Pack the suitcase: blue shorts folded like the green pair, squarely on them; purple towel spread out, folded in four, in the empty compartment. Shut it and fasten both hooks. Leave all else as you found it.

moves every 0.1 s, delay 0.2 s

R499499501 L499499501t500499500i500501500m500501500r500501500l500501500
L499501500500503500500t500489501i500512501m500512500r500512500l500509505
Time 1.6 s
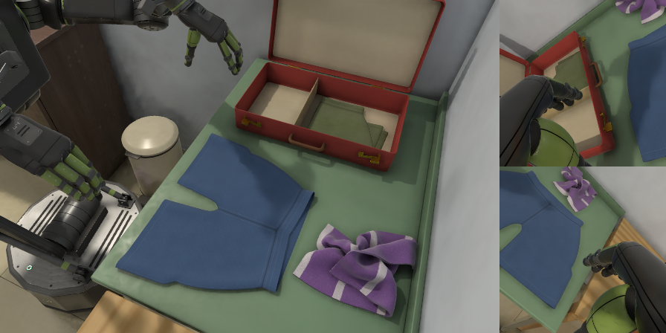C549 R418619352499600500597501474096t515488623i521606624m504606625r487607622l472604602e355612308 L476617436500600500403500526096t515512623i521394624m504394625r487393622l472396602e429615498

L499505500500507500500t500488501i500514501r500512500l500508504
L499508500500509500500t500486501i500513500m500512500r500512500
L499509499500510500500t500487500i500512500m500512500r500512500l501511503
L498509499500512500500t500488500i500512500m500512500r500512500l500512502
L498509499499513500500t500495500i500505500m500511500r500510500l500505501
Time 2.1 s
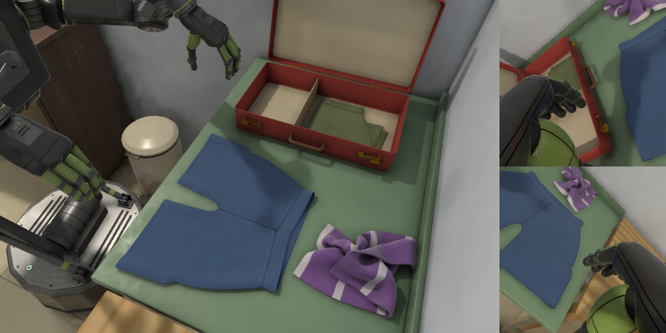C549 R418619352499600500597501474096t515488623i521606624m504606625r487607622l472604602e355612308 L476620435500600500407500536073t515497625i521411625m504408625r488407622l473407608e428616500

L498511499499513500500t500496500i500504500m500505500r500505500
L499511499500513500500t499500500i500501500m500499500r500503500l500501499
L499511499500513500500t500490499i500506499m500501499
L498511498500514500500t500497500i500501500m500502500
L498512498500515500500t501491499i500505500m500505500
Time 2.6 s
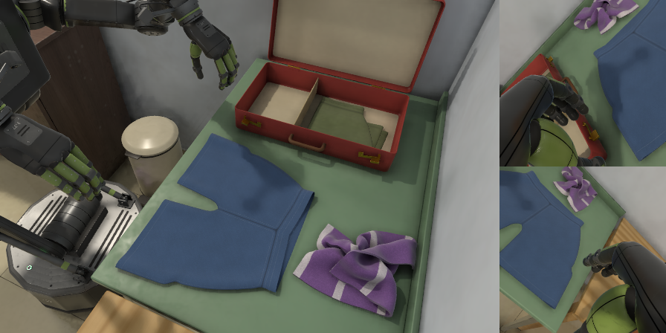C549 R418619352499600500597501474096t515488623i521606624m504606625r487607622l472604602e355612308 L475626434500600500418500558054t515488624i521420625m504418625r488420622l473417609e427621503

L499513499499515500500t500503500i500498500m500501500
L499513499499514500500t500503500i500498500
L498513498500515500500
L498512498500515500500
L498512498500515500500
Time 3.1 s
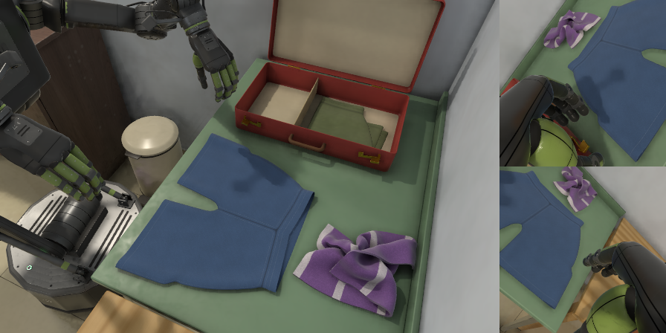C549 R418619352499600500597501474096t515488623i521606624m504606625r487607622l472604602e355612308 L475634433500600500437500578048t515485624i521421625m504421625r488420622l473418609e425625505

L498512498500515500500
L498511499500514500500
L498511499499514500500
L499511498499514500500
L499511498500513500500
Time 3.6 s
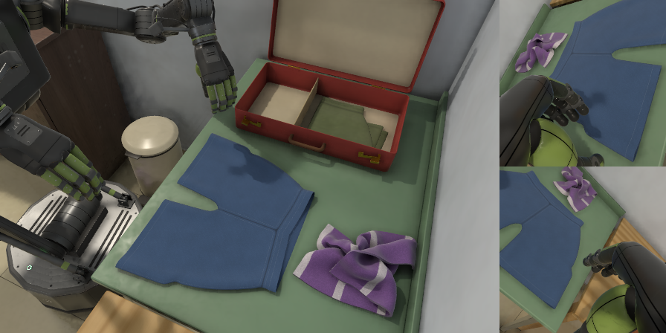C549 R418619352499600500597501474096t515488623i521606624m504606625r487607622l472604602e355612308 L474641432500600500462500592049t515485624i521421625m504421625r488420622l473418609e425628504

L498511498500513500500
L498510499500512500500
L499509499500511500500
L499508499500511500500
L498508499500510500500
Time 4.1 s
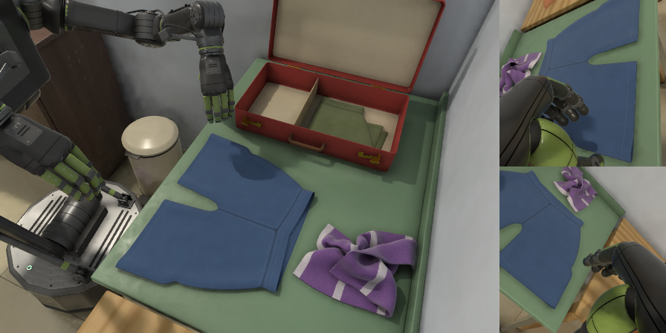C549 R418619352499600500597501474096t515488623i521606624m504606625r487607622l472604602e355612308 L474647431500600500485500599049t515485624i521421625m504421625r488420622l473418609e424630502

L499505500500507500500
hold
hold
hold
hold
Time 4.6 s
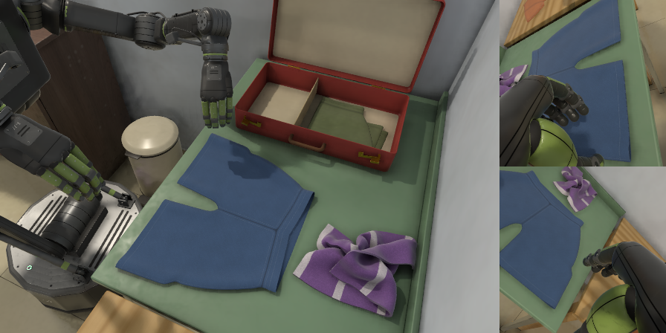C549 R418619352499600500597501474096t515488623i521606624m504606625r487607622l472604602e355612308 L474650430500600500498500600049t515485624i521421625m504421625r488420622l473418609e425630499

hold
L498498501
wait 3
R499498501
R499495501e500497500 L500500501e500497501
R499491501e500493500 Le499495501
R500488501e500489500 Le498493501
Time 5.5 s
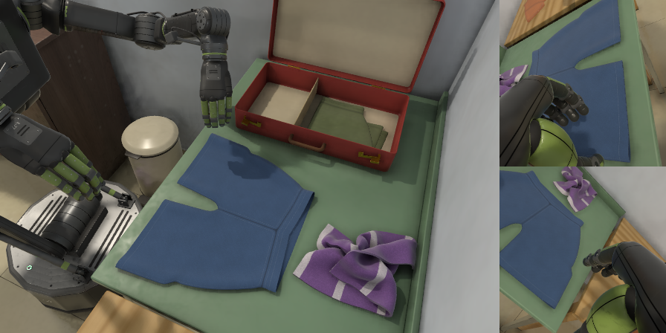C549 R418619352499600500597501474096t515488623i521606624m504606625r487607622l472604602e355612308 L473650430500600500498500600049t515485624i521421625m504421625r488420622l473418609e425631499

R500486500e500487500 Le497493501
R499484500e500485500 Le497492501
R499482501e500483500 Le496491501
R499480501e500481500 Le496490500
R499479501e500480500 Le496489500
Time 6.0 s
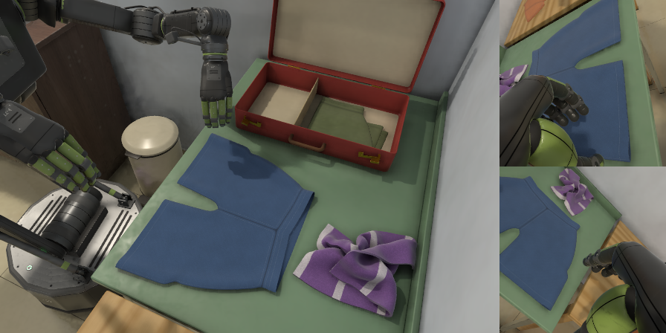C549 R418611352499600500597501474096t515488623i521606624m504606625r487607622l472604602e355606308 L474650430500600500498500600049t515485624i521421625m504421625r488420622l473418609e424627500

R499479501e500480500 Le496489500
R499480501e500481500 Le496488500
R499481501e500482500 Le496489499
R499482501e500484500 Le497490499
R499485501e500486500 L499498500e498491499
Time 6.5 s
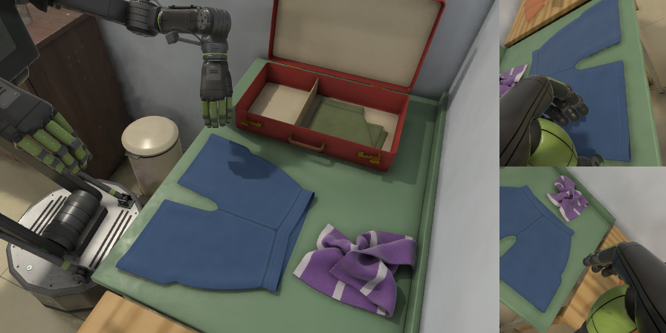C549 R418600352499600500597501474096t515488623i521606624m504606625r487607622l472604602e355595308 L473650430500600500498500600049t515485624i521421625m504421625r488420622l473418609e421621501

R499487501e500489500 Le498493499
R499490500e500492500
R499494500
hold
hold
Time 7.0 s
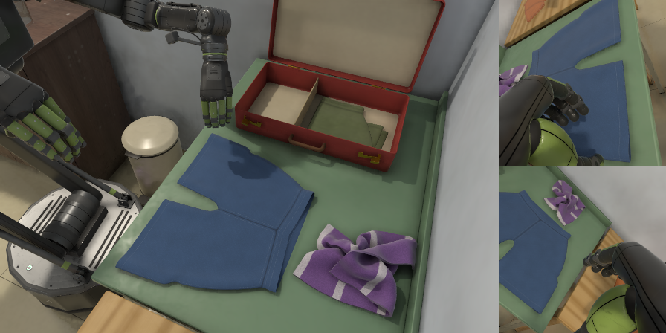C549 R418594352499600500597501474096t515488623i521606624m504606625r487607622l472604602e355588308 L473650430500600500498500600049t515485624i521421625m504421625r488420622l473418609e420616501

hold
L499498501
hold
L498499501 B501500500
L496499501 B503500500
R499499501 L496499502 B504500500
L496499502 B505500500
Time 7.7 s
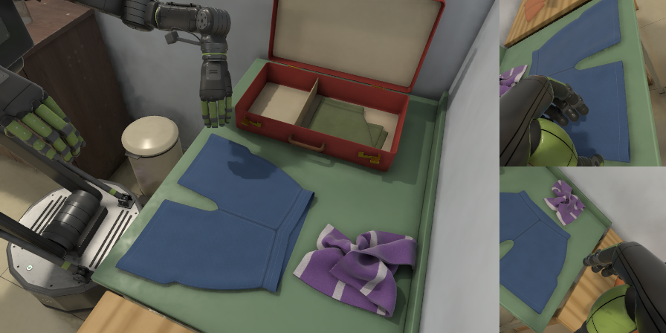C549 R418594352499600500597501474096t515488623i521606624m504606625r487607622l472604602e355587308 L473650430500600500498500600049t515485624i521421625m504421625r488420622l473418609e420616501

L494499502 B506500500
L492498503 B507500500
L491499503 B508500500
L491499503 B509500500
L490499503 B509500500
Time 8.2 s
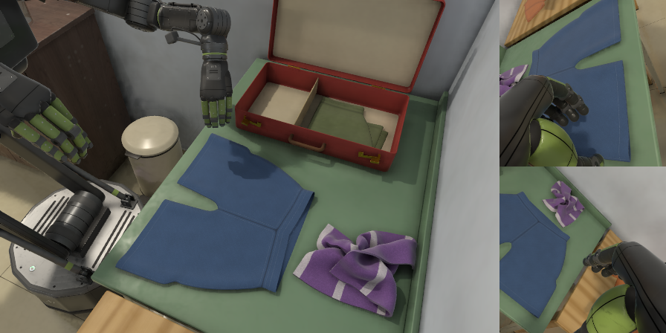C549 R421594351499600500597501474096t515488623i521606624m504606625r487607622l472604602e358587307 L473650430500600500498500600049t515485624i521421625m504421625r488420622l473418609e422618502

L489499503 B510500500
L488498503 B512500500
L488499504 B513500500
L488500504 B513500500
L487499504 B513500500
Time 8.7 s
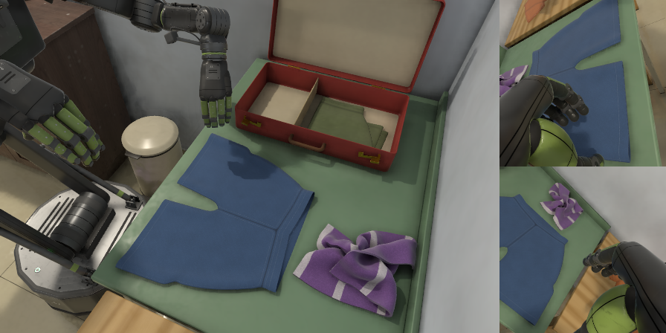C549 R427594350499600500597501474096t515488623i521606624m504606625r487607622l472604602e363587306 L473650430500600500498500600049t515485624i521421625m504421625r488420622l473418609e425619505

L485499505 B514500500
L485499505 B515500500
L485499504 B516500500
L485499504 B516500500
L484499504 B516500500
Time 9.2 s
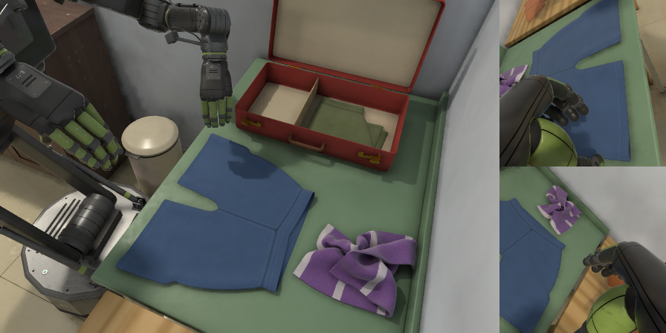C549 R434594348499600500597501474096t515488623i521606624m504606625r487607622l472604602e371587304 L473650430500600500498500600049t515485624i521421625m504421625r488420622l473418609e429621508

L483499505 B516500499
L483499505 B517500499
L483499505 B517500500
L484499505 B517500500
L483499504 B517500500
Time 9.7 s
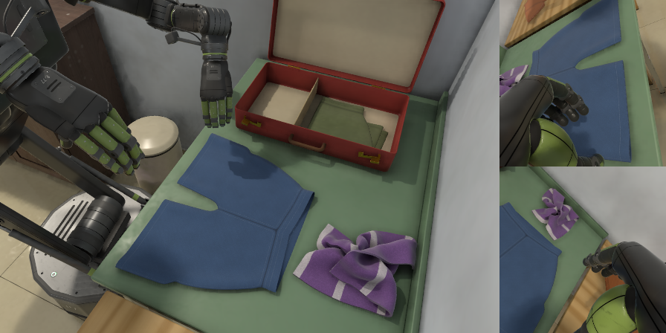C549 R443594345499600500597501474096t515488623i521606624m504606625r487607622l472604602e379587302 L473650430500600500498500600049t515485624i521421625m504421625r488420622l473418609e434623511

L483499505 B517500500
L484499505 B516500500
L484499504 B516500500
L484499504 B516500500
L485500504 B516500500
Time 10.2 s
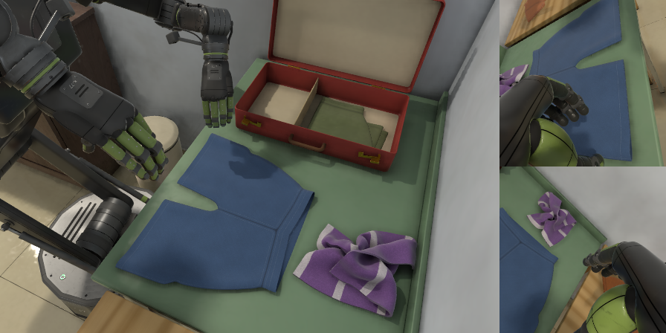C549 R452594343499600500597501474096t515488623i521606624m504606625r487607622l472604602e388587299 L474650430500600500498500600049t515485624i521421625m504421625r488420622l473418609e439624515

L485499504 B515500500
L485499504 B515500500
L486499504 B514500500
L487500504 B513500500
L487499504 B513500500
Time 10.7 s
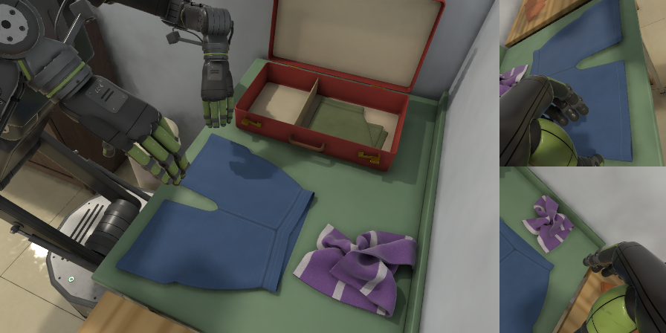C549 R460594341499600500597501474096t515488623i521606624m504606625r487607622l472604602e396587297 L474650430500600500498500600049t515485624i521421625m504421625r488420622l473418609e443624517

L488499504 B512500500
L489499503 B511500500
L489499503 B510500500
L490499503 B510500500
L491499502 B509500500
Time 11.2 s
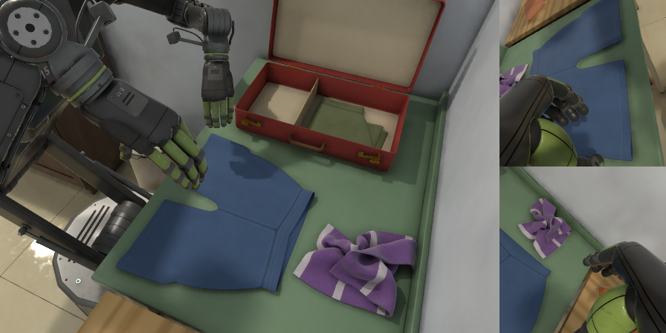C549 R467594339499600500597501474096t515488623i521606624m504606625r487607622l472604602e403587295 L474650430500600500498500600049t515485624i521421625m504421625r488420622l473418609e447624519

L493499502 B507500500
L494499502 B506500500
L494499502 B505500500
L495499501 B504500500
L496499501 B503500500
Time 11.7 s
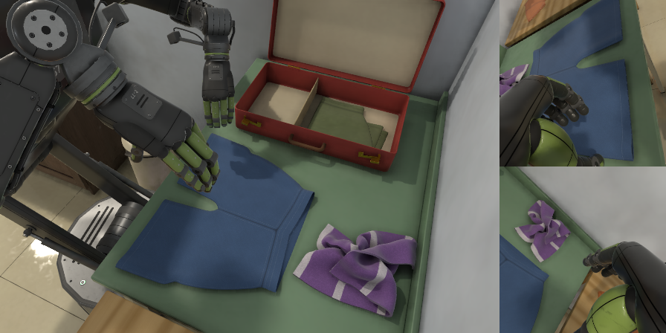C549 R471594338499600500597501474096t515488623i521606624m504606625r487607622l472604602e407587294 L474650430500600500498500600049t515485624i521421625m504421625r488420622l473418609e449623520

B502500500
L498500501
hold
hold
hold
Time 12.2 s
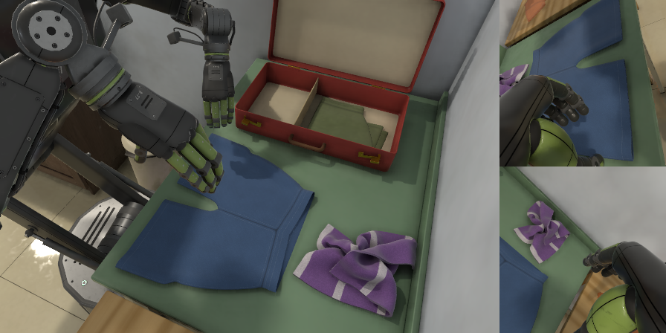C549 R472594338499600500597501474096t515488623i521606624m504606625r487607622l472604602e409587294 L474650430500600500498500600049t515485624i521421625m504421625r488420622l473418609e450623520

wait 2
R501500502501501499500
R504502505504502499500e500500500
R509505509507503498500e498497499
R513508512511505497500e495498497
R516511516514507496500e495499497
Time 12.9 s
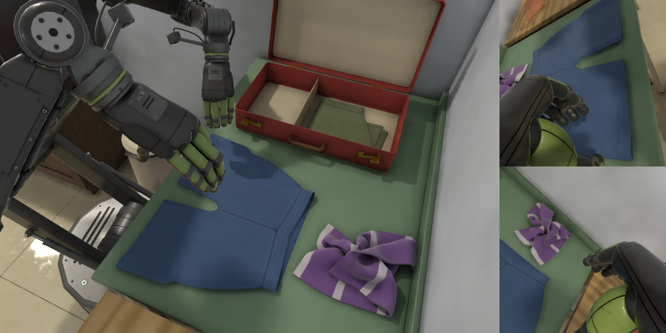C549 R473595339500600503596501472096t515488623i521606624m504606625r487607622l472604602e409588294 L474650430500600500498500600049t515485624i521421625m504421625r488420622l473418609e450623520

R518513518517508496500e496500498
R520515520521509496500e495499498
R520517521524511496500e493499497
R520518520526513497500e493498497
R519519519529514498500e492498497
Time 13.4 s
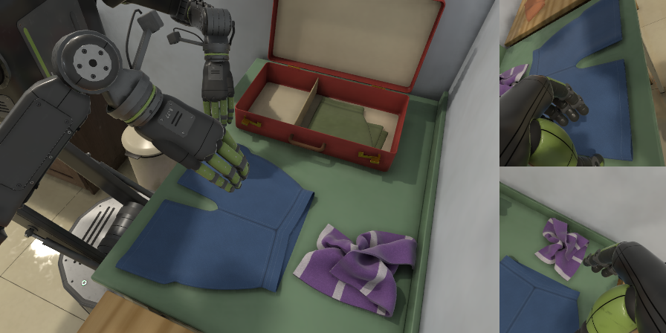C549 R483602348508595530592504461096t515488623i521606624m504606625r487607622l472604602e407587293 L474650430500600500498500600049t515485624i521421625m504421625r488420622l473418609e450623520

R518520517531515500500e491499496
R516520513532516501500e492499497
R513519509533516502500e490499496
R510518505533516504500e490499496
R507517501532515505500e491500497
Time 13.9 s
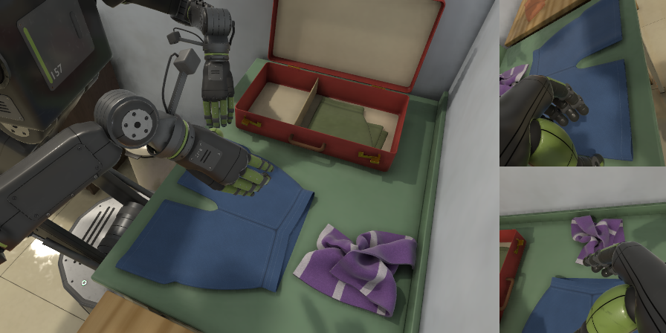C549 R494612360525566571579529446096t515488623i521606624m504606625r487607622l472604602e403586291 L474650430500600500498500600049t515485624i521421625m504421625r488420622l473418609e450623520

R504516498531514505500e491498497
R502516495529513505500e493498498
R500513493526512505500e493499498
R499511492523511505500e493501498
R498509493520509505500e494500498
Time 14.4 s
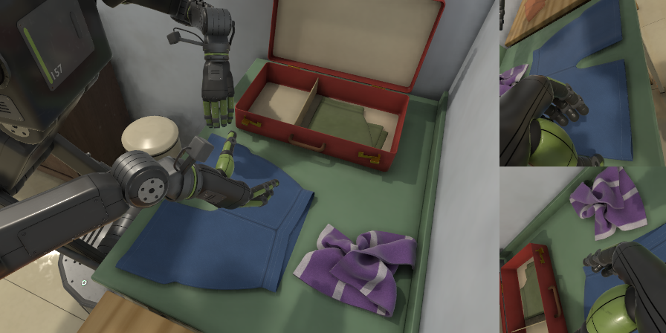C549 R499620360544520588560566455096t515488623i521606624m504606625r487607622l472604602e398585290 L474650430500600500498500600049t515485624i521421625m504421625r488420622l473418609e450623520

R497508493516507504500e496500499
R498504494511505503500e497499499
R498503497507503502500e500498500
hold
hold
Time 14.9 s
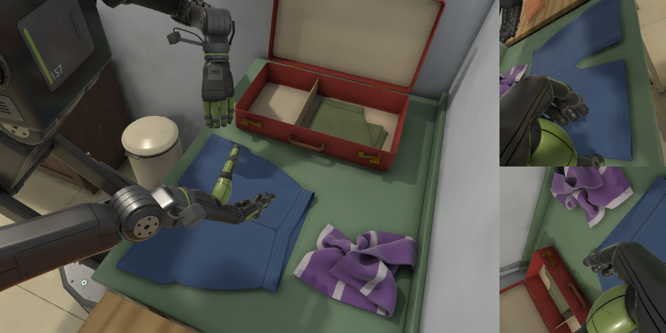C549 R499624356557494582549583472096t515488623i521606624m504606625r487607622l472604602e396585289 L474650430500600500498500600049t515485624i521421625m504421625r488420622l473418609e450623520

hold
hold
hold
R498498501
hold
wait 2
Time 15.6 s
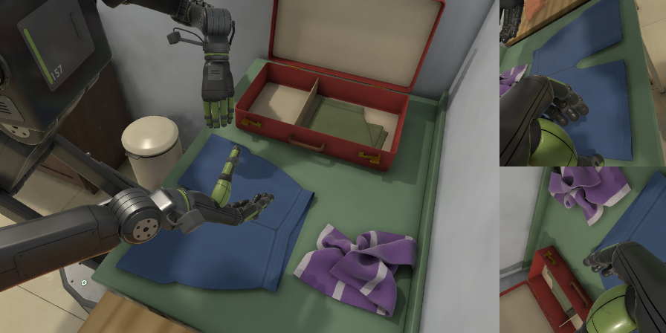C549 R498624356558492581548584474096t515488623i521606624m504606625r487607622l472604602e395584289 L474650430500600500498500600049t515485624i521421625m504421625r488420622l473418609e450623520

hold
R499499501501500500500
R500498502502500501500
R500498502502500501500e500502500
R501499503503500502500
R501500503504501503500
R501498504505501503500
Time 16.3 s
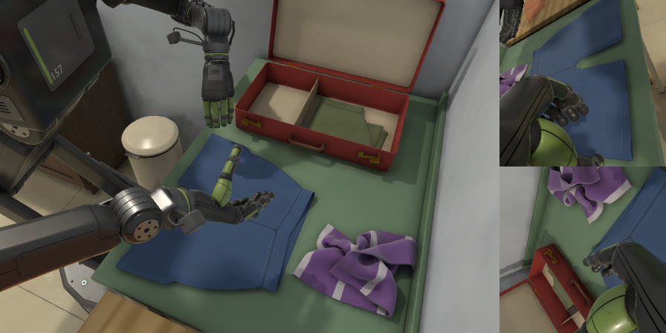C549 R499624356558491581547585476096t515488623i521606624m504606625r487607622l472604602e396585289 L474650430500600500498500600049t515485624i521421625m504421625r488420622l473418609e450623520

R501498504507501503500e502502501
R503497504507502503500
R503498505508502504500
R503498505509502505500
R504498505509502505500e507499502
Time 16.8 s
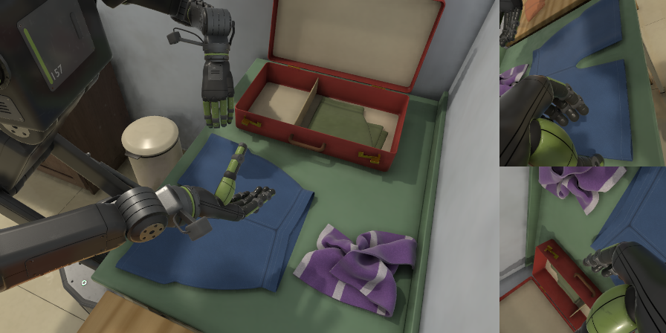C549 R500624358561485578541590486096t515488623i521606624m504606625r487607622l472604602e397585290 L474650430500600500498500600049t515485624i521421625m504421625r488420622l473418609e450623520

R505498505510502505500e507499502
R506497504511503506500e507499502
R506497504511504506500e508501503
R507497503512505506500e508501503
R508498503512505507500e508501503
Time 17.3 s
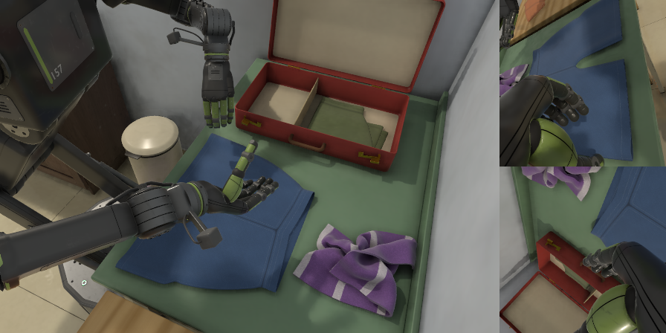C549 R504623360566477571531595502096t515488623i521606624m504606625r487607622l472604602e401585291 L474650430500600500498500600049t515485624i521421625m504421625r488420622l473418609e450623520

R509498503512505507500e508502503
R509499502512506507500e510500504
R509500501512506508500e510499504
R510500500512506508500e510499504
R510501500513507509500
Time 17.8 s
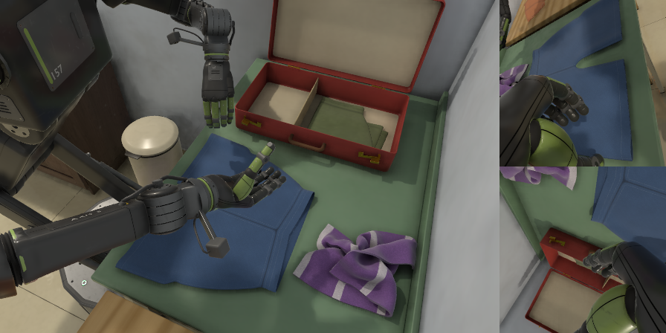C549 R509622361577471558519596522096t515488623i521606624m504606625r487607622l472604602e406586292 L474650430500600500498500600049t515485624i521421625m504421625r488420622l473418609e450623520

R510503500512508509500
R509504500511508509500
R509505499512508510500
R508506499511507510500
R507507500510507510500
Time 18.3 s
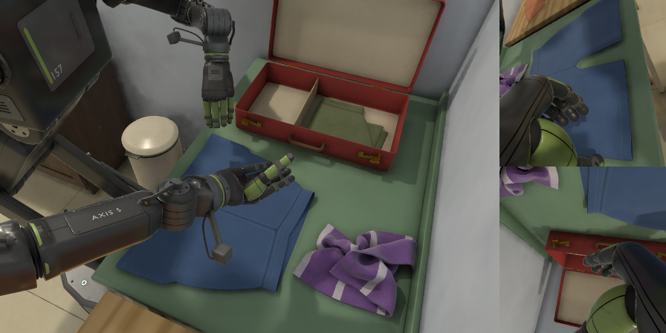C549 R516624360588474540508591541096t515488623i521606624m504606625r487607622l472604602e411586295 L474650430500600500498500600049t515485624i521421625m504421625r488420622l473418609e450623520

R507508500510507511500e509498505
R506509501510507511500e508504505
R505509502510506511500e508504505
R504510502509506511500
R503509503508506511500
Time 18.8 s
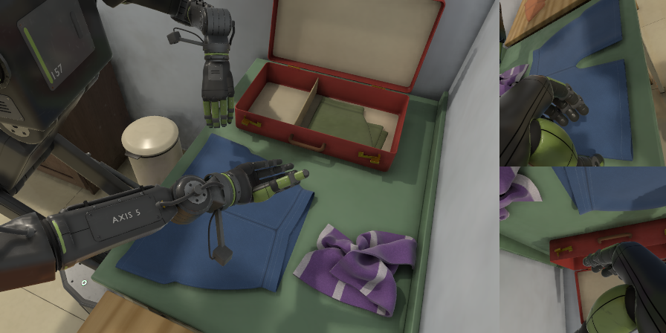C549 R520630359596486523498581558096t515488623i521606624m504606625r487607622l472604602e415586297 L474650430500600500498500600049t515485624i521421625m504421625r488420622l473418609e450623520

R501509504508505511500e508500505
R501509504508505510500
R500509504508504509500
R499507505507504509500e506499504
R499506505507503509500e506500504
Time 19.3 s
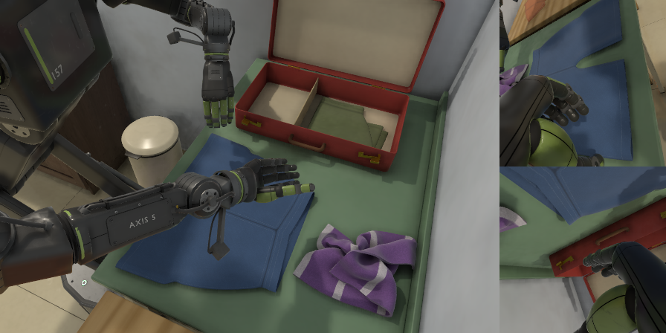C549 R522636360599503512489570571096t515488623i521606624m504606625r487607622l472604602e419587299 L474650430500600500498500600049t515485624i521421625m504421625r488420622l473418609e450623520

R499507506506502508500
R499505505505502506500
R498504505505502506500e503502503
R498503505504502506500
R498503505504502505500
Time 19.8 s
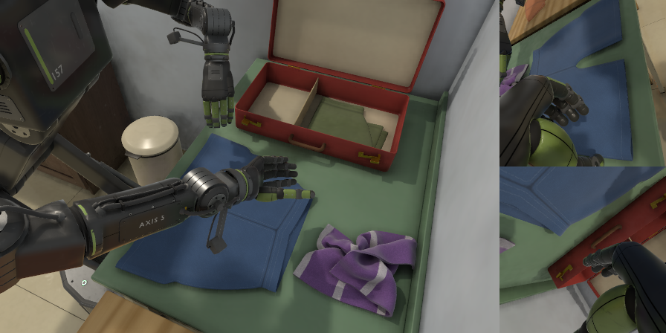C549 R522641363598516508484559579096t515488623i521606624m504606625r487607622l472604602e422586301 L474650430500600500498500600049t515485624i521421625m504421625r488420622l473418609e450624520

R498502504503501504500
R498501503502500503500
R499500502502501502500
hold
hold
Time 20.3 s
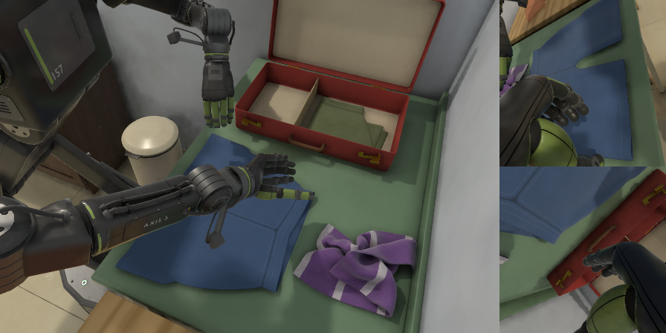C549 R522643365597524507481553583096t515488623i521606624m504606625r487607622l472604602e423587302 L474650430500600500498500600049t515485624i521421625m504421625r488420622l473418609e450623520

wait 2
R500499501501501501500
R503499502503503503500
R506499503504505506500
R510500504506507509500e509505508
R513500505508510512500e510510510
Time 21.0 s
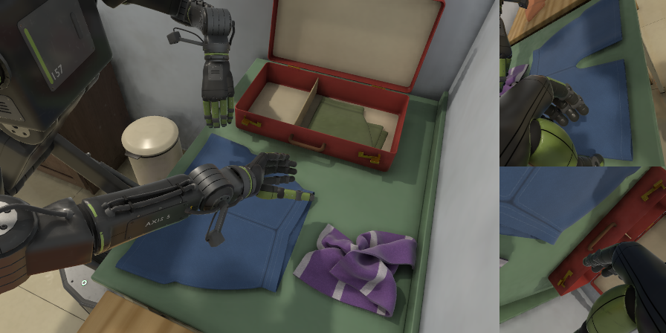C549 R523643365596526505482550585096t515488623i521606624m504606625r487607622l472604602e424587303 L474650430500600500498500600049t515485624i521421625m504421625r488420622l473418609e450623520

R513501506510513514500e512509512
R514500506512516516500e513510514
R514500507514519518500e515511517
R513500508516521520500e516511519
R512501508517523521500e515512520
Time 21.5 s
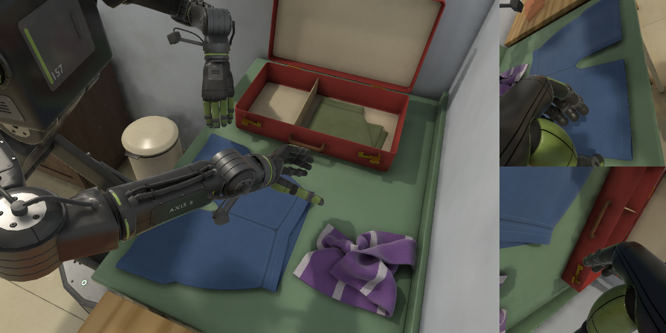C549 R530644367587548492492531595096t515488623i521606624m504606625r487607622l472604602e431591309 L474650430500600500498500600049t515485624i521421625m504421625r488420622l473418609e450623520

R509503508518525522500e514513521
R506503509518527522500e512513521
R503503509518527522500e511513521
R501505509518526521500e510513520
R499505509516525520500e508511519
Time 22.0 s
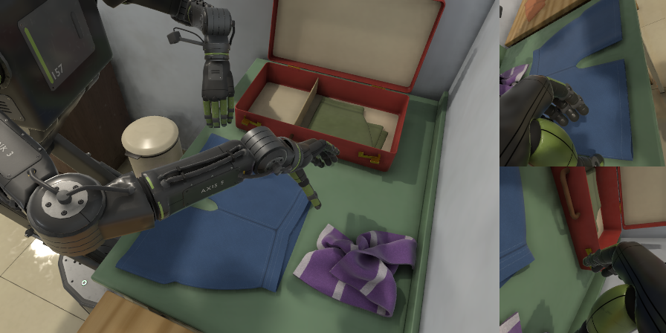C549 R535647371553582481530503595096t515488623i521606624m504606625r487607622l472604602e439597320 L474650430500600500498500600049t515485624i521421625m504421625r488420622l473418609e450623520

R497506509514523519500e507510518
R496505509512520517500e505508516
R495505507510516514500e504508513
R496502505507512510500e503505510
R497502503505508507500e502503507
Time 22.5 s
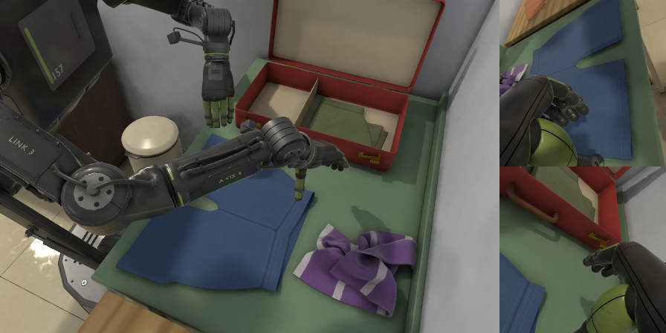C549 R533652377512599493569497572096t515488623i521606624m504606625r487607622l472604602e443603330 L474650430500600500498500600049t515485624i521421625m504421625r488420622l473418609e450623520

R498500501
R498499500500501501500
hold
hold
R499499500
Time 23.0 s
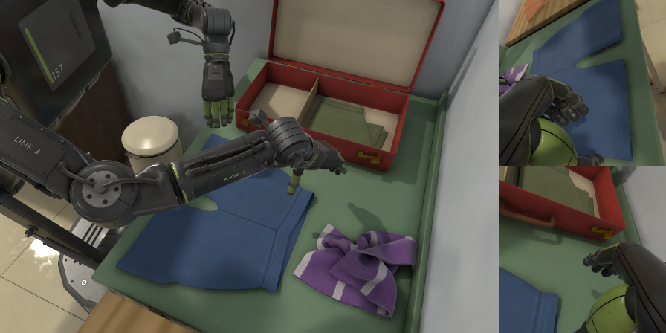C549 R531653379500600500579500562096t515488623i521606624m504606625r487607622l472604602e444605332 L474650430500600500498500600049t515485624i521421625m504421625r488420622l473418609e450623520

hold
hold
R499499499
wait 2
R498505499t500504501i500496501m500495500r500495500l500497502 L499507498
R497512499t500511501i500488501m500488500r500488500l500491505 L499515497
R497517499t500511501i500486501m500488500r500488500 L499519495
R496518500t500512500i500489500m500488500r500488500l501491504 L499520495
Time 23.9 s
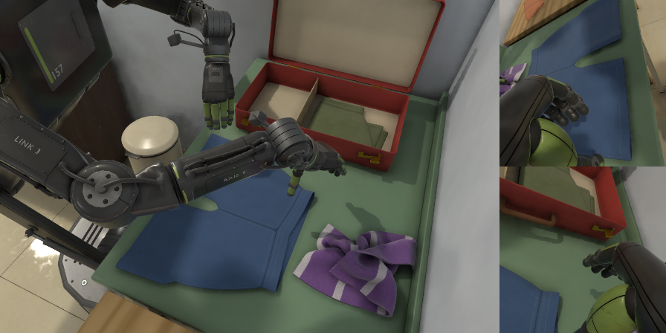C549 R531655379500600499579501562096t515491624i521602625m504603625r488603622l472603603e444605333 L474653430500600500498500600049t515485624i521421625m504421625r488420622l473418609e450624520

R496518500t500512500i500489500m500488500r500488500l501490503 L499521495
R496518500t500512500i500489500m500488500r500488500l500490502 L499521495
R497517500t500505500i500499500m500499500r500495500l500494501 L499520496
R498513499t501516499i500493500m500496500r500496500l500495500 L499516496
R498507499t500503500i500497500m500496500 L499509498
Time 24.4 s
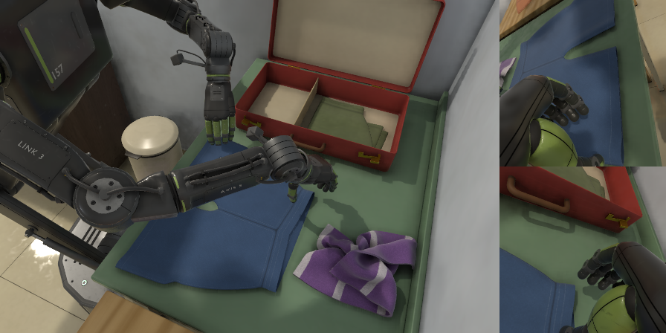C549 R529665379500600500578501562058t515510624i521582626m504583625r488583622l472586609e442610334 L474665427500600500499500600049t515485624i521421625m504421625r488420622l473418609e447628519

Rt500508499i500494499
Rt499496500i500500499r500499500 L499499500
Ri500501500
hold
hold
L499499499
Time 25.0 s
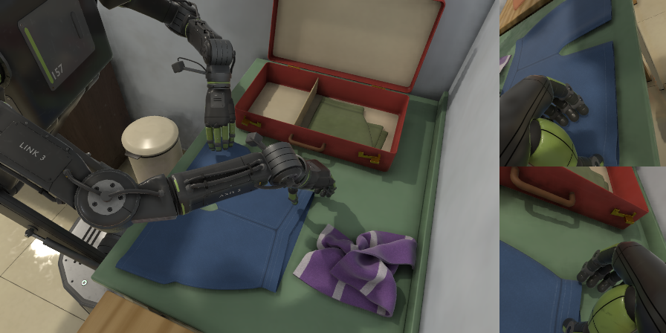C549 R529668379500600500578501562048t515516624i521579625m504579625r488580622l473582609e442612335 L474668427500600500498500600049t515485624i521421625m504421625r488420622l473418609e445630518

L499499498
hold
hold
R498499500
hold
R498501499 L499500500
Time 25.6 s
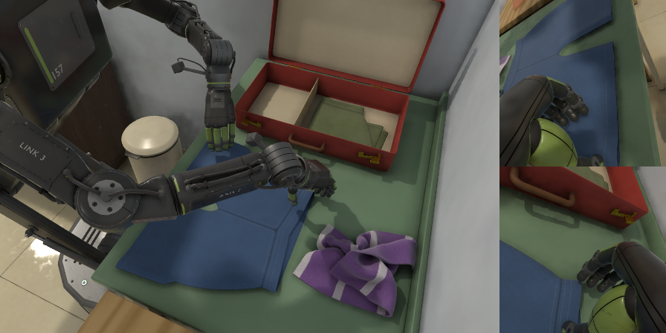C549 R529668379500600500578501562050t515514624i521579625m504579625r488580622l473582609e442612335 L474668426500600500498500600049t515485624i521421625m504421625r488420622l473418609e446630517

R497503498 L499503500
R496505498 L499506499
R495506498 L499506499
R496504498 L499504500
hold
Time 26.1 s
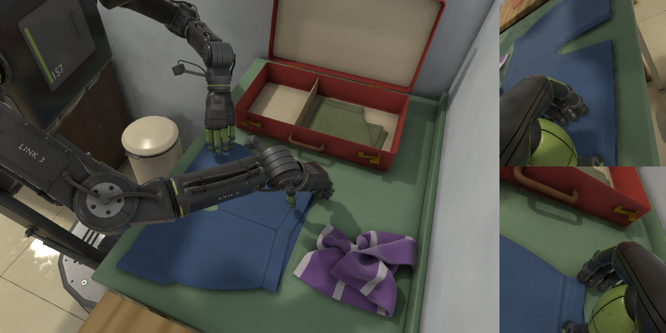C549 R528670378500600499578501562050t515514624i521579625m504579625r488580622l473582609e441613334 L474670426500600500498500600049t515485624i521421625m504421625r488420622l473418609e445631517

hold
R499499500
hold
R499500500 L499500499
R499502500 L499502499
R499502499 L499502499
hold
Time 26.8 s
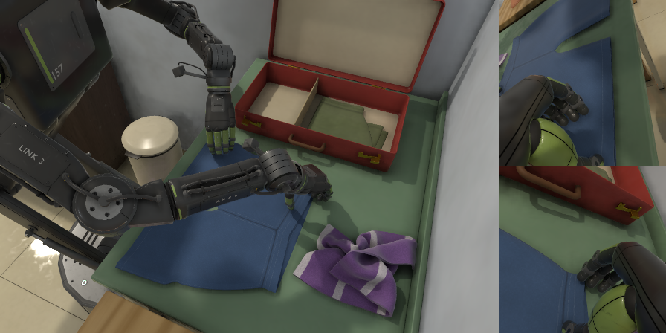C549 R528672378500600500578501562050t515514624i521579625m504579625r488580622l473582609e441614334 L474672426500600500498500600049t515485624i521421625m504421625r488420622l473418609e445631517

L499500500
hold
L499499500
R499500500 L499500500
R499502500 L499502500
R499502500 L499503500
Lm500499501
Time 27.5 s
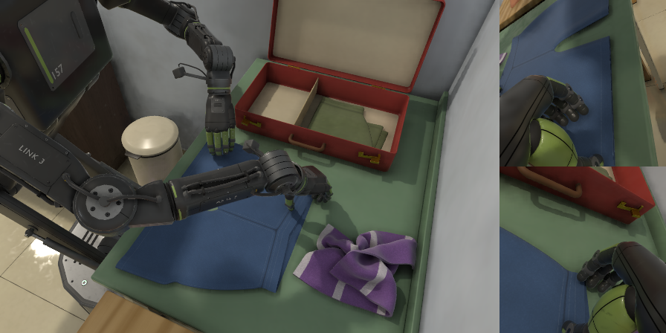C549 R528673378500600500578500562050t515514624i521579625m504579625r488580622l473582609e441614334 L474672426500600500498500600049t515485624i521421625m504421625r488420622l473418609e444631517

L499502500
hold
Rt501500500
R497500498t501505500i500495500m500495500r500495500l500496500 L499502498t500495500i500504500m500504500r500505500l500505500
R495501497 L499501495i500505500
R495501496t500505500i500495500m500495500r500495500l500496500 L499500495t500495500m500504500r500505500l500505500
R496501498t500504500i500495500m500496500r500495500l500496500 Lt500496500i500504500m500504500r500504500l500504500
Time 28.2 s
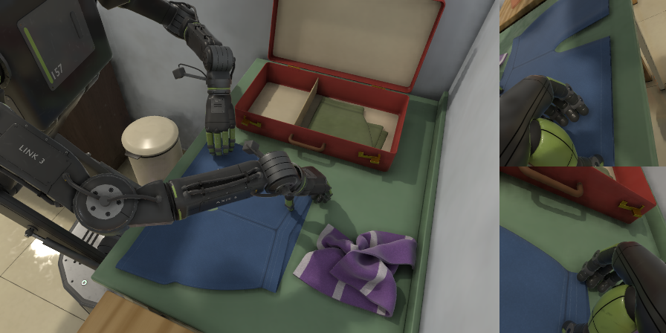C549 R527673378500600500578500562048t515515624i521579625m504578625r488579622l473581609e440614334 L474672426500600499498501600047t515485624i521422625m504423625r488421622l473419609e444631517

Rt500499500i500499500m500499500r500494500l500494500 Lt500496500
Rt501513498i500493499m500496499r500494500l500494500 Lt501488498i500506499m500502500r500505500l500505500
Rt502526493i500486497m500493498l500495500 Lt502475493i500513497m500506498r500505500l500505500
Rt503530491i500483496m500491498r500497500 Lt503471490i499516496m500508498r500505500l500505500
Rt502519493m500492498r500496500l500496500 Lt502482494m500508499r500504500l500505500
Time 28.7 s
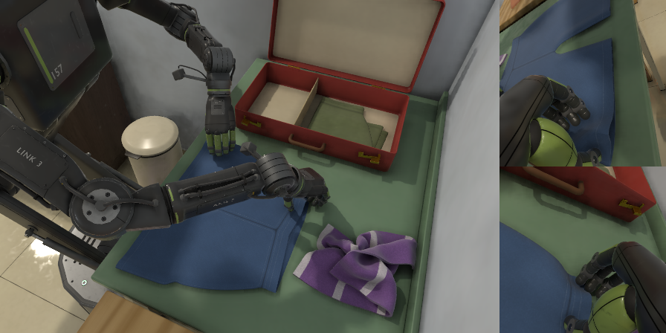C549 R526673377500600500578500562036t515522624i521573625m504572625r488570622l472572609e439615333 L474672425500600500498500600033t515477624i521429625m504428625r488428622l473426609e445632516

Rt500504500i500495500m500495500r500494500l500494500 Lt500498500i500504500r500505500l500505500
R498499498t501512496i499489497m500494499r500494500l500494500 L499499498t501489496i500510498m500506499r500505500l500505500
R495499497t501516493i499487496m500493498r500495500l500495500 L499499495t502484493i500513496m500507498r500505500l500504500
R495500497t501514494m500493498r500496500l500496500 L499499494t502484494m500507499r500504500l500504500
R497500498t501509497i500490497m500495499r500497500l500497500 Lt502488495i500511497r500503500l500504500
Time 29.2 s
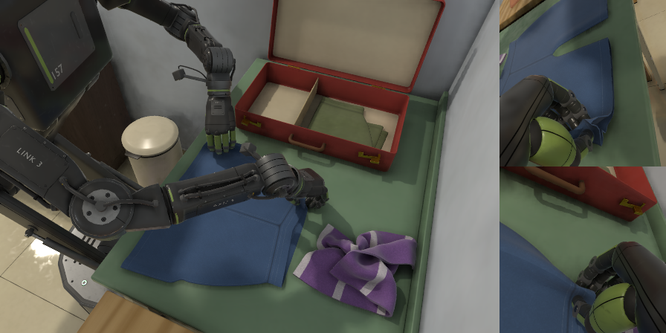C549 R526674377500600500578500562003t517544619i521561624m504562624r488562622l472565609e439615332 L474673425500600500498500600002t516457619i521440623m504437623r488437622l472435609e445632516

Rt500504499i500492498m500497500l500498500 Lt501493498i500509498m500504500r500503500
Rt499500501i500494499r500498500l500498500 Lt500497500i500507499m500503500r500503500l500503500
Rt499497502i500496500m500498500r500498500l500498500 Lt500501501i499505499m500502500r500503500l500503500
Rt499496502r500498500l500498500 Lt500502502i499504500r500503500l500503500
Rt499496502i500498500r500498500l500498500 Lt500503501i500502500m500501500
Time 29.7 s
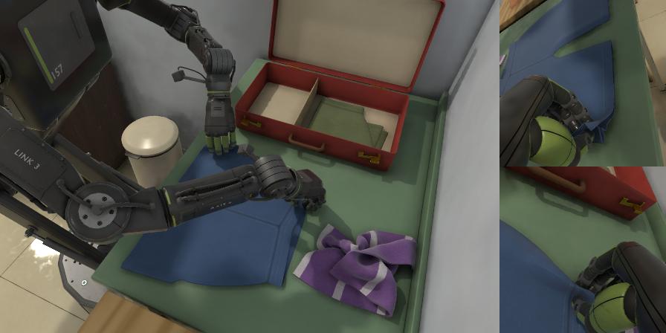C549 R525673376500600500578500562002t517543621i521561624m504560624r488558622l472560609e438615331 L474672423500600500498500600001t516456620i521441624m504440624r488442622l472440609e446633514

Rr500498500 Lr500502500
Rt499497501l501498500 Lt500502501r500502500l500501500
Rt500501500i500497500m500498500 Lt500500501m500501500
Rt501511496i499492498m501495499r500499500 Lt501489496i499507498m500504499
Rt503523489i499486494m501492497 Lt503476489i499513495m501508497l500501500
Rt504530484i499482492m501490496r500498500l500499500 Lt504471485i499517493m501509497r500501500
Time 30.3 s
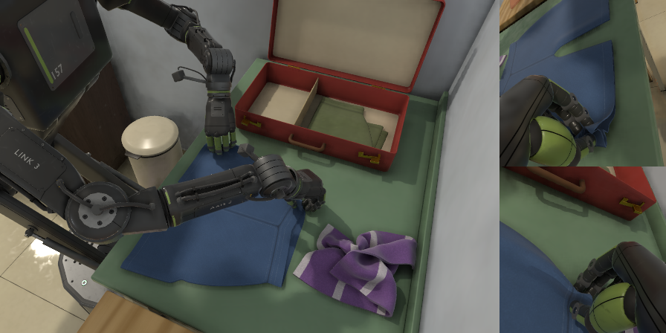C549 R525673376500600500578500562005t516539623i521558625m504558625r488554622l473556609e438615331 L474672423500600500498500600003t516461623i521443625m504442624r488446622l472444609e446633514

Rt504529485 Ll500501500
Lt504472485m500508497r500502500l500502500
Rl500499500 Lt504471484i499519492m500509496
Rt503529485i498481493m500490496r500499500 Lr500502499
Rl500499500 Ll501501500
R499501500500500500500i499481492l500499500 Lt503470484i493516493m501510496r500502499
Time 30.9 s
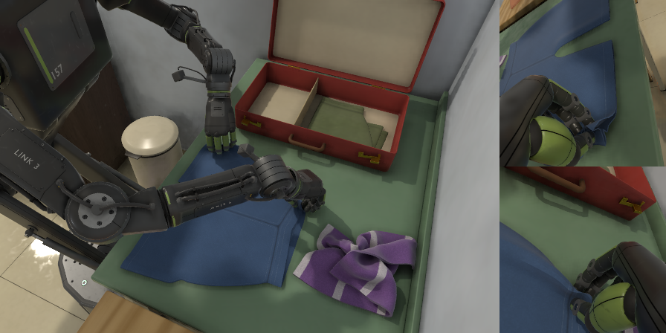C549 R525673376500600500579500562001t516541622i522557625m505557625r488552622l473555609e438615331 L474672423500600500498500600000t517458622i525445625m504444625r487448622l472446609e446633514

R499500499t504530484i500480491m500489495r500499500l500498500 Ll500501500
R498498498 L499495498
R498495497t504530484i494482492m501489495r500498500 L498490497i499520491r500501500l500501500
R498491497i491485493l500499500 L498486496
R497488496t504528485m502490496 L497483496m500510495r500501500
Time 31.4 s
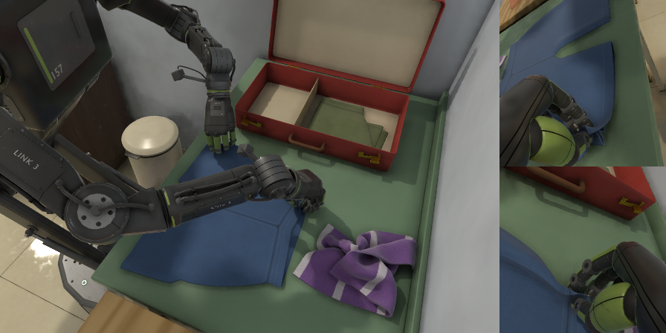C549 R525673375500600500579500562000t516543622i529553624m503556625r488551622l473552609e438615331 L474671423499600500498500600000t514456622i519443626m505444625r487449621l472448609e446633514

R497488496i493483492 L497482495m500511495r500501500l500501500
R498489497i498480491m501489495 L497483495
R498490497i499479491l500499500 L497485496r500501500
R498491497r500499500 L498487497
R499494498 L498492498
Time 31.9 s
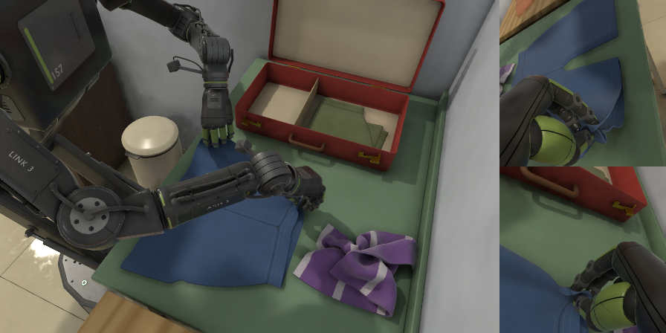C549 R524668374500600500579500562000t516546621i525556626m504555626r488550622l472552609e437614328 L473663420500600500498500600000t517455622i527445625m505445625r487450622l472449609e449631512

Ri500478490m501489495 L498497499
hold
hold
Rt504527485m502489495
hold
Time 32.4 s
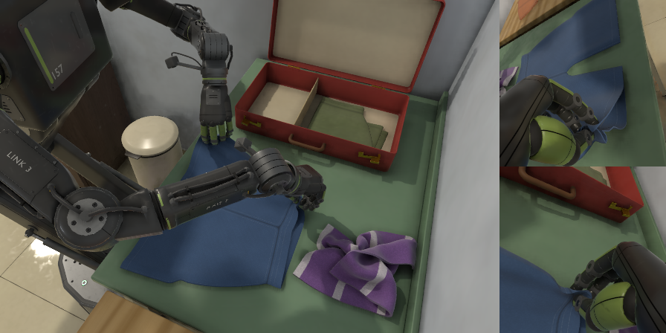C549 R524666373500600500579500562000t516546621i524557626m503554625r488549622l472551609e437613327 L473660420500600500498500600000t517455622i527445625m505445625r487450622l472449609e450631512

Rl500499500 L499497499
R498496498 L497491495
R497493495m500489494 L495484491
R496492493 L494481488
R496492493r500499500 L493481487
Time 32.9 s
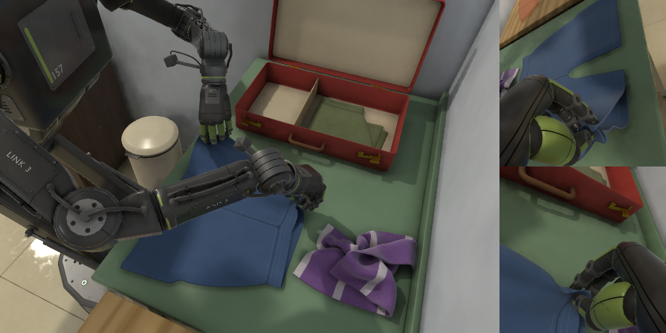C549 R524665373500600500579500562000t516546622i524557626m505554626r488549622l472550609e437613326 L472658418500600500498500600000t517455622i527445625m505445625r487451622l472449609e451631511

R496492493 L493481486t503472485
R496493493 L493482485
R495494492 L492483484
R495495492e496496492 L491484482m500511495r500501500
R495496491501500499500e495497491 L490487480
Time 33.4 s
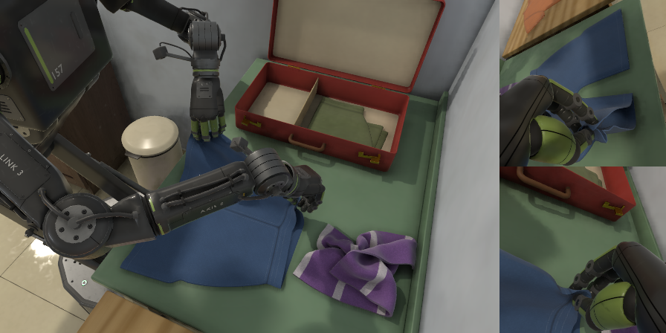C549 R522662369500600500579500562000t516546622i524557626m503554625r488548622l472550609e435611323 L469648411499600500498500600000t517455622i527445626m505445625r487451622l472449609e457631503

R495496489502500498500 L490490479501500500500l500501500
R494496489502500497500 L489491477502500500500i493520491
R493497489502500497500 L489492475503500500500
R493497489502500498500 L488493474503500500500i495522491
R494497488502500498500 L487494473503500500500i501524490
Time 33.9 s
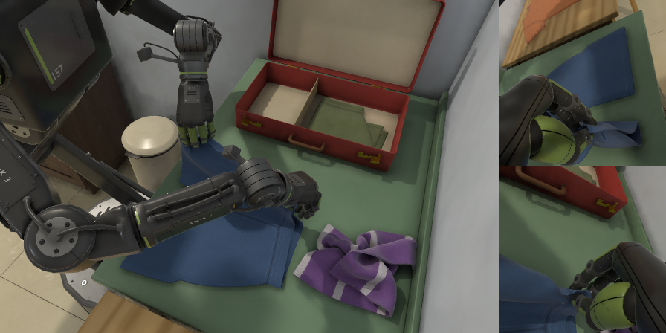C549 R520660363503600502579496562000t516546622i524557626m503554626r488548622l472550609e431611318 L464643399499600502499498600000t515454622i521442626m504445626r487451622l472450609e463631489

R495498489502500497500 L487495473503500499500
R495500490503500496500 L487496473503500499500i497524489m501511494r500501500e507491466
R495500492503500496500 L488499473504500500500t504473485e509486469
R495500492503500496500 L488502473505500500500e506487468
R496500492503500496500 L488505474505500500500
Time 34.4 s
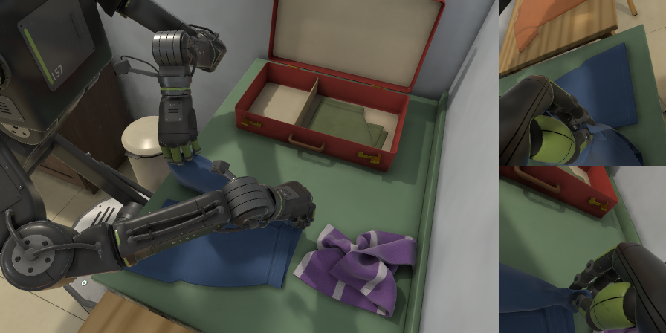C549 R517660357509599507578488561000t516546622i524557626m503554626r488548622l472550609e425612312 L457640384500600509499491600000t516454622i521442627m503446625r487452622l472450609e468628470

R495501493503500496500i495477490 L488508474505500500500
R496502494503500496500 L489510475505500500500
R496503494503500497500 L489512476505500500500e498492473
R496502493502501497500t504527485 L490513478505500500500e501487477
R496502493502500496500 L491513479504500500500e502484478
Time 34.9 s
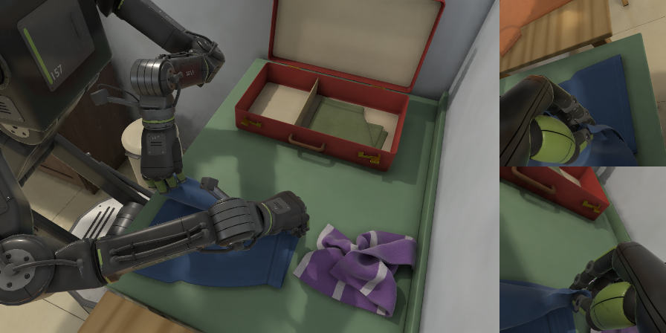C549 R515661353516598513577479561000t516546622i524557626m503554625r488548622l472550609e419615309 L451645369499598520499480598000t516454622i522442627m503446625r487452622l472450609e468624452

R497502493503500496500 L491513480504500500500e501484480
R496503493503500497500 L492514482503500500500e500486481
R496503493502500498500 L493514484503500500500e499487483
R496505494501500498500 L493515486503500500500e498488484
R497504493501500497500 L494515487502500500500e497488484
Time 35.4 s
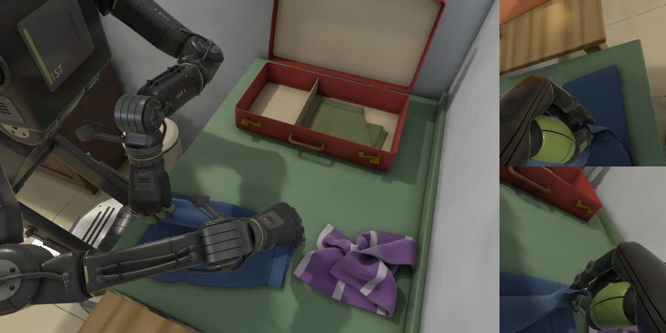C549 R513663349522596518575472559000t516547622i524557627m503554626r488548622l472550609e414618307 L446654358499596528499472596000t516454622i522442627m503446625r487452622l472450609e468616440

R496505493502500497500 L494516488502500500500e496490485
R496505494502500498500 L494515489502500500500e495491485
R497504495501500498500 L495514491502500500500e493497487
L497508495e495500492
hold
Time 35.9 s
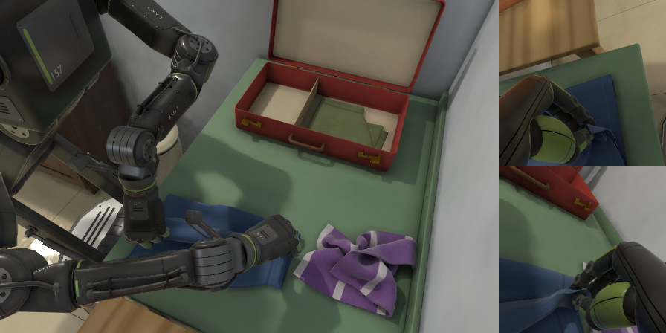C549 R512667344527594521574466558000t516547622i524558627m503554626r488548622l472550609e409621307 L443663351499594534499466594000t516454622i522442627m503446625r487452622l472450609e465610430

hold
hold
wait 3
R500499502 L500499502
hold
L499499502
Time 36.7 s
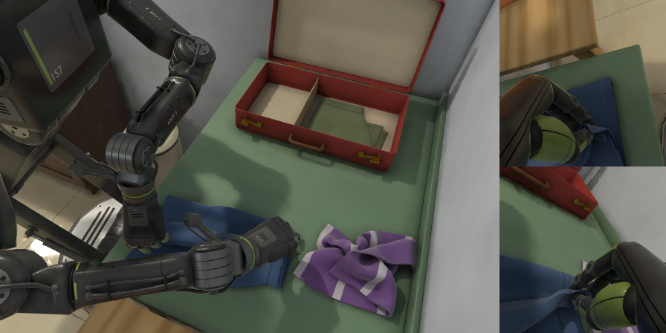C549 R512667344527594521574466558000t516547622i524557627m503554626r488548622l472550609e409621307 L443664350499594534499466594000t516454622i522442627m503446625r487452622l472450609e465610429

hold
R499498501
hold
R500499501499500502500 L499500500498500500500
R500500501497500504500 L499502499494500500500
R500501500495500506500 L498503499491500500500
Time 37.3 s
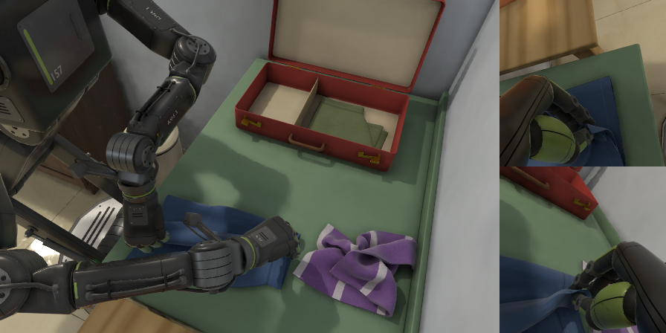C549 R512667345527594521574466558000t516547622i524557627m503554626r488548622l472550609e409621307 L443664350499594534499466594000t516454622i522442627m503446625r487452622l472450609e465610430

R500502499493500508500 L497504499490500500500
R500501499493500508500 L497505499490500500500
R500501500494500507500 L497504499491500500500
R499501500496500505500 L497502499494500500500
hold
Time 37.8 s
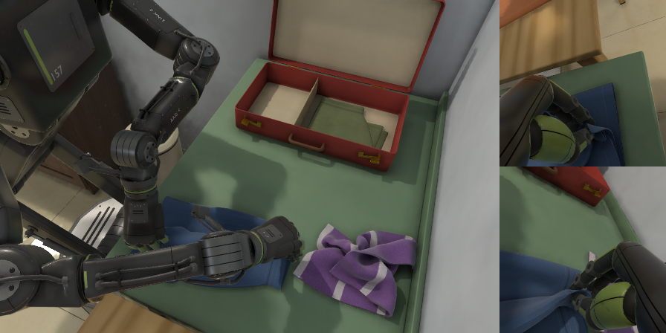C549 R512668343515598512577481561000t516547622i524557627m503554626r488548622l472550609e414617307 L442667349499598519499481598000t516454622i522442627m503446625r487452622l472450609e466614435

L499500501
hold
hold
hold
hold
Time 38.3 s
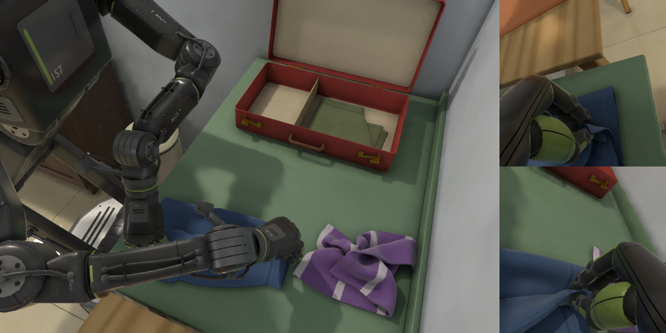C549 R511669343511599509578486561000t516546622i524557627m503554626r488548622l472550609e416616307 L442668348499599514499486599000t516454622i522442627m503446625r487452622l472450609e466616437

R498499499498500502500t504526485i496478490m502490495r500501500 L498498498497500499500i498523490m501510495r500499500
R497499496497500504500t502512494i497489495m501499498r499509501l498507501 L497498496495500499500t502488494i499512495m501501498r499491501l498492502
R497498495496500504500t500485502i499509499m501515500r499523501l498520502 L497499495494500500500t500514502i500492499m501485500r498476502l498482502
R496498495496500505500t500469503i500518499m501521500r499524500l500528500 L497499494493500500500t499530503i500481499m501479500r500471500l500475500
R496499495496500505500t500466502i499519499m501518499r501522499 L497499494493500500500t499534503i499482499m500482500l502479499
R496499496496500504500t500479501i499515500m500513500r501512499l502510499 L497499496494500500500t499521501i500485500m500488500r502489498l502487498
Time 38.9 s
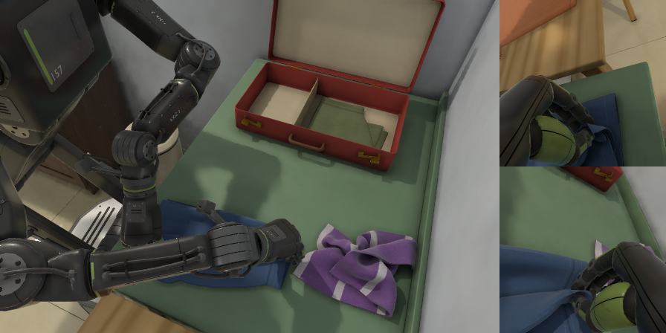C549 R510669341505600504578493562007t515540622i522562626m504562625r487563623l470563611e417614307 L441668345500600507499493600006t516459622i521439626m504437625r486436623l470437611e466618438

R497499498t500493500i500506500l501506499 L498499498t500507500i500494500l501493499
R499498500499501501500i500501500
hold
hold
R499499503499498501500 L500500503497500500500
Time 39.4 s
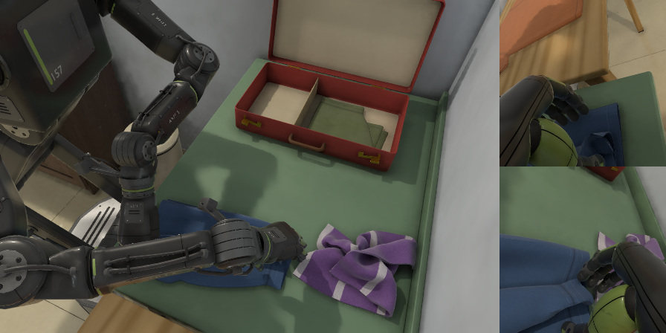C549 R509669339500600500579500561051t515514624i521580625m504579625r488580622l472582609e418613307 L440668343500600500499500600050t515486625i521421626m504421625r488420621l472418609e465620439

R498500505497497503500 L501500504495500500500
R498500506496498504500 L501501504495499500500
R498500505496498504500 L500501504495500500500
R498500505496497504500 L500502503494500500500
R498500504496496505500 L499501502493500500500
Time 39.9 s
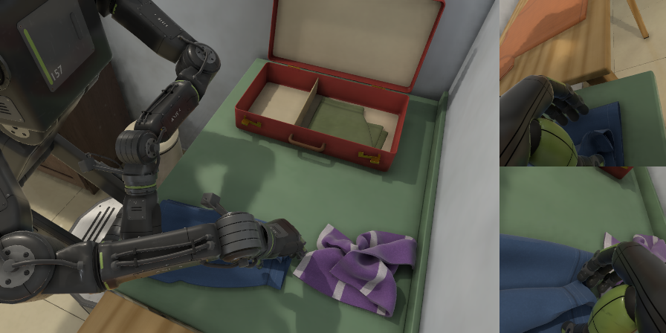C549 R508669340495600496577506564051t515514624i521579625m504580625r488580622l472582609e420612308 L441668344500600494498506600050t515486625i521420626m504421625r488420621l472418609e466622443

R499500503496497505500 L499501503494500499500
R499500503496497505500 L500501503494500499500
R499500502496497504500 L499501502494500500500
R499499500497498503500 L498500500495500500500
R497499494498499501500e500495498 L497499496
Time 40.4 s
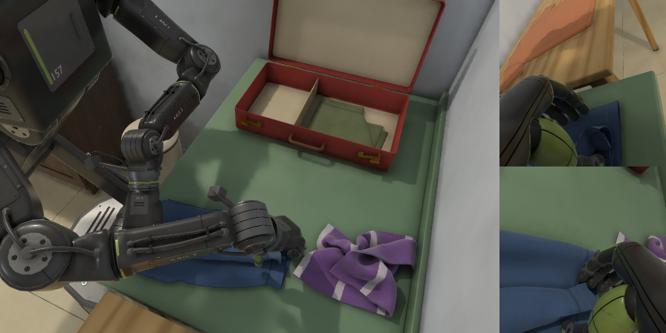C549 R507670341487598488572518567051t515514624i521579625m504580625r488580622l472582609e425610311 L441670345500598482499518598050t515486625i521420626m504421625r488420621l472418609e465626449

R494499489 L495499491
R493499485 L493499487e496497485
R493500483 L492500485e495497484
R493499482 L493499485e494498484
R493499484 L493499487
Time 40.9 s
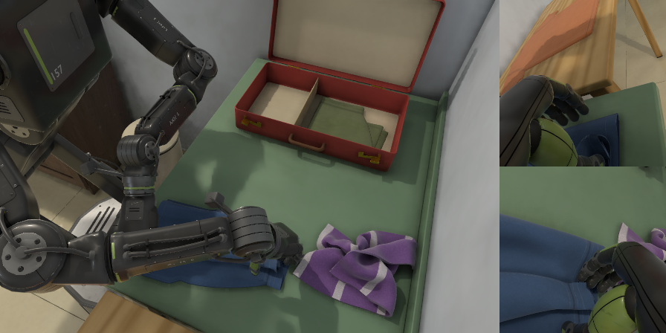C549 R505670336485598486570520568051t515514624i521579625m504580625r488580622l472582609e425608310 L438670340500598479499521598050t515486625i521420626m504421625r488420621l472418609e463627447

R495499491 L495499493
R498499498
Lt500499499
L500499501
R500498501 L499498500
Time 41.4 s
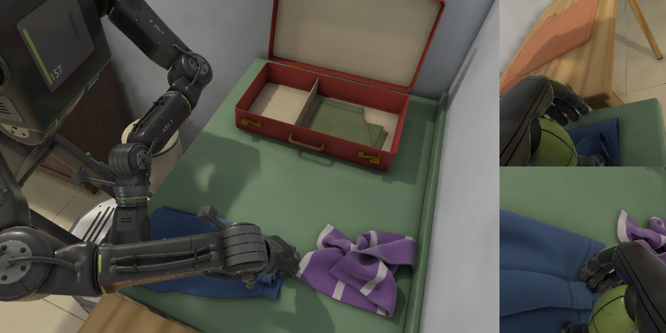C549 R503670330485598486570520568051t515514624i521579625m504580625r488580622l472582609e422608307 L436670335500598479499521598050t515486625i521420626m504421625r488420621l472418609e460627441

R498495500 L499495500
R497493500 L499493500
R497494499 L499494499
R498496498 L498497499t500501501
R498497497 L497498498
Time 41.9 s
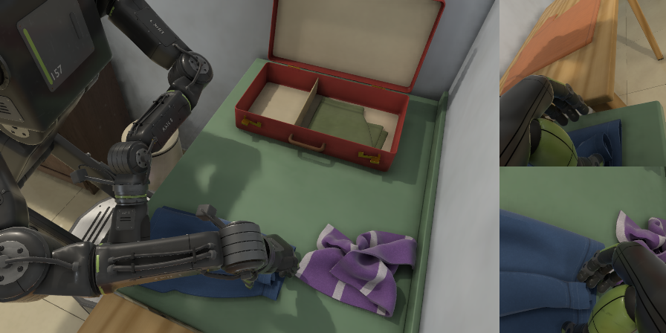C549 R503669330485598486570520568051t515514624i521579625m504580625r488580622l472582609e421608307 L436668335500598479499521598049t515485624i521420626m504421625r488420621l472418609e461627441

R497498496 L497499496
R496499494 L497499494
R495499493 L496499494
R495499492 L495498494
R495499491 L495498493
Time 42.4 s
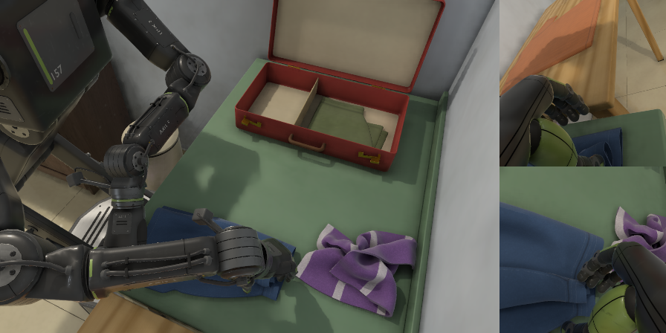C549 R501668327485598486570520568051t515514624i521579625m504580625r488580622l472582609e420607305 L435668332500598479499521598050t515486625i521420626m504421625r488420621l472418609e460626438

R495499491 L495499493
R496499493 L496499494
R497499496 L497499496
hold
hold
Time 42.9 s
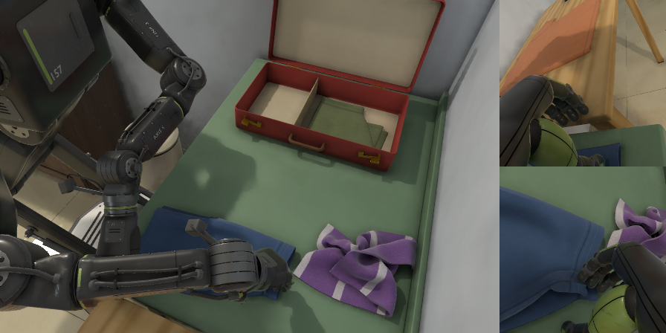C549 R499668322485598486570520568051t515514624i521579625m504580625r488580622l472582609e417607304 L433668328500598479499521598050t515486625i521420626m504421625r488420621l472418609e457626434

hold
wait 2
R498499498 L498499499
R497499494 L497499496
R495499492 L496499494
R495499492 L495498493
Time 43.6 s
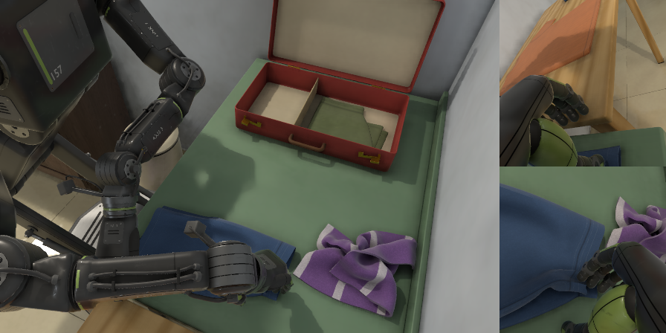C549 R499668321485598486570521568051t515514624i521579625m504580625r488580622l472582609e417607303 L432668327500598479499521598050t515486625i521420626m504421625r488420621l472418609e457626433

R495499492 L496499493
R495499492 L496499494
R496499492 L496499495
R496498493 L497499495
hold
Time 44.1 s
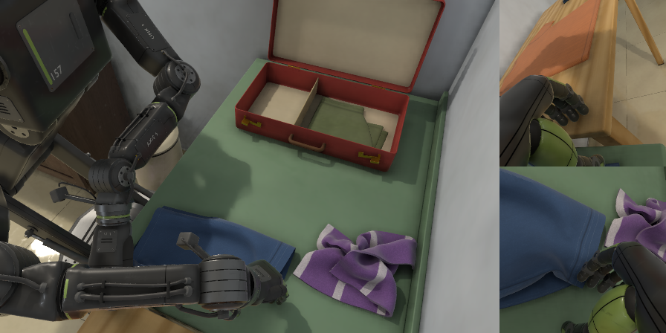C549 R496669316485598486570520568051t515514624i521579625m504580625r488580622l472582609e414607302 L430668323500598479499521598050t515486625i521420626m504421625r488420621l472418609e454625430

R499499500 L499499500
hold
hold
R496490496502501498500 L499491503502500500500
R493481491503503496500 L500484504504500500500
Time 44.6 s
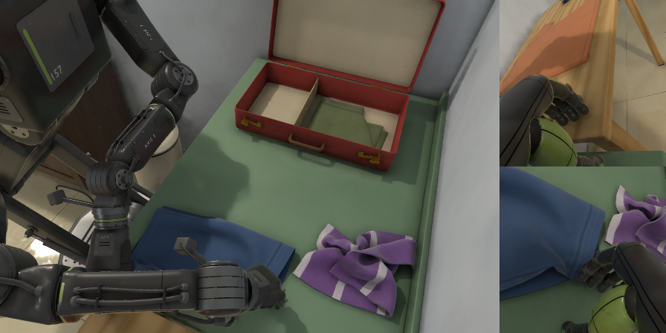C549 R496669314485598486570520568051t515514624i521579625m504580625r488580622l472582609e414606301 L430668322500598479499521598050t515486625i521420626m504421625r488420621l472418609e453625428

R490478488504505495500 L501480505505499500500
R489478487504506496500 L501480507505498500500e508485495
R488477486503508497500 L503479509505497500500
R487476485502508497500 L506480511505495501500
R485476485502508496500e475487488 L507481512505494501500e510484499
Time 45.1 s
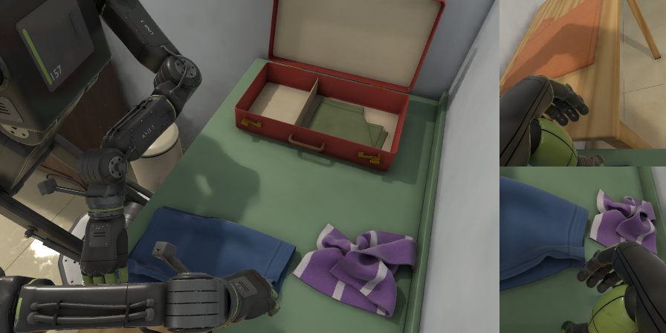C549 R492659308491599493577511563051t515514624i521579625m504580625r488580622l472582609e406604296 L431660324501599487496513599050t515486625i521420626m504421625r488420621l472418609e456620426

R484477485503509496500e474486488 L508481513505494500500e513479499
R483478485503508497500 L509482514505494500500e513480501
R483481486502507497500 L510485514504495501500e512481502
R484483487502507497500 L510486513504496501500e512480503
R486486489502506498500 L509489512503496500500e509484502
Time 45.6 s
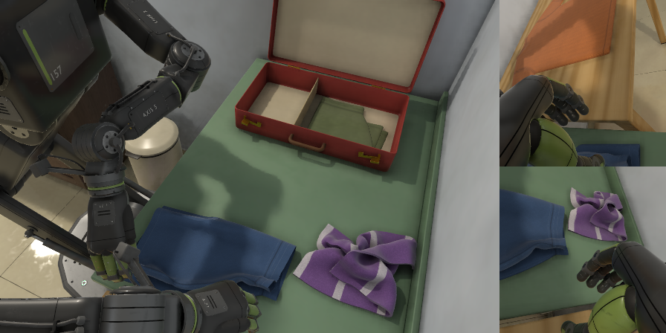C549 R484647300497600498586503550051t515514624i521579625m504580625r488580622l472582609e392597290 L435650331500600496486504599050t515486625i521420626m504421625r488420621l472418609e462611427

R491492494 L505494508
R497496498500501500500
L500498501501500500500
hold
hold
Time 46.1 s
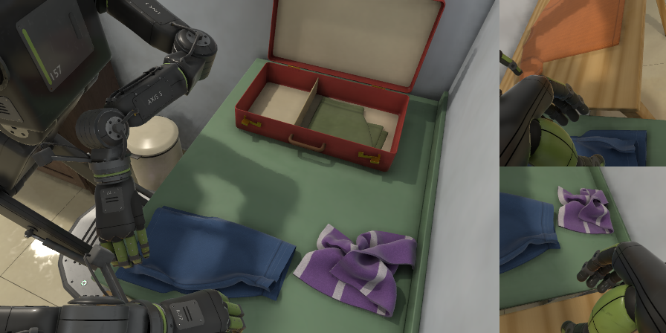C549 R479643295500600500590500544051t515514624i521579625m504580625r488580622l472582609e384593288 L439647335500600500481500598050t515486625i521420626m504421625r488420621l472418609e466605429

R498499503501503500500t500495500i500506500m500505500r500506500l500505500 L504499510499497501500t500505500i500494500m500494500r500495500l500494500
R496499505503505501500t500488500i500512500m500512500r500513500l500511498 L509499520499494501500t500512500i500488500m500487500r500488500l501491499
R496499506503506501500i500511500 L512500524499493502500
R496499507503507501500 L513500523499493502500
R494500507504508502500 L514500522499492502500r500498500l500497499
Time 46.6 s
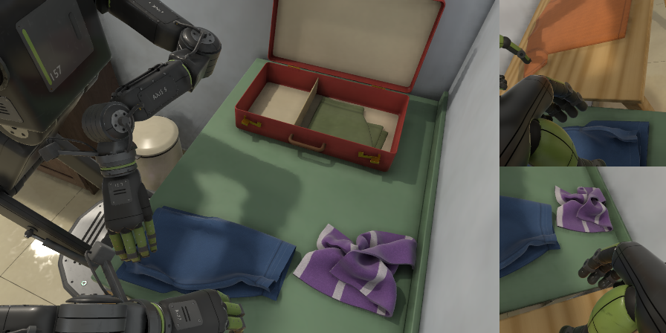C549 R478643296499600503592500539067t515506625i521588626m504588626r487589622l472590608e383593288 L442646340498600499475500597067t515494625i521412626m504412625r488411621l473411609e468606432

R494500508504508501500 L515500523499492503500e512495521
R493501510504508501500 L516500522499492503500e513489520
R493501512504509502500 L517499521499491502500e510494520
R492501513504509501500 L517499520499491503500l500499500e506501519
R491502514503508500500 L517500518499490503500e504504518
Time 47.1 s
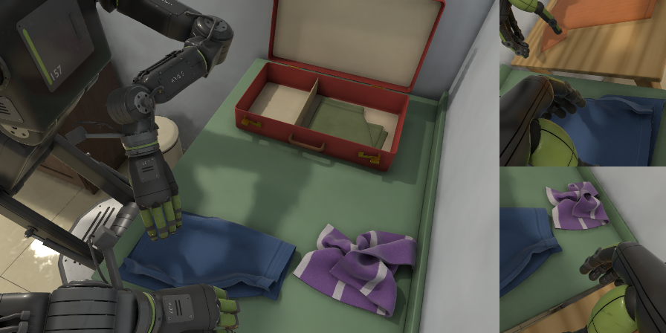C549 R475644301498599510597500525075t515502624i521591625m504592625r487592622l472593607e379592288 L450647351494600496461501592075t515498625i521409626m504408625r488408621l473407608e475606445

R489505517502508500500 L516501516499490503500e503504516
R487507520502509500500 L516501513499490503500
R486509523502509499500 L516501510498490502500
R485511524502508499500 L516503508498490502500
R485513525502508499500 L519507506498490501500
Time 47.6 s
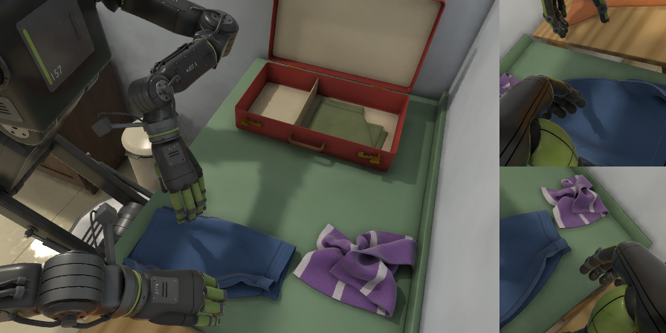C549 R470647310500599516600499508075t515502624i521592625m504592625r487592622l472593607e373589287 L460648359489599493444500583075t515498625i521409626m504408625r488408621l473406608e477607455

R487514525502508499500 L522510503498490500500
R489515523501508500500 L521514501497491501500
R490515522501508500500 L520516501497491501500
R493515520502508499500 L516517501498491500500
R495515517502507499500 L510517500498492500500
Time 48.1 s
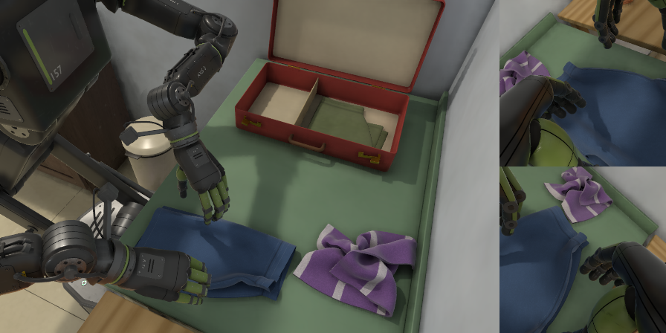C549 R464655323504598518600497493075t515502624i521592625m504592625r488592622l472593607e369589288 L471654361489598486430502571075t515498625i521409626m504408625r488408621l473406608e477612460

R497515514501504500500 L504517499498494500500
R499515512 L501517499e495508499
R501515510 L498517499e496506498
R501515508 L498516498e496507497
R500509505 L498510499e497505497
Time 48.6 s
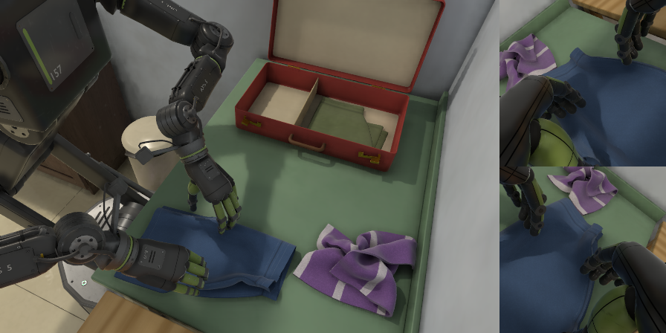C549 R462664331506598519599497485075t515502624i521592625m504592625r488592622l472593607e371594288 L475664360490598483423503563075t515498625i521409626m504408625r488408621l473406608e474618460

hold
Lt500498500m500501500r500505500l500505502
Lt500493500i500503500m500502500
Lt501488500i500506500m500504500
Lm500504500r500503500l500502500
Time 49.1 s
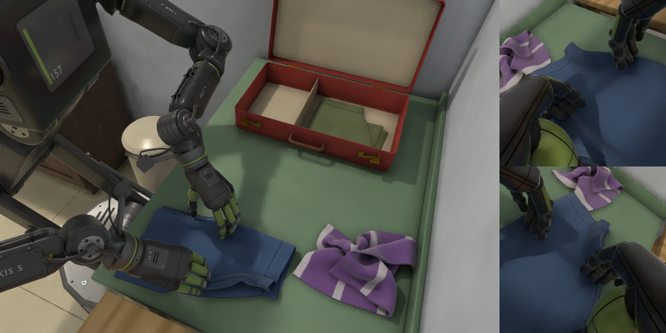C549 R462668332506598519599497485075t515502624i521592625m504592625r488592622l472593607e372597289 L474667359490598483423503563073t515497625i521409626m504409625r488410621l473409609e472620460

Li500505500m500505500r500505500l500504500
Li500504500m500505500r500507500l500506500
R500499501 L499499500t499500500m500505500r500507500l500506500
R500502502 L499501499r500505500l500505500
R500504502 L498503498i500502500m500503500r500504500l500503500
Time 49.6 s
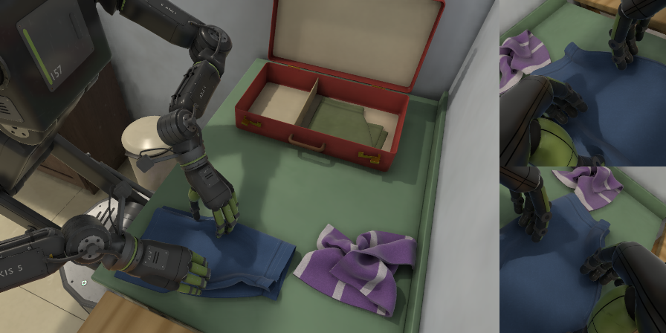C549 R462668332506598519599497485075t515502624i521592625m504592625r488592622l472593607e372597289 L474667359490598483423503563055t516486625i521417626m504416625r488418621l473417610e472620460

R499505501 L498504497r500503500l500502500
R499505501 L498505498l500502500
R500506501 L499505500i500501500m500502500r500502500l500502500
R500506501 L499505501
R499505501 L499505501r500502500l500501500
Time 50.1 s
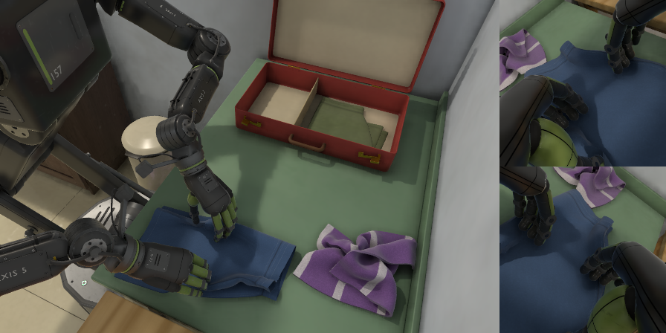C549 R462670332506598520599497485075t515502624i521592625m504592625r487592622l472593607e373599289 L474670358490598483423503563052t515487625i521419626m504419625r488424621l473422609e471621458

R499504501 L499505501t500499500i500501500m500501500l500501500
hold
Li500501500m500501500r500501500l500501500
Li500501500r500502500l500501500
hold
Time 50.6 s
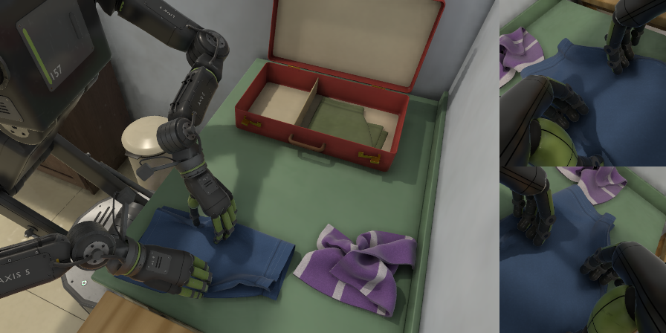C549 R463673332506598519599497485075t515502624i521592625m504592625r487593622l472593607e373600290 L473672358490598482423504564050t515486625i521421626m504421625r488426621l473424609e471622458

Rt500505500i500495500m500495500r500492500l500492502 Lm500501500
Rr500490500 Lr500499500l500499500
R499502501t500505500i500495500m500495500r500496500 Lm500499500r500496500l500496500
Rt500505500i500495500m500495500r500497500 Lr500494500l500494500
Rt500506500m500495500 L500502501
Ri500497500 Lr500496500
Rm500499500r500495500l501496500 Lr499497500
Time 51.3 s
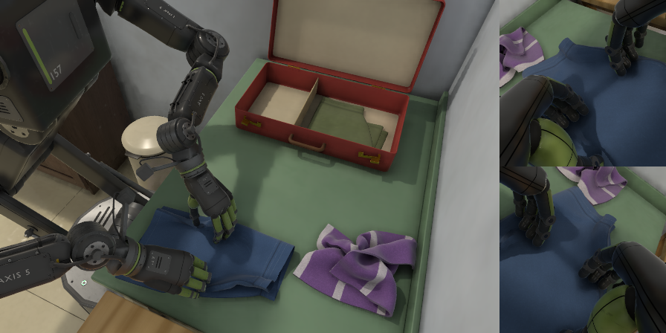C549 R463673332506598519599497485066t516505624i521584625m504587625r488585622l472585609e373600290 L473672358490598483423504564050t515486625i521421626m504421625r488422621l473419610e471622458

Rt500518499i500491499m500495500r500495500 L500502501500499500500
Rt501532495i500484498m500491499l500496500 Lt500494500i500505500m500505501r500504500l500504500
Rt502538491i500480497m500488499r500495500l500497500 Lt500495500
Rt502530490i500482496m500486498r500492500l500493500 Lt500495500i500506500m500505500r500505500
R499501501t501515495i500487497m500486498r500489500l500490500 Lt500495500i500504500m500505500r500505500l500504500
Rt500502501i500492499m500490499r500489500l500489500 Lt500495499i500504499m500502499r500508500l500508500
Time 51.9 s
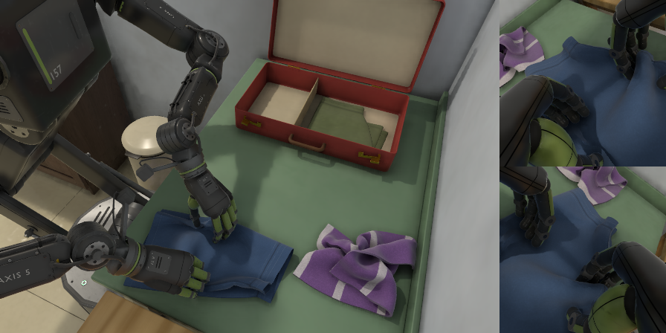C549 R463673332507598519599496485023t517536620i521567624m505579624r488579622l472580609e373600290 L473672357490598482422504563044t515483625i521425626m504424626r488423621l473421609e471622458

Rt499495503i499496500m499495500r500491500l500492500 Lt501481496i500510498m500506499r500508500l500508500
Rt499493503i499497500m499498501r500492500l500493500 Lt502470491i499516496m500509498r500507500l500506500
Rt499493503i500498500m500498501r500494500l500495500 Lt502477493i500512497l500504500
Rt499494502i500500501m500499501 Lt501491498i500507499m500505499r500506500l500505500
Rt499496502r500496500l500498500 Lt499501501i500503500m500503500r500506500l500505500
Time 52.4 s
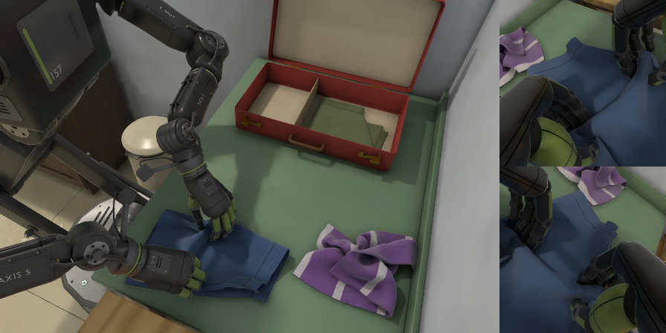C549 R463673332507598519599496485010t516539621i521561624m504566624r488566622l472566609e373600290 L473672357490598482423504563016t516465621i521437624m504432624r488431621l473430610e471622458

Rt500501500i500498500m500499500r500496499l500498500 Lt500493498i500508498m500505499r500506500l500505500
Rt500507498i500495499m500498500r500496499 Lt501483493i499513496m500508498r500506500l500504500
Rt500506498i500496499m500498500r500496499l500498500 Lt501485494i499511496r499506500
Rt500502500i500498500 Lt501488496i500510497m500505499r500504498l500502500
Rt500498501i500500501m500500501r500496500 Lt500492498i500508498m500503500r500504498l500502500
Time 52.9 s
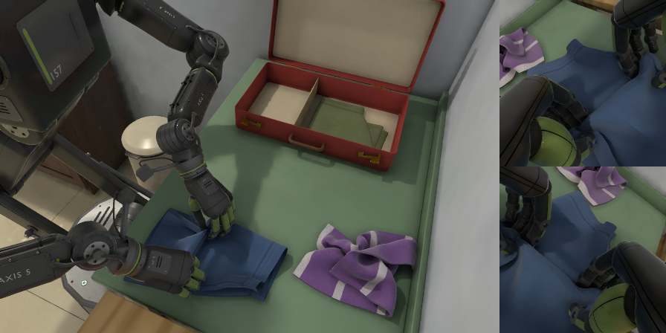C549 R463673332507598519599496485011t516536622i521559624m504564624r488562622l472561609e373600290 L473672357491598482423504563005t517459620i521440624m504438624r488436622l472438610e471622458

Rt499497501i500501500 Lt500496499i500506499r500503499l500503500
Rl500499500 Lt499499500i500505499m500502500r500499500
Rt499498501r500496499 Lt499501501i500504499l500502500
Rt500508498i500495499m500498500 Lt500491497i500508497m500504499r500501500
Rt502520493i500489497m500495499 Lt502479491i499514495m500507498
Rt504530485i499483493m500492497l500499500 Lt503473486i499517493m500509497r500502500l500501500
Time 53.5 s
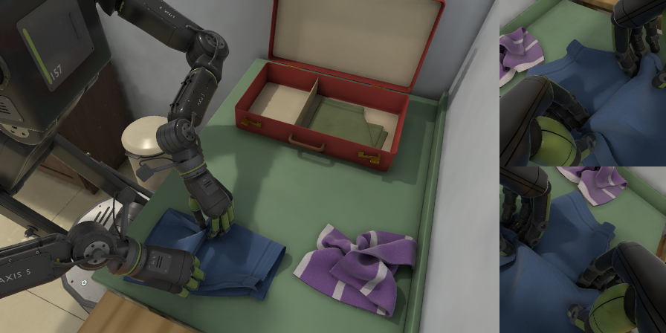C549 R463673332507598519599496485012t516534623i521559624m504562624r488559622l472559609e373600290 L473672357490598482423504563006t516462622i521442625m504440624r488439621l472442610e471622458

Rt503528486i499484493m500492497 Lr500503499l500502500
Ri499483493r500497500l500498500 Lt503474487i499518493m501509497
Rt503528486r500496500
Ri498482493m500492498l500498500 Lt503474486i498519492m500509496l500502499
Rt503529486r500494498 Lt502473486i498520492m500510496
Rt503529485i499481492m500492497r500494497l501498500 Lt503473486r500501500l500502500
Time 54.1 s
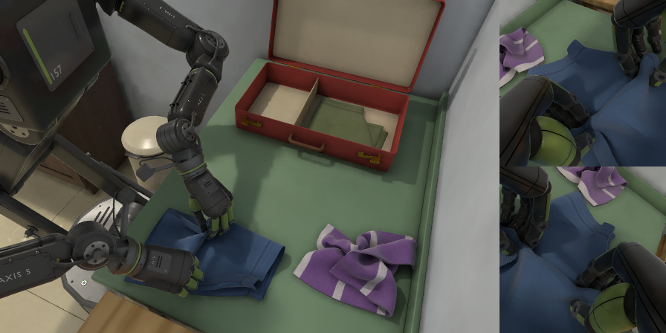C549 R463672332507598519599496485004t516539622i522557624m504559624r488558622l472557609e373600290 L473672357490598482423504563002t517459622i521442625m505442625r488442620l473444610e471622458

Rt504530485i501480492m501491497r501494498
Rl500498500 Lt504472486i501521492m501510496r500501500
Ll500501500
Rt503532484i497480491m500491496l500498500 Li502521491r500501500l500501500
Lt505471485i504521491m501511495r500501500l500502500
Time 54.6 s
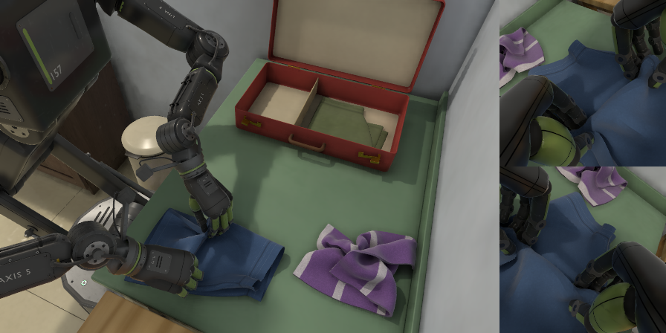C549 R463672332507598519599496485003t517539623i523556625m505557624r488555622l472554609e373600290 L473672357490598482423504563001t515459622i516442625m504443625r488443620l473446610e471622458

hold
Rr500496498 Li499522490r500502500
Li503522491
hold
Lt501470484r500502499
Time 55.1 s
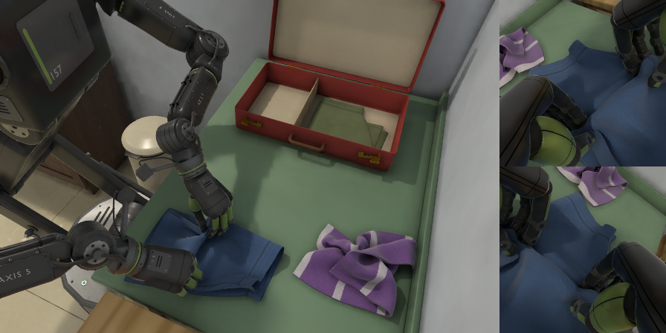C549 R463672333507598520599496485003t515539623i516557625m504557624r488554621l472553609e373600290 L473672357490598482423504563001t518459622i522443626m505443625r488444620l473448610e471622458

hold
Ll500501500
Lr500501500
R499498500 L500498502t501470484
R498493500 L500493503
R499488500i503479491 L500489502r500501500
R499485500 L500485501t501470484r500501500
R499483501 L499482501
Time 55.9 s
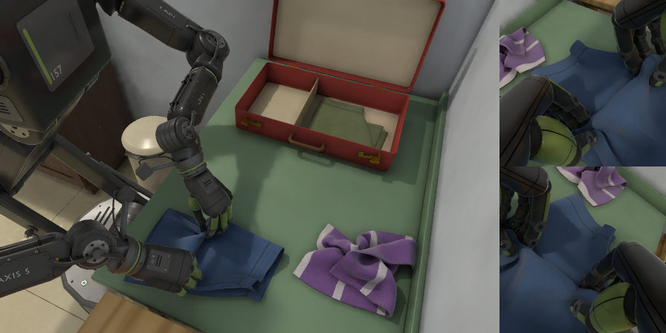C549 R462671332506598519599497485003t515540623i516557625m504557624r488553621l472553609e373600289 L473671358490598482422504563001t519459623i523443626m505444625r488446620l473449610e471622458

R499481502i497479491m500490496 L499481501r500501500e506490499
R499481501 L500482502e506489499
R499482501t502532483 L500483502m500510496r500501500
R500482501i500478490l500499500 L500482501r500502500
R499483501 L499483501i497523490m500511495
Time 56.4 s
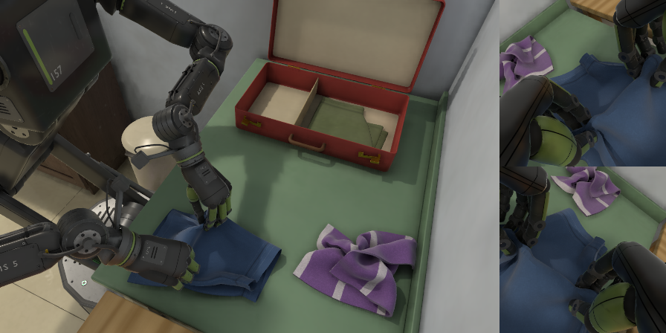C549 R462663332506598519599497485003t517539623i519557626m504556625r488552620l472553609e372595288 L473662358490598482422503563000t519459623i523442626m505444625r488447620l473449610e473617458

R499484501t503533483 L499484501
R499486501 L499486501t501469484r500502499
R499491501 L499491501
R500495501m501490495 L500495501l500501500
L500498501i500525489m500511495
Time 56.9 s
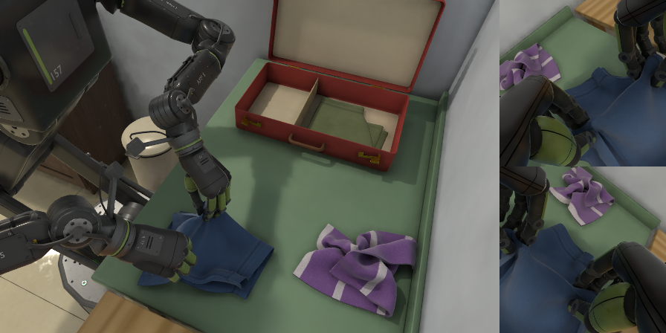C549 R462654332506598519599497485003t518539624i523556626m504557625r488552620l472552609e371592288 L473654358490598482422504563000t518458623i519442626m505445625r488448620l473449610e475614457

hold
Lt502469483
hold
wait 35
R499491501 L500492501
R500484501 L501486501
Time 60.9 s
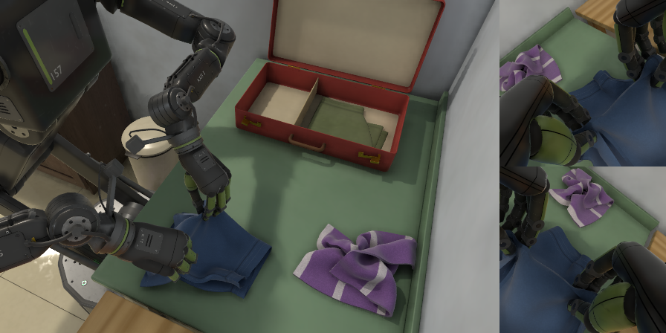C549 R463653332506598519599497485003t518539624i524556626m505557625r488552620l472552609e371592288 L474653358490598482422503563000t518458623i521442627m504445626r488449620l473450610e475614457

R501480501 L501482500
R501479501 L502482500
R501478501 L502481501e505487498
R503478501 L502480501
R503478501 L503479502
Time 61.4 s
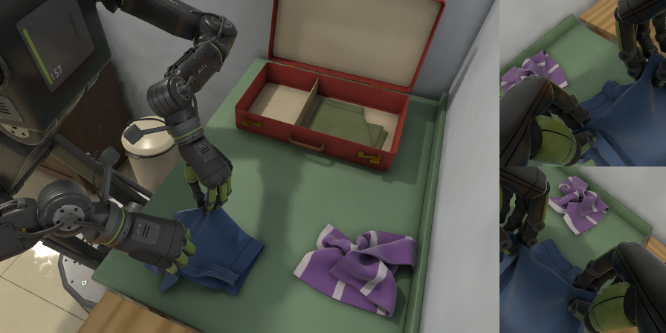C549 R463645332506598519599497484003t518539624i524556626m505557625r488552620l472552609e370590288 L475645357490598482422503563000t518458623i521442627m504445626r488450620l473450610e476611456

R504477501 L503478502
R505477501 L503479502
R505477501 L504479501
R506478501499497499500 L504479502500499500500
R507478502498495497500 L504478503499497499500
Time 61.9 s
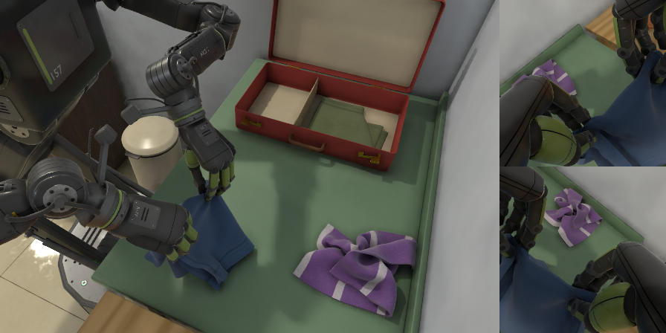C549 R466633332506598520599497484003t518539624i524556626m505557625r488552620l472552609e372588287 L477634358490598482422504563000t518458623i521442627m504445626r488450620l473450610e479604456

R508478504498494496500 L505478504499495498500
R510479505498494496500 L505479505499493498500
R512480506498493496500 L506479507498493498500e503488500
R513480507498493496500 L506480508498493498500e503489501
R514481507498494496500e515500501 L507481509499493499500e503489501
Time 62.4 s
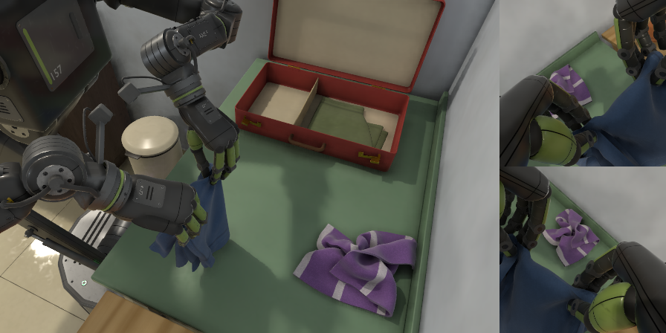C549 R471622333510598517599491494003t519539624i524556626m505557625r488552620l472552609e376588287 L480623359494598480417506556000t518458623i521442627m504445626r488450619l473450610e480599455

R514482507499494497500 L507482510499493499500
R515483508499494497500 L508481511499494498500
R515485508498495496500 L507483511499494498500
R515486508498495496500 L507484510499494498500l500501500
R515486508499495497500 L507486510499495498500
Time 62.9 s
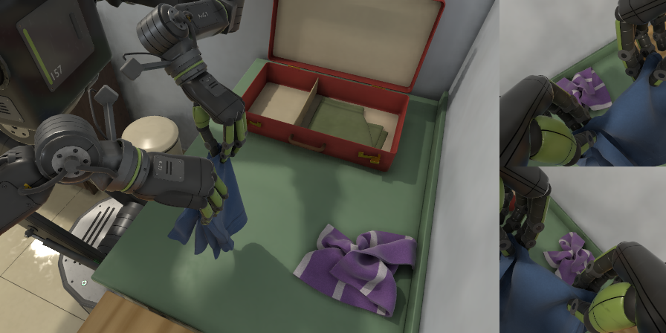C549 R480613336514598516599485507003t519539624i524556626m505557625r488551620l472552609e385590288 L485613363500597477411510545000t518458623i521442627m504444626r488450619l473450610e482593456

R515488508499495497500 L507487510499495499500
R513490507499496497500 L506488510499495499500
R507494505499498498500 L503492506
L500496503
R499498501
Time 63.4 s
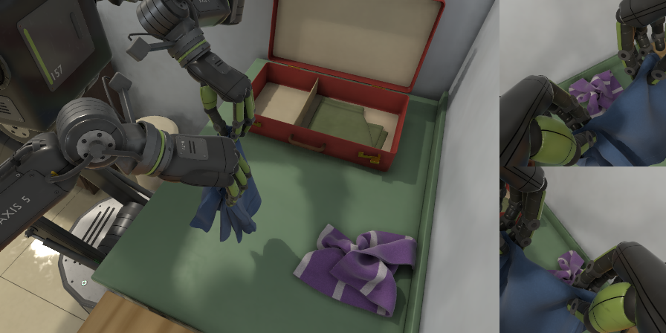C549 R488607340518597515597480515003t519539624i524556626m505557625r488551620l472552609e395591290 L489607368504597475408513536000t518458623i522442627m504444626r488450619l473450610e483590459

hold
hold
hold
hold
hold
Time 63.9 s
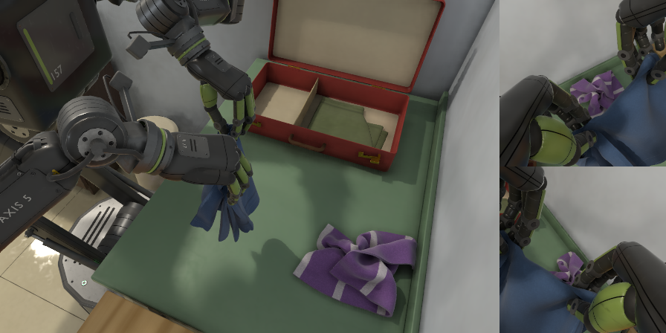C549 R488607340519597515597479516003t519539624i524556626m505557625r488551620l472552609e395591290 L489607368504597475408513536000t518458623i522442627m504444626r488450619l473450610e483589459

hold
hold
hold
hold
hold
hold
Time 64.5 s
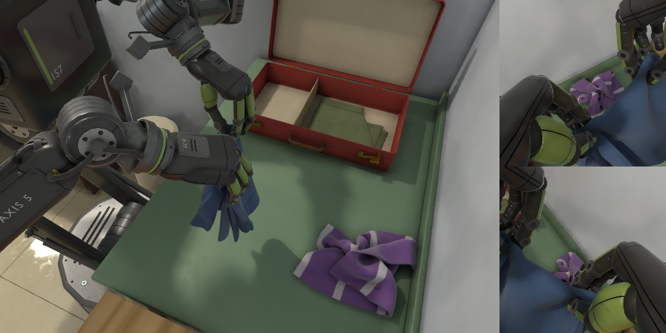C549 R488607340519597515597479516003t519539624i524556626m505557625r488551620l472552609e395591290 L489607368504597475408513536000t518458623i522442627m504444626r488450619l473450610e483590459

hold
R504499506500497499500 L501499506499497499500
R509499510499494498500 L502499511499494497500
R511499513499493497500 L503499513500493497500e502493506
R512498513500493497500 L504499513500493497500e502489506
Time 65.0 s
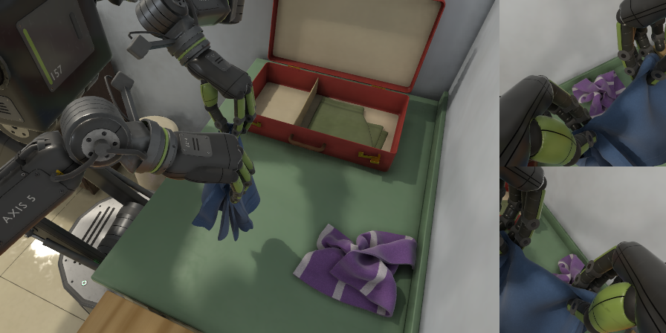C549 R490607341519597516596478519003t519539624i524556626m505557625r488551620l472552609e396591290 L489607369506597475407515533000t518458623i522442627m504444626r488450620l473450610e483590459

R512499513500492497500 L504499514500492497500e502488507
R513499515500492496500 L504499514501491496500e502482505
R514499516500492496500 L504499515501491496500m500512494e502482506
R515499516500491496500e516503507 L505499515501491496500e500489504
R516499517500491495500e516503508 L505499515501491496500e499496502
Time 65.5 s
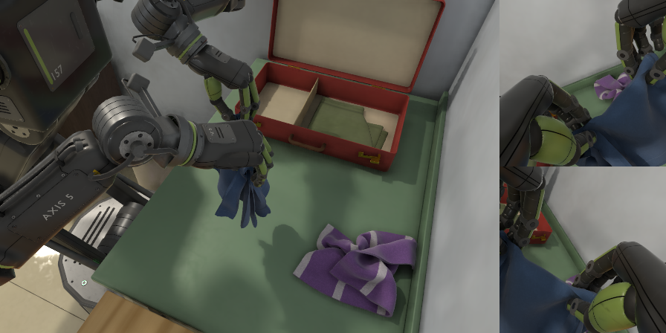C549 R497607348522596518591473532003t520539624i524556626m505557625r488551620l472552609e404594293 L492607376516596477404521519000t517458623i522442627m504444626r488450620l473450610e484584463

R516499517501491495500i496478490 L505499515501490496500e500496500
R515500517501491496500 L505500515501490496500e501493501
R516498518501491496500 L505499515501490496500e500484502
R516499518501490496500i499477490 L505499515502490496500e499481499
R516499518501490496500 L505499515502490496500e499482499
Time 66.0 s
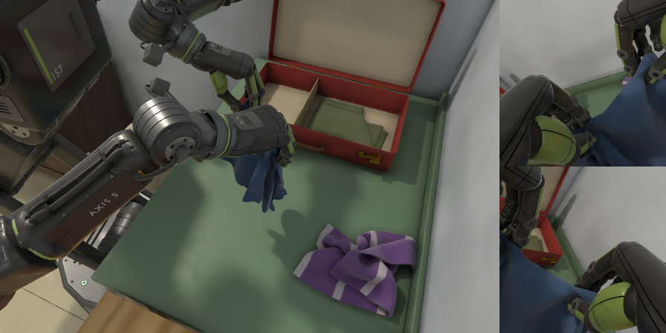C549 R506607357525594524581466547002t519540623i520557626m505556625r488551620l472552609e413597298 L496607384527595482404528502000t517458623i522442627m503444626r488450619l473450610e484579464

R516498517501491495500 L505499514502490496500e499483499
R516499517502491495500l500499500 L505499514502490496500e498482497
R516500517502491496500 L505500513503490497500e498482498
R515498517502492497500i500476490 L505499513503491497500e497483496
R514499517502492497500 L505500513503491497500e497484496
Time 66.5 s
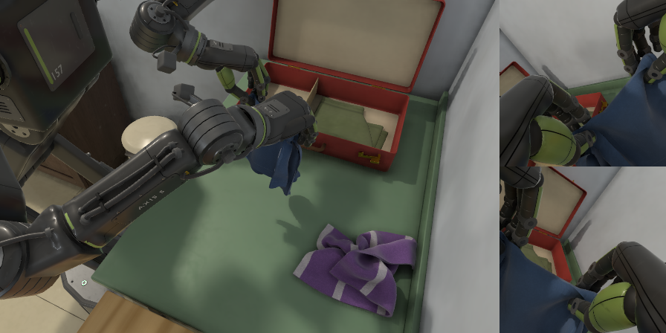C549 R516608368527591532568459560002t519540623i519557626m505556625r488551620l472551609e423600305 L500607391537593491408535485000t517458623i522442627m503444626r488450619l473450610e484570464

R514499516502492496500 L505499512502491497500e496484494
R513499515501493497500m500490495 L504499511502492497500t503469483e496487494
R512499514501493497500t501533482 L504499510503492498500e497490495
R511498513502494497500 L504500509503493498500e498493495
R510498512502495498500 L503500508502494498500e498494496
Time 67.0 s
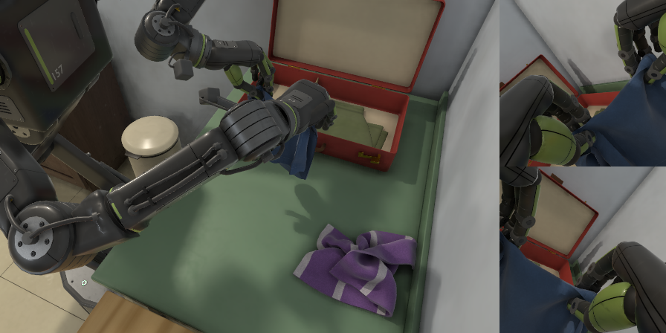C549 R523608377526588539556453568002t520540623i521557627m505556625r488551620l472551609e432602314 L504608398543590502414541472000t517457623i522442627m503444626r488450619l473450610e482561461

R506499507501497499500 L501499505501496499500
R502498502500499499500
hold
hold
hold
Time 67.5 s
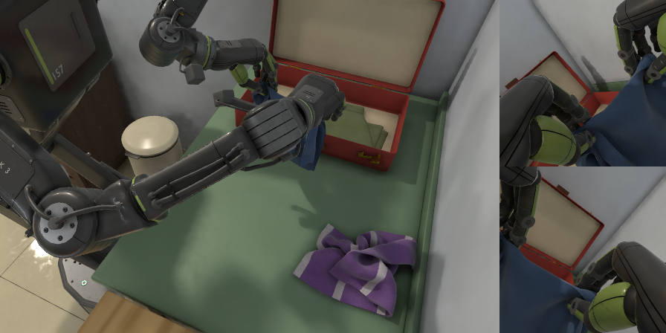C549 R527608381525587543550450571002t520540623i521557627m505556625r488551620l472551609e437602320 L506608400544589507417544466000t517457623i522441627m503444626r488450619l473450610e481558460

hold
hold
hold
hold
hold
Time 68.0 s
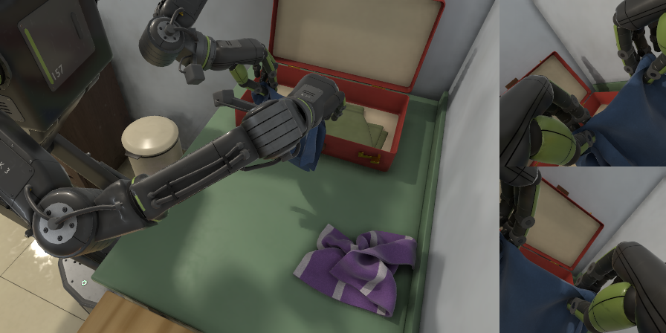C549 R527608381525587543549450571002t520540623i521557627m505556625r488551620l472551609e437602320 L506608400544589507417544466000t517457623i522441627m503444626r488450619l473450610e481558460

B501500501
B507501507
B516504517
B527507528
B536509537
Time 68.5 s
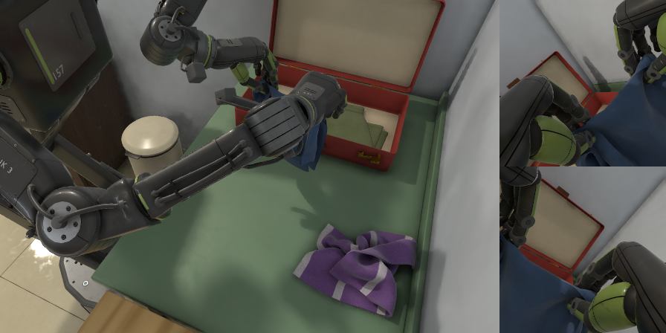C549 R529608383525586543548450572002t520540623i521557627m505556625r488551620l472551609e439602321 L507607402545589508418545465000t517457623i522441627m503444626r488450619l473450610e481558460

B543510544
B548511548
R499498499 B549512550
B547512549
B544511545
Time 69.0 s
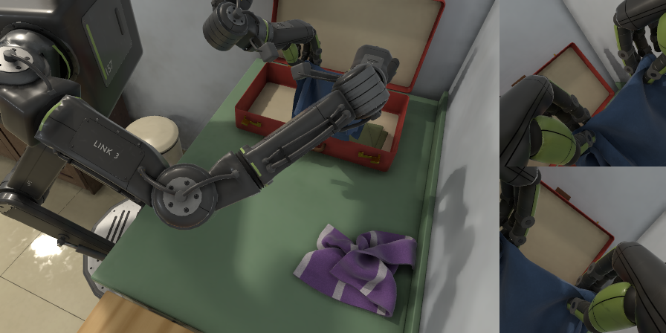C549 R557609407518587547537450579002t520540623i521557627m505556625r488551620l472551609e475602331 L533608422542589515424544452000t517457623i522441627m503444626r488450619l473450610e496558475

B538510539
B529508531
B520505521
B509502510
hold
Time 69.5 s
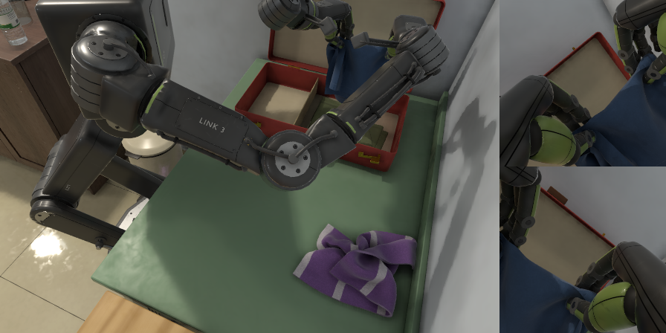C549 R579609435510587549524450583002t520540623i521557627m505556625r488551620l472551609e511602347 L553608446539589521432544441000t517457623i522441627m503444626r488450619l473450610e509558493

hold
hold
hold
hold
hold
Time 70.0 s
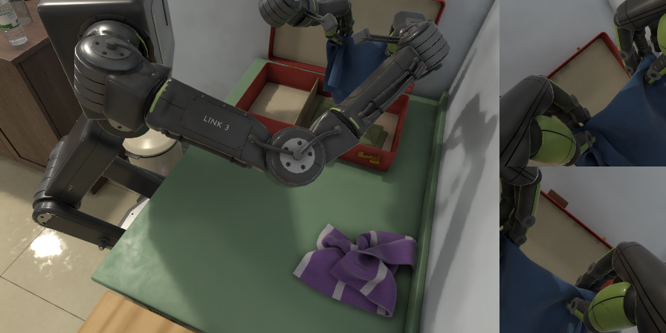C549 R578608435510587549524450583002t520540623i521557627m505556625r488551620l472551609e514602349 L552607447540589522433544441000t517457623i522441627m503444626r488450619l473450610e510558495

hold
hold
hold
R499499501500500500500 L499499501500500500500
hold
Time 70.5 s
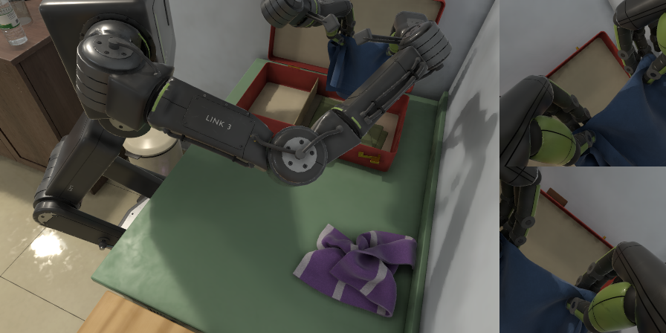C549 R579608436510587549524450583002t520540623i521557627m505556625r488551620l472551609e514602349 L553608447540589522433544441000t517457623i522441627m503444626r488450619l473450610e510558495

hold
R499498499
hold
hold
hold
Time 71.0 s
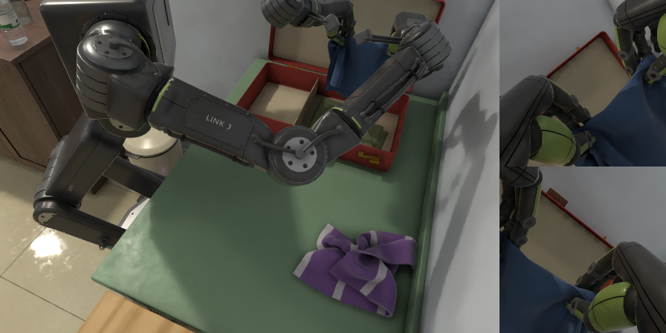C549 R579608436510587549524450583002t520540623i520557627m505556625r488551620l472551609e514602349 L553608447540589522433544441000t517457623i522442627m503444626r488450619l473450610e510558495

hold
hold
hold
hold
hold
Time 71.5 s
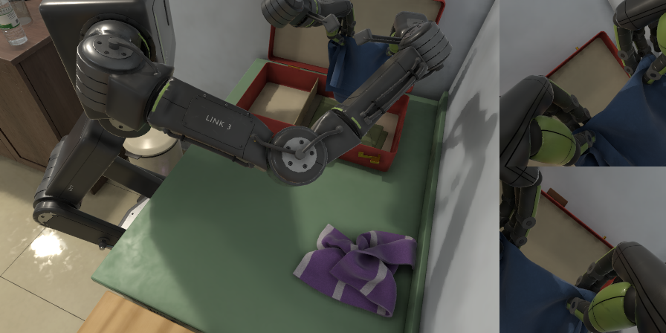C549 R579608436510587549524450583002t520540623i520557627m505556625r488551620l472551609e514602349 L553608447540589522433544441000t517457623i522442627m503444626r488450619l473450610e510558495

hold
hold
hold
hold
hold
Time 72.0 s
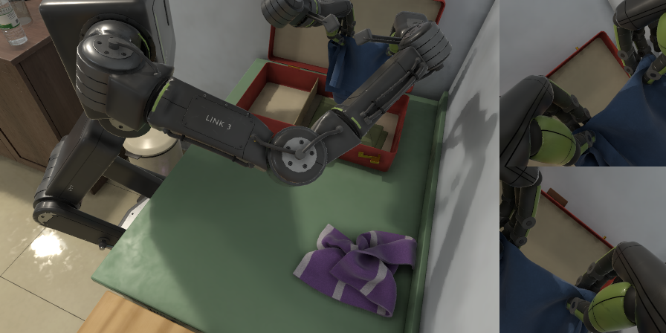C549 R579608436510587549524450583002t520540623i520557627m505556625r488551620l472551609e514602349 L553608447540589522433544441000t517457623i522442627m503444626r488450619l473450610e510558495

hold
hold
hold
hold
hold
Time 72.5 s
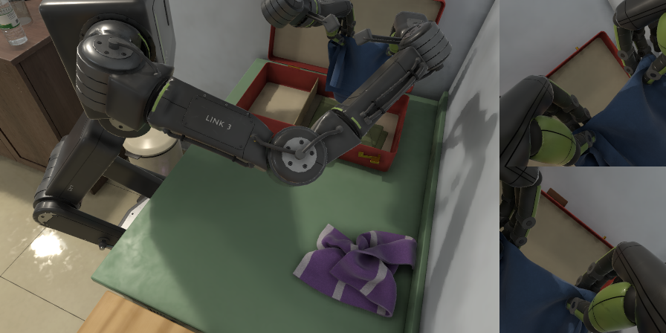C549 R579608436510587549524450583002t520540623i520557627m505556625r488551620l472551609e514602349 L553608447540589522433544441000t517457623i522442627m503444626r488450619l473450610e510558495

hold
hold
hold
hold
hold
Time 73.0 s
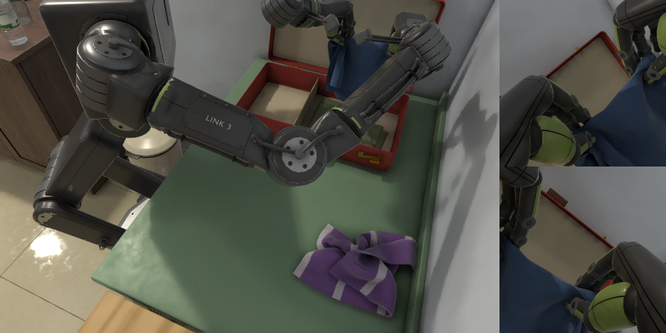C549 R579608436510587549524450583002t520540623i520557627m505556625r488551620l472551609e514602349 L553608447540589522433544441000t517457623i522442627m503444626r488450619l473450610e510558495

hold
hold
hold
hold
hold
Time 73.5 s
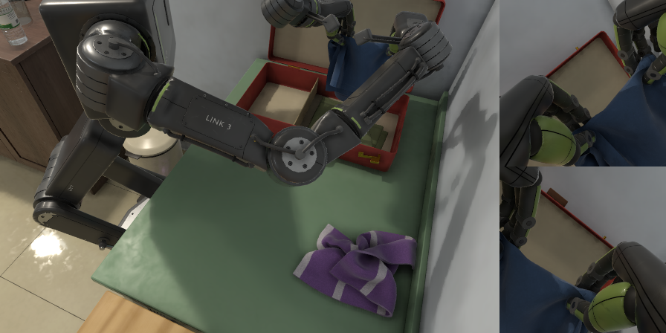C549 R579608436510587549524450583002t520540623i520557627m505556625r488551620l472551609e514602349 L553608447540589522433544441000t517457623i522442627m503444626r488450619l473450610e510558495

hold
hold
hold
hold
hold
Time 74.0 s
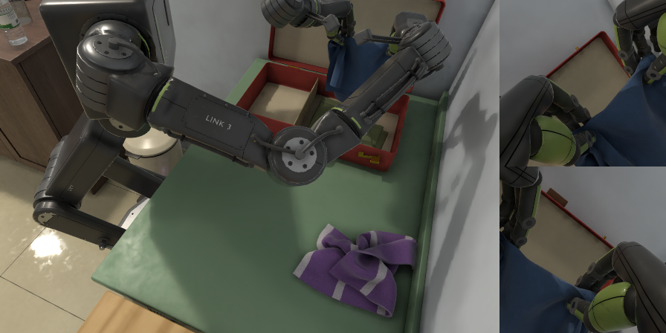C549 R579608436510587549524450583002t521540623i520557627m505556625r488551620l472551609e514602349 L553608447540589522433544441000t517457623i522442627m503444626r488450619l473450610e510558495

hold
hold
hold
hold
hold
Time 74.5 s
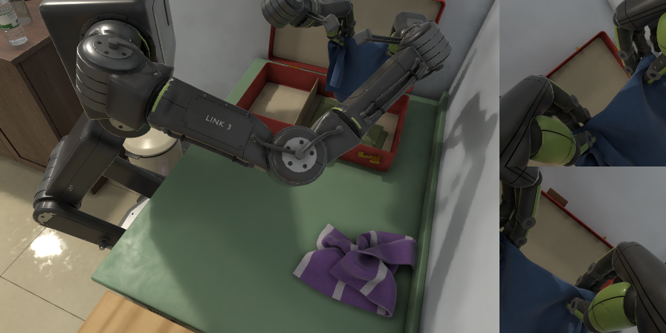C549 R579608436510587549524450583002t521540623i520557627m505556625r488551620l472551609e514602349 L553608447540589522433544441000t517457623i522442627m503444626r488450619l473450610e510558495

hold
R502499506 L501500507e497493504
R505499512 L504501514e494486508
R507500515 L505501518e493485509
R507501515500500499500 L505501518501500500500e494487509
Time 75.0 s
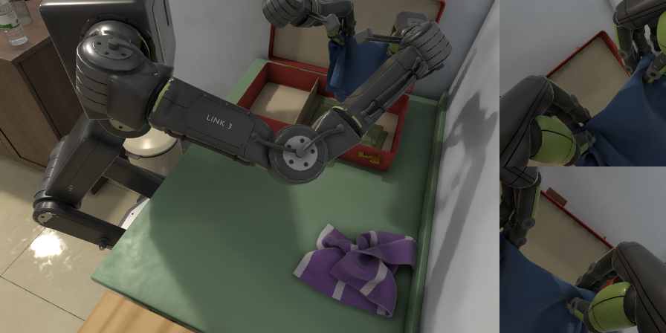C549 R580609437510587549524450583002t521540623i520557627m505556625r488551620l472551609e515602350 L554608449540589522433544441000t517457623i522442627m503444626r488450619l473450610e509557496

R507503516 L506502517e495492509
R507503515501501499500 L506503516e495493508
R507504514 L505505516e495492506
R506505514 L505505515501500499500e496494507
R506506513501500499500 L505506514
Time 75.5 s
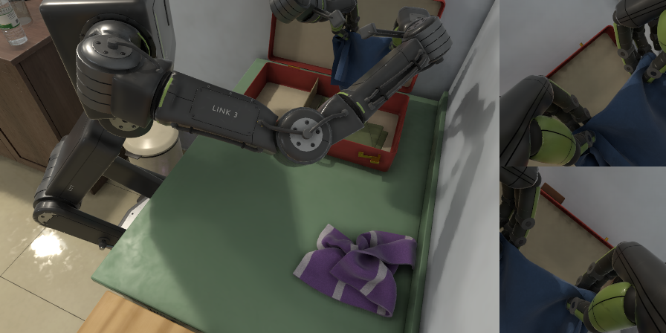C549 R584610446510586550523449583002t521540623i521557627m505556625r488551620l472551609e517601359 L558610458540589522432545441000t517457623i522442627m503444626r488450619l473450610e506551500

R505508512 L504508513501499500500
R504508509 L503509511501499500500
R503508507501501499500 L502508508
R502504503 L500505505501500500500
R500501500
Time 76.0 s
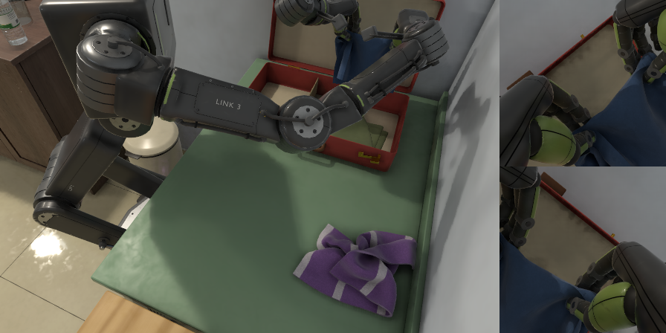C549 R587615452511586551523448583002t521540623i521557627m505556625r488551620l472551609e518601367 L561615464540588524433546442000t517457623i522442627m503444626r488450619l473450610e505551504

hold
hold
hold
R500504500 L499504502
R501509501501500499500 L499510503501500499500
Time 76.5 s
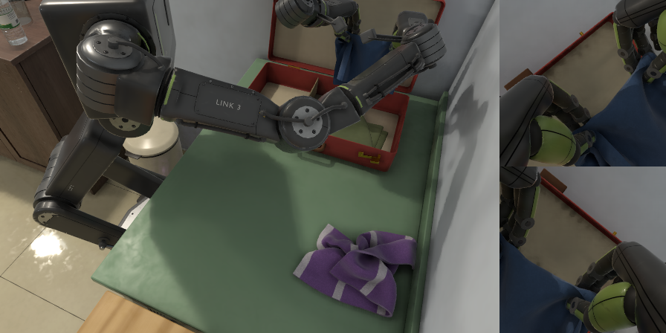C549 R587616453511585551523448582002t521540623i521557627m505556625r488551620l472551609e518602368 L561616465541588524433547442000t517457623i522442627m503444626r488450619l473450610e505552504

R501514501 L499514503502500499500
R501516501501500499500 L499516502
R501517500 L499518502502500499500e505510494
R500518500501501499500 L499519501502500499500e505510493
R500518499502501499500 L498518500502500499500e505511494
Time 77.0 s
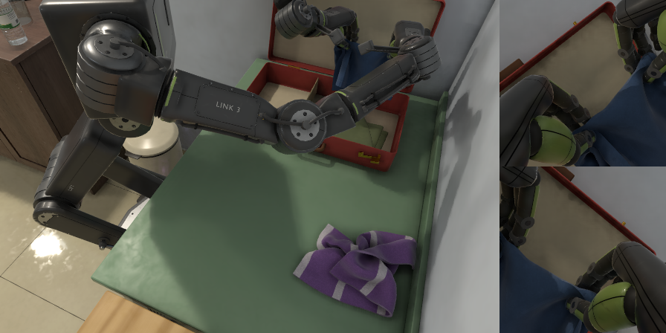C549 R588623454512584552522446581001t521540623i521557627m505556625r488551620l472551609e517605370 L562623466542587526434549443000t517457623i522442627m503444626r488450619l473450610e507556503

R500518499 L498518500e505513494
R500515498 L498516500502499499500
R499515498501500499500 L497516499e505518497
R498514496502500499500 L497514497502500499500i497526489e504521501
R498513494 L496514496e504519497
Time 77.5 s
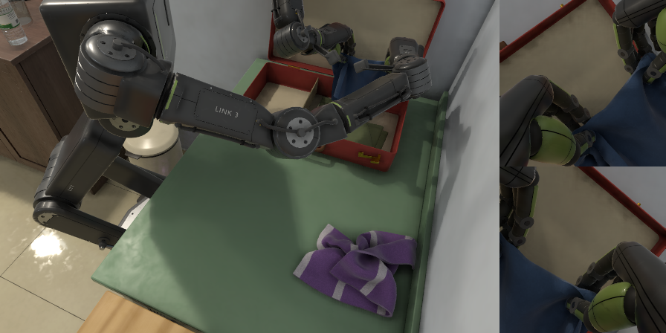C549 R588633454512583554522445580001t521540623i521557627m505556625r488551620l472551609e515611371 L562633466543585529435552445000t517457623i522441627m503444626r488450619l473450610e510562500

R497512493501501499500 L495513495502500500500
R497510493 L495511494502500499500m502513494
R497511492501501500500 L495511493502500499500
R497509492501500499500 L496509494t502469483
R498505495501500499500 L497506497
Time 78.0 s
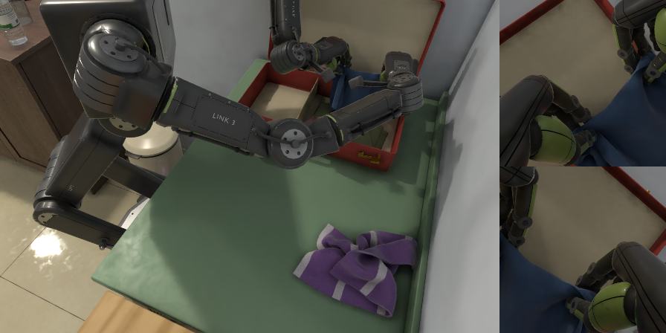C549 R587640452513582556521443579001t521540623i521557627m505556625r488551620l472551609e512616370 L561640463544584532435554447000t518457623i523441627m504445626r488450619l473450610e512571497

R499500498
hold
hold
hold
L498499500
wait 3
R499503499 L498504500501500500500
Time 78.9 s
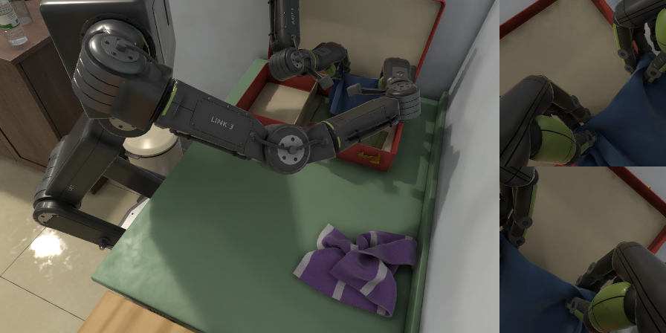C549 R586643450514581557521442578001t521540623i521557627m505556625r488551620l472551609e511618369 L560642462545583532435555447000t518457623i523441627m504445626r488450619l473450610e512573494

R499508498 L498508499
R499510497501500500500 L497510498501500500500
R498510496502500499500 L496511497501500499500
R497510495 L496511496
R497510493 L496510495
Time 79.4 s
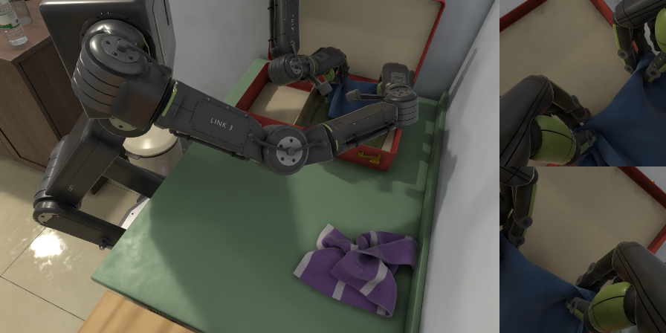C549 R586646450513581558521441578001t521540623i521557627m505556625r488551620l472551609e511619370 L560646461545583533436556448000t518457623i523441627m504445626r488450619l473450610e513576493

R497509492 L496509494
R496508492499501500500 L495509493e501506491
R496506491 L494507492499500501500
R495506490498500501500 L494506491
R495505489498500501500 L494506491498499501500
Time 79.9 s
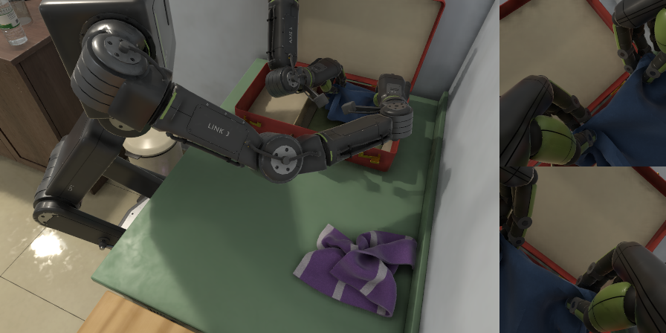C549 R584652446514580558521441578001t521540623i521557627m505556625r488551620l472551609e508623368 L558652458545583533436556448000t518457623i523441627m504445626r488450619l473450610e513581489

R495504489498500501500 L493505490498499501500
R495503489498500500500e499500488 L493503490498500501500
R495502489498500500500 L494502491498500501500
hold
L497500499
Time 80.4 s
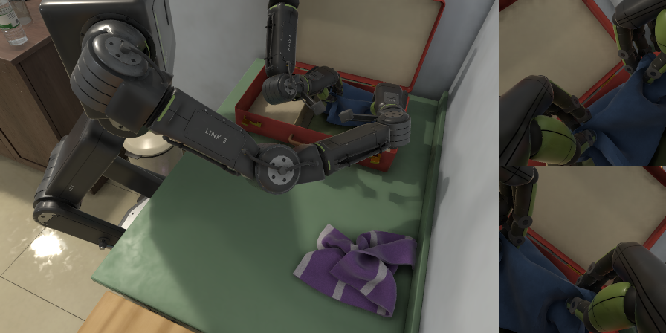C549 R582655441513583555521444580001t521540623i521557627m505556625r488551620l472551609e507624362 L556655452544585531435553446000t518457623i523441627m504445626r488450619l473450610e513584485

hold
R499498500
hold
hold
R498500496499501500500 L497500497499500501500
R497501492498501501500 L495501494
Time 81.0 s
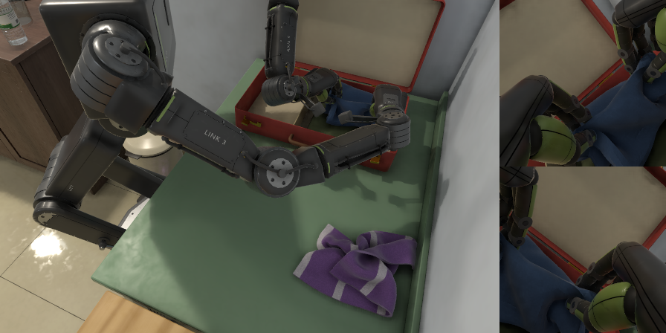C549 R581655440512583554521444580001t521540623i521557627m505556625r488551620l472551609e506624361 L555655451544585530435553445000t518457623i523441627m504445626r488450619l473450610e513585485

R496501490 L494502492498500501500
R495501490498500500500 L494502490498500501500
R495502489497500501500 L493503489498500501500
R494503488 L493503490497500501500
R494503488498500501500 L493503490497500501500e499510499
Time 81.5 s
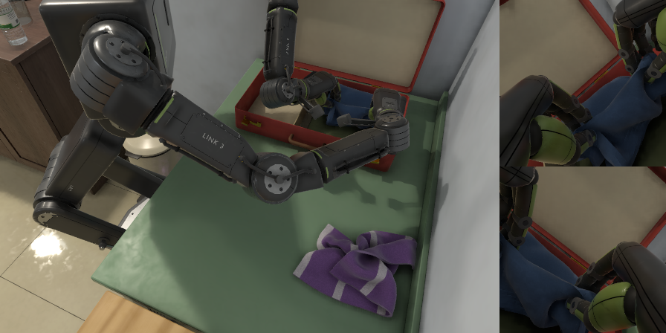C549 R580656436512584552522446581001t521540623i521557627m505556625r488551620l472551609e505625357 L554656448542586528434551444000t518457623i523441627m504445626r488450619l473450610e513586483

R495503489497500501500 L493504490497500502500e498514501
R495503490496500501500 L494504491497500502500e498513501
R495502490496500501500 L494504491497500501500e498511500
R495503491497500501500 L494504491497500501500e498512500
R496502492498501501500 L495502493497500501500e499508499
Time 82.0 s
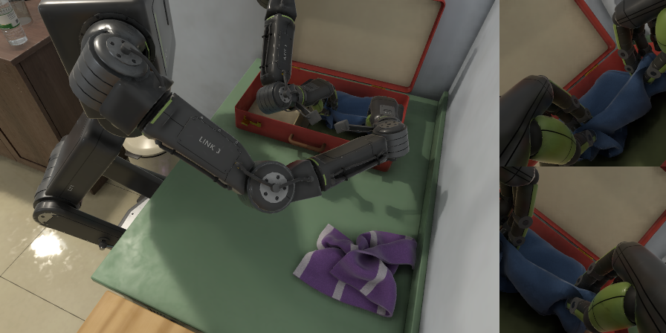C549 R577659430510587548524451584001t521540623i521557627m505556625r488551620l472551609e503625352 L551658442540588524433546442000t518457623i523441627m504445626r488450619l473450610e513591482

L496501497e499505501
R499499498499500500500
hold
L498500501
R500497501 L498499501
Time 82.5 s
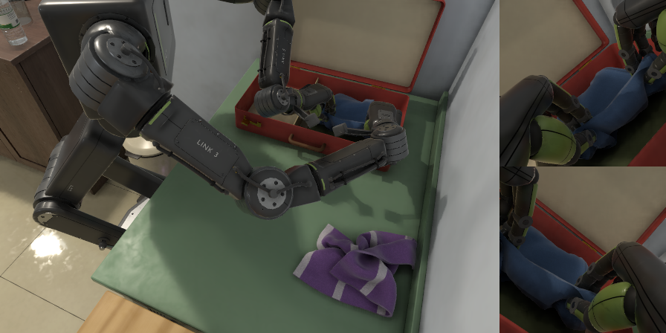C549 R576660426508589545524455586001t521540623i521557627m505556625r488551620l472551609e502625349 L550660438539590520433543440000t518457623i523441627m504445626r488450619l473450610e512595481

R500494501498500501500 L498496501498500501500
R500491501497500501500 L498492501497500502500
R500489500496501501500 L499490502496500502500
R499489500495501502500 L499489502495500502500
R499487501495500502500 L498488502495500502500
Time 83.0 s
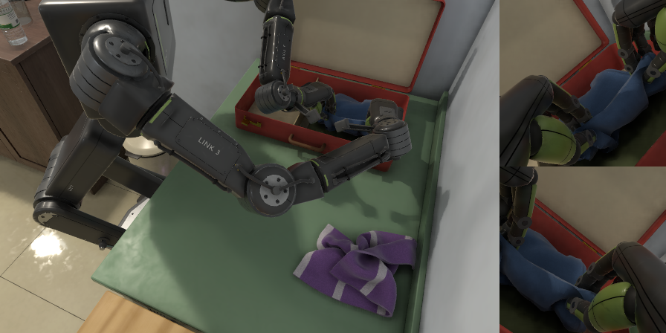C549 R576658427507590542525457587001t521540623i521557627m505556625r488551620l472551609e504623349 L550658438538591518432540439000t518457623i523441627m504445626r488450619l473450610e512594483

R500486501495500502500 L498487502495500503500
R500486501494500502500 L499487502495500503500
R500486501494500502500 L499487503495500502500
R500487502495500502500 L499487503495500502500
R500487503495500502500 L499488504495500502500e500490511
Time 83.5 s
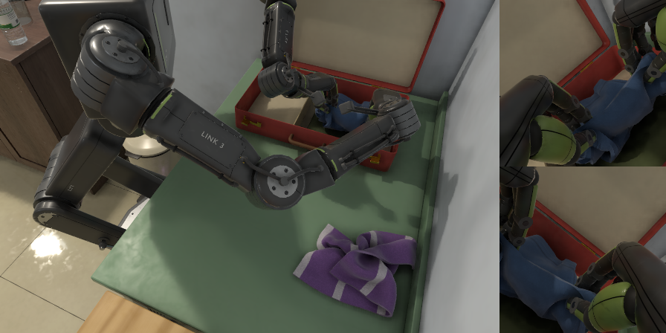C549 R576652427503594533527467591001t521540623i521557627m505555625r488551620l472551609e507618348 L550652438534594509430531435000t518457623i523442627m504445626r488450619l473450610e513591488

R500488502495500502500 L499489503495500502500
R500489502496501501500 L500490503496500502500
R500493502 L499494502
R500497501499500500500
hold
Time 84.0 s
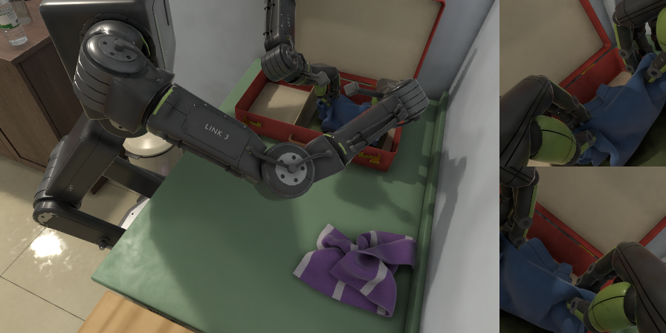C549 R576647427500597526528475593001t521540623i521557627m505555625r488551620l472551609e510612350 L550647439531595501429524433000t518457623i523442627m504445626r488450619l473450610e512587494

hold
R499498500
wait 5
R501493505 L501494506
R504487510 L503488511
R505485513 L504486514
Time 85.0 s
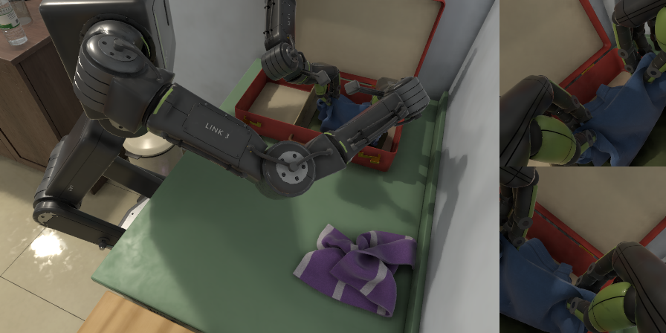C549 R576647428500597525528476593001t521540623i521557627m505555625r488551620l472551609e511612350 L550647439531595501429523433000t518457623i523442627m504445626r488450619l473450610e512587494

R505486514501500500500 L504486515501500500500
R505487515 L504487516
R506488516502500499500 L505489517502500499500
R506490517504500497500 L506491517504500498500
R507491517506500496500 L506492518507500497500
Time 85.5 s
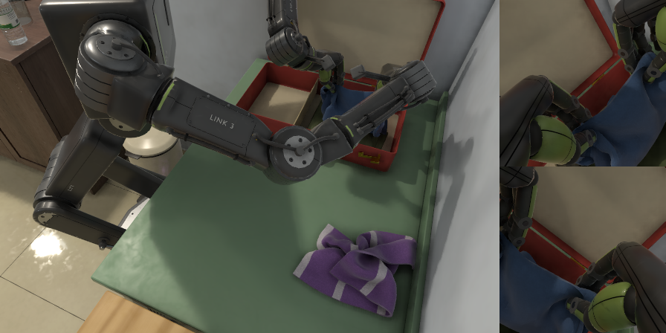C549 R579641434499596526528475593001t521540623i521557627m505555625r488551620l472551609e514608356 L553640446531595502429524434000t518457623i523442627m504445626r488450619l473450610e511582501

R506493515509501496500 L505493517509500496500e500492502
R505495513510501496500 L505495515510499496500e501493499
R505497510510500495500 L504497512509499496500e501495497
R504499509509500495500 L502498509509500496500
R502501507508500496500 L501500508508500497500
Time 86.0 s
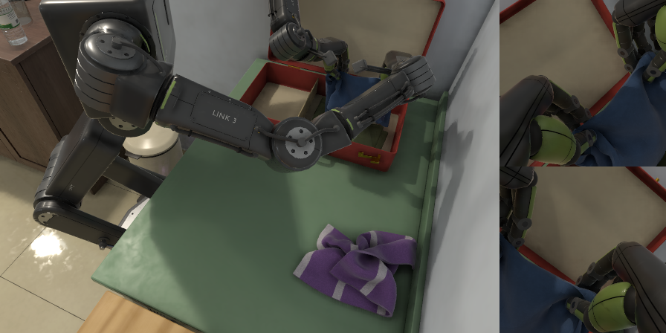C549 R583637443505592538526462589001t521540623i521557627m505555625r488551620l472551609e514610362 L557637455536592514431537437000t518457623i523441627m504445626r488450619l473450610e511579504

R502500505509500496500 L501501507507500497500
R501502504508500497500 L501502505507500497500
R501504502507501497500 L500503504507500497500i496527488
R501503501507501497500 L499504503506500498500
R500504500506500497500e497506502 L498504501505500498500
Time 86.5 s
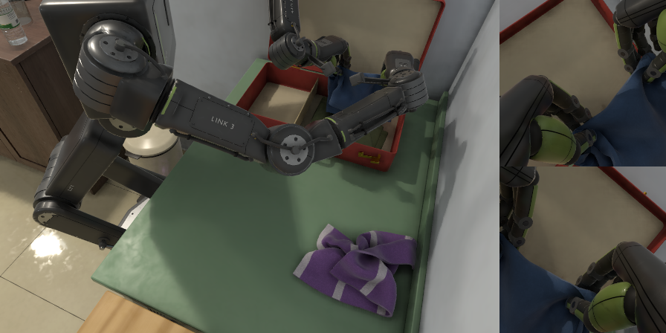C549 R585638448511584553522446581001t521540623i521557627m505556625r488551620l472551609e512616366 L559637459542587527434549444000t518457623i523441627m504445626r488450619l473450610e511578501

L498502501
R499500499501501499500
hold
hold
hold
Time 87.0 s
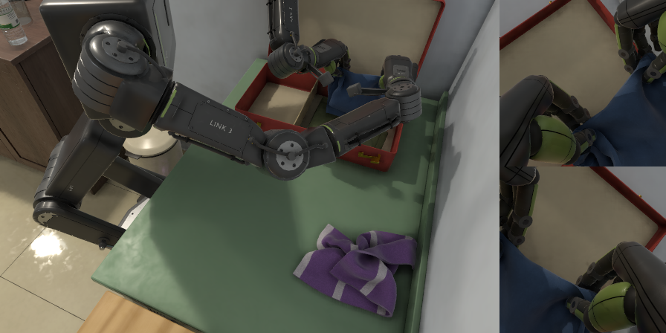C549 R586639449515579559520439577001t521541623i521558627m505556625r488551620l472551609e511619366 L559639460545583532435555447000t518456623i522441628m504445626r488450619l473450610e512580499

R500498499
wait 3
R499499500 L498500501
R500503500501500499500 L499505501502499499500
R500508501502500499500 L499509502503499499500
R500511501502500499500 L499511502
R500510500502500499500 L498511501501500500500
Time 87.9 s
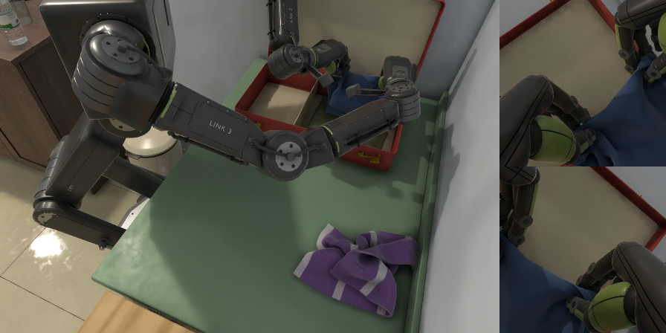C549 R586640449515579560520438576001t521541623i521558627m505556625r488551620l472551609e510619366 L560640461545583533436556447000t518456623i522441628m504445626r488450619l473450610e512581498

R499509498 L497510500
R498507495499501500500 L496508497500500500500e501503494
R496505491497501500500 L495506492498500501500
R494504487496500501500 L493505488497500502500
R493505485496500502500 L492506487496500502500
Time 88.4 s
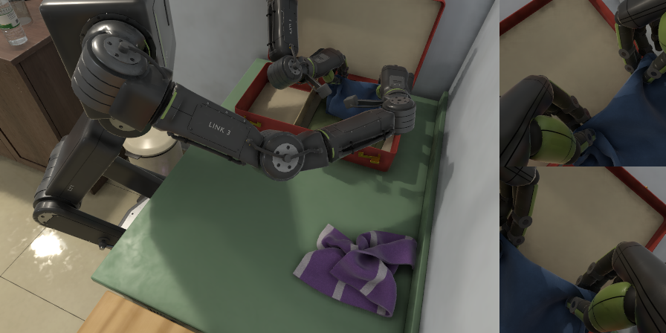C549 R585646449515577561520437575001t521541623i521558627m505556625r488551620l472551609e509622368 L559646460545582535436557448000t518456623i522441628m504445626r488450619l473450610e512584496

R494505486496500502500 L492505487496500502500
R494504487495500502500 L493505488495500502500
R494503488494500502500 L493505489495500502500
R495504488494500502500 L493504491495500502500
R495503489493500503500 L494504491495500503500
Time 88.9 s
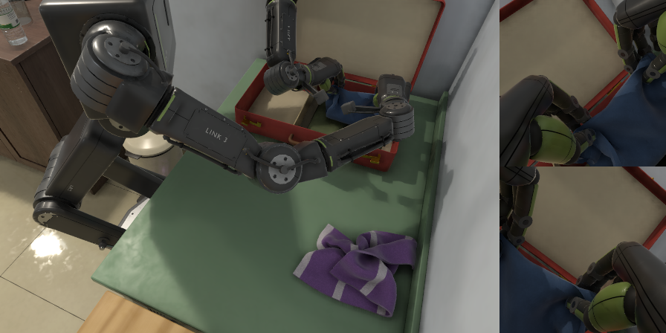C549 R582649442513582555522443579001t521541623i521558627m505556625r488551620l472551609e507623361 L556649453543586528434551445000t518456623i522441628m504445626r488450619l473450610e513587493

R495503490493501503500 L494504491495500503500
R495503490493501503500 L493504490495500502500
R495503489494500503500 L493504490495500502500
R495503489494500502500 L494505490495500503500e500503497
R495504489494500502500 L494505491495500503500e500503497
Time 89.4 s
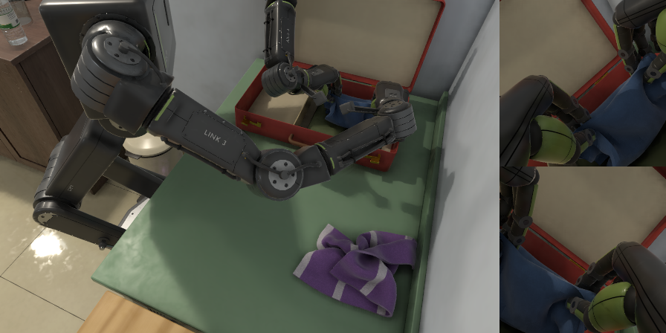C549 R579653435508589544525455586001t521540623i521557627m505556625r488551620l472551609e507621355 L553652447539590519432542440000t518456623i522441628m504445626r488450619l473450610e512591491

R495504489494500502500 L493505490495500502500e500503496
R495504489495500502500 L493505490495500502500e499507498
R495504489495500502500 L493505490495500502500e499507498
R495505490495500502500 L494505491495500502500e499506498
R495504490495500502500 L494505491496500502500e499506498
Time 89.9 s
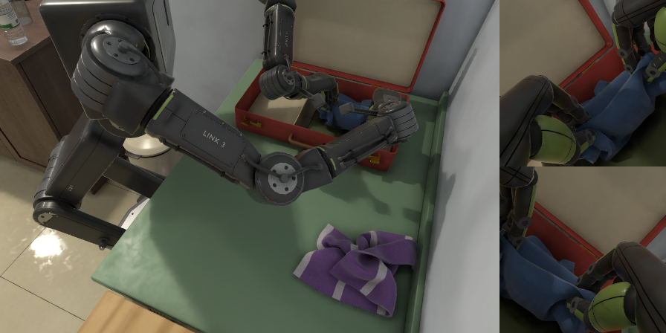C549 R577655430504593536526464589001t521540623i521557627m505556625r488551620l472551609e507620352 L551655441536593512431535437000t518456623i522441628m504445626r488450619l473450610e512592490

R495504490496500501500 L494505492496499502500e499506498
R496503492497500501500 L494504493496499502500e500503496
R497501495 L496502496e500501498
hold
R499499499499500500500 L498500500
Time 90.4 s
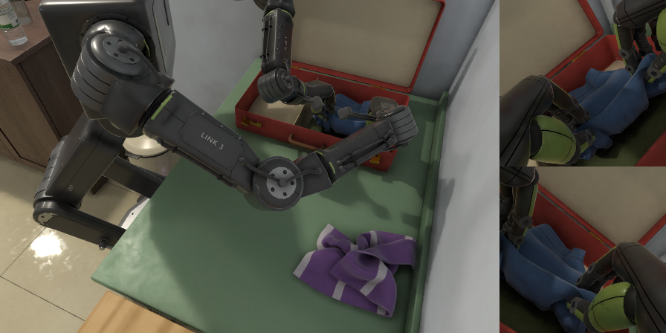C549 R575658424501596530527471592001t521540623i521557627m505556625r488551620l472551609e506619349 L549658436532595505430527434000t518456623i522441628m504445626r488450619l473450610e512595488

hold
hold
R499498500501500499500t499532484m500491496 L498498501501501500500t502471484i498527489m501511494l499500500
R500497500502500499500t497519491i500487494m499498498r499507501l499507501 L498497501502501499500t500484491i499516493m500503496r500493502l498494501
R500496500502500499500t495496499i500507499m499511500r499513502l498516501 L498497502503500499500t498508500i500496499m500489499r500487502l498481501
R499496501502500499500t494480501i500516499m499512500r499522502l500520500 L498497502503500499500t497524502i500486498m500483500r500477502l500475500
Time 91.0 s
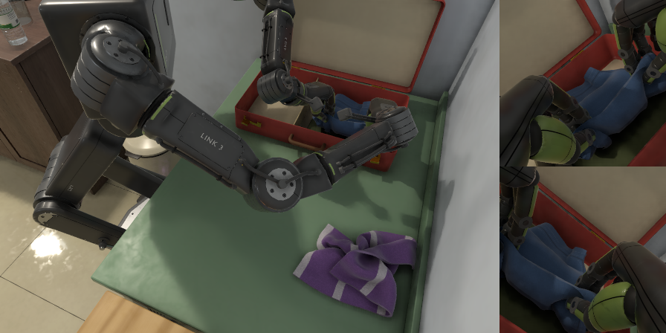C549 R574658424502595530527471592001t521540624i521557627m505556625r488551620l472551610e506619348 L548658435532594505430528434000t517456623i521441628m504445626r488450620l472450610e512595488

R499496501503501498500t495477501i500516499m500515500r500517501 L499497502503500499500t497526503i499483499m500486500l501481499
Rt498481501i500512499m500511500l501508499 L500497501502500499500t499519501i499488499m500489500
R499498501501500500500t500493500i500504500m500506500l501506499 L500497501501500499500t500506500i500497500m500495500l501497499
Rt500499500r500501500 L499498501i500501500m500498500
Rt500502500i500499500 Lt500499500
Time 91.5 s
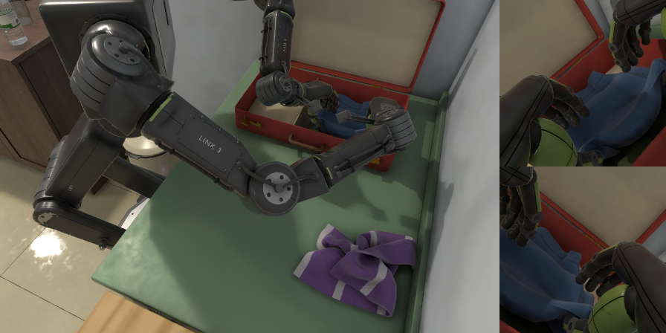C549 R575657424504594534527466590042t515518624i521575625m504574625r487574622l472573610e505620347 L548657436534594509430532436041t515482624i521425626m504426625r488426622l472424610e512595486

Rl500501500 Ll500499500
R498498500 L499498500
R498492500499500500500 L498493500499500500500
R498487499498500501500 L498487500498500501500
R499483499497500501500e507487496 L498483500497500501500
R499481498496500501500 L497481500496500502500
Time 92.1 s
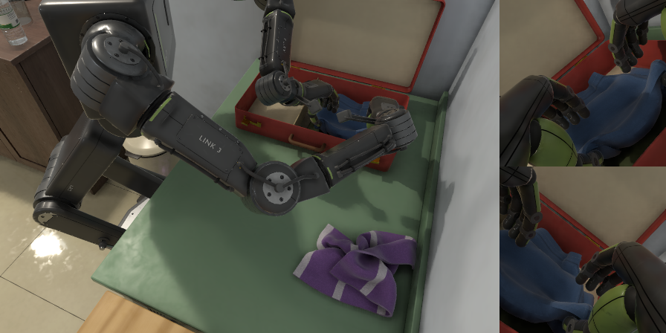C549 R575656424503594534527467590041t515519624i521574625m504575625r487574622l472577609e505620347 L548656436534594509430532436040t515481624i521426626m504425625r488425622l473423609e512594486

R499479497496500502500 L496480499496500502500
R499479497495500502500 L496479498496500502500e501488505
R499479496495500502500 L495480498495500502500
R500479495495500502500 L494480498495500502500
R500480495495499502500 L494480498495500502500
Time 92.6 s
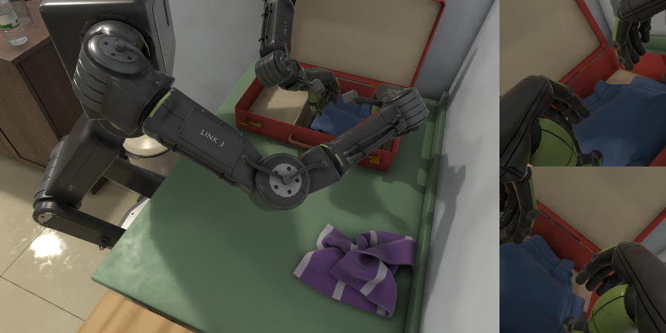C549 R575646422500596527528474592041t515519624i521574625m504575625r487574622l472577609e508613345 L547646435531595503429525434040t515481624i521426626m504425625r488425622l473423609e513589490

R500481495495500502500 L494481498495500502500
R500483495495500502500 L494483498495500502500e500487503
R500486496496500502500 L495486498496500502500e501479501
R500491498 L497491499
R498497500
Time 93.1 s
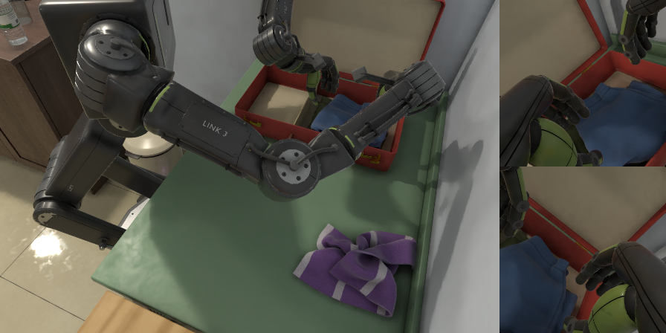C549 R575636418496598518529484594040t515519624i521574625m504575625r487574622l472577609e512605345 L544636433527596493428516432040t515481624i521426626m504425625r488425622l473423609e513584493

hold
hold
hold
hold
B498499497
B494497486
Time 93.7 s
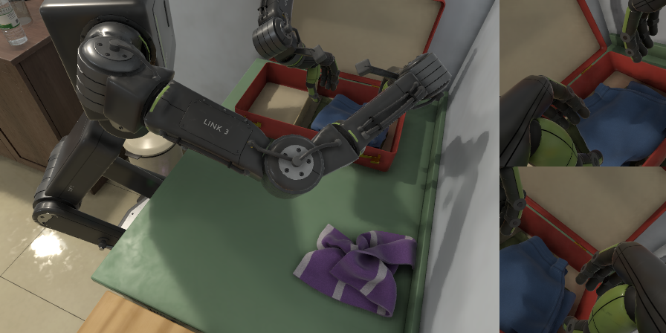C549 R575634418495599517529485595040t515519624i521574625m504575625r487574622l472577609e512604345 L543634432526596492428514432040t515481624i521426626m504425625r488425622l473423609e513580493

B487495471
R497498498 B479492457
B473489446
B470488437
R499499499500500500500 B467488431
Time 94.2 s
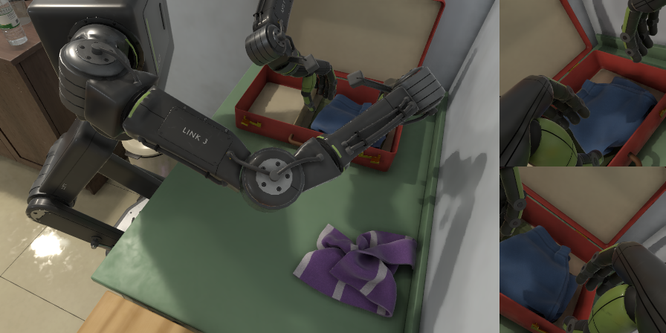C549 R570635404497599516536486592040t515519624i521574625m504575625r487574622l472577609e500604336 L539635421525596489423513438040t515481624i521426626m504425625r488425622l473423609e513580484

L500500501 B466488429
B466488431
B469488436
B473489443
B478491454
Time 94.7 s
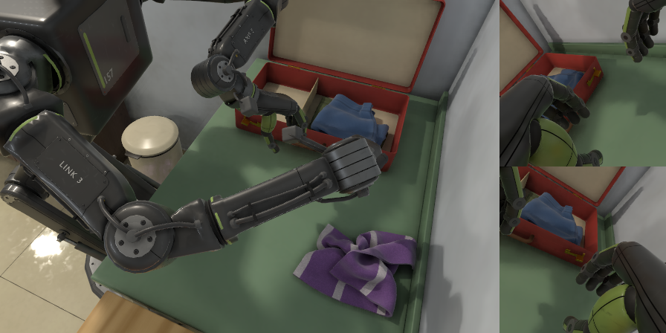C549 R541634361501599517559486580040t515519624i521574625m504575625r487574622l472577609e457604314 L515634386522596484410514459040t515481624i521426626m504425625r488425622l473423609e507580454

B484494467
B492497482
hold
hold
hold
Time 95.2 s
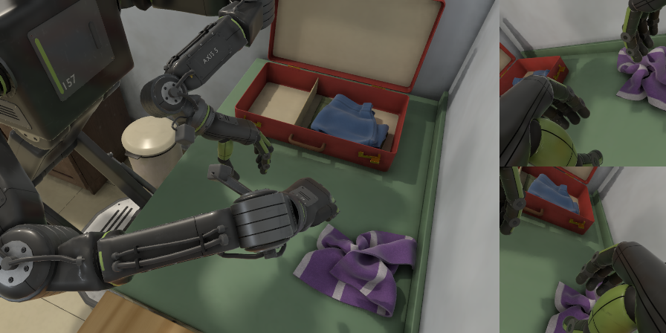C549 R518634340504599517570485570040t515519624i521574625m504575625r487574622l472577609e429604306 L497634368519596480405514474040t515481624i521426626m504425625r488425622l473423609e499581437

hold
hold
hold
hold
hold
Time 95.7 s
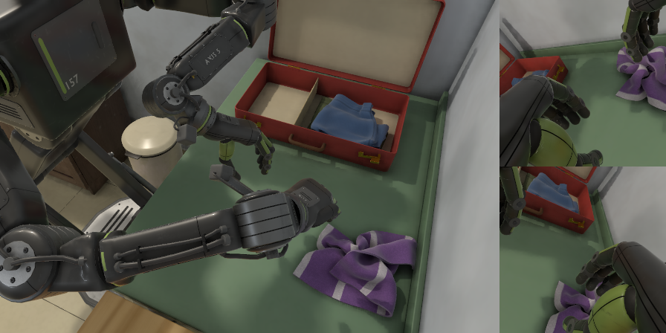C549 R519634340504599517570486570040t515519624i521574625m504575625r487574622l472577609e429604306 L497634368519596480404514474040t515481624i521426626m504425625r488425622l473423609e500580437

hold
hold
R498499499500502500500t500502500i500499500r500498500l500498500 L503499506500504500500t500495500i500506500m500505500r500506500l500505500
R498500496499503500500t501511499i500495500m500498500 L507499510501508500500
R498501496499504500500t500504500i500498500m500499500 L509499511501510500500t500495500m500505500l500505500
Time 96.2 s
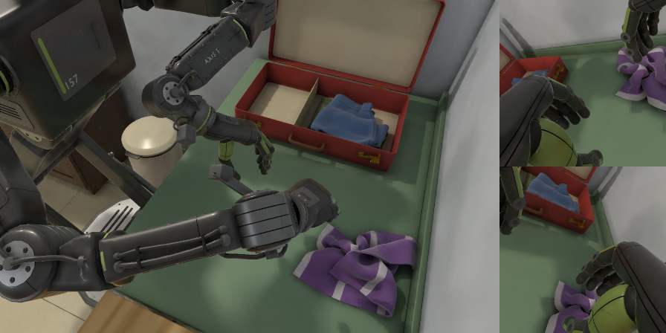C549 R519634340504599517570486570040t515519624i521574625m504575625r487574622l472577609e429604306 L497634368519596480404514474040t515481624i521426626m504425625r488425622l473423609e499580437

R498502496500505501500t501512497i500494499m500496499 L510500511501510501500i500503499m500501499
R498502495499505501500t499495500i500501500m500499500 L511500511501511501500t501490498i500506498m500503499
R499502495499504500500t499494501 L511500511501511500500t500499500i500499500m500501500
R499502495499505500500 L512501511501512500500i500498501
R499503495499505500500 L512502510501512501500i500497501
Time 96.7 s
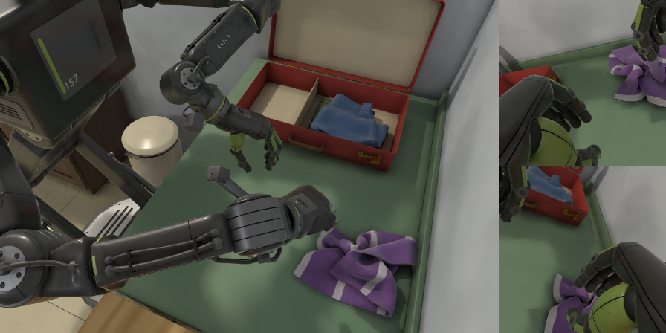C549 R518636337504599515576487564027t516529623i521569625m504572625r487573622l472575609e427604304 L502635373515597479401513492026t515473624i521434625m504431625r488431622l473429609e503578449

R499503496499505500500 L513502509500512501500e501495526
R499504496500505501500 L513502508500513501500
R499504496500506501500 L513502507501513500500
R500504496499506500500 L513503506501513500500
R500505497499506500500 L513504505501514501500
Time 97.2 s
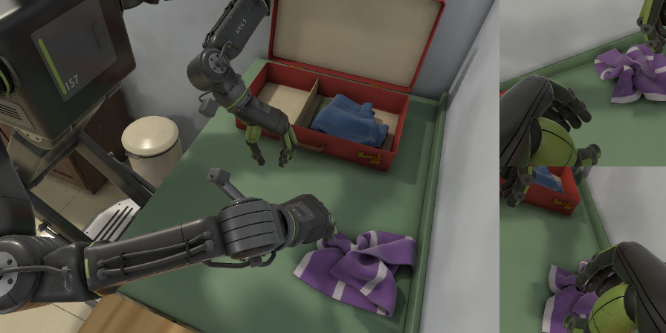C549 R518638334504599514581488557036t515521624i521572625m504572625r487573622l472575609e424605303 L509636378509597478402512515027t515474624i521432626m504432625r488431622l473429609e504576464

R500506498499506501500 L513504503501514501500
R501506498499506501500 L514504502501514500500
R502506498499506500500 L513504500502515501500
R502506499499506500500 L512505498502515501500e499496507
R502507500498505501500 L512504496501514500500e499495502
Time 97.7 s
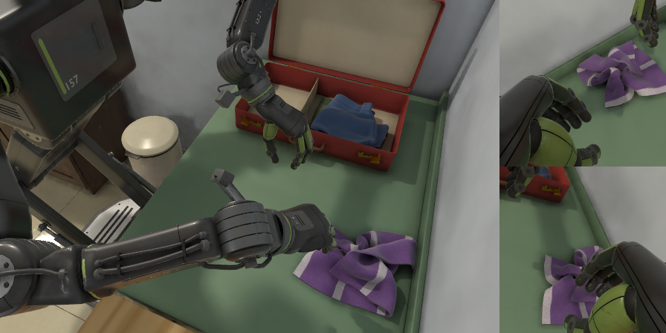C549 R519642332505599511588490546036t515521624i521572625m504572625r487573622l472575609e423607302 L518639380501598479411511544027t515474624i521432626m504432625r488431622l473429609e503577476

R503508501498505501500e503500503 L513504495502514499500
R503509502498506501500 L513506494503514499500
R504507502498506501500 L514504491503514499500
R503512503498506502500 L514509490503514499500
R504509502498506501500 L515506488503515499500
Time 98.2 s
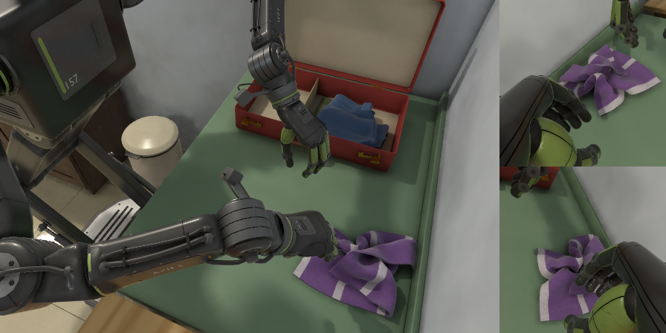C549 R521646332505600508592493538036t515521624i521572625m504572625r487573622l472575609e423607303 L524642377497599483424509565027t515474624i521432626m504432625r488431622l473429609e503574475

R504510502498505501500 L515507489503514499500
R504511502497505501500 L515508488502514498500
R504511502497506501500 L514510487503514498500
R504510503498505501500 L513509487503513498500
R504510503498505501500 L512510488502513499500
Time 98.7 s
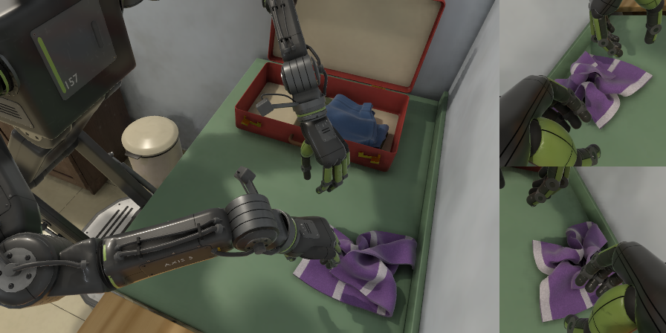C549 R523653333502600503596497528036t515521624i521572625m504572625r487573622l472575609e426608306 L533647371495599490445506583027t515474624i521432626m504432625r488431622l473429609e504574466

R503510502499504501500 L510511488502513499500
R503510502499504500500 L509512488502513498500
R502510502499503500500 L508512489502512498500
R501510502500502500500 L507513490502511499500
R502510501500502500500 L505515490501510498500
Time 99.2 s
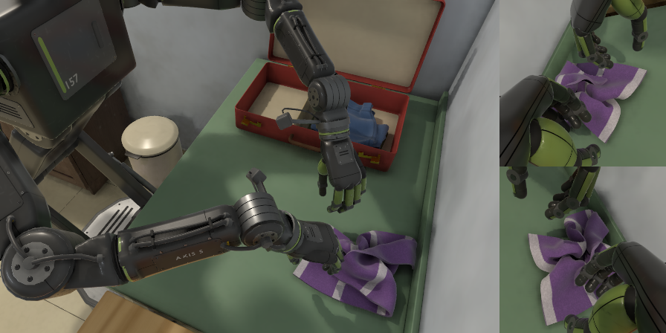C549 R526659333500600501598499519036t515521624i521572625m504572625r487573622l472575609e428610309 L540653364496600496466502594027t515474624i521432626m504432625r488431622l473429609e504585454

R502510502500502500500 L503518489501508497500
R501509502 L502520489500507497500
R501509501500502500500 L501520490500506498500
L499513495
L499503499500501499500
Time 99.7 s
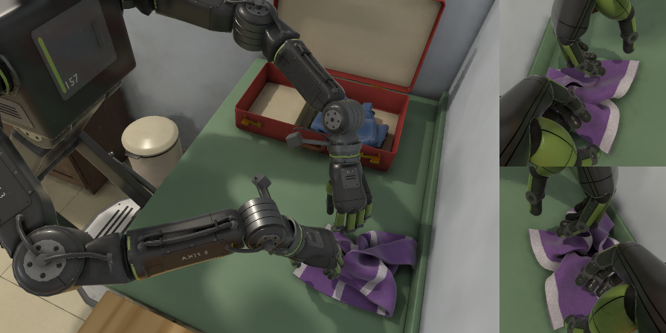C549 R527665334500600501599500516036t515521624i521572625m504572625r487573622l472575609e429613311 L544663358499600499483501599027t515474624i521432626m504432625r488431622l473429609e499596441

hold
R499499501
hold
hold
hold
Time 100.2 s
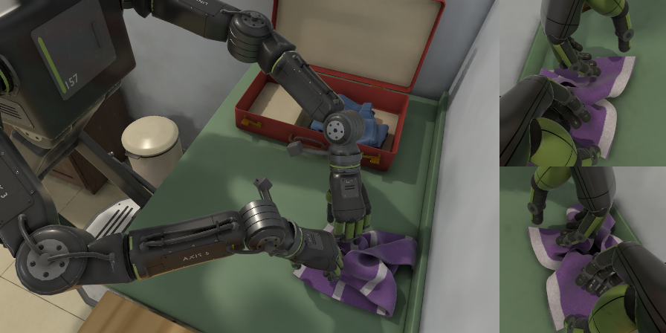C549 R527667334500600501599500514036t515521624i521572625m504572625r487573622l472575609e429614312 L544667356500600499486501599027t515474624i521432626m504432625r488431622l473429609e497599437

R499499500
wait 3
R499502500 L499501501
R500504499 L501504501
R500506499 L502505500
R500506499 L502505500
R500506499 L501505499
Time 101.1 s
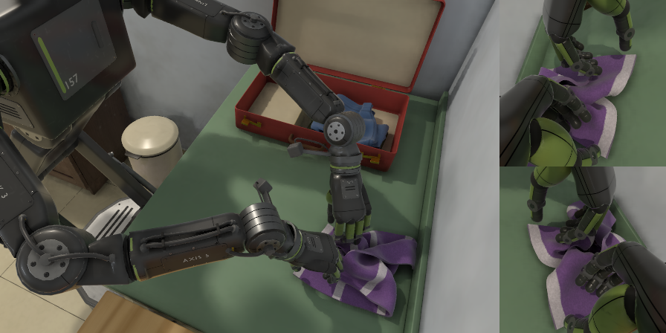C549 R527668334500600501599500514036t515521624i521572625m504572625r487573622l472575609e429614312 L545668356500600499486501599027t515474624i521432626m504432625r488431622l473429609e496600435

R501506498 L502506500
R501506499 L502505500
R500505499 L500504501
hold
L498500502m500499500
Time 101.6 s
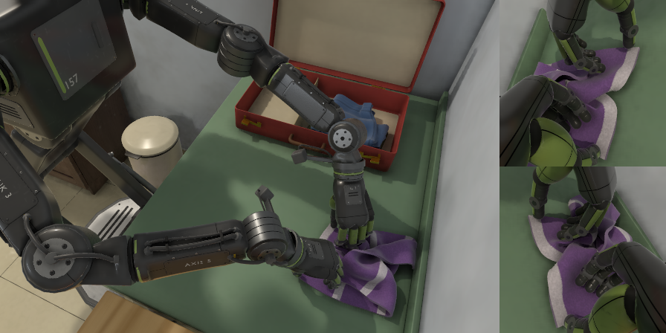C549 R528672332500600501599500514036t515521624i521572625m504572625r487573622l472575609e430616314 L547672356500600499486501599027t515474624i521432626m504432625r488431622l473429609e491602426

hold
hold
R499501501 L498501503r500500499
L498501503500500500500m500499501
R499501501t501500500 Li500499500
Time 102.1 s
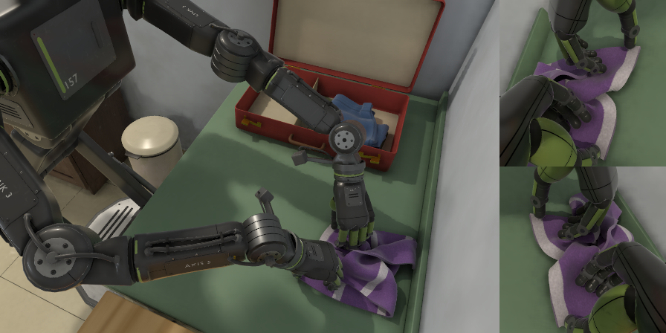C549 R528673332500600501599500514036t515521624i521572625m504572625r487573622l472575609e430616314 L547672355500600499486501599027t515475624i521432625m504432625r488431622l473429609e489602423

hold
hold
Rt501505500i500496500m500496500r500494500l500495500 L498501502t500495500i500504500m500504500r500504501l500505500
Rt500505500 Lm500505500
Ri500496500m500496500r500494500l500495500 Lt500495500i500505500m500505500r500504500l500505500
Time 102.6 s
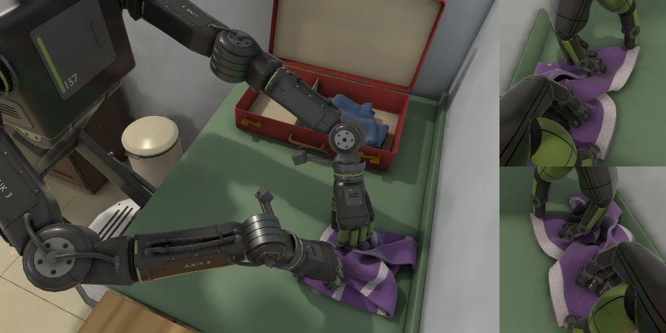C549 R528673332500600501599500514036t515522624i521572625m504572625r487572622l472575609e430616314 L547672355500600499486501599027t515474624i521432625m504432625r488432621l473429609e489602423

Rt500504500i500496500m500496500l500496500 Lt500493498i500504499m500502499r500506500l500505500
Ri500496500m500496500 Lt502480493i500510497m500505498r500506500l500505500
Rt501513497i500494499r500497500l500496500 Lt503472489i499515495m500507498l500504500
Rt502526491i499487496m500494498r500496500l500496500 Lt502481493i499510497m500505499
Rt503529488i499485495m500492497l500496500 Lt501494498r500502500l500502500
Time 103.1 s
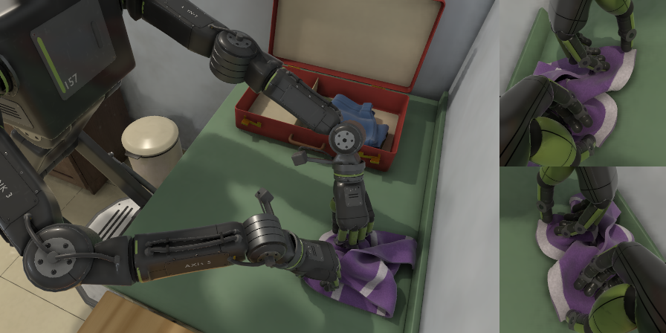C549 R528673332500600501599500514023t515528624i521565625m504566625r487565622l472567609e430616314 L547673355500600499486501599001t516458620i521442623m504440624r488440622l473438609e488602422

R499500500t503522490i500487496m500492498r500497500l500497500 Lt502493497i500508497m500503499r500503500l500503500
Rt503519490i500487495m501493498 Lt503484492i500514495m500506498
Rt503519490i500485494m501492497r500497500l501497500 Lt503483491i500515494m500506498r500502500l500503500
Rt502517491i499485494m501492497r500497500 Lt503483491m501505499r500502500
Ri499486495l500497500 Li498516494m501505499r500502500l500503500
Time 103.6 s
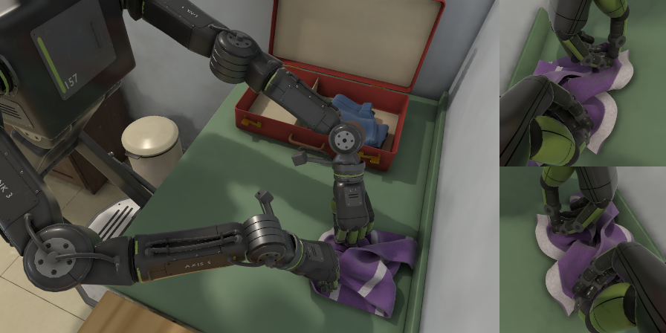C549 R528673332500600501599500514000t517548618i521558623m504561624r487560622l472562609e430616314 L547673355500600499486501599000t515449618i521444624m504446622r488444622l473442609e488602422

Rt502517491m500492497r500498500 Lt504484491r500502500
Rt502518490i499486494m500491497r500498500l500498500 Lt500510506i499501501m499500502r500505500l500505500
Rt502519490i499486494r500498500l500498500 Li500502501m499501502r500505500l500505500
R499498501i499485494r500498500 L499498502t500507505i500503501m500502502r500505500l500505500e503499506
R499493500t502520490m500491497e501495497 L499493503500499500500t500502503i500505500m500504501e514498521
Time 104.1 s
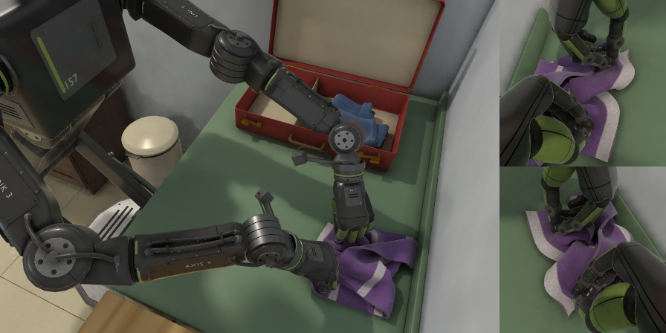C549 R528673332500600501599500514000t517548619i521556624m504559624r487557622l472558609e430616314 L547672355500600499486501599000t515452621i521444625m504447624r488449622l473447609e489602422

R499487500t502520489i499484494r500498499l500499500 L498488505500497500500t500498501i500506499m500504500r500502500e520494534
R499482500i499483493m500494498r500498499l500498500 L497483506500496500500t500496500i500507498m500505500e517490532
R498481500500499499500t503517490r500498500l500498500 L496481508500495500500t501490496i499508497m500504498e514488526
R498481499500498499500t499490507i500497501m500499503r500495500l500495500 L496480508500494500500t503475489i498515494m501507496
R497481497500498500500l500495500 L496481508500494500500t505462480i497523489m502512493
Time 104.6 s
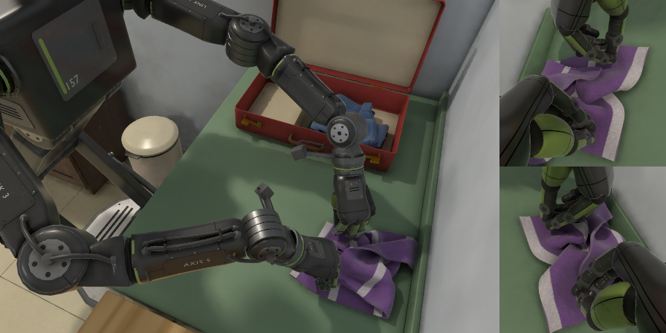C549 R528668332500600501599500514000t516552618i522556625m504553623r487554621l472556609e430614312 L547667357500600499482501598000t515457625i522448626m504451626r488453622l473451609e496600434

R496481497t500493504i499495500m500498501r500499500l501499500 L496482509500494500500t501495498i499506498m501500499r500496500l500496500
R496481498500498500500t501504499i499493498m500497499 L496482510500494500500t501504501i500502499m501498500
R496482499t503521491i498487495m501494497 L495484511500494500500
R496483497500499500500t504532482i498481491m501491495 L496485511500495500500t502492497i499509497m501501499
R496485497500499500500t505532481i498480490m501491495 L496486511500495500500t502482492i498513495m500504497
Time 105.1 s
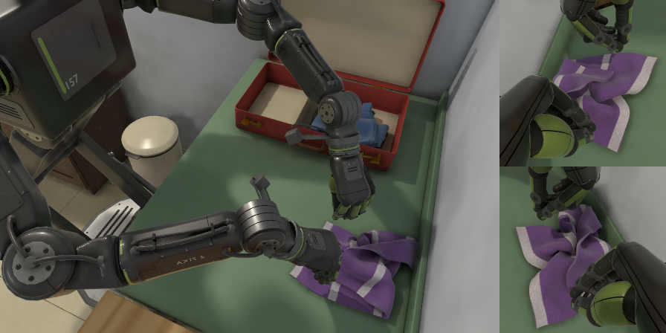C549 R526659330501600501598499518000t515545624i521554626m504551625r487551622l473553609e428610309 L545658361500600499471501596000t515455624i522446626m504451625r488450622l473447609e502591446

R496488498500499500500 L497489508500496500500i498514495
Rt505528483 L498494504i498513495
Lt503485493
R499499501 Lt503488495i499512495m501503499
Lt503487494
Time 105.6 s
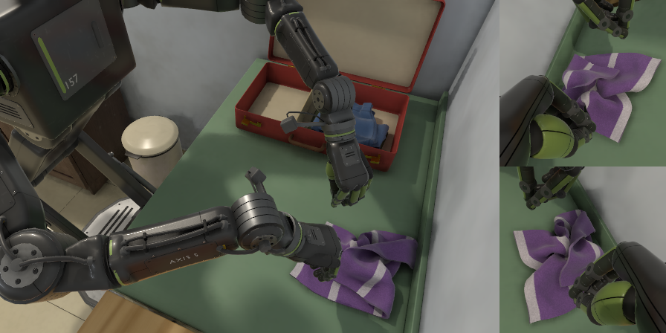C549 R525653329501600501598499519000t515550622i523553625m505551625r487551622l473553609e427608306 L544653365500600499465501594000t514452623i521447626m503451624r488449622l473447609e503585453

L498499501t503485493i499513494m501504498
Lt503483492i498514494
Lt503481491i497515494m501505497
Lt503479489i496516493m501506497
Lt503481490i496515493
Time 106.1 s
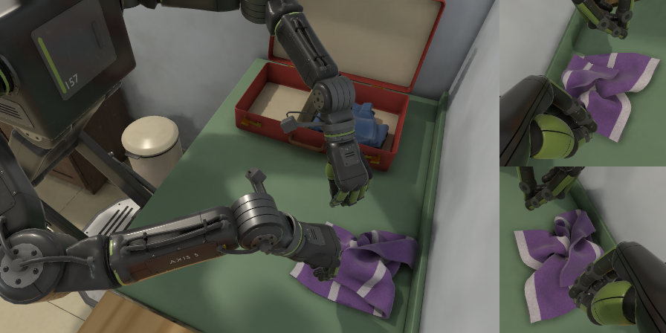C549 R525653329500600501598499519000t515550622i523553625m505551625r487551622l473553609e427608306 L544653365500600499465501594000t515451623i523448626m504451625r488449622l473447609e503585453

Lt504481491
Lt505479489i502519492
Lt505477488i503521492m500507496
Li503521492
Lt505479490i503520493m501506497
Lt504485493i503516494m501504498
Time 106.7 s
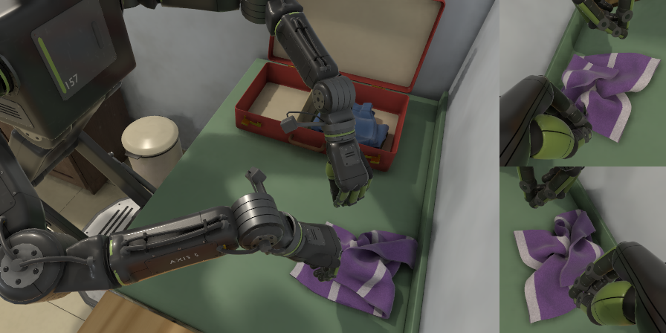C549 R525653329500600501598499519000t515550622i523553625m505551625r487551622l473553609e427608306 L544653365500600499465501594000t513451622i516444627m504451625r488449622l473447609e503585453

Lt504487495i503515495m501503498
Lt503488495i503514495
Lt503486494i501515494m500504498
hold
Lt503484493i498515494
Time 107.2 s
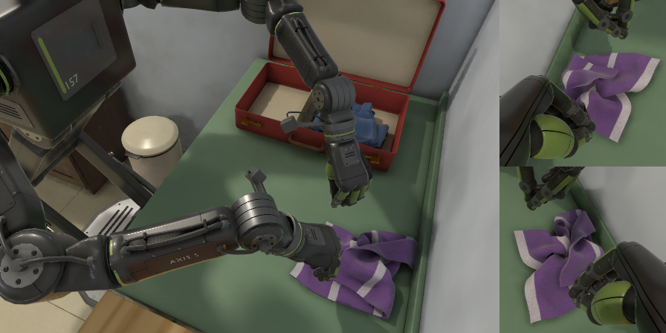C549 R525653329500600501598499519000t515550622i523553625m505551625r487551622l473553609e427608306 L544653365500600499465501594000t515452623i522446627m504451625r488449622l473447609e503585453

Lt503485493i497513495m501504498
Lt502487494i496512495m501503498
Lt502489495i497511495
Lt502488494i498513495
Lt503483491i498516493m501505497
Lt503480490i497517493m501506497
Lt504478489i497518492
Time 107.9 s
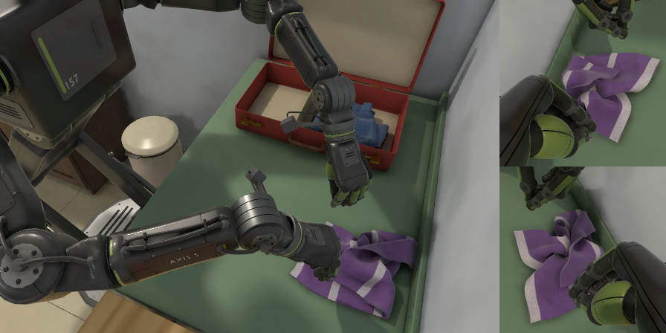C549 R525653329500600501598499519000t515550622i523553625m505551625r487551622l473553609e427608306 L544653365500600499465501594000t515451622i523447626m504451625r488449622l473447609e503585453

Lt504478488i497518492m500507496
Lt503482491i497516493m500506497
Lt503483492i498515494
Lt503485493m501505498
Lt503488494i495509496m501505498
Lt503490495i497509496m501504498
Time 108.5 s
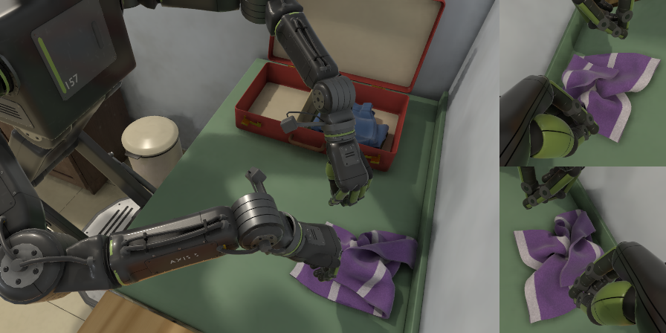C549 R525653329500600501598499519000t515550622i523553625m505551625r487551622l473553609e427608306 L544653365500600499465501594000t514449622i524450625m504450625r488449622l473447609e503585453

hold
Lt504486494i498512495m501505497
Lt504483492i498514494m501507497
Lt505482491
Lt504487494i499512495m501506497
Lt504489495i499510496m501505497
hold
Lt504487494i498511495m501506497
Lt503486493
Li497511495
Lt504484492i497512495m501507497
Lt504483491i497513494
Lt504485492i498512494
Lt504486493i498512495m500507497
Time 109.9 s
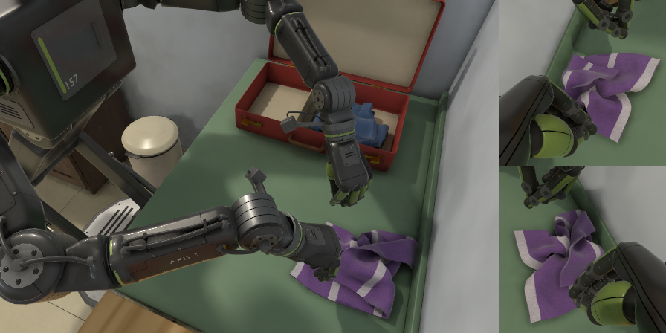C549 R525653329500600501598499519000t515550622i523553625m505551625r487551622l473553609e427608306 L544653365500600499465501594000t514448622i522450625m504449625r488449622l473447609e503585453

Lt504483491i498513494m500508496
Lt504483491
Lt505487494i499511495m501506497
Lt506485493i501511495m502507497
Lt506484492i501511495
R500500501500499500500t505526485i496482492m500492496r500501500l499501500 L499499499t505486494i500510496m502506497r500499500l499499500
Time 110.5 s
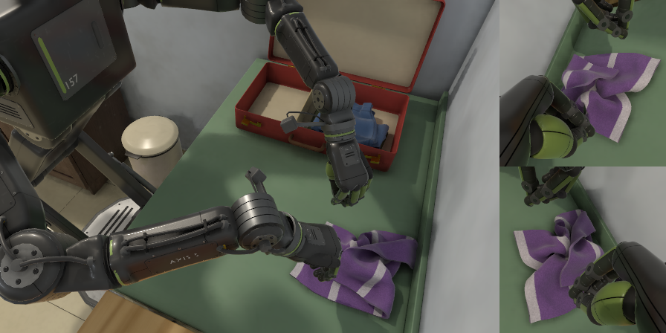C549 R525653329500600501598499519000t515550622i523553625m505551625r487551622l473553609e427608306 L544653365500600499465501594000t512449621i519451625m502449625r488449622l473447609e503585453

R501503504t502509494i498494496m499503499r500509501l498508501 L500501494499501500500t503501499i500498499m501496499r499491501l498492501
R502505507500499499500t500480503i498514501m499519501r500517501l498519501 L501504490499503500500t502524503i500480502m500484501r500484501l497481501
R502507508500498499500t500467504i498526502m499523501r500527500l500521501 L502506488499504499500t502532504i500473501m499471502r500475500l500479501
R502509508500498499500t501470504i500519501m500518501r500519499l501519499 L502506487498504499500t502537504i499474501m500477501r501483499l501482499
R502510508500498498500t500480500i499514499m500512499r500511499l501510499 L501508488498504499500m501488499l502490499
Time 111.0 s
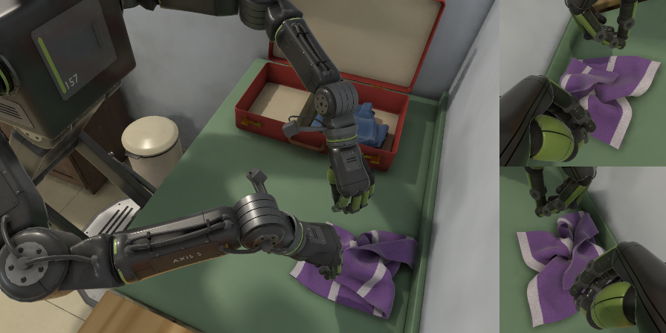C549 R526655331501600501598499521004t515542623i523560626m504562625r487564623l470567611e428608307 L545655362500600498467502595002t514457622i522441626m503439626r487437623l470433611e503587451

R502510507500497498500l501506499 L501509489498504499500r500495499l501494499
R502510507500497498500m500504500 L501510490498505499500
R502511506501498498500i499501500 L501510492498505500500
R501512504501498499500 L501510494498504500500
R500511502500498499500 L500511496498504499500
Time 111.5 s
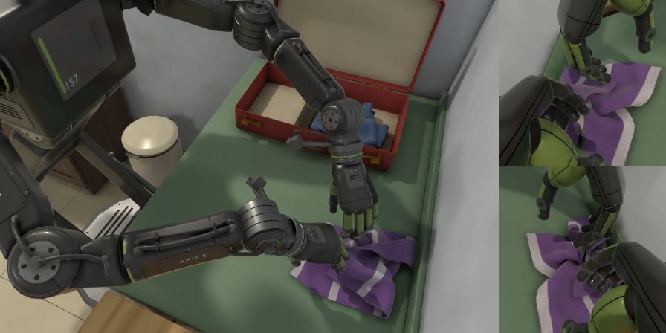C549 R528661335504600501597496526049t515515624i521579625m504579625r487580622l472582610e429612310 L546660355501600495476505597049t515486624i521421626m504421626r488421621l472418610e500594442

R499511501 L499511498498503499500
R499512501 L498511501499502499500
R500511501 L498511501
R499510501 L499511501
R499509501 L498511501
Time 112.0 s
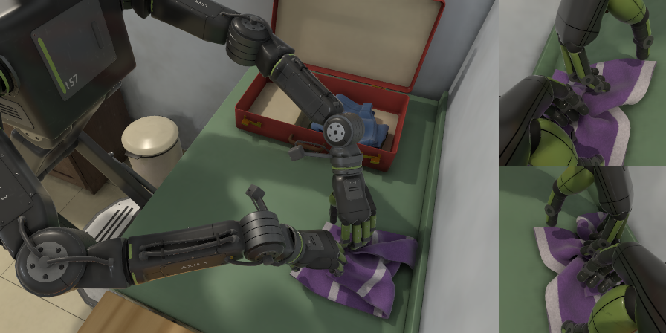C549 R528668335505600502596495528050t515515624i521579626m504579625r487580622l472582609e429615312 L546667353501600493481508598050t515486624i521421626m504421626r488420621l472418610e496601436

R499508501 L498509501
hold
hold
L499501502
hold
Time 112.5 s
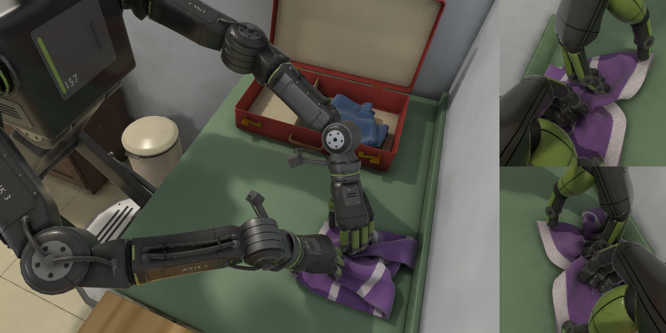C549 R528672335505600502596494528050t515515624i521579626m504579625r487580622l472582609e429617313 L546671353502600492481508598049t515486624i521421626m504421625r488420621l472418610e494604433

Li499500499
hold
Rt500499500 L498501502500500500500m499499500
R500501500 L498501503497500500500
Ri501500500 L498501503495500499500m500498499r500500501
R499501501 Lm500498500
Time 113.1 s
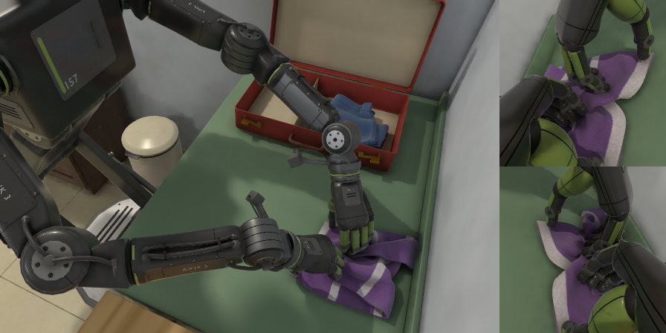C549 R528672335505600502596495528050t515515624i521579626m504579625r487580622l472582609e429617313 L546671353502600491481509598050t515486624i521420625m504421625r488420621l472418610e494604433

Lt500500501i500501501
hold
Lr500500499
Rt500505501i500495500m500495500r500495500l500496500 Lt500495500i500505500m500504500r500506499l500503500
Rt500505500
Rt500505500i499495500m500495500r500495500l500496500 Li500506500m500504501l500503500
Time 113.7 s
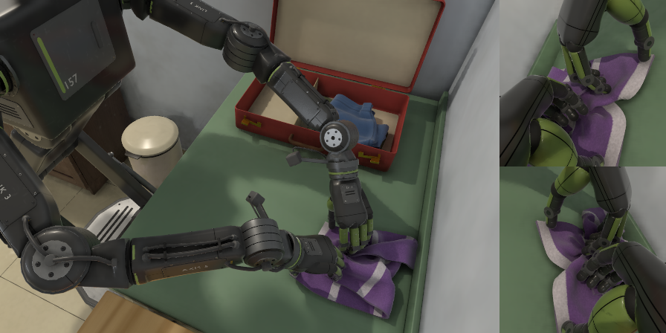C549 R528673335505600502596494528050t515514624i522579625m504579625r487580622l472582609e429617314 L546671353503599487481513597050t515486625i521420626m504420625r488420622l472418610e495605436

Rt500505499m500499499r500494500l500494500 Lt500495499i500503499m500501500r500504500l500506500
Rt501518496i499490498m500495498l500494500 Lt501482496i500510498m500504499r500504500l500507500
Rt502528492i500485497m500492498r500496500l500495500 Lt503470492i500516497m500508498r500504500
Rt502521494r500497500l500496500 Lt502477493r500503500l500504500
Rt501505499i500494499m500496500r500495500l500495500 Lt500493499i500507499m500505500r500505500l500505500
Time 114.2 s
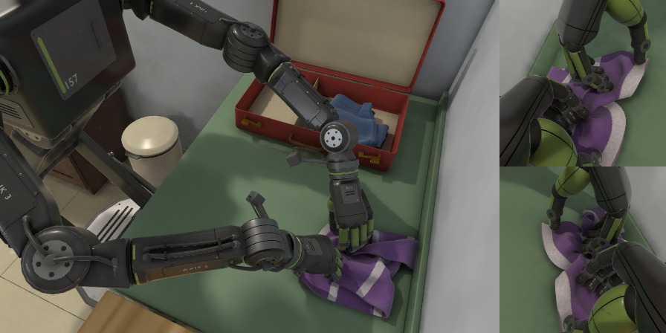C549 R528673335505600502596495528034t515524623i521573625m504573624r487571622l472573609e429617314 L546671353503599487481513597034t515476623i521427625m504426625r488428621l473426610e495605436

Rt500496503m500497501r500494500l500494500 Lt499503502m500503500r500507500l500506500
Rt499493504i500500501r500495500 Lt499507504i500501501m500502501l500506500
Rr500495500l501496500 L499500502t499508503i500499501r500505500
Rt499496502l501497500 Lt499507503r500504500l500503500
Rt500497501m500499500r500496500l500497500 L498501501r500504500l500503500
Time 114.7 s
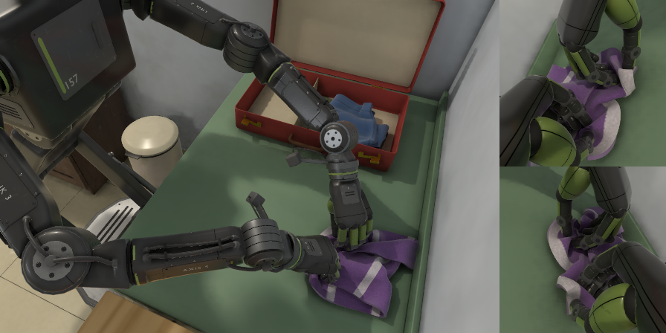C549 R528673335505600502596495528011t516538621i521562624m504565624r487565622l472566610e429617314 L546672353503599487482513597008t516460621i521439624m504434624r487436621l473434610e495606437

Rt500496501i500501501m500499501 Lt500504501i500499501
hold
Rt500497501l500499500
Rr500498500l500498500 Lt500503501i500498501
Rt500506498i500496499m500497499 Lt500495499i500502499m500503500
R499501501t502519494i500490497m500494498 L498502501t502483494i500509497m500506498
Rt503530487i499484494m500491496 Lt503471487i500515494m501509497l500501500
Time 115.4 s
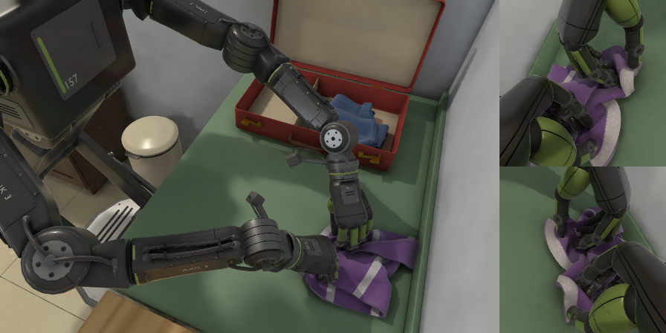C549 R528673335505600502596495528016t515532624i521563625m504563625r487559622l472561610e429617314 L546672353503599487481513597015t515467623i521438625m504435625r487440622l473438610e495606436

Rt503526488i499485495m500492497 Lt503474487i499515494m501508497r500502500
Ri499485494m501492497r500499500l500499500 L498501502t503478489l500502500
Rt504524488i500484494r500498500l500498500 Lt503478489i499515495m500506499r500502500
Rt504525487i500483494m501491497r500497500l500497500 Lt503477488i500516494m500506498r500503500l500502500
Rm500490497 Lm500507498l500502500
Ri499482493r500498500l501498500 Lt503476488i499517494m500507498r500503500l500503500
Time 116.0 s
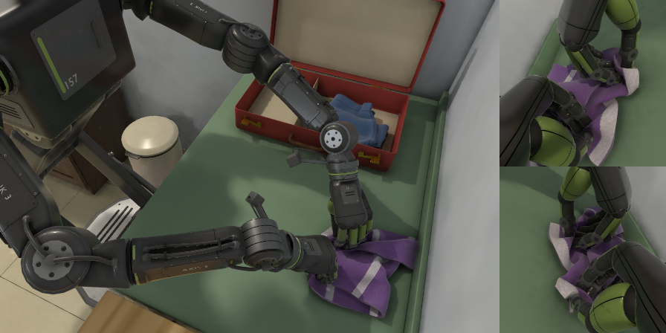C549 R528673335505600502596495528002t516543621i520559624m504560624r487557622l472559610e429617314 L547672353503599487482513597000t516457621i521442624m504441623r487441622l473440610e495606436

Rt503526486m500490496r500498500l501498500
R499498500t504527486i500482493m501490496 L497500502t503475487i498518493m500506498r500502500
R499495499 L497497502i497519493m501506498r500503500l500502500
R499493499i500481493m501489496r501499499l500499500 L497495503t502474486m501506498e505494503
R499491500t503528485r501498499 L498492503i497520492
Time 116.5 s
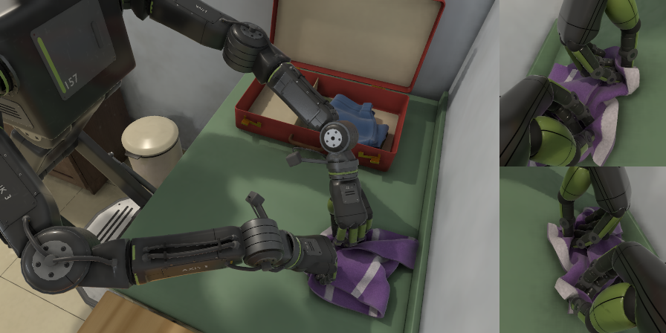C549 R528673335505600502596495528002t516542622i521558625m504558625r487554622l473555610e429617314 L546672353503599487481513597000t517456621i523442625m504445623r487445622l473443610e495606437

R499490500l500499500e501494497 L498489503t503473486m500506498r500502500l500502500
R499490500t503529485i499481492m500489495r500498500l500499500e501494497 L497489503i497521491
R498492500l500499500e501496498 L498490503m500507497r500502500
R498493500i499480492 L498492502t503473485l500501500
R499495500 L499494501m501507497
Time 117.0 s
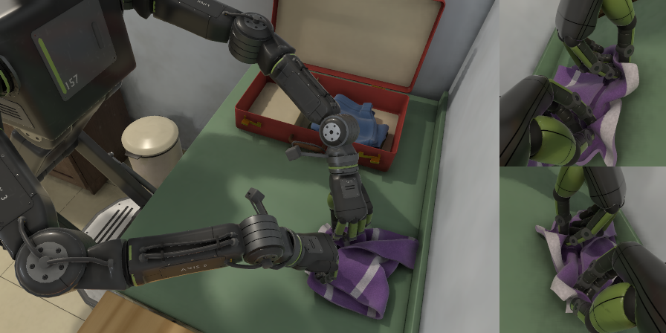C549 R528669334505600502596495528001t516541622i521558625m504558625r488552622l473554610e428615312 L546668354503599487481513597000t517455622i526443626m504446624r487448622l473446610e498602441

Rt504530484m500489495
Ri502480491m500489495l500499500 Lr500501500
Rr500499500 Lm500507497
R499498501 Ll500501500
Rm502488495
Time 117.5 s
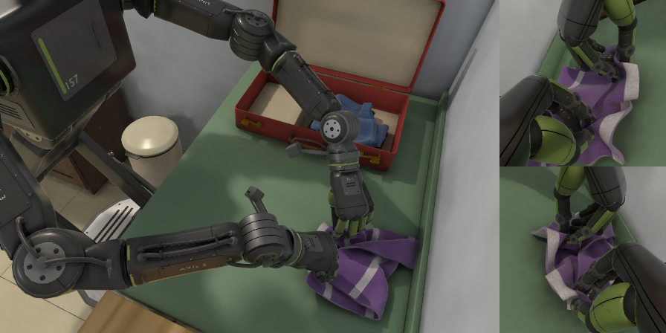C549 R528668334505600502596495528001t516541623i522557626m503557625r488552622l473553610e428614311 L546666354503599487481513597000t517455622i526443626m505446624r487449622l473447610e498601442

hold
R499498501r500499500 L498498501
Rt501531484
hold
hold
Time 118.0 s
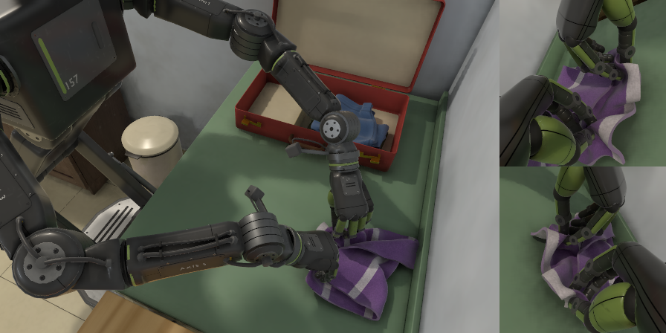C549 R528667334505600502596495528000t519541623i525556625m505557626r488551622l473553610e428614311 L546666354502599487481513597000t517455622i526443626m504447624r487450622l473448610e498601442

R498491500500500499500l500499500 L498492504500498500500
R497484499501501498500 L498484507499497500500
R497480499501501497500 L498480509499496499500
R497479499501501497500 L497480509499496500500
R498477498501502497500 L497479509499496500500
R498477498500502497500 L497478509499495500500
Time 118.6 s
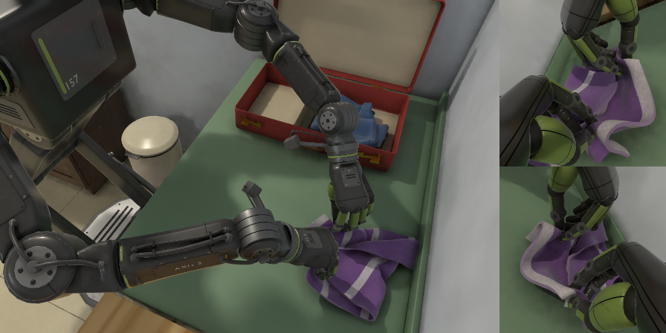C549 R527662334508600503596492527000t519542623i525557626m505557626r488550622l472552610e427613309 L545661357504599487478514596000t517455622i526443626m504447624r487450622l473448610e501597448

R497475498500502497500 L497476508499495499500
R497474499501502497500i494480491 L497475508499495499500e503477513
R497474500501502496500 L496475508498495500500e503478511
R497474501501501496500 L496474507498495500500e502478511
R497474501501501497500 L495475507498495499500
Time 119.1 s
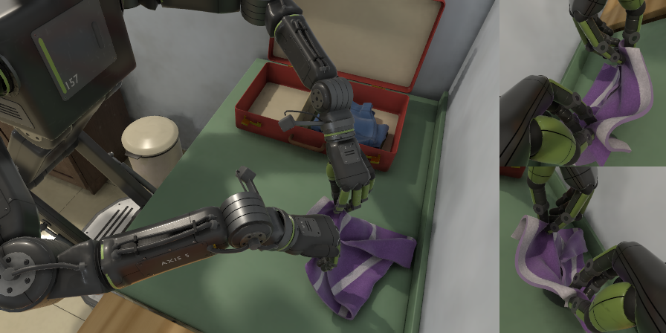C549 R527649333514599503596486523000t519542623i526557626m505557626r488550622l472552610e424610305 L545649361506599485469516594000t517455622i526443626m504447624r487450622l473448610e504585457

R498472500501502497500 L495473506497495499500t503473485
R498473501501502497500 L495474506497496499500
R497474502501502496500 L495474506497496498500
R497474502500501496500 L495474506497496498500t503473485i494521491
R497474502500501497500 L495474506498496499500e497481508
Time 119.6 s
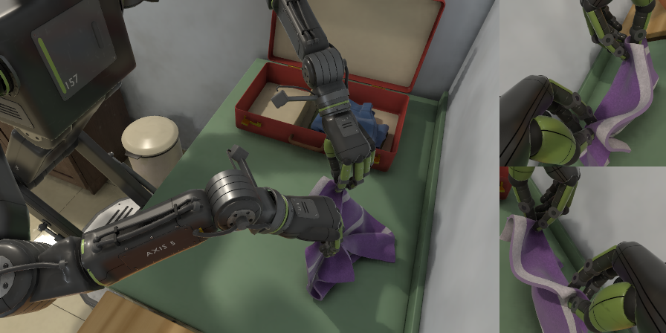C549 R526635333520598505596479519000t519542623i527557626m505557626r488550622l472552610e422606302 L543635364509598480461522590000t517455622i526443626m504446624r487450622l473448610e504573464

R497475503501501497500 L495476505498496499500
R496477503501502497500e500492497 L495477504497496498500t506474486i502524490m502508496r500501500
R497478502500502497500e499490496 L495478504497496499500m502508496
R497479503500501497500 L495478503498497499500l500501500
R497480503501501498500 L495481503498497499500t505474485
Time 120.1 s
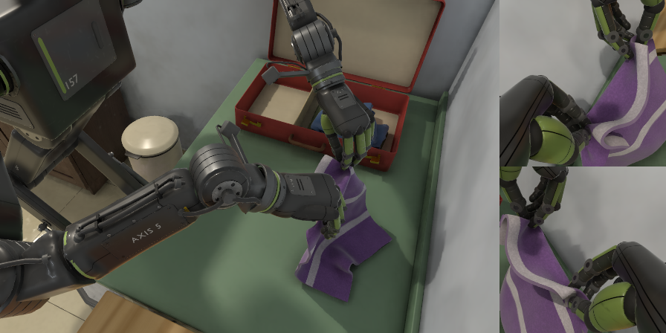C549 R525622334527596505595473516000t519542623i527557626m505557626r488550622l472552610e421602300 L541622366513596476455528585000t513453621i518441626m503446625r487450622l473448610e502564469

R498482503501501498500 L495483502498497499500m501509495
R498489502 L497489502499498499500
hold
hold
hold
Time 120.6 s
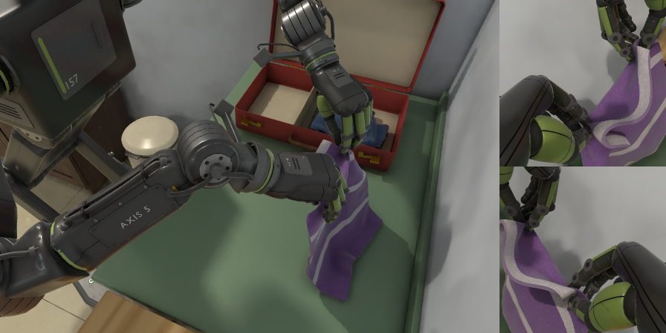C549 R525613335531595505594469514000t519542623i527557626m505557626r488550622l472552610e421599299 L539613367516595473451531581000t514453621i520440626m504445625r487451622l473449610e501561473

hold
hold
R499499501 L499499500
hold
hold
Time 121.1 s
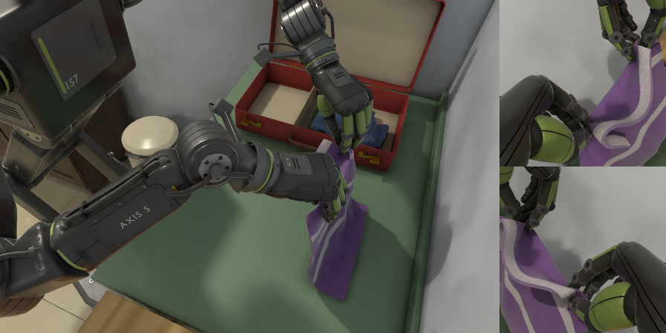C549 R525613335531595505594469514000t519542623i527557626m505557626r488550622l472552610e421599299 L539613367516595473451531582000t514453621i520440626m504445625r487451622l473449610e501561473

hold
hold
hold
R499499500
hold
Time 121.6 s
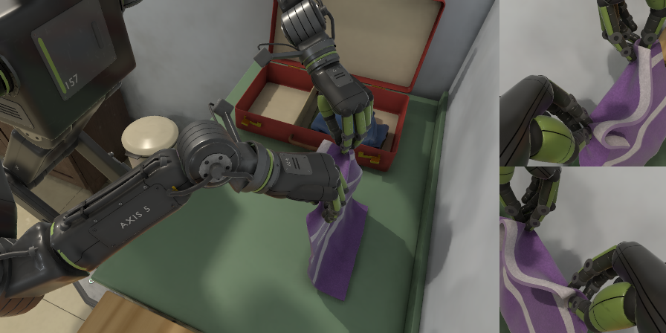C549 R525613335531595505594469514000t519542623i527557626m505557626r488550622l472552610e421599299 L539613367516595473451531582000t514453621i520440626m504445625r487451622l473449610e501561473

hold
R499499501
hold
hold
hold
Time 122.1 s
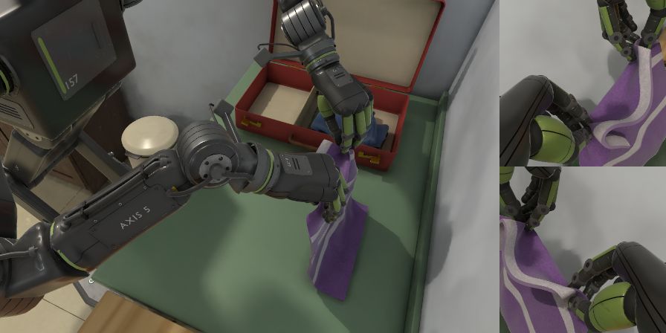C549 R525613335531595505594469514000t519542623i527557626m505557626r488550622l472552610e421599299 L539613367516595473451531582000t514453621i520440626m504445625r487451622l473449610e501561473

hold
R498499501 L498500501
R493503504 L493504504
R488508507499501501500 L488507508501499500500
R486510509 L486509510501499501500
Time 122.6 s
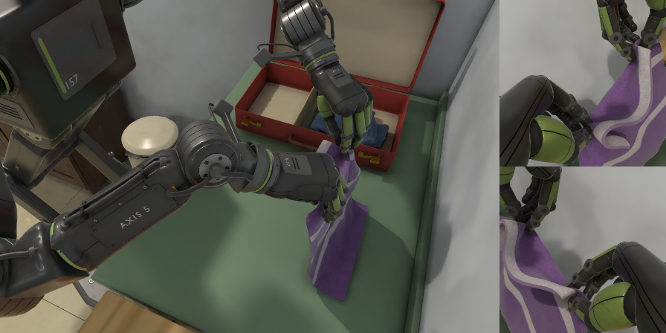C549 R524613335531595505594469514000t519542623i527557626m505557626r488550622l472552610e421599299 L539613367516595473451531582000t514453621i520440626m504445625r487451622l473449610e501561473

R485511509500501502500 L485510509501499501500
R484512509500501502500 L484512509501499501500
R483513510500501502500 L483513510501499501500
R483514510500501502500 L483513510502499501500
R482515510500500502500 L483514510e500506505
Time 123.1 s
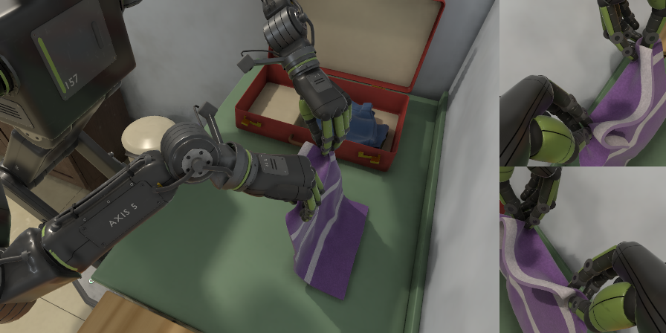C549 R516620340528596504595471512000t519542623i527557626m505557626r488550622l472552610e417602297 L531620372515596475449529581000t514453621i520440626m504445625r487451622l473449610e501564478

R481515510500500502500 L482515510502500501500e500507506
R481516509499501502500 L482515511502499501500e500509505
R482517509499501503500 L482516510502499502500e500509505
R481518510500500503500 L481518510502499502500e500508504
R481518510500500503500 L481518510502499501500
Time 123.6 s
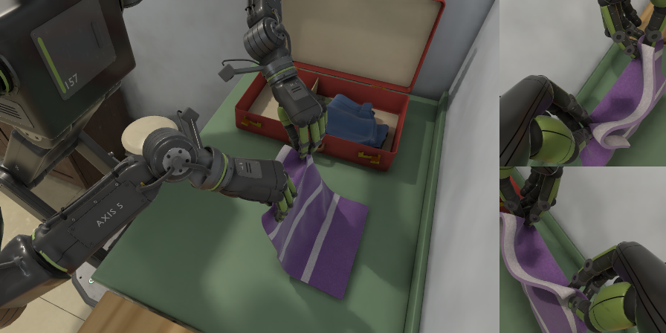C549 R506629345525597503596475511000t519542623i527557626m505557626r488550622l472552610e412607296 L521628378514597479448525581000t514453621i520440626m504445625r487451622l473449610e501568482

R482518509499500503500 L482518509502500501500
R482520509499500503500 L482519509503500502500
R482520509500500503500t501531483r500499500 L482520509503499502500
R482519509500500503500 L482519508502499502500
R482519508500500503500 L483518508502500502500
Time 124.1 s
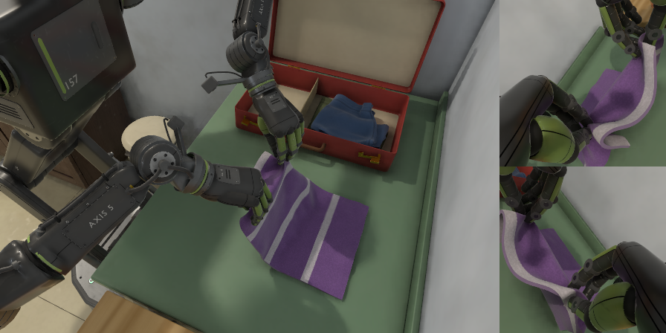C549 R497640350519598502597480511000t519542623i527557626m505557626r488550622l472552610e407612296 L512639383511598483446520582000t514453621i520440626m504446625r487451622l473449610e501574484

R482519508500500503500 L483518509503500501500
R482518508499500503500 L482518508503499501500
R482517508499500503500 L482517508502499501500
R483516507500500503500e493504500 L483516508502500502500e500508499
R483515507500500503500e493503500 L483515508502500502500e500507499
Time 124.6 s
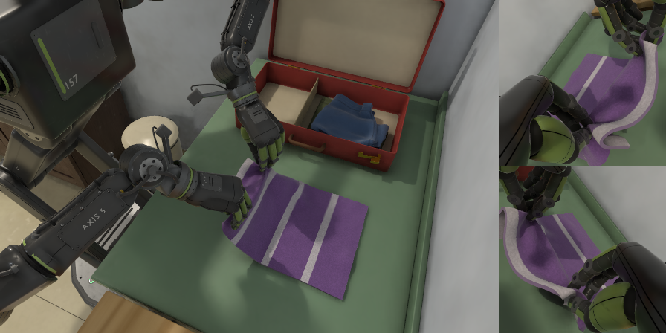C549 R486651355514599502598486511000t519542623i527557626m505557626r488549622l472552610e401618297 L501651388508599488445514582000t514453621i520441626m504446625r487451622l473449610e501582485

R484514508 L483514507502500501500e500509498
R484514508499500502500 L484514507502500501500
R485513506499500503500 L485513507502500501500
R486511506 L486511506502500502500
R487511506500500502500 L488510505
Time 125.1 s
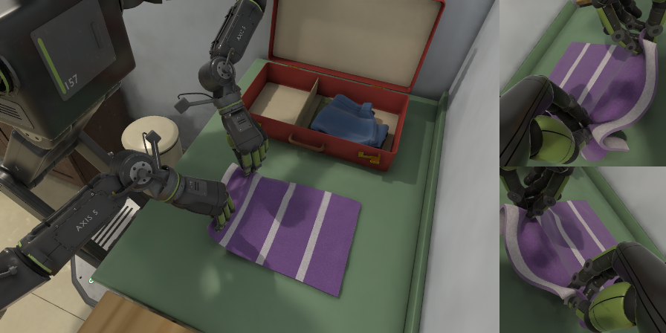C549 R478659359509600501599490511000t519542623i527557626m505557626r488549622l472552610e398620298 L493658392506599492444510583000t514453621i520441626m504446625r487451622l473449610e501586484

R492506504 L492505503
L497501502501500500500
L499499501
hold
hold
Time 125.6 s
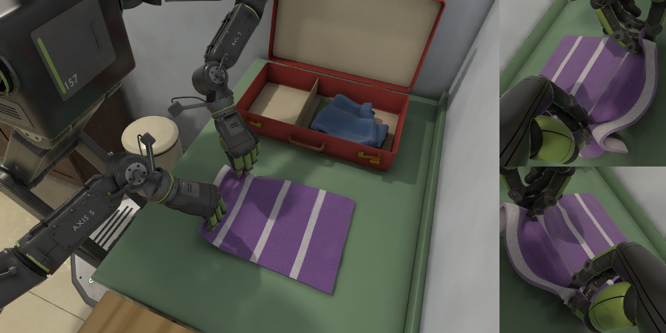C549 R474663360507600501599493511000t519542623i527556626m505557626r488549622l472552610e396622299 L489662394504600494444507583000t514453621i520441626m504446625r487451622l473449610e501590484

R499499500
hold
R499499499
Lm501508496
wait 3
R499499500
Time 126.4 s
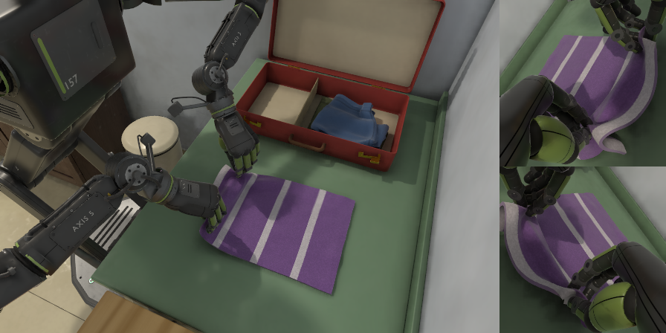C549 R474663360507600501599493511000t519542623i527556626m505557626r488549622l472552610e396622298 L489662394504600494444507583000t514453621i519440626m504451622r487451622l473449610e501590484

R498498499t500523489i493487494m499493496r499506501l498505501 L499498502t504483491i501518493m500497500r500494501l498495501
R497497499t497496500i495505500m499511500r499522502l497519503 L499497503t502509501i502496499m499480503r499478502l496483503
R497497499t497469502i497525501m499522500r499532501l498532501 L499497503t500534504i500478500m500469504r500469501l498470501
R497497499t498462501i499525500m500526499r500530499l501528499 L499497503t500542503i499472499m500467502r500470499l500472499
R498497499t499468500i498524499r501518498l502517497 L499497503t500535501i499476499m500479500r501482498l501482497
Rt499486499i499512499m500512499r501510498l503509497 Lt500516499i500489499m500489499r501490498l502489497
Lt500505500m500496500l502494498
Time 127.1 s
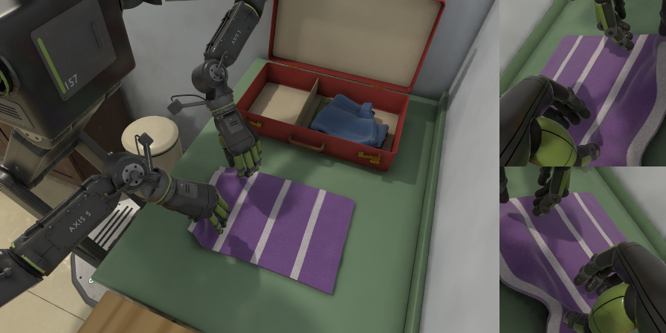C549 R473662359507600501599493511045t516518625i522577627m504578626r486580623l470582611e395621298 L489661395504600494444507583044t515481625i521421627m504421626r487420623l470420612e501589485

Rm500503500 Ll501494498
hold
R499497500t500501500 L500497500t500499500i500501500
R500489499500502500500 L502490501500498500500
R502481497500503500500 L505482501500496500500
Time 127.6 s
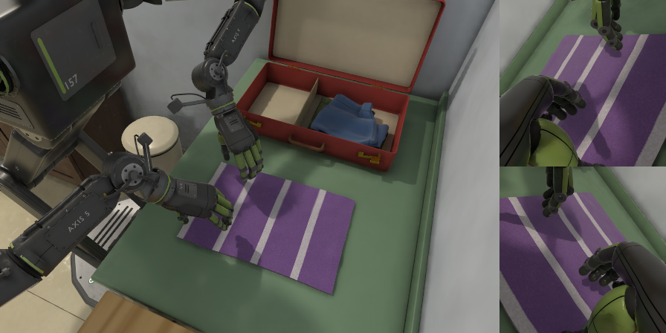C549 R473662359507600501599493511071t515504624i521589626m504589625r487590621l473588609e395621297 L489661395504600494444507583071t515496625i521410626m504411625r488410621l472409609e501589485

R505478496500504501500 L508479501500494501500e501483499
R508479495500505501500 L510481500501493501500e502483497
R511487494501506501500 L513487498500493501500
R513494494501508501500 L515495497499492502500
R517497493502509501500 L517498496499491502500
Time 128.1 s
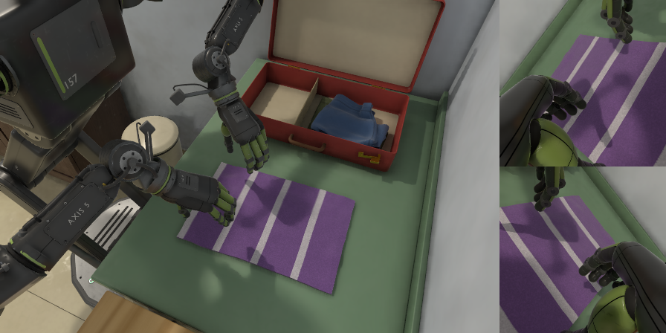C549 R475653357506600501600493505070t515504624i521589626m504589625r487590621l473588609e399618297 L493653395504600495437506578070t515496625i521411626m504411625r488410621l473409609e501583486

R519499492503508501500 L519499494499491502500
R521499491503508500500 L521499493498491502500
R522498490503508500500e512498504 L521499493498491502500
R522498491503508500500 L520499493498492502500
R520499493502506500500 L518498493499494502500
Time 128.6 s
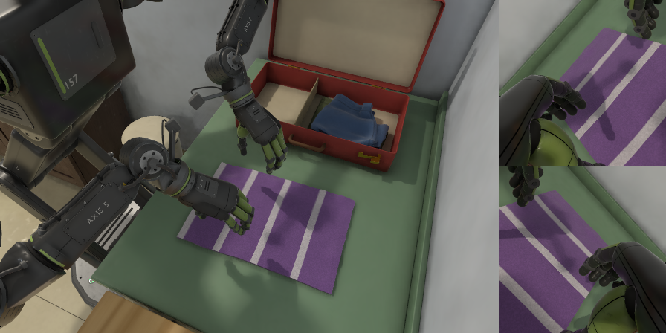C549 R486652352505600505599496487070t515504624i521589626m504589625r487590621l473588609e406619300 L504652392500600493424505565070t515496625i521411626m504411625r488410621l473409609e502583483

R512499496501503500500 L511499496499496501500
R503498499500501499500
hold
hold
R503504498500501500500t500505500i500496500m500495500r500495500l499499500 L503503500t500496500i500504500m500505500r500505500l500504501e501497497
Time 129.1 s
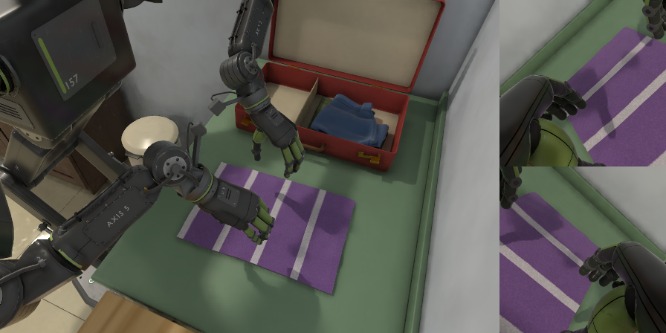C549 R493652350505600507598497480070t515504624i521589626m504589625r487590621l473588609e409619301 L511652389498600491419504559070t515496625i521411626m504411625r488410621l473409609e502583481

R508508497e503502503 L507508499501498500500e501501494
R510510496500501500500i500496500 L509510498501497500500i500504500e501506494
R510510496499502500500t501507500i500498500 L509509498500497499500t500496500e501505494
R507514497499502500500t500501500 L508513499500497499500t500488500i500506500m500503500
R507512498t500499500 L507512499500497499500t500498500i500502500m500501500
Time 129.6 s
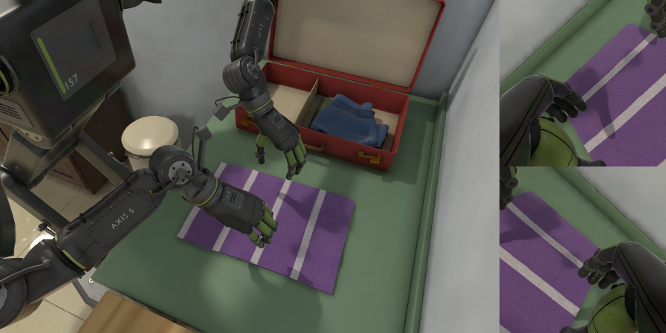C549 R496654348506600507598496479062t515509624i521585626m504585625r487586621l473584611e410619302 L513654388499600491418504557062t515492625i521415626m504415625r488415621l473416611e503584480

R506513498499502500500 L505513499500497500500t500503500i500499500
R504515498 L503514499500497500500m500499500
R502515499 L502514500
R500515500500501499500 L500514501500499499500
R499514500 L499514500
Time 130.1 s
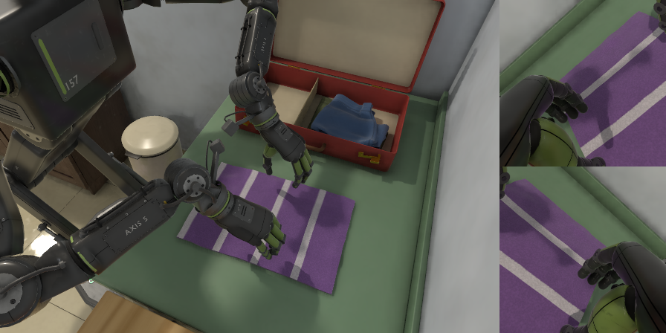C549 R500663347505600506597497476060t515510624i521584626m504585625r487585621l473584611e411623305 L517662388499600492415504552058t515490625i521417626m504416625r488415621l474417611e503589477

R499514500 L499513500
R499513501 L499512500
R499511501 L499511501
R500506500 L499506501
Re501497500
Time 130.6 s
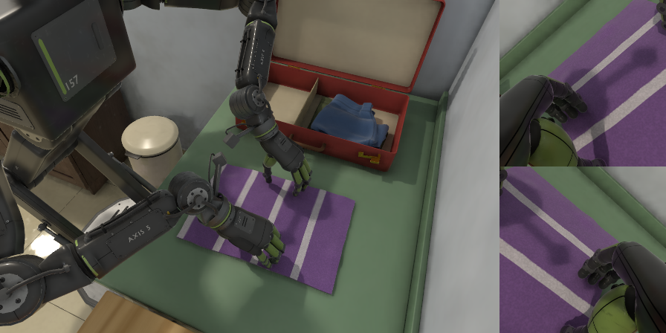C549 R500671347505600506597496475060t515510624i521584626m504584625r487585621l473584611e410627306 L517670388500600492414504551059t515491625i521416626m504416625r488415621l474417611e502594475

hold
hold
R499501500500500501500t500506500i500496500m500495500r500495500l499502499 L500501500501500501500t500496500i500505500m500505500r500505500l499498498
R499501500501500502500l499502499 L500502500501500502500
Ri500495500r500495500l499503498
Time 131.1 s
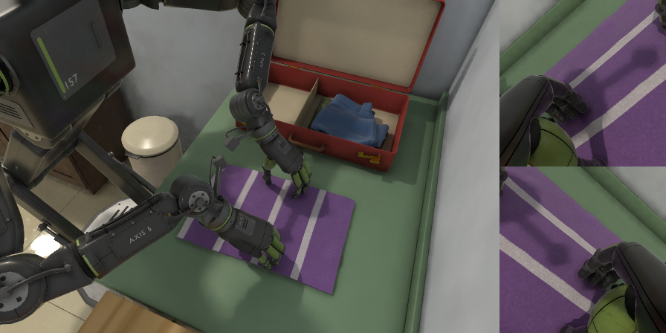C549 R500673347505600506597496475060t515509624i521584626m504584625r487585621l473584611e410626307 L517672388500600492414504551059t515490625i521416626m504416625r488415621l473416611e502595475

Rt501513499i500494499m500497499r500495500l499496498 Lt500493500i500503500r500506500l499507500
Rt502526495i499487498m500493499r500495500l499495498 L499501501t501479497i500510499m500505499l500508500
R499501500t502528494i499486498m500492499r500495500l500494498 Lt502468493i500516497m500509498r500505500l500507500
Rt501514497i500491499m500493500r500494500l500495499 Lt502475494m500509498r500506500l500506500
Rt499501501m500494500r500492500l500493500 Lt501490498i500508499m500508500r500508500l500508500
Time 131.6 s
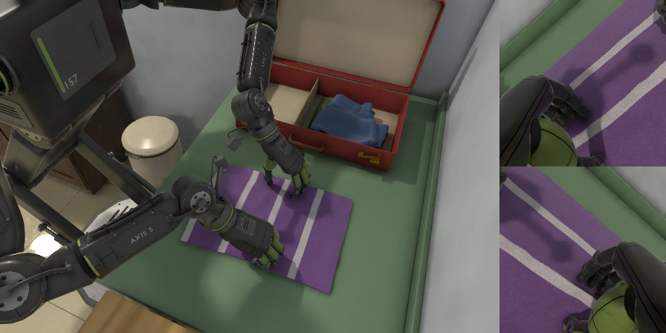C549 R500673347504600507597498475037t516524623i521574625m504578624r487577621l473578610e410626307 L517672388498600493414502551044t515483624i521424625m504422625r488424621l472421609e502595475

Rt498481505i501508502m500501502r500501500l500501500 Lt499503502i500502501r500508500l500509500
Ri500508502r500503500l500503500 Lt499507503m500504501r500507500l500507500
Rt499486502m500504501 Lt499507503r500506500l500506500
Rt499491501i500503500m500503501 Lt499506502
Rt499493501m500503501 Lm500502501r500503500l500503500
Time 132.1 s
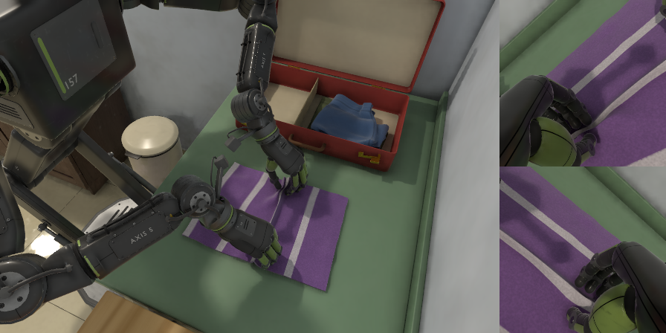C549 R500673347504600507597498475030t516527623i521572625m504571625r487573621l472575609e410626307 L517672388498600493414502551014t516464621i521437624m504433624r488434622l473433609e502595475

Lt499504501i500499501r500502500l500502500
Rt500495501i500499500
Ri500499500 Lr500502500l500501500
R499502500t500497500 Lm500501500l500501500
Rt500498500 Lt500502501l500501500
Rt500504500i500495500m500495500r500495500l500495500
Rt500505500 Li500499500m499500500r500498500l500498500
Rt500505500i500495500m500494500r500495500l500495500 L499502501t500503500i500497500m500498500r500494500l500494500
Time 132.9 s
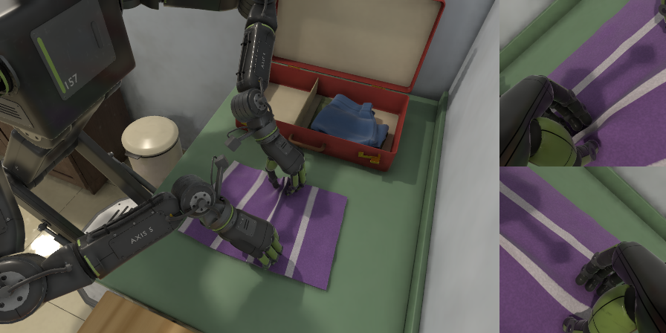C549 R501673347504600507597498475041t515518624i521573625m504574626r487574621l472576609e410626307 L517672388499600493414503551019t515470624i521436625m504435625r488441622l473438609e502595475

Rt500506500 Lt500504500r500492500l500492500
Rt500503500m500499500r500495500l500495500 Li500497500m500498500
Rt501516496i500492498m500495498r500494500l500494500 Lt500504501i500497501m500498501
Rt502527491i499486496m500492497r500494500l500494500 Lt500504501m500498501
Rt502521493m500493498 Lm500498501
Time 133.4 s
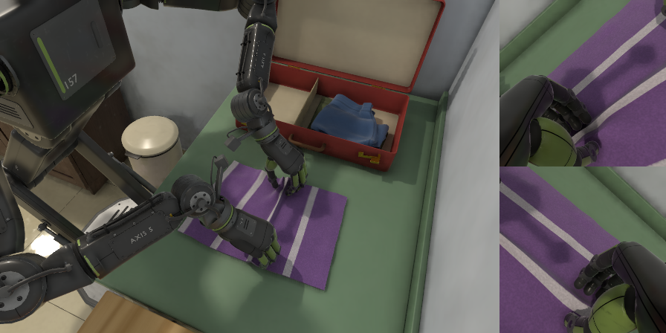C549 R500673347504600507597498475030t515523625i521568625m504568626r487567621l472569609e410626307 L517672388498600493414502551022t515471624i521434625m504434625r488433621l473431609e502595475

Rt500506499i500496499m500497500r500497500l500497500 Lt500504501m500498501
Rt500497502i500499501r500497500 L499501501
R499500500t499495502i500500501m500499501r500497500l500497500 Lt500504501m499498501
Rt499494502r500497500l500497500 Li501499500
Rt500502500i500497499m500497500 Lt500496500i500506500m500505500r500505500l500505500
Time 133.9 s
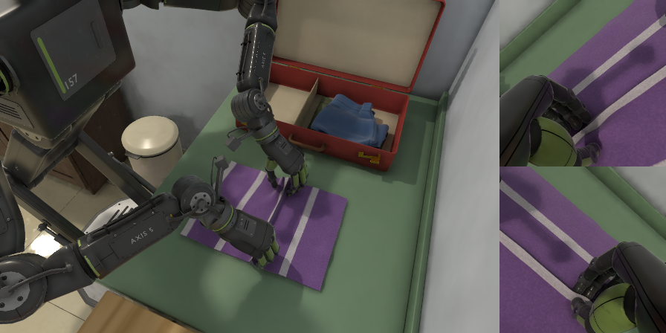C549 R500673347504600507597498475004t516541621i520559624m504561624r487560621l472562609e410626307 L517672388498600493414502551025t515473624i521432626m504433625r488432622l473430609e502595475

Rt502515495i500491497m500495499 Lt500495500
R499501500t503526487i500485494m500492497r500499500l501499500 Lt500494500i500506500m500506500r500505500l500505500
Rt503525487i500485494m500492497r500498500l501498500 L500502501t500495500i500507500m500505500r500505500l500505500
Ri499485494 Lt500495500i500506500m500505500r500505500l500505500
Rt503524488i498484494m500492498r500498500l500498500 Lt500495500i500507500m500506500r500505500l500505500
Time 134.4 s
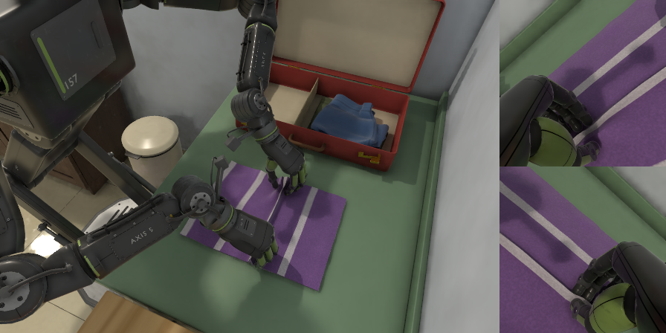C549 R500673347504600507597498475002t516541621i521556624m504558624r488556621l472559609e410626307 L517672388498600493414502551017t515470625i521438626m504437625r488437622l473435609e502595475

Rt503525488l500498500 Lt500495500i500507500m500506500r500505500l500505500
Rt503525487i500483493m500491497r500498501l500498500 Lt500494500i500508499m500506500r500505500l500505500
Rt504526487i500482493m501491497l500497500 Lt500493499i500509497m500507499r500505500l500505500
Rt503527486m501490496r500498500 Lt499497499i500505499m500507499r500505500l500505500
Lm500505499r500505500l500505500
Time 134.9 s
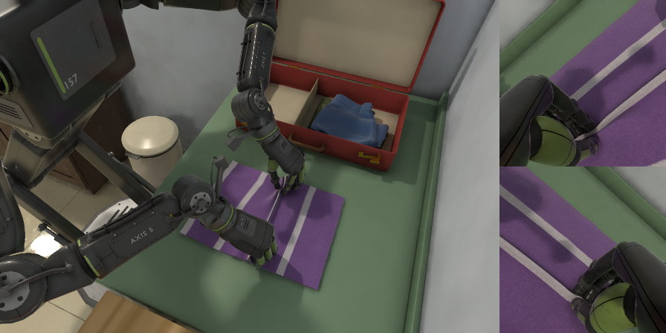C549 R501673347504600507597498475000t516541622i521556624m504557624r488553621l473555609e410626307 L517672388499600492414503551006t516466626i521446627m504444626r488445622l473443609e502595475

Rt504528486i501481492r500499500l500499500 Lt501481494i498511496m500505497r500505500l500505500
Rl500499500 Lt503467487i497518492m501508495
Rm501490496r500499500 Lt504459480i497523489m501510494
Ri502480492l500499500
Rt504529485 L499503501m500511494
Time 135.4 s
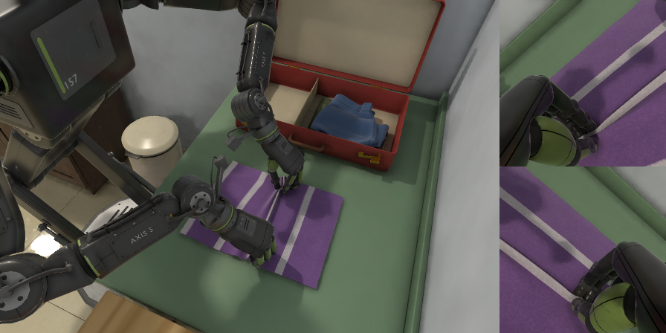C549 R501673347504600507597498475000t515541622i518556625m504555624r488551622l472553609e410626307 L517672388498600492414503551003t516465625i523448626m504446626r488452622l473451609e502595475

Rr500499500l500499500
Rm500490496
Ri503480491
R499500499 L500501502
R498497499t504530484i502479491r500499500l500499500 L500498502
R499493500m501490495 L500495501e501494499
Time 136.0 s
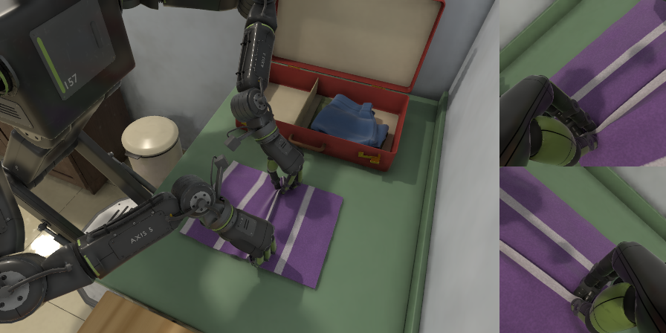C549 R501673347504600507597498475000t516541623i519556625m504554625r488549621l472551609e410626307 L517672388498600492414502552002t516464625i522447626m503446626r488453622l473451609e502595475

R499490500 L500492501
R499488500m500490495 L499489501
R499489500 L499488501
R499489500t503531484 L500489501
R499489500r500499500l500499500 L500490500
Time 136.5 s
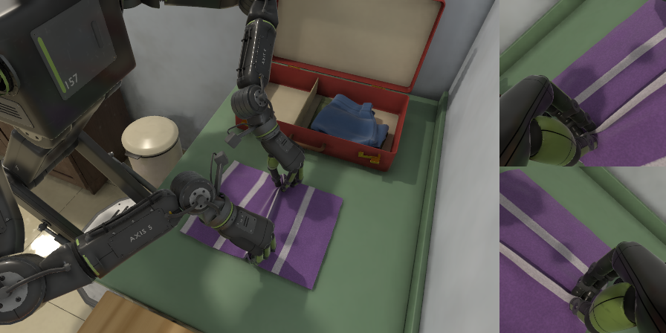C549 R500670347504600507597498475000t517541623i520555626m504554625r488548621l472550609e411625306 L517669388498600493414502551002t516464625i522447626m503446626r488453622l473451609e503592475

R499490500i500478491 L499491500
R499491500i500477490m502491496 L499492501
R499494500r500499500 L499494501
Rt503531483m502490495
Rm501490495
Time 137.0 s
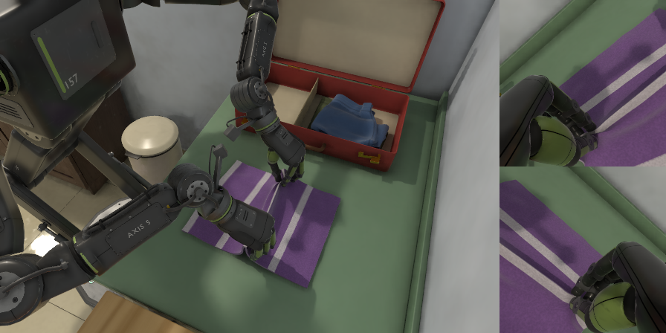C549 R500665347504600507597498475000t517542623i520556626m503552625r488548621l472549609e411623305 L517664388498600493414502551002t516464625i522447626m503446626r488453622l473451609e503590476

L500499500
hold
R499501501 L499501500
R499504501 L499504500
R499507500 L499507500
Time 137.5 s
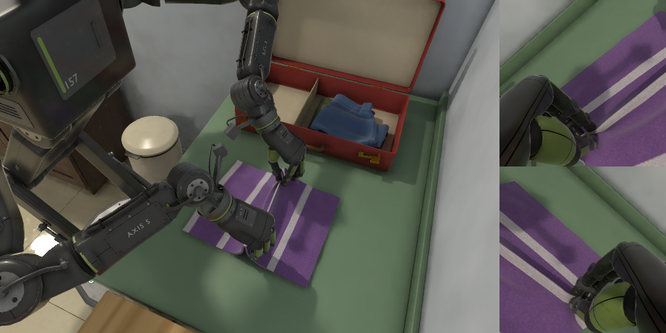C549 R500664347504600507597498475000t518542623i521555626m505552625r488547621l472549609e411623305 L517664388498600493414502551002t516464625i522447626m503446626r488453622l473451609e503589476

R500508500 L499508500
R500508501 L499508501
R499508501 L499508501
R499508500 L499507501
R499507500 L499506500e501500496
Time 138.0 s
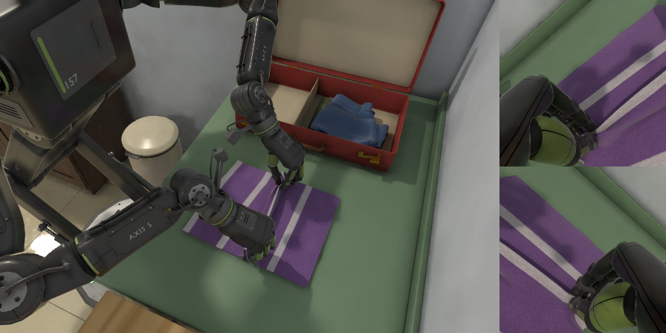C549 R501668347504600507597498475000t518542623i521555626m505552625r488547621l472549609e411625306 L517668388498600493414502551002t516464625i522447626m503446626r488453622l473451609e502592475

R499505500 L500504500e501499495
Le500501499
hold
L499500501
hold
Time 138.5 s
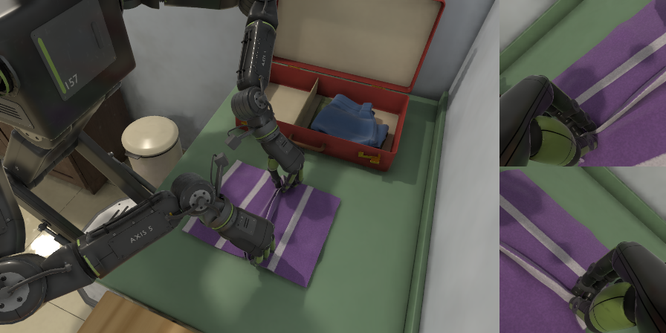C549 R501671347504600507597498475000t518542623i521555626m505552625r488547621l472549609e410626307 L517671388498600493414502551002t516464625i522447626m503446626r488453622l473451609e503593474

R497500501499500500500t501523489i499484493m500496497r499506501l499504501
R495500502499500499500t498498499i500505499m499513500r498521502l497517503
R493500502499500498500t497473502i501524500m499528501r498531502l499530501
R493499502t498466502i500522500m500525501r500526499l501530499
R495498502t499469501i500522499m500516500r502514498
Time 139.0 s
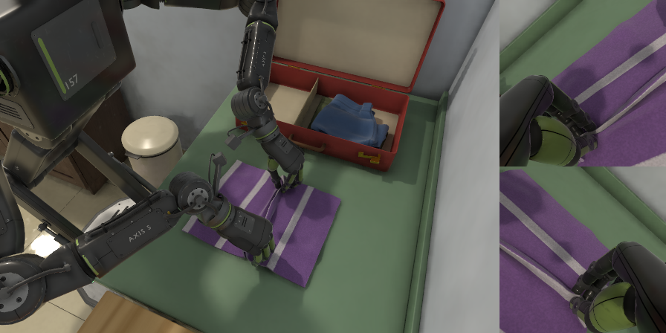C549 R499672347505600506597497475003t517541622i520559626m504559625r486561623l470561612e410626307 L517671388498600493414502551002t516464625i522447626m503446626r488453622l473451609e502593475

R498498501500500499500t500486499i500510499m500509499r502509498l502509498
Rt500497500
Rt500501500m500503500
hold
R499499501t500506500i500495500m500495500r500495500l500495500
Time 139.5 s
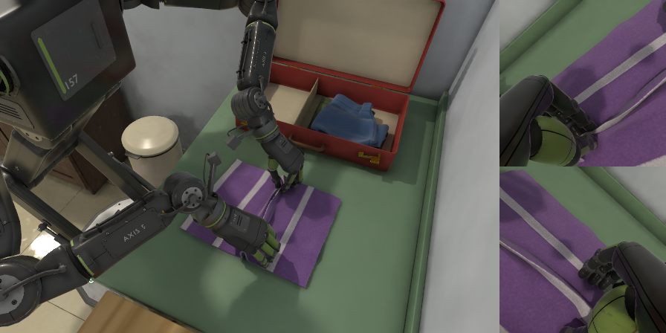C549 R498671348506600506597495475062t515508624i521584625m504584625r488584621l472587609e408627306 L517671388498600493414502551002t516464625i522447626m503446626r488453622l473451609e502593475

R495499502
R491499503t500505500i500495500m500495500r500495500l500495500
R491500503t500504500i500495500m500495500r500495500l500496500
R493501503t500504500
R495502502i500498500m500499500r500498500
R498504501t501513498i500493499m500497499r500495500l500494500
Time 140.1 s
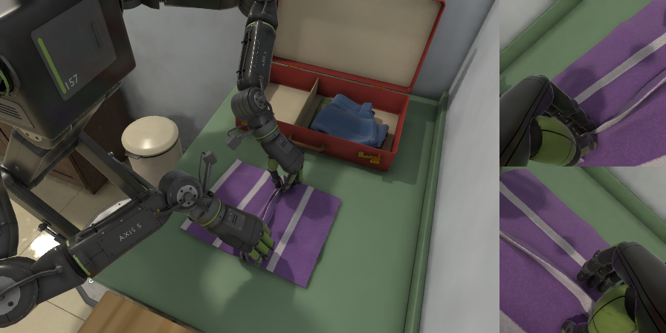C549 R496672349507600506597495475049t515515624i521578625m504578625r488578621l472580609e406627306 L517671388498600493414502551002t516464625i522447626m503446626r488453622l473451609e502593475

R499503500t500502500i500498500m500499500r500494500
Rt500505499i500496500m500497500r500494500l500494500e502497499
Rt500505499i500497500m500497500r500496500l500496500
Rt500503500r500497500
Rt499501500m500498500r500497500l500498500
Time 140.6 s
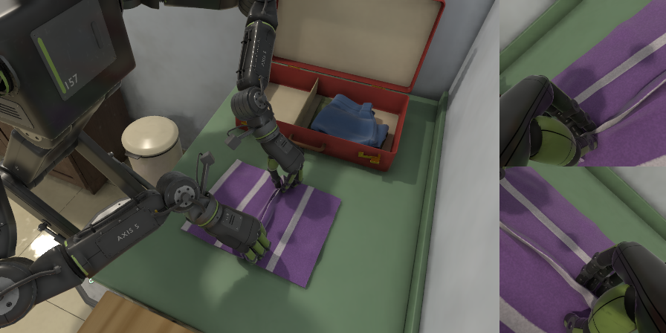C549 R494673349506600506597495475036t516523624i521573625m504574625r488571621l472573609e406628306 L517671388498600493414502551002t516464625i522447626m503446626r488453622l473451609e502593475

Rt500501500i500498500m500498500l500498500
Rt500506499i500496499m500496500r500498500l501498500
Rt500508499i500495499l501498500
Rt500505500m500497500r500498500l500498500
Rt500501500i500499500r500497500l500497500
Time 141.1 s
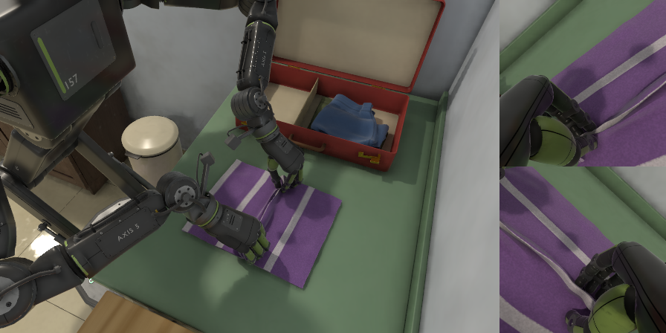C549 R494673349506600506597495475028t516527623i521568625m504570625r488567621l472569609e406627306 L517671388498600493414502551002t516464625i522447626m503446626r488453622l473451609e502593475

Rt499498501m500498500l500497500
R499500501t499497501i500500501r500497500l500497500
Rt499497501
Rt500501500i500498500m500498500
Rt501508498i500494499m500496500r500498500l500499500
R499501500t501512497i500493498m500495499l500498500
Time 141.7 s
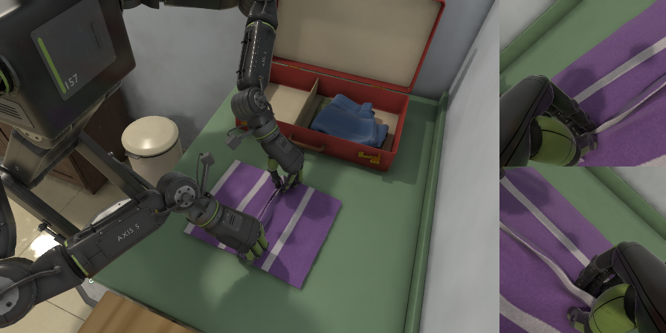C549 R495673349507600506597495475020t515531623i521565625m504567625r488562621l472564609e406627306 L517671388498600493414502551002t516464625i522447626m503446626r488453622l473451609e502593475

Rt500509498
Rt500502500i500498500m500498500r500498500l500498500
Rt499498501i500499501l500498500
Rt499497501r500498500
Rt499497501r500498500l500498500
Rt500505499i500496499m500497500r500498500
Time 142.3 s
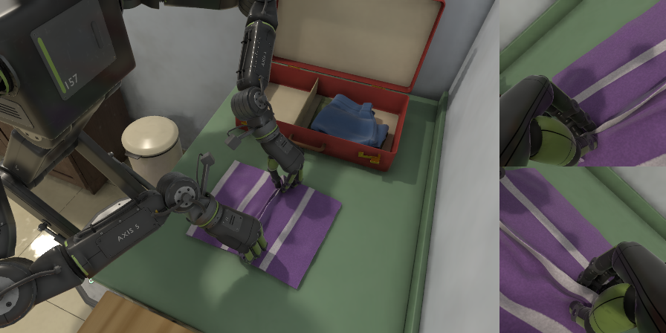C549 R495673349507600506597495475010t516536623i521560625m504562625r488559621l472560609e406627306 L517671388498600493414502551002t516464625i522447626m503446626r488453622l473451609e502593475

Rt502517493i499490496m500494498l500498500
Rt503528486i499483493m501490496r500498500
Rt503528486i499483493
hold
Rm500492497l501499500
Rt503527486i500482493r500499500
Rr500498500l500498500
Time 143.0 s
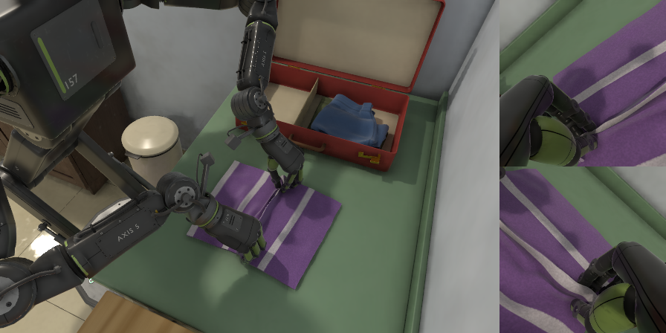C549 R494673349507600506597495475004t516540622i521559625m504558624r488555622l473557609e406627306 L517671388498600493414502551002t516464625i522447626m503446626r488453622l473451609e502593475

Rm500491497
Rt503528486i498481493
Rl500499500
R500495501m501491496r500499500 L499493500
R500489500t504529485i501480492m501491496r500498500l500498500 L499486500500501500500
R501483500500501500500 L499482501500502500500
R501481500m500490496 L499481501500502500500
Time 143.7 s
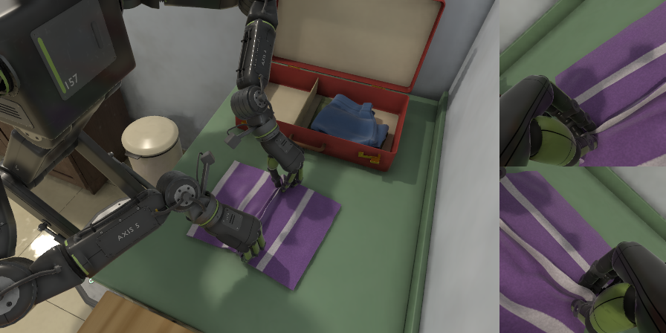C549 R495672349506600506597495475003t515540622i518559625m504557624r488554622l472555609e406627306 L517669388498600493414502552002t516464625i522447626m503446626r488453622l473451609e503593475

R501479501500501500500t504530485 L499480501499502499500
R501479500i500479492 L499479500
R502479500r500499500 L499478501499501499500e500487503
R503479500499500499500t503531484i497479491m501490496r500498500l500499500 L500477501499502499500e500486504
R503478500m501489496l500498500 L499477501499502499500e500485506
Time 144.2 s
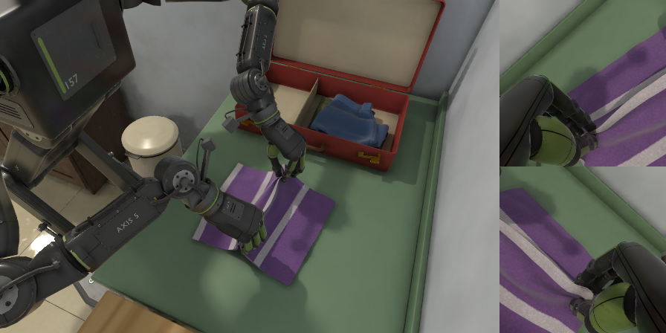C549 R496662349506600505596495473002t517540623i525557626m503557625r488552622l472554609e409624305 L517659388499600492416504554002t516464625i522447626m503446626r488453622l473451609e503588478

R502478500 L498478501499501499500
R506474500499498499500i496479491r500499500 L500474502499500498500
R510473500499496498500t504531484 L501473504498498497500
R515471499499494496500i499478490 L501471506498495497500
R518471500498493495500r500499499 L501470507498493496500t504462480
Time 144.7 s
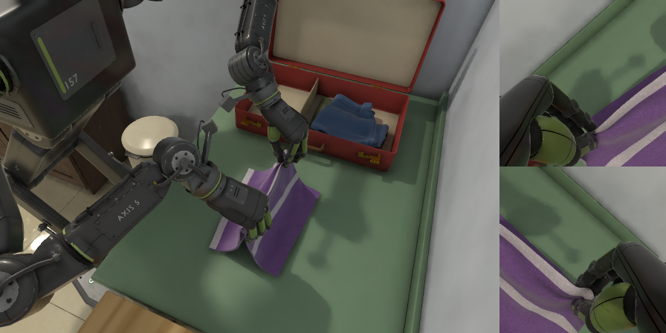C549 R499650349508600504597493475001t514541623i518558626m503555625r488551622l472552609e413620304 L518646388502599489417508555002t516464625i522447626m503446626r488453622l473451609e502580481

R521472501498491494500i501476490m502489495r500498499l501499500 L501472508498491495500
R523474502498490494500e512486500 L502474508498490495500e499489502
R523481503498490494500r500499500e511488501 L502480508498490495500e499490499
R521487505499490494500t503532483m501488494r500499500 L502487507498490495500
R520493506500490494500 L502494507499491495500
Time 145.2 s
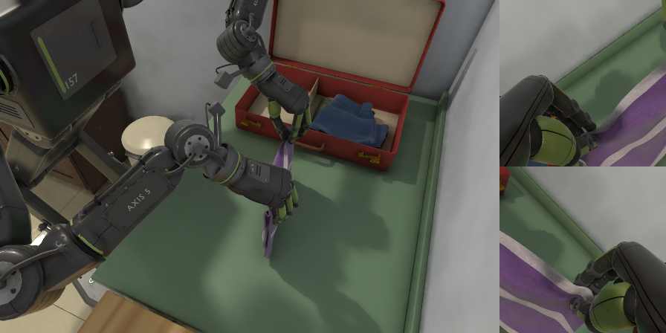C549 R511635349517599503598483491001t517541623i523558626m504556626r488549621l473551609e419613304 L519631392512598486410517541002t515463625i522447626m503445626r488453622l473451609e501575484

R519496506500491495500 L502497507500492495500
R518499507500492495500 L502499507500492496500
R518499508500492495500 L503499507500492496500
R517499508500492496500 L504499508501492496500
R517498509500492496500 L504499508501492496500
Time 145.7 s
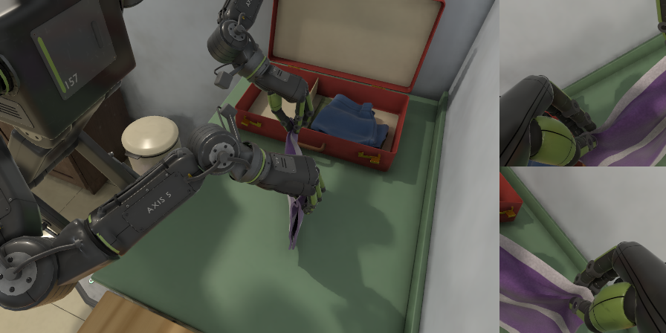C549 R522633352525597505596474508001t518541623i523559627m504556626r488549621l473551609e424611306 L522629396523597487407525525002t515463625i522447626m503445626r488453622l473451609e502574483

R518499509500492496500l500499500 L504499508500492497500
R518499509501492496500 L503499507500493497500
R517499510501492496500 L504499507501493497500
R516499510501492496500 L504499507501492497500
R516498510501493497500 L504499507501493497500e501499494
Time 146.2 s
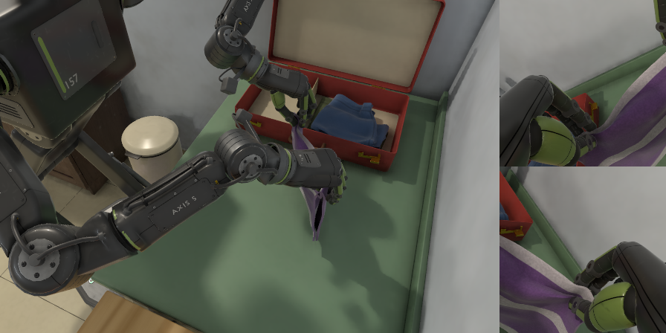C549 R533633357530595510592468523001t519542623i523559627m504556626r488549621l473550609e430610310 L525629401530595492406531512002t514463625i522447626m503445626r488453622l473451609e502575481

R515498509501493497500 L504499507501493497500e501497494
R514499510501493497500 L504498507501493498500
R514499509500494497500 L504499506501494498500
R510498507500496498500 L503499504501496498500
hold
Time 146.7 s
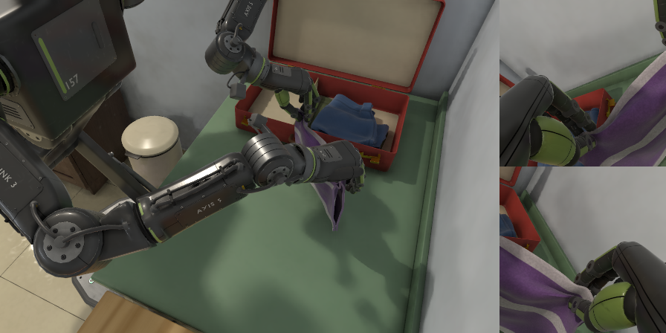C549 R542633363533593516586463535000t519542623i523559627m504555626r488549621l473550609e436609316 L528629405535594498406535499002t514463624i522447626m503444626r488452622l473451609e503575478

hold
hold
hold
hold
hold
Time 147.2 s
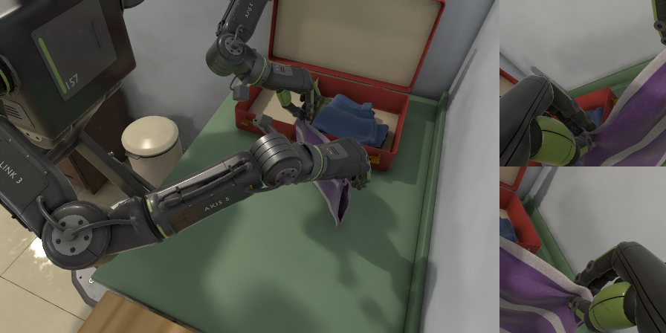C549 R544633364534593517585462537000t519542623i523559627m504555626r488549621l473550609e438608318 L528629405537593499407536498002t514462624i522447626m503444626r488452622l473451609e503575478

L499498499
hold
hold
L499499500
hold
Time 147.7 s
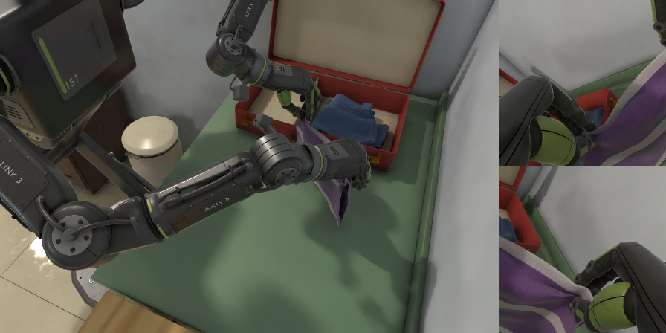C549 R544633364534593517585462537000t519542623i523559627m504555626r488549621l473550609e438609318 L529629405536593499407536498002t514462624i522447626m503444626r488452622l473451609e503575477

hold
hold
hold
hold
hold
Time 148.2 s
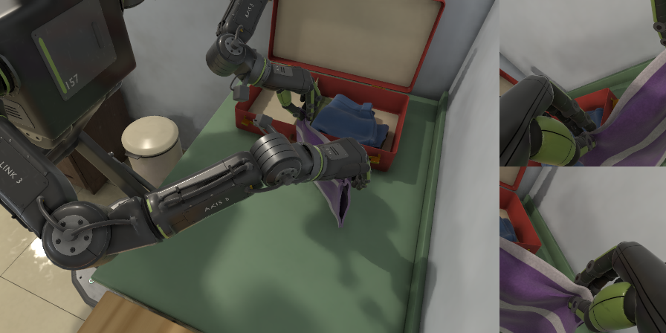C549 R544633364534593517585462537000t519542623i523559627m504555626r488549621l473550609e438609318 L529629405536593499407536498002t514462624i522447626m503444626r488452622l473451609e503575477

hold
hold
R494503498500500499500 L494504498
R489508496501500498500 L489509496501500499500
R487511494 L486511494501500498500
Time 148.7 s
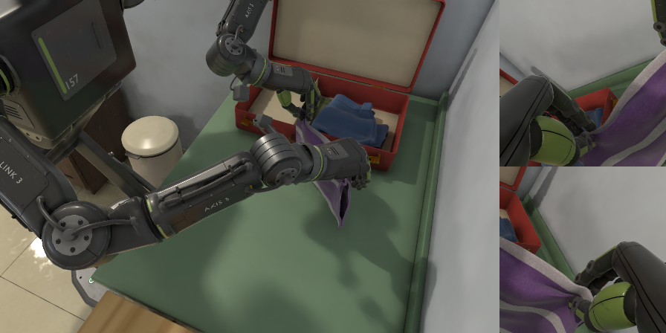C549 R544633364534593517585462537000t519542623i523559627m504555626r488549621l473550609e438609318 L528629405537593499407537497002t514462624i522447626m503444626r488452622l473451609e503575477

R487510494501500499500 L486511494501500498500
R486510495 L485511494
R484511495500500499500e486506490 L484511494500500499500
R484511494 L483511494
R483511494 L482511494
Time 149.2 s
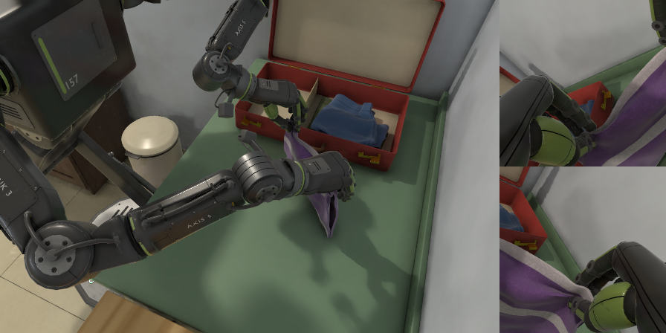C549 R537640362536592518584460536000t519542623i523559627m504555626r488549621l473550609e432614314 L521636402539592501408539498002t514462624i522447626m503444626r488452622l473451609e504580471

R482510494 L481511493
R481509493 L481510492500500501500
R480508493500499501500 L479509492e500508483
R480509493499499502500 L478509492499500501500e499506481
R480509493 L479509492499500501500e498504479
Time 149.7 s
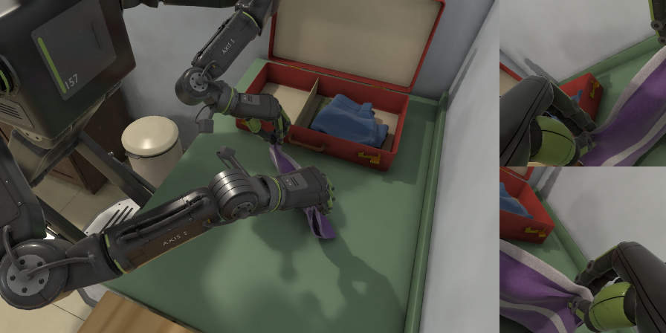C549 R528646358536591518584460536000t519542623i523559627m504555626r488549621l473550609e423617308 L511643398538592501408538498002t514462624i522447626m503444626r488452622l473451609e504586463

R480509493500500502500 L479510493500500502500e498500478
R480509493500500502500 L479511492500500502500e497499476
R481510493 L480511492e496499475
R481510493499500501500 L480511493499500501500e495500476
R482510494499500502500 L480511493499500502500e495506481
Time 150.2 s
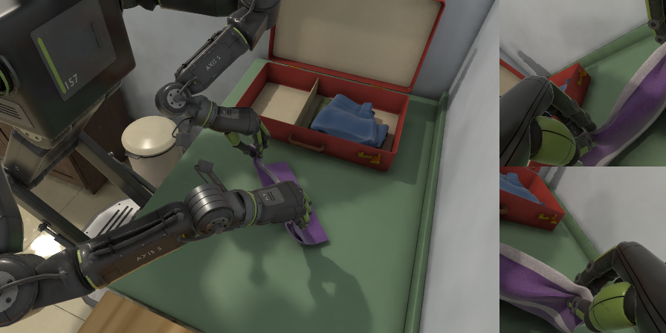C549 R517651354533593517585462537000t519542623i523559627m504555626r488549621l473550609e414619303 L500649394536593500407536498002t514462624i522447626m503444626r488452622l473451609e503588451

R483510494499500502500 L481512494e495509483
R483511495 L482513494499500502500e493507481
R484511495 L483513494e493505481
R485510495 L484512494e492504480
R486511496 L484513495e492505481
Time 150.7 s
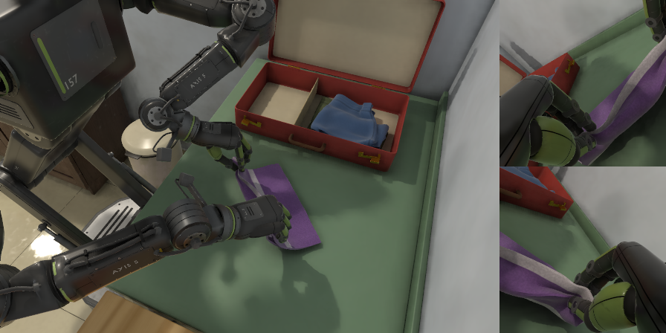C549 R508658350531594516586465537000t519542623i523559627m504555626r488549621l473550609e405620300 L490656390533594498406533497002t514462624i522447626m503444626r488452622l473451609e500590439

R487511496 L485513496e492506483
R488511497 L487513496e492507485
R489511497 L488512496e491509486
R490510497 L489511497e492508488
R491509498 L490510498e493507490
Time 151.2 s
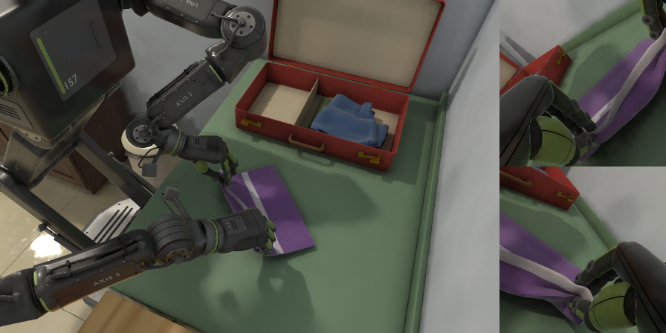C549 R500664347531594516586465537000t519542623i523559627m504555626r488549621l473550609e397621298 L482664386533594498406533497002t514462624i522447626m503444626r488452622l473451609e495594429

R495505499 L494506499
hold
hold
L499499501
hold
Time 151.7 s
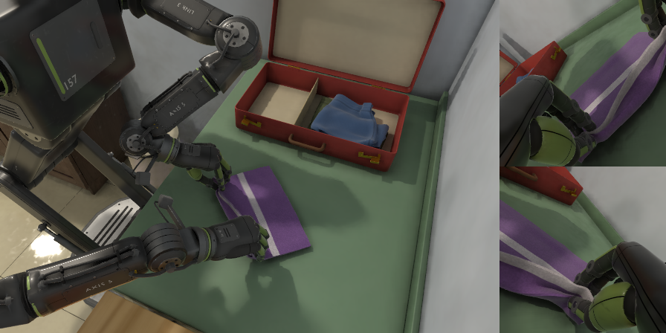C549 R498668346531594516586465537000t519542623i523559627m504555626r488549621l473550609e394621298 L479667385533594498406533497002t514463624i522447626m503444626r488452622l473451609e492597425

R499498501
hold
L500499502
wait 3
R496499500499500502500t500527486i496479491m500491495r500502501l499503500 L497499500499500502500t505468484i498519491m502510495r499498500l499497500
R493499499498500503500t498506497i497495497m500504499r500509501l497512502 L494499499498500504500t503488494i499500499m501496498r499489501l496487502e502505506
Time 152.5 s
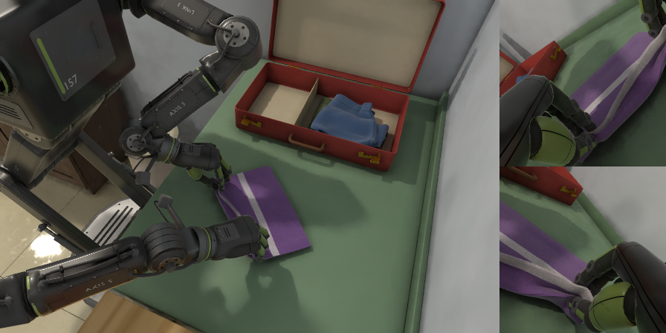C549 R498668346531594516586465537000t519542623i523559627m504555626r488549621l473550609e394621297 L478667385533594498406533497002t514463624i522447626m503444626r488452622l473451609e492597425

R492499498498500504500t497481502i499514500m500518500r499526501l498525501 L491499499498500506500t501514500i500481500m501482500r499474500l497475501
R491499497498500504500t498472502i501515499m501523500r500528500l501526500 L491499498498500506500t501524500i501477499m500478499r500471500l501476500
R490498497498500505500t498471500i500519498m500519499r500520499 L490499497497500506500t501528501i500478498m500481500r501482499l502483499
R489497497498500506500t499486500i500510499m500509500l502509498 L489498497497500506500t500514500i500488499m500492499r501491499l501490499
R489497497497500507500t500496500i500504500m500502500 L489497497497500507500t500504500i500496500l501494499
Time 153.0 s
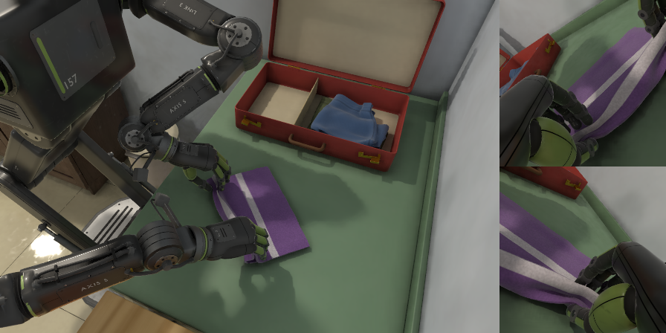C549 R494668344526596514588471538029t516527625i521570626m504571626r487571623l471573611e393620296 L475667384526597496403526496027t515473624i521431626m504429626r486429623l470429611e493598427

R488495497497500507500t500501500 L489495497497501508500t500499500l501497499
R489490497497501507500 L491490498497502508500i500501500
R490484496497503506500t500501500 L493485500497503507500
R492480495498504505500 L497481503498504506500
R494478495499505504500 L501479504498505505500e510482514
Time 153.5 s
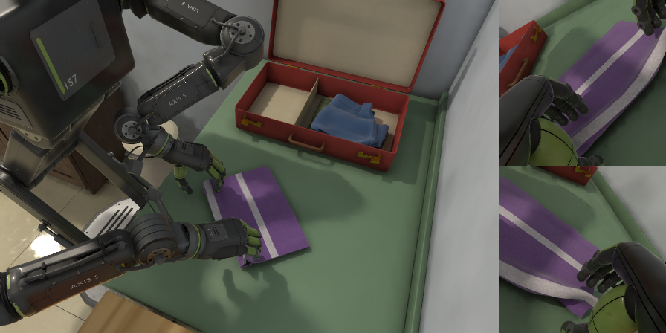C549 R488665342514599509591484538051t515514624i521579626m504580625r487580622l472582609e392616294 L469665382512599490401512496050t515486624i521420625m504421625r487420622l472418609e494599430

R495479497499506504500 L503479504499506503500e509481513
R495480497499506504500 L504479505499505502500e508481513
R495480497499506503500 L505480505499505502500
R495480497499506502500 L506481505500505502500
R495481498499506502500 L507482506500505502500
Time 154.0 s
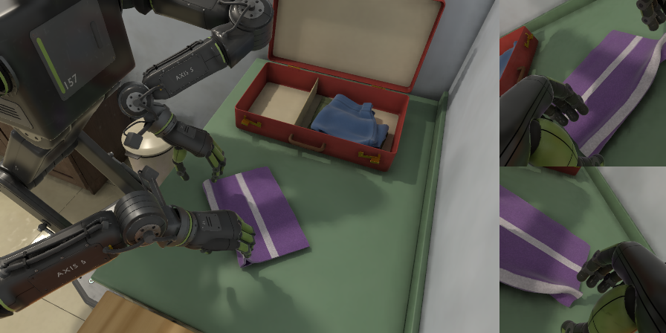C549 R484655339507600506595492529050t515514624i521579626m504580625r487580622l472582609e392611292 L469654383503599487400504505050t515486624i521421625m504421625r487420622l472418609e499590437

R495482498499507502500 L508483506500504501500
R495483498500507501500 L509483505500504500500
R495484499500506501500 L509484504499504501500
R495485499500506501500 L509485505500504501500
R496487500500505500500 L508487505500504500500
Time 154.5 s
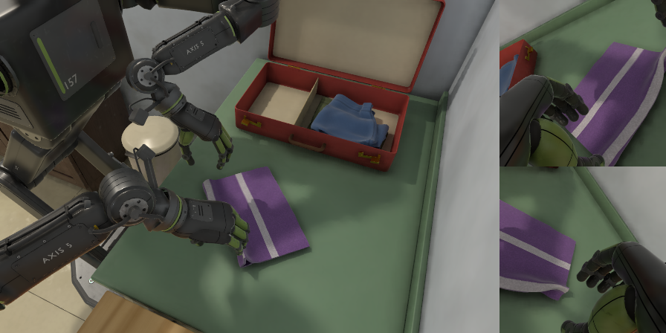C549 R481645337504600504598495517050t515514624i521579626m504580625r487580622l472582609e391607290 L473645385499599487401501514050t515486624i521421625m504421625r487420622l472418609e502582446

R498492501500503500500 L505492503
hold
L500499501
hold
hold
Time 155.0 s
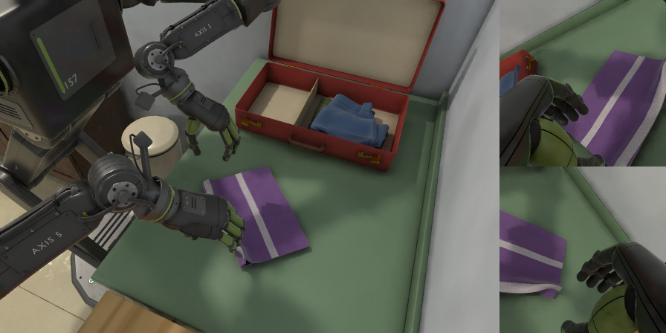C549 R480640336504600504599496509050t515514624i521579626m504580625r487580622l472582609e391605290 L476640387498599486402501519050t515486624i521421625m504421625r487420622l472418609e503578452

hold
R499498502
R500498503
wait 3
R503501504t500495500i500505500m500505500r500505500l500504500 L508499499500504500500t500502500i500498500m500497500r500498500l500498500e501494509
R506503507500499501500 L516499497499509500500
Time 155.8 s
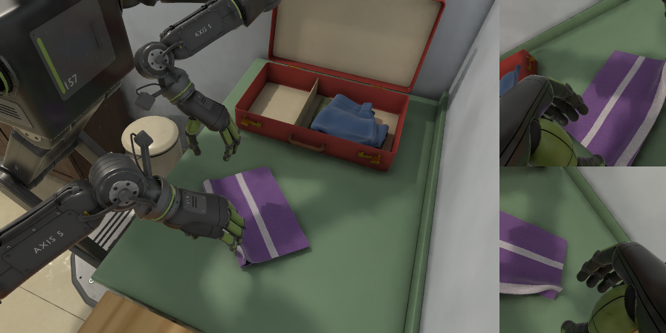C549 R480640337504600504599496509050t515514624i521579626m504580625r487580622l472582609e392606290 L477640387498599486402501519050t515486624i521421625m504421625r487420622l472418609e503578453

R508504508l500504500 L520500496499511500500i500498500l500498500
R508505509500499502500 L520501496499511500500
R508505508500498502500 L520500495499512500500
R508505509500498501500 L519501494499513500500
R508506509500498501500 L520502494499513500500
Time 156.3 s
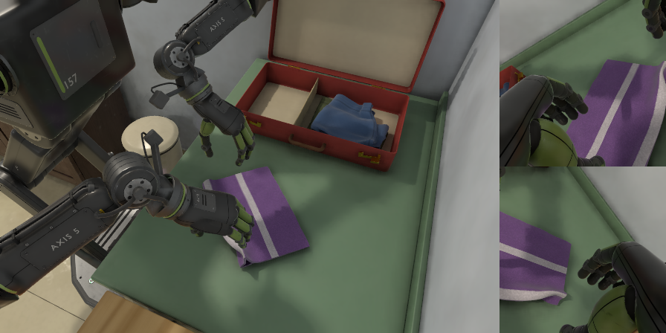C549 R484642340501600505599498511060t515510624i521584626m504584625r487585622l472587609e397607291 L485640384496599486406501534054t515488624i521419625m504418625r487418622l472416609e504576462

R508507508500498502500 L520503495499513500500e499498519
R508508508 L520503496499514500500e498496515
R507508508500499501500 L519503495499514500500
R506508507500498502500 L518504495498515500500
R506510506500498502500 L517506496498515500500
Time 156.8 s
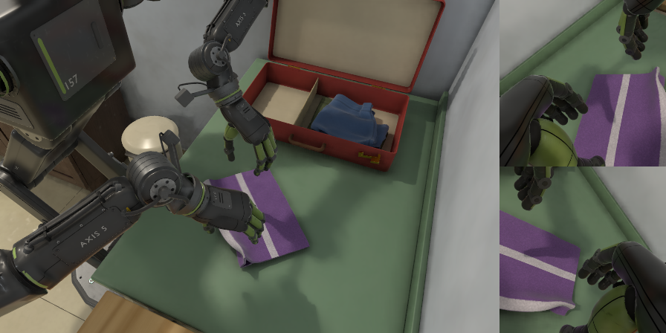C549 R488647344498600505599501514060t515510624i521584626m504584625r487585622l472587609e403610294 L496642381492599486418501557054t515488624i521419625m504418625r487418622l472415609e504575472

R505509506501498502500 L516507496499515500500
R504509505 L515507496499515500500
R503510503500498501500 L514508496499516500500
R501511502500498502500 L512509497499516500500
R500510502 L510509497499515500500e501494491
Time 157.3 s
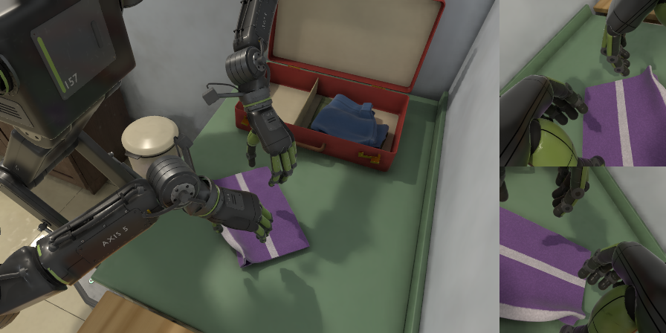C549 R492652347494600506598505517060t515510624i521584626m504584625r487585622l472587609e407613297 L505646378488598487437503578054t515488624i521419625m504418625r487418622l472415609e503575476

R500510501 L509509497499515500500e501494489
R500511500 L508510498499515500500e501500490
R499512500e499503500 L506511499499515500500e501510494
R499510500 L504510499498515499500
R499510500 L502511499498515500500
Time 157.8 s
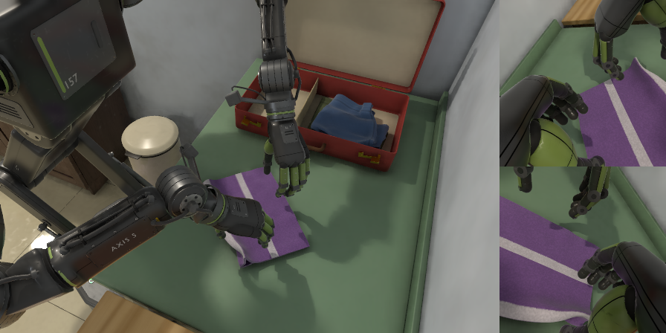C549 R492659347492600506598507519060t515510624i521584626m504584625r487585622l472587609e408615299 L512652376484598489462504593054t515488624i521419625m504418625r487418622l472415609e504573472

R499511501 L501512500499513500500
R500511501 L500512500499512500500
R499511500 L499517500499507500500
R499510500 L499523500
R499509501 L499526500
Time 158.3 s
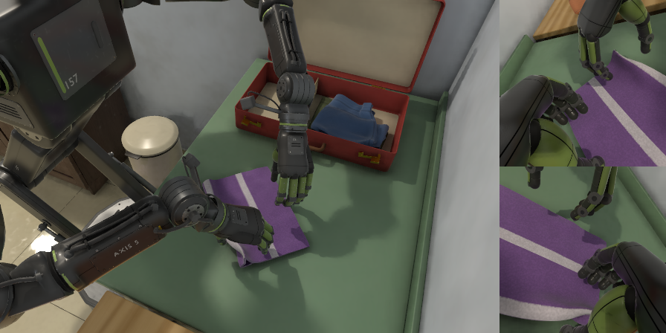C549 R492665347492600506598507519060t515510624i521584626m504584625r487585622l472587609e407617299 L514658375482598491487506599054t515488624i521419625m504418625r487418622l472415609e504586472

R499508501 L499525500e498516494
R499505500 L499516501e499509495
L499505501
hold
hold
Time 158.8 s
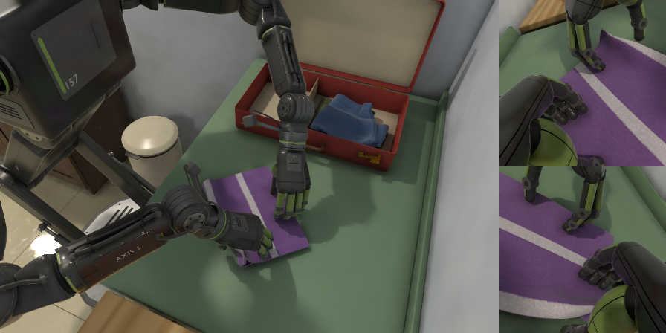C549 R492670347492600506598507519060t515510624i521584626m504584625r487585622l472587609e406619300 L514671375482598491488507599054t515488624i521419625m504418625r487418622l472415609e503595469

R500499501 Lm500500501
R499499500 Lt499501501
R496499499 L499501501502501501500
R493499497 L499501500504501501500r500500499
R491499495 L499501500503500501500t499502500m501501500
R489499495 Lr500499500
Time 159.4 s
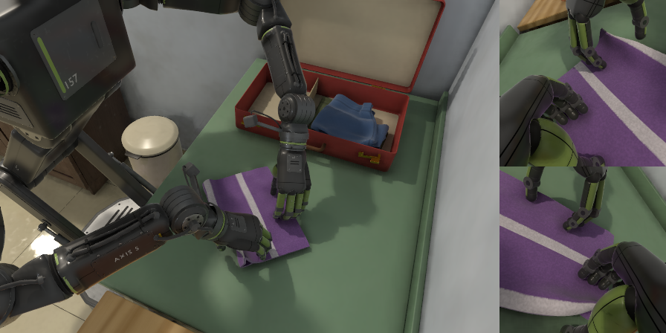C549 R491670347492600506598506519060t515510624i521584626m504585625r487585622l472587609e406619300 L514671375481598493489505599054t515487625i521419625m504418626r487418622l472415609e503594469

R488499495 L499501502
R488499494
R488499494 Lt499501499
R488499494 L499501502501500500500
R487499494 Lm499499500
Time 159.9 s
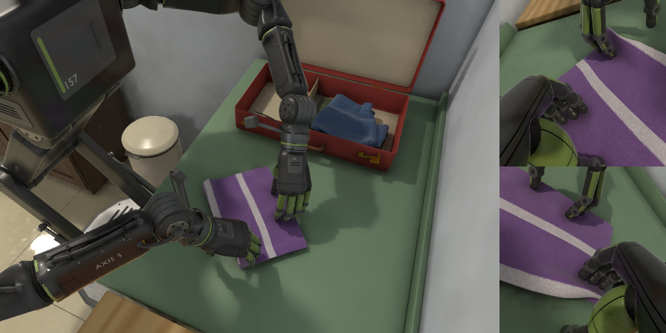C549 R485670344492600506598506519060t515510624i521584626m504585625r487585622l472587609e400618297 L514671375481598495489503599054t515488625i521419625m505419625r488418621l472415609e503594467

R487499494m500499500
R487500494
R488500494
R488499494m500497499
R489500494 Lt499501501
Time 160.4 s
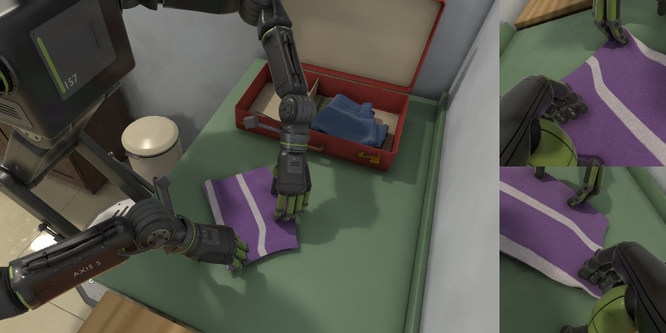C549 R479670340493600506598506519061t515509624i521585626m504586626r487585622l472587609e393616294 L514671375481598495489503599055t515488624i521419625m504418625r488417621l472415609e503594467

R490500495m499497500
R492499497m500499500
R495499499m500501500
Rm500501500
hold
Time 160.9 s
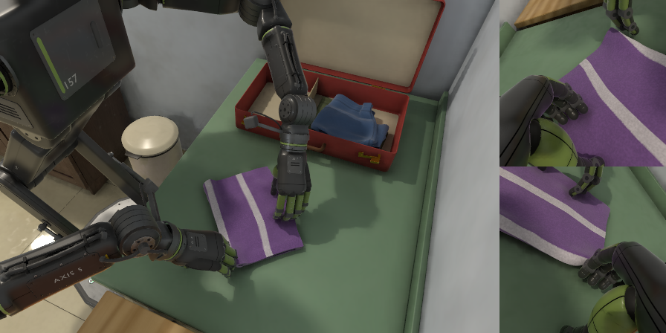C549 R473670337492600506598506519060t515509624i521585626m504583625r487585622l472587609e387614292 L514671375481598495489503599055t515488625i521419625m504418625r488417621l472415609e503594467

hold
R498489502501504498500
R495480502502509497500 Lt500502499
R494479502503511496500
R495482502503512496500 L499501502
R497486503502514497500
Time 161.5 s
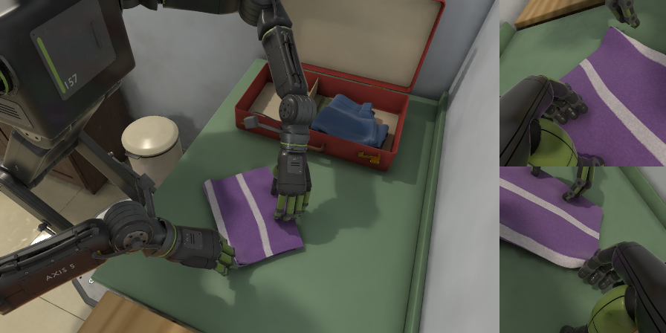C549 R473666338495600508599504513060t515509624i521585626m504584625r487585622l472587609e385612292 L514671375481598495489503599055t515488625i521419625m504418625r488417621l472415609e503594467

R500489503502516499500
R502491507502516500500
R503493510501516500500
R504494512501516500500e517513508 Lt500501501r499500501
R505494515501517500500e521514509
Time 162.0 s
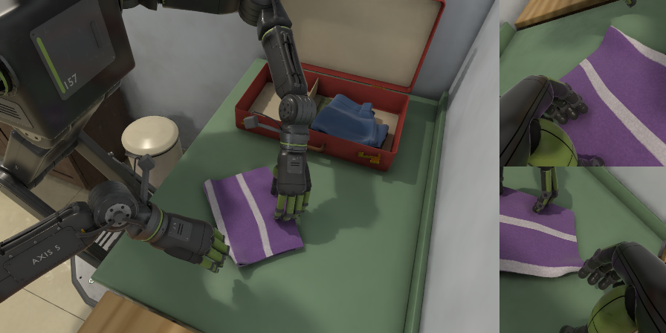C549 R472659339503599513599499485060t515509624i521585626m504584625r487585622l472587609e383614292 L514671375481598495489503599055t515489624i521419625m504418625r488417621l472415609e503594467

R506494517501516499500
R507495519501516499500 Lt500501500
R507497519501515500500
R507498520502514500500 Lm500500501
R507498519501512500500 Lr500500499
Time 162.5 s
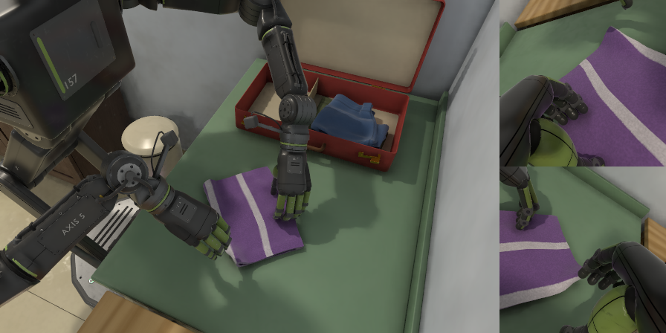C549 R476656347508599513589499455060t515509624i521584626m504584625r487585622l472587609e395623299 L514671375481598495489503599055t515488625i521419625m504418625r487418622l472415609e503594467

R506499518501511500500
R504499511 Lm500500499
R501499504500502500500 Lr500499500
hold
hold
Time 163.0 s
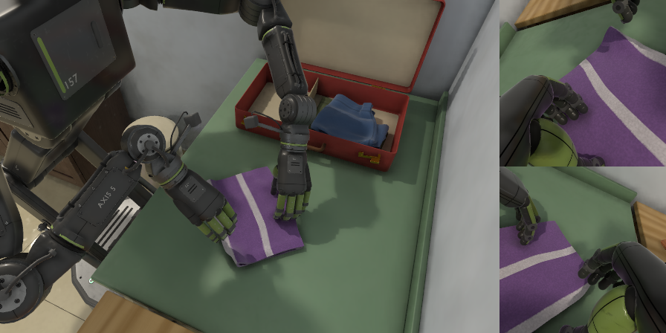C549 R479656356511598514578500438060t515509624i521584626m504584625r487585622l472587609e407631309 L514671375481598495489503599055t515488625i521419625m504418626r487418621l472415609e503594467

Lm500500501
hold
R499500500
R499500499
hold
Lr501500501
hold
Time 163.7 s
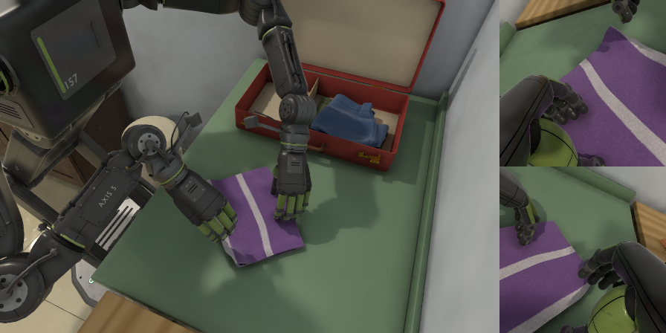C549 R479656356511598514578500437060t515509624i521584626m504584625r487585622l472587609e407631309 L514671375481598495489503599055t515488624i521419625m504418625r487418621l472415609e503594467

hold
R501499504500502499500t500503500i500499500m500499500r500498500l500497500
R503500507500504499500t501512499i500494500m500497500 Lr500499500
R504501509499505500500t500505500i500498500m500499500r500498500 L498501502500500500500
R504501510499506500500t500513499i500493500m500495500
R504502510500506499500t499495500i500501500m500499500 Lr499499499
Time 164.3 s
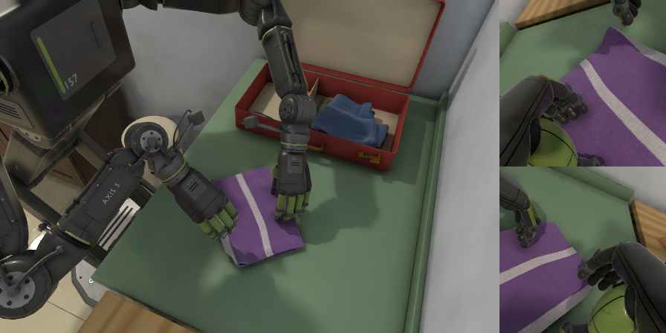C549 R480656358512598513575499434051t516516624i521581626m504582625r487583622l472584609e408632311 L514671375481598495489503599055t515488624i521419625m504418625r488418622l472415609e503594467

R503504509500506499500 L499501501
R503505508500507499500m500502500
R503506508500507499500 L499501501500500500500
R503507508500507499500
R502508507499507499500 Lm500500499r500500501
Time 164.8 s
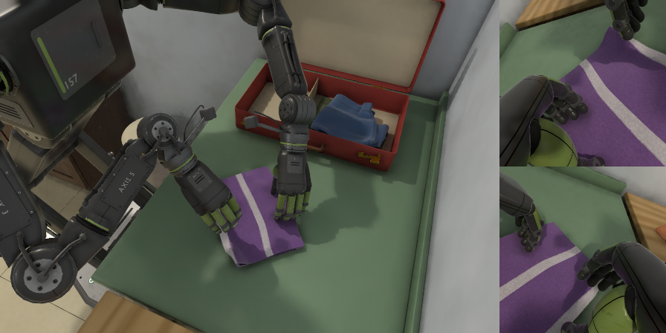C549 R483659363515598511567498425054t515513624i521581626m504581625r487583622l472584609e413635318 L514671375481598495489503599055t515488624i521419625m504418626r487417621l472415609e503594467

R501508505499507499500e505503509
R500508503500507499500 L498501501500500500500
R500509502500506500500
R500510501500504500500 L499500502t499500499
R499512500 Lm499499501
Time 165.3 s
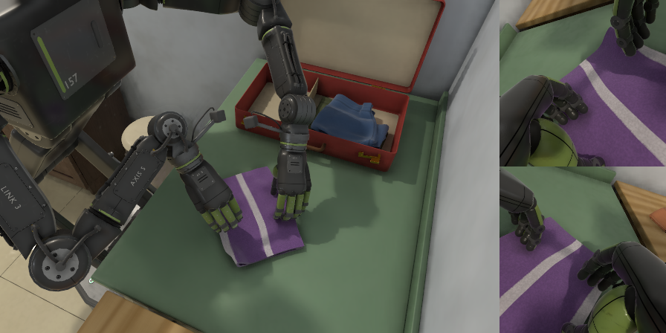C549 R484664365518598508556496417055t515512624i521582626m504582625r487583622l472584609e416638324 L514671375481598494489504599055t515489624i521419625m504418624r487418622l472415609e503594468

R499513500 L498500501500500500500
R499513500 Lt499501500
R499512500
R499507500
Lt500500501
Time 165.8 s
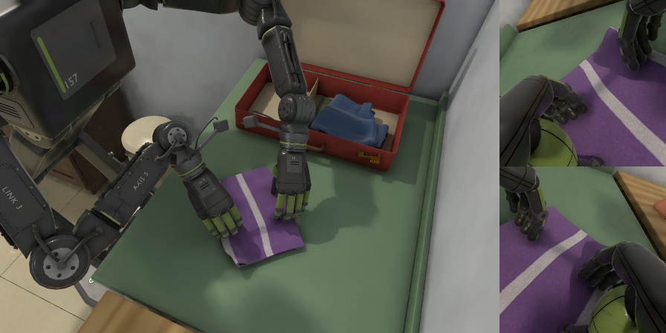C549 R484671366518598507554496416055t515512624i521582626m504582625r487583622l472584609e414640325 L514671375481598494489504599055t515488624i521419625m503418625r487417622l472415609e503594468

R499501500 Lm501500500r500500499
hold
Rt501505501i500495500m500495501r500495500l500494500 Lt500495500i500505500m500505500r500505500l500505500
Lm500505500
Rt500505500i500495500m500495500r500495500 Li500505500m500505500r500505500l500505500
Rt501514498i500494499m500497499r500494500l500496500 Lt500494500i500503500m500502500r500506500l500505500
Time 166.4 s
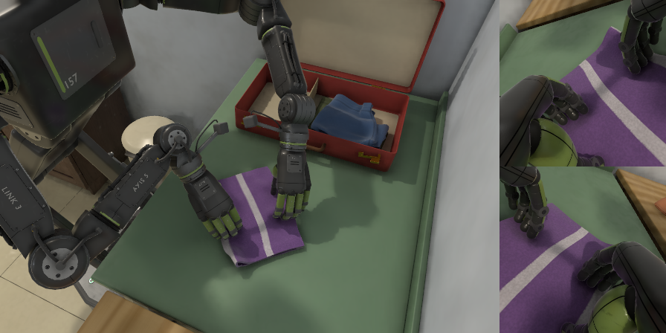C549 R484672366518598507554496416051t515514625i521579626m504580625r487580622l472581609e413641326 L514671375481598494489504599050t515486625i521421625m504420625r487420621l472418609e503594468

Rt502526494i500487497m500493498r500494500l500496500 Lt501480497i500510499m500505499r500506500l500505500
Rt502528493i500486497m500492498r500494500l500495500 Lt503469492i500516497m500509498r500505500l500505500
Rt500513497i500492499r500493500l500494500 Lt502478494i500513497r500506500l500505500
Rt499499501m500496500r500493500l500494500 Lt500494499i500506499m500507500r500508500l500507500
Rt498493503i500500501m500497501r500493500l500494500 L500500501t499505503i500502501r500508500l500507500
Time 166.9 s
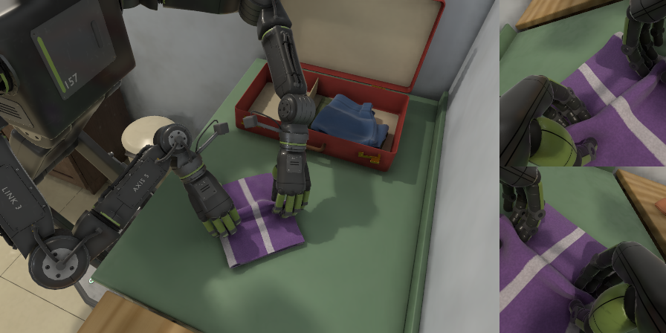C549 R484672365518598507554496416012t517541619i521565623m504571623r488572622l472574609e413641326 L513671375481598494489504599014t517461620i521435624m504429624r487428621l473426609e503594468

Rt499493503 Lt499508503i500500501l500506500
Rt499494502i500501501m500499501r500495500l500496500 Lr500505500l500505500
Rr500496500 Lt499505502m500501501r500504500
Rt499496501r500496500l500498500 Lt499505502
Ll500501500
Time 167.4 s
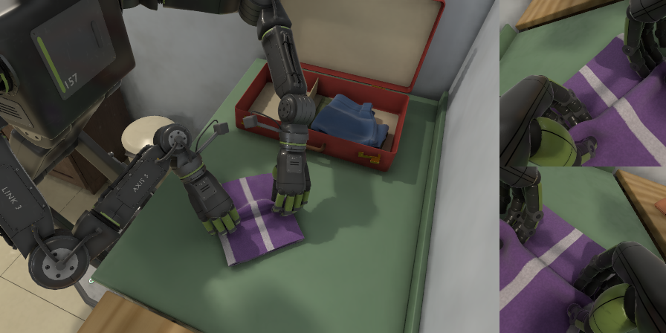C549 R484672365518598507554496416018t516533623i521565625m504567624r488565622l472566609e413641326 L513671375481598494489504599015t516466622i521436624m504434624r488436622l473436609e503594468

Rt499497501 Lr500503500l500502500
Rl501499500 Li500500501m500501500
Rt500504499i500497499m500498500 Lt500498499i500502500
Rt501514496i500492498m500496499 Lt500492498i500505499m500503499
Rt502523491i499488496m500493498 Lt500489497i499507498m500504499r500502499
R499501500t502520492i499489497r499498499l500499500 L499501501t500492498
Rt501512495i500492498r500497499 Lt500496499i500503500l500501500
R498501500t501509497i500494499m500497500r500497500l500498500 Lt500499500i500502500r500502500
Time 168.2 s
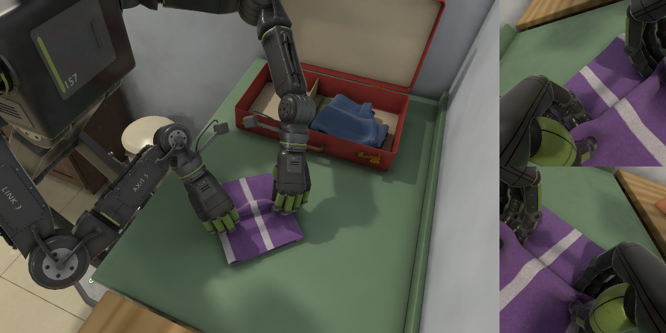C549 R484672365518598507554496416006t516540621i521560623m504563624r488563622l473563609e413641326 L513671375481598494489504599009t516463622i521440624m504437624r488440622l473439609e503594468

Rt500506498i500495499r500497500l500498500 Lt500501500i500501500m500501500l500502500
Rt499502500i500497500r500497500l500498500 Lt500502501r500502500
Rt499500500i500498500m500499500r500497500l500498500 Lt500502501r500502500
Rt499499501i500499500 Lt499502501i500499500
Rt499498501m500500501r500497500 Lt499502501m500500501
Rt500508498i499495499m500497500 Lt500493498i500504499m500503500
Rt501521491i499488496m500494498l500499500 Lt502481493i500511497m500506498
Rt503529485i499483493m500491496 Lt503470485i499518493m500510496r500502500l500501500
Rt502527487m500492497r500497499l500498500 Lt503472485
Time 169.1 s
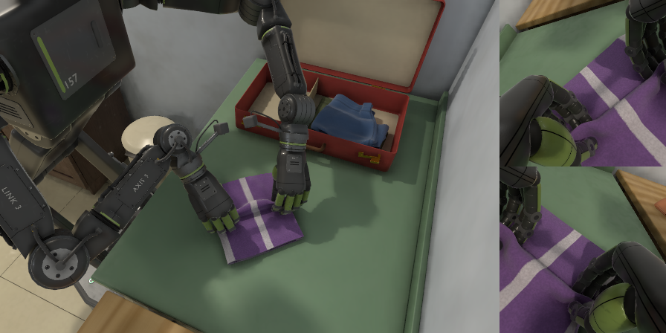C549 R484672365519598507554496416008t516537623i521559625m504561625r488559622l473559609e413641325 L513671375481598494489504599011t516465623i521439625m505438625r487442622l473441609e503594468

Rt502524489i499485495 Lt503474487r500502500l500502500
Rt502522490i500486495 Lt503476489i500515495m500508497
Rt502520491i500486495m500493498r500497500l500499500 Lt503478490r500502499
Rt501516493i500488496m500494498l500498500 Lt502480491i499514495r500503499l500502500
Rt500512496i499491497m500495499 Lt501484494i498512496m500507498
Rt501522490i499485495m501493498 Lt502475488i498517494m500509497r500503500
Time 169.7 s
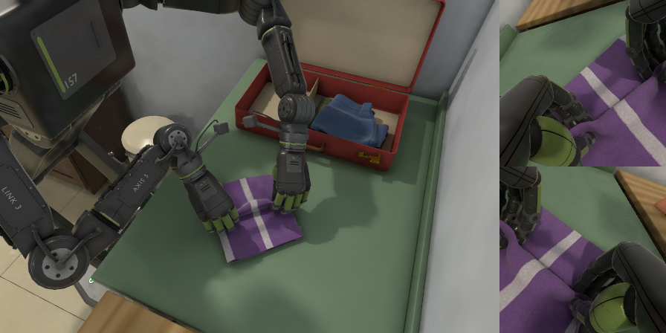C549 R485672365519598507554496416003t517540622i521559625m504559624r487556622l472557609e413641325 L513671375481598494489504599003t517460622i522442625m504441625r487444622l473443609e503594468

Rt502529485i499481492m501491496r500497499 Lt503472485i499518492m501510496l500501500
Rt503530484m501490496 Lt504470485i500519492m501510496r500503500l500501500
Rl500499500 Lm501510496
Ri496481492 Ll500501500
Rt501531484r500498500 Lt502470484i497519492m500511496r501503499l500502500
Rm500490496 Lm500511495
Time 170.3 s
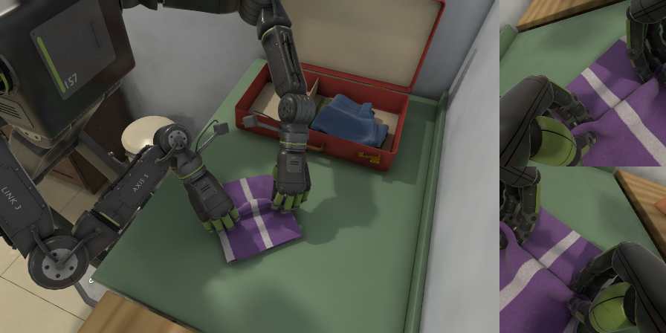C549 R484672365519598507554496416002t519540623i524558625m505558625r487554622l472555609e413641325 L513671375481598494489504599002t518460623i524443625m505442625r487446622l473445609e503594468

Rl500499500 Lt502469484i495519492
R498499501i498479492 L499499501m500511495
R498495500i498479491r500498499 L499496501
R499491500 L500493501i499521491
R498489500t504531484i501478491m500490496r500498500l500499500 L501489501r500502500
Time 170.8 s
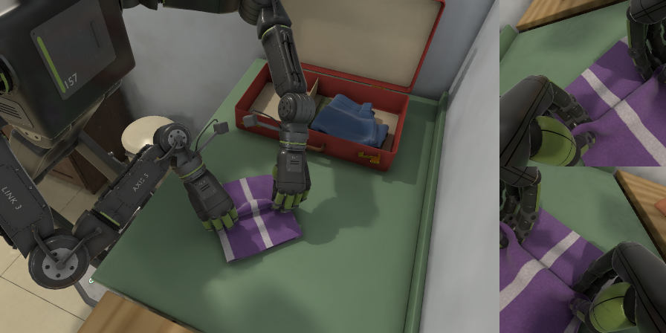C549 R484671366519598507554496416002t517541623i519558626m504557625r487553622l472554609e413641326 L513670375481598494489504599001t516459623i520442626m504443625r488448622l473447609e503594468

R498487500e506496498 L500486500m501511495l500501500
R499486500t503531483e507495498 L499486500t500469483
R499486500t500533482m501490495r500499500l500499500e506496499 L499487500i491518492
R499487500i490482492m501490495r500499500 L499487500m500511495
R499488500 L499488500
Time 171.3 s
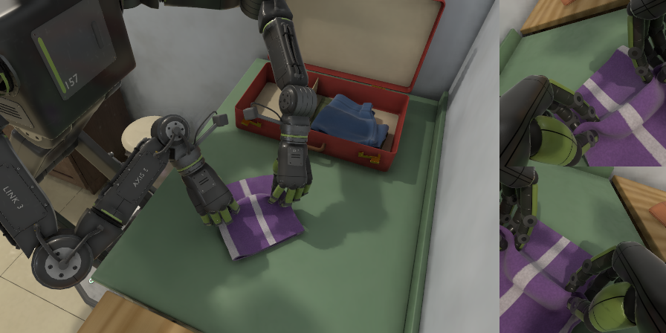C549 R484665365518598507554496416000t520541623i529555625m503556625r487551622l472553609e416639325 L514665376481598494489504599000t520459623i529445625m504443625r488450622l473448609e503591469

R499489500i494479491 L499489500i494521491
R498492500t504531483i501476490 L501492500r500501500
hold
hold
Rr500499500l500499500 Li498522490
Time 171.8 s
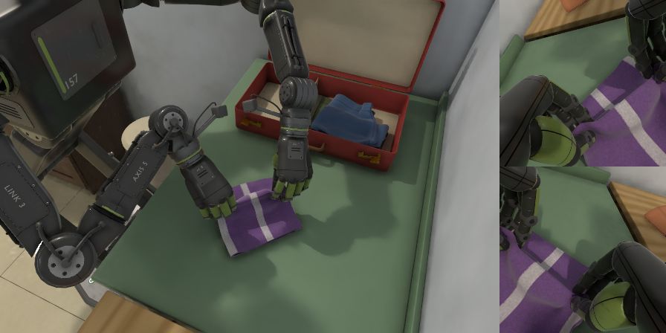C549 R484660366518598507554496416000t517543623i520559627m503556625r487550622l472552609e418638325 L513660375481598494489504599000t517458623i522443626m503444625r488450622l473448609e504588470

hold
R499495499500499500500m501489495 L500494502500498500500
R500488497500497500500 L501487503500496500500e501486503
R500483496500495500500e504492492 L502483503500494499500
R500482496500494500500e504489492 L502482504500493499500
R501483496500494500500 L503482504500493499500
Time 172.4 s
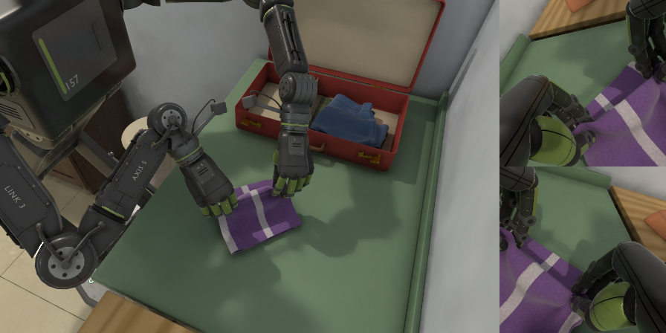C549 R485657365518598508557496418000t518543623i521559627m502555625r487549622l472551609e419637324 L513657376481598493485504599000t517458623i522443626m503444625r488451622l473448609e504585471

R502486496499494501500 L503485505500493500500
R503486496499493501500m502490495 L503485506500492500500
R503486497500493500500 L503485507500491499500
R503486497500493500500 L503486508500490499500
R504487497500492500500 L503486509501490500500
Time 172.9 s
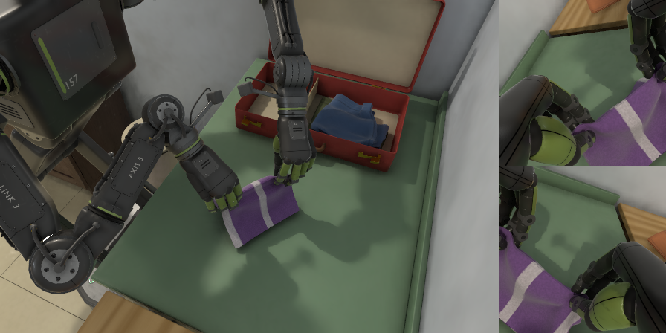C549 R487649364517598510566496425000t518543623i521559627m503555625r487549622l472551609e421633320 L514649378482598490472504596000t517458623i522443626m503444625r488451622l473448609e503575474

R505488498500491500500 L504487510501489500500t503469484
R506488498500491500500 L504488511500489499500e496487510
R506490498499492501500 L504489511500489499500l500501500e497497513
R507491498499492500500 L504490511500489500500t503469483i497523490m501512495e497500514
R507492498500492500500 L504492511500490500500
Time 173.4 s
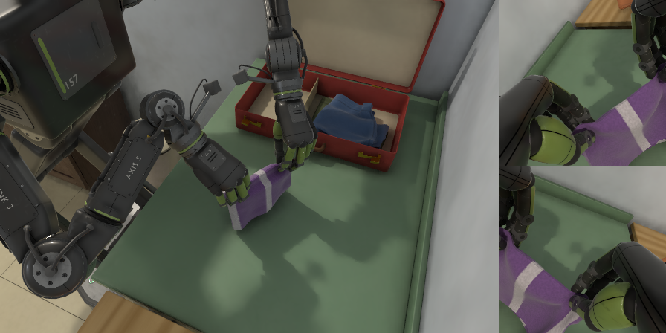C549 R491642363516598513577496437000t519543623i521559627m503555625r487549622l472551609e422629317 L515642382484598487455505589000t517457623i522442626m503443626r488451622l473448609e502565478

R507494498500492500500 L504494510501490499500
R507496498499492500500 L503495510501490499500m502512494r500501500
R507497498499492500500 L503497509501490500500l499501500
R507497498500492500500 L503498509501490500500
R507498497500492500500 L502498509500491499500
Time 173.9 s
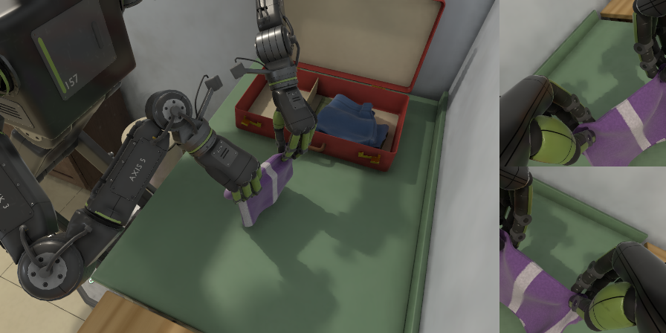C549 R496639364514598515586496450000t519543623i521559627m503554625r487549622l472551609e423625315 L516639387487598485439504579000t517457623i523442626m503444626r488451622l473449609e500565484

R507498498500492500500 L502498509500491499500
R507498498500493500500 L502498509501491500500
R507498498499494500500 L502498508501491500500
R506499498499494500500 L502498507500492499500
R506499498500494500500e501494496 L502499507500492499500
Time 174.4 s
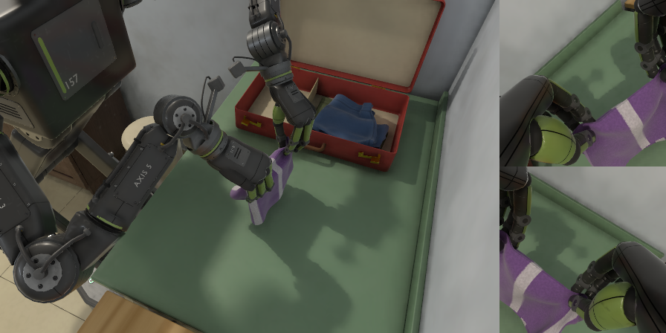C549 R500638364511598517593496463000t519543623i521559627m503554625r487549622l472551609e423623313 L517638390489598483427504569000t517457623i524443626m504444626r488451622l472450609e500566487

R506499497500494500500 L501499507500492500500
R506499497499495500500 L501499507500493500500
R506499498499495500500 L501499506501493500500
L501499505501495500500
R500500497
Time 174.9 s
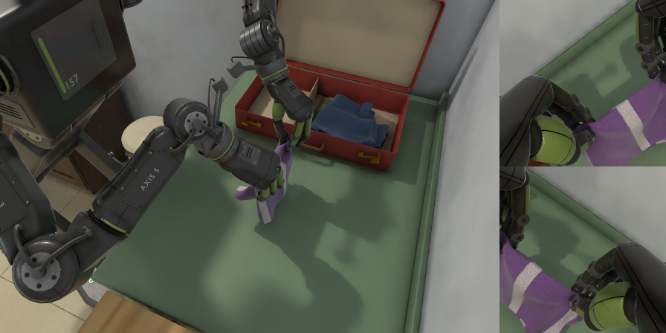C549 R504638365509598518597496474000t520543623i521559627m503553625r487549622l472551609e425621312 L518638393492598481419505559000t517457623i524443626m504444626r488451622l472450609e499568489

hold
R499500496
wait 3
R503500495499500499500 L505500500500499497500
R507500493498500497500 L508500498499499495500
R508500492497500495500 L509500497498500495500e501501498
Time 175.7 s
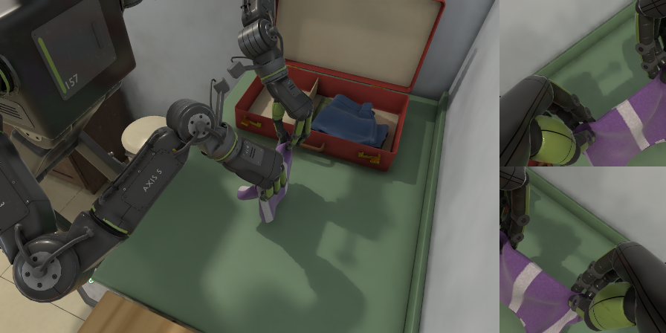C549 R505638365509598519597496476000t520543623i521559627m503553625r487549622l472551609e425621313 L518638393492598481418504556000t517457623i524443626m504444626r488451622l472450609e499568489

R508500492497501495500 L510500496498500495500
R508501492497501495500 L510500496498499494500
R508501492497500494500 L509501496498499494500
R508501492497500494500 L509501496498500494500
R508502493497501494500 L509501496498500494500
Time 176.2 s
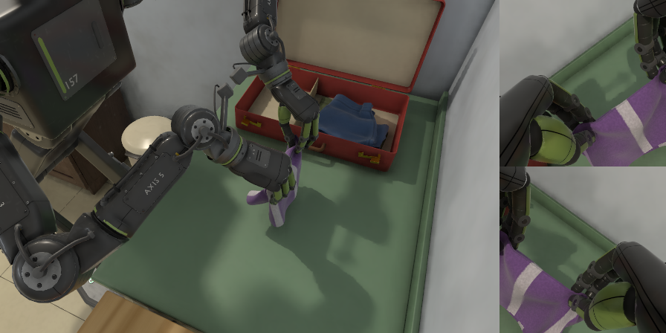C549 R510638363517597515596487477000t520544623i521559627m503553625r487549622l472551609e424621313 L523638390501597477418514556000t517457623i523443626m504444626r488451622l472450609e500569488

R507502493497501494500 L509502497497499494500
R507502494497501493500 L508502497497499493500
R506503494497501493500 L507502497497499493500
R505504495497500493500 L506503497497500493500
R504504495497500493500 L505503498497500493500
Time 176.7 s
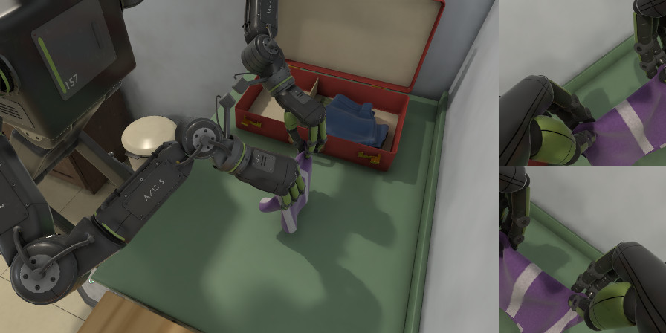C549 R516639360529595509594474478000t520544623i521560627m503554625r487549622l472551609e422624313 L528639387513595472421527555000t517457623i523443626m504444626r488451622l472450609e501576487

R503504496496501493500 L503504499497499493500
R501504497496501493500 L502504500497499492500
R499505498497500492500 L501505501497500492500
R498508499497500492500 L499507501497500492500
R498511499496501491500e489509501 L499510501496499491500e498518501
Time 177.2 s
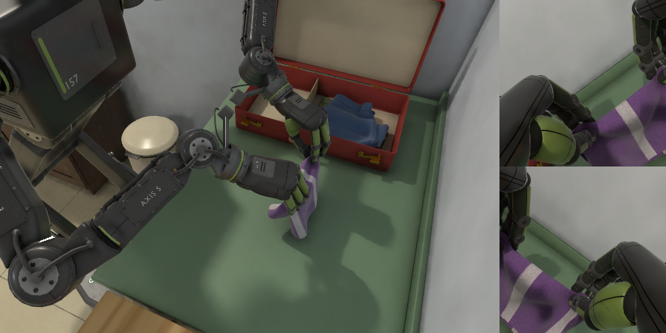C549 R518642358539592504590462479000t520544623i521560627m503554625r487549622l472551609e420626313 L531641386524592468424538553000t517457623i523442626m504444626r488451622l472450609e501581487

R498514499496501491500i498474489e487511502 L499514501496499491500e498520500
R498516498496500491500 L498516501496500491500e497523500
R498518498496500492500m501491495 L498517501496500492500e496524501
R498517499496500493500t499530483 L498517501496500493500e496522499
R498515500497500494500 L498515501497500494500e497517497
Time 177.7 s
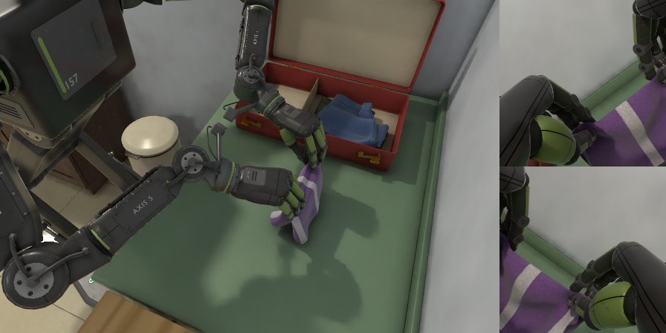C549 R519648358554584499583447482000t522544623i524560627m503554625r487549622l472551609e413633314 L531648386538584462432553550000t517457623i523442626m504444626r488451622l472450609e500592488

R497513501498500495500 L497513501498500495500
R493512502499500496500 L494511503498500496500
R488511504499500497500 L489510505499500496500
R484509506499501497500 L484510507499500497500
R481508507499501497500 L481509508499500498500
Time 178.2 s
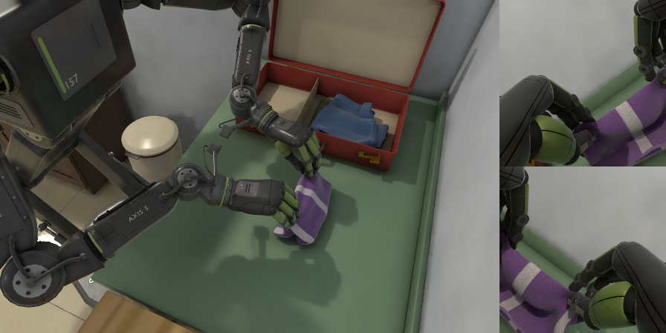C549 R517656358562578495577438485000t522545623i525560627m503552624r487549622l472551609e407639318 L530656387546578458437562547000t517457623i523442627m504444626r488451622l472450609e498601487

R480508508499500498500 L480508509499500498500
R481507507 L481507508e496507503
R488504504499500499500 L488504505
R495501501
hold
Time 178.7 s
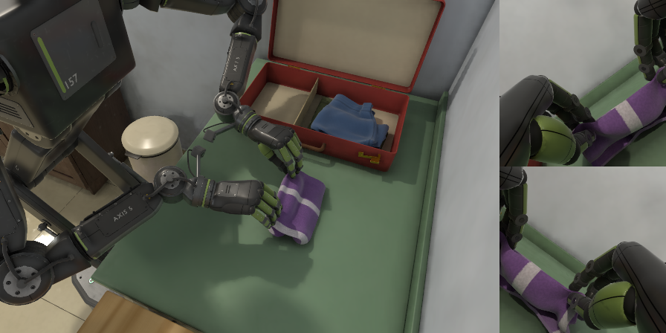C549 R508661362565576493575435486000t522545623i525560627m503552624r487549622l472551609e398644320 L520661391549576457440565546000t517457623i523442627m504444626r488451622l472450609e495606490

L499499500
R498499500 L498498501
R495496501 L495496502
R492494503e499498496 L492493503
R490493503501500501500 L491492504
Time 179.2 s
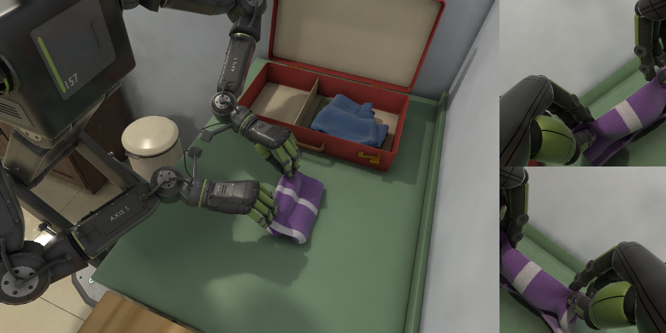C549 R507662363565575493574434487000t522545623i525560627m503552624r487549622l472551609e397644321 L519661391549576457440565546000t517457623i523442627m504444626r488451622l472450609e495607490

R489492504 L490492505
R488493504 L488493505
R487495505 L487495506
R487497505 L487497506
R487498505 L487499506e499500502
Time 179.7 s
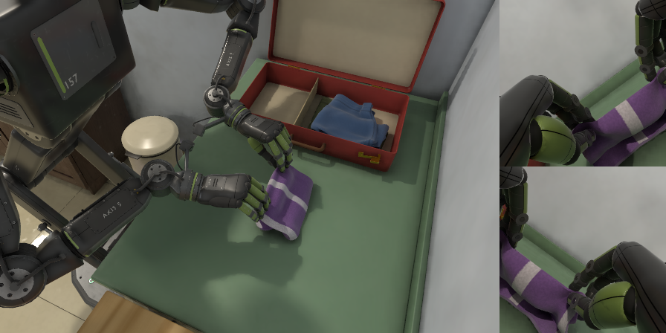C549 R501658365565576494575435486000t522545623i525560627m503552624r487549622l472551609e394644319 L514658394549576457440565546000t517457623i523442627m504444626r488451622l472450609e494606493

R486499505 L487499506
R486499505 L487499505
R486500505 L487500505
R487500505 L487500506
R488500504 L488500506
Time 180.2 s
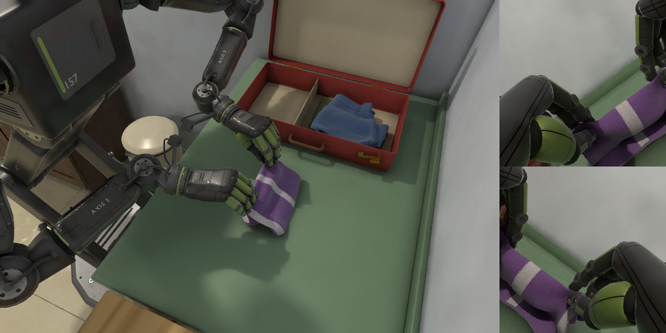C549 R495658368565576494575435486000t522545623i525560627m503552624r487549622l472551609e391645320 L508658396549576457440565546000t517456623i523442627m504444626r488451622l472450609e493607495

R489500504e496500499 L489500504
hold
R498499500 L498499501
hold
hold
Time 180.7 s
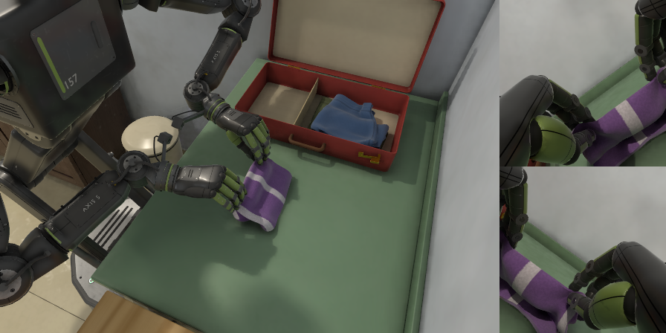C549 R490658370565576494575435486000t522545623i525560627m503552624r487549622l472551609e388646320 L502658399549576457440565546000t517456623i523442627m504444626r488451622l472450609e492609496

hold
R499494499501500503500 L499493500502499503500
R497488500503500507500 L497488501503499507500
R496485501503500508500 L497486501503500508500e505483503
R496485501503500509500 L497485502504500509500
R497485501504500510500 L496485502505500510500
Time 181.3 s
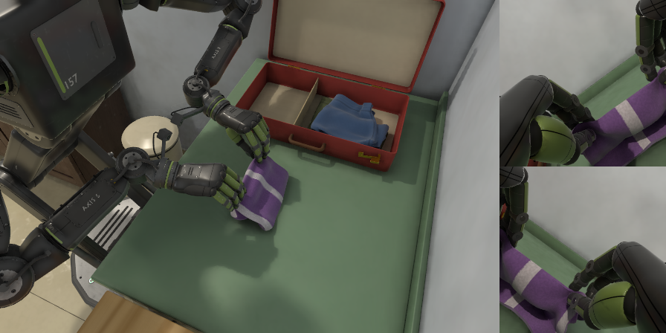C549 R489656371561579495578439485000t522545623i525560627m503552624r487549622l472551609e389645320 L501656399545579459436561547000t517456623i523442627m504444626r488451622l472450609e492607497

R496486501504500510500 L496486502505500510500
R496487501504500510500 L497486502504500510500
R496487501505500511500 L497488502505500511500
R496488501505500512500 L497489501505500511500
R496490500505500512500 L497490501505500511500
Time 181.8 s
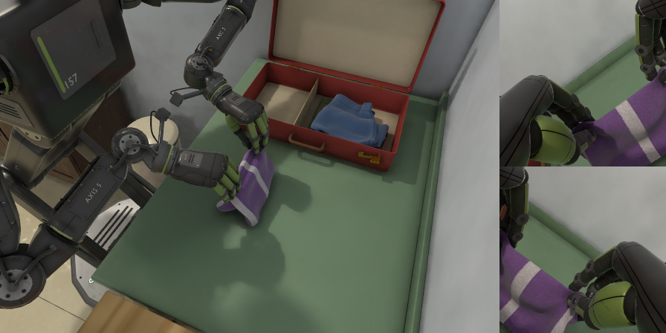C549 R487650372546589502587455481000t522544623i525560627m503552624r487549622l472551609e397643319 L499649400530589465427545551000t517457623i523442627m504444626r488451622l472450609e494598498

R497491500504500512500 L497490501505500512500e504479500
R497491501504500511500 L496491502505500512500
R496491501505500511500 L497492502505500511500
R496492500505500512500 L497492501505500511500
R497494500504500511500 L498493501505500511500
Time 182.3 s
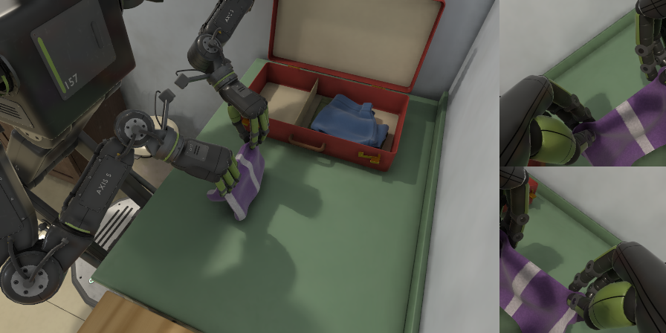C549 R485645373526596510595477477000t522544623i525559627m503551624r487549622l472551609e407641320 L497645401510596474420523555000t517457623i523442627m504444626r488452622l472450609e496588498

R498495500504500510500e514492501 L498494501505500511500
R498495499504500510500 L498495501505500510500
R498496499504500510500 L498496500504500509500
R498497500504500509500 L498497501504500508500
R498498500503500507500 L499498501504500507500
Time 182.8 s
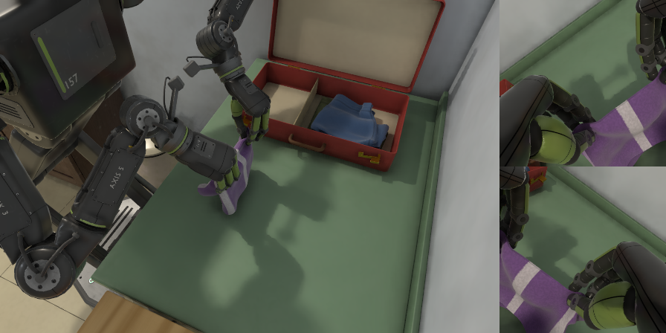C549 R483642374505598520597500476000t522544623i525559627m503551623r487549622l472551609e415637321 L495642402489598483417500556000t516457623i523442626m504444626r488452622l472450609e497581497

R499498499502500504500 L499498500502500505500
hold
hold
hold
hold
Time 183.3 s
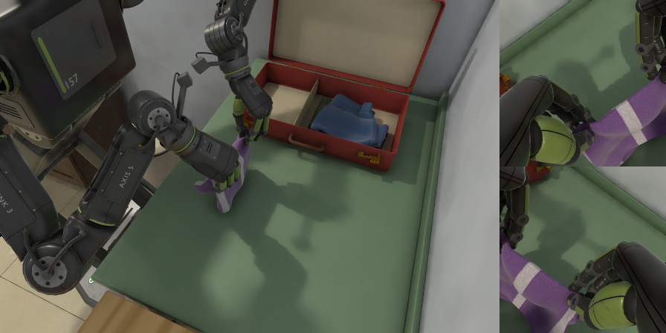C549 R482642374496597524597510476000t522544623i525559627m503551623r487549622l472551609e417636322 L495642402480597487418491556000t516457623i523442626m504444626r488452622l472450609e497579497

hold
hold
R500499499 L500499500
R503501497 L504501499
R507503495 L508503497e502499497
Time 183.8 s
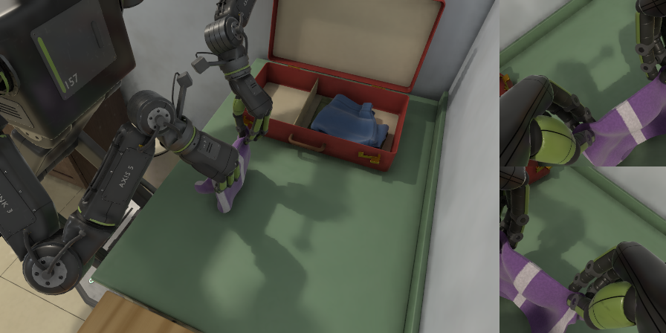C549 R482642374496597524597510476000t522544623i525559627m503551623r487549622l472551609e417636322 L495642402480597487418491556000t516457623i523442626m504444626r488452622l472450609e497579497

R510504494 L510504495e502498495
R512505494 L512505495
R512506494 L512506495
R513505493 L513505494
R514506493 L514506494
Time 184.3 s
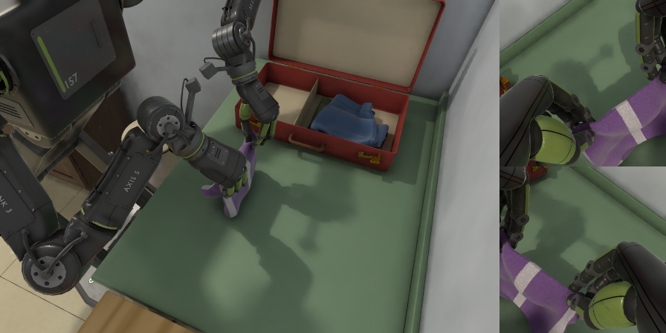C549 R487644372496597524597510477000t522544623i525559627m503551623r487549622l472551609e417636322 L499644400480597487418490556000t516457623i523442626m504444626r488452622l472450609e498579495

R514506493 L514506494
R514507492 L514507494
R514507492500500500500 L515507493500500500500
R515507493500500501500 L515507493
R515507493 L515507494500500501500
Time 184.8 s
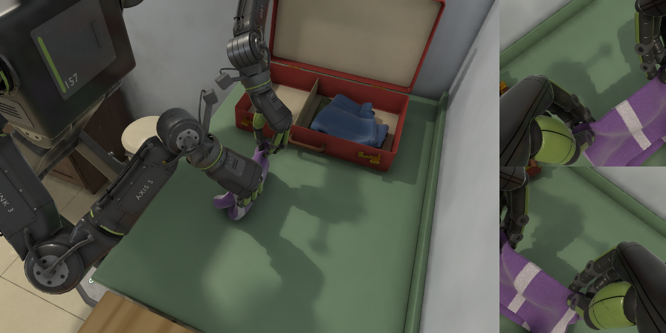C549 R494648369496597524597510477000t522544623i525559627m503551623r487549622l472551609e418635322 L506648397480597487418490556000t516457623i523442626m504444626r488452622l472450609e499581492

R514507493501501501500 L514507494501500501500
R513507493 L513507494501500501500e504498488
R512506493501500501500 L512506494501500501500e503500491
R511506494 L512505495501500502500e502503492
R511505494500500501500e506495502 L511505495e502501491
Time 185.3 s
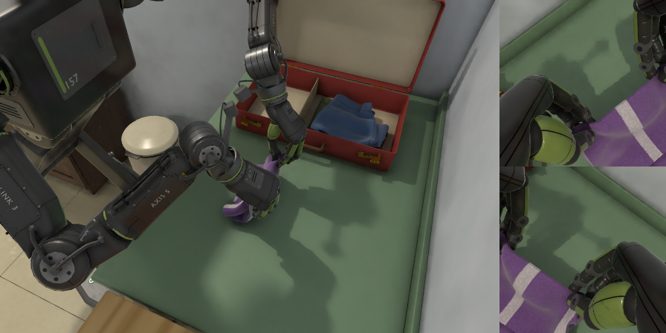C549 R502653365494597525596512476000t522544623i525559627m503551623r487549622l472551609e421635323 L514653393478597488418488556000t516457623i523442626m504444626r488452622l472450609e501582487

R509506495 L510506496500500501500
R505503497500500501500 L505503498
hold
R499499499
hold
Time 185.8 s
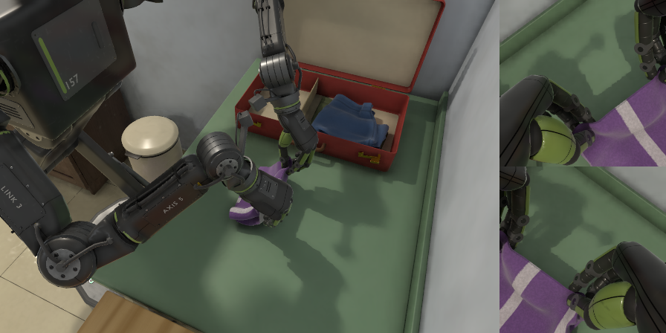C549 R507656363491596525596515477000t522544623i525559627m503551623r487549622l472551609e423633324 L520656391475596489418485556000t516457623i523442626m504444626r488452622l472450609e502583483

R500500499 L500500500
R504503497501501503500 L504503498502500503500
R507506496503500506500 L508507496503500506500
R510508495504500507500 L510509496503500507500
R511509494503500508500 L510509495503500508500
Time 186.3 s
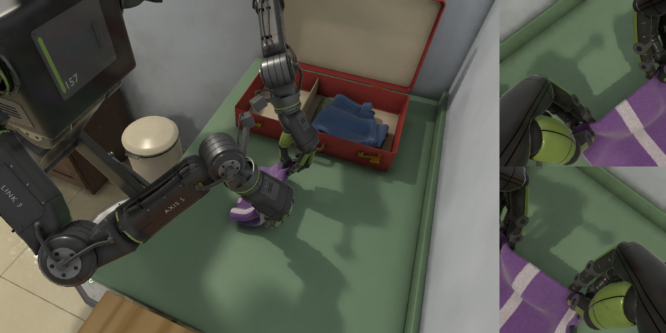C549 R508657362489596526596517477000t522544623i525559627m503551623r487549622l472551609e424633324 L520657391474596490419484556000t516457623i523442626m504444626r488452622l472450609e502583482

R510509495503500509500 L510508495504499509500
R509508495504500509500 L510508496504500509500
R509508495504500509500 L509508496504500509500
R509508495504501509500 L508507496504500509500
R509507495504501509500 L508507496505500509500
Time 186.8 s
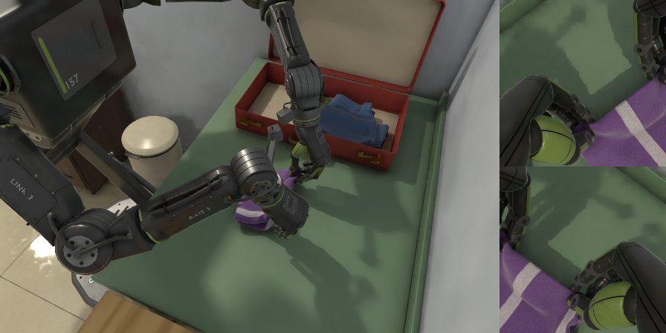C549 R513662360474591533592534479000t522544623i525559627m503551623r487549622l472551609e431629328 L526662389459591496422467554000t516457623i523443626m504444626r488452622l472450609e503587473

R508507496504500509500 L507507496504500509500
R507506496504500509500 L506506497504500509500
R505505497504500508500 L505505498504500508500
R504504498503500507500 L504503498503500507500
R503503498502500506500 L502502499503500506500
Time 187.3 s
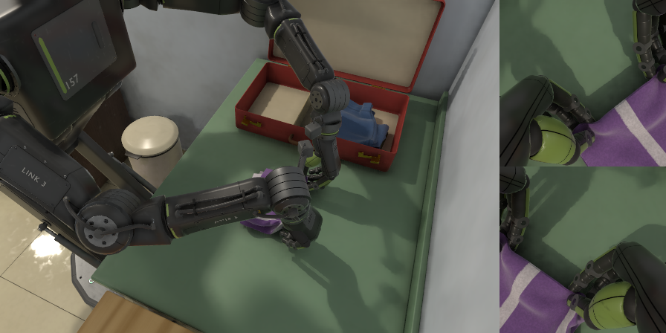C549 R517667358459582540584551482000t522544623i525559627m503550623r487549622l472551609e441621334 L530667387443582503430450551000t516457623i523443626m504444626r488452622l472450609e503592461

R501501499501500504500 L500501499502500504500i496523490
L499500500
R498498500
hold
hold
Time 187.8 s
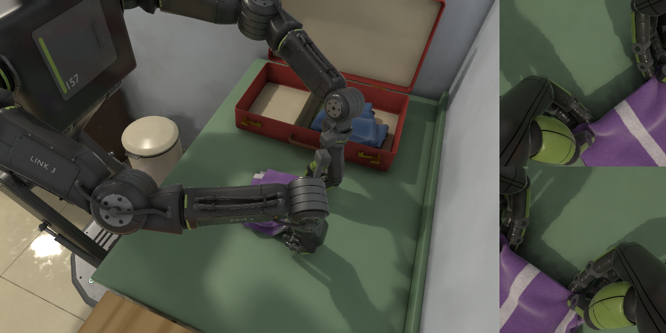C549 R519668358451576543579559484000t521543623i525559627m503550623r487549622l472551609e446615338 L531668386436576507435441548000t516457623i523443626m504444626r488452622l472450609e502595454

hold
R502498498499500497500t498527486i495479491m501497499r500502500l500502501 L503498499499500497500t503473486i497520491m501510495r499498500l500498501
R506497496498500494500t496507495i497494496m501508501r500511501l498509502 L506497497498500495500t501492496i498505497m500499498r500493500l498490501
R507496495497500493500t494484501i498512499m500520502r499521500l499520501 L508496497497500493500t499515501i498489499m500489499r500482500l499479501
R507496495497500493500t494475502i498515499m500517502r500518500l501522499 L509496497497500492500t498524501i498485499m500484499r500478501l501478499e501495503
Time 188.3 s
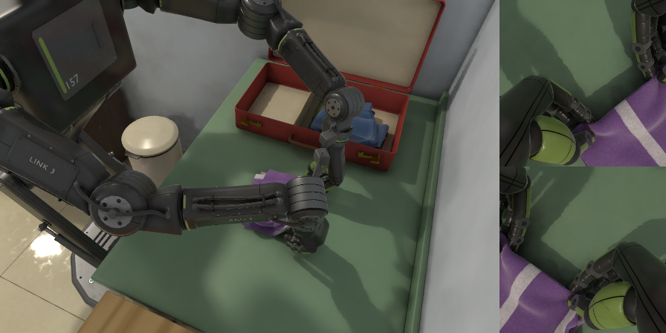C549 R520668357454578542581557484000t521544623i523559627m504551623r487550622l472552610e446616338 L532668386438578506433444549000t517457623i524443626m504443626r487450622l472448610e502595454

R507496495497501492500t494473502i498515499m500518502r501509499 L509496498497500492500t499526501i498484499m500484499r500486500e501494503
R507495496496500492500t498486500i499507499r501508499l502507499 L508495497496500492500t500514501i499491500m500492500r500491499l501493499
R506494496496500492500t500497500i500501500m500505500 L507494497496500492500t500503500i499497500r500495499l500497500
R506494496497500492500r500504500l500501500 L506494498496500492500
R505493496498500493500m500499500 L506493499497499493500t500498500i500501500
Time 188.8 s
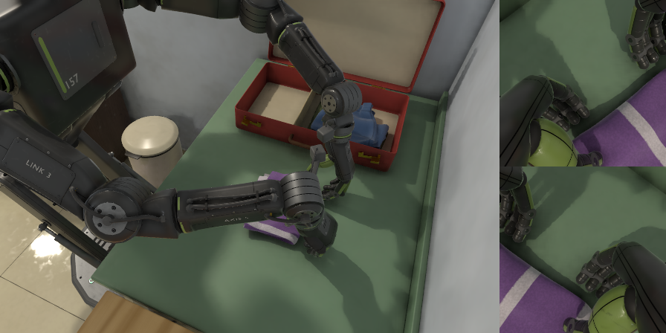C549 R525667354465587536588543480043t515518624i521575625m504575625r488572621l473576609e444617335 L538666384450587501426457552043t515483624i521425625m504425625r487428622l472424609e503592457

R503491497497500493500 L504492499498499494500
R496483495495499492500 L502488500499500493500
R490474493494498490500 L499483502500500492500
R485469492493497489500 L496480503501500491500
R480469492492497489500 L495478503502500491500
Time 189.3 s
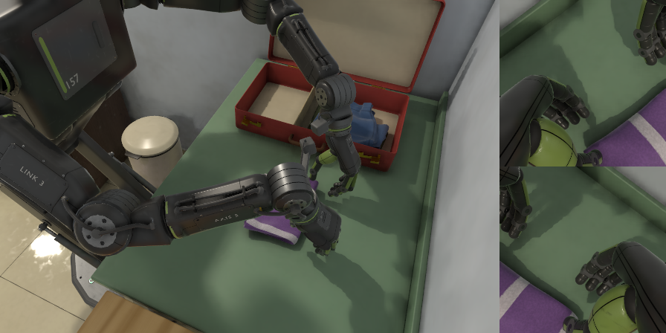C549 R526659351481594528594526479041t515519625i521574626m504575625r488575621l472577609e438621329 L541661383464593497421471553040t515481624i521426625m504425625r487425622l472423609e504587463

R477471490493497490500e478504475 L494478503502500490500e501479507
R474474490496496491500 L493478503502499490500
R469475489497496491500 L490478503502498491500
R464476490496496491500 L487479503501496491500
R460478490496495492500 L483480503501496491500
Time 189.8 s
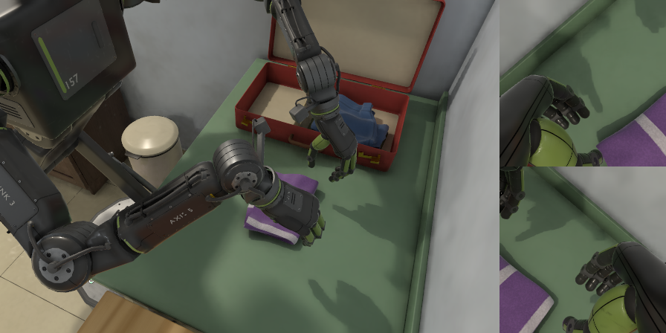C549 R516645346497599517598506482041t515519625i521574626m504574625r488575621l472577609e428624318 L539651385479598499416483552040t515481624i521426625m504425625r487425622l472423609e504578467

R458481491497495492500 L480481503501496492500
R456484492497496493500 L477483502500495493500
R456488493497496493500 L475486502500495494500e498487501
R458492493497497494500 L475488502501496494500
R462495494498497495500 L477490502501497495500
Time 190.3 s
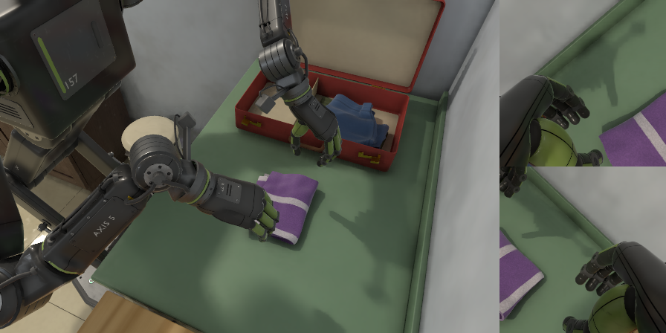C549 R494635341512599510599489490041t515519625i521574626m504574625r488575621l472577609e408626306 L529641386495600499410496544040t515481624i521426625m504425625r487425622l472423609e503571472

R477496497499498497500 L486493501
hold
L500500501500500500500
R501500501
hold
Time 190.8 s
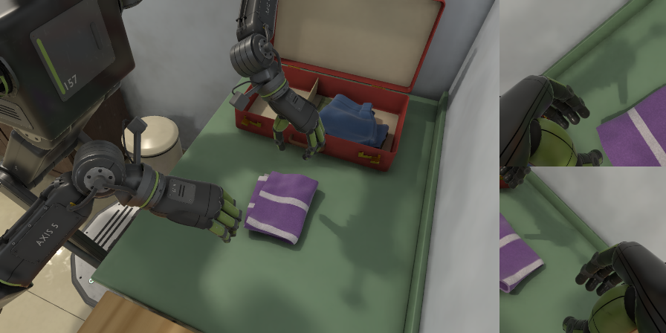C549 R481633338519598508598482494041t515519625i521574626m504574625r488575621l472577609e392626300 L522638387501600499409501541040t515481624i521426625m504425625r487425622l472423609e503567471

hold
hold
hold
R499498501
hold
hold
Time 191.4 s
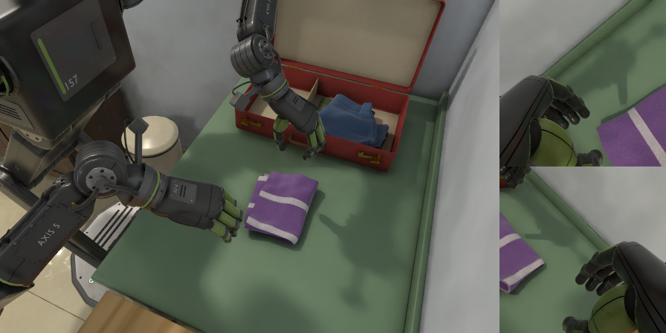C549 R482633339518598508598482494041t515519625i521574626m504574625r488575621l472577609e392626300 L522638387501600499409501541040t515481624i521426625m504425625r487425622l472423609e503567471

hold
Lt500502500i500497500
Lt500514501i500482499m500491500r500496500l500499500
Lt500534497i500465494m500473497r500486500l499490498
Lt500546486i500458487m500457489r500464494l498472492
Lt499539482i500466484m500461486r500456486l497461482
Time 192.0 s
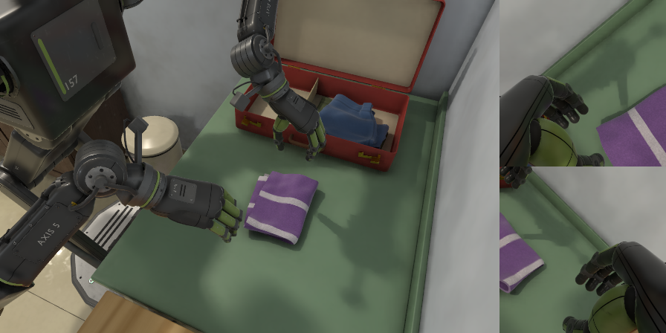C549 R481633339518598508598482494041t515519625i521574626m504574625r488575621l472577609e392626300 L522638387501600499409501541058t515489625i521414625m504420625r487422622l472422609e503567471

Li500480488r501467487l497465477
Lt500508493i500490493m500486492r501484492l500482484
Lt501503497r500490494l500493491
Ll500497496
L499503501t500493507i500512510m500512510r500511509l502511510
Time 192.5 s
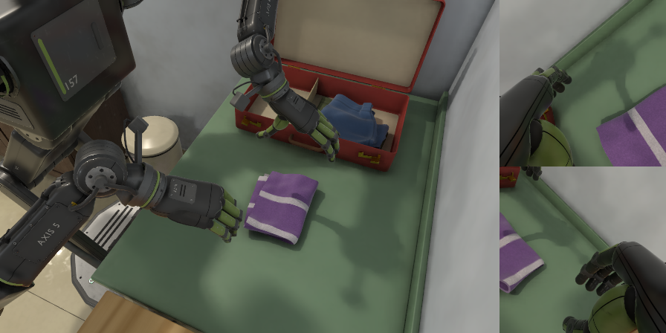C549 R481633339518598508598482494041t515519625i521574626m504574625r488575621l472577609e392626300 L522638387501600499409501541096t515535607i521371607m504372610r488374608l470378587e503567471

L498509501t500488509i500512510m500512510r500512510
L498515500t500488509i500513510m500513510r500513509l501506505
L498518500499500501500t500491505i500506504m500506504l500501500
L497520501498500501500t500495503i500505503m500504502
L497521501t500497502
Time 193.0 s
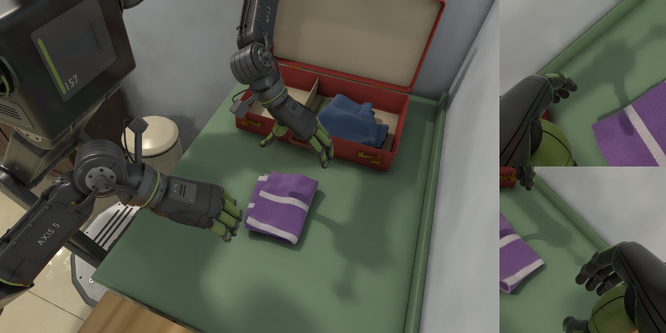C549 R481633339518598508598482494041t515519625i521574626m504574625r488575621l472577609e392626300 L521643387501600499409501541096t515524616i521383618m504383620r488384616l473390598e503569470

R499499501 L497521501499500500500t500500501i500505502m500503501e501511496
Re498497499 L498522501499500500500t500507496i501500500m500501500
L498521500498500500500t500500499i500499500
L497520500498500501500m500499500
L497519501t500496502
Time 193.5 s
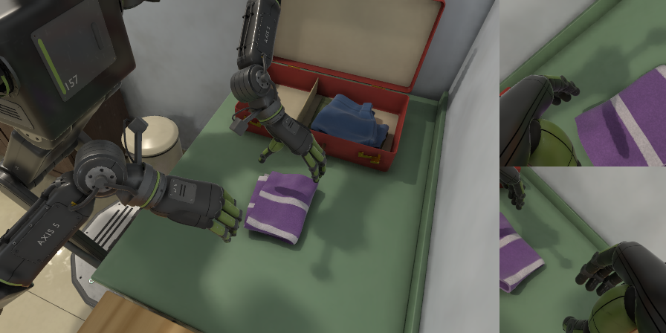C549 R481633339518598508598482494041t515519625i521574626m504574625r488575621l472577609e392626300 L520655387500600497409501541096t515524617i521388620m504387621r488385617l473392599e504576469

L498516501499500500500
L498511501
L499504500
L499500500
hold
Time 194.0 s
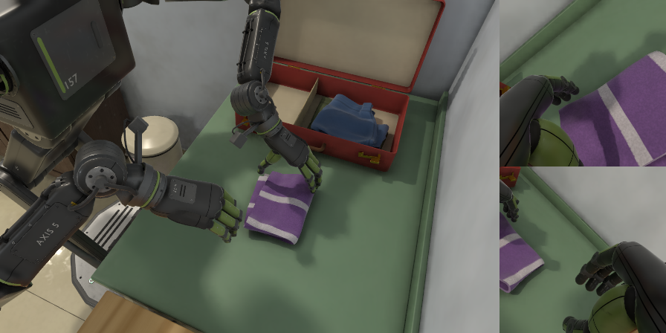C549 R481633339518598508598482494041t515519625i521574626m504574625r488575621l472577609e391625300 L519664387498600495409500541096t515520619i521387620m504386621r488385617l473392599e504583469

hold
L500502501
L500506501499500499500
L499508500
L499509500
L499509500
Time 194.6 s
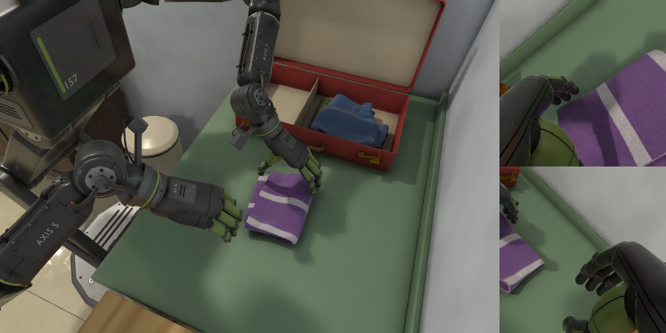C549 R481633339518598508598482494041t515519625i521574626m504574625r488575621l472577609e391625300 L520666387499600495409501541096t515520619i521387620m504386621r488385617l473392599e504584468

L499510501500500499500
L500509501
L500507501
L499504501
hold
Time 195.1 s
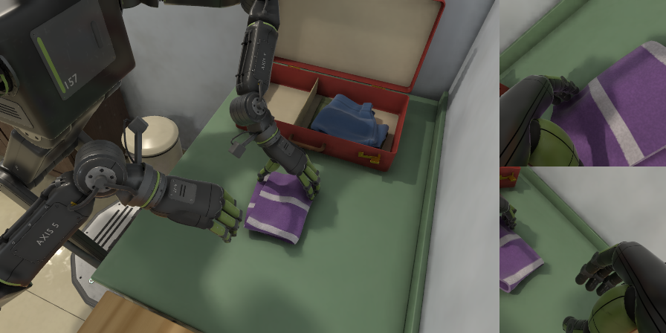C549 R481633339518598508598482494041t515519625i521574626m504574625r488575621l472577609e391625300 L519671386500600495409502541096t515520619i521387620m504386621r488385617l473392599e504588467

L500500501
hold
Lt500495503i500505503m500505503r500505503l499502501
L499499501t500487504i500508503m500503501r500507504l499503502
L499498501t500471506i500516505m500508502r500507504l499503502
L500499501t501465504i500518504m500510502r500506502l499501501
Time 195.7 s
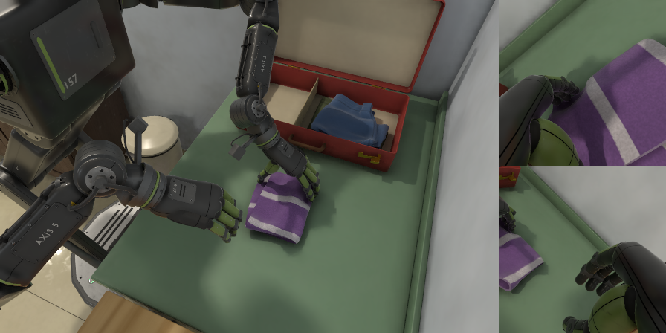C549 R481633339518598508598482494041t515519625i521574626m504574625r488575621l472577609e391625300 L519672386500600495409503541096t515520619i521387621m504387622r488386618l473393600e504589467

Lt501476503i500512503m500507502
Lt500492502i500506502m500505502r500505500l500502501
Lt500501501i500503501m500510501r499508500l500505503
Lt500502500i500506500m500508501r499513500l500510505
Lt500504499i500504499m500504500r500509500l500506503
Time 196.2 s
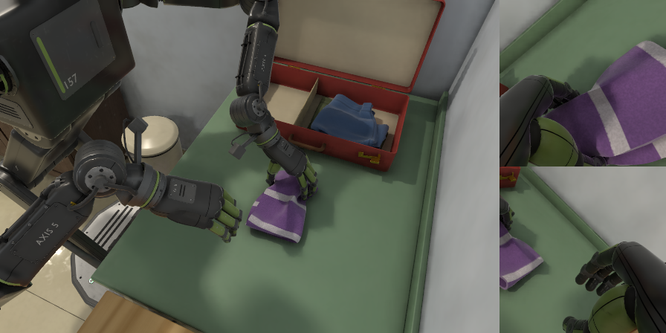C549 R481633339518598508598482494041t515519625i521574626m504574625r488575621l472577609e391625300 L519672386500600495409502541071t515488626i521405626m504398625r488396621l472398603e504589467

L499501501t500509499i500498499m500498500r500501501l500501501
L498500501t500517499i500491500m500493500r500493500l500494497
Lt500519498i500491500m500491500r500489500l500492496
Lt500515497i500491498m500493500
Lt500509497i501494498m500495500
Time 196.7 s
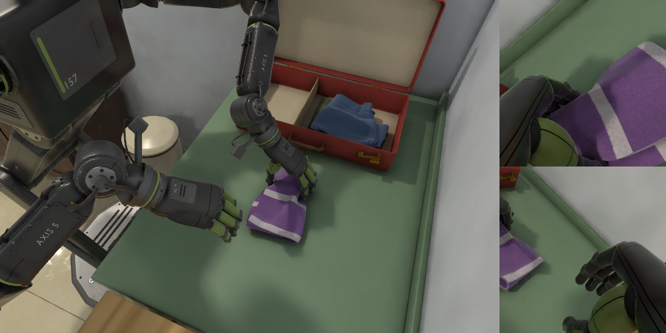C549 R481633339518598508598482494041t515519625i521574626m504574625r488575621l472577609e391625300 L520671386500600495409502541078t515497626i521404626m504402625r487404622l472405607e504589467

Lt500506498i501495498
Li501495498
Li500495498
L500499501t500499500i500495498
L500499501499500499500t500493502i500501500m500501500r500505500l500502501
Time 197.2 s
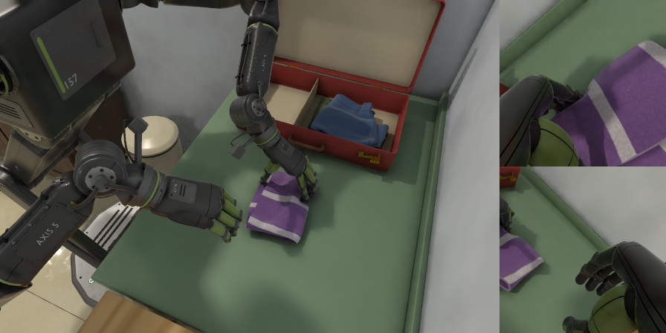C549 R481633339518598508598482494041t515519625i521574626m504574625r488575621l472577609e391625300 L519672386500600495409502541096t515514622i521398625m504395625r487396622l472398604e504589467

L500499501498500496500t500482504i500507502m500505500e500501500
L499499502497500494500t500477505i500512502m500509500r500507500l500504502
L498498501497500493500t500486503i500506500m500506500r500505500l499503501
L499498502497500493500t500496501i500500499r500504500
L499497502496500492500t500503500i500494498m500499500
L499494501496500492500t500505499i500492497l500498499
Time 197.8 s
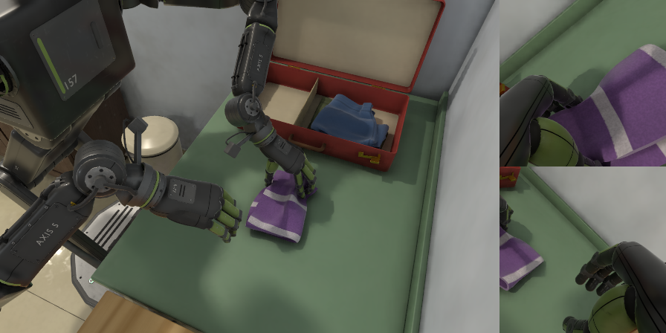C549 R481633339518598508598482494041t515519625i521574626m504574625r488575621l472577609e391625300 L519671386507599491409511541076t515498626i521411628m504402625r487403622l473404607e504590468

L498490501497500494500t500505499i500492498
L499485501t500505499i500493498m500499500
L499481499501500500500t500504499i500494498e502485499
L500481495502500503500i501494498m500499500
L499484490503500505500t500505499i501489497m500495500r500492500l499491496
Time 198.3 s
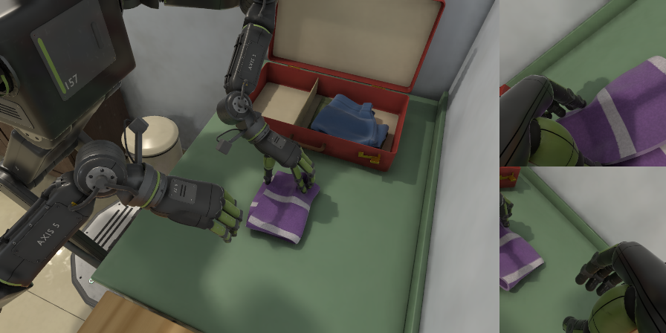C549 R481633339518598508598482494041t515519625i521574626m504574625r488575621l472577609e391625300 L520666387518597486411522540084t515504625i520408628m504401625r488405622l473407608e503591471

L499487486504500506500
L498490483504500506500r500493500
L498493486503500505500r500497500l499497498
L498496493
hold
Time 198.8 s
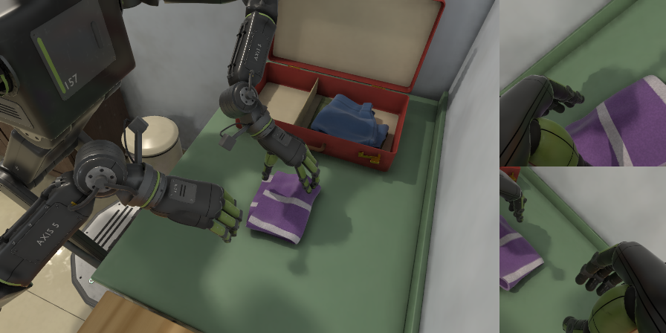C549 R481633339518598508598482494041t515519625i521574626m504574625r488575621l472577609e391625300 L519659381509599492409512541096t515509624i521400626m504397626r487397622l472399604e504583464

hold
hold
L500499501
L501499501
hold
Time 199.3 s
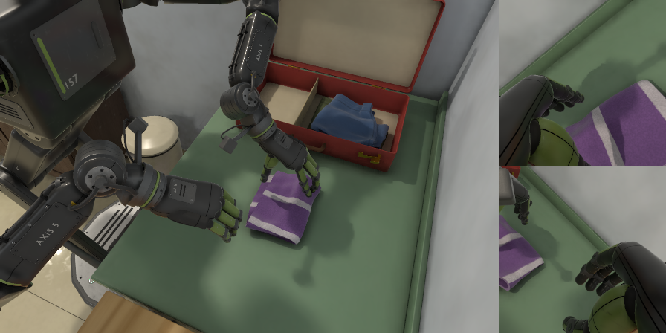C549 R481633339518598508598482494041t515519625i521574626m504574625r488575621l472577609e391625300 L519658379507600493409509541096t515510624i521400626m504396625r487396622l473401605e504583462

hold
L500499501
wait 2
L499502498t500493501i500507500m500510500r500510500l500505502
L499504494500500502500i500508500m500511500r500511500
L499506493500500503500i500507499m500504500r500504500
L499507493500500502500t500496500i500500499m500503500r500503500e499502489
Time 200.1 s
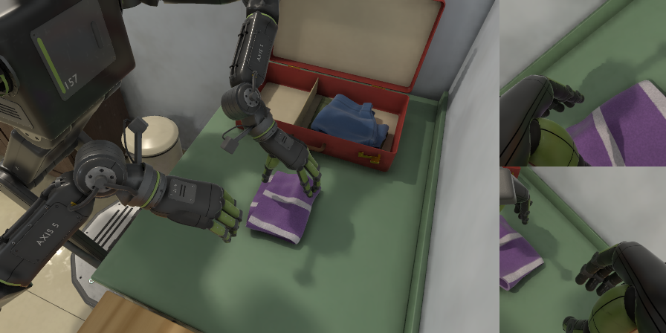C549 R481633339518598508598482494041t515519625i521574626m504574625r488575621l472577609e391625300 L519658378507600493409509541093t515508624i521401626m504399626r487399622l473403606e504583462

Re500500500 L499508494500500502500i500500499l499497499
L500508496500500503500t500497500
L499510498501500503500t500497500i500503500
L500507499t500490501i500506501m500503500
L500509501t500499500i500501501m500501500
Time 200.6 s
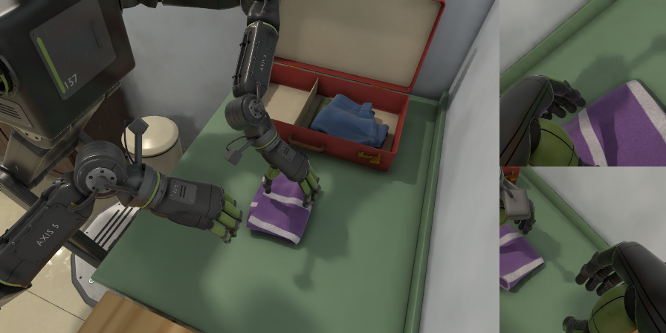C549 R481634339518598508598482494041t515519625i521574626m504574625r488575621l472577609e391625300 L519664375501600494409504541077t515500625i521408625m504407626r487407622l473407608e504586458

L500509501t500502499i500497500
L500508501m500499500e499504496
L499508501e499503496
hold
L499501501
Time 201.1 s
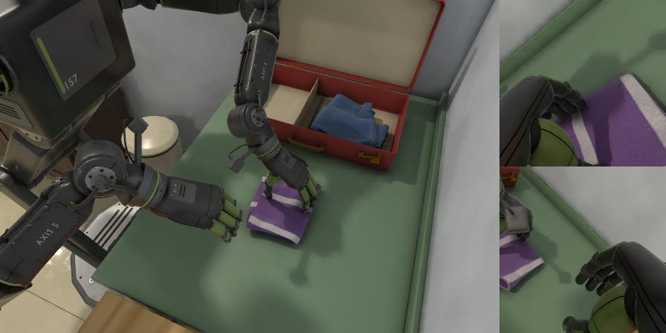C549 R481633339518598508598482494041t515519625i521574626m504574625r488575621l472577609e391625300 L519668374500600495409503541074t515497624i521408626m504408626r487407622l473406607e503588457

Lt500502500
hold
Lt499503500
L499501501
L499502501
L499502501
L499502501t500502500
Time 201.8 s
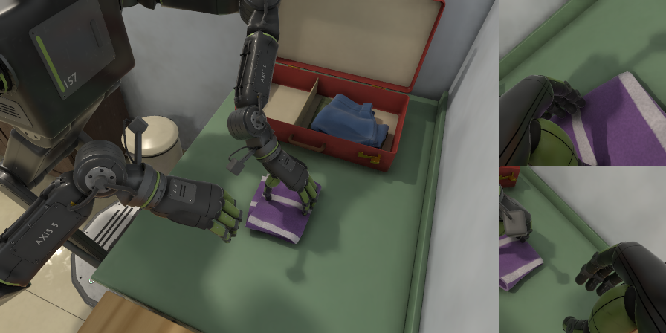C549 R481633339518598508598482494041t515519625i521574626m504574625r488575621l472577609e391625300 L519670374500600494409503541075t515498624i521408626m504408626r487407622l473406607e503589456

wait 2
Lt500496500i500504500m500505500r500504500l500505502
hold
Lt500495500i500504500r500504500
Lt501492500i500503500r500506500l500504500
Lt501477499i500510500m500505499r500506500l500504500
Lt502465496i499517499m500510499r500505500l500503500
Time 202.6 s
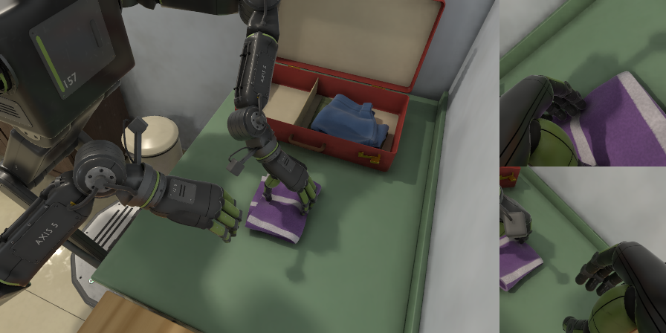C549 R481633339518598508598482494041t515519625i521574626m504574625r488575621l472577609e391625300 L519670374500600495409502541070t514497624i521412625m504413626r488411622l473411609e503589456

L500500501t502472496m500510499r500506500l499504500
Li500512498m500511499r500511500l500510500
Lt500496499i500508499m500509500r500513500l500512500
Lt499502501i501505500r500510500l500510500
Lt499504501r500507500l500506500
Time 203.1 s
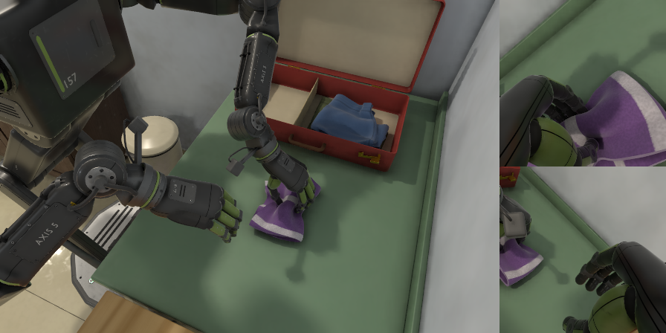C549 R481633339518598508598482494041t515519625i521574626m504574625r488575621l472577609e391625300 L519670374500600494409502541028t516468622i520427625m504424624r488421622l473420609e503589456

Lt499504501i500502500m500502500r500505500l500505500
Lt499503501
Lt499503501i500501500
Lt499503501r500502499
hold
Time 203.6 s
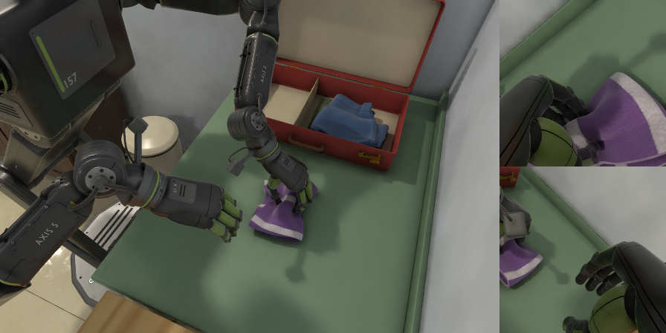C549 R481633339518598508598482494041t515519625i521574626m504574625r488575621l472577609e391625300 L519670374501600494409503541028t516473623i521429625m504430625r487433622l473432609e503589456

Lt499504501i500499500m500499500r500498500l500497500
Lt499506501i500497501m500497501r500493500l500493500
Lt499507501m500496501r500492500l500492500
Lt499507501i500497500
hold
Lt499506500
hold
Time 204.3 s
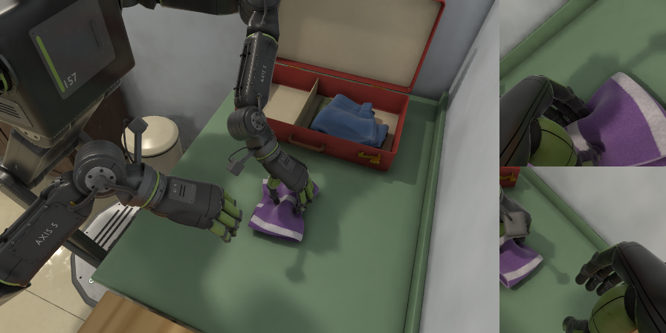C549 R481633339518598508598482494041t515519625i521574626m504574625r488575621l472577609e391625300 L519670374500600494409503541036t515478624i521426626m504426626r487426622l473424610e503589456

Lt499505500
Li500501500
hold
Lt500503501
hold
Lt500497501i500505500m500505500r500505500l500504500
Lt500495500
Lt500495500l500504500
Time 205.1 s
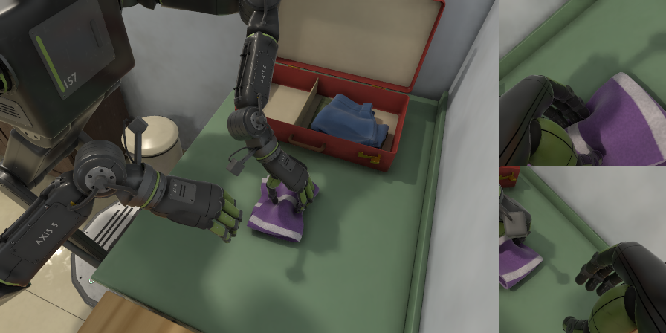C549 R481633339518598508598482494041t515519625i521574626m504574625r488575621l472577609e391625300 L519670374500600494409503541040t515482624i521426625m504426626r487425622l473424609e503589456

Lt501488498i500506499m500503499r500506500l500506500
Lt502475494i500512497m500506498r500506500l500506500
Lt503472491i500514496m500508497r500506500l500505500
Lt501482494i500510497m500506498r500505500l500504500
Lt500492498i500506499m500504500
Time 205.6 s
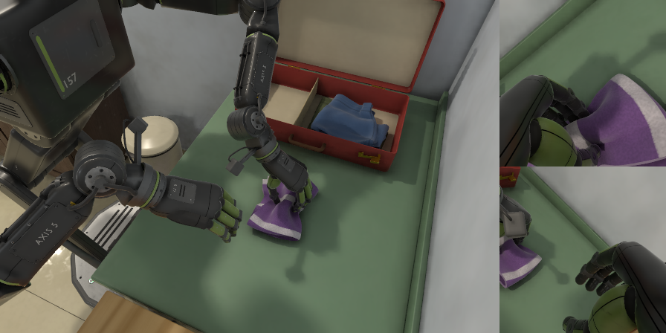C549 R481633339518598508598482494041t515519625i521574626m504574625r488575621l472577609e391625300 L519670374500600494409502541024t515472624i521434625m504432625r487433622l473432610e503589456

Lt500494499i500504500m500503500l500502500
Lt500496499r500503499l500502500
Lt500497500i500503500r500504499l500503500
Lt500498500
Lt499499500i500502500m500502500
hold
Lt500493498i500505498m500503499
Lt501486496i500509497m500505498r500503500
Lt501482494i499510497m500506498
Lt501480494i499511497m500506498
hold
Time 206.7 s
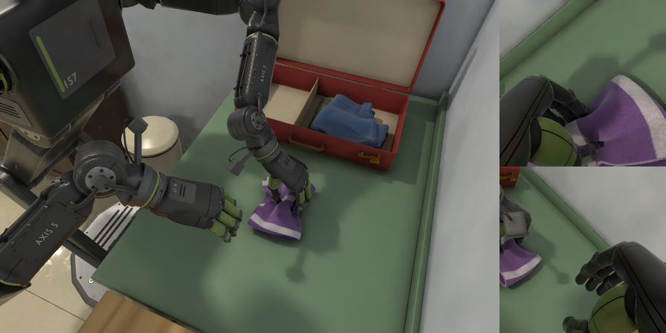C549 R481633339518598508598482494041t515519625i521574626m504574625r488575621l472577609e391625300 L519670374500600494409503541019t516470624i521436625m504436625r487439622l473439610e503589456

hold
Lt501484495i500509498l499501500
hold
Lr501503499l500501500
Ll500501500
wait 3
L500496502
L500491502
L500487501
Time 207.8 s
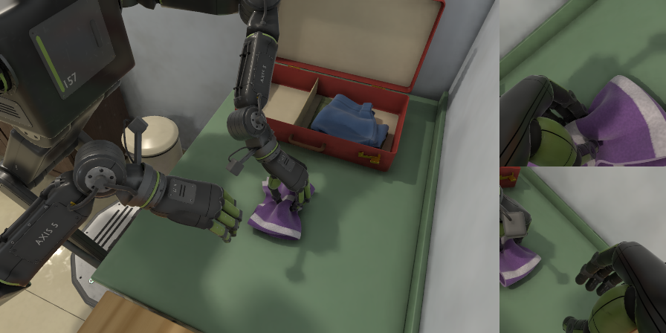C549 R481633339518598508598482494041t515519625i521574626m504574625r488575621l472577609e391625300 L519670374500600494409503541017t516469624i521437625m504437625r487440622l472440610e503589456

L499484501m500505499
L499483501
L500483501
L500485501m500505498l500501500e501488501
L500487501
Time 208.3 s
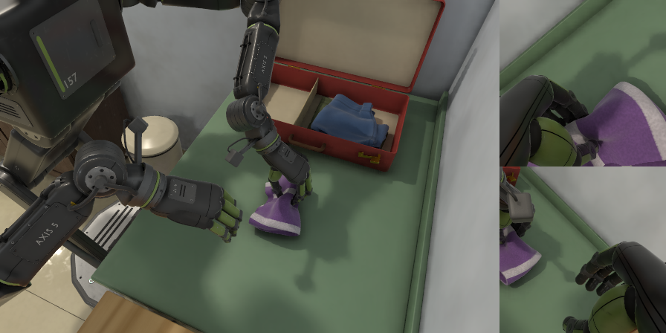C549 R481633339518598508598482494041t515519625i521574626m504574625r488575621l472577609e391625300 L519663374501600494409503541016t516469624i521437625m504437625r488440622l472440610e504586458

L499492501500500501500
L499496501
hold
hold
hold
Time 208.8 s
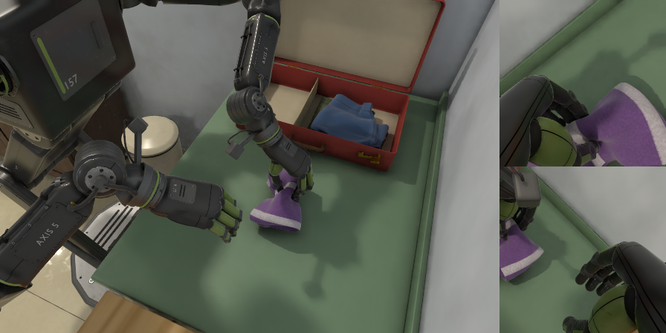C549 R481633339518598508598482494041t515519625i521574626m504574625r488575621l472577609e391625300 L519659374500600494409502541016t516469624i521437625m504437625r488440622l472441610e504582458

hold
L499499500
hold
hold
hold
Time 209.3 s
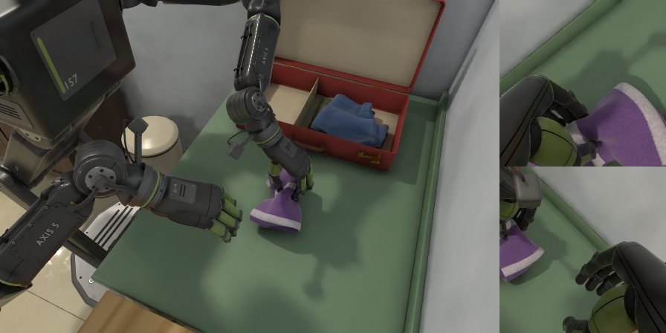C549 R481633339518598508598482494041t515519625i521574626m504574625r488575621l472577609e391625300 L519659374500600494409502541016t516469624i521437625m504437625r488440622l472441610e504582458

L499488503
L499476505
L500471507501500499500
L500473510
L500476512501500500500e499482511
L500479516
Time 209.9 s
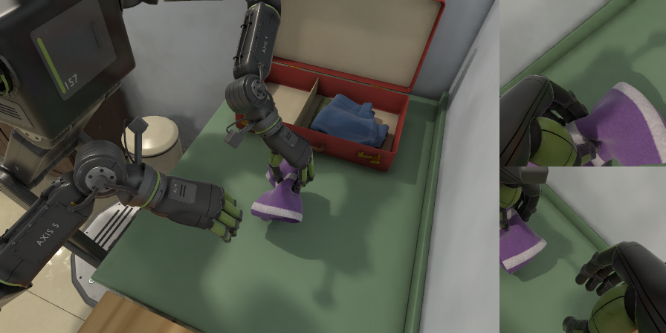C549 R481633339518598508598482494041t515519625i521574626m504574625r488575621l472577609e391625300 L519651376501600495409503541016t516469624i521437625m504437625r488440622l472441610e504578461

L500481520501500500500
L501484524
L502487527501500501500
L501490530
L501492530501500501500
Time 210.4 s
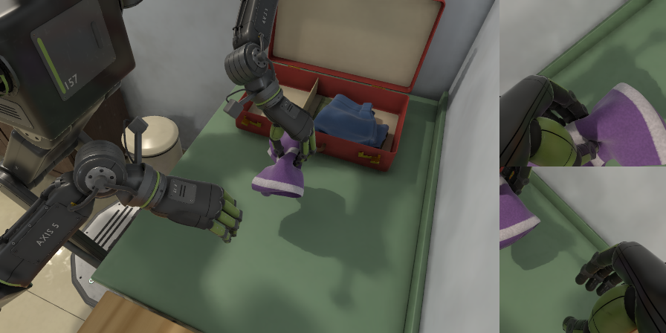C549 R481633339518598508598482494041t515519625i521574626m504574625r488575621l472577609e391625300 L519640385501600496409502541016t516469624i521437625m504437625r488440622l472441610e503570471

L501495527e494496523
L500498516501500500500
L500499505
hold
hold
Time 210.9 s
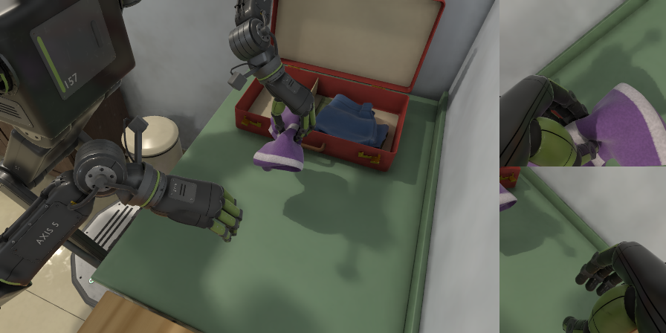C549 R481633339518598508598482494041t515519625i521574626m504574625r488575621l472577609e391625300 L520637398500600497409501541016t516469624i521438625m504437625r488441622l472441610e501568484

hold
hold
hold
hold
hold
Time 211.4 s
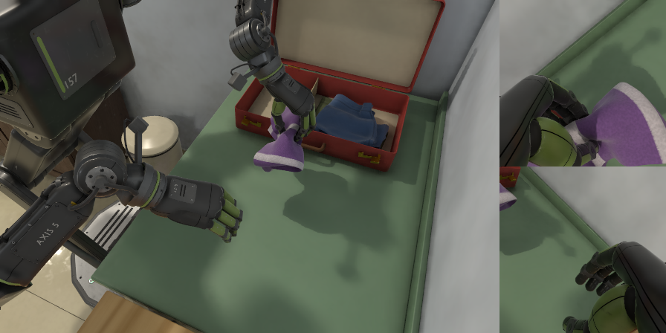C549 R481633339518598508598482494041t515519625i521574626m504574625r488575621l472577609e391625300 L520637398500600498409501541016t516469624i521438625m504437625r488441622l472441610e501568484

L500498511
L501497521
L501497527
L501497528501500500500
L500498530
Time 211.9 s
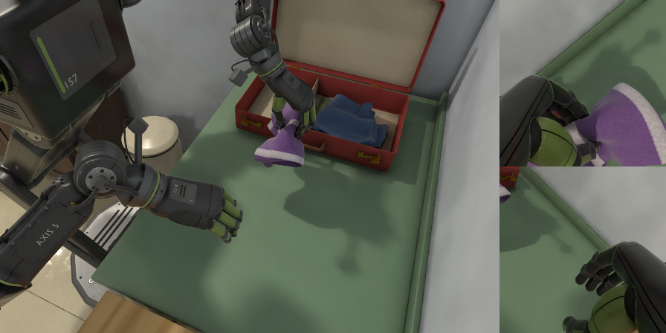C549 R481633339518598508598482494041t515519625i521574626m504574625r488575621l472577609e391625300 L521636403500600498409501541016t516469624i521438625m504437625r488441622l472441610e499568489

L500498531e485500530
L500498532e483500529
L500498533
L499498534501499500500
L499499535
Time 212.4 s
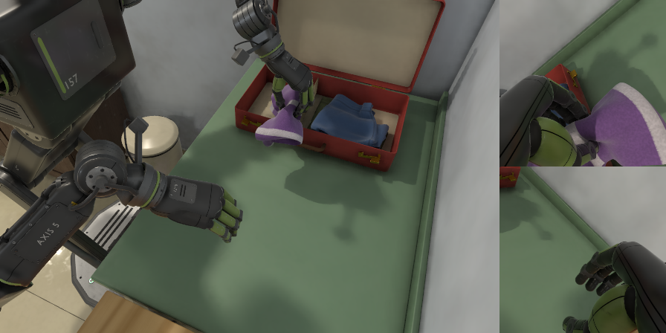C549 R481633339518598508598482494041t515519625i521574626m504574625r488575621l472577609e391625300 L522636419500600499409501541016t516469624i521438625m504437625r488441622l472441610e492569505

L499499535501500500500
L498499535
L497499536
L497500537
L496501537
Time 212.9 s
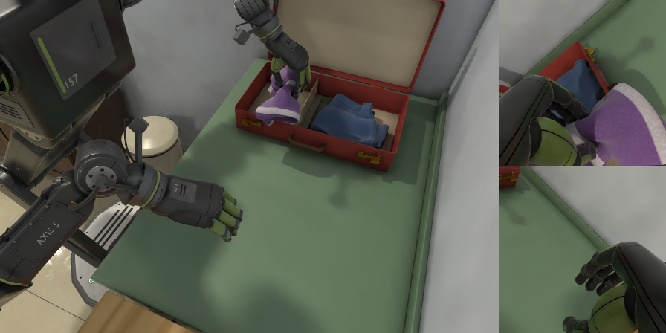C549 R481633339518598508598482494041t515519625i521574626m504574625r488575621l472577609e391625300 L522636439501600499409501541016t516469624i521438625m504437625r488441622l472441610e479574522

L495503536
L495505533
L495506529
L496508522
L497511516
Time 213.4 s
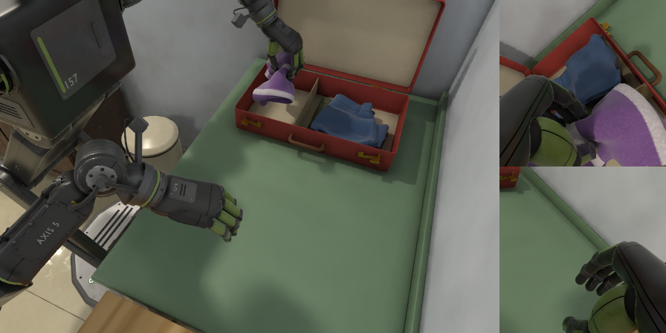C549 R481633339518598508598482494041t515519625i521574626m504574625r488575621l472577609e391625300 L520637459501600499409501541016t516469624i521438625m504437625r488441622l472441610e460581535

L497517511
L497521508
L498513504
L499504501
hold
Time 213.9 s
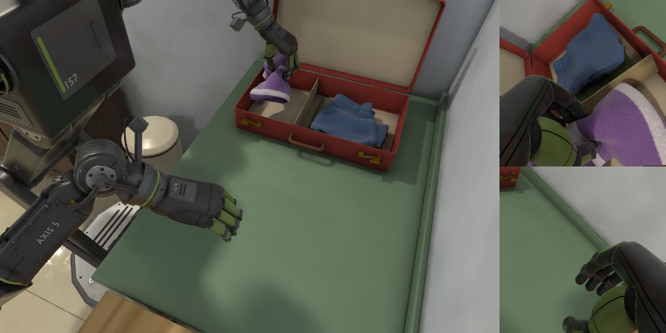C549 R481633339518598508598482494041t515519625i521574626m504574625r488575621l472577609e391625300 L519646467501600500409501541016t516469624i521438625m504437625r488441622l472441610e452584539

hold
hold
hold
L500498499
L500498498
hold
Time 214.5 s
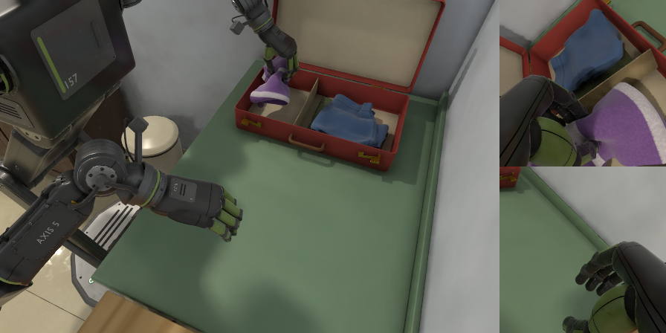C549 R481633339518598508598482494041t515519625i521574626m504574625r488575621l472577609e391625300 L518647468501600500409501541016t516469624i521438625m504437625r488441622l472441610e452584539

hold
hold
L498503500500500501500
L497508500
L497510500501500501500
L498511500501500501500
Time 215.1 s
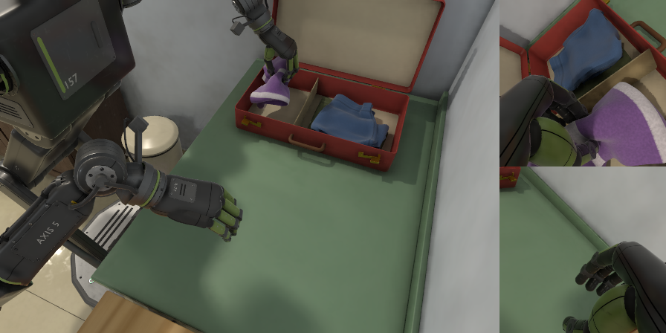C549 R481633339518598508598482494041t515519625i521574626m504574625r488575621l472577609e391625300 L518648468500600500409500541016t516469624i521438625m504437625r488441622l472441610e452584538

L499512499
L499513499500500501500
L499513499
L500512499500500501500
L502512498
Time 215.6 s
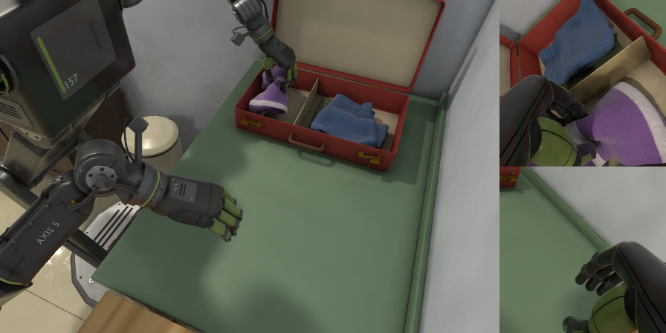C549 R481633339518598508598482494041t515519625i521574626m504574625r488575621l472577609e391625300 L518655468498600500409498541016t516469624i521438625m504437625r488441622l472441610e455583537

L504512497499500500500
L506512496499500499500
L506512497499500499500
L505511497499500498500r500502500
L504509497498499498500
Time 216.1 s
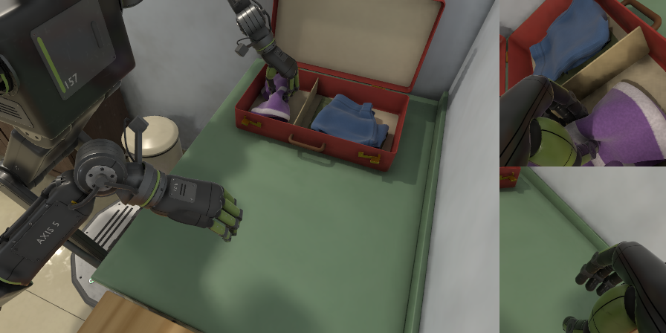C549 R481633339518598508598482494041t515519625i521574626m504574625r488575621l472577609e391625300 L520663466498600499409499541016t516469624i521438625m504437625r488441622l472441610e460583535

L504508497498500498500
L503508498499500498500r500502499
L501505499i500509497
hold
hold
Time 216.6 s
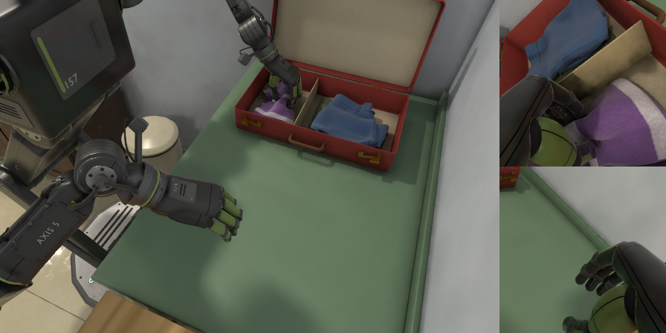C549 R481633339518598508598482494041t515519625i521574626m504574625r488575621l472577609e391625300 L523668465501600497409502541016t516469624i521438625m504437625r487441622l472441610e464583533

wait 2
Lt500488497i500506498m500503499r500499500l500498500
L499501500t500499500i500498500m500497500r500493500l500492500
Lt499507500i500492500m500492500r500491499l500487500
Lt499509500i500492500m500493500r500491499
Lt499509500i500494500m500494500r500493500l500493499
Lt499507501i500496500m500498500
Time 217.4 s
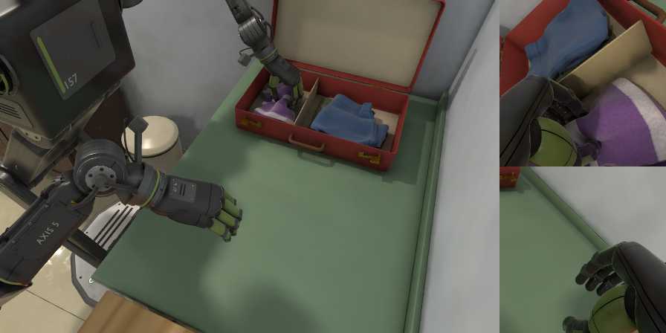C549 R481633339518598508598482494041t515519625i521574626m504574625r488575621l472577609e391625300 L523668465501600497409503541028t515474624i521430625m504430625r487432621l472429610e465583533

Lt499506501
Li501500500
Lt500503500i500502500
Lt500502500i500499500r500501500l500501500
Lt501495500i500501500m500501500r500504500l500504500
Lt501490498i500504499m500503499
Lt501485497i500507499m500504499
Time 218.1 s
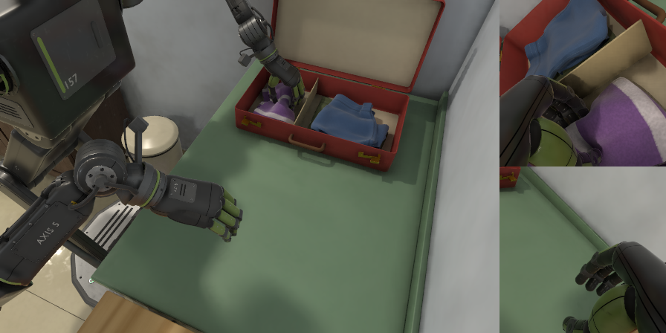C549 R481633339518598508598482494041t515519625i521574626m504574625r488575621l472577609e391625300 L523668465501600497409503541036t515479624i521428625m504428625r487428622l472426609e465583533

Lt501487497i500506499l500502500
Lt501496499i500501500m500499500r500498500l500498501
L499499500t500508501i500494500m500494500r500492500l500493501
Lt500515502i500490501m500491501r500489500l500490500
Lt500515502i500491501m500492501l500491500
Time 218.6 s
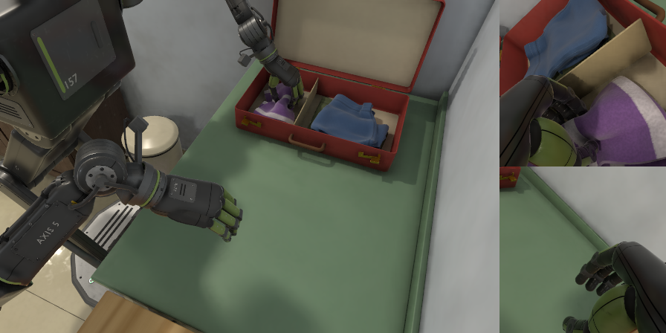C549 R481633339518598508598482494041t515519625i521574626m504574625r488575621l472577609e391625300 L523668465501600497409502541024t515470623i521431625m504430625r487431622l472430609e465583533

Lt500513501
Lt500510500l500498500
hold
Lt499512499i500494499m500494499r500493500l500494500
L499500500t499512499
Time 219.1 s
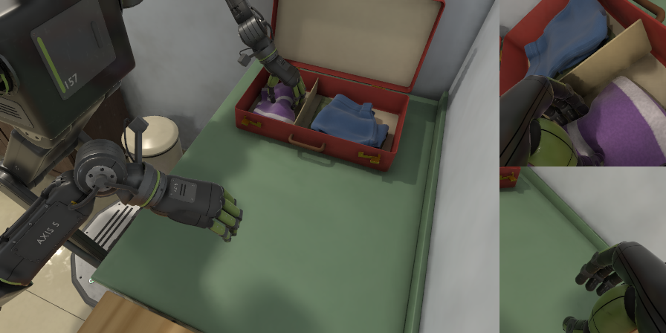C549 R481633339518598508598482494041t515519625i521574626m504574625r488575621l472577609e391625300 L523668465501600497409502541050t515486624i521420626m504420626r487421622l472418610e465583533

Li500495500m500495500
hold
Lt500504500
Lt501494501i500504500m500502500r500506500l500506500
Lt501486501i500508500m500504500
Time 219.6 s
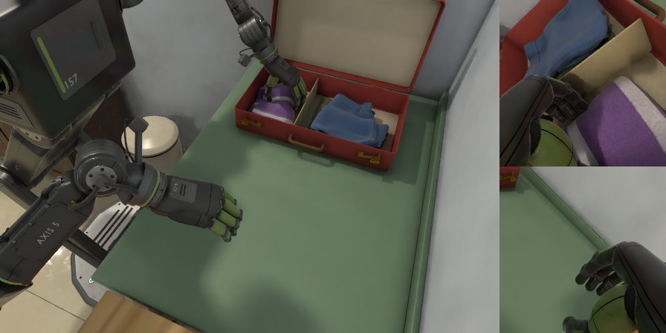C549 R481633339518598508598482494041t515519625i521574626m504574625r488575621l472577609e391625300 L523668465501600497409502541068t515498624i521414626m504414625r487414622l472412610e465583533

Lt501479500i499510499m501505499
Lt501483499i500508499m500505499r500504500l500502499
Lt500491499m500505499r500506500l500506500
Lt500498499m500503500l500504500
L500500500t500506501i500495501m500497501r500497500l500497501
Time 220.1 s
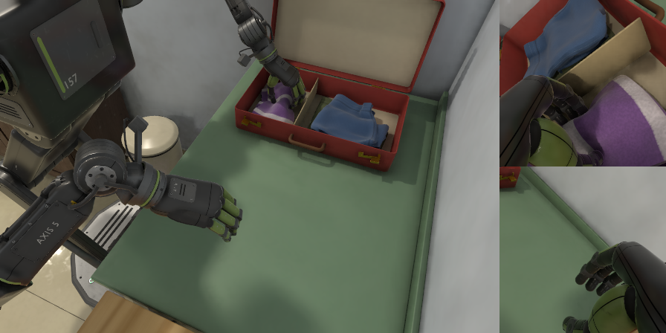C549 R481633339518598508598482494041t515519625i521574626m504574625r488575621l472577609e391625300 L522669465501600497409502541043t515481624i521425625m504420625r487421622l473420609e465583533

Lt500513501i500487501m500490501r500488500l500490500
Lt500516500i500485500m500488500r500485500l500489499
Lt500515500m500492500
Lt500512499i500496500l500497499
Lt500509499l500497499
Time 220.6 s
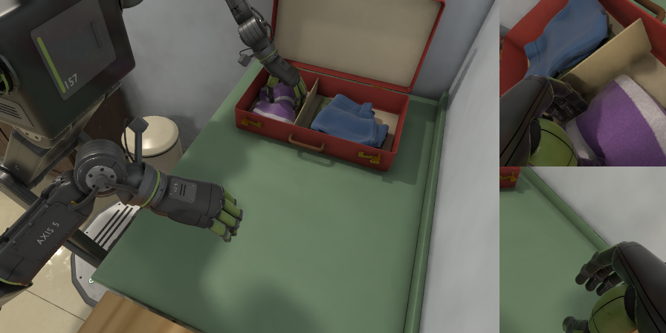C549 R481633339518598508598482494041t515519625i521574626m504574625r488575621l472577609e391625300 L523669465501600497409502541065t515492624i521412625m504411625r487411622l473412609e465583533

Ll500497499
hold
hold
L498494500t500502500
L497488500499500501500t500501501
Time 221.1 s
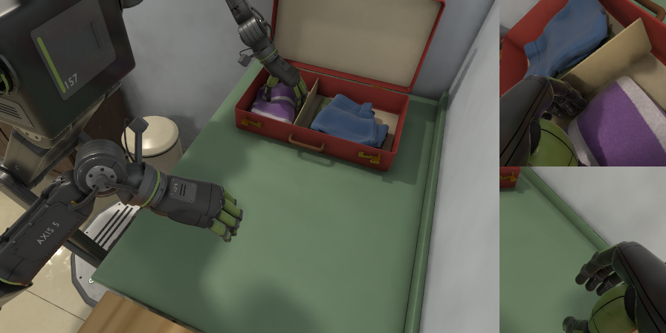C549 R481633339518598508598482494041t515519625i521574626m504574625r488575621l472577609e391625300 L523669465501600497409502541076t515500624i521409626m504409625r487409622l473408608e465583533

L497484501
L498482501t500497501
L498481500500500501500t500496500
L498482499499501501500
L499484500
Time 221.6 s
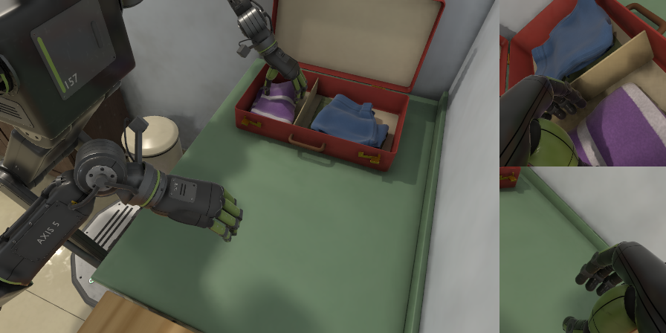C549 R481633339518598508598482494041t515519625i521574626m504574625r488575621l472577609e391625300 L522662466500600496409502541075t515500625i521409626m504409625r487409622l473408608e461583535

L498486501500500501500
L498491500
hold
hold
L502499505499500500500t500494500i500505500m500506500r500506500l500507501
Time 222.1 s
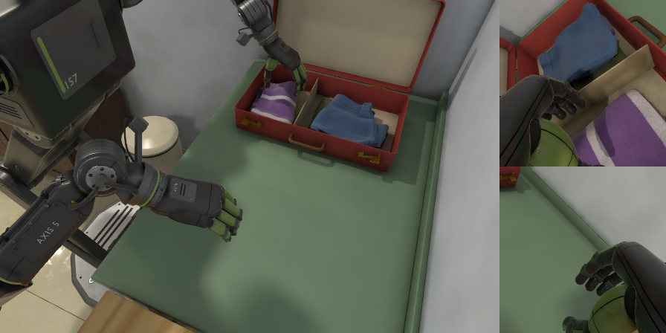C549 R481633339518598508598482494041t515519625i521574626m504574625r488575621l472577609e391625300 L521655466498600495409501541073t515498624i521409626m504409625r487409622l473408608e457583536

L504500511t500488500i500511500m500512500r500512500l500516501
L504502514t500488500i500511500m500512500r500512500l500515501
L504503513499500500500t500489500i500511500m500512500r500512500l500512500
L503504510t500490500i500512500m500512500r500512500l500512500
L502505506t500491500i500513500m500512500r500512500l500512500
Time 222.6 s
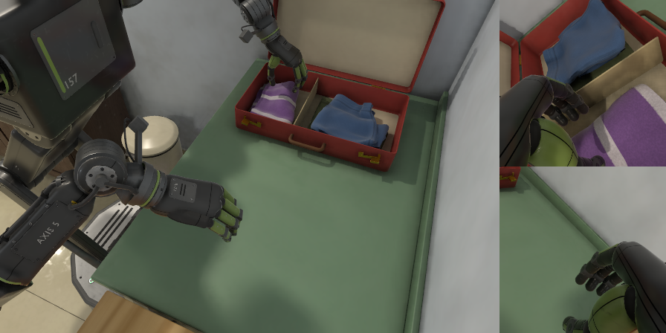C549 R481633339518598508598482494041t515519625i521574626m504574625r488575621l472577609e391625300 L523656470498600494409501541050t515486624i521420626m504421625r487421622l473423609e455583537

L501507503t500490500i500513500m500512500r500512500l500505500
L500509502500500500500t500490500i500506500m500506500r500506500l500504500
L500512501t500496500m500501500r500505500
L500513501t500495499i500505499m500503499
L500514501t500496500i500503500m500502500
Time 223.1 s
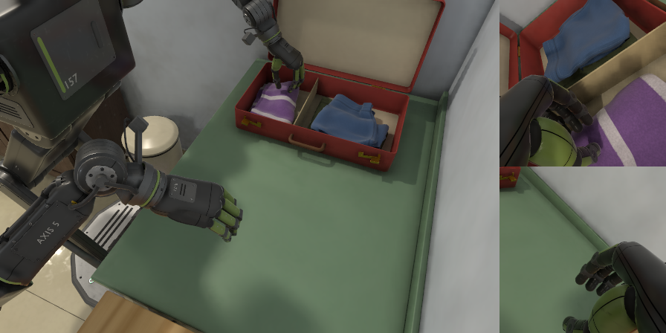C549 R481633339518598508598482494041t515519625i521574626m504574625r488575621l472577609e391625300 L524661473498600493409501541019t515471625i521437626m504437626r487437622l473436609e455583537

L499512500t500495499i500503499m500502499r500505500l500505500
L499507499t501489497i499506498m500503499r500506500l500506500
Lt501485495i499508497m500505498
Lt501489496i500506498m500504499l500503500
Lt500496499
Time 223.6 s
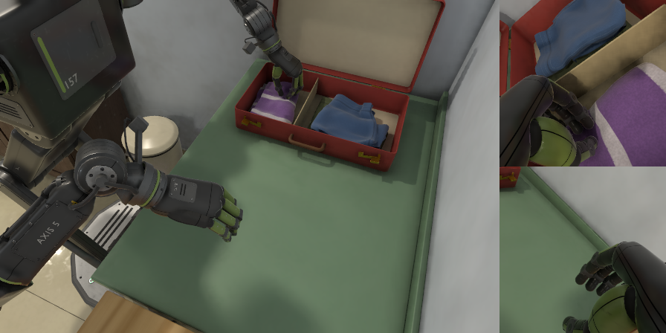C549 R481633339518598508598482494041t515519625i521574626m504574625r488575621l472577609e391625300 L524667473498600493409501541001t516459622i520445624m504441624r487444622l473442609e458583536

Lt500501501i500501501r500501500
Lt500503502i500500501m500500501r500502500l500501500
Lt500504502l500501500
Lm500501501r501503499l500502500
Ll500502500
Lt499502500
L501501499499500498500t499505501i500496501m500497500r500497501l499497500
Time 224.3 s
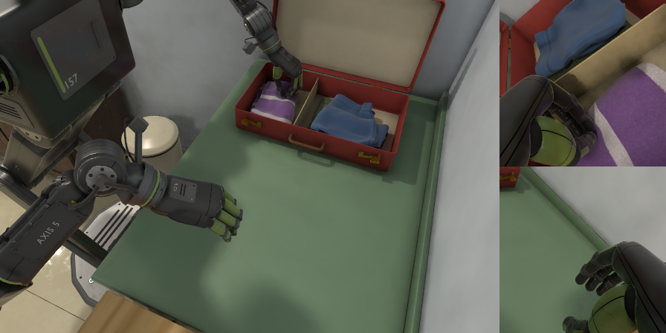C549 R481633339518598508598482494041t515519625i521574626m504574625r488575621l472577609e391625300 L524667474498600493409501541000t516460623i521446624m504444625r488448622l473446609e458583536

L502503499499500497500t499511501i500490501m500491500r499488501l498489501
L501502499499500498500t499514501i500486501m500487500r500484500l500488500
Lt500513501i500486501m500489501r500487499l500491500
Lt500511501i500489501m500493501r500491499l501493499
Lt500508501i500493500m500498500r500496500l500494500
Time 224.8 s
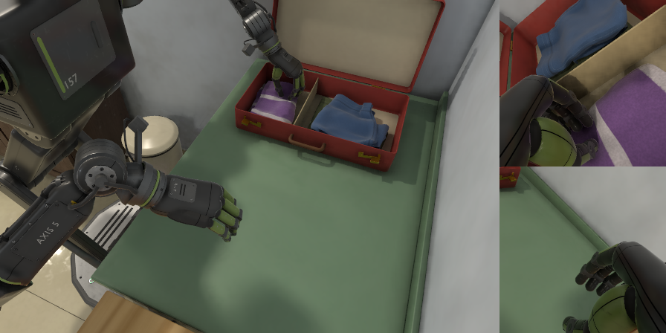C549 R481633339518598508598482494041t515519625i521574626m504574625r488575621l472577609e391625300 L525668473501600491409504541020t515470624i521436625m504434625r488435622l472435610e458583536

Lt500507501i500499500
L500499499t500513500i500494500m500493500r500493500l500490500
L501499499t500518499i500492500m500489500r500490500l501489500
L503499498t500517499l500491499
L503499498t500512499
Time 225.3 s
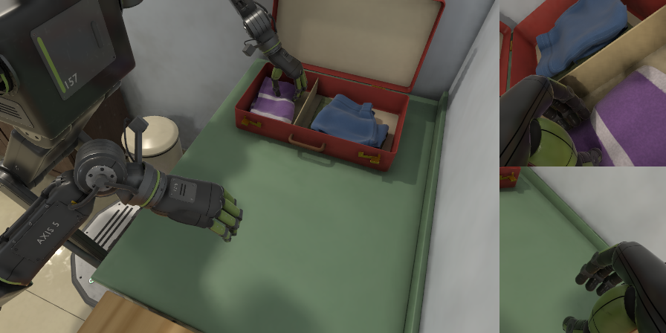C549 R481633339518598508598482494041t515519625i521574626m504574625r488575621l472577609e391625300 L526668473501600492409504541041t515482624i521425625m504426625r488426621l472424610e459583536

L503499498
Lt500503500l500499500
Lt499500501
Lt499498501
Lt499497501
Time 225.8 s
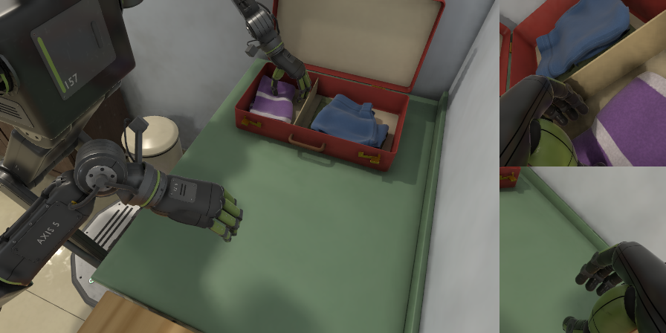C549 R481633339518598508598482494041t515519625i521574626m504574625r488575621l472577609e391625300 L527668472501600492409504541060t515495623i521420625m504419625r488420621l472417609e460583535

Lt500496501
L499496500t500495500
L499488500t500495500
L500480500t500495500
L499477499
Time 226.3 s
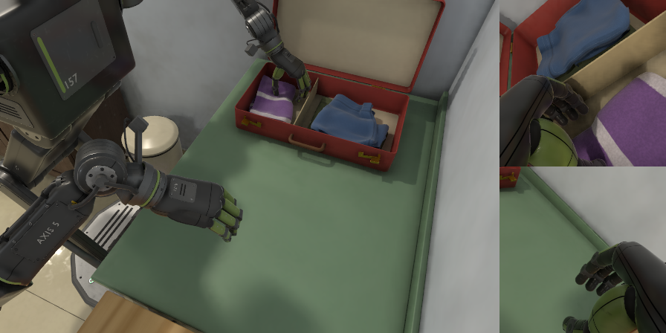C549 R481633339518598508598482494041t515519625i521574626m504574625r488575621l472577609e391625300 L527666472501600492409504541054t515489624i521420625m504419625r488420621l472417609e459583536

L499475498501500500500
L499473498502500500500
L499473497502500500500
L498473495503500500500
L498474492503500500500
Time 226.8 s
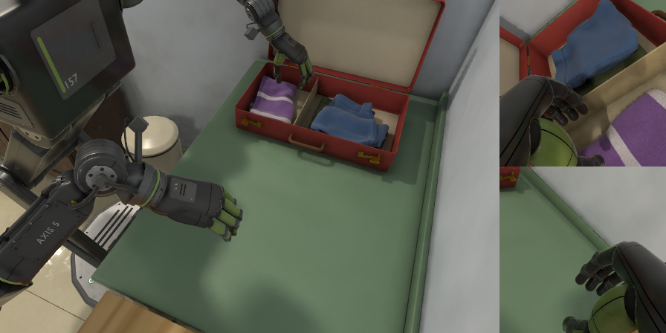C549 R481633339518598508598482494041t515519625i521574626m504574625r488575621l472577609e391625300 L527654472501600493409504541052t515486625i521420625m504419625r488420621l472417609e455582537

L497475491503500500500
L497477491
L498479491502500500500
L498484492502500500500
L499491496
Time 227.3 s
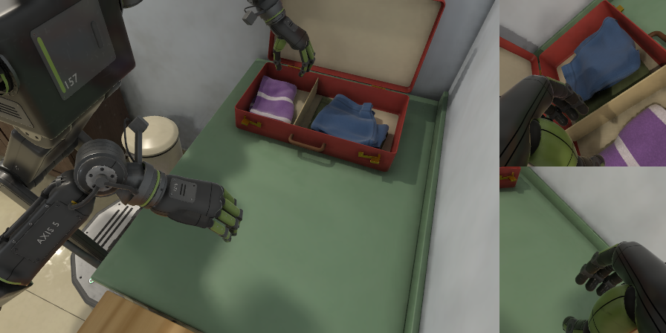C549 R481633339518598508598482494041t515519625i521574626m504574625r488575621l472577609e391625300 L526641468501600498409502541051t515486625i521420625m504419625r488420621l472417609e455582537

L499497499
hold
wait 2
L497505505t500496500i500505500m500505500r500505500l500506500
L495511511499500500500t500499500i500501500m500502500
L494515513t500494499i500503500r500505500l500506500
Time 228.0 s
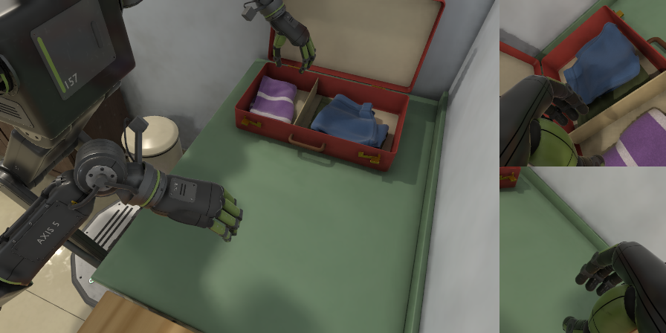C549 R481633339518598508598482494041t515519625i521574626m504574625r488575621l472577609e391625300 L526638467501600499409501541051t515486625i521420625m504419625r488420621l472417609e456582537

L493517513499500500500t500496500i500505500m500504500r500504500l500505500
L494519513498500501500t500496500i500505500r500505500l500505500
L495520512t500496500i500505500m500505500r500505500
L495521509498500500500t500496500i500504500m500505500r500503500
L496522507t500499500i500501500m501500500
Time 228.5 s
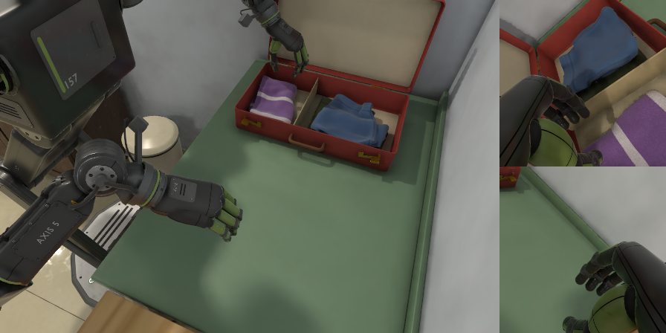C549 R481633339518598508598482494041t515519625i521574626m504574625r488575621l472577609e391625300 L523648474500600497409501541038t515480624i521427625m504426625r488428621l473427609e449582539

L497522505499500500500t500493499i500504500m500502500
L498521502499500500500t500498500i500501500m500502500
L499521501499500500500t500495499i500503499
L500520500t500502500i500499500
L500519500
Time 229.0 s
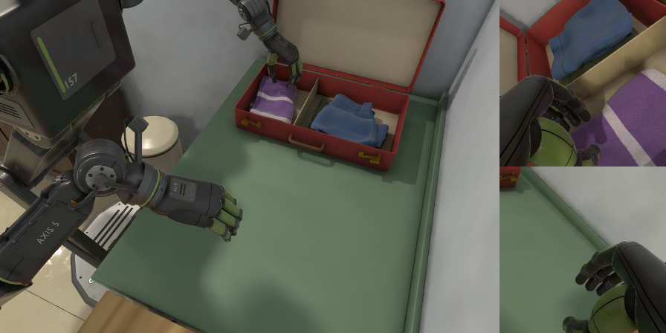C549 R481633339518598508598482494041t515519625i521574626m504574625r488575621l472577609e391625300 L522659477500600495409502541029t515474624i521431625m504429625r488430621l473428609e450582539

L499516499
L499509499
hold
Lt500498500i500501500r500505500l500506500
Lt501494499i500503499m500501500
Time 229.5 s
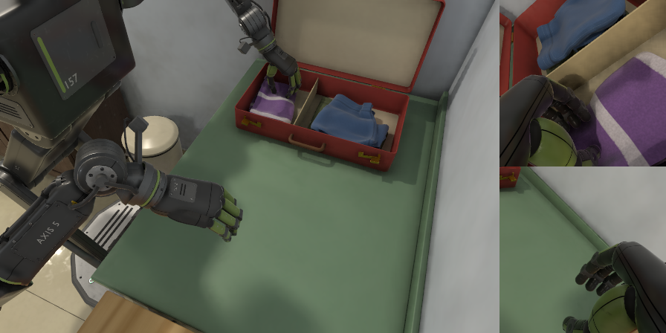C549 R481633339518598508598482494041t515519625i521574626m504574625r488575621l472577609e391625300 L522668477500600494409503541029t515475624i521431625m504431625r488430621l473428609e455582538

Lt501491498i500505499m500502499
Lt501492499m500502500r500502500
L502500499t500496500i500503500l500501500
L504500497t500499500i500501500r500502500l500502500
L506500496m500501500r500503500l500502500
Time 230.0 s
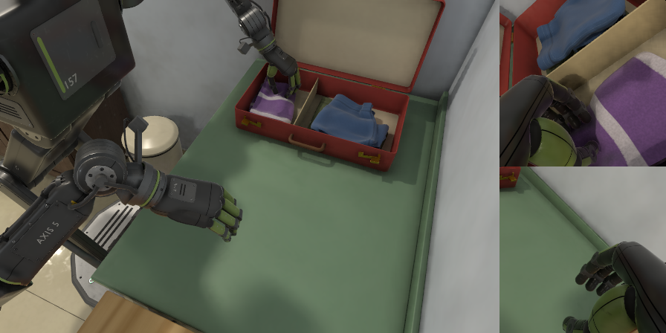C549 R481633339518598508598482494041t515519625i521574626m504574625r488575621l472577609e391625300 L522669477500600494409503541021t515470623i521434625m504432624r488435621l473433609e455582538

L507500496t500500501l500502500
L508500496t500501501i500499501
L508500496
L507500496m500500501r500501500l500502500
L506500497
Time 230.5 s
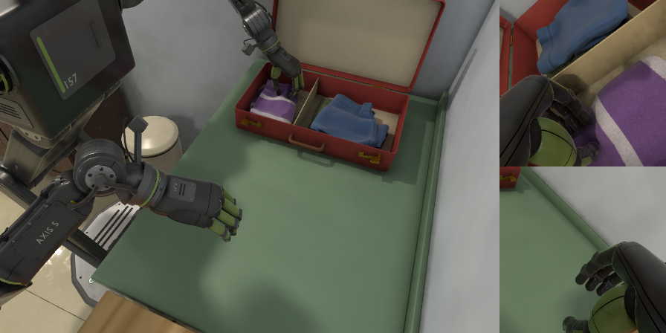C549 R481633339518598508598482494041t515519625i521574626m504574625r488575621l472577609e391625300 L525669476500600494409502541022t515473624i521436625m504435624r488439621l473436609e458583536

L504500498
Lr500501500
hold
hold
hold
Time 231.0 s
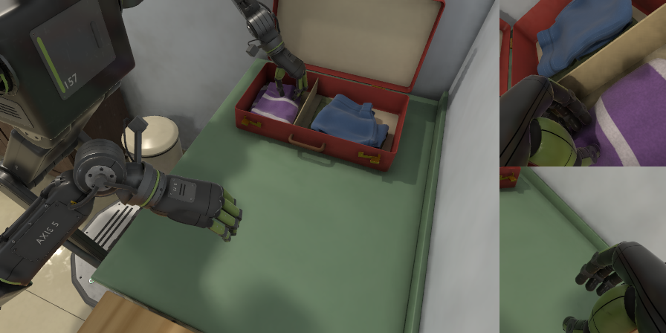C549 R481633339518598508598482494041t515519625i521574626m504574625r488575621l472577609e391625300 L527668474500600494409502541023t515474625i521435625m504435625r488440621l473438609e460583535

L499491500
L499482500
L500477499i500501500m500501500l500501500
L500475498
L501474497501500500500t500504500i500496500m500496500r500492500l500491500
L502474494503500500500l500491500
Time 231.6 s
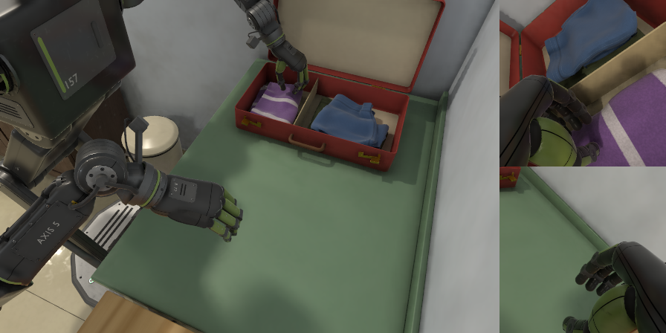C549 R481633339518598508598482494041t515519625i521574626m504574625r488575621l472577609e391625300 L528661474500600494409502541021t515472624i521436625m504435625r488440621l473438609e457582536

L505475489503500499500r500492500l500492500
L508477486502500499500i500498500
L509481485502500500500
L508484486502500500500
L505490491
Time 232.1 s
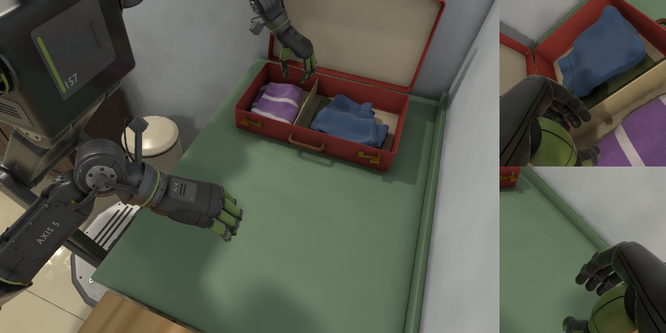C549 R481633339518598508598482494041t515519625i521574626m504574625r488575621l472577609e391625300 L531648470501600498409502541029t515476624i521431625m504431625r488431621l473429609e458582536

L501496497
hold
hold
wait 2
L506499495500499500500t500497500i500501500m500501500r500503500l500502500
L514499491500497500500t501491498i500504499m500502499
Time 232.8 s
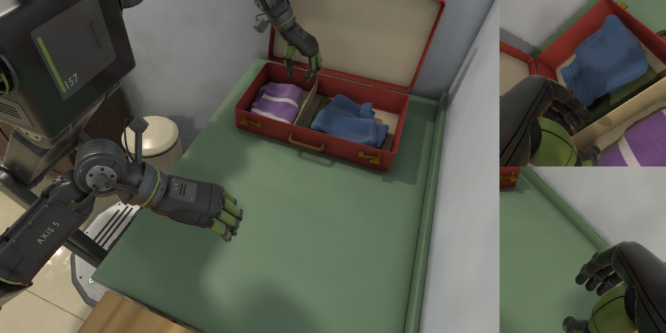C549 R481633339518598508598482494041t515519625i521574626m504574625r488575621l472577609e391625300 L533645467501600499409501541030t515476624i521431625m504431625r488431621l473429609e462581534

L518499488500496500500t500496500i500501500m500501500
Re500499500 L519499488500496499500t500492498i500504499m500502499e520495487
L519500488500496499500t500501500i500500501m500500501e520494486
L520499488499496499500t500495499i500503500m500502500
L519500488499496499500t500502501i500499500m500499500
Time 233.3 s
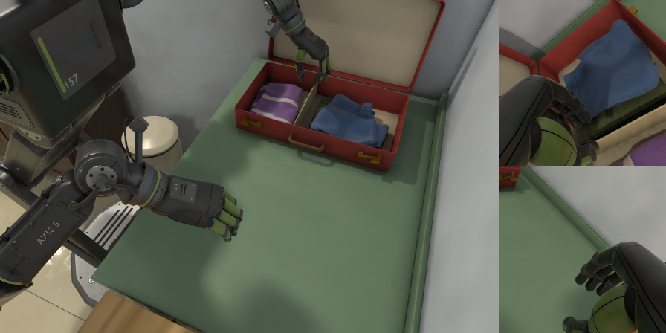C549 R482633339518598508598482494041t515519625i521574626m504574625r488575621l472577609e391625300 L540646462501600499407501536021t515469624i521433625m504433625r488433621l473430609e470580529

L519500488499496499500t500505501m500501500
L519500488500495499500i500499500
L519501488500495499500
L519505488499496500500
L519509489499497500500
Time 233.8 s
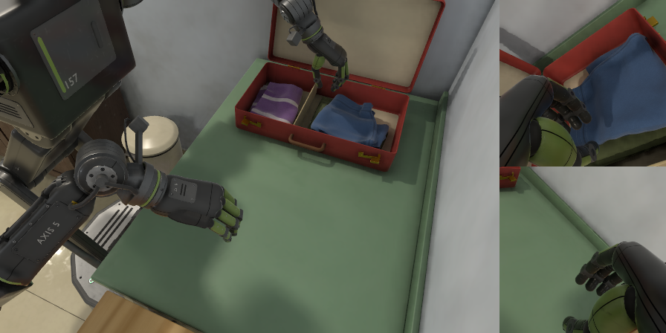C549 R482633339518598508598482494041t515519625i521574626m504574625r488575621l472577609e391625300 L552646456502600498404502528023t515471624i521434625m504433625r488434621l473431609e480579521

L517514491499497500500e515503483
L513517492499497499500e513503484
L508518495
L503518498500499500500
L500518500500499500500
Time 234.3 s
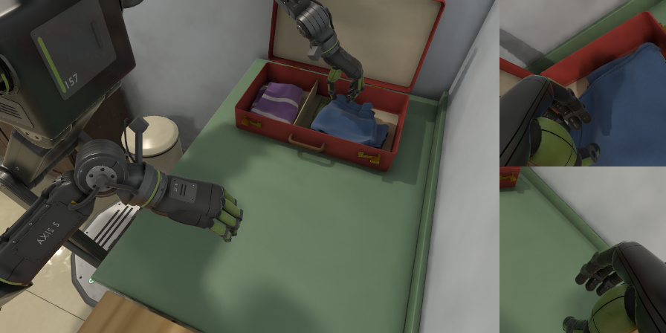C549 R482633339518598508598482494041t515519625i521574626m504574625r488575621l472577609e391625300 L562653450501600496402502522024t515473624i521434625m504434625r488434621l473431609e489580511

L499516500
L499508500
hold
L499499499
hold
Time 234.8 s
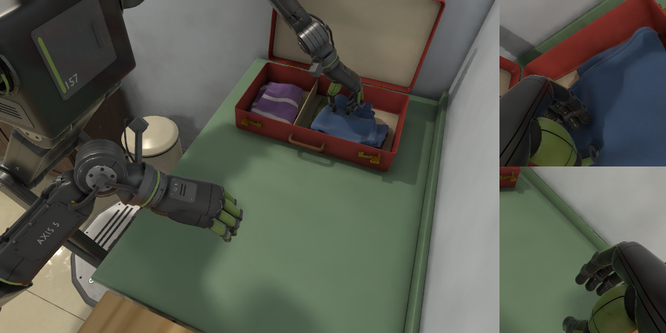C549 R482633339518598508598482494041t515519625i521574626m504574625r488575621l472577609e391625300 L563662449501600496402502521024t515473624i521434625m504434625r488434621l473431609e491584508

L499499500
L499500500
L499502500
hold
hold
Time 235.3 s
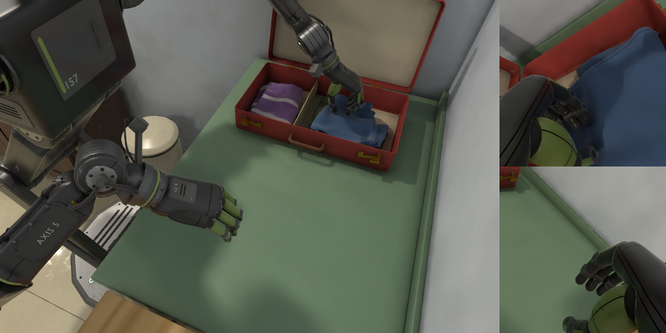C549 R481633339518598508598482494041t515519625i521574626m504574625r488575621l472577609e391625300 L563663449502600496402502521024t515473624i521434625m504434625r488434621l473431609e491584508

hold
hold
hold
L498499501
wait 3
L499501500
L499502500
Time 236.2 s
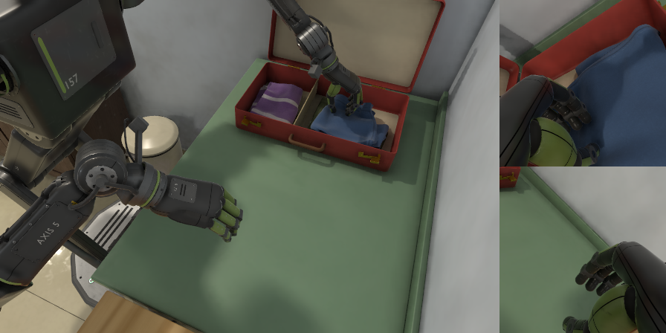C549 R481633339518598508598482494041t515519625i521574626m504574625r488575621l472577609e391625300 L562663450502600496402502521024t515473624i521434625m504434625r488434621l473431609e491584508

hold
hold
L499501500
L499503500
Lt499500501
L499501500i500500501
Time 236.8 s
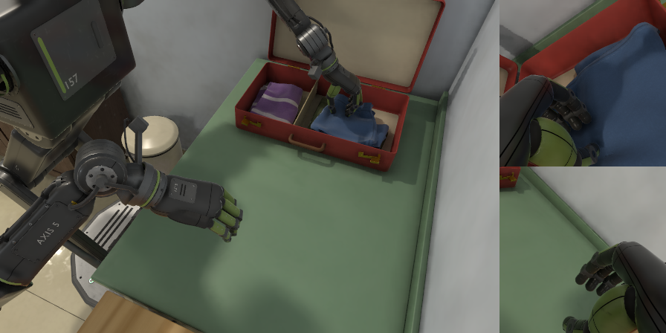C549 R481633339518598508598482494041t515519625i521574626m504574625r488575621l472577609e391625300 L562664450502600496402502521024t515473624i521434625m504434625r488434621l473431609e491585508

hold
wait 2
Lm500499500
Lt501501500i501499499
L497500501t501502500
L496500502
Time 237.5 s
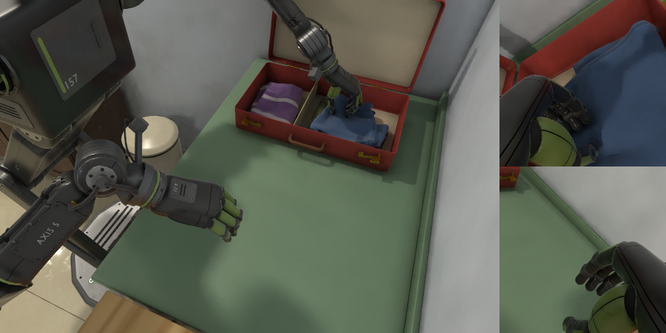C549 R481633339518598508598482494041t515519625i521574626m504574625r488575621l472577609e391625300 L562665450502600496402502521023t514472625i521434626m504434625r488434621l473431609e491585508

L496499503
L495499504t500502500
L495499504i499501501
L495500504
L495499503
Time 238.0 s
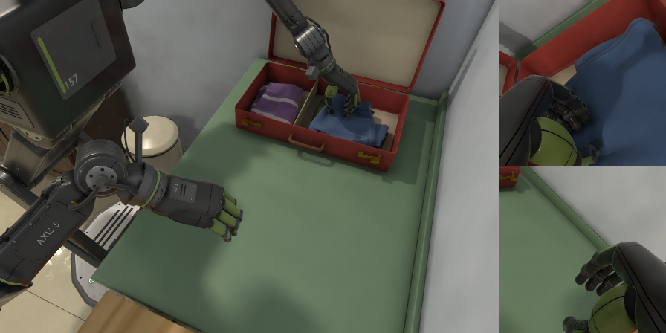C549 R482633339518598508598482494041t515519625i521574626m504574625r488575621l472577609e391625300 L561665451502600496402502521024t515473624i522433625m504433625r488434621l473431609e490585509

L495499503
L495499503
L496499502i500501499
L498499501t499501500
hold
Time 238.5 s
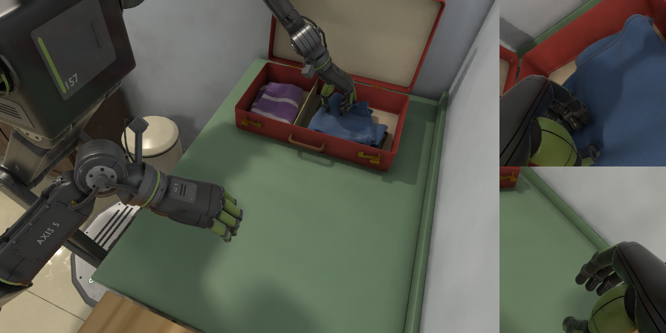C549 R481633339518598508598482494041t515519625i521574626m504574625r488575621l472577609e391625300 L559665453502600496402502521025t515473624i521434626m504433625r488434621l473431609e488585512

hold
L499489500t499504500i500497500m500497500r500496500l500497500
L498479500t499510500i500491500m500493500r500492500l500493500
L499473500t500509500e496488506
L499471500t501504500m500496500
L498470500500501498500t501500500i500499500
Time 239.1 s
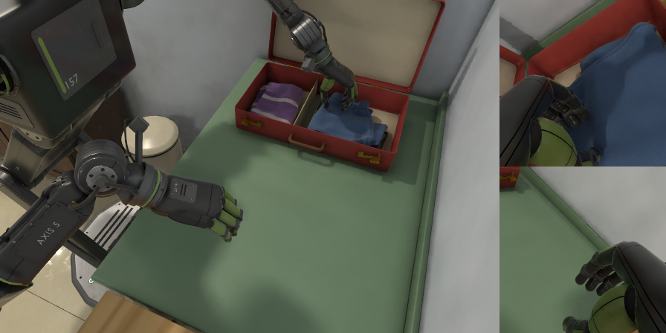C549 R482633339518598508598482494041t515519625i521574626m504574625r488575621l472577609e391625300 L558660453502600496402502521036t514480624i521428625m504428625r488428621l473426609e487584513

L496469499500501497500
L493468500500501496500t500499500
L491468500500501495500
L488471500501501495500
L487473500501501496500
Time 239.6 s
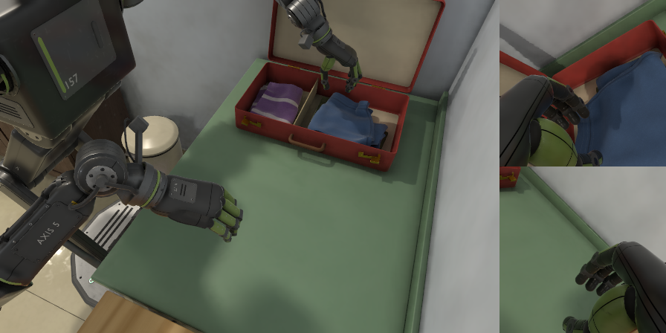C549 R482633339518598508598482494041t515519625i521574626m504574625r488575621l472577609e391625300 L557643453507600496403508522040t515481624i521426625m504426625r488426621l473424609e483579518

L487475500500501496500
L488479500500501497500
L492487500
hold
L499499500500500500500
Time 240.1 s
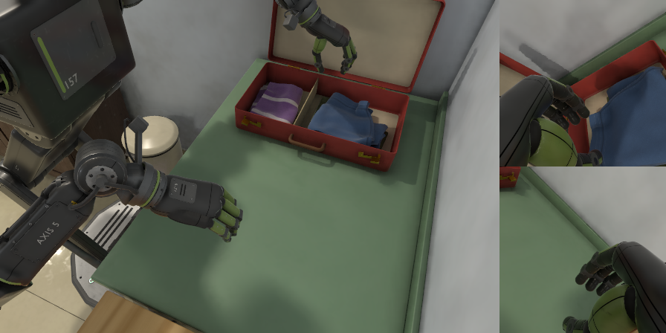C549 R481633339518598508598482494041t515519625i521574626m504574625r488575621l472577609e391625300 L551631453514599497404515524040t515481624i521426625m504426625r488426621l473424609e478577523

hold
L499497500t500506500i500494500m500494500r500493500l500493500
L498488500500497499500t500512500i500488500m500488500r500488500l500491501
L497479501500493498500
L496474502500491498500r500494500
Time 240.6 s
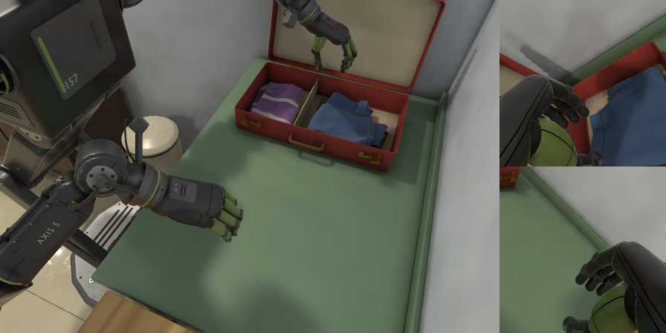C549 R482633339518598508598482494041t515519625i521574626m504574625r488575621l472577609e391625300 L551630453514599497404515524046t515484624i521422625m504422625r488422621l473419609e477577524

L496473502500490498500l500496499e502491497
L496473502501490498500
L497472503501490498500
L497472504500489498500
L497472504500489497500
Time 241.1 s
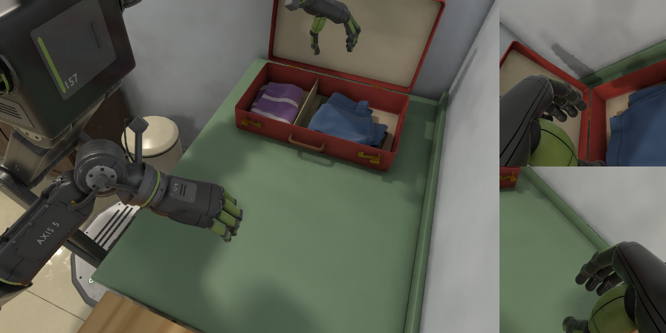C549 R481633339518598508598482494041t515519625i521574626m504574625r488575621l472577609e391625300 L550616455518598500402518506064t515493624i521414625m504414625r488413621l473411609e477574523

L498473505501488497500
L499474506501488498500
L499475506500487498500
L500476506500487497500
L501479507501488497500
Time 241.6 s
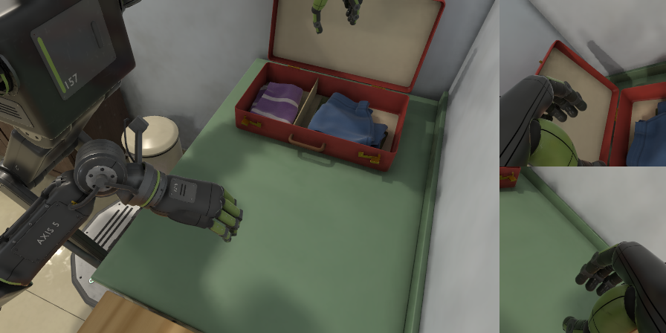C549 R481633339518598508598482494041t515519625i521574626m504574625r488575621l472577609e391625300 L549602458522597505404523484064t515493624i521414625m504414625r488413621l473411609e480570520

L502480508501487498500e506489492
L503481510500487499500e506488490
L504483513500487500500
L506485517499487501500
L508485520499487502500
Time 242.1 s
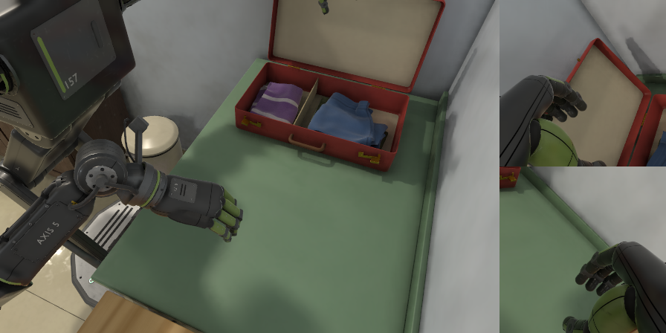C549 R481633339518598508598482494041t515519625i521574626m504574625r488575621l472577609e391625300 L551591463524597510411526461064t515493624i521414625m504414625r488413621l473411609e483565516

L509488523499487502500
L510489524500488501500
L510492524500488501500
L510494524499489501500
L510497524499489501500
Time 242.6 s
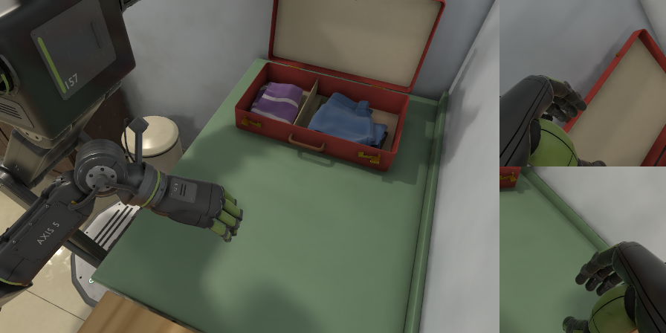C549 R482633339518598508598482494041t515519625i521574626m504574625r488575621l472577609e391625300 L557585475518597514423522441064t515493624i521414625m504414625r488413621l473411609e484563514

L509499523499490501500e501497498
L510499522499491500500e501496498
L510498522499491500500
L509499521500491501500
L509499519500493501500
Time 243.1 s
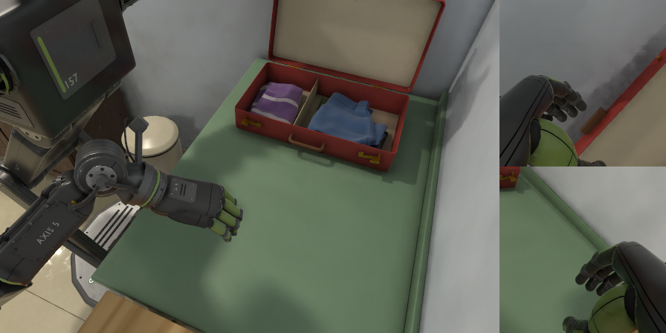C549 R482633339518598508598482494041t515519625i521574626m504574625r488575621l472577609e391625300 L563584488513598514435519426064t515493624i521414625m504414625r488413621l473411609e485562513

L505499511500496500500
hold
hold
hold
hold
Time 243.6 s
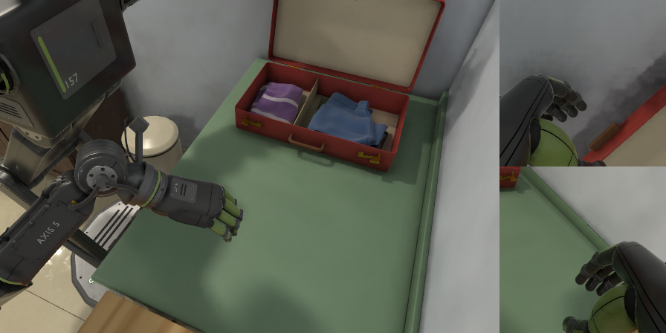C549 R482633339518598508598482494041t515519625i521574626m504574625r488575621l472577609e391625300 L566585495510598515442518421064t515493624i521414625m504414625r488413621l473411609e486562511

hold
L499504499
L498510498
L498513498
L498514498
L498516498
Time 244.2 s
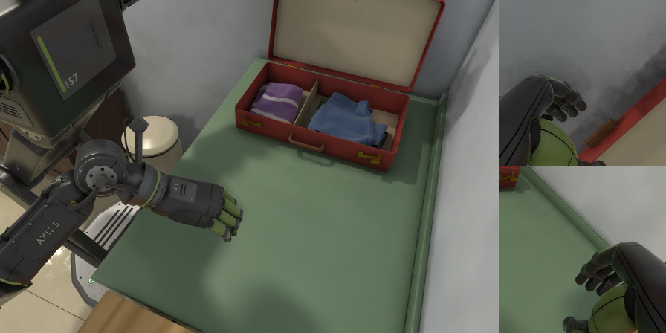C549 R482633339518598508598482494041t515519625i521574626m504574625r488575621l472577609e391625300 L566588494510598515442518421064t515493624i521414625m504414625r488413621l473411609e486563511

L498516498
L498515498
L498514498
L498514498
L498511499
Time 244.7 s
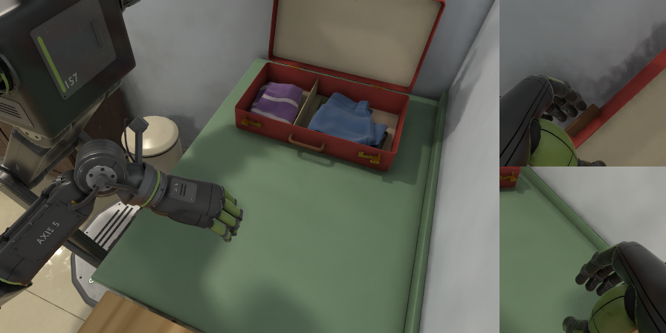C549 R482633339518598508598482494041t515519625i521574626m504574625r488575621l472577609e391625300 L566597494510598515442518421064t515493624i521414625m504414625r488413621l473411609e486566513

L498506499
hold
hold
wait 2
L498497496499501500500
L496496493498501501500
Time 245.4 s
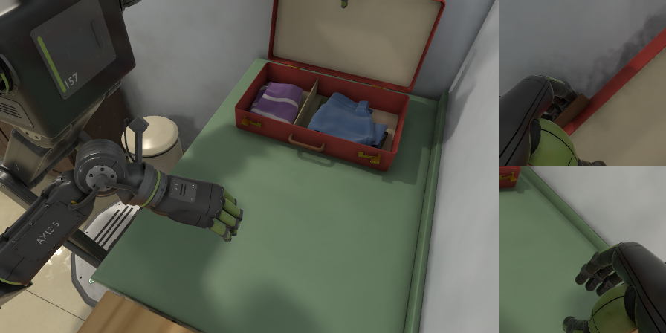C549 R482633339518598508598482494041t515519625i521574626m504574625r488575621l472577609e391625300 L565602493510598515442518421064t515493624i521414625m504414625r488413621l473411609e486568513

L495496491498502501500e501496498
L495496490498502501500e501496498
L495496488498502501500e502497497
L495496487499503501500e502498497
L494497486499503502500e501496497
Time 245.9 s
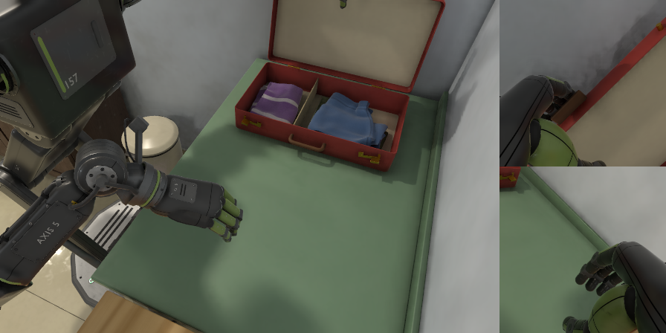C549 R482633339518598508598482494041t515519625i521574626m504574625r488575621l472577609e391625300 L564600489509599511439514422064t515493624i521413625m504414625r488413621l473411609e486567513

L494497485499503501500e502498497
L494498485499504501500e502498497
L493499484499504501500i501501501e502499497
L493499484500504500500
L493499483500504499500
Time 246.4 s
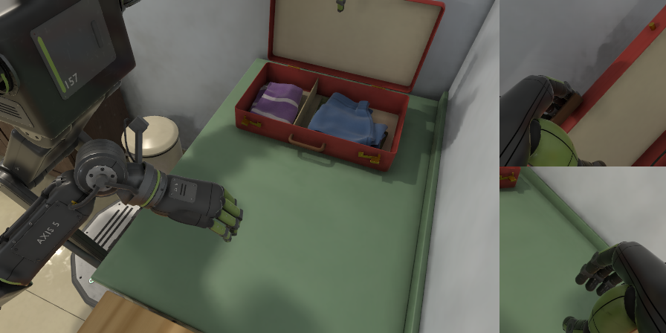C549 R482633339518598508598482494041t515519625i521574626m504574625r488575621l472577609e391625300 L561600481507599509434511426064t515493624i521413625m504414625r488413621l473411609e487566512

L493500483501504499500i500502500
L493500483501505499500
L493501484502505498500
L493501484502504498500
L494502485502504498500i500500499
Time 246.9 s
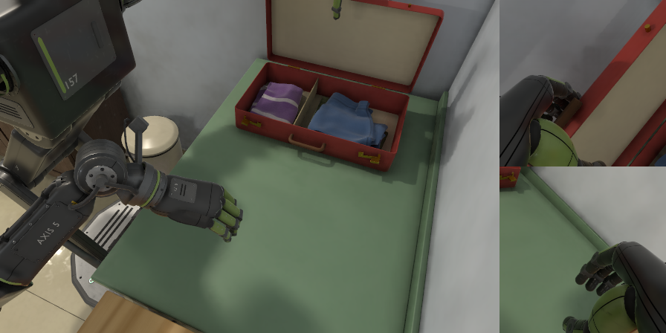C549 R482633339518598508598482494041t515519625i521574626m504574625r488575621l472577609e391625300 L558600472510599509428514431064t515493624i521414626m504414625r488413621l473411609e488566510

L494502485502504498500i500499500
L494503486502504498500i500499500
L494503487502504498500
L494503489501503498500
L494503490501503498500e502497496
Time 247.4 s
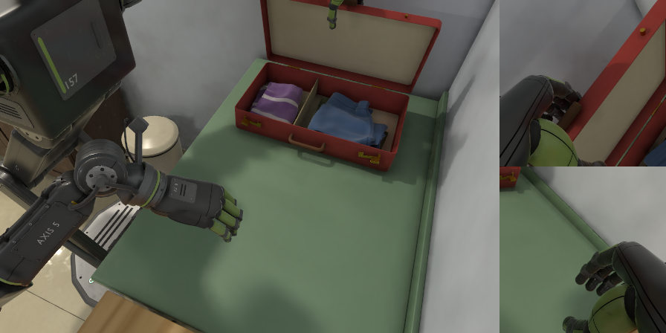C549 R482633339518598508598482494041t515519625i521574626m504574625r488575621l472577609e391625300 L555602464515598513424519438064t515493624i521413626m504414625r488413621l473411609e489566508

L495503490502503498500
L496502491501502498500
L497501495501501499500
hold
hold
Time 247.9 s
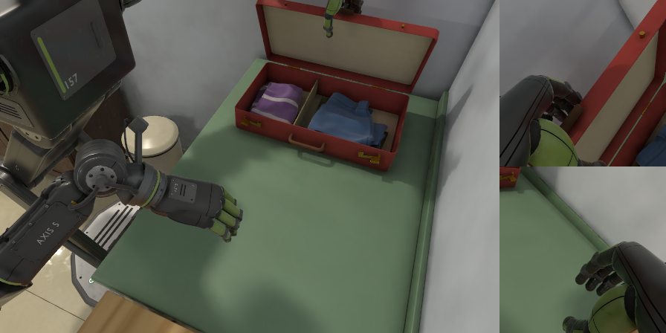C549 R481633339518598508598482494041t515519625i521574626m504574625r488575621l472577609e391625300 L553604459519597514422523442064t515493624i521414626m504414625r488413621l473411609e490566506

hold
hold
L497501497500501499500
L496503493501502498500
L495504490502502497500
L495504489502503496500
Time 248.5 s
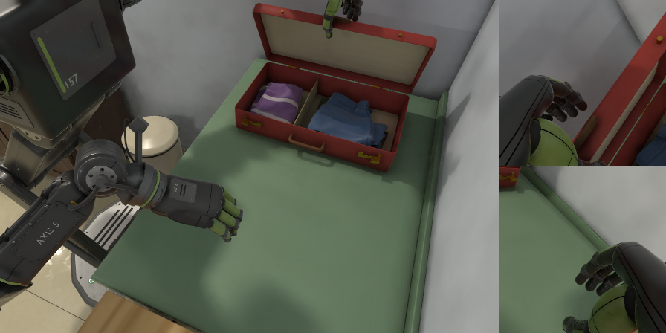C549 R481633339518598508598482494041t515519625i521574626m504574625r488575621l472577609e391625300 L553605458519597514422524443064t515493624i521414626m504414625r488413621l473411609e491566506

L494506489503503496500
L494506489503503496500
L494507488503503496500
L493508488503503496500
L493509487503503495500
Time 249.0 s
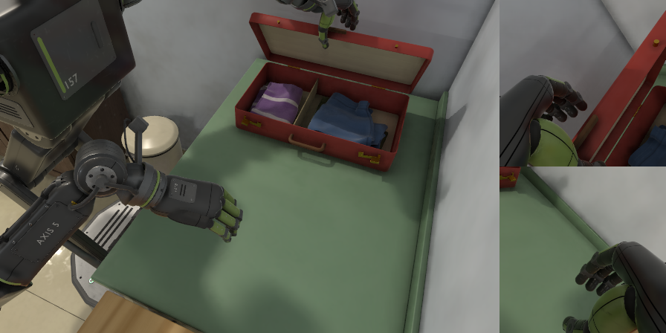C549 R481633339518598508598482494041t515519625i521574626m504574625r488575621l472577609e391625300 L551608453527595518421532448064t515493624i521414626m504414625r488413621l473411609e493567503

L493509487503504495500
L493511488502504495500e505502490
L493512488502504495500
L494512488503504495500
L494513488503504496500t499499500
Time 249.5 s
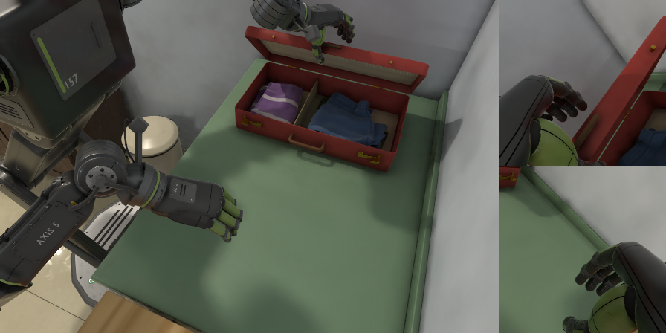C549 R481633339518598508598482494041t515519625i521574626m504574625r488575621l472577609e391625300 L548614446536591521421542455064t515493624i521414626m504414625r488413621l473411609e495569499

L494514489502504496500
L494514490502504495500
L494514490502504495500
L494515491502504495500
L495515492502504495500
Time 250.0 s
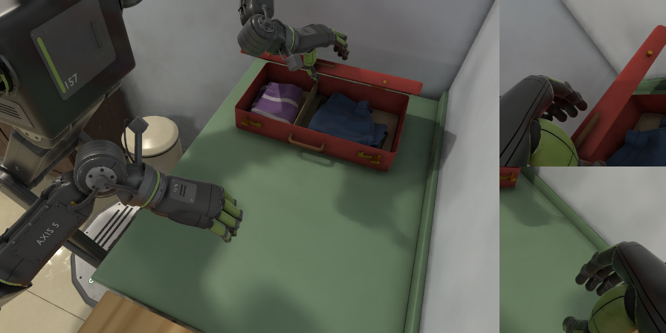C549 R481633339518598508598482494041t515519625i521574626m504574625r488575621l472577609e391625300 L545621439546586522422551463064t515493624i521414626m504414625r488413621l473411609e498572493

L495515493502503496500e504507489
L495514494502503496500e504505488
L496513494501503496500
L496513495501503496500
L496514496502503496500
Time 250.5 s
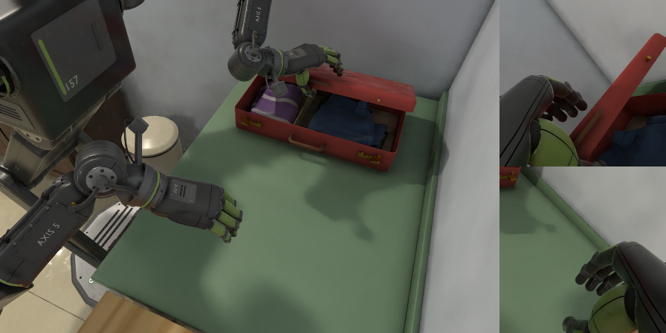C549 R481633339518598508598482494041t515519625i521574626m504574625r488575621l472577609e392625299 L543630435554581522425559471064t515493624i521414626m504414625r488413621l473411609e501577487

L496512496501502496500
L496511497501502496500
L497510498501502497500t498499500
L498509499501502498500
L499505499
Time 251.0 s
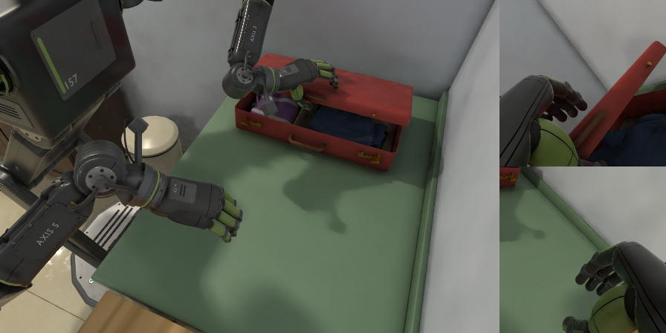C549 R481633339518598508598482494041t515519625i521574626m504574625r488575621l472577609e391625300 L542637432561576522428565475064t516493624i521414626m504414625r488413621l473411609e502582482

hold
hold
L499499502
hold
L499501501500501499500
L500503500
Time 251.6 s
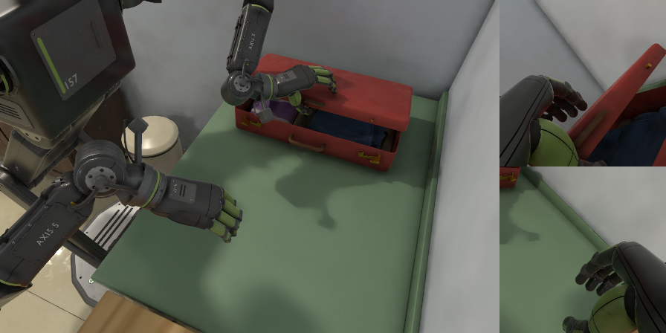C549 R481633339518598508598482494041t515519625i521574626m504574625r488575621l472577609e391625300 L541640431563575521429567477064t515493624i521414626m504414625r488413621l473411609e502584481

L500505499500502499500
L500505499t498498500
L500505499500502499500t498498500
L500504498501503499500e501499496
L501504498501503499500
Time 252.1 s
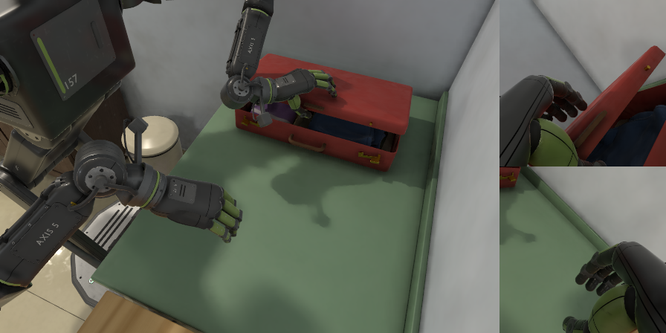C549 R481633339518598508598482494041t515519625i521574626m504574625r488575621l472577609e391625300 L541642430565574520429568479064t515493624i521414626m504414625r488413621l473411609e502586480

L501504497500502499500
L501505496500502500500
L501504495500503500500
L501503495t500499500
L500502494500502500500
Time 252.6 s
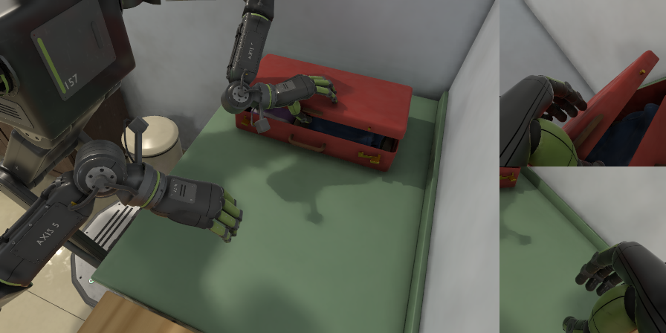C549 R481633339518598508598482494041t515519625i521574626m504574625r488575621l472577609e391625300 L542645428566573518429569482063t513492624i521414626m504414625r488413621l473411609e503587478

L500501493t501499500
L499500492
L499500493
L499501495t501500500
L499504497
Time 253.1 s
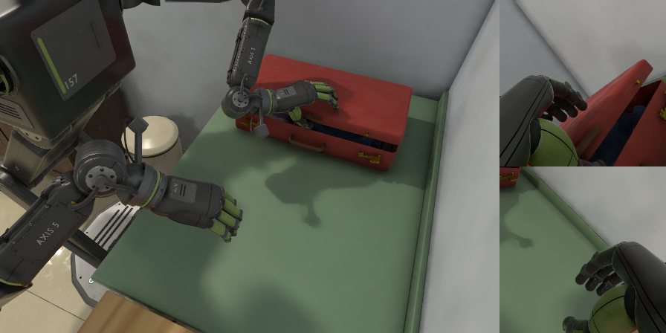C549 R481633339518598508598482494041t515519625i521574626m504574625r488575621l472577609e391625300 L542646424567573516429569484063t514492624i521414626m504414625r488413621l473411609e503588475

L499507499
L499505500499501500500
L499502500
L498500499500501500500
L497499497500502501500
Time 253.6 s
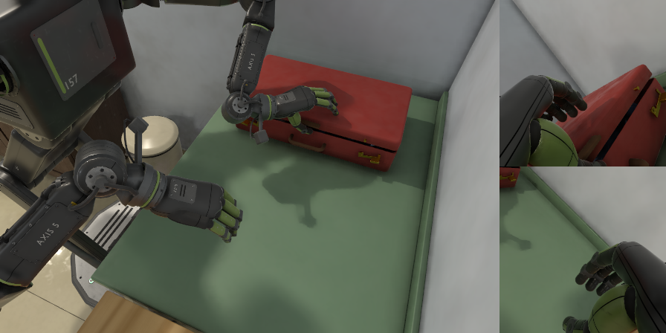C549 R481633339518598508598482494041t515519625i521574626m504574625r488575621l472577609e391625300 L542649422567573515429569484063t515493624i521414626m504414625r488413621l473411609e503590473

L497499495500502501500e501496496
L497498495
L496498494500502500500
L496499494t499500500
L496499494500501501500
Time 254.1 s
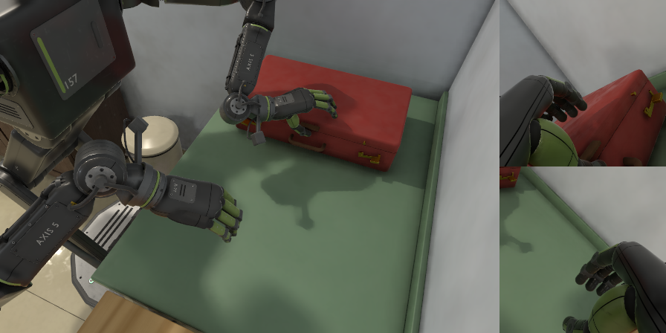C549 R481633339518598508598482494041t515519625i521574626m504574625r488575621l472577609e391625300 L541649420567573514428568486063t515492624i521414626m504414625r488413621l473411609e503589472

L496499494500501501500
hold
hold
hold
hold
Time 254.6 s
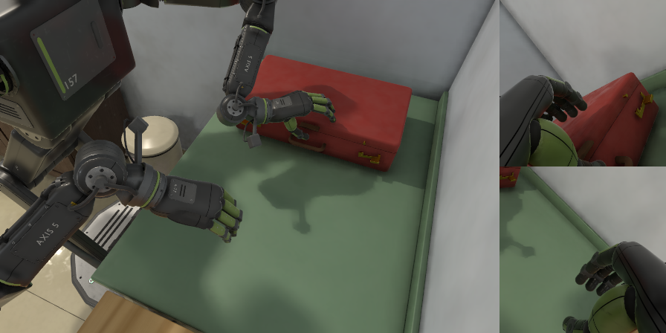C549 R481633339518598508598482494041t515519625i521574626m504574625r488575621l472577609e391625300 L540649417566574512427567488063t515492624i521414626m504414625r488413621l473411609e503590470

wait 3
L505496499t500512500i500488500m500488500r500489500l499491496
L511492498t501522498i500480498m500477499r500480499l499482491
L514491497t501521496i500480496m500479498r500482498
L515492496r500488498l500490495
L516495494500499499500r500494499e501496493
L516497493500498498500e501499488
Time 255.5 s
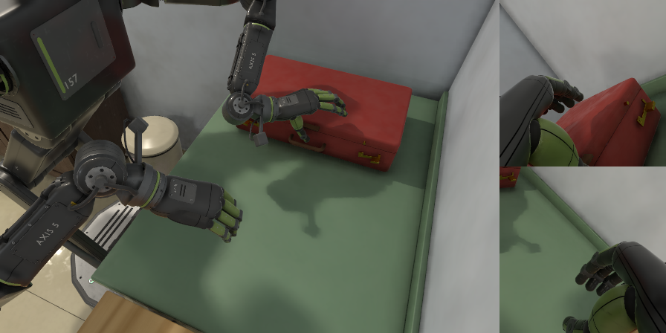C549 R481633339518598508598482494041t515519625i521574626m504574625r488575621l472577609e391625300 L544647416566574513427567488096t515512623i521395624m504394625r487395621l472395601e504588471

L517499492500496498500e501501485
L518501491500495498500
L519501491501495497500
L519502491501494496500
L519503491501494496500
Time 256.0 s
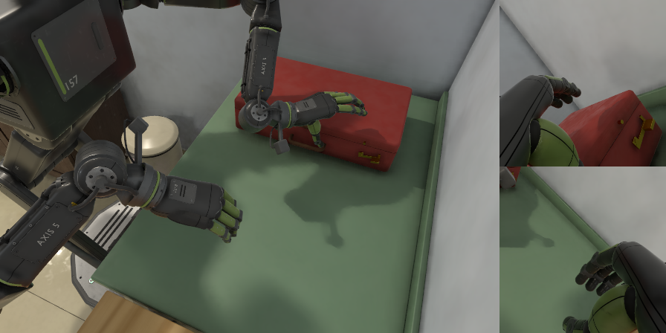C549 R481633339518598508598482494041t515519625i521574626m504574625r488575621l472577609e392625299 L554646412567572516430569484096t515516621i521390622m504390623r487389620l472392600e504588464

L519504491501495497500
L519504492500495497500
L518505493500496497500e495509478
L517507494501497497500
L518507495501497497500
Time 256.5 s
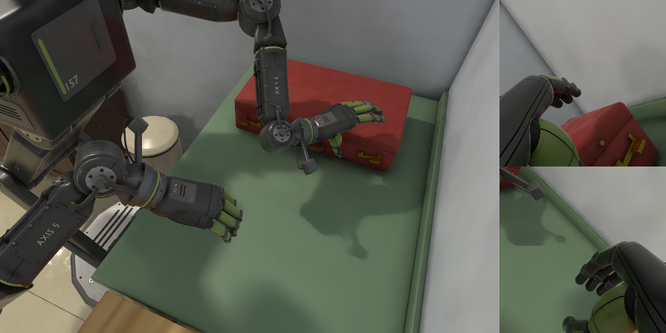C549 R481633339518598508598482494041t515519625i521574626m504574625r488575621l472577609e392625299 L565649407569567525436574478096t515516621i521390622m504390623r487389620l472392600e502594453

L517509496501497498500
L517509496501497498500
L515509497501497498500
L514509498500497498500
L513509498500498498500
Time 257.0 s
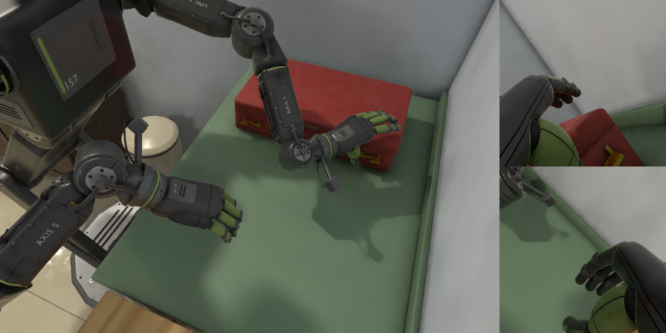C549 R481633339518598508598482494041t515519625i521574626m504574625r488575621l472577609e391625300 L575653404570564531441577476096t515516621i521390622m504390623r487389620l472392600e498602441

L511508499501498498500
L506504500
L501500500500500499500
L499498501
hold
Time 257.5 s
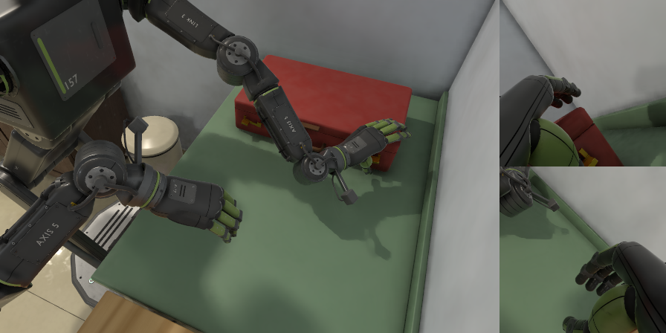C549 R481633338518598508598482494041t515519625i521574626m504574625r488575621l472577609e391625300 L582658403571561535444579474096t515516621i521390622m504390623r487389620l472392600e490611430

hold
L501499504
L504499506
L505499507
L504499507
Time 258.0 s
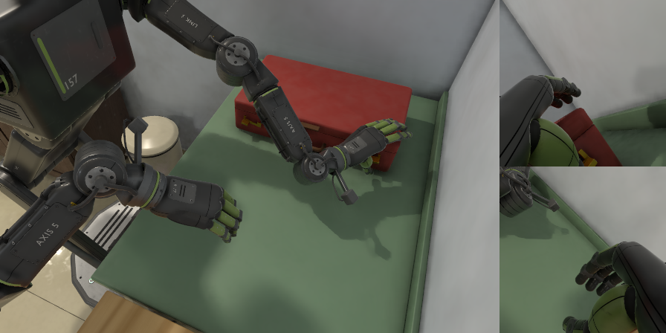C549 R481633338518598508598482494041t515519625i521574626m504574625r488575621l472577609e391625300 L582658403571561535445579474096t515516621i521390622m504390623r487389620l472392600e490611430

L504499507
L504498506
L503495504
L503490503
L502489503
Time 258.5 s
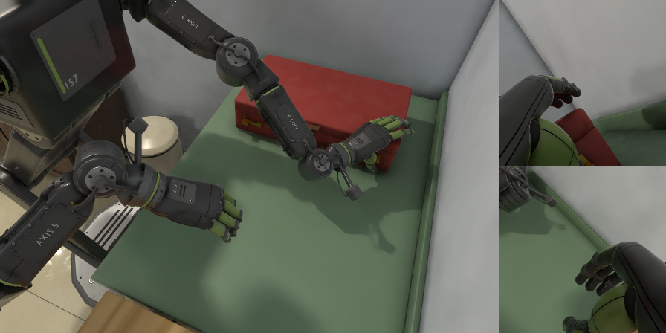C549 R481633338518598508598482494041t515519625i521574626m504574625r488575621l472577609e391625300 L586658406571561535445579474096t516517620i521390622m504390623r487389620l472392600e490611431

L501490503t499499501
L500491502t498499501
L500491502
L500491503
L499491503t498497501
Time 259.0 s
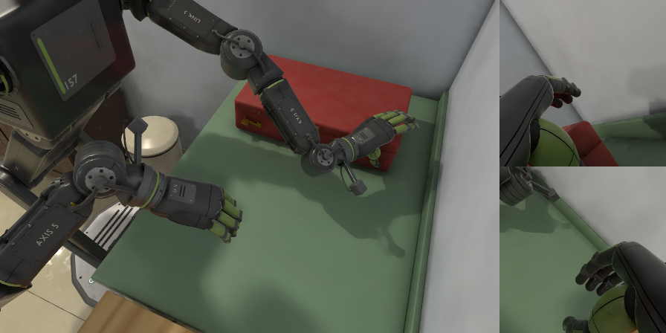C549 R481633338518598508598482494041t515519625i521574626m504574625r488575621l472577609e391625299 L586654406571561535445579474096t516518620i521390622m504390623r487389620l472392600e492608433

L498492502
L498492502t499497501
L497492503
L497492502t499498500e504491504
L497493502
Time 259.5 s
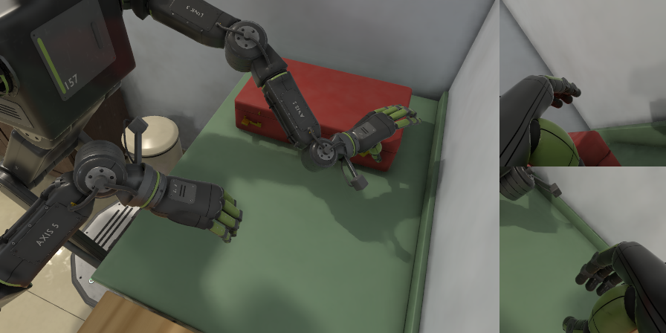C549 R481633339518598508598482494041t515519625i521574626m504574625r488575621l472577609e391625300 L586650407571561535445579474096t515516621i521390622m504390623r487389620l472392600e495604436

L496493502
L495493503
L495493503t500501499
L495494504
L495494503
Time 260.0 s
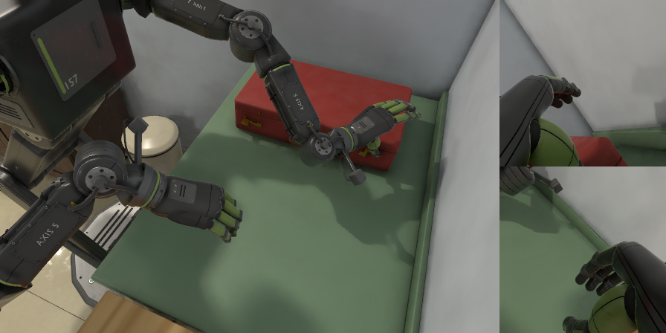C549 R481633339518598508598482494041t515519625i521574626m504574625r488575621l472577609e391625300 L584647407571561535445579474096t514514621i521390622m504390623r487389620l472392600e498600439

Lt500501500
Lt500501500
Lt500501500
Lt500501500
Rt500495500i500505500m500505500r500506500l500506500 L499498500t500498502i500505503m500506502r500506502l500507504
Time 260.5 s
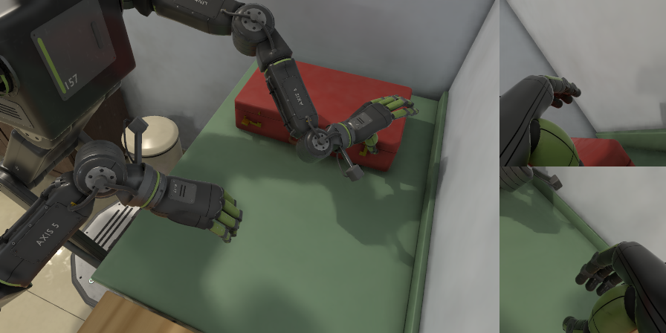C549 R481633339518598508598482494041t515519625i521574626m504574625r488575621l472577609e391625300 L583645408571561535445579474096t515516621i521390622m504390623r487389620l472392600e499598442

Rt500483500i500517500m500517500r500516501l500517498 L497496492t500490504i500511504m500512502r500512502l500511507
Rt500475500i500528499m500526500r500524501l500524494 L495493485t500488503i500512503m500511501r500512501l500509505
Rt500477499m500524500r500525500l500520493 L495490486500501501500t500488502i500509501m500505500r500506500
Rt500485498m500515499r500516499 L496488492499502501500t500494501m500505500r500505500l500502501
Rt500493498i500505499 L495485501498504503500t500498500i500502500
L492482506498506505500t500497500m500501500l500502501e511475526
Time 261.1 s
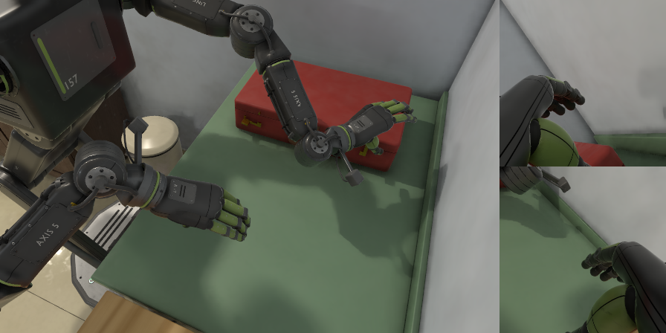C549 R481633338518598508598482494095t515492624i521602625m504602626r487603623l472603603e391625300 L581642402571562534444579474085t515503624i521404626m504402625r487402621l472402606e498598439

L488479510498507505500t500491501i500504501m500501500e511471531
L484478512498507505500t500498500i500501500m500501500
L482477513498507506500t500494500i500504500m500504500
L482477514498507507500t500504499i500499499m500501500
L483480514498508506500m500499500
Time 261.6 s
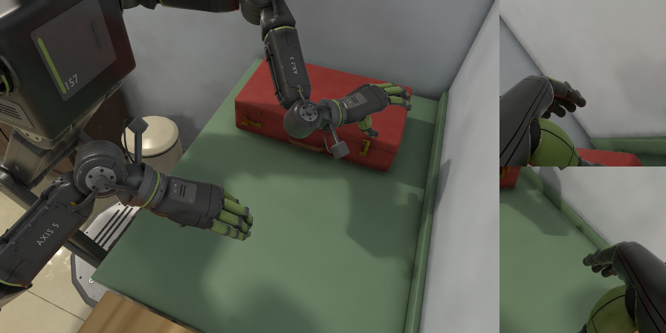C549 R481633339518598508598482494096t515488623i521606624m504606625r487607622l472604602e391625300 L575632406569569524435573479076t515497625i521407626m504406625r488405621l472404607e503585453

R499499503 L484482514499509506500
R500501512500498497500 L485483515500509506500i500499500m500499500
R501502523500495493500 L486484516500509505500e494482535
R501503529500494492500 L486485518500509505500
R502503531500494491500 L487485520500510506500
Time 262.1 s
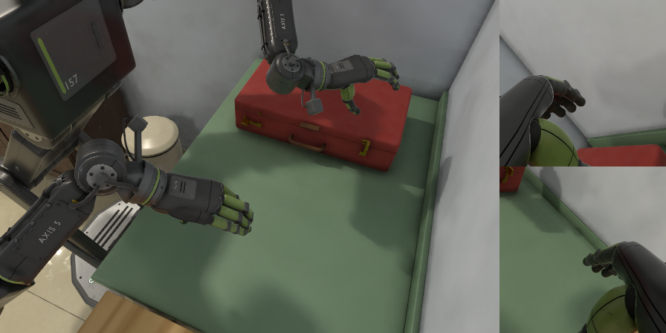C549 R482634342521597508598479496096t515488623i521606624m504606625r487607622l472604602e391626300 L566622413563577511424564489079t515500624i521406625m504406625r488405621l472404607e504574473

R502504534501493490500 L488486521500510506500
R501504535501492490500 L488487522500509505500
R501505536500492489500 L489487523500509505500
R502506537500493489500 L490488523500509505500
R501507538501492489500 L490489524500509505500e478498536
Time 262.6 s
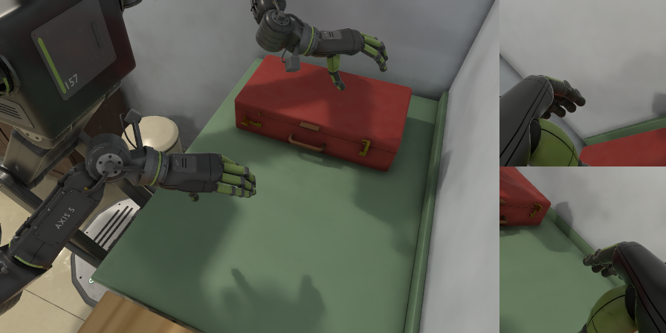C549 R484636360537592513592462508096t515488623i521606624m504606625r487607622l472604602e391635307 L559615423557582500418557504080t515501624i521406625m504406625r487405621l472405607e497568494

R501507538501492488500 L491490524500509505500e476498535
R501507539501492488500 L492492524500509505500
R501507540501491488500 L492493524500508505500
R501508540502492489500 L492493523501507504500
R501508539503493491500 L493494522501507504500
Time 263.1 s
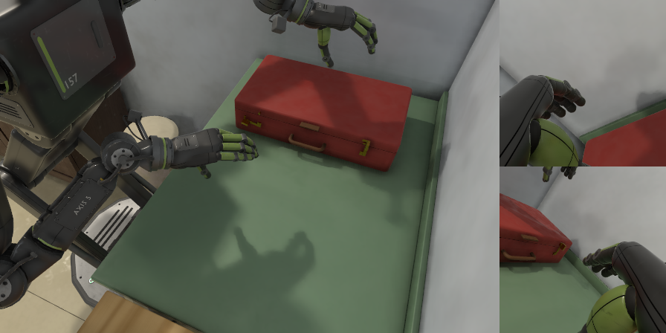C549 R486640382554582520579443521096t515488623i521606624m504606625r487607622l472604602e389645319 L555610436548587491415549518080t515501624i521406625m504406625r487405621l472405607e485568515

R501508538503493492500 L494495521500507504500
R501508537503494492500 L494496519500506503500
R501509537503494492500 L496497511500504502500
R501509536503494493500
R501509534503494493500
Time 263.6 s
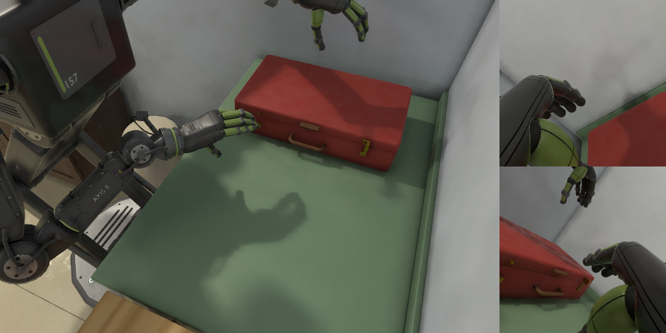C549 R488644405563571531565429528096t515488623i521606624m504606625r487607622l472604602e388653333 L551608448541590487415543529080t515501624i521406625m504406625r487405621l472405607e473573527

R500508533503494493500
R500508531503494494500
R500508530503495495500
R500508527503496495500
R499506524503496495500
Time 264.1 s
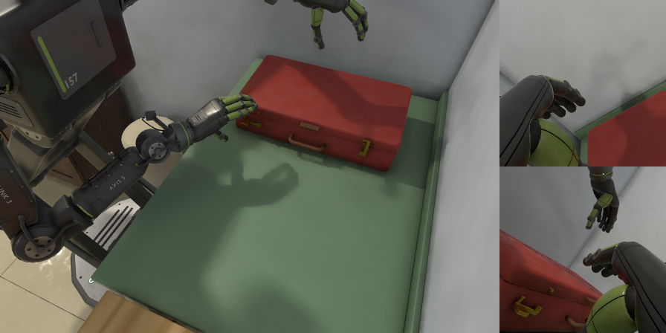C549 R489649424567561542552421531096t515488623i521606624m504606625r487607622l472604602e388657346 L551608448540591486415543530080t515501624i521406625m504406625r487405621l472405607e472573528

R499503514501497497500
hold
hold
hold
hold
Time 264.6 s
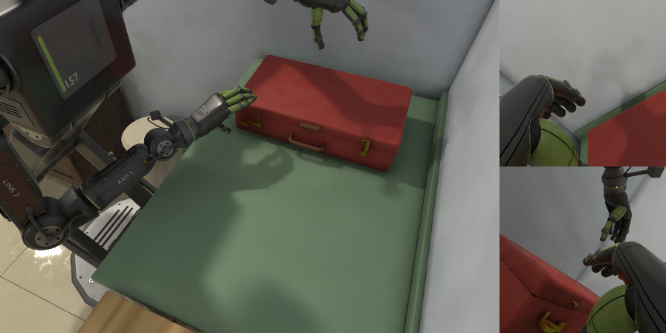C549 R489651433568556547546417532096t515488623i521606624m504606625r487607622l472604602e389658353 L551608448540591486415543530080t515501624i521406625m504406625r487405621l472405607e472573528

hold
R500500499 L499499499
R500500498
L499499498
hold
R500499499
hold
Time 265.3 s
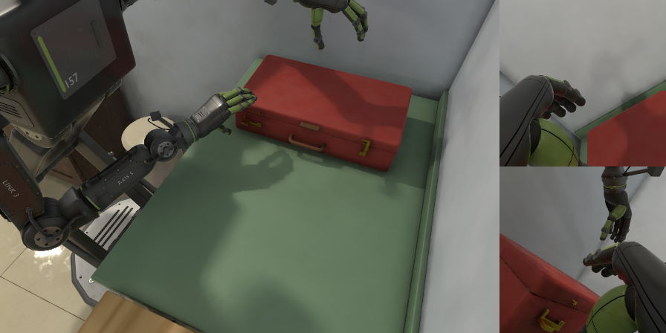C549 R489651433568556547546417532096t515488623i521606624m504606625r487607622l472604602e389658353 L551608448540591486415543530080t515501624i521406625m504406625r487405621l472405607e472573528

hold
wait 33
R501502501501500499500
R502505503501499499500
R503506505501499499500
R505506505501499499500
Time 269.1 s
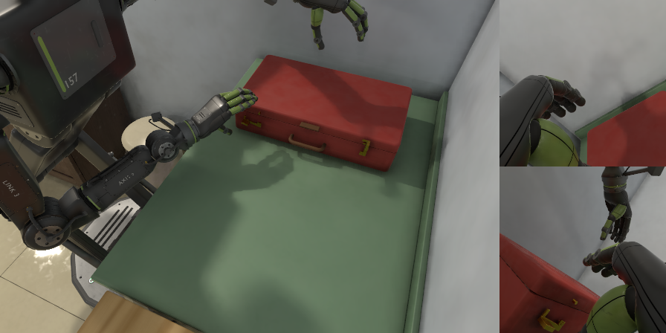C549 R490652433569555547545417531096t515488623i521606624m504606625r487607622l472604602e389658353 L551608448540591486415543530080t515501624i521406625m504406625r487405621l472405607e472573527

R505506505501499499500
R506505506501499499500
R506503506500499499500
R506502506500499499500
R507501507
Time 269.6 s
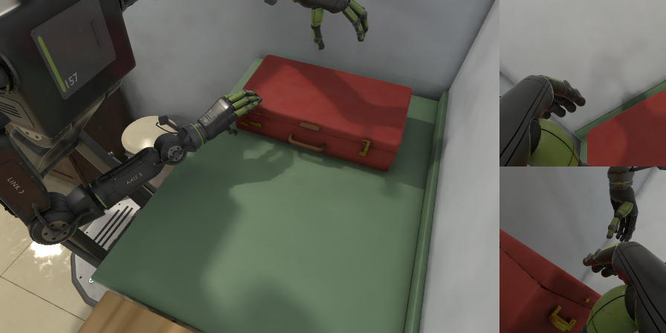C549 R493656437569553550543415531096t515488623i521606624m504606625r487607622l472604602e391658356 L551608448540591486415543530080t515501624i521406625m504406625r487405621l472405607e472573527

R507500507
R507500506
R506500506
R506499506
R505498505
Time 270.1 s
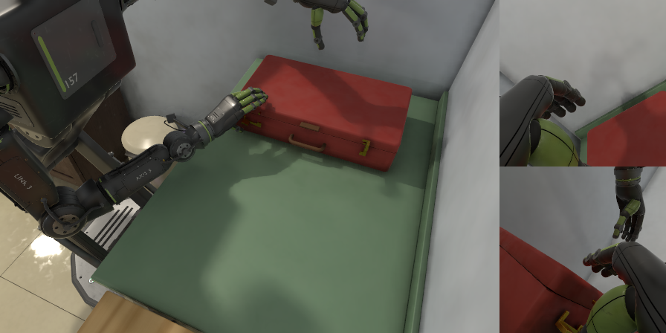C549 R497657441568553550543415531096t515488623i521606624m504606625r487607622l472604602e396658361 L551608448540591486415542530080t515501624i521406625m504406625r487405621l472405607e472573527

R502494503
R498491502
R497490501
R498491501t501501501
R499491500
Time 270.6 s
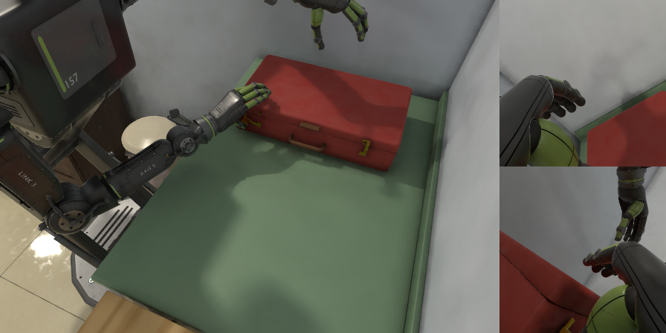C549 R498654443568553550543415531096t514487622i521606624m504606625r487607622l472604602e398657362 L551608448540591486415542530080t515501624i521406625m504406625r487405621l472405607e472573527

R499491500
R499491499t501503501
R500491499t501502501
R501492499
R501492499
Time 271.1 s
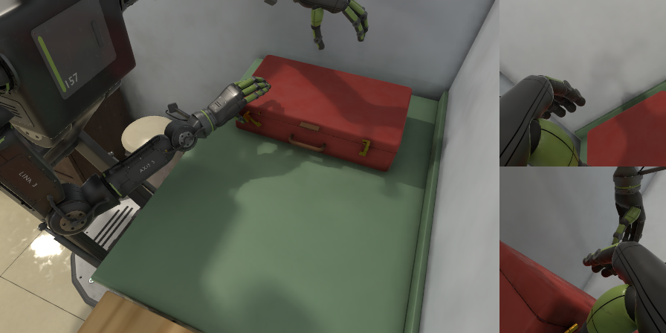C549 R498650443568553550543415531096t515488623i521606624m504606625r487607622l472604602e399657362 L551608448540591486415542530080t515501624i521406625m504406625r487405621l472405607e472573527

R501491498
R502492498
R503493498t499501500
R503493498
R503493498t499500500
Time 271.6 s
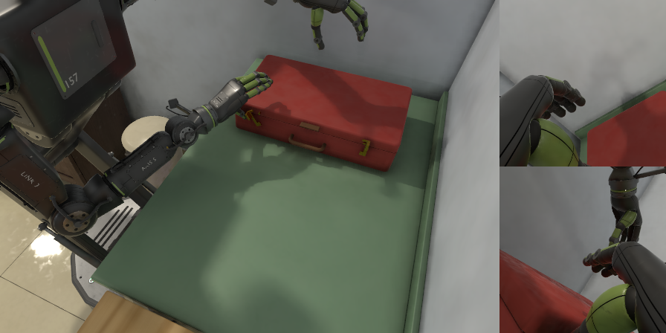C549 R500646442569553550543415531096t516488623i521606624m504606625r487607622l472604602e401656360 L551608448540591486415542530080t515501624i521406625m504406625r487405621l472405607e472573527

R503493497t499500500
R504493497
R504495497
R502497498
Rt499500500
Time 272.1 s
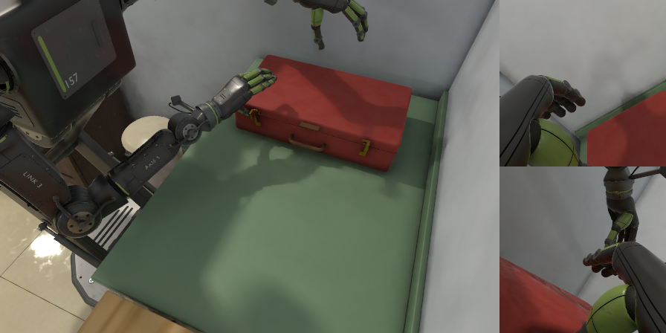C549 R502643441569553550543415531096t516488623i521606624m504606625r487607622l472604602e405655359 L551608448540591486415542530080t515501624i521406625m504406625r487405621l472405607e472573527

hold
hold
R501498499
R502498498
R502498498
R502498498t499500500
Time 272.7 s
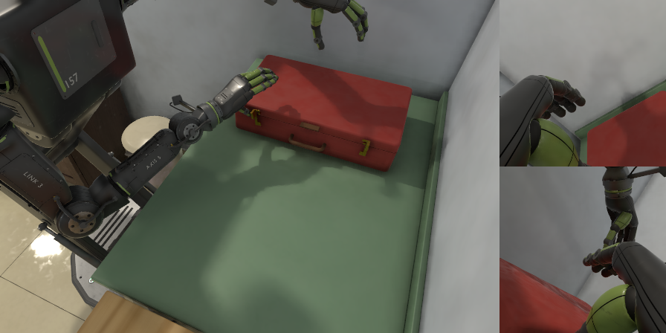C549 R503642441569553550543415531096t515488623i521606624m504606625r487607622l472604602e406655358 L551608448540591486415542530080t515501624i521406625m504406625r487405621l472405607e472573527

R502498498
R502499498
hold
R500499499t498500500
hold
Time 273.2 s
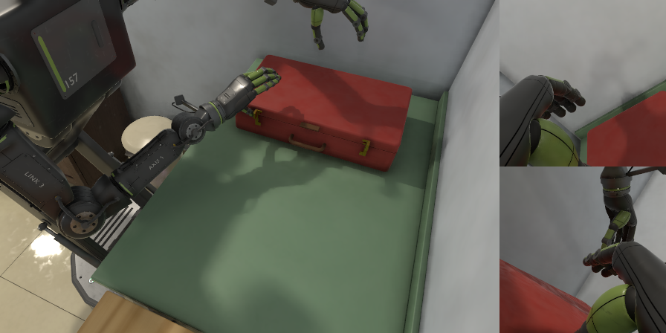C549 R504642440568553550543415531096t516487623i521606624m504606625r487607622l472604602e407654358 L551608448540591486415542530080t515501624i521406625m504406625r487405621l472405607e472573527

hold
R492497494t497501500
R485494487
R484493483500500500500t499500500
R486493481499501501500t501500500 L498498499
R487493478498503503500e492499481
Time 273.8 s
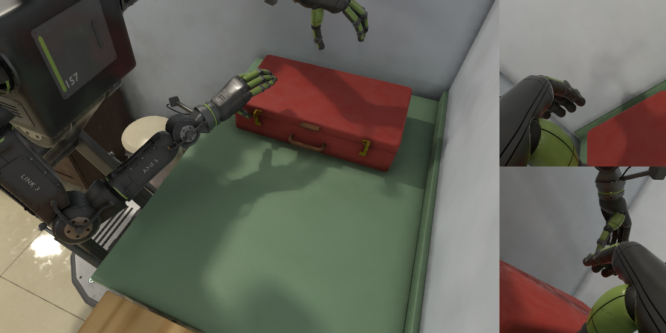C549 R501641437569553550543415531096t513488623i521606624m504606625r487607622l472604602e405655355 L551608448540591486415542530080t515501624i521406625m504406625r487405621l472405607e472573527

R488494476498505504500t501500500e491499482
R489493474498505504500e491499484
R489493472497506505500
R489493471496506505500
R489494471496506505500
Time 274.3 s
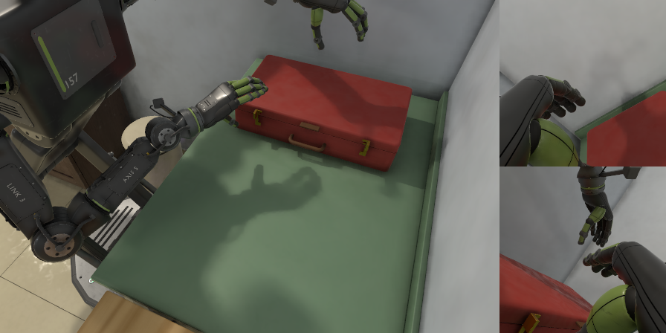C549 R494638423568559543551419531096t515488623i521606624m504606625r487607622l472604602e399655345 L551608448540591486415542530080t515501624i521406625m504406625r487405621l472405607e472573528

R489494470497507506500
R490494470497507507500
R492495471497507507500
R494494470497507507500
R495495470498507507500
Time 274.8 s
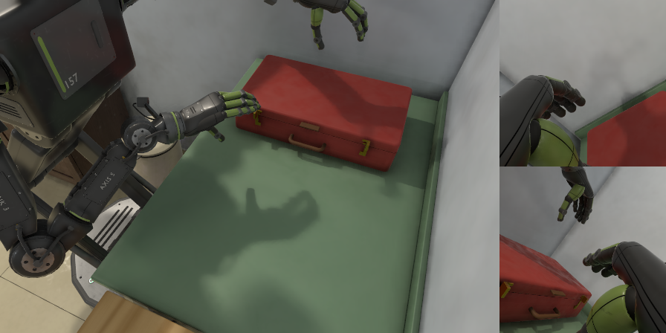C549 R489635407565569530563428528096t515488623i521606624m504606625r487607622l472604602e394653337 L551608448540591486415543530080t515501624i521406625m504406625r487405621l472405607e472573528

R497495470498507506500
R498495471497506506500e505491483
R499495472497506506500
R500496473498506506500
R501496474498506506500
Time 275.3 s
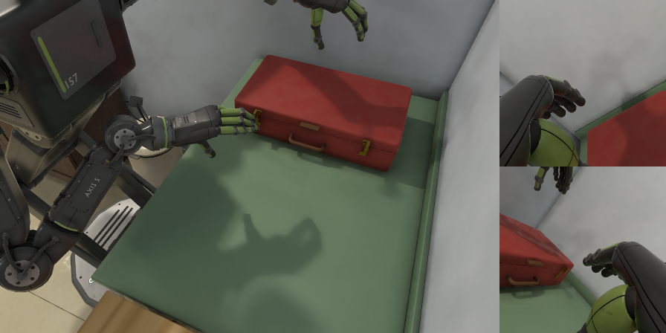C549 R487633390559578519575438523096t515488623i521606624m504606625r487607622l472604602e394650328 L551608448540591486415542530080t515501624i521406625m504406625r487405621l472405607e472573528

R501496476498505505500
R501496480498504504500
R500498488499503503500
R499499495
hold
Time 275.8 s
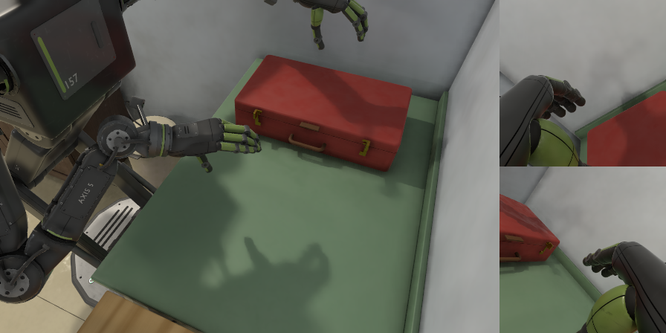C549 R487632377553584511583446517096t515488623i521606624m504606625r487607622l472604602e396645322 L551608448540591486415542530080t515501624i521406625m504406625r487405621l472405607e472573528

hold
hold
hold
hold
R498499500
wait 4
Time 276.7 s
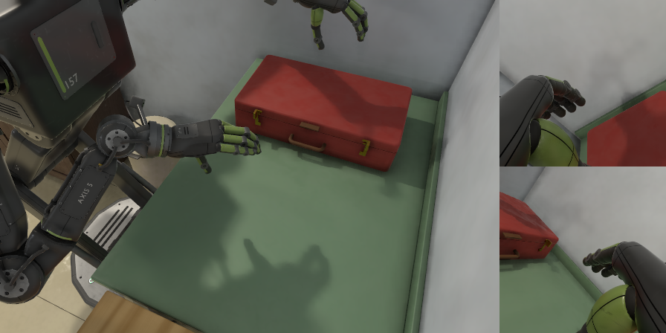C549 R487632377552585510583447516096t515488623i521606624m504606625r487607622l472604602e396645322 L551608448540591486415542530080t515501624i521406625m504406625r487405621l472405607e472573528

hold
hold
hold
hold
hold
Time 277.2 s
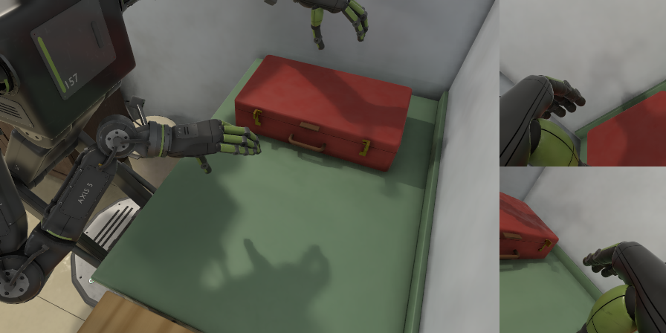C549 R487632377552585510583447516096t515488623i521606624m504606625r487607622l472604602e396645322 L551608448540591486415542530080t515501624i521406625m504406625r487405621l472405607e472573528

hold
hold
hold
hold
hold
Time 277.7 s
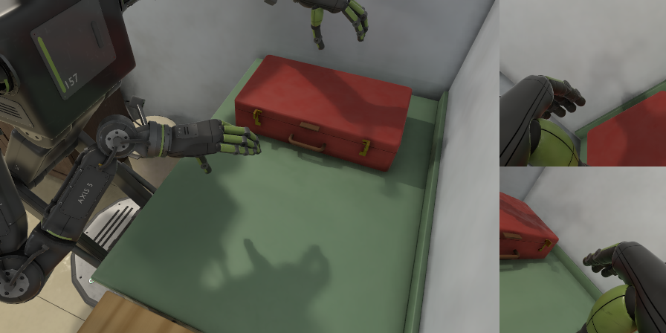C549 R487632377552585510583447516096t515488623i521606624m504606625r487607622l472604602e396645322 L551608448540591486415542530080t515501624i521406625m504406625r487405621l472405607e472573528

done
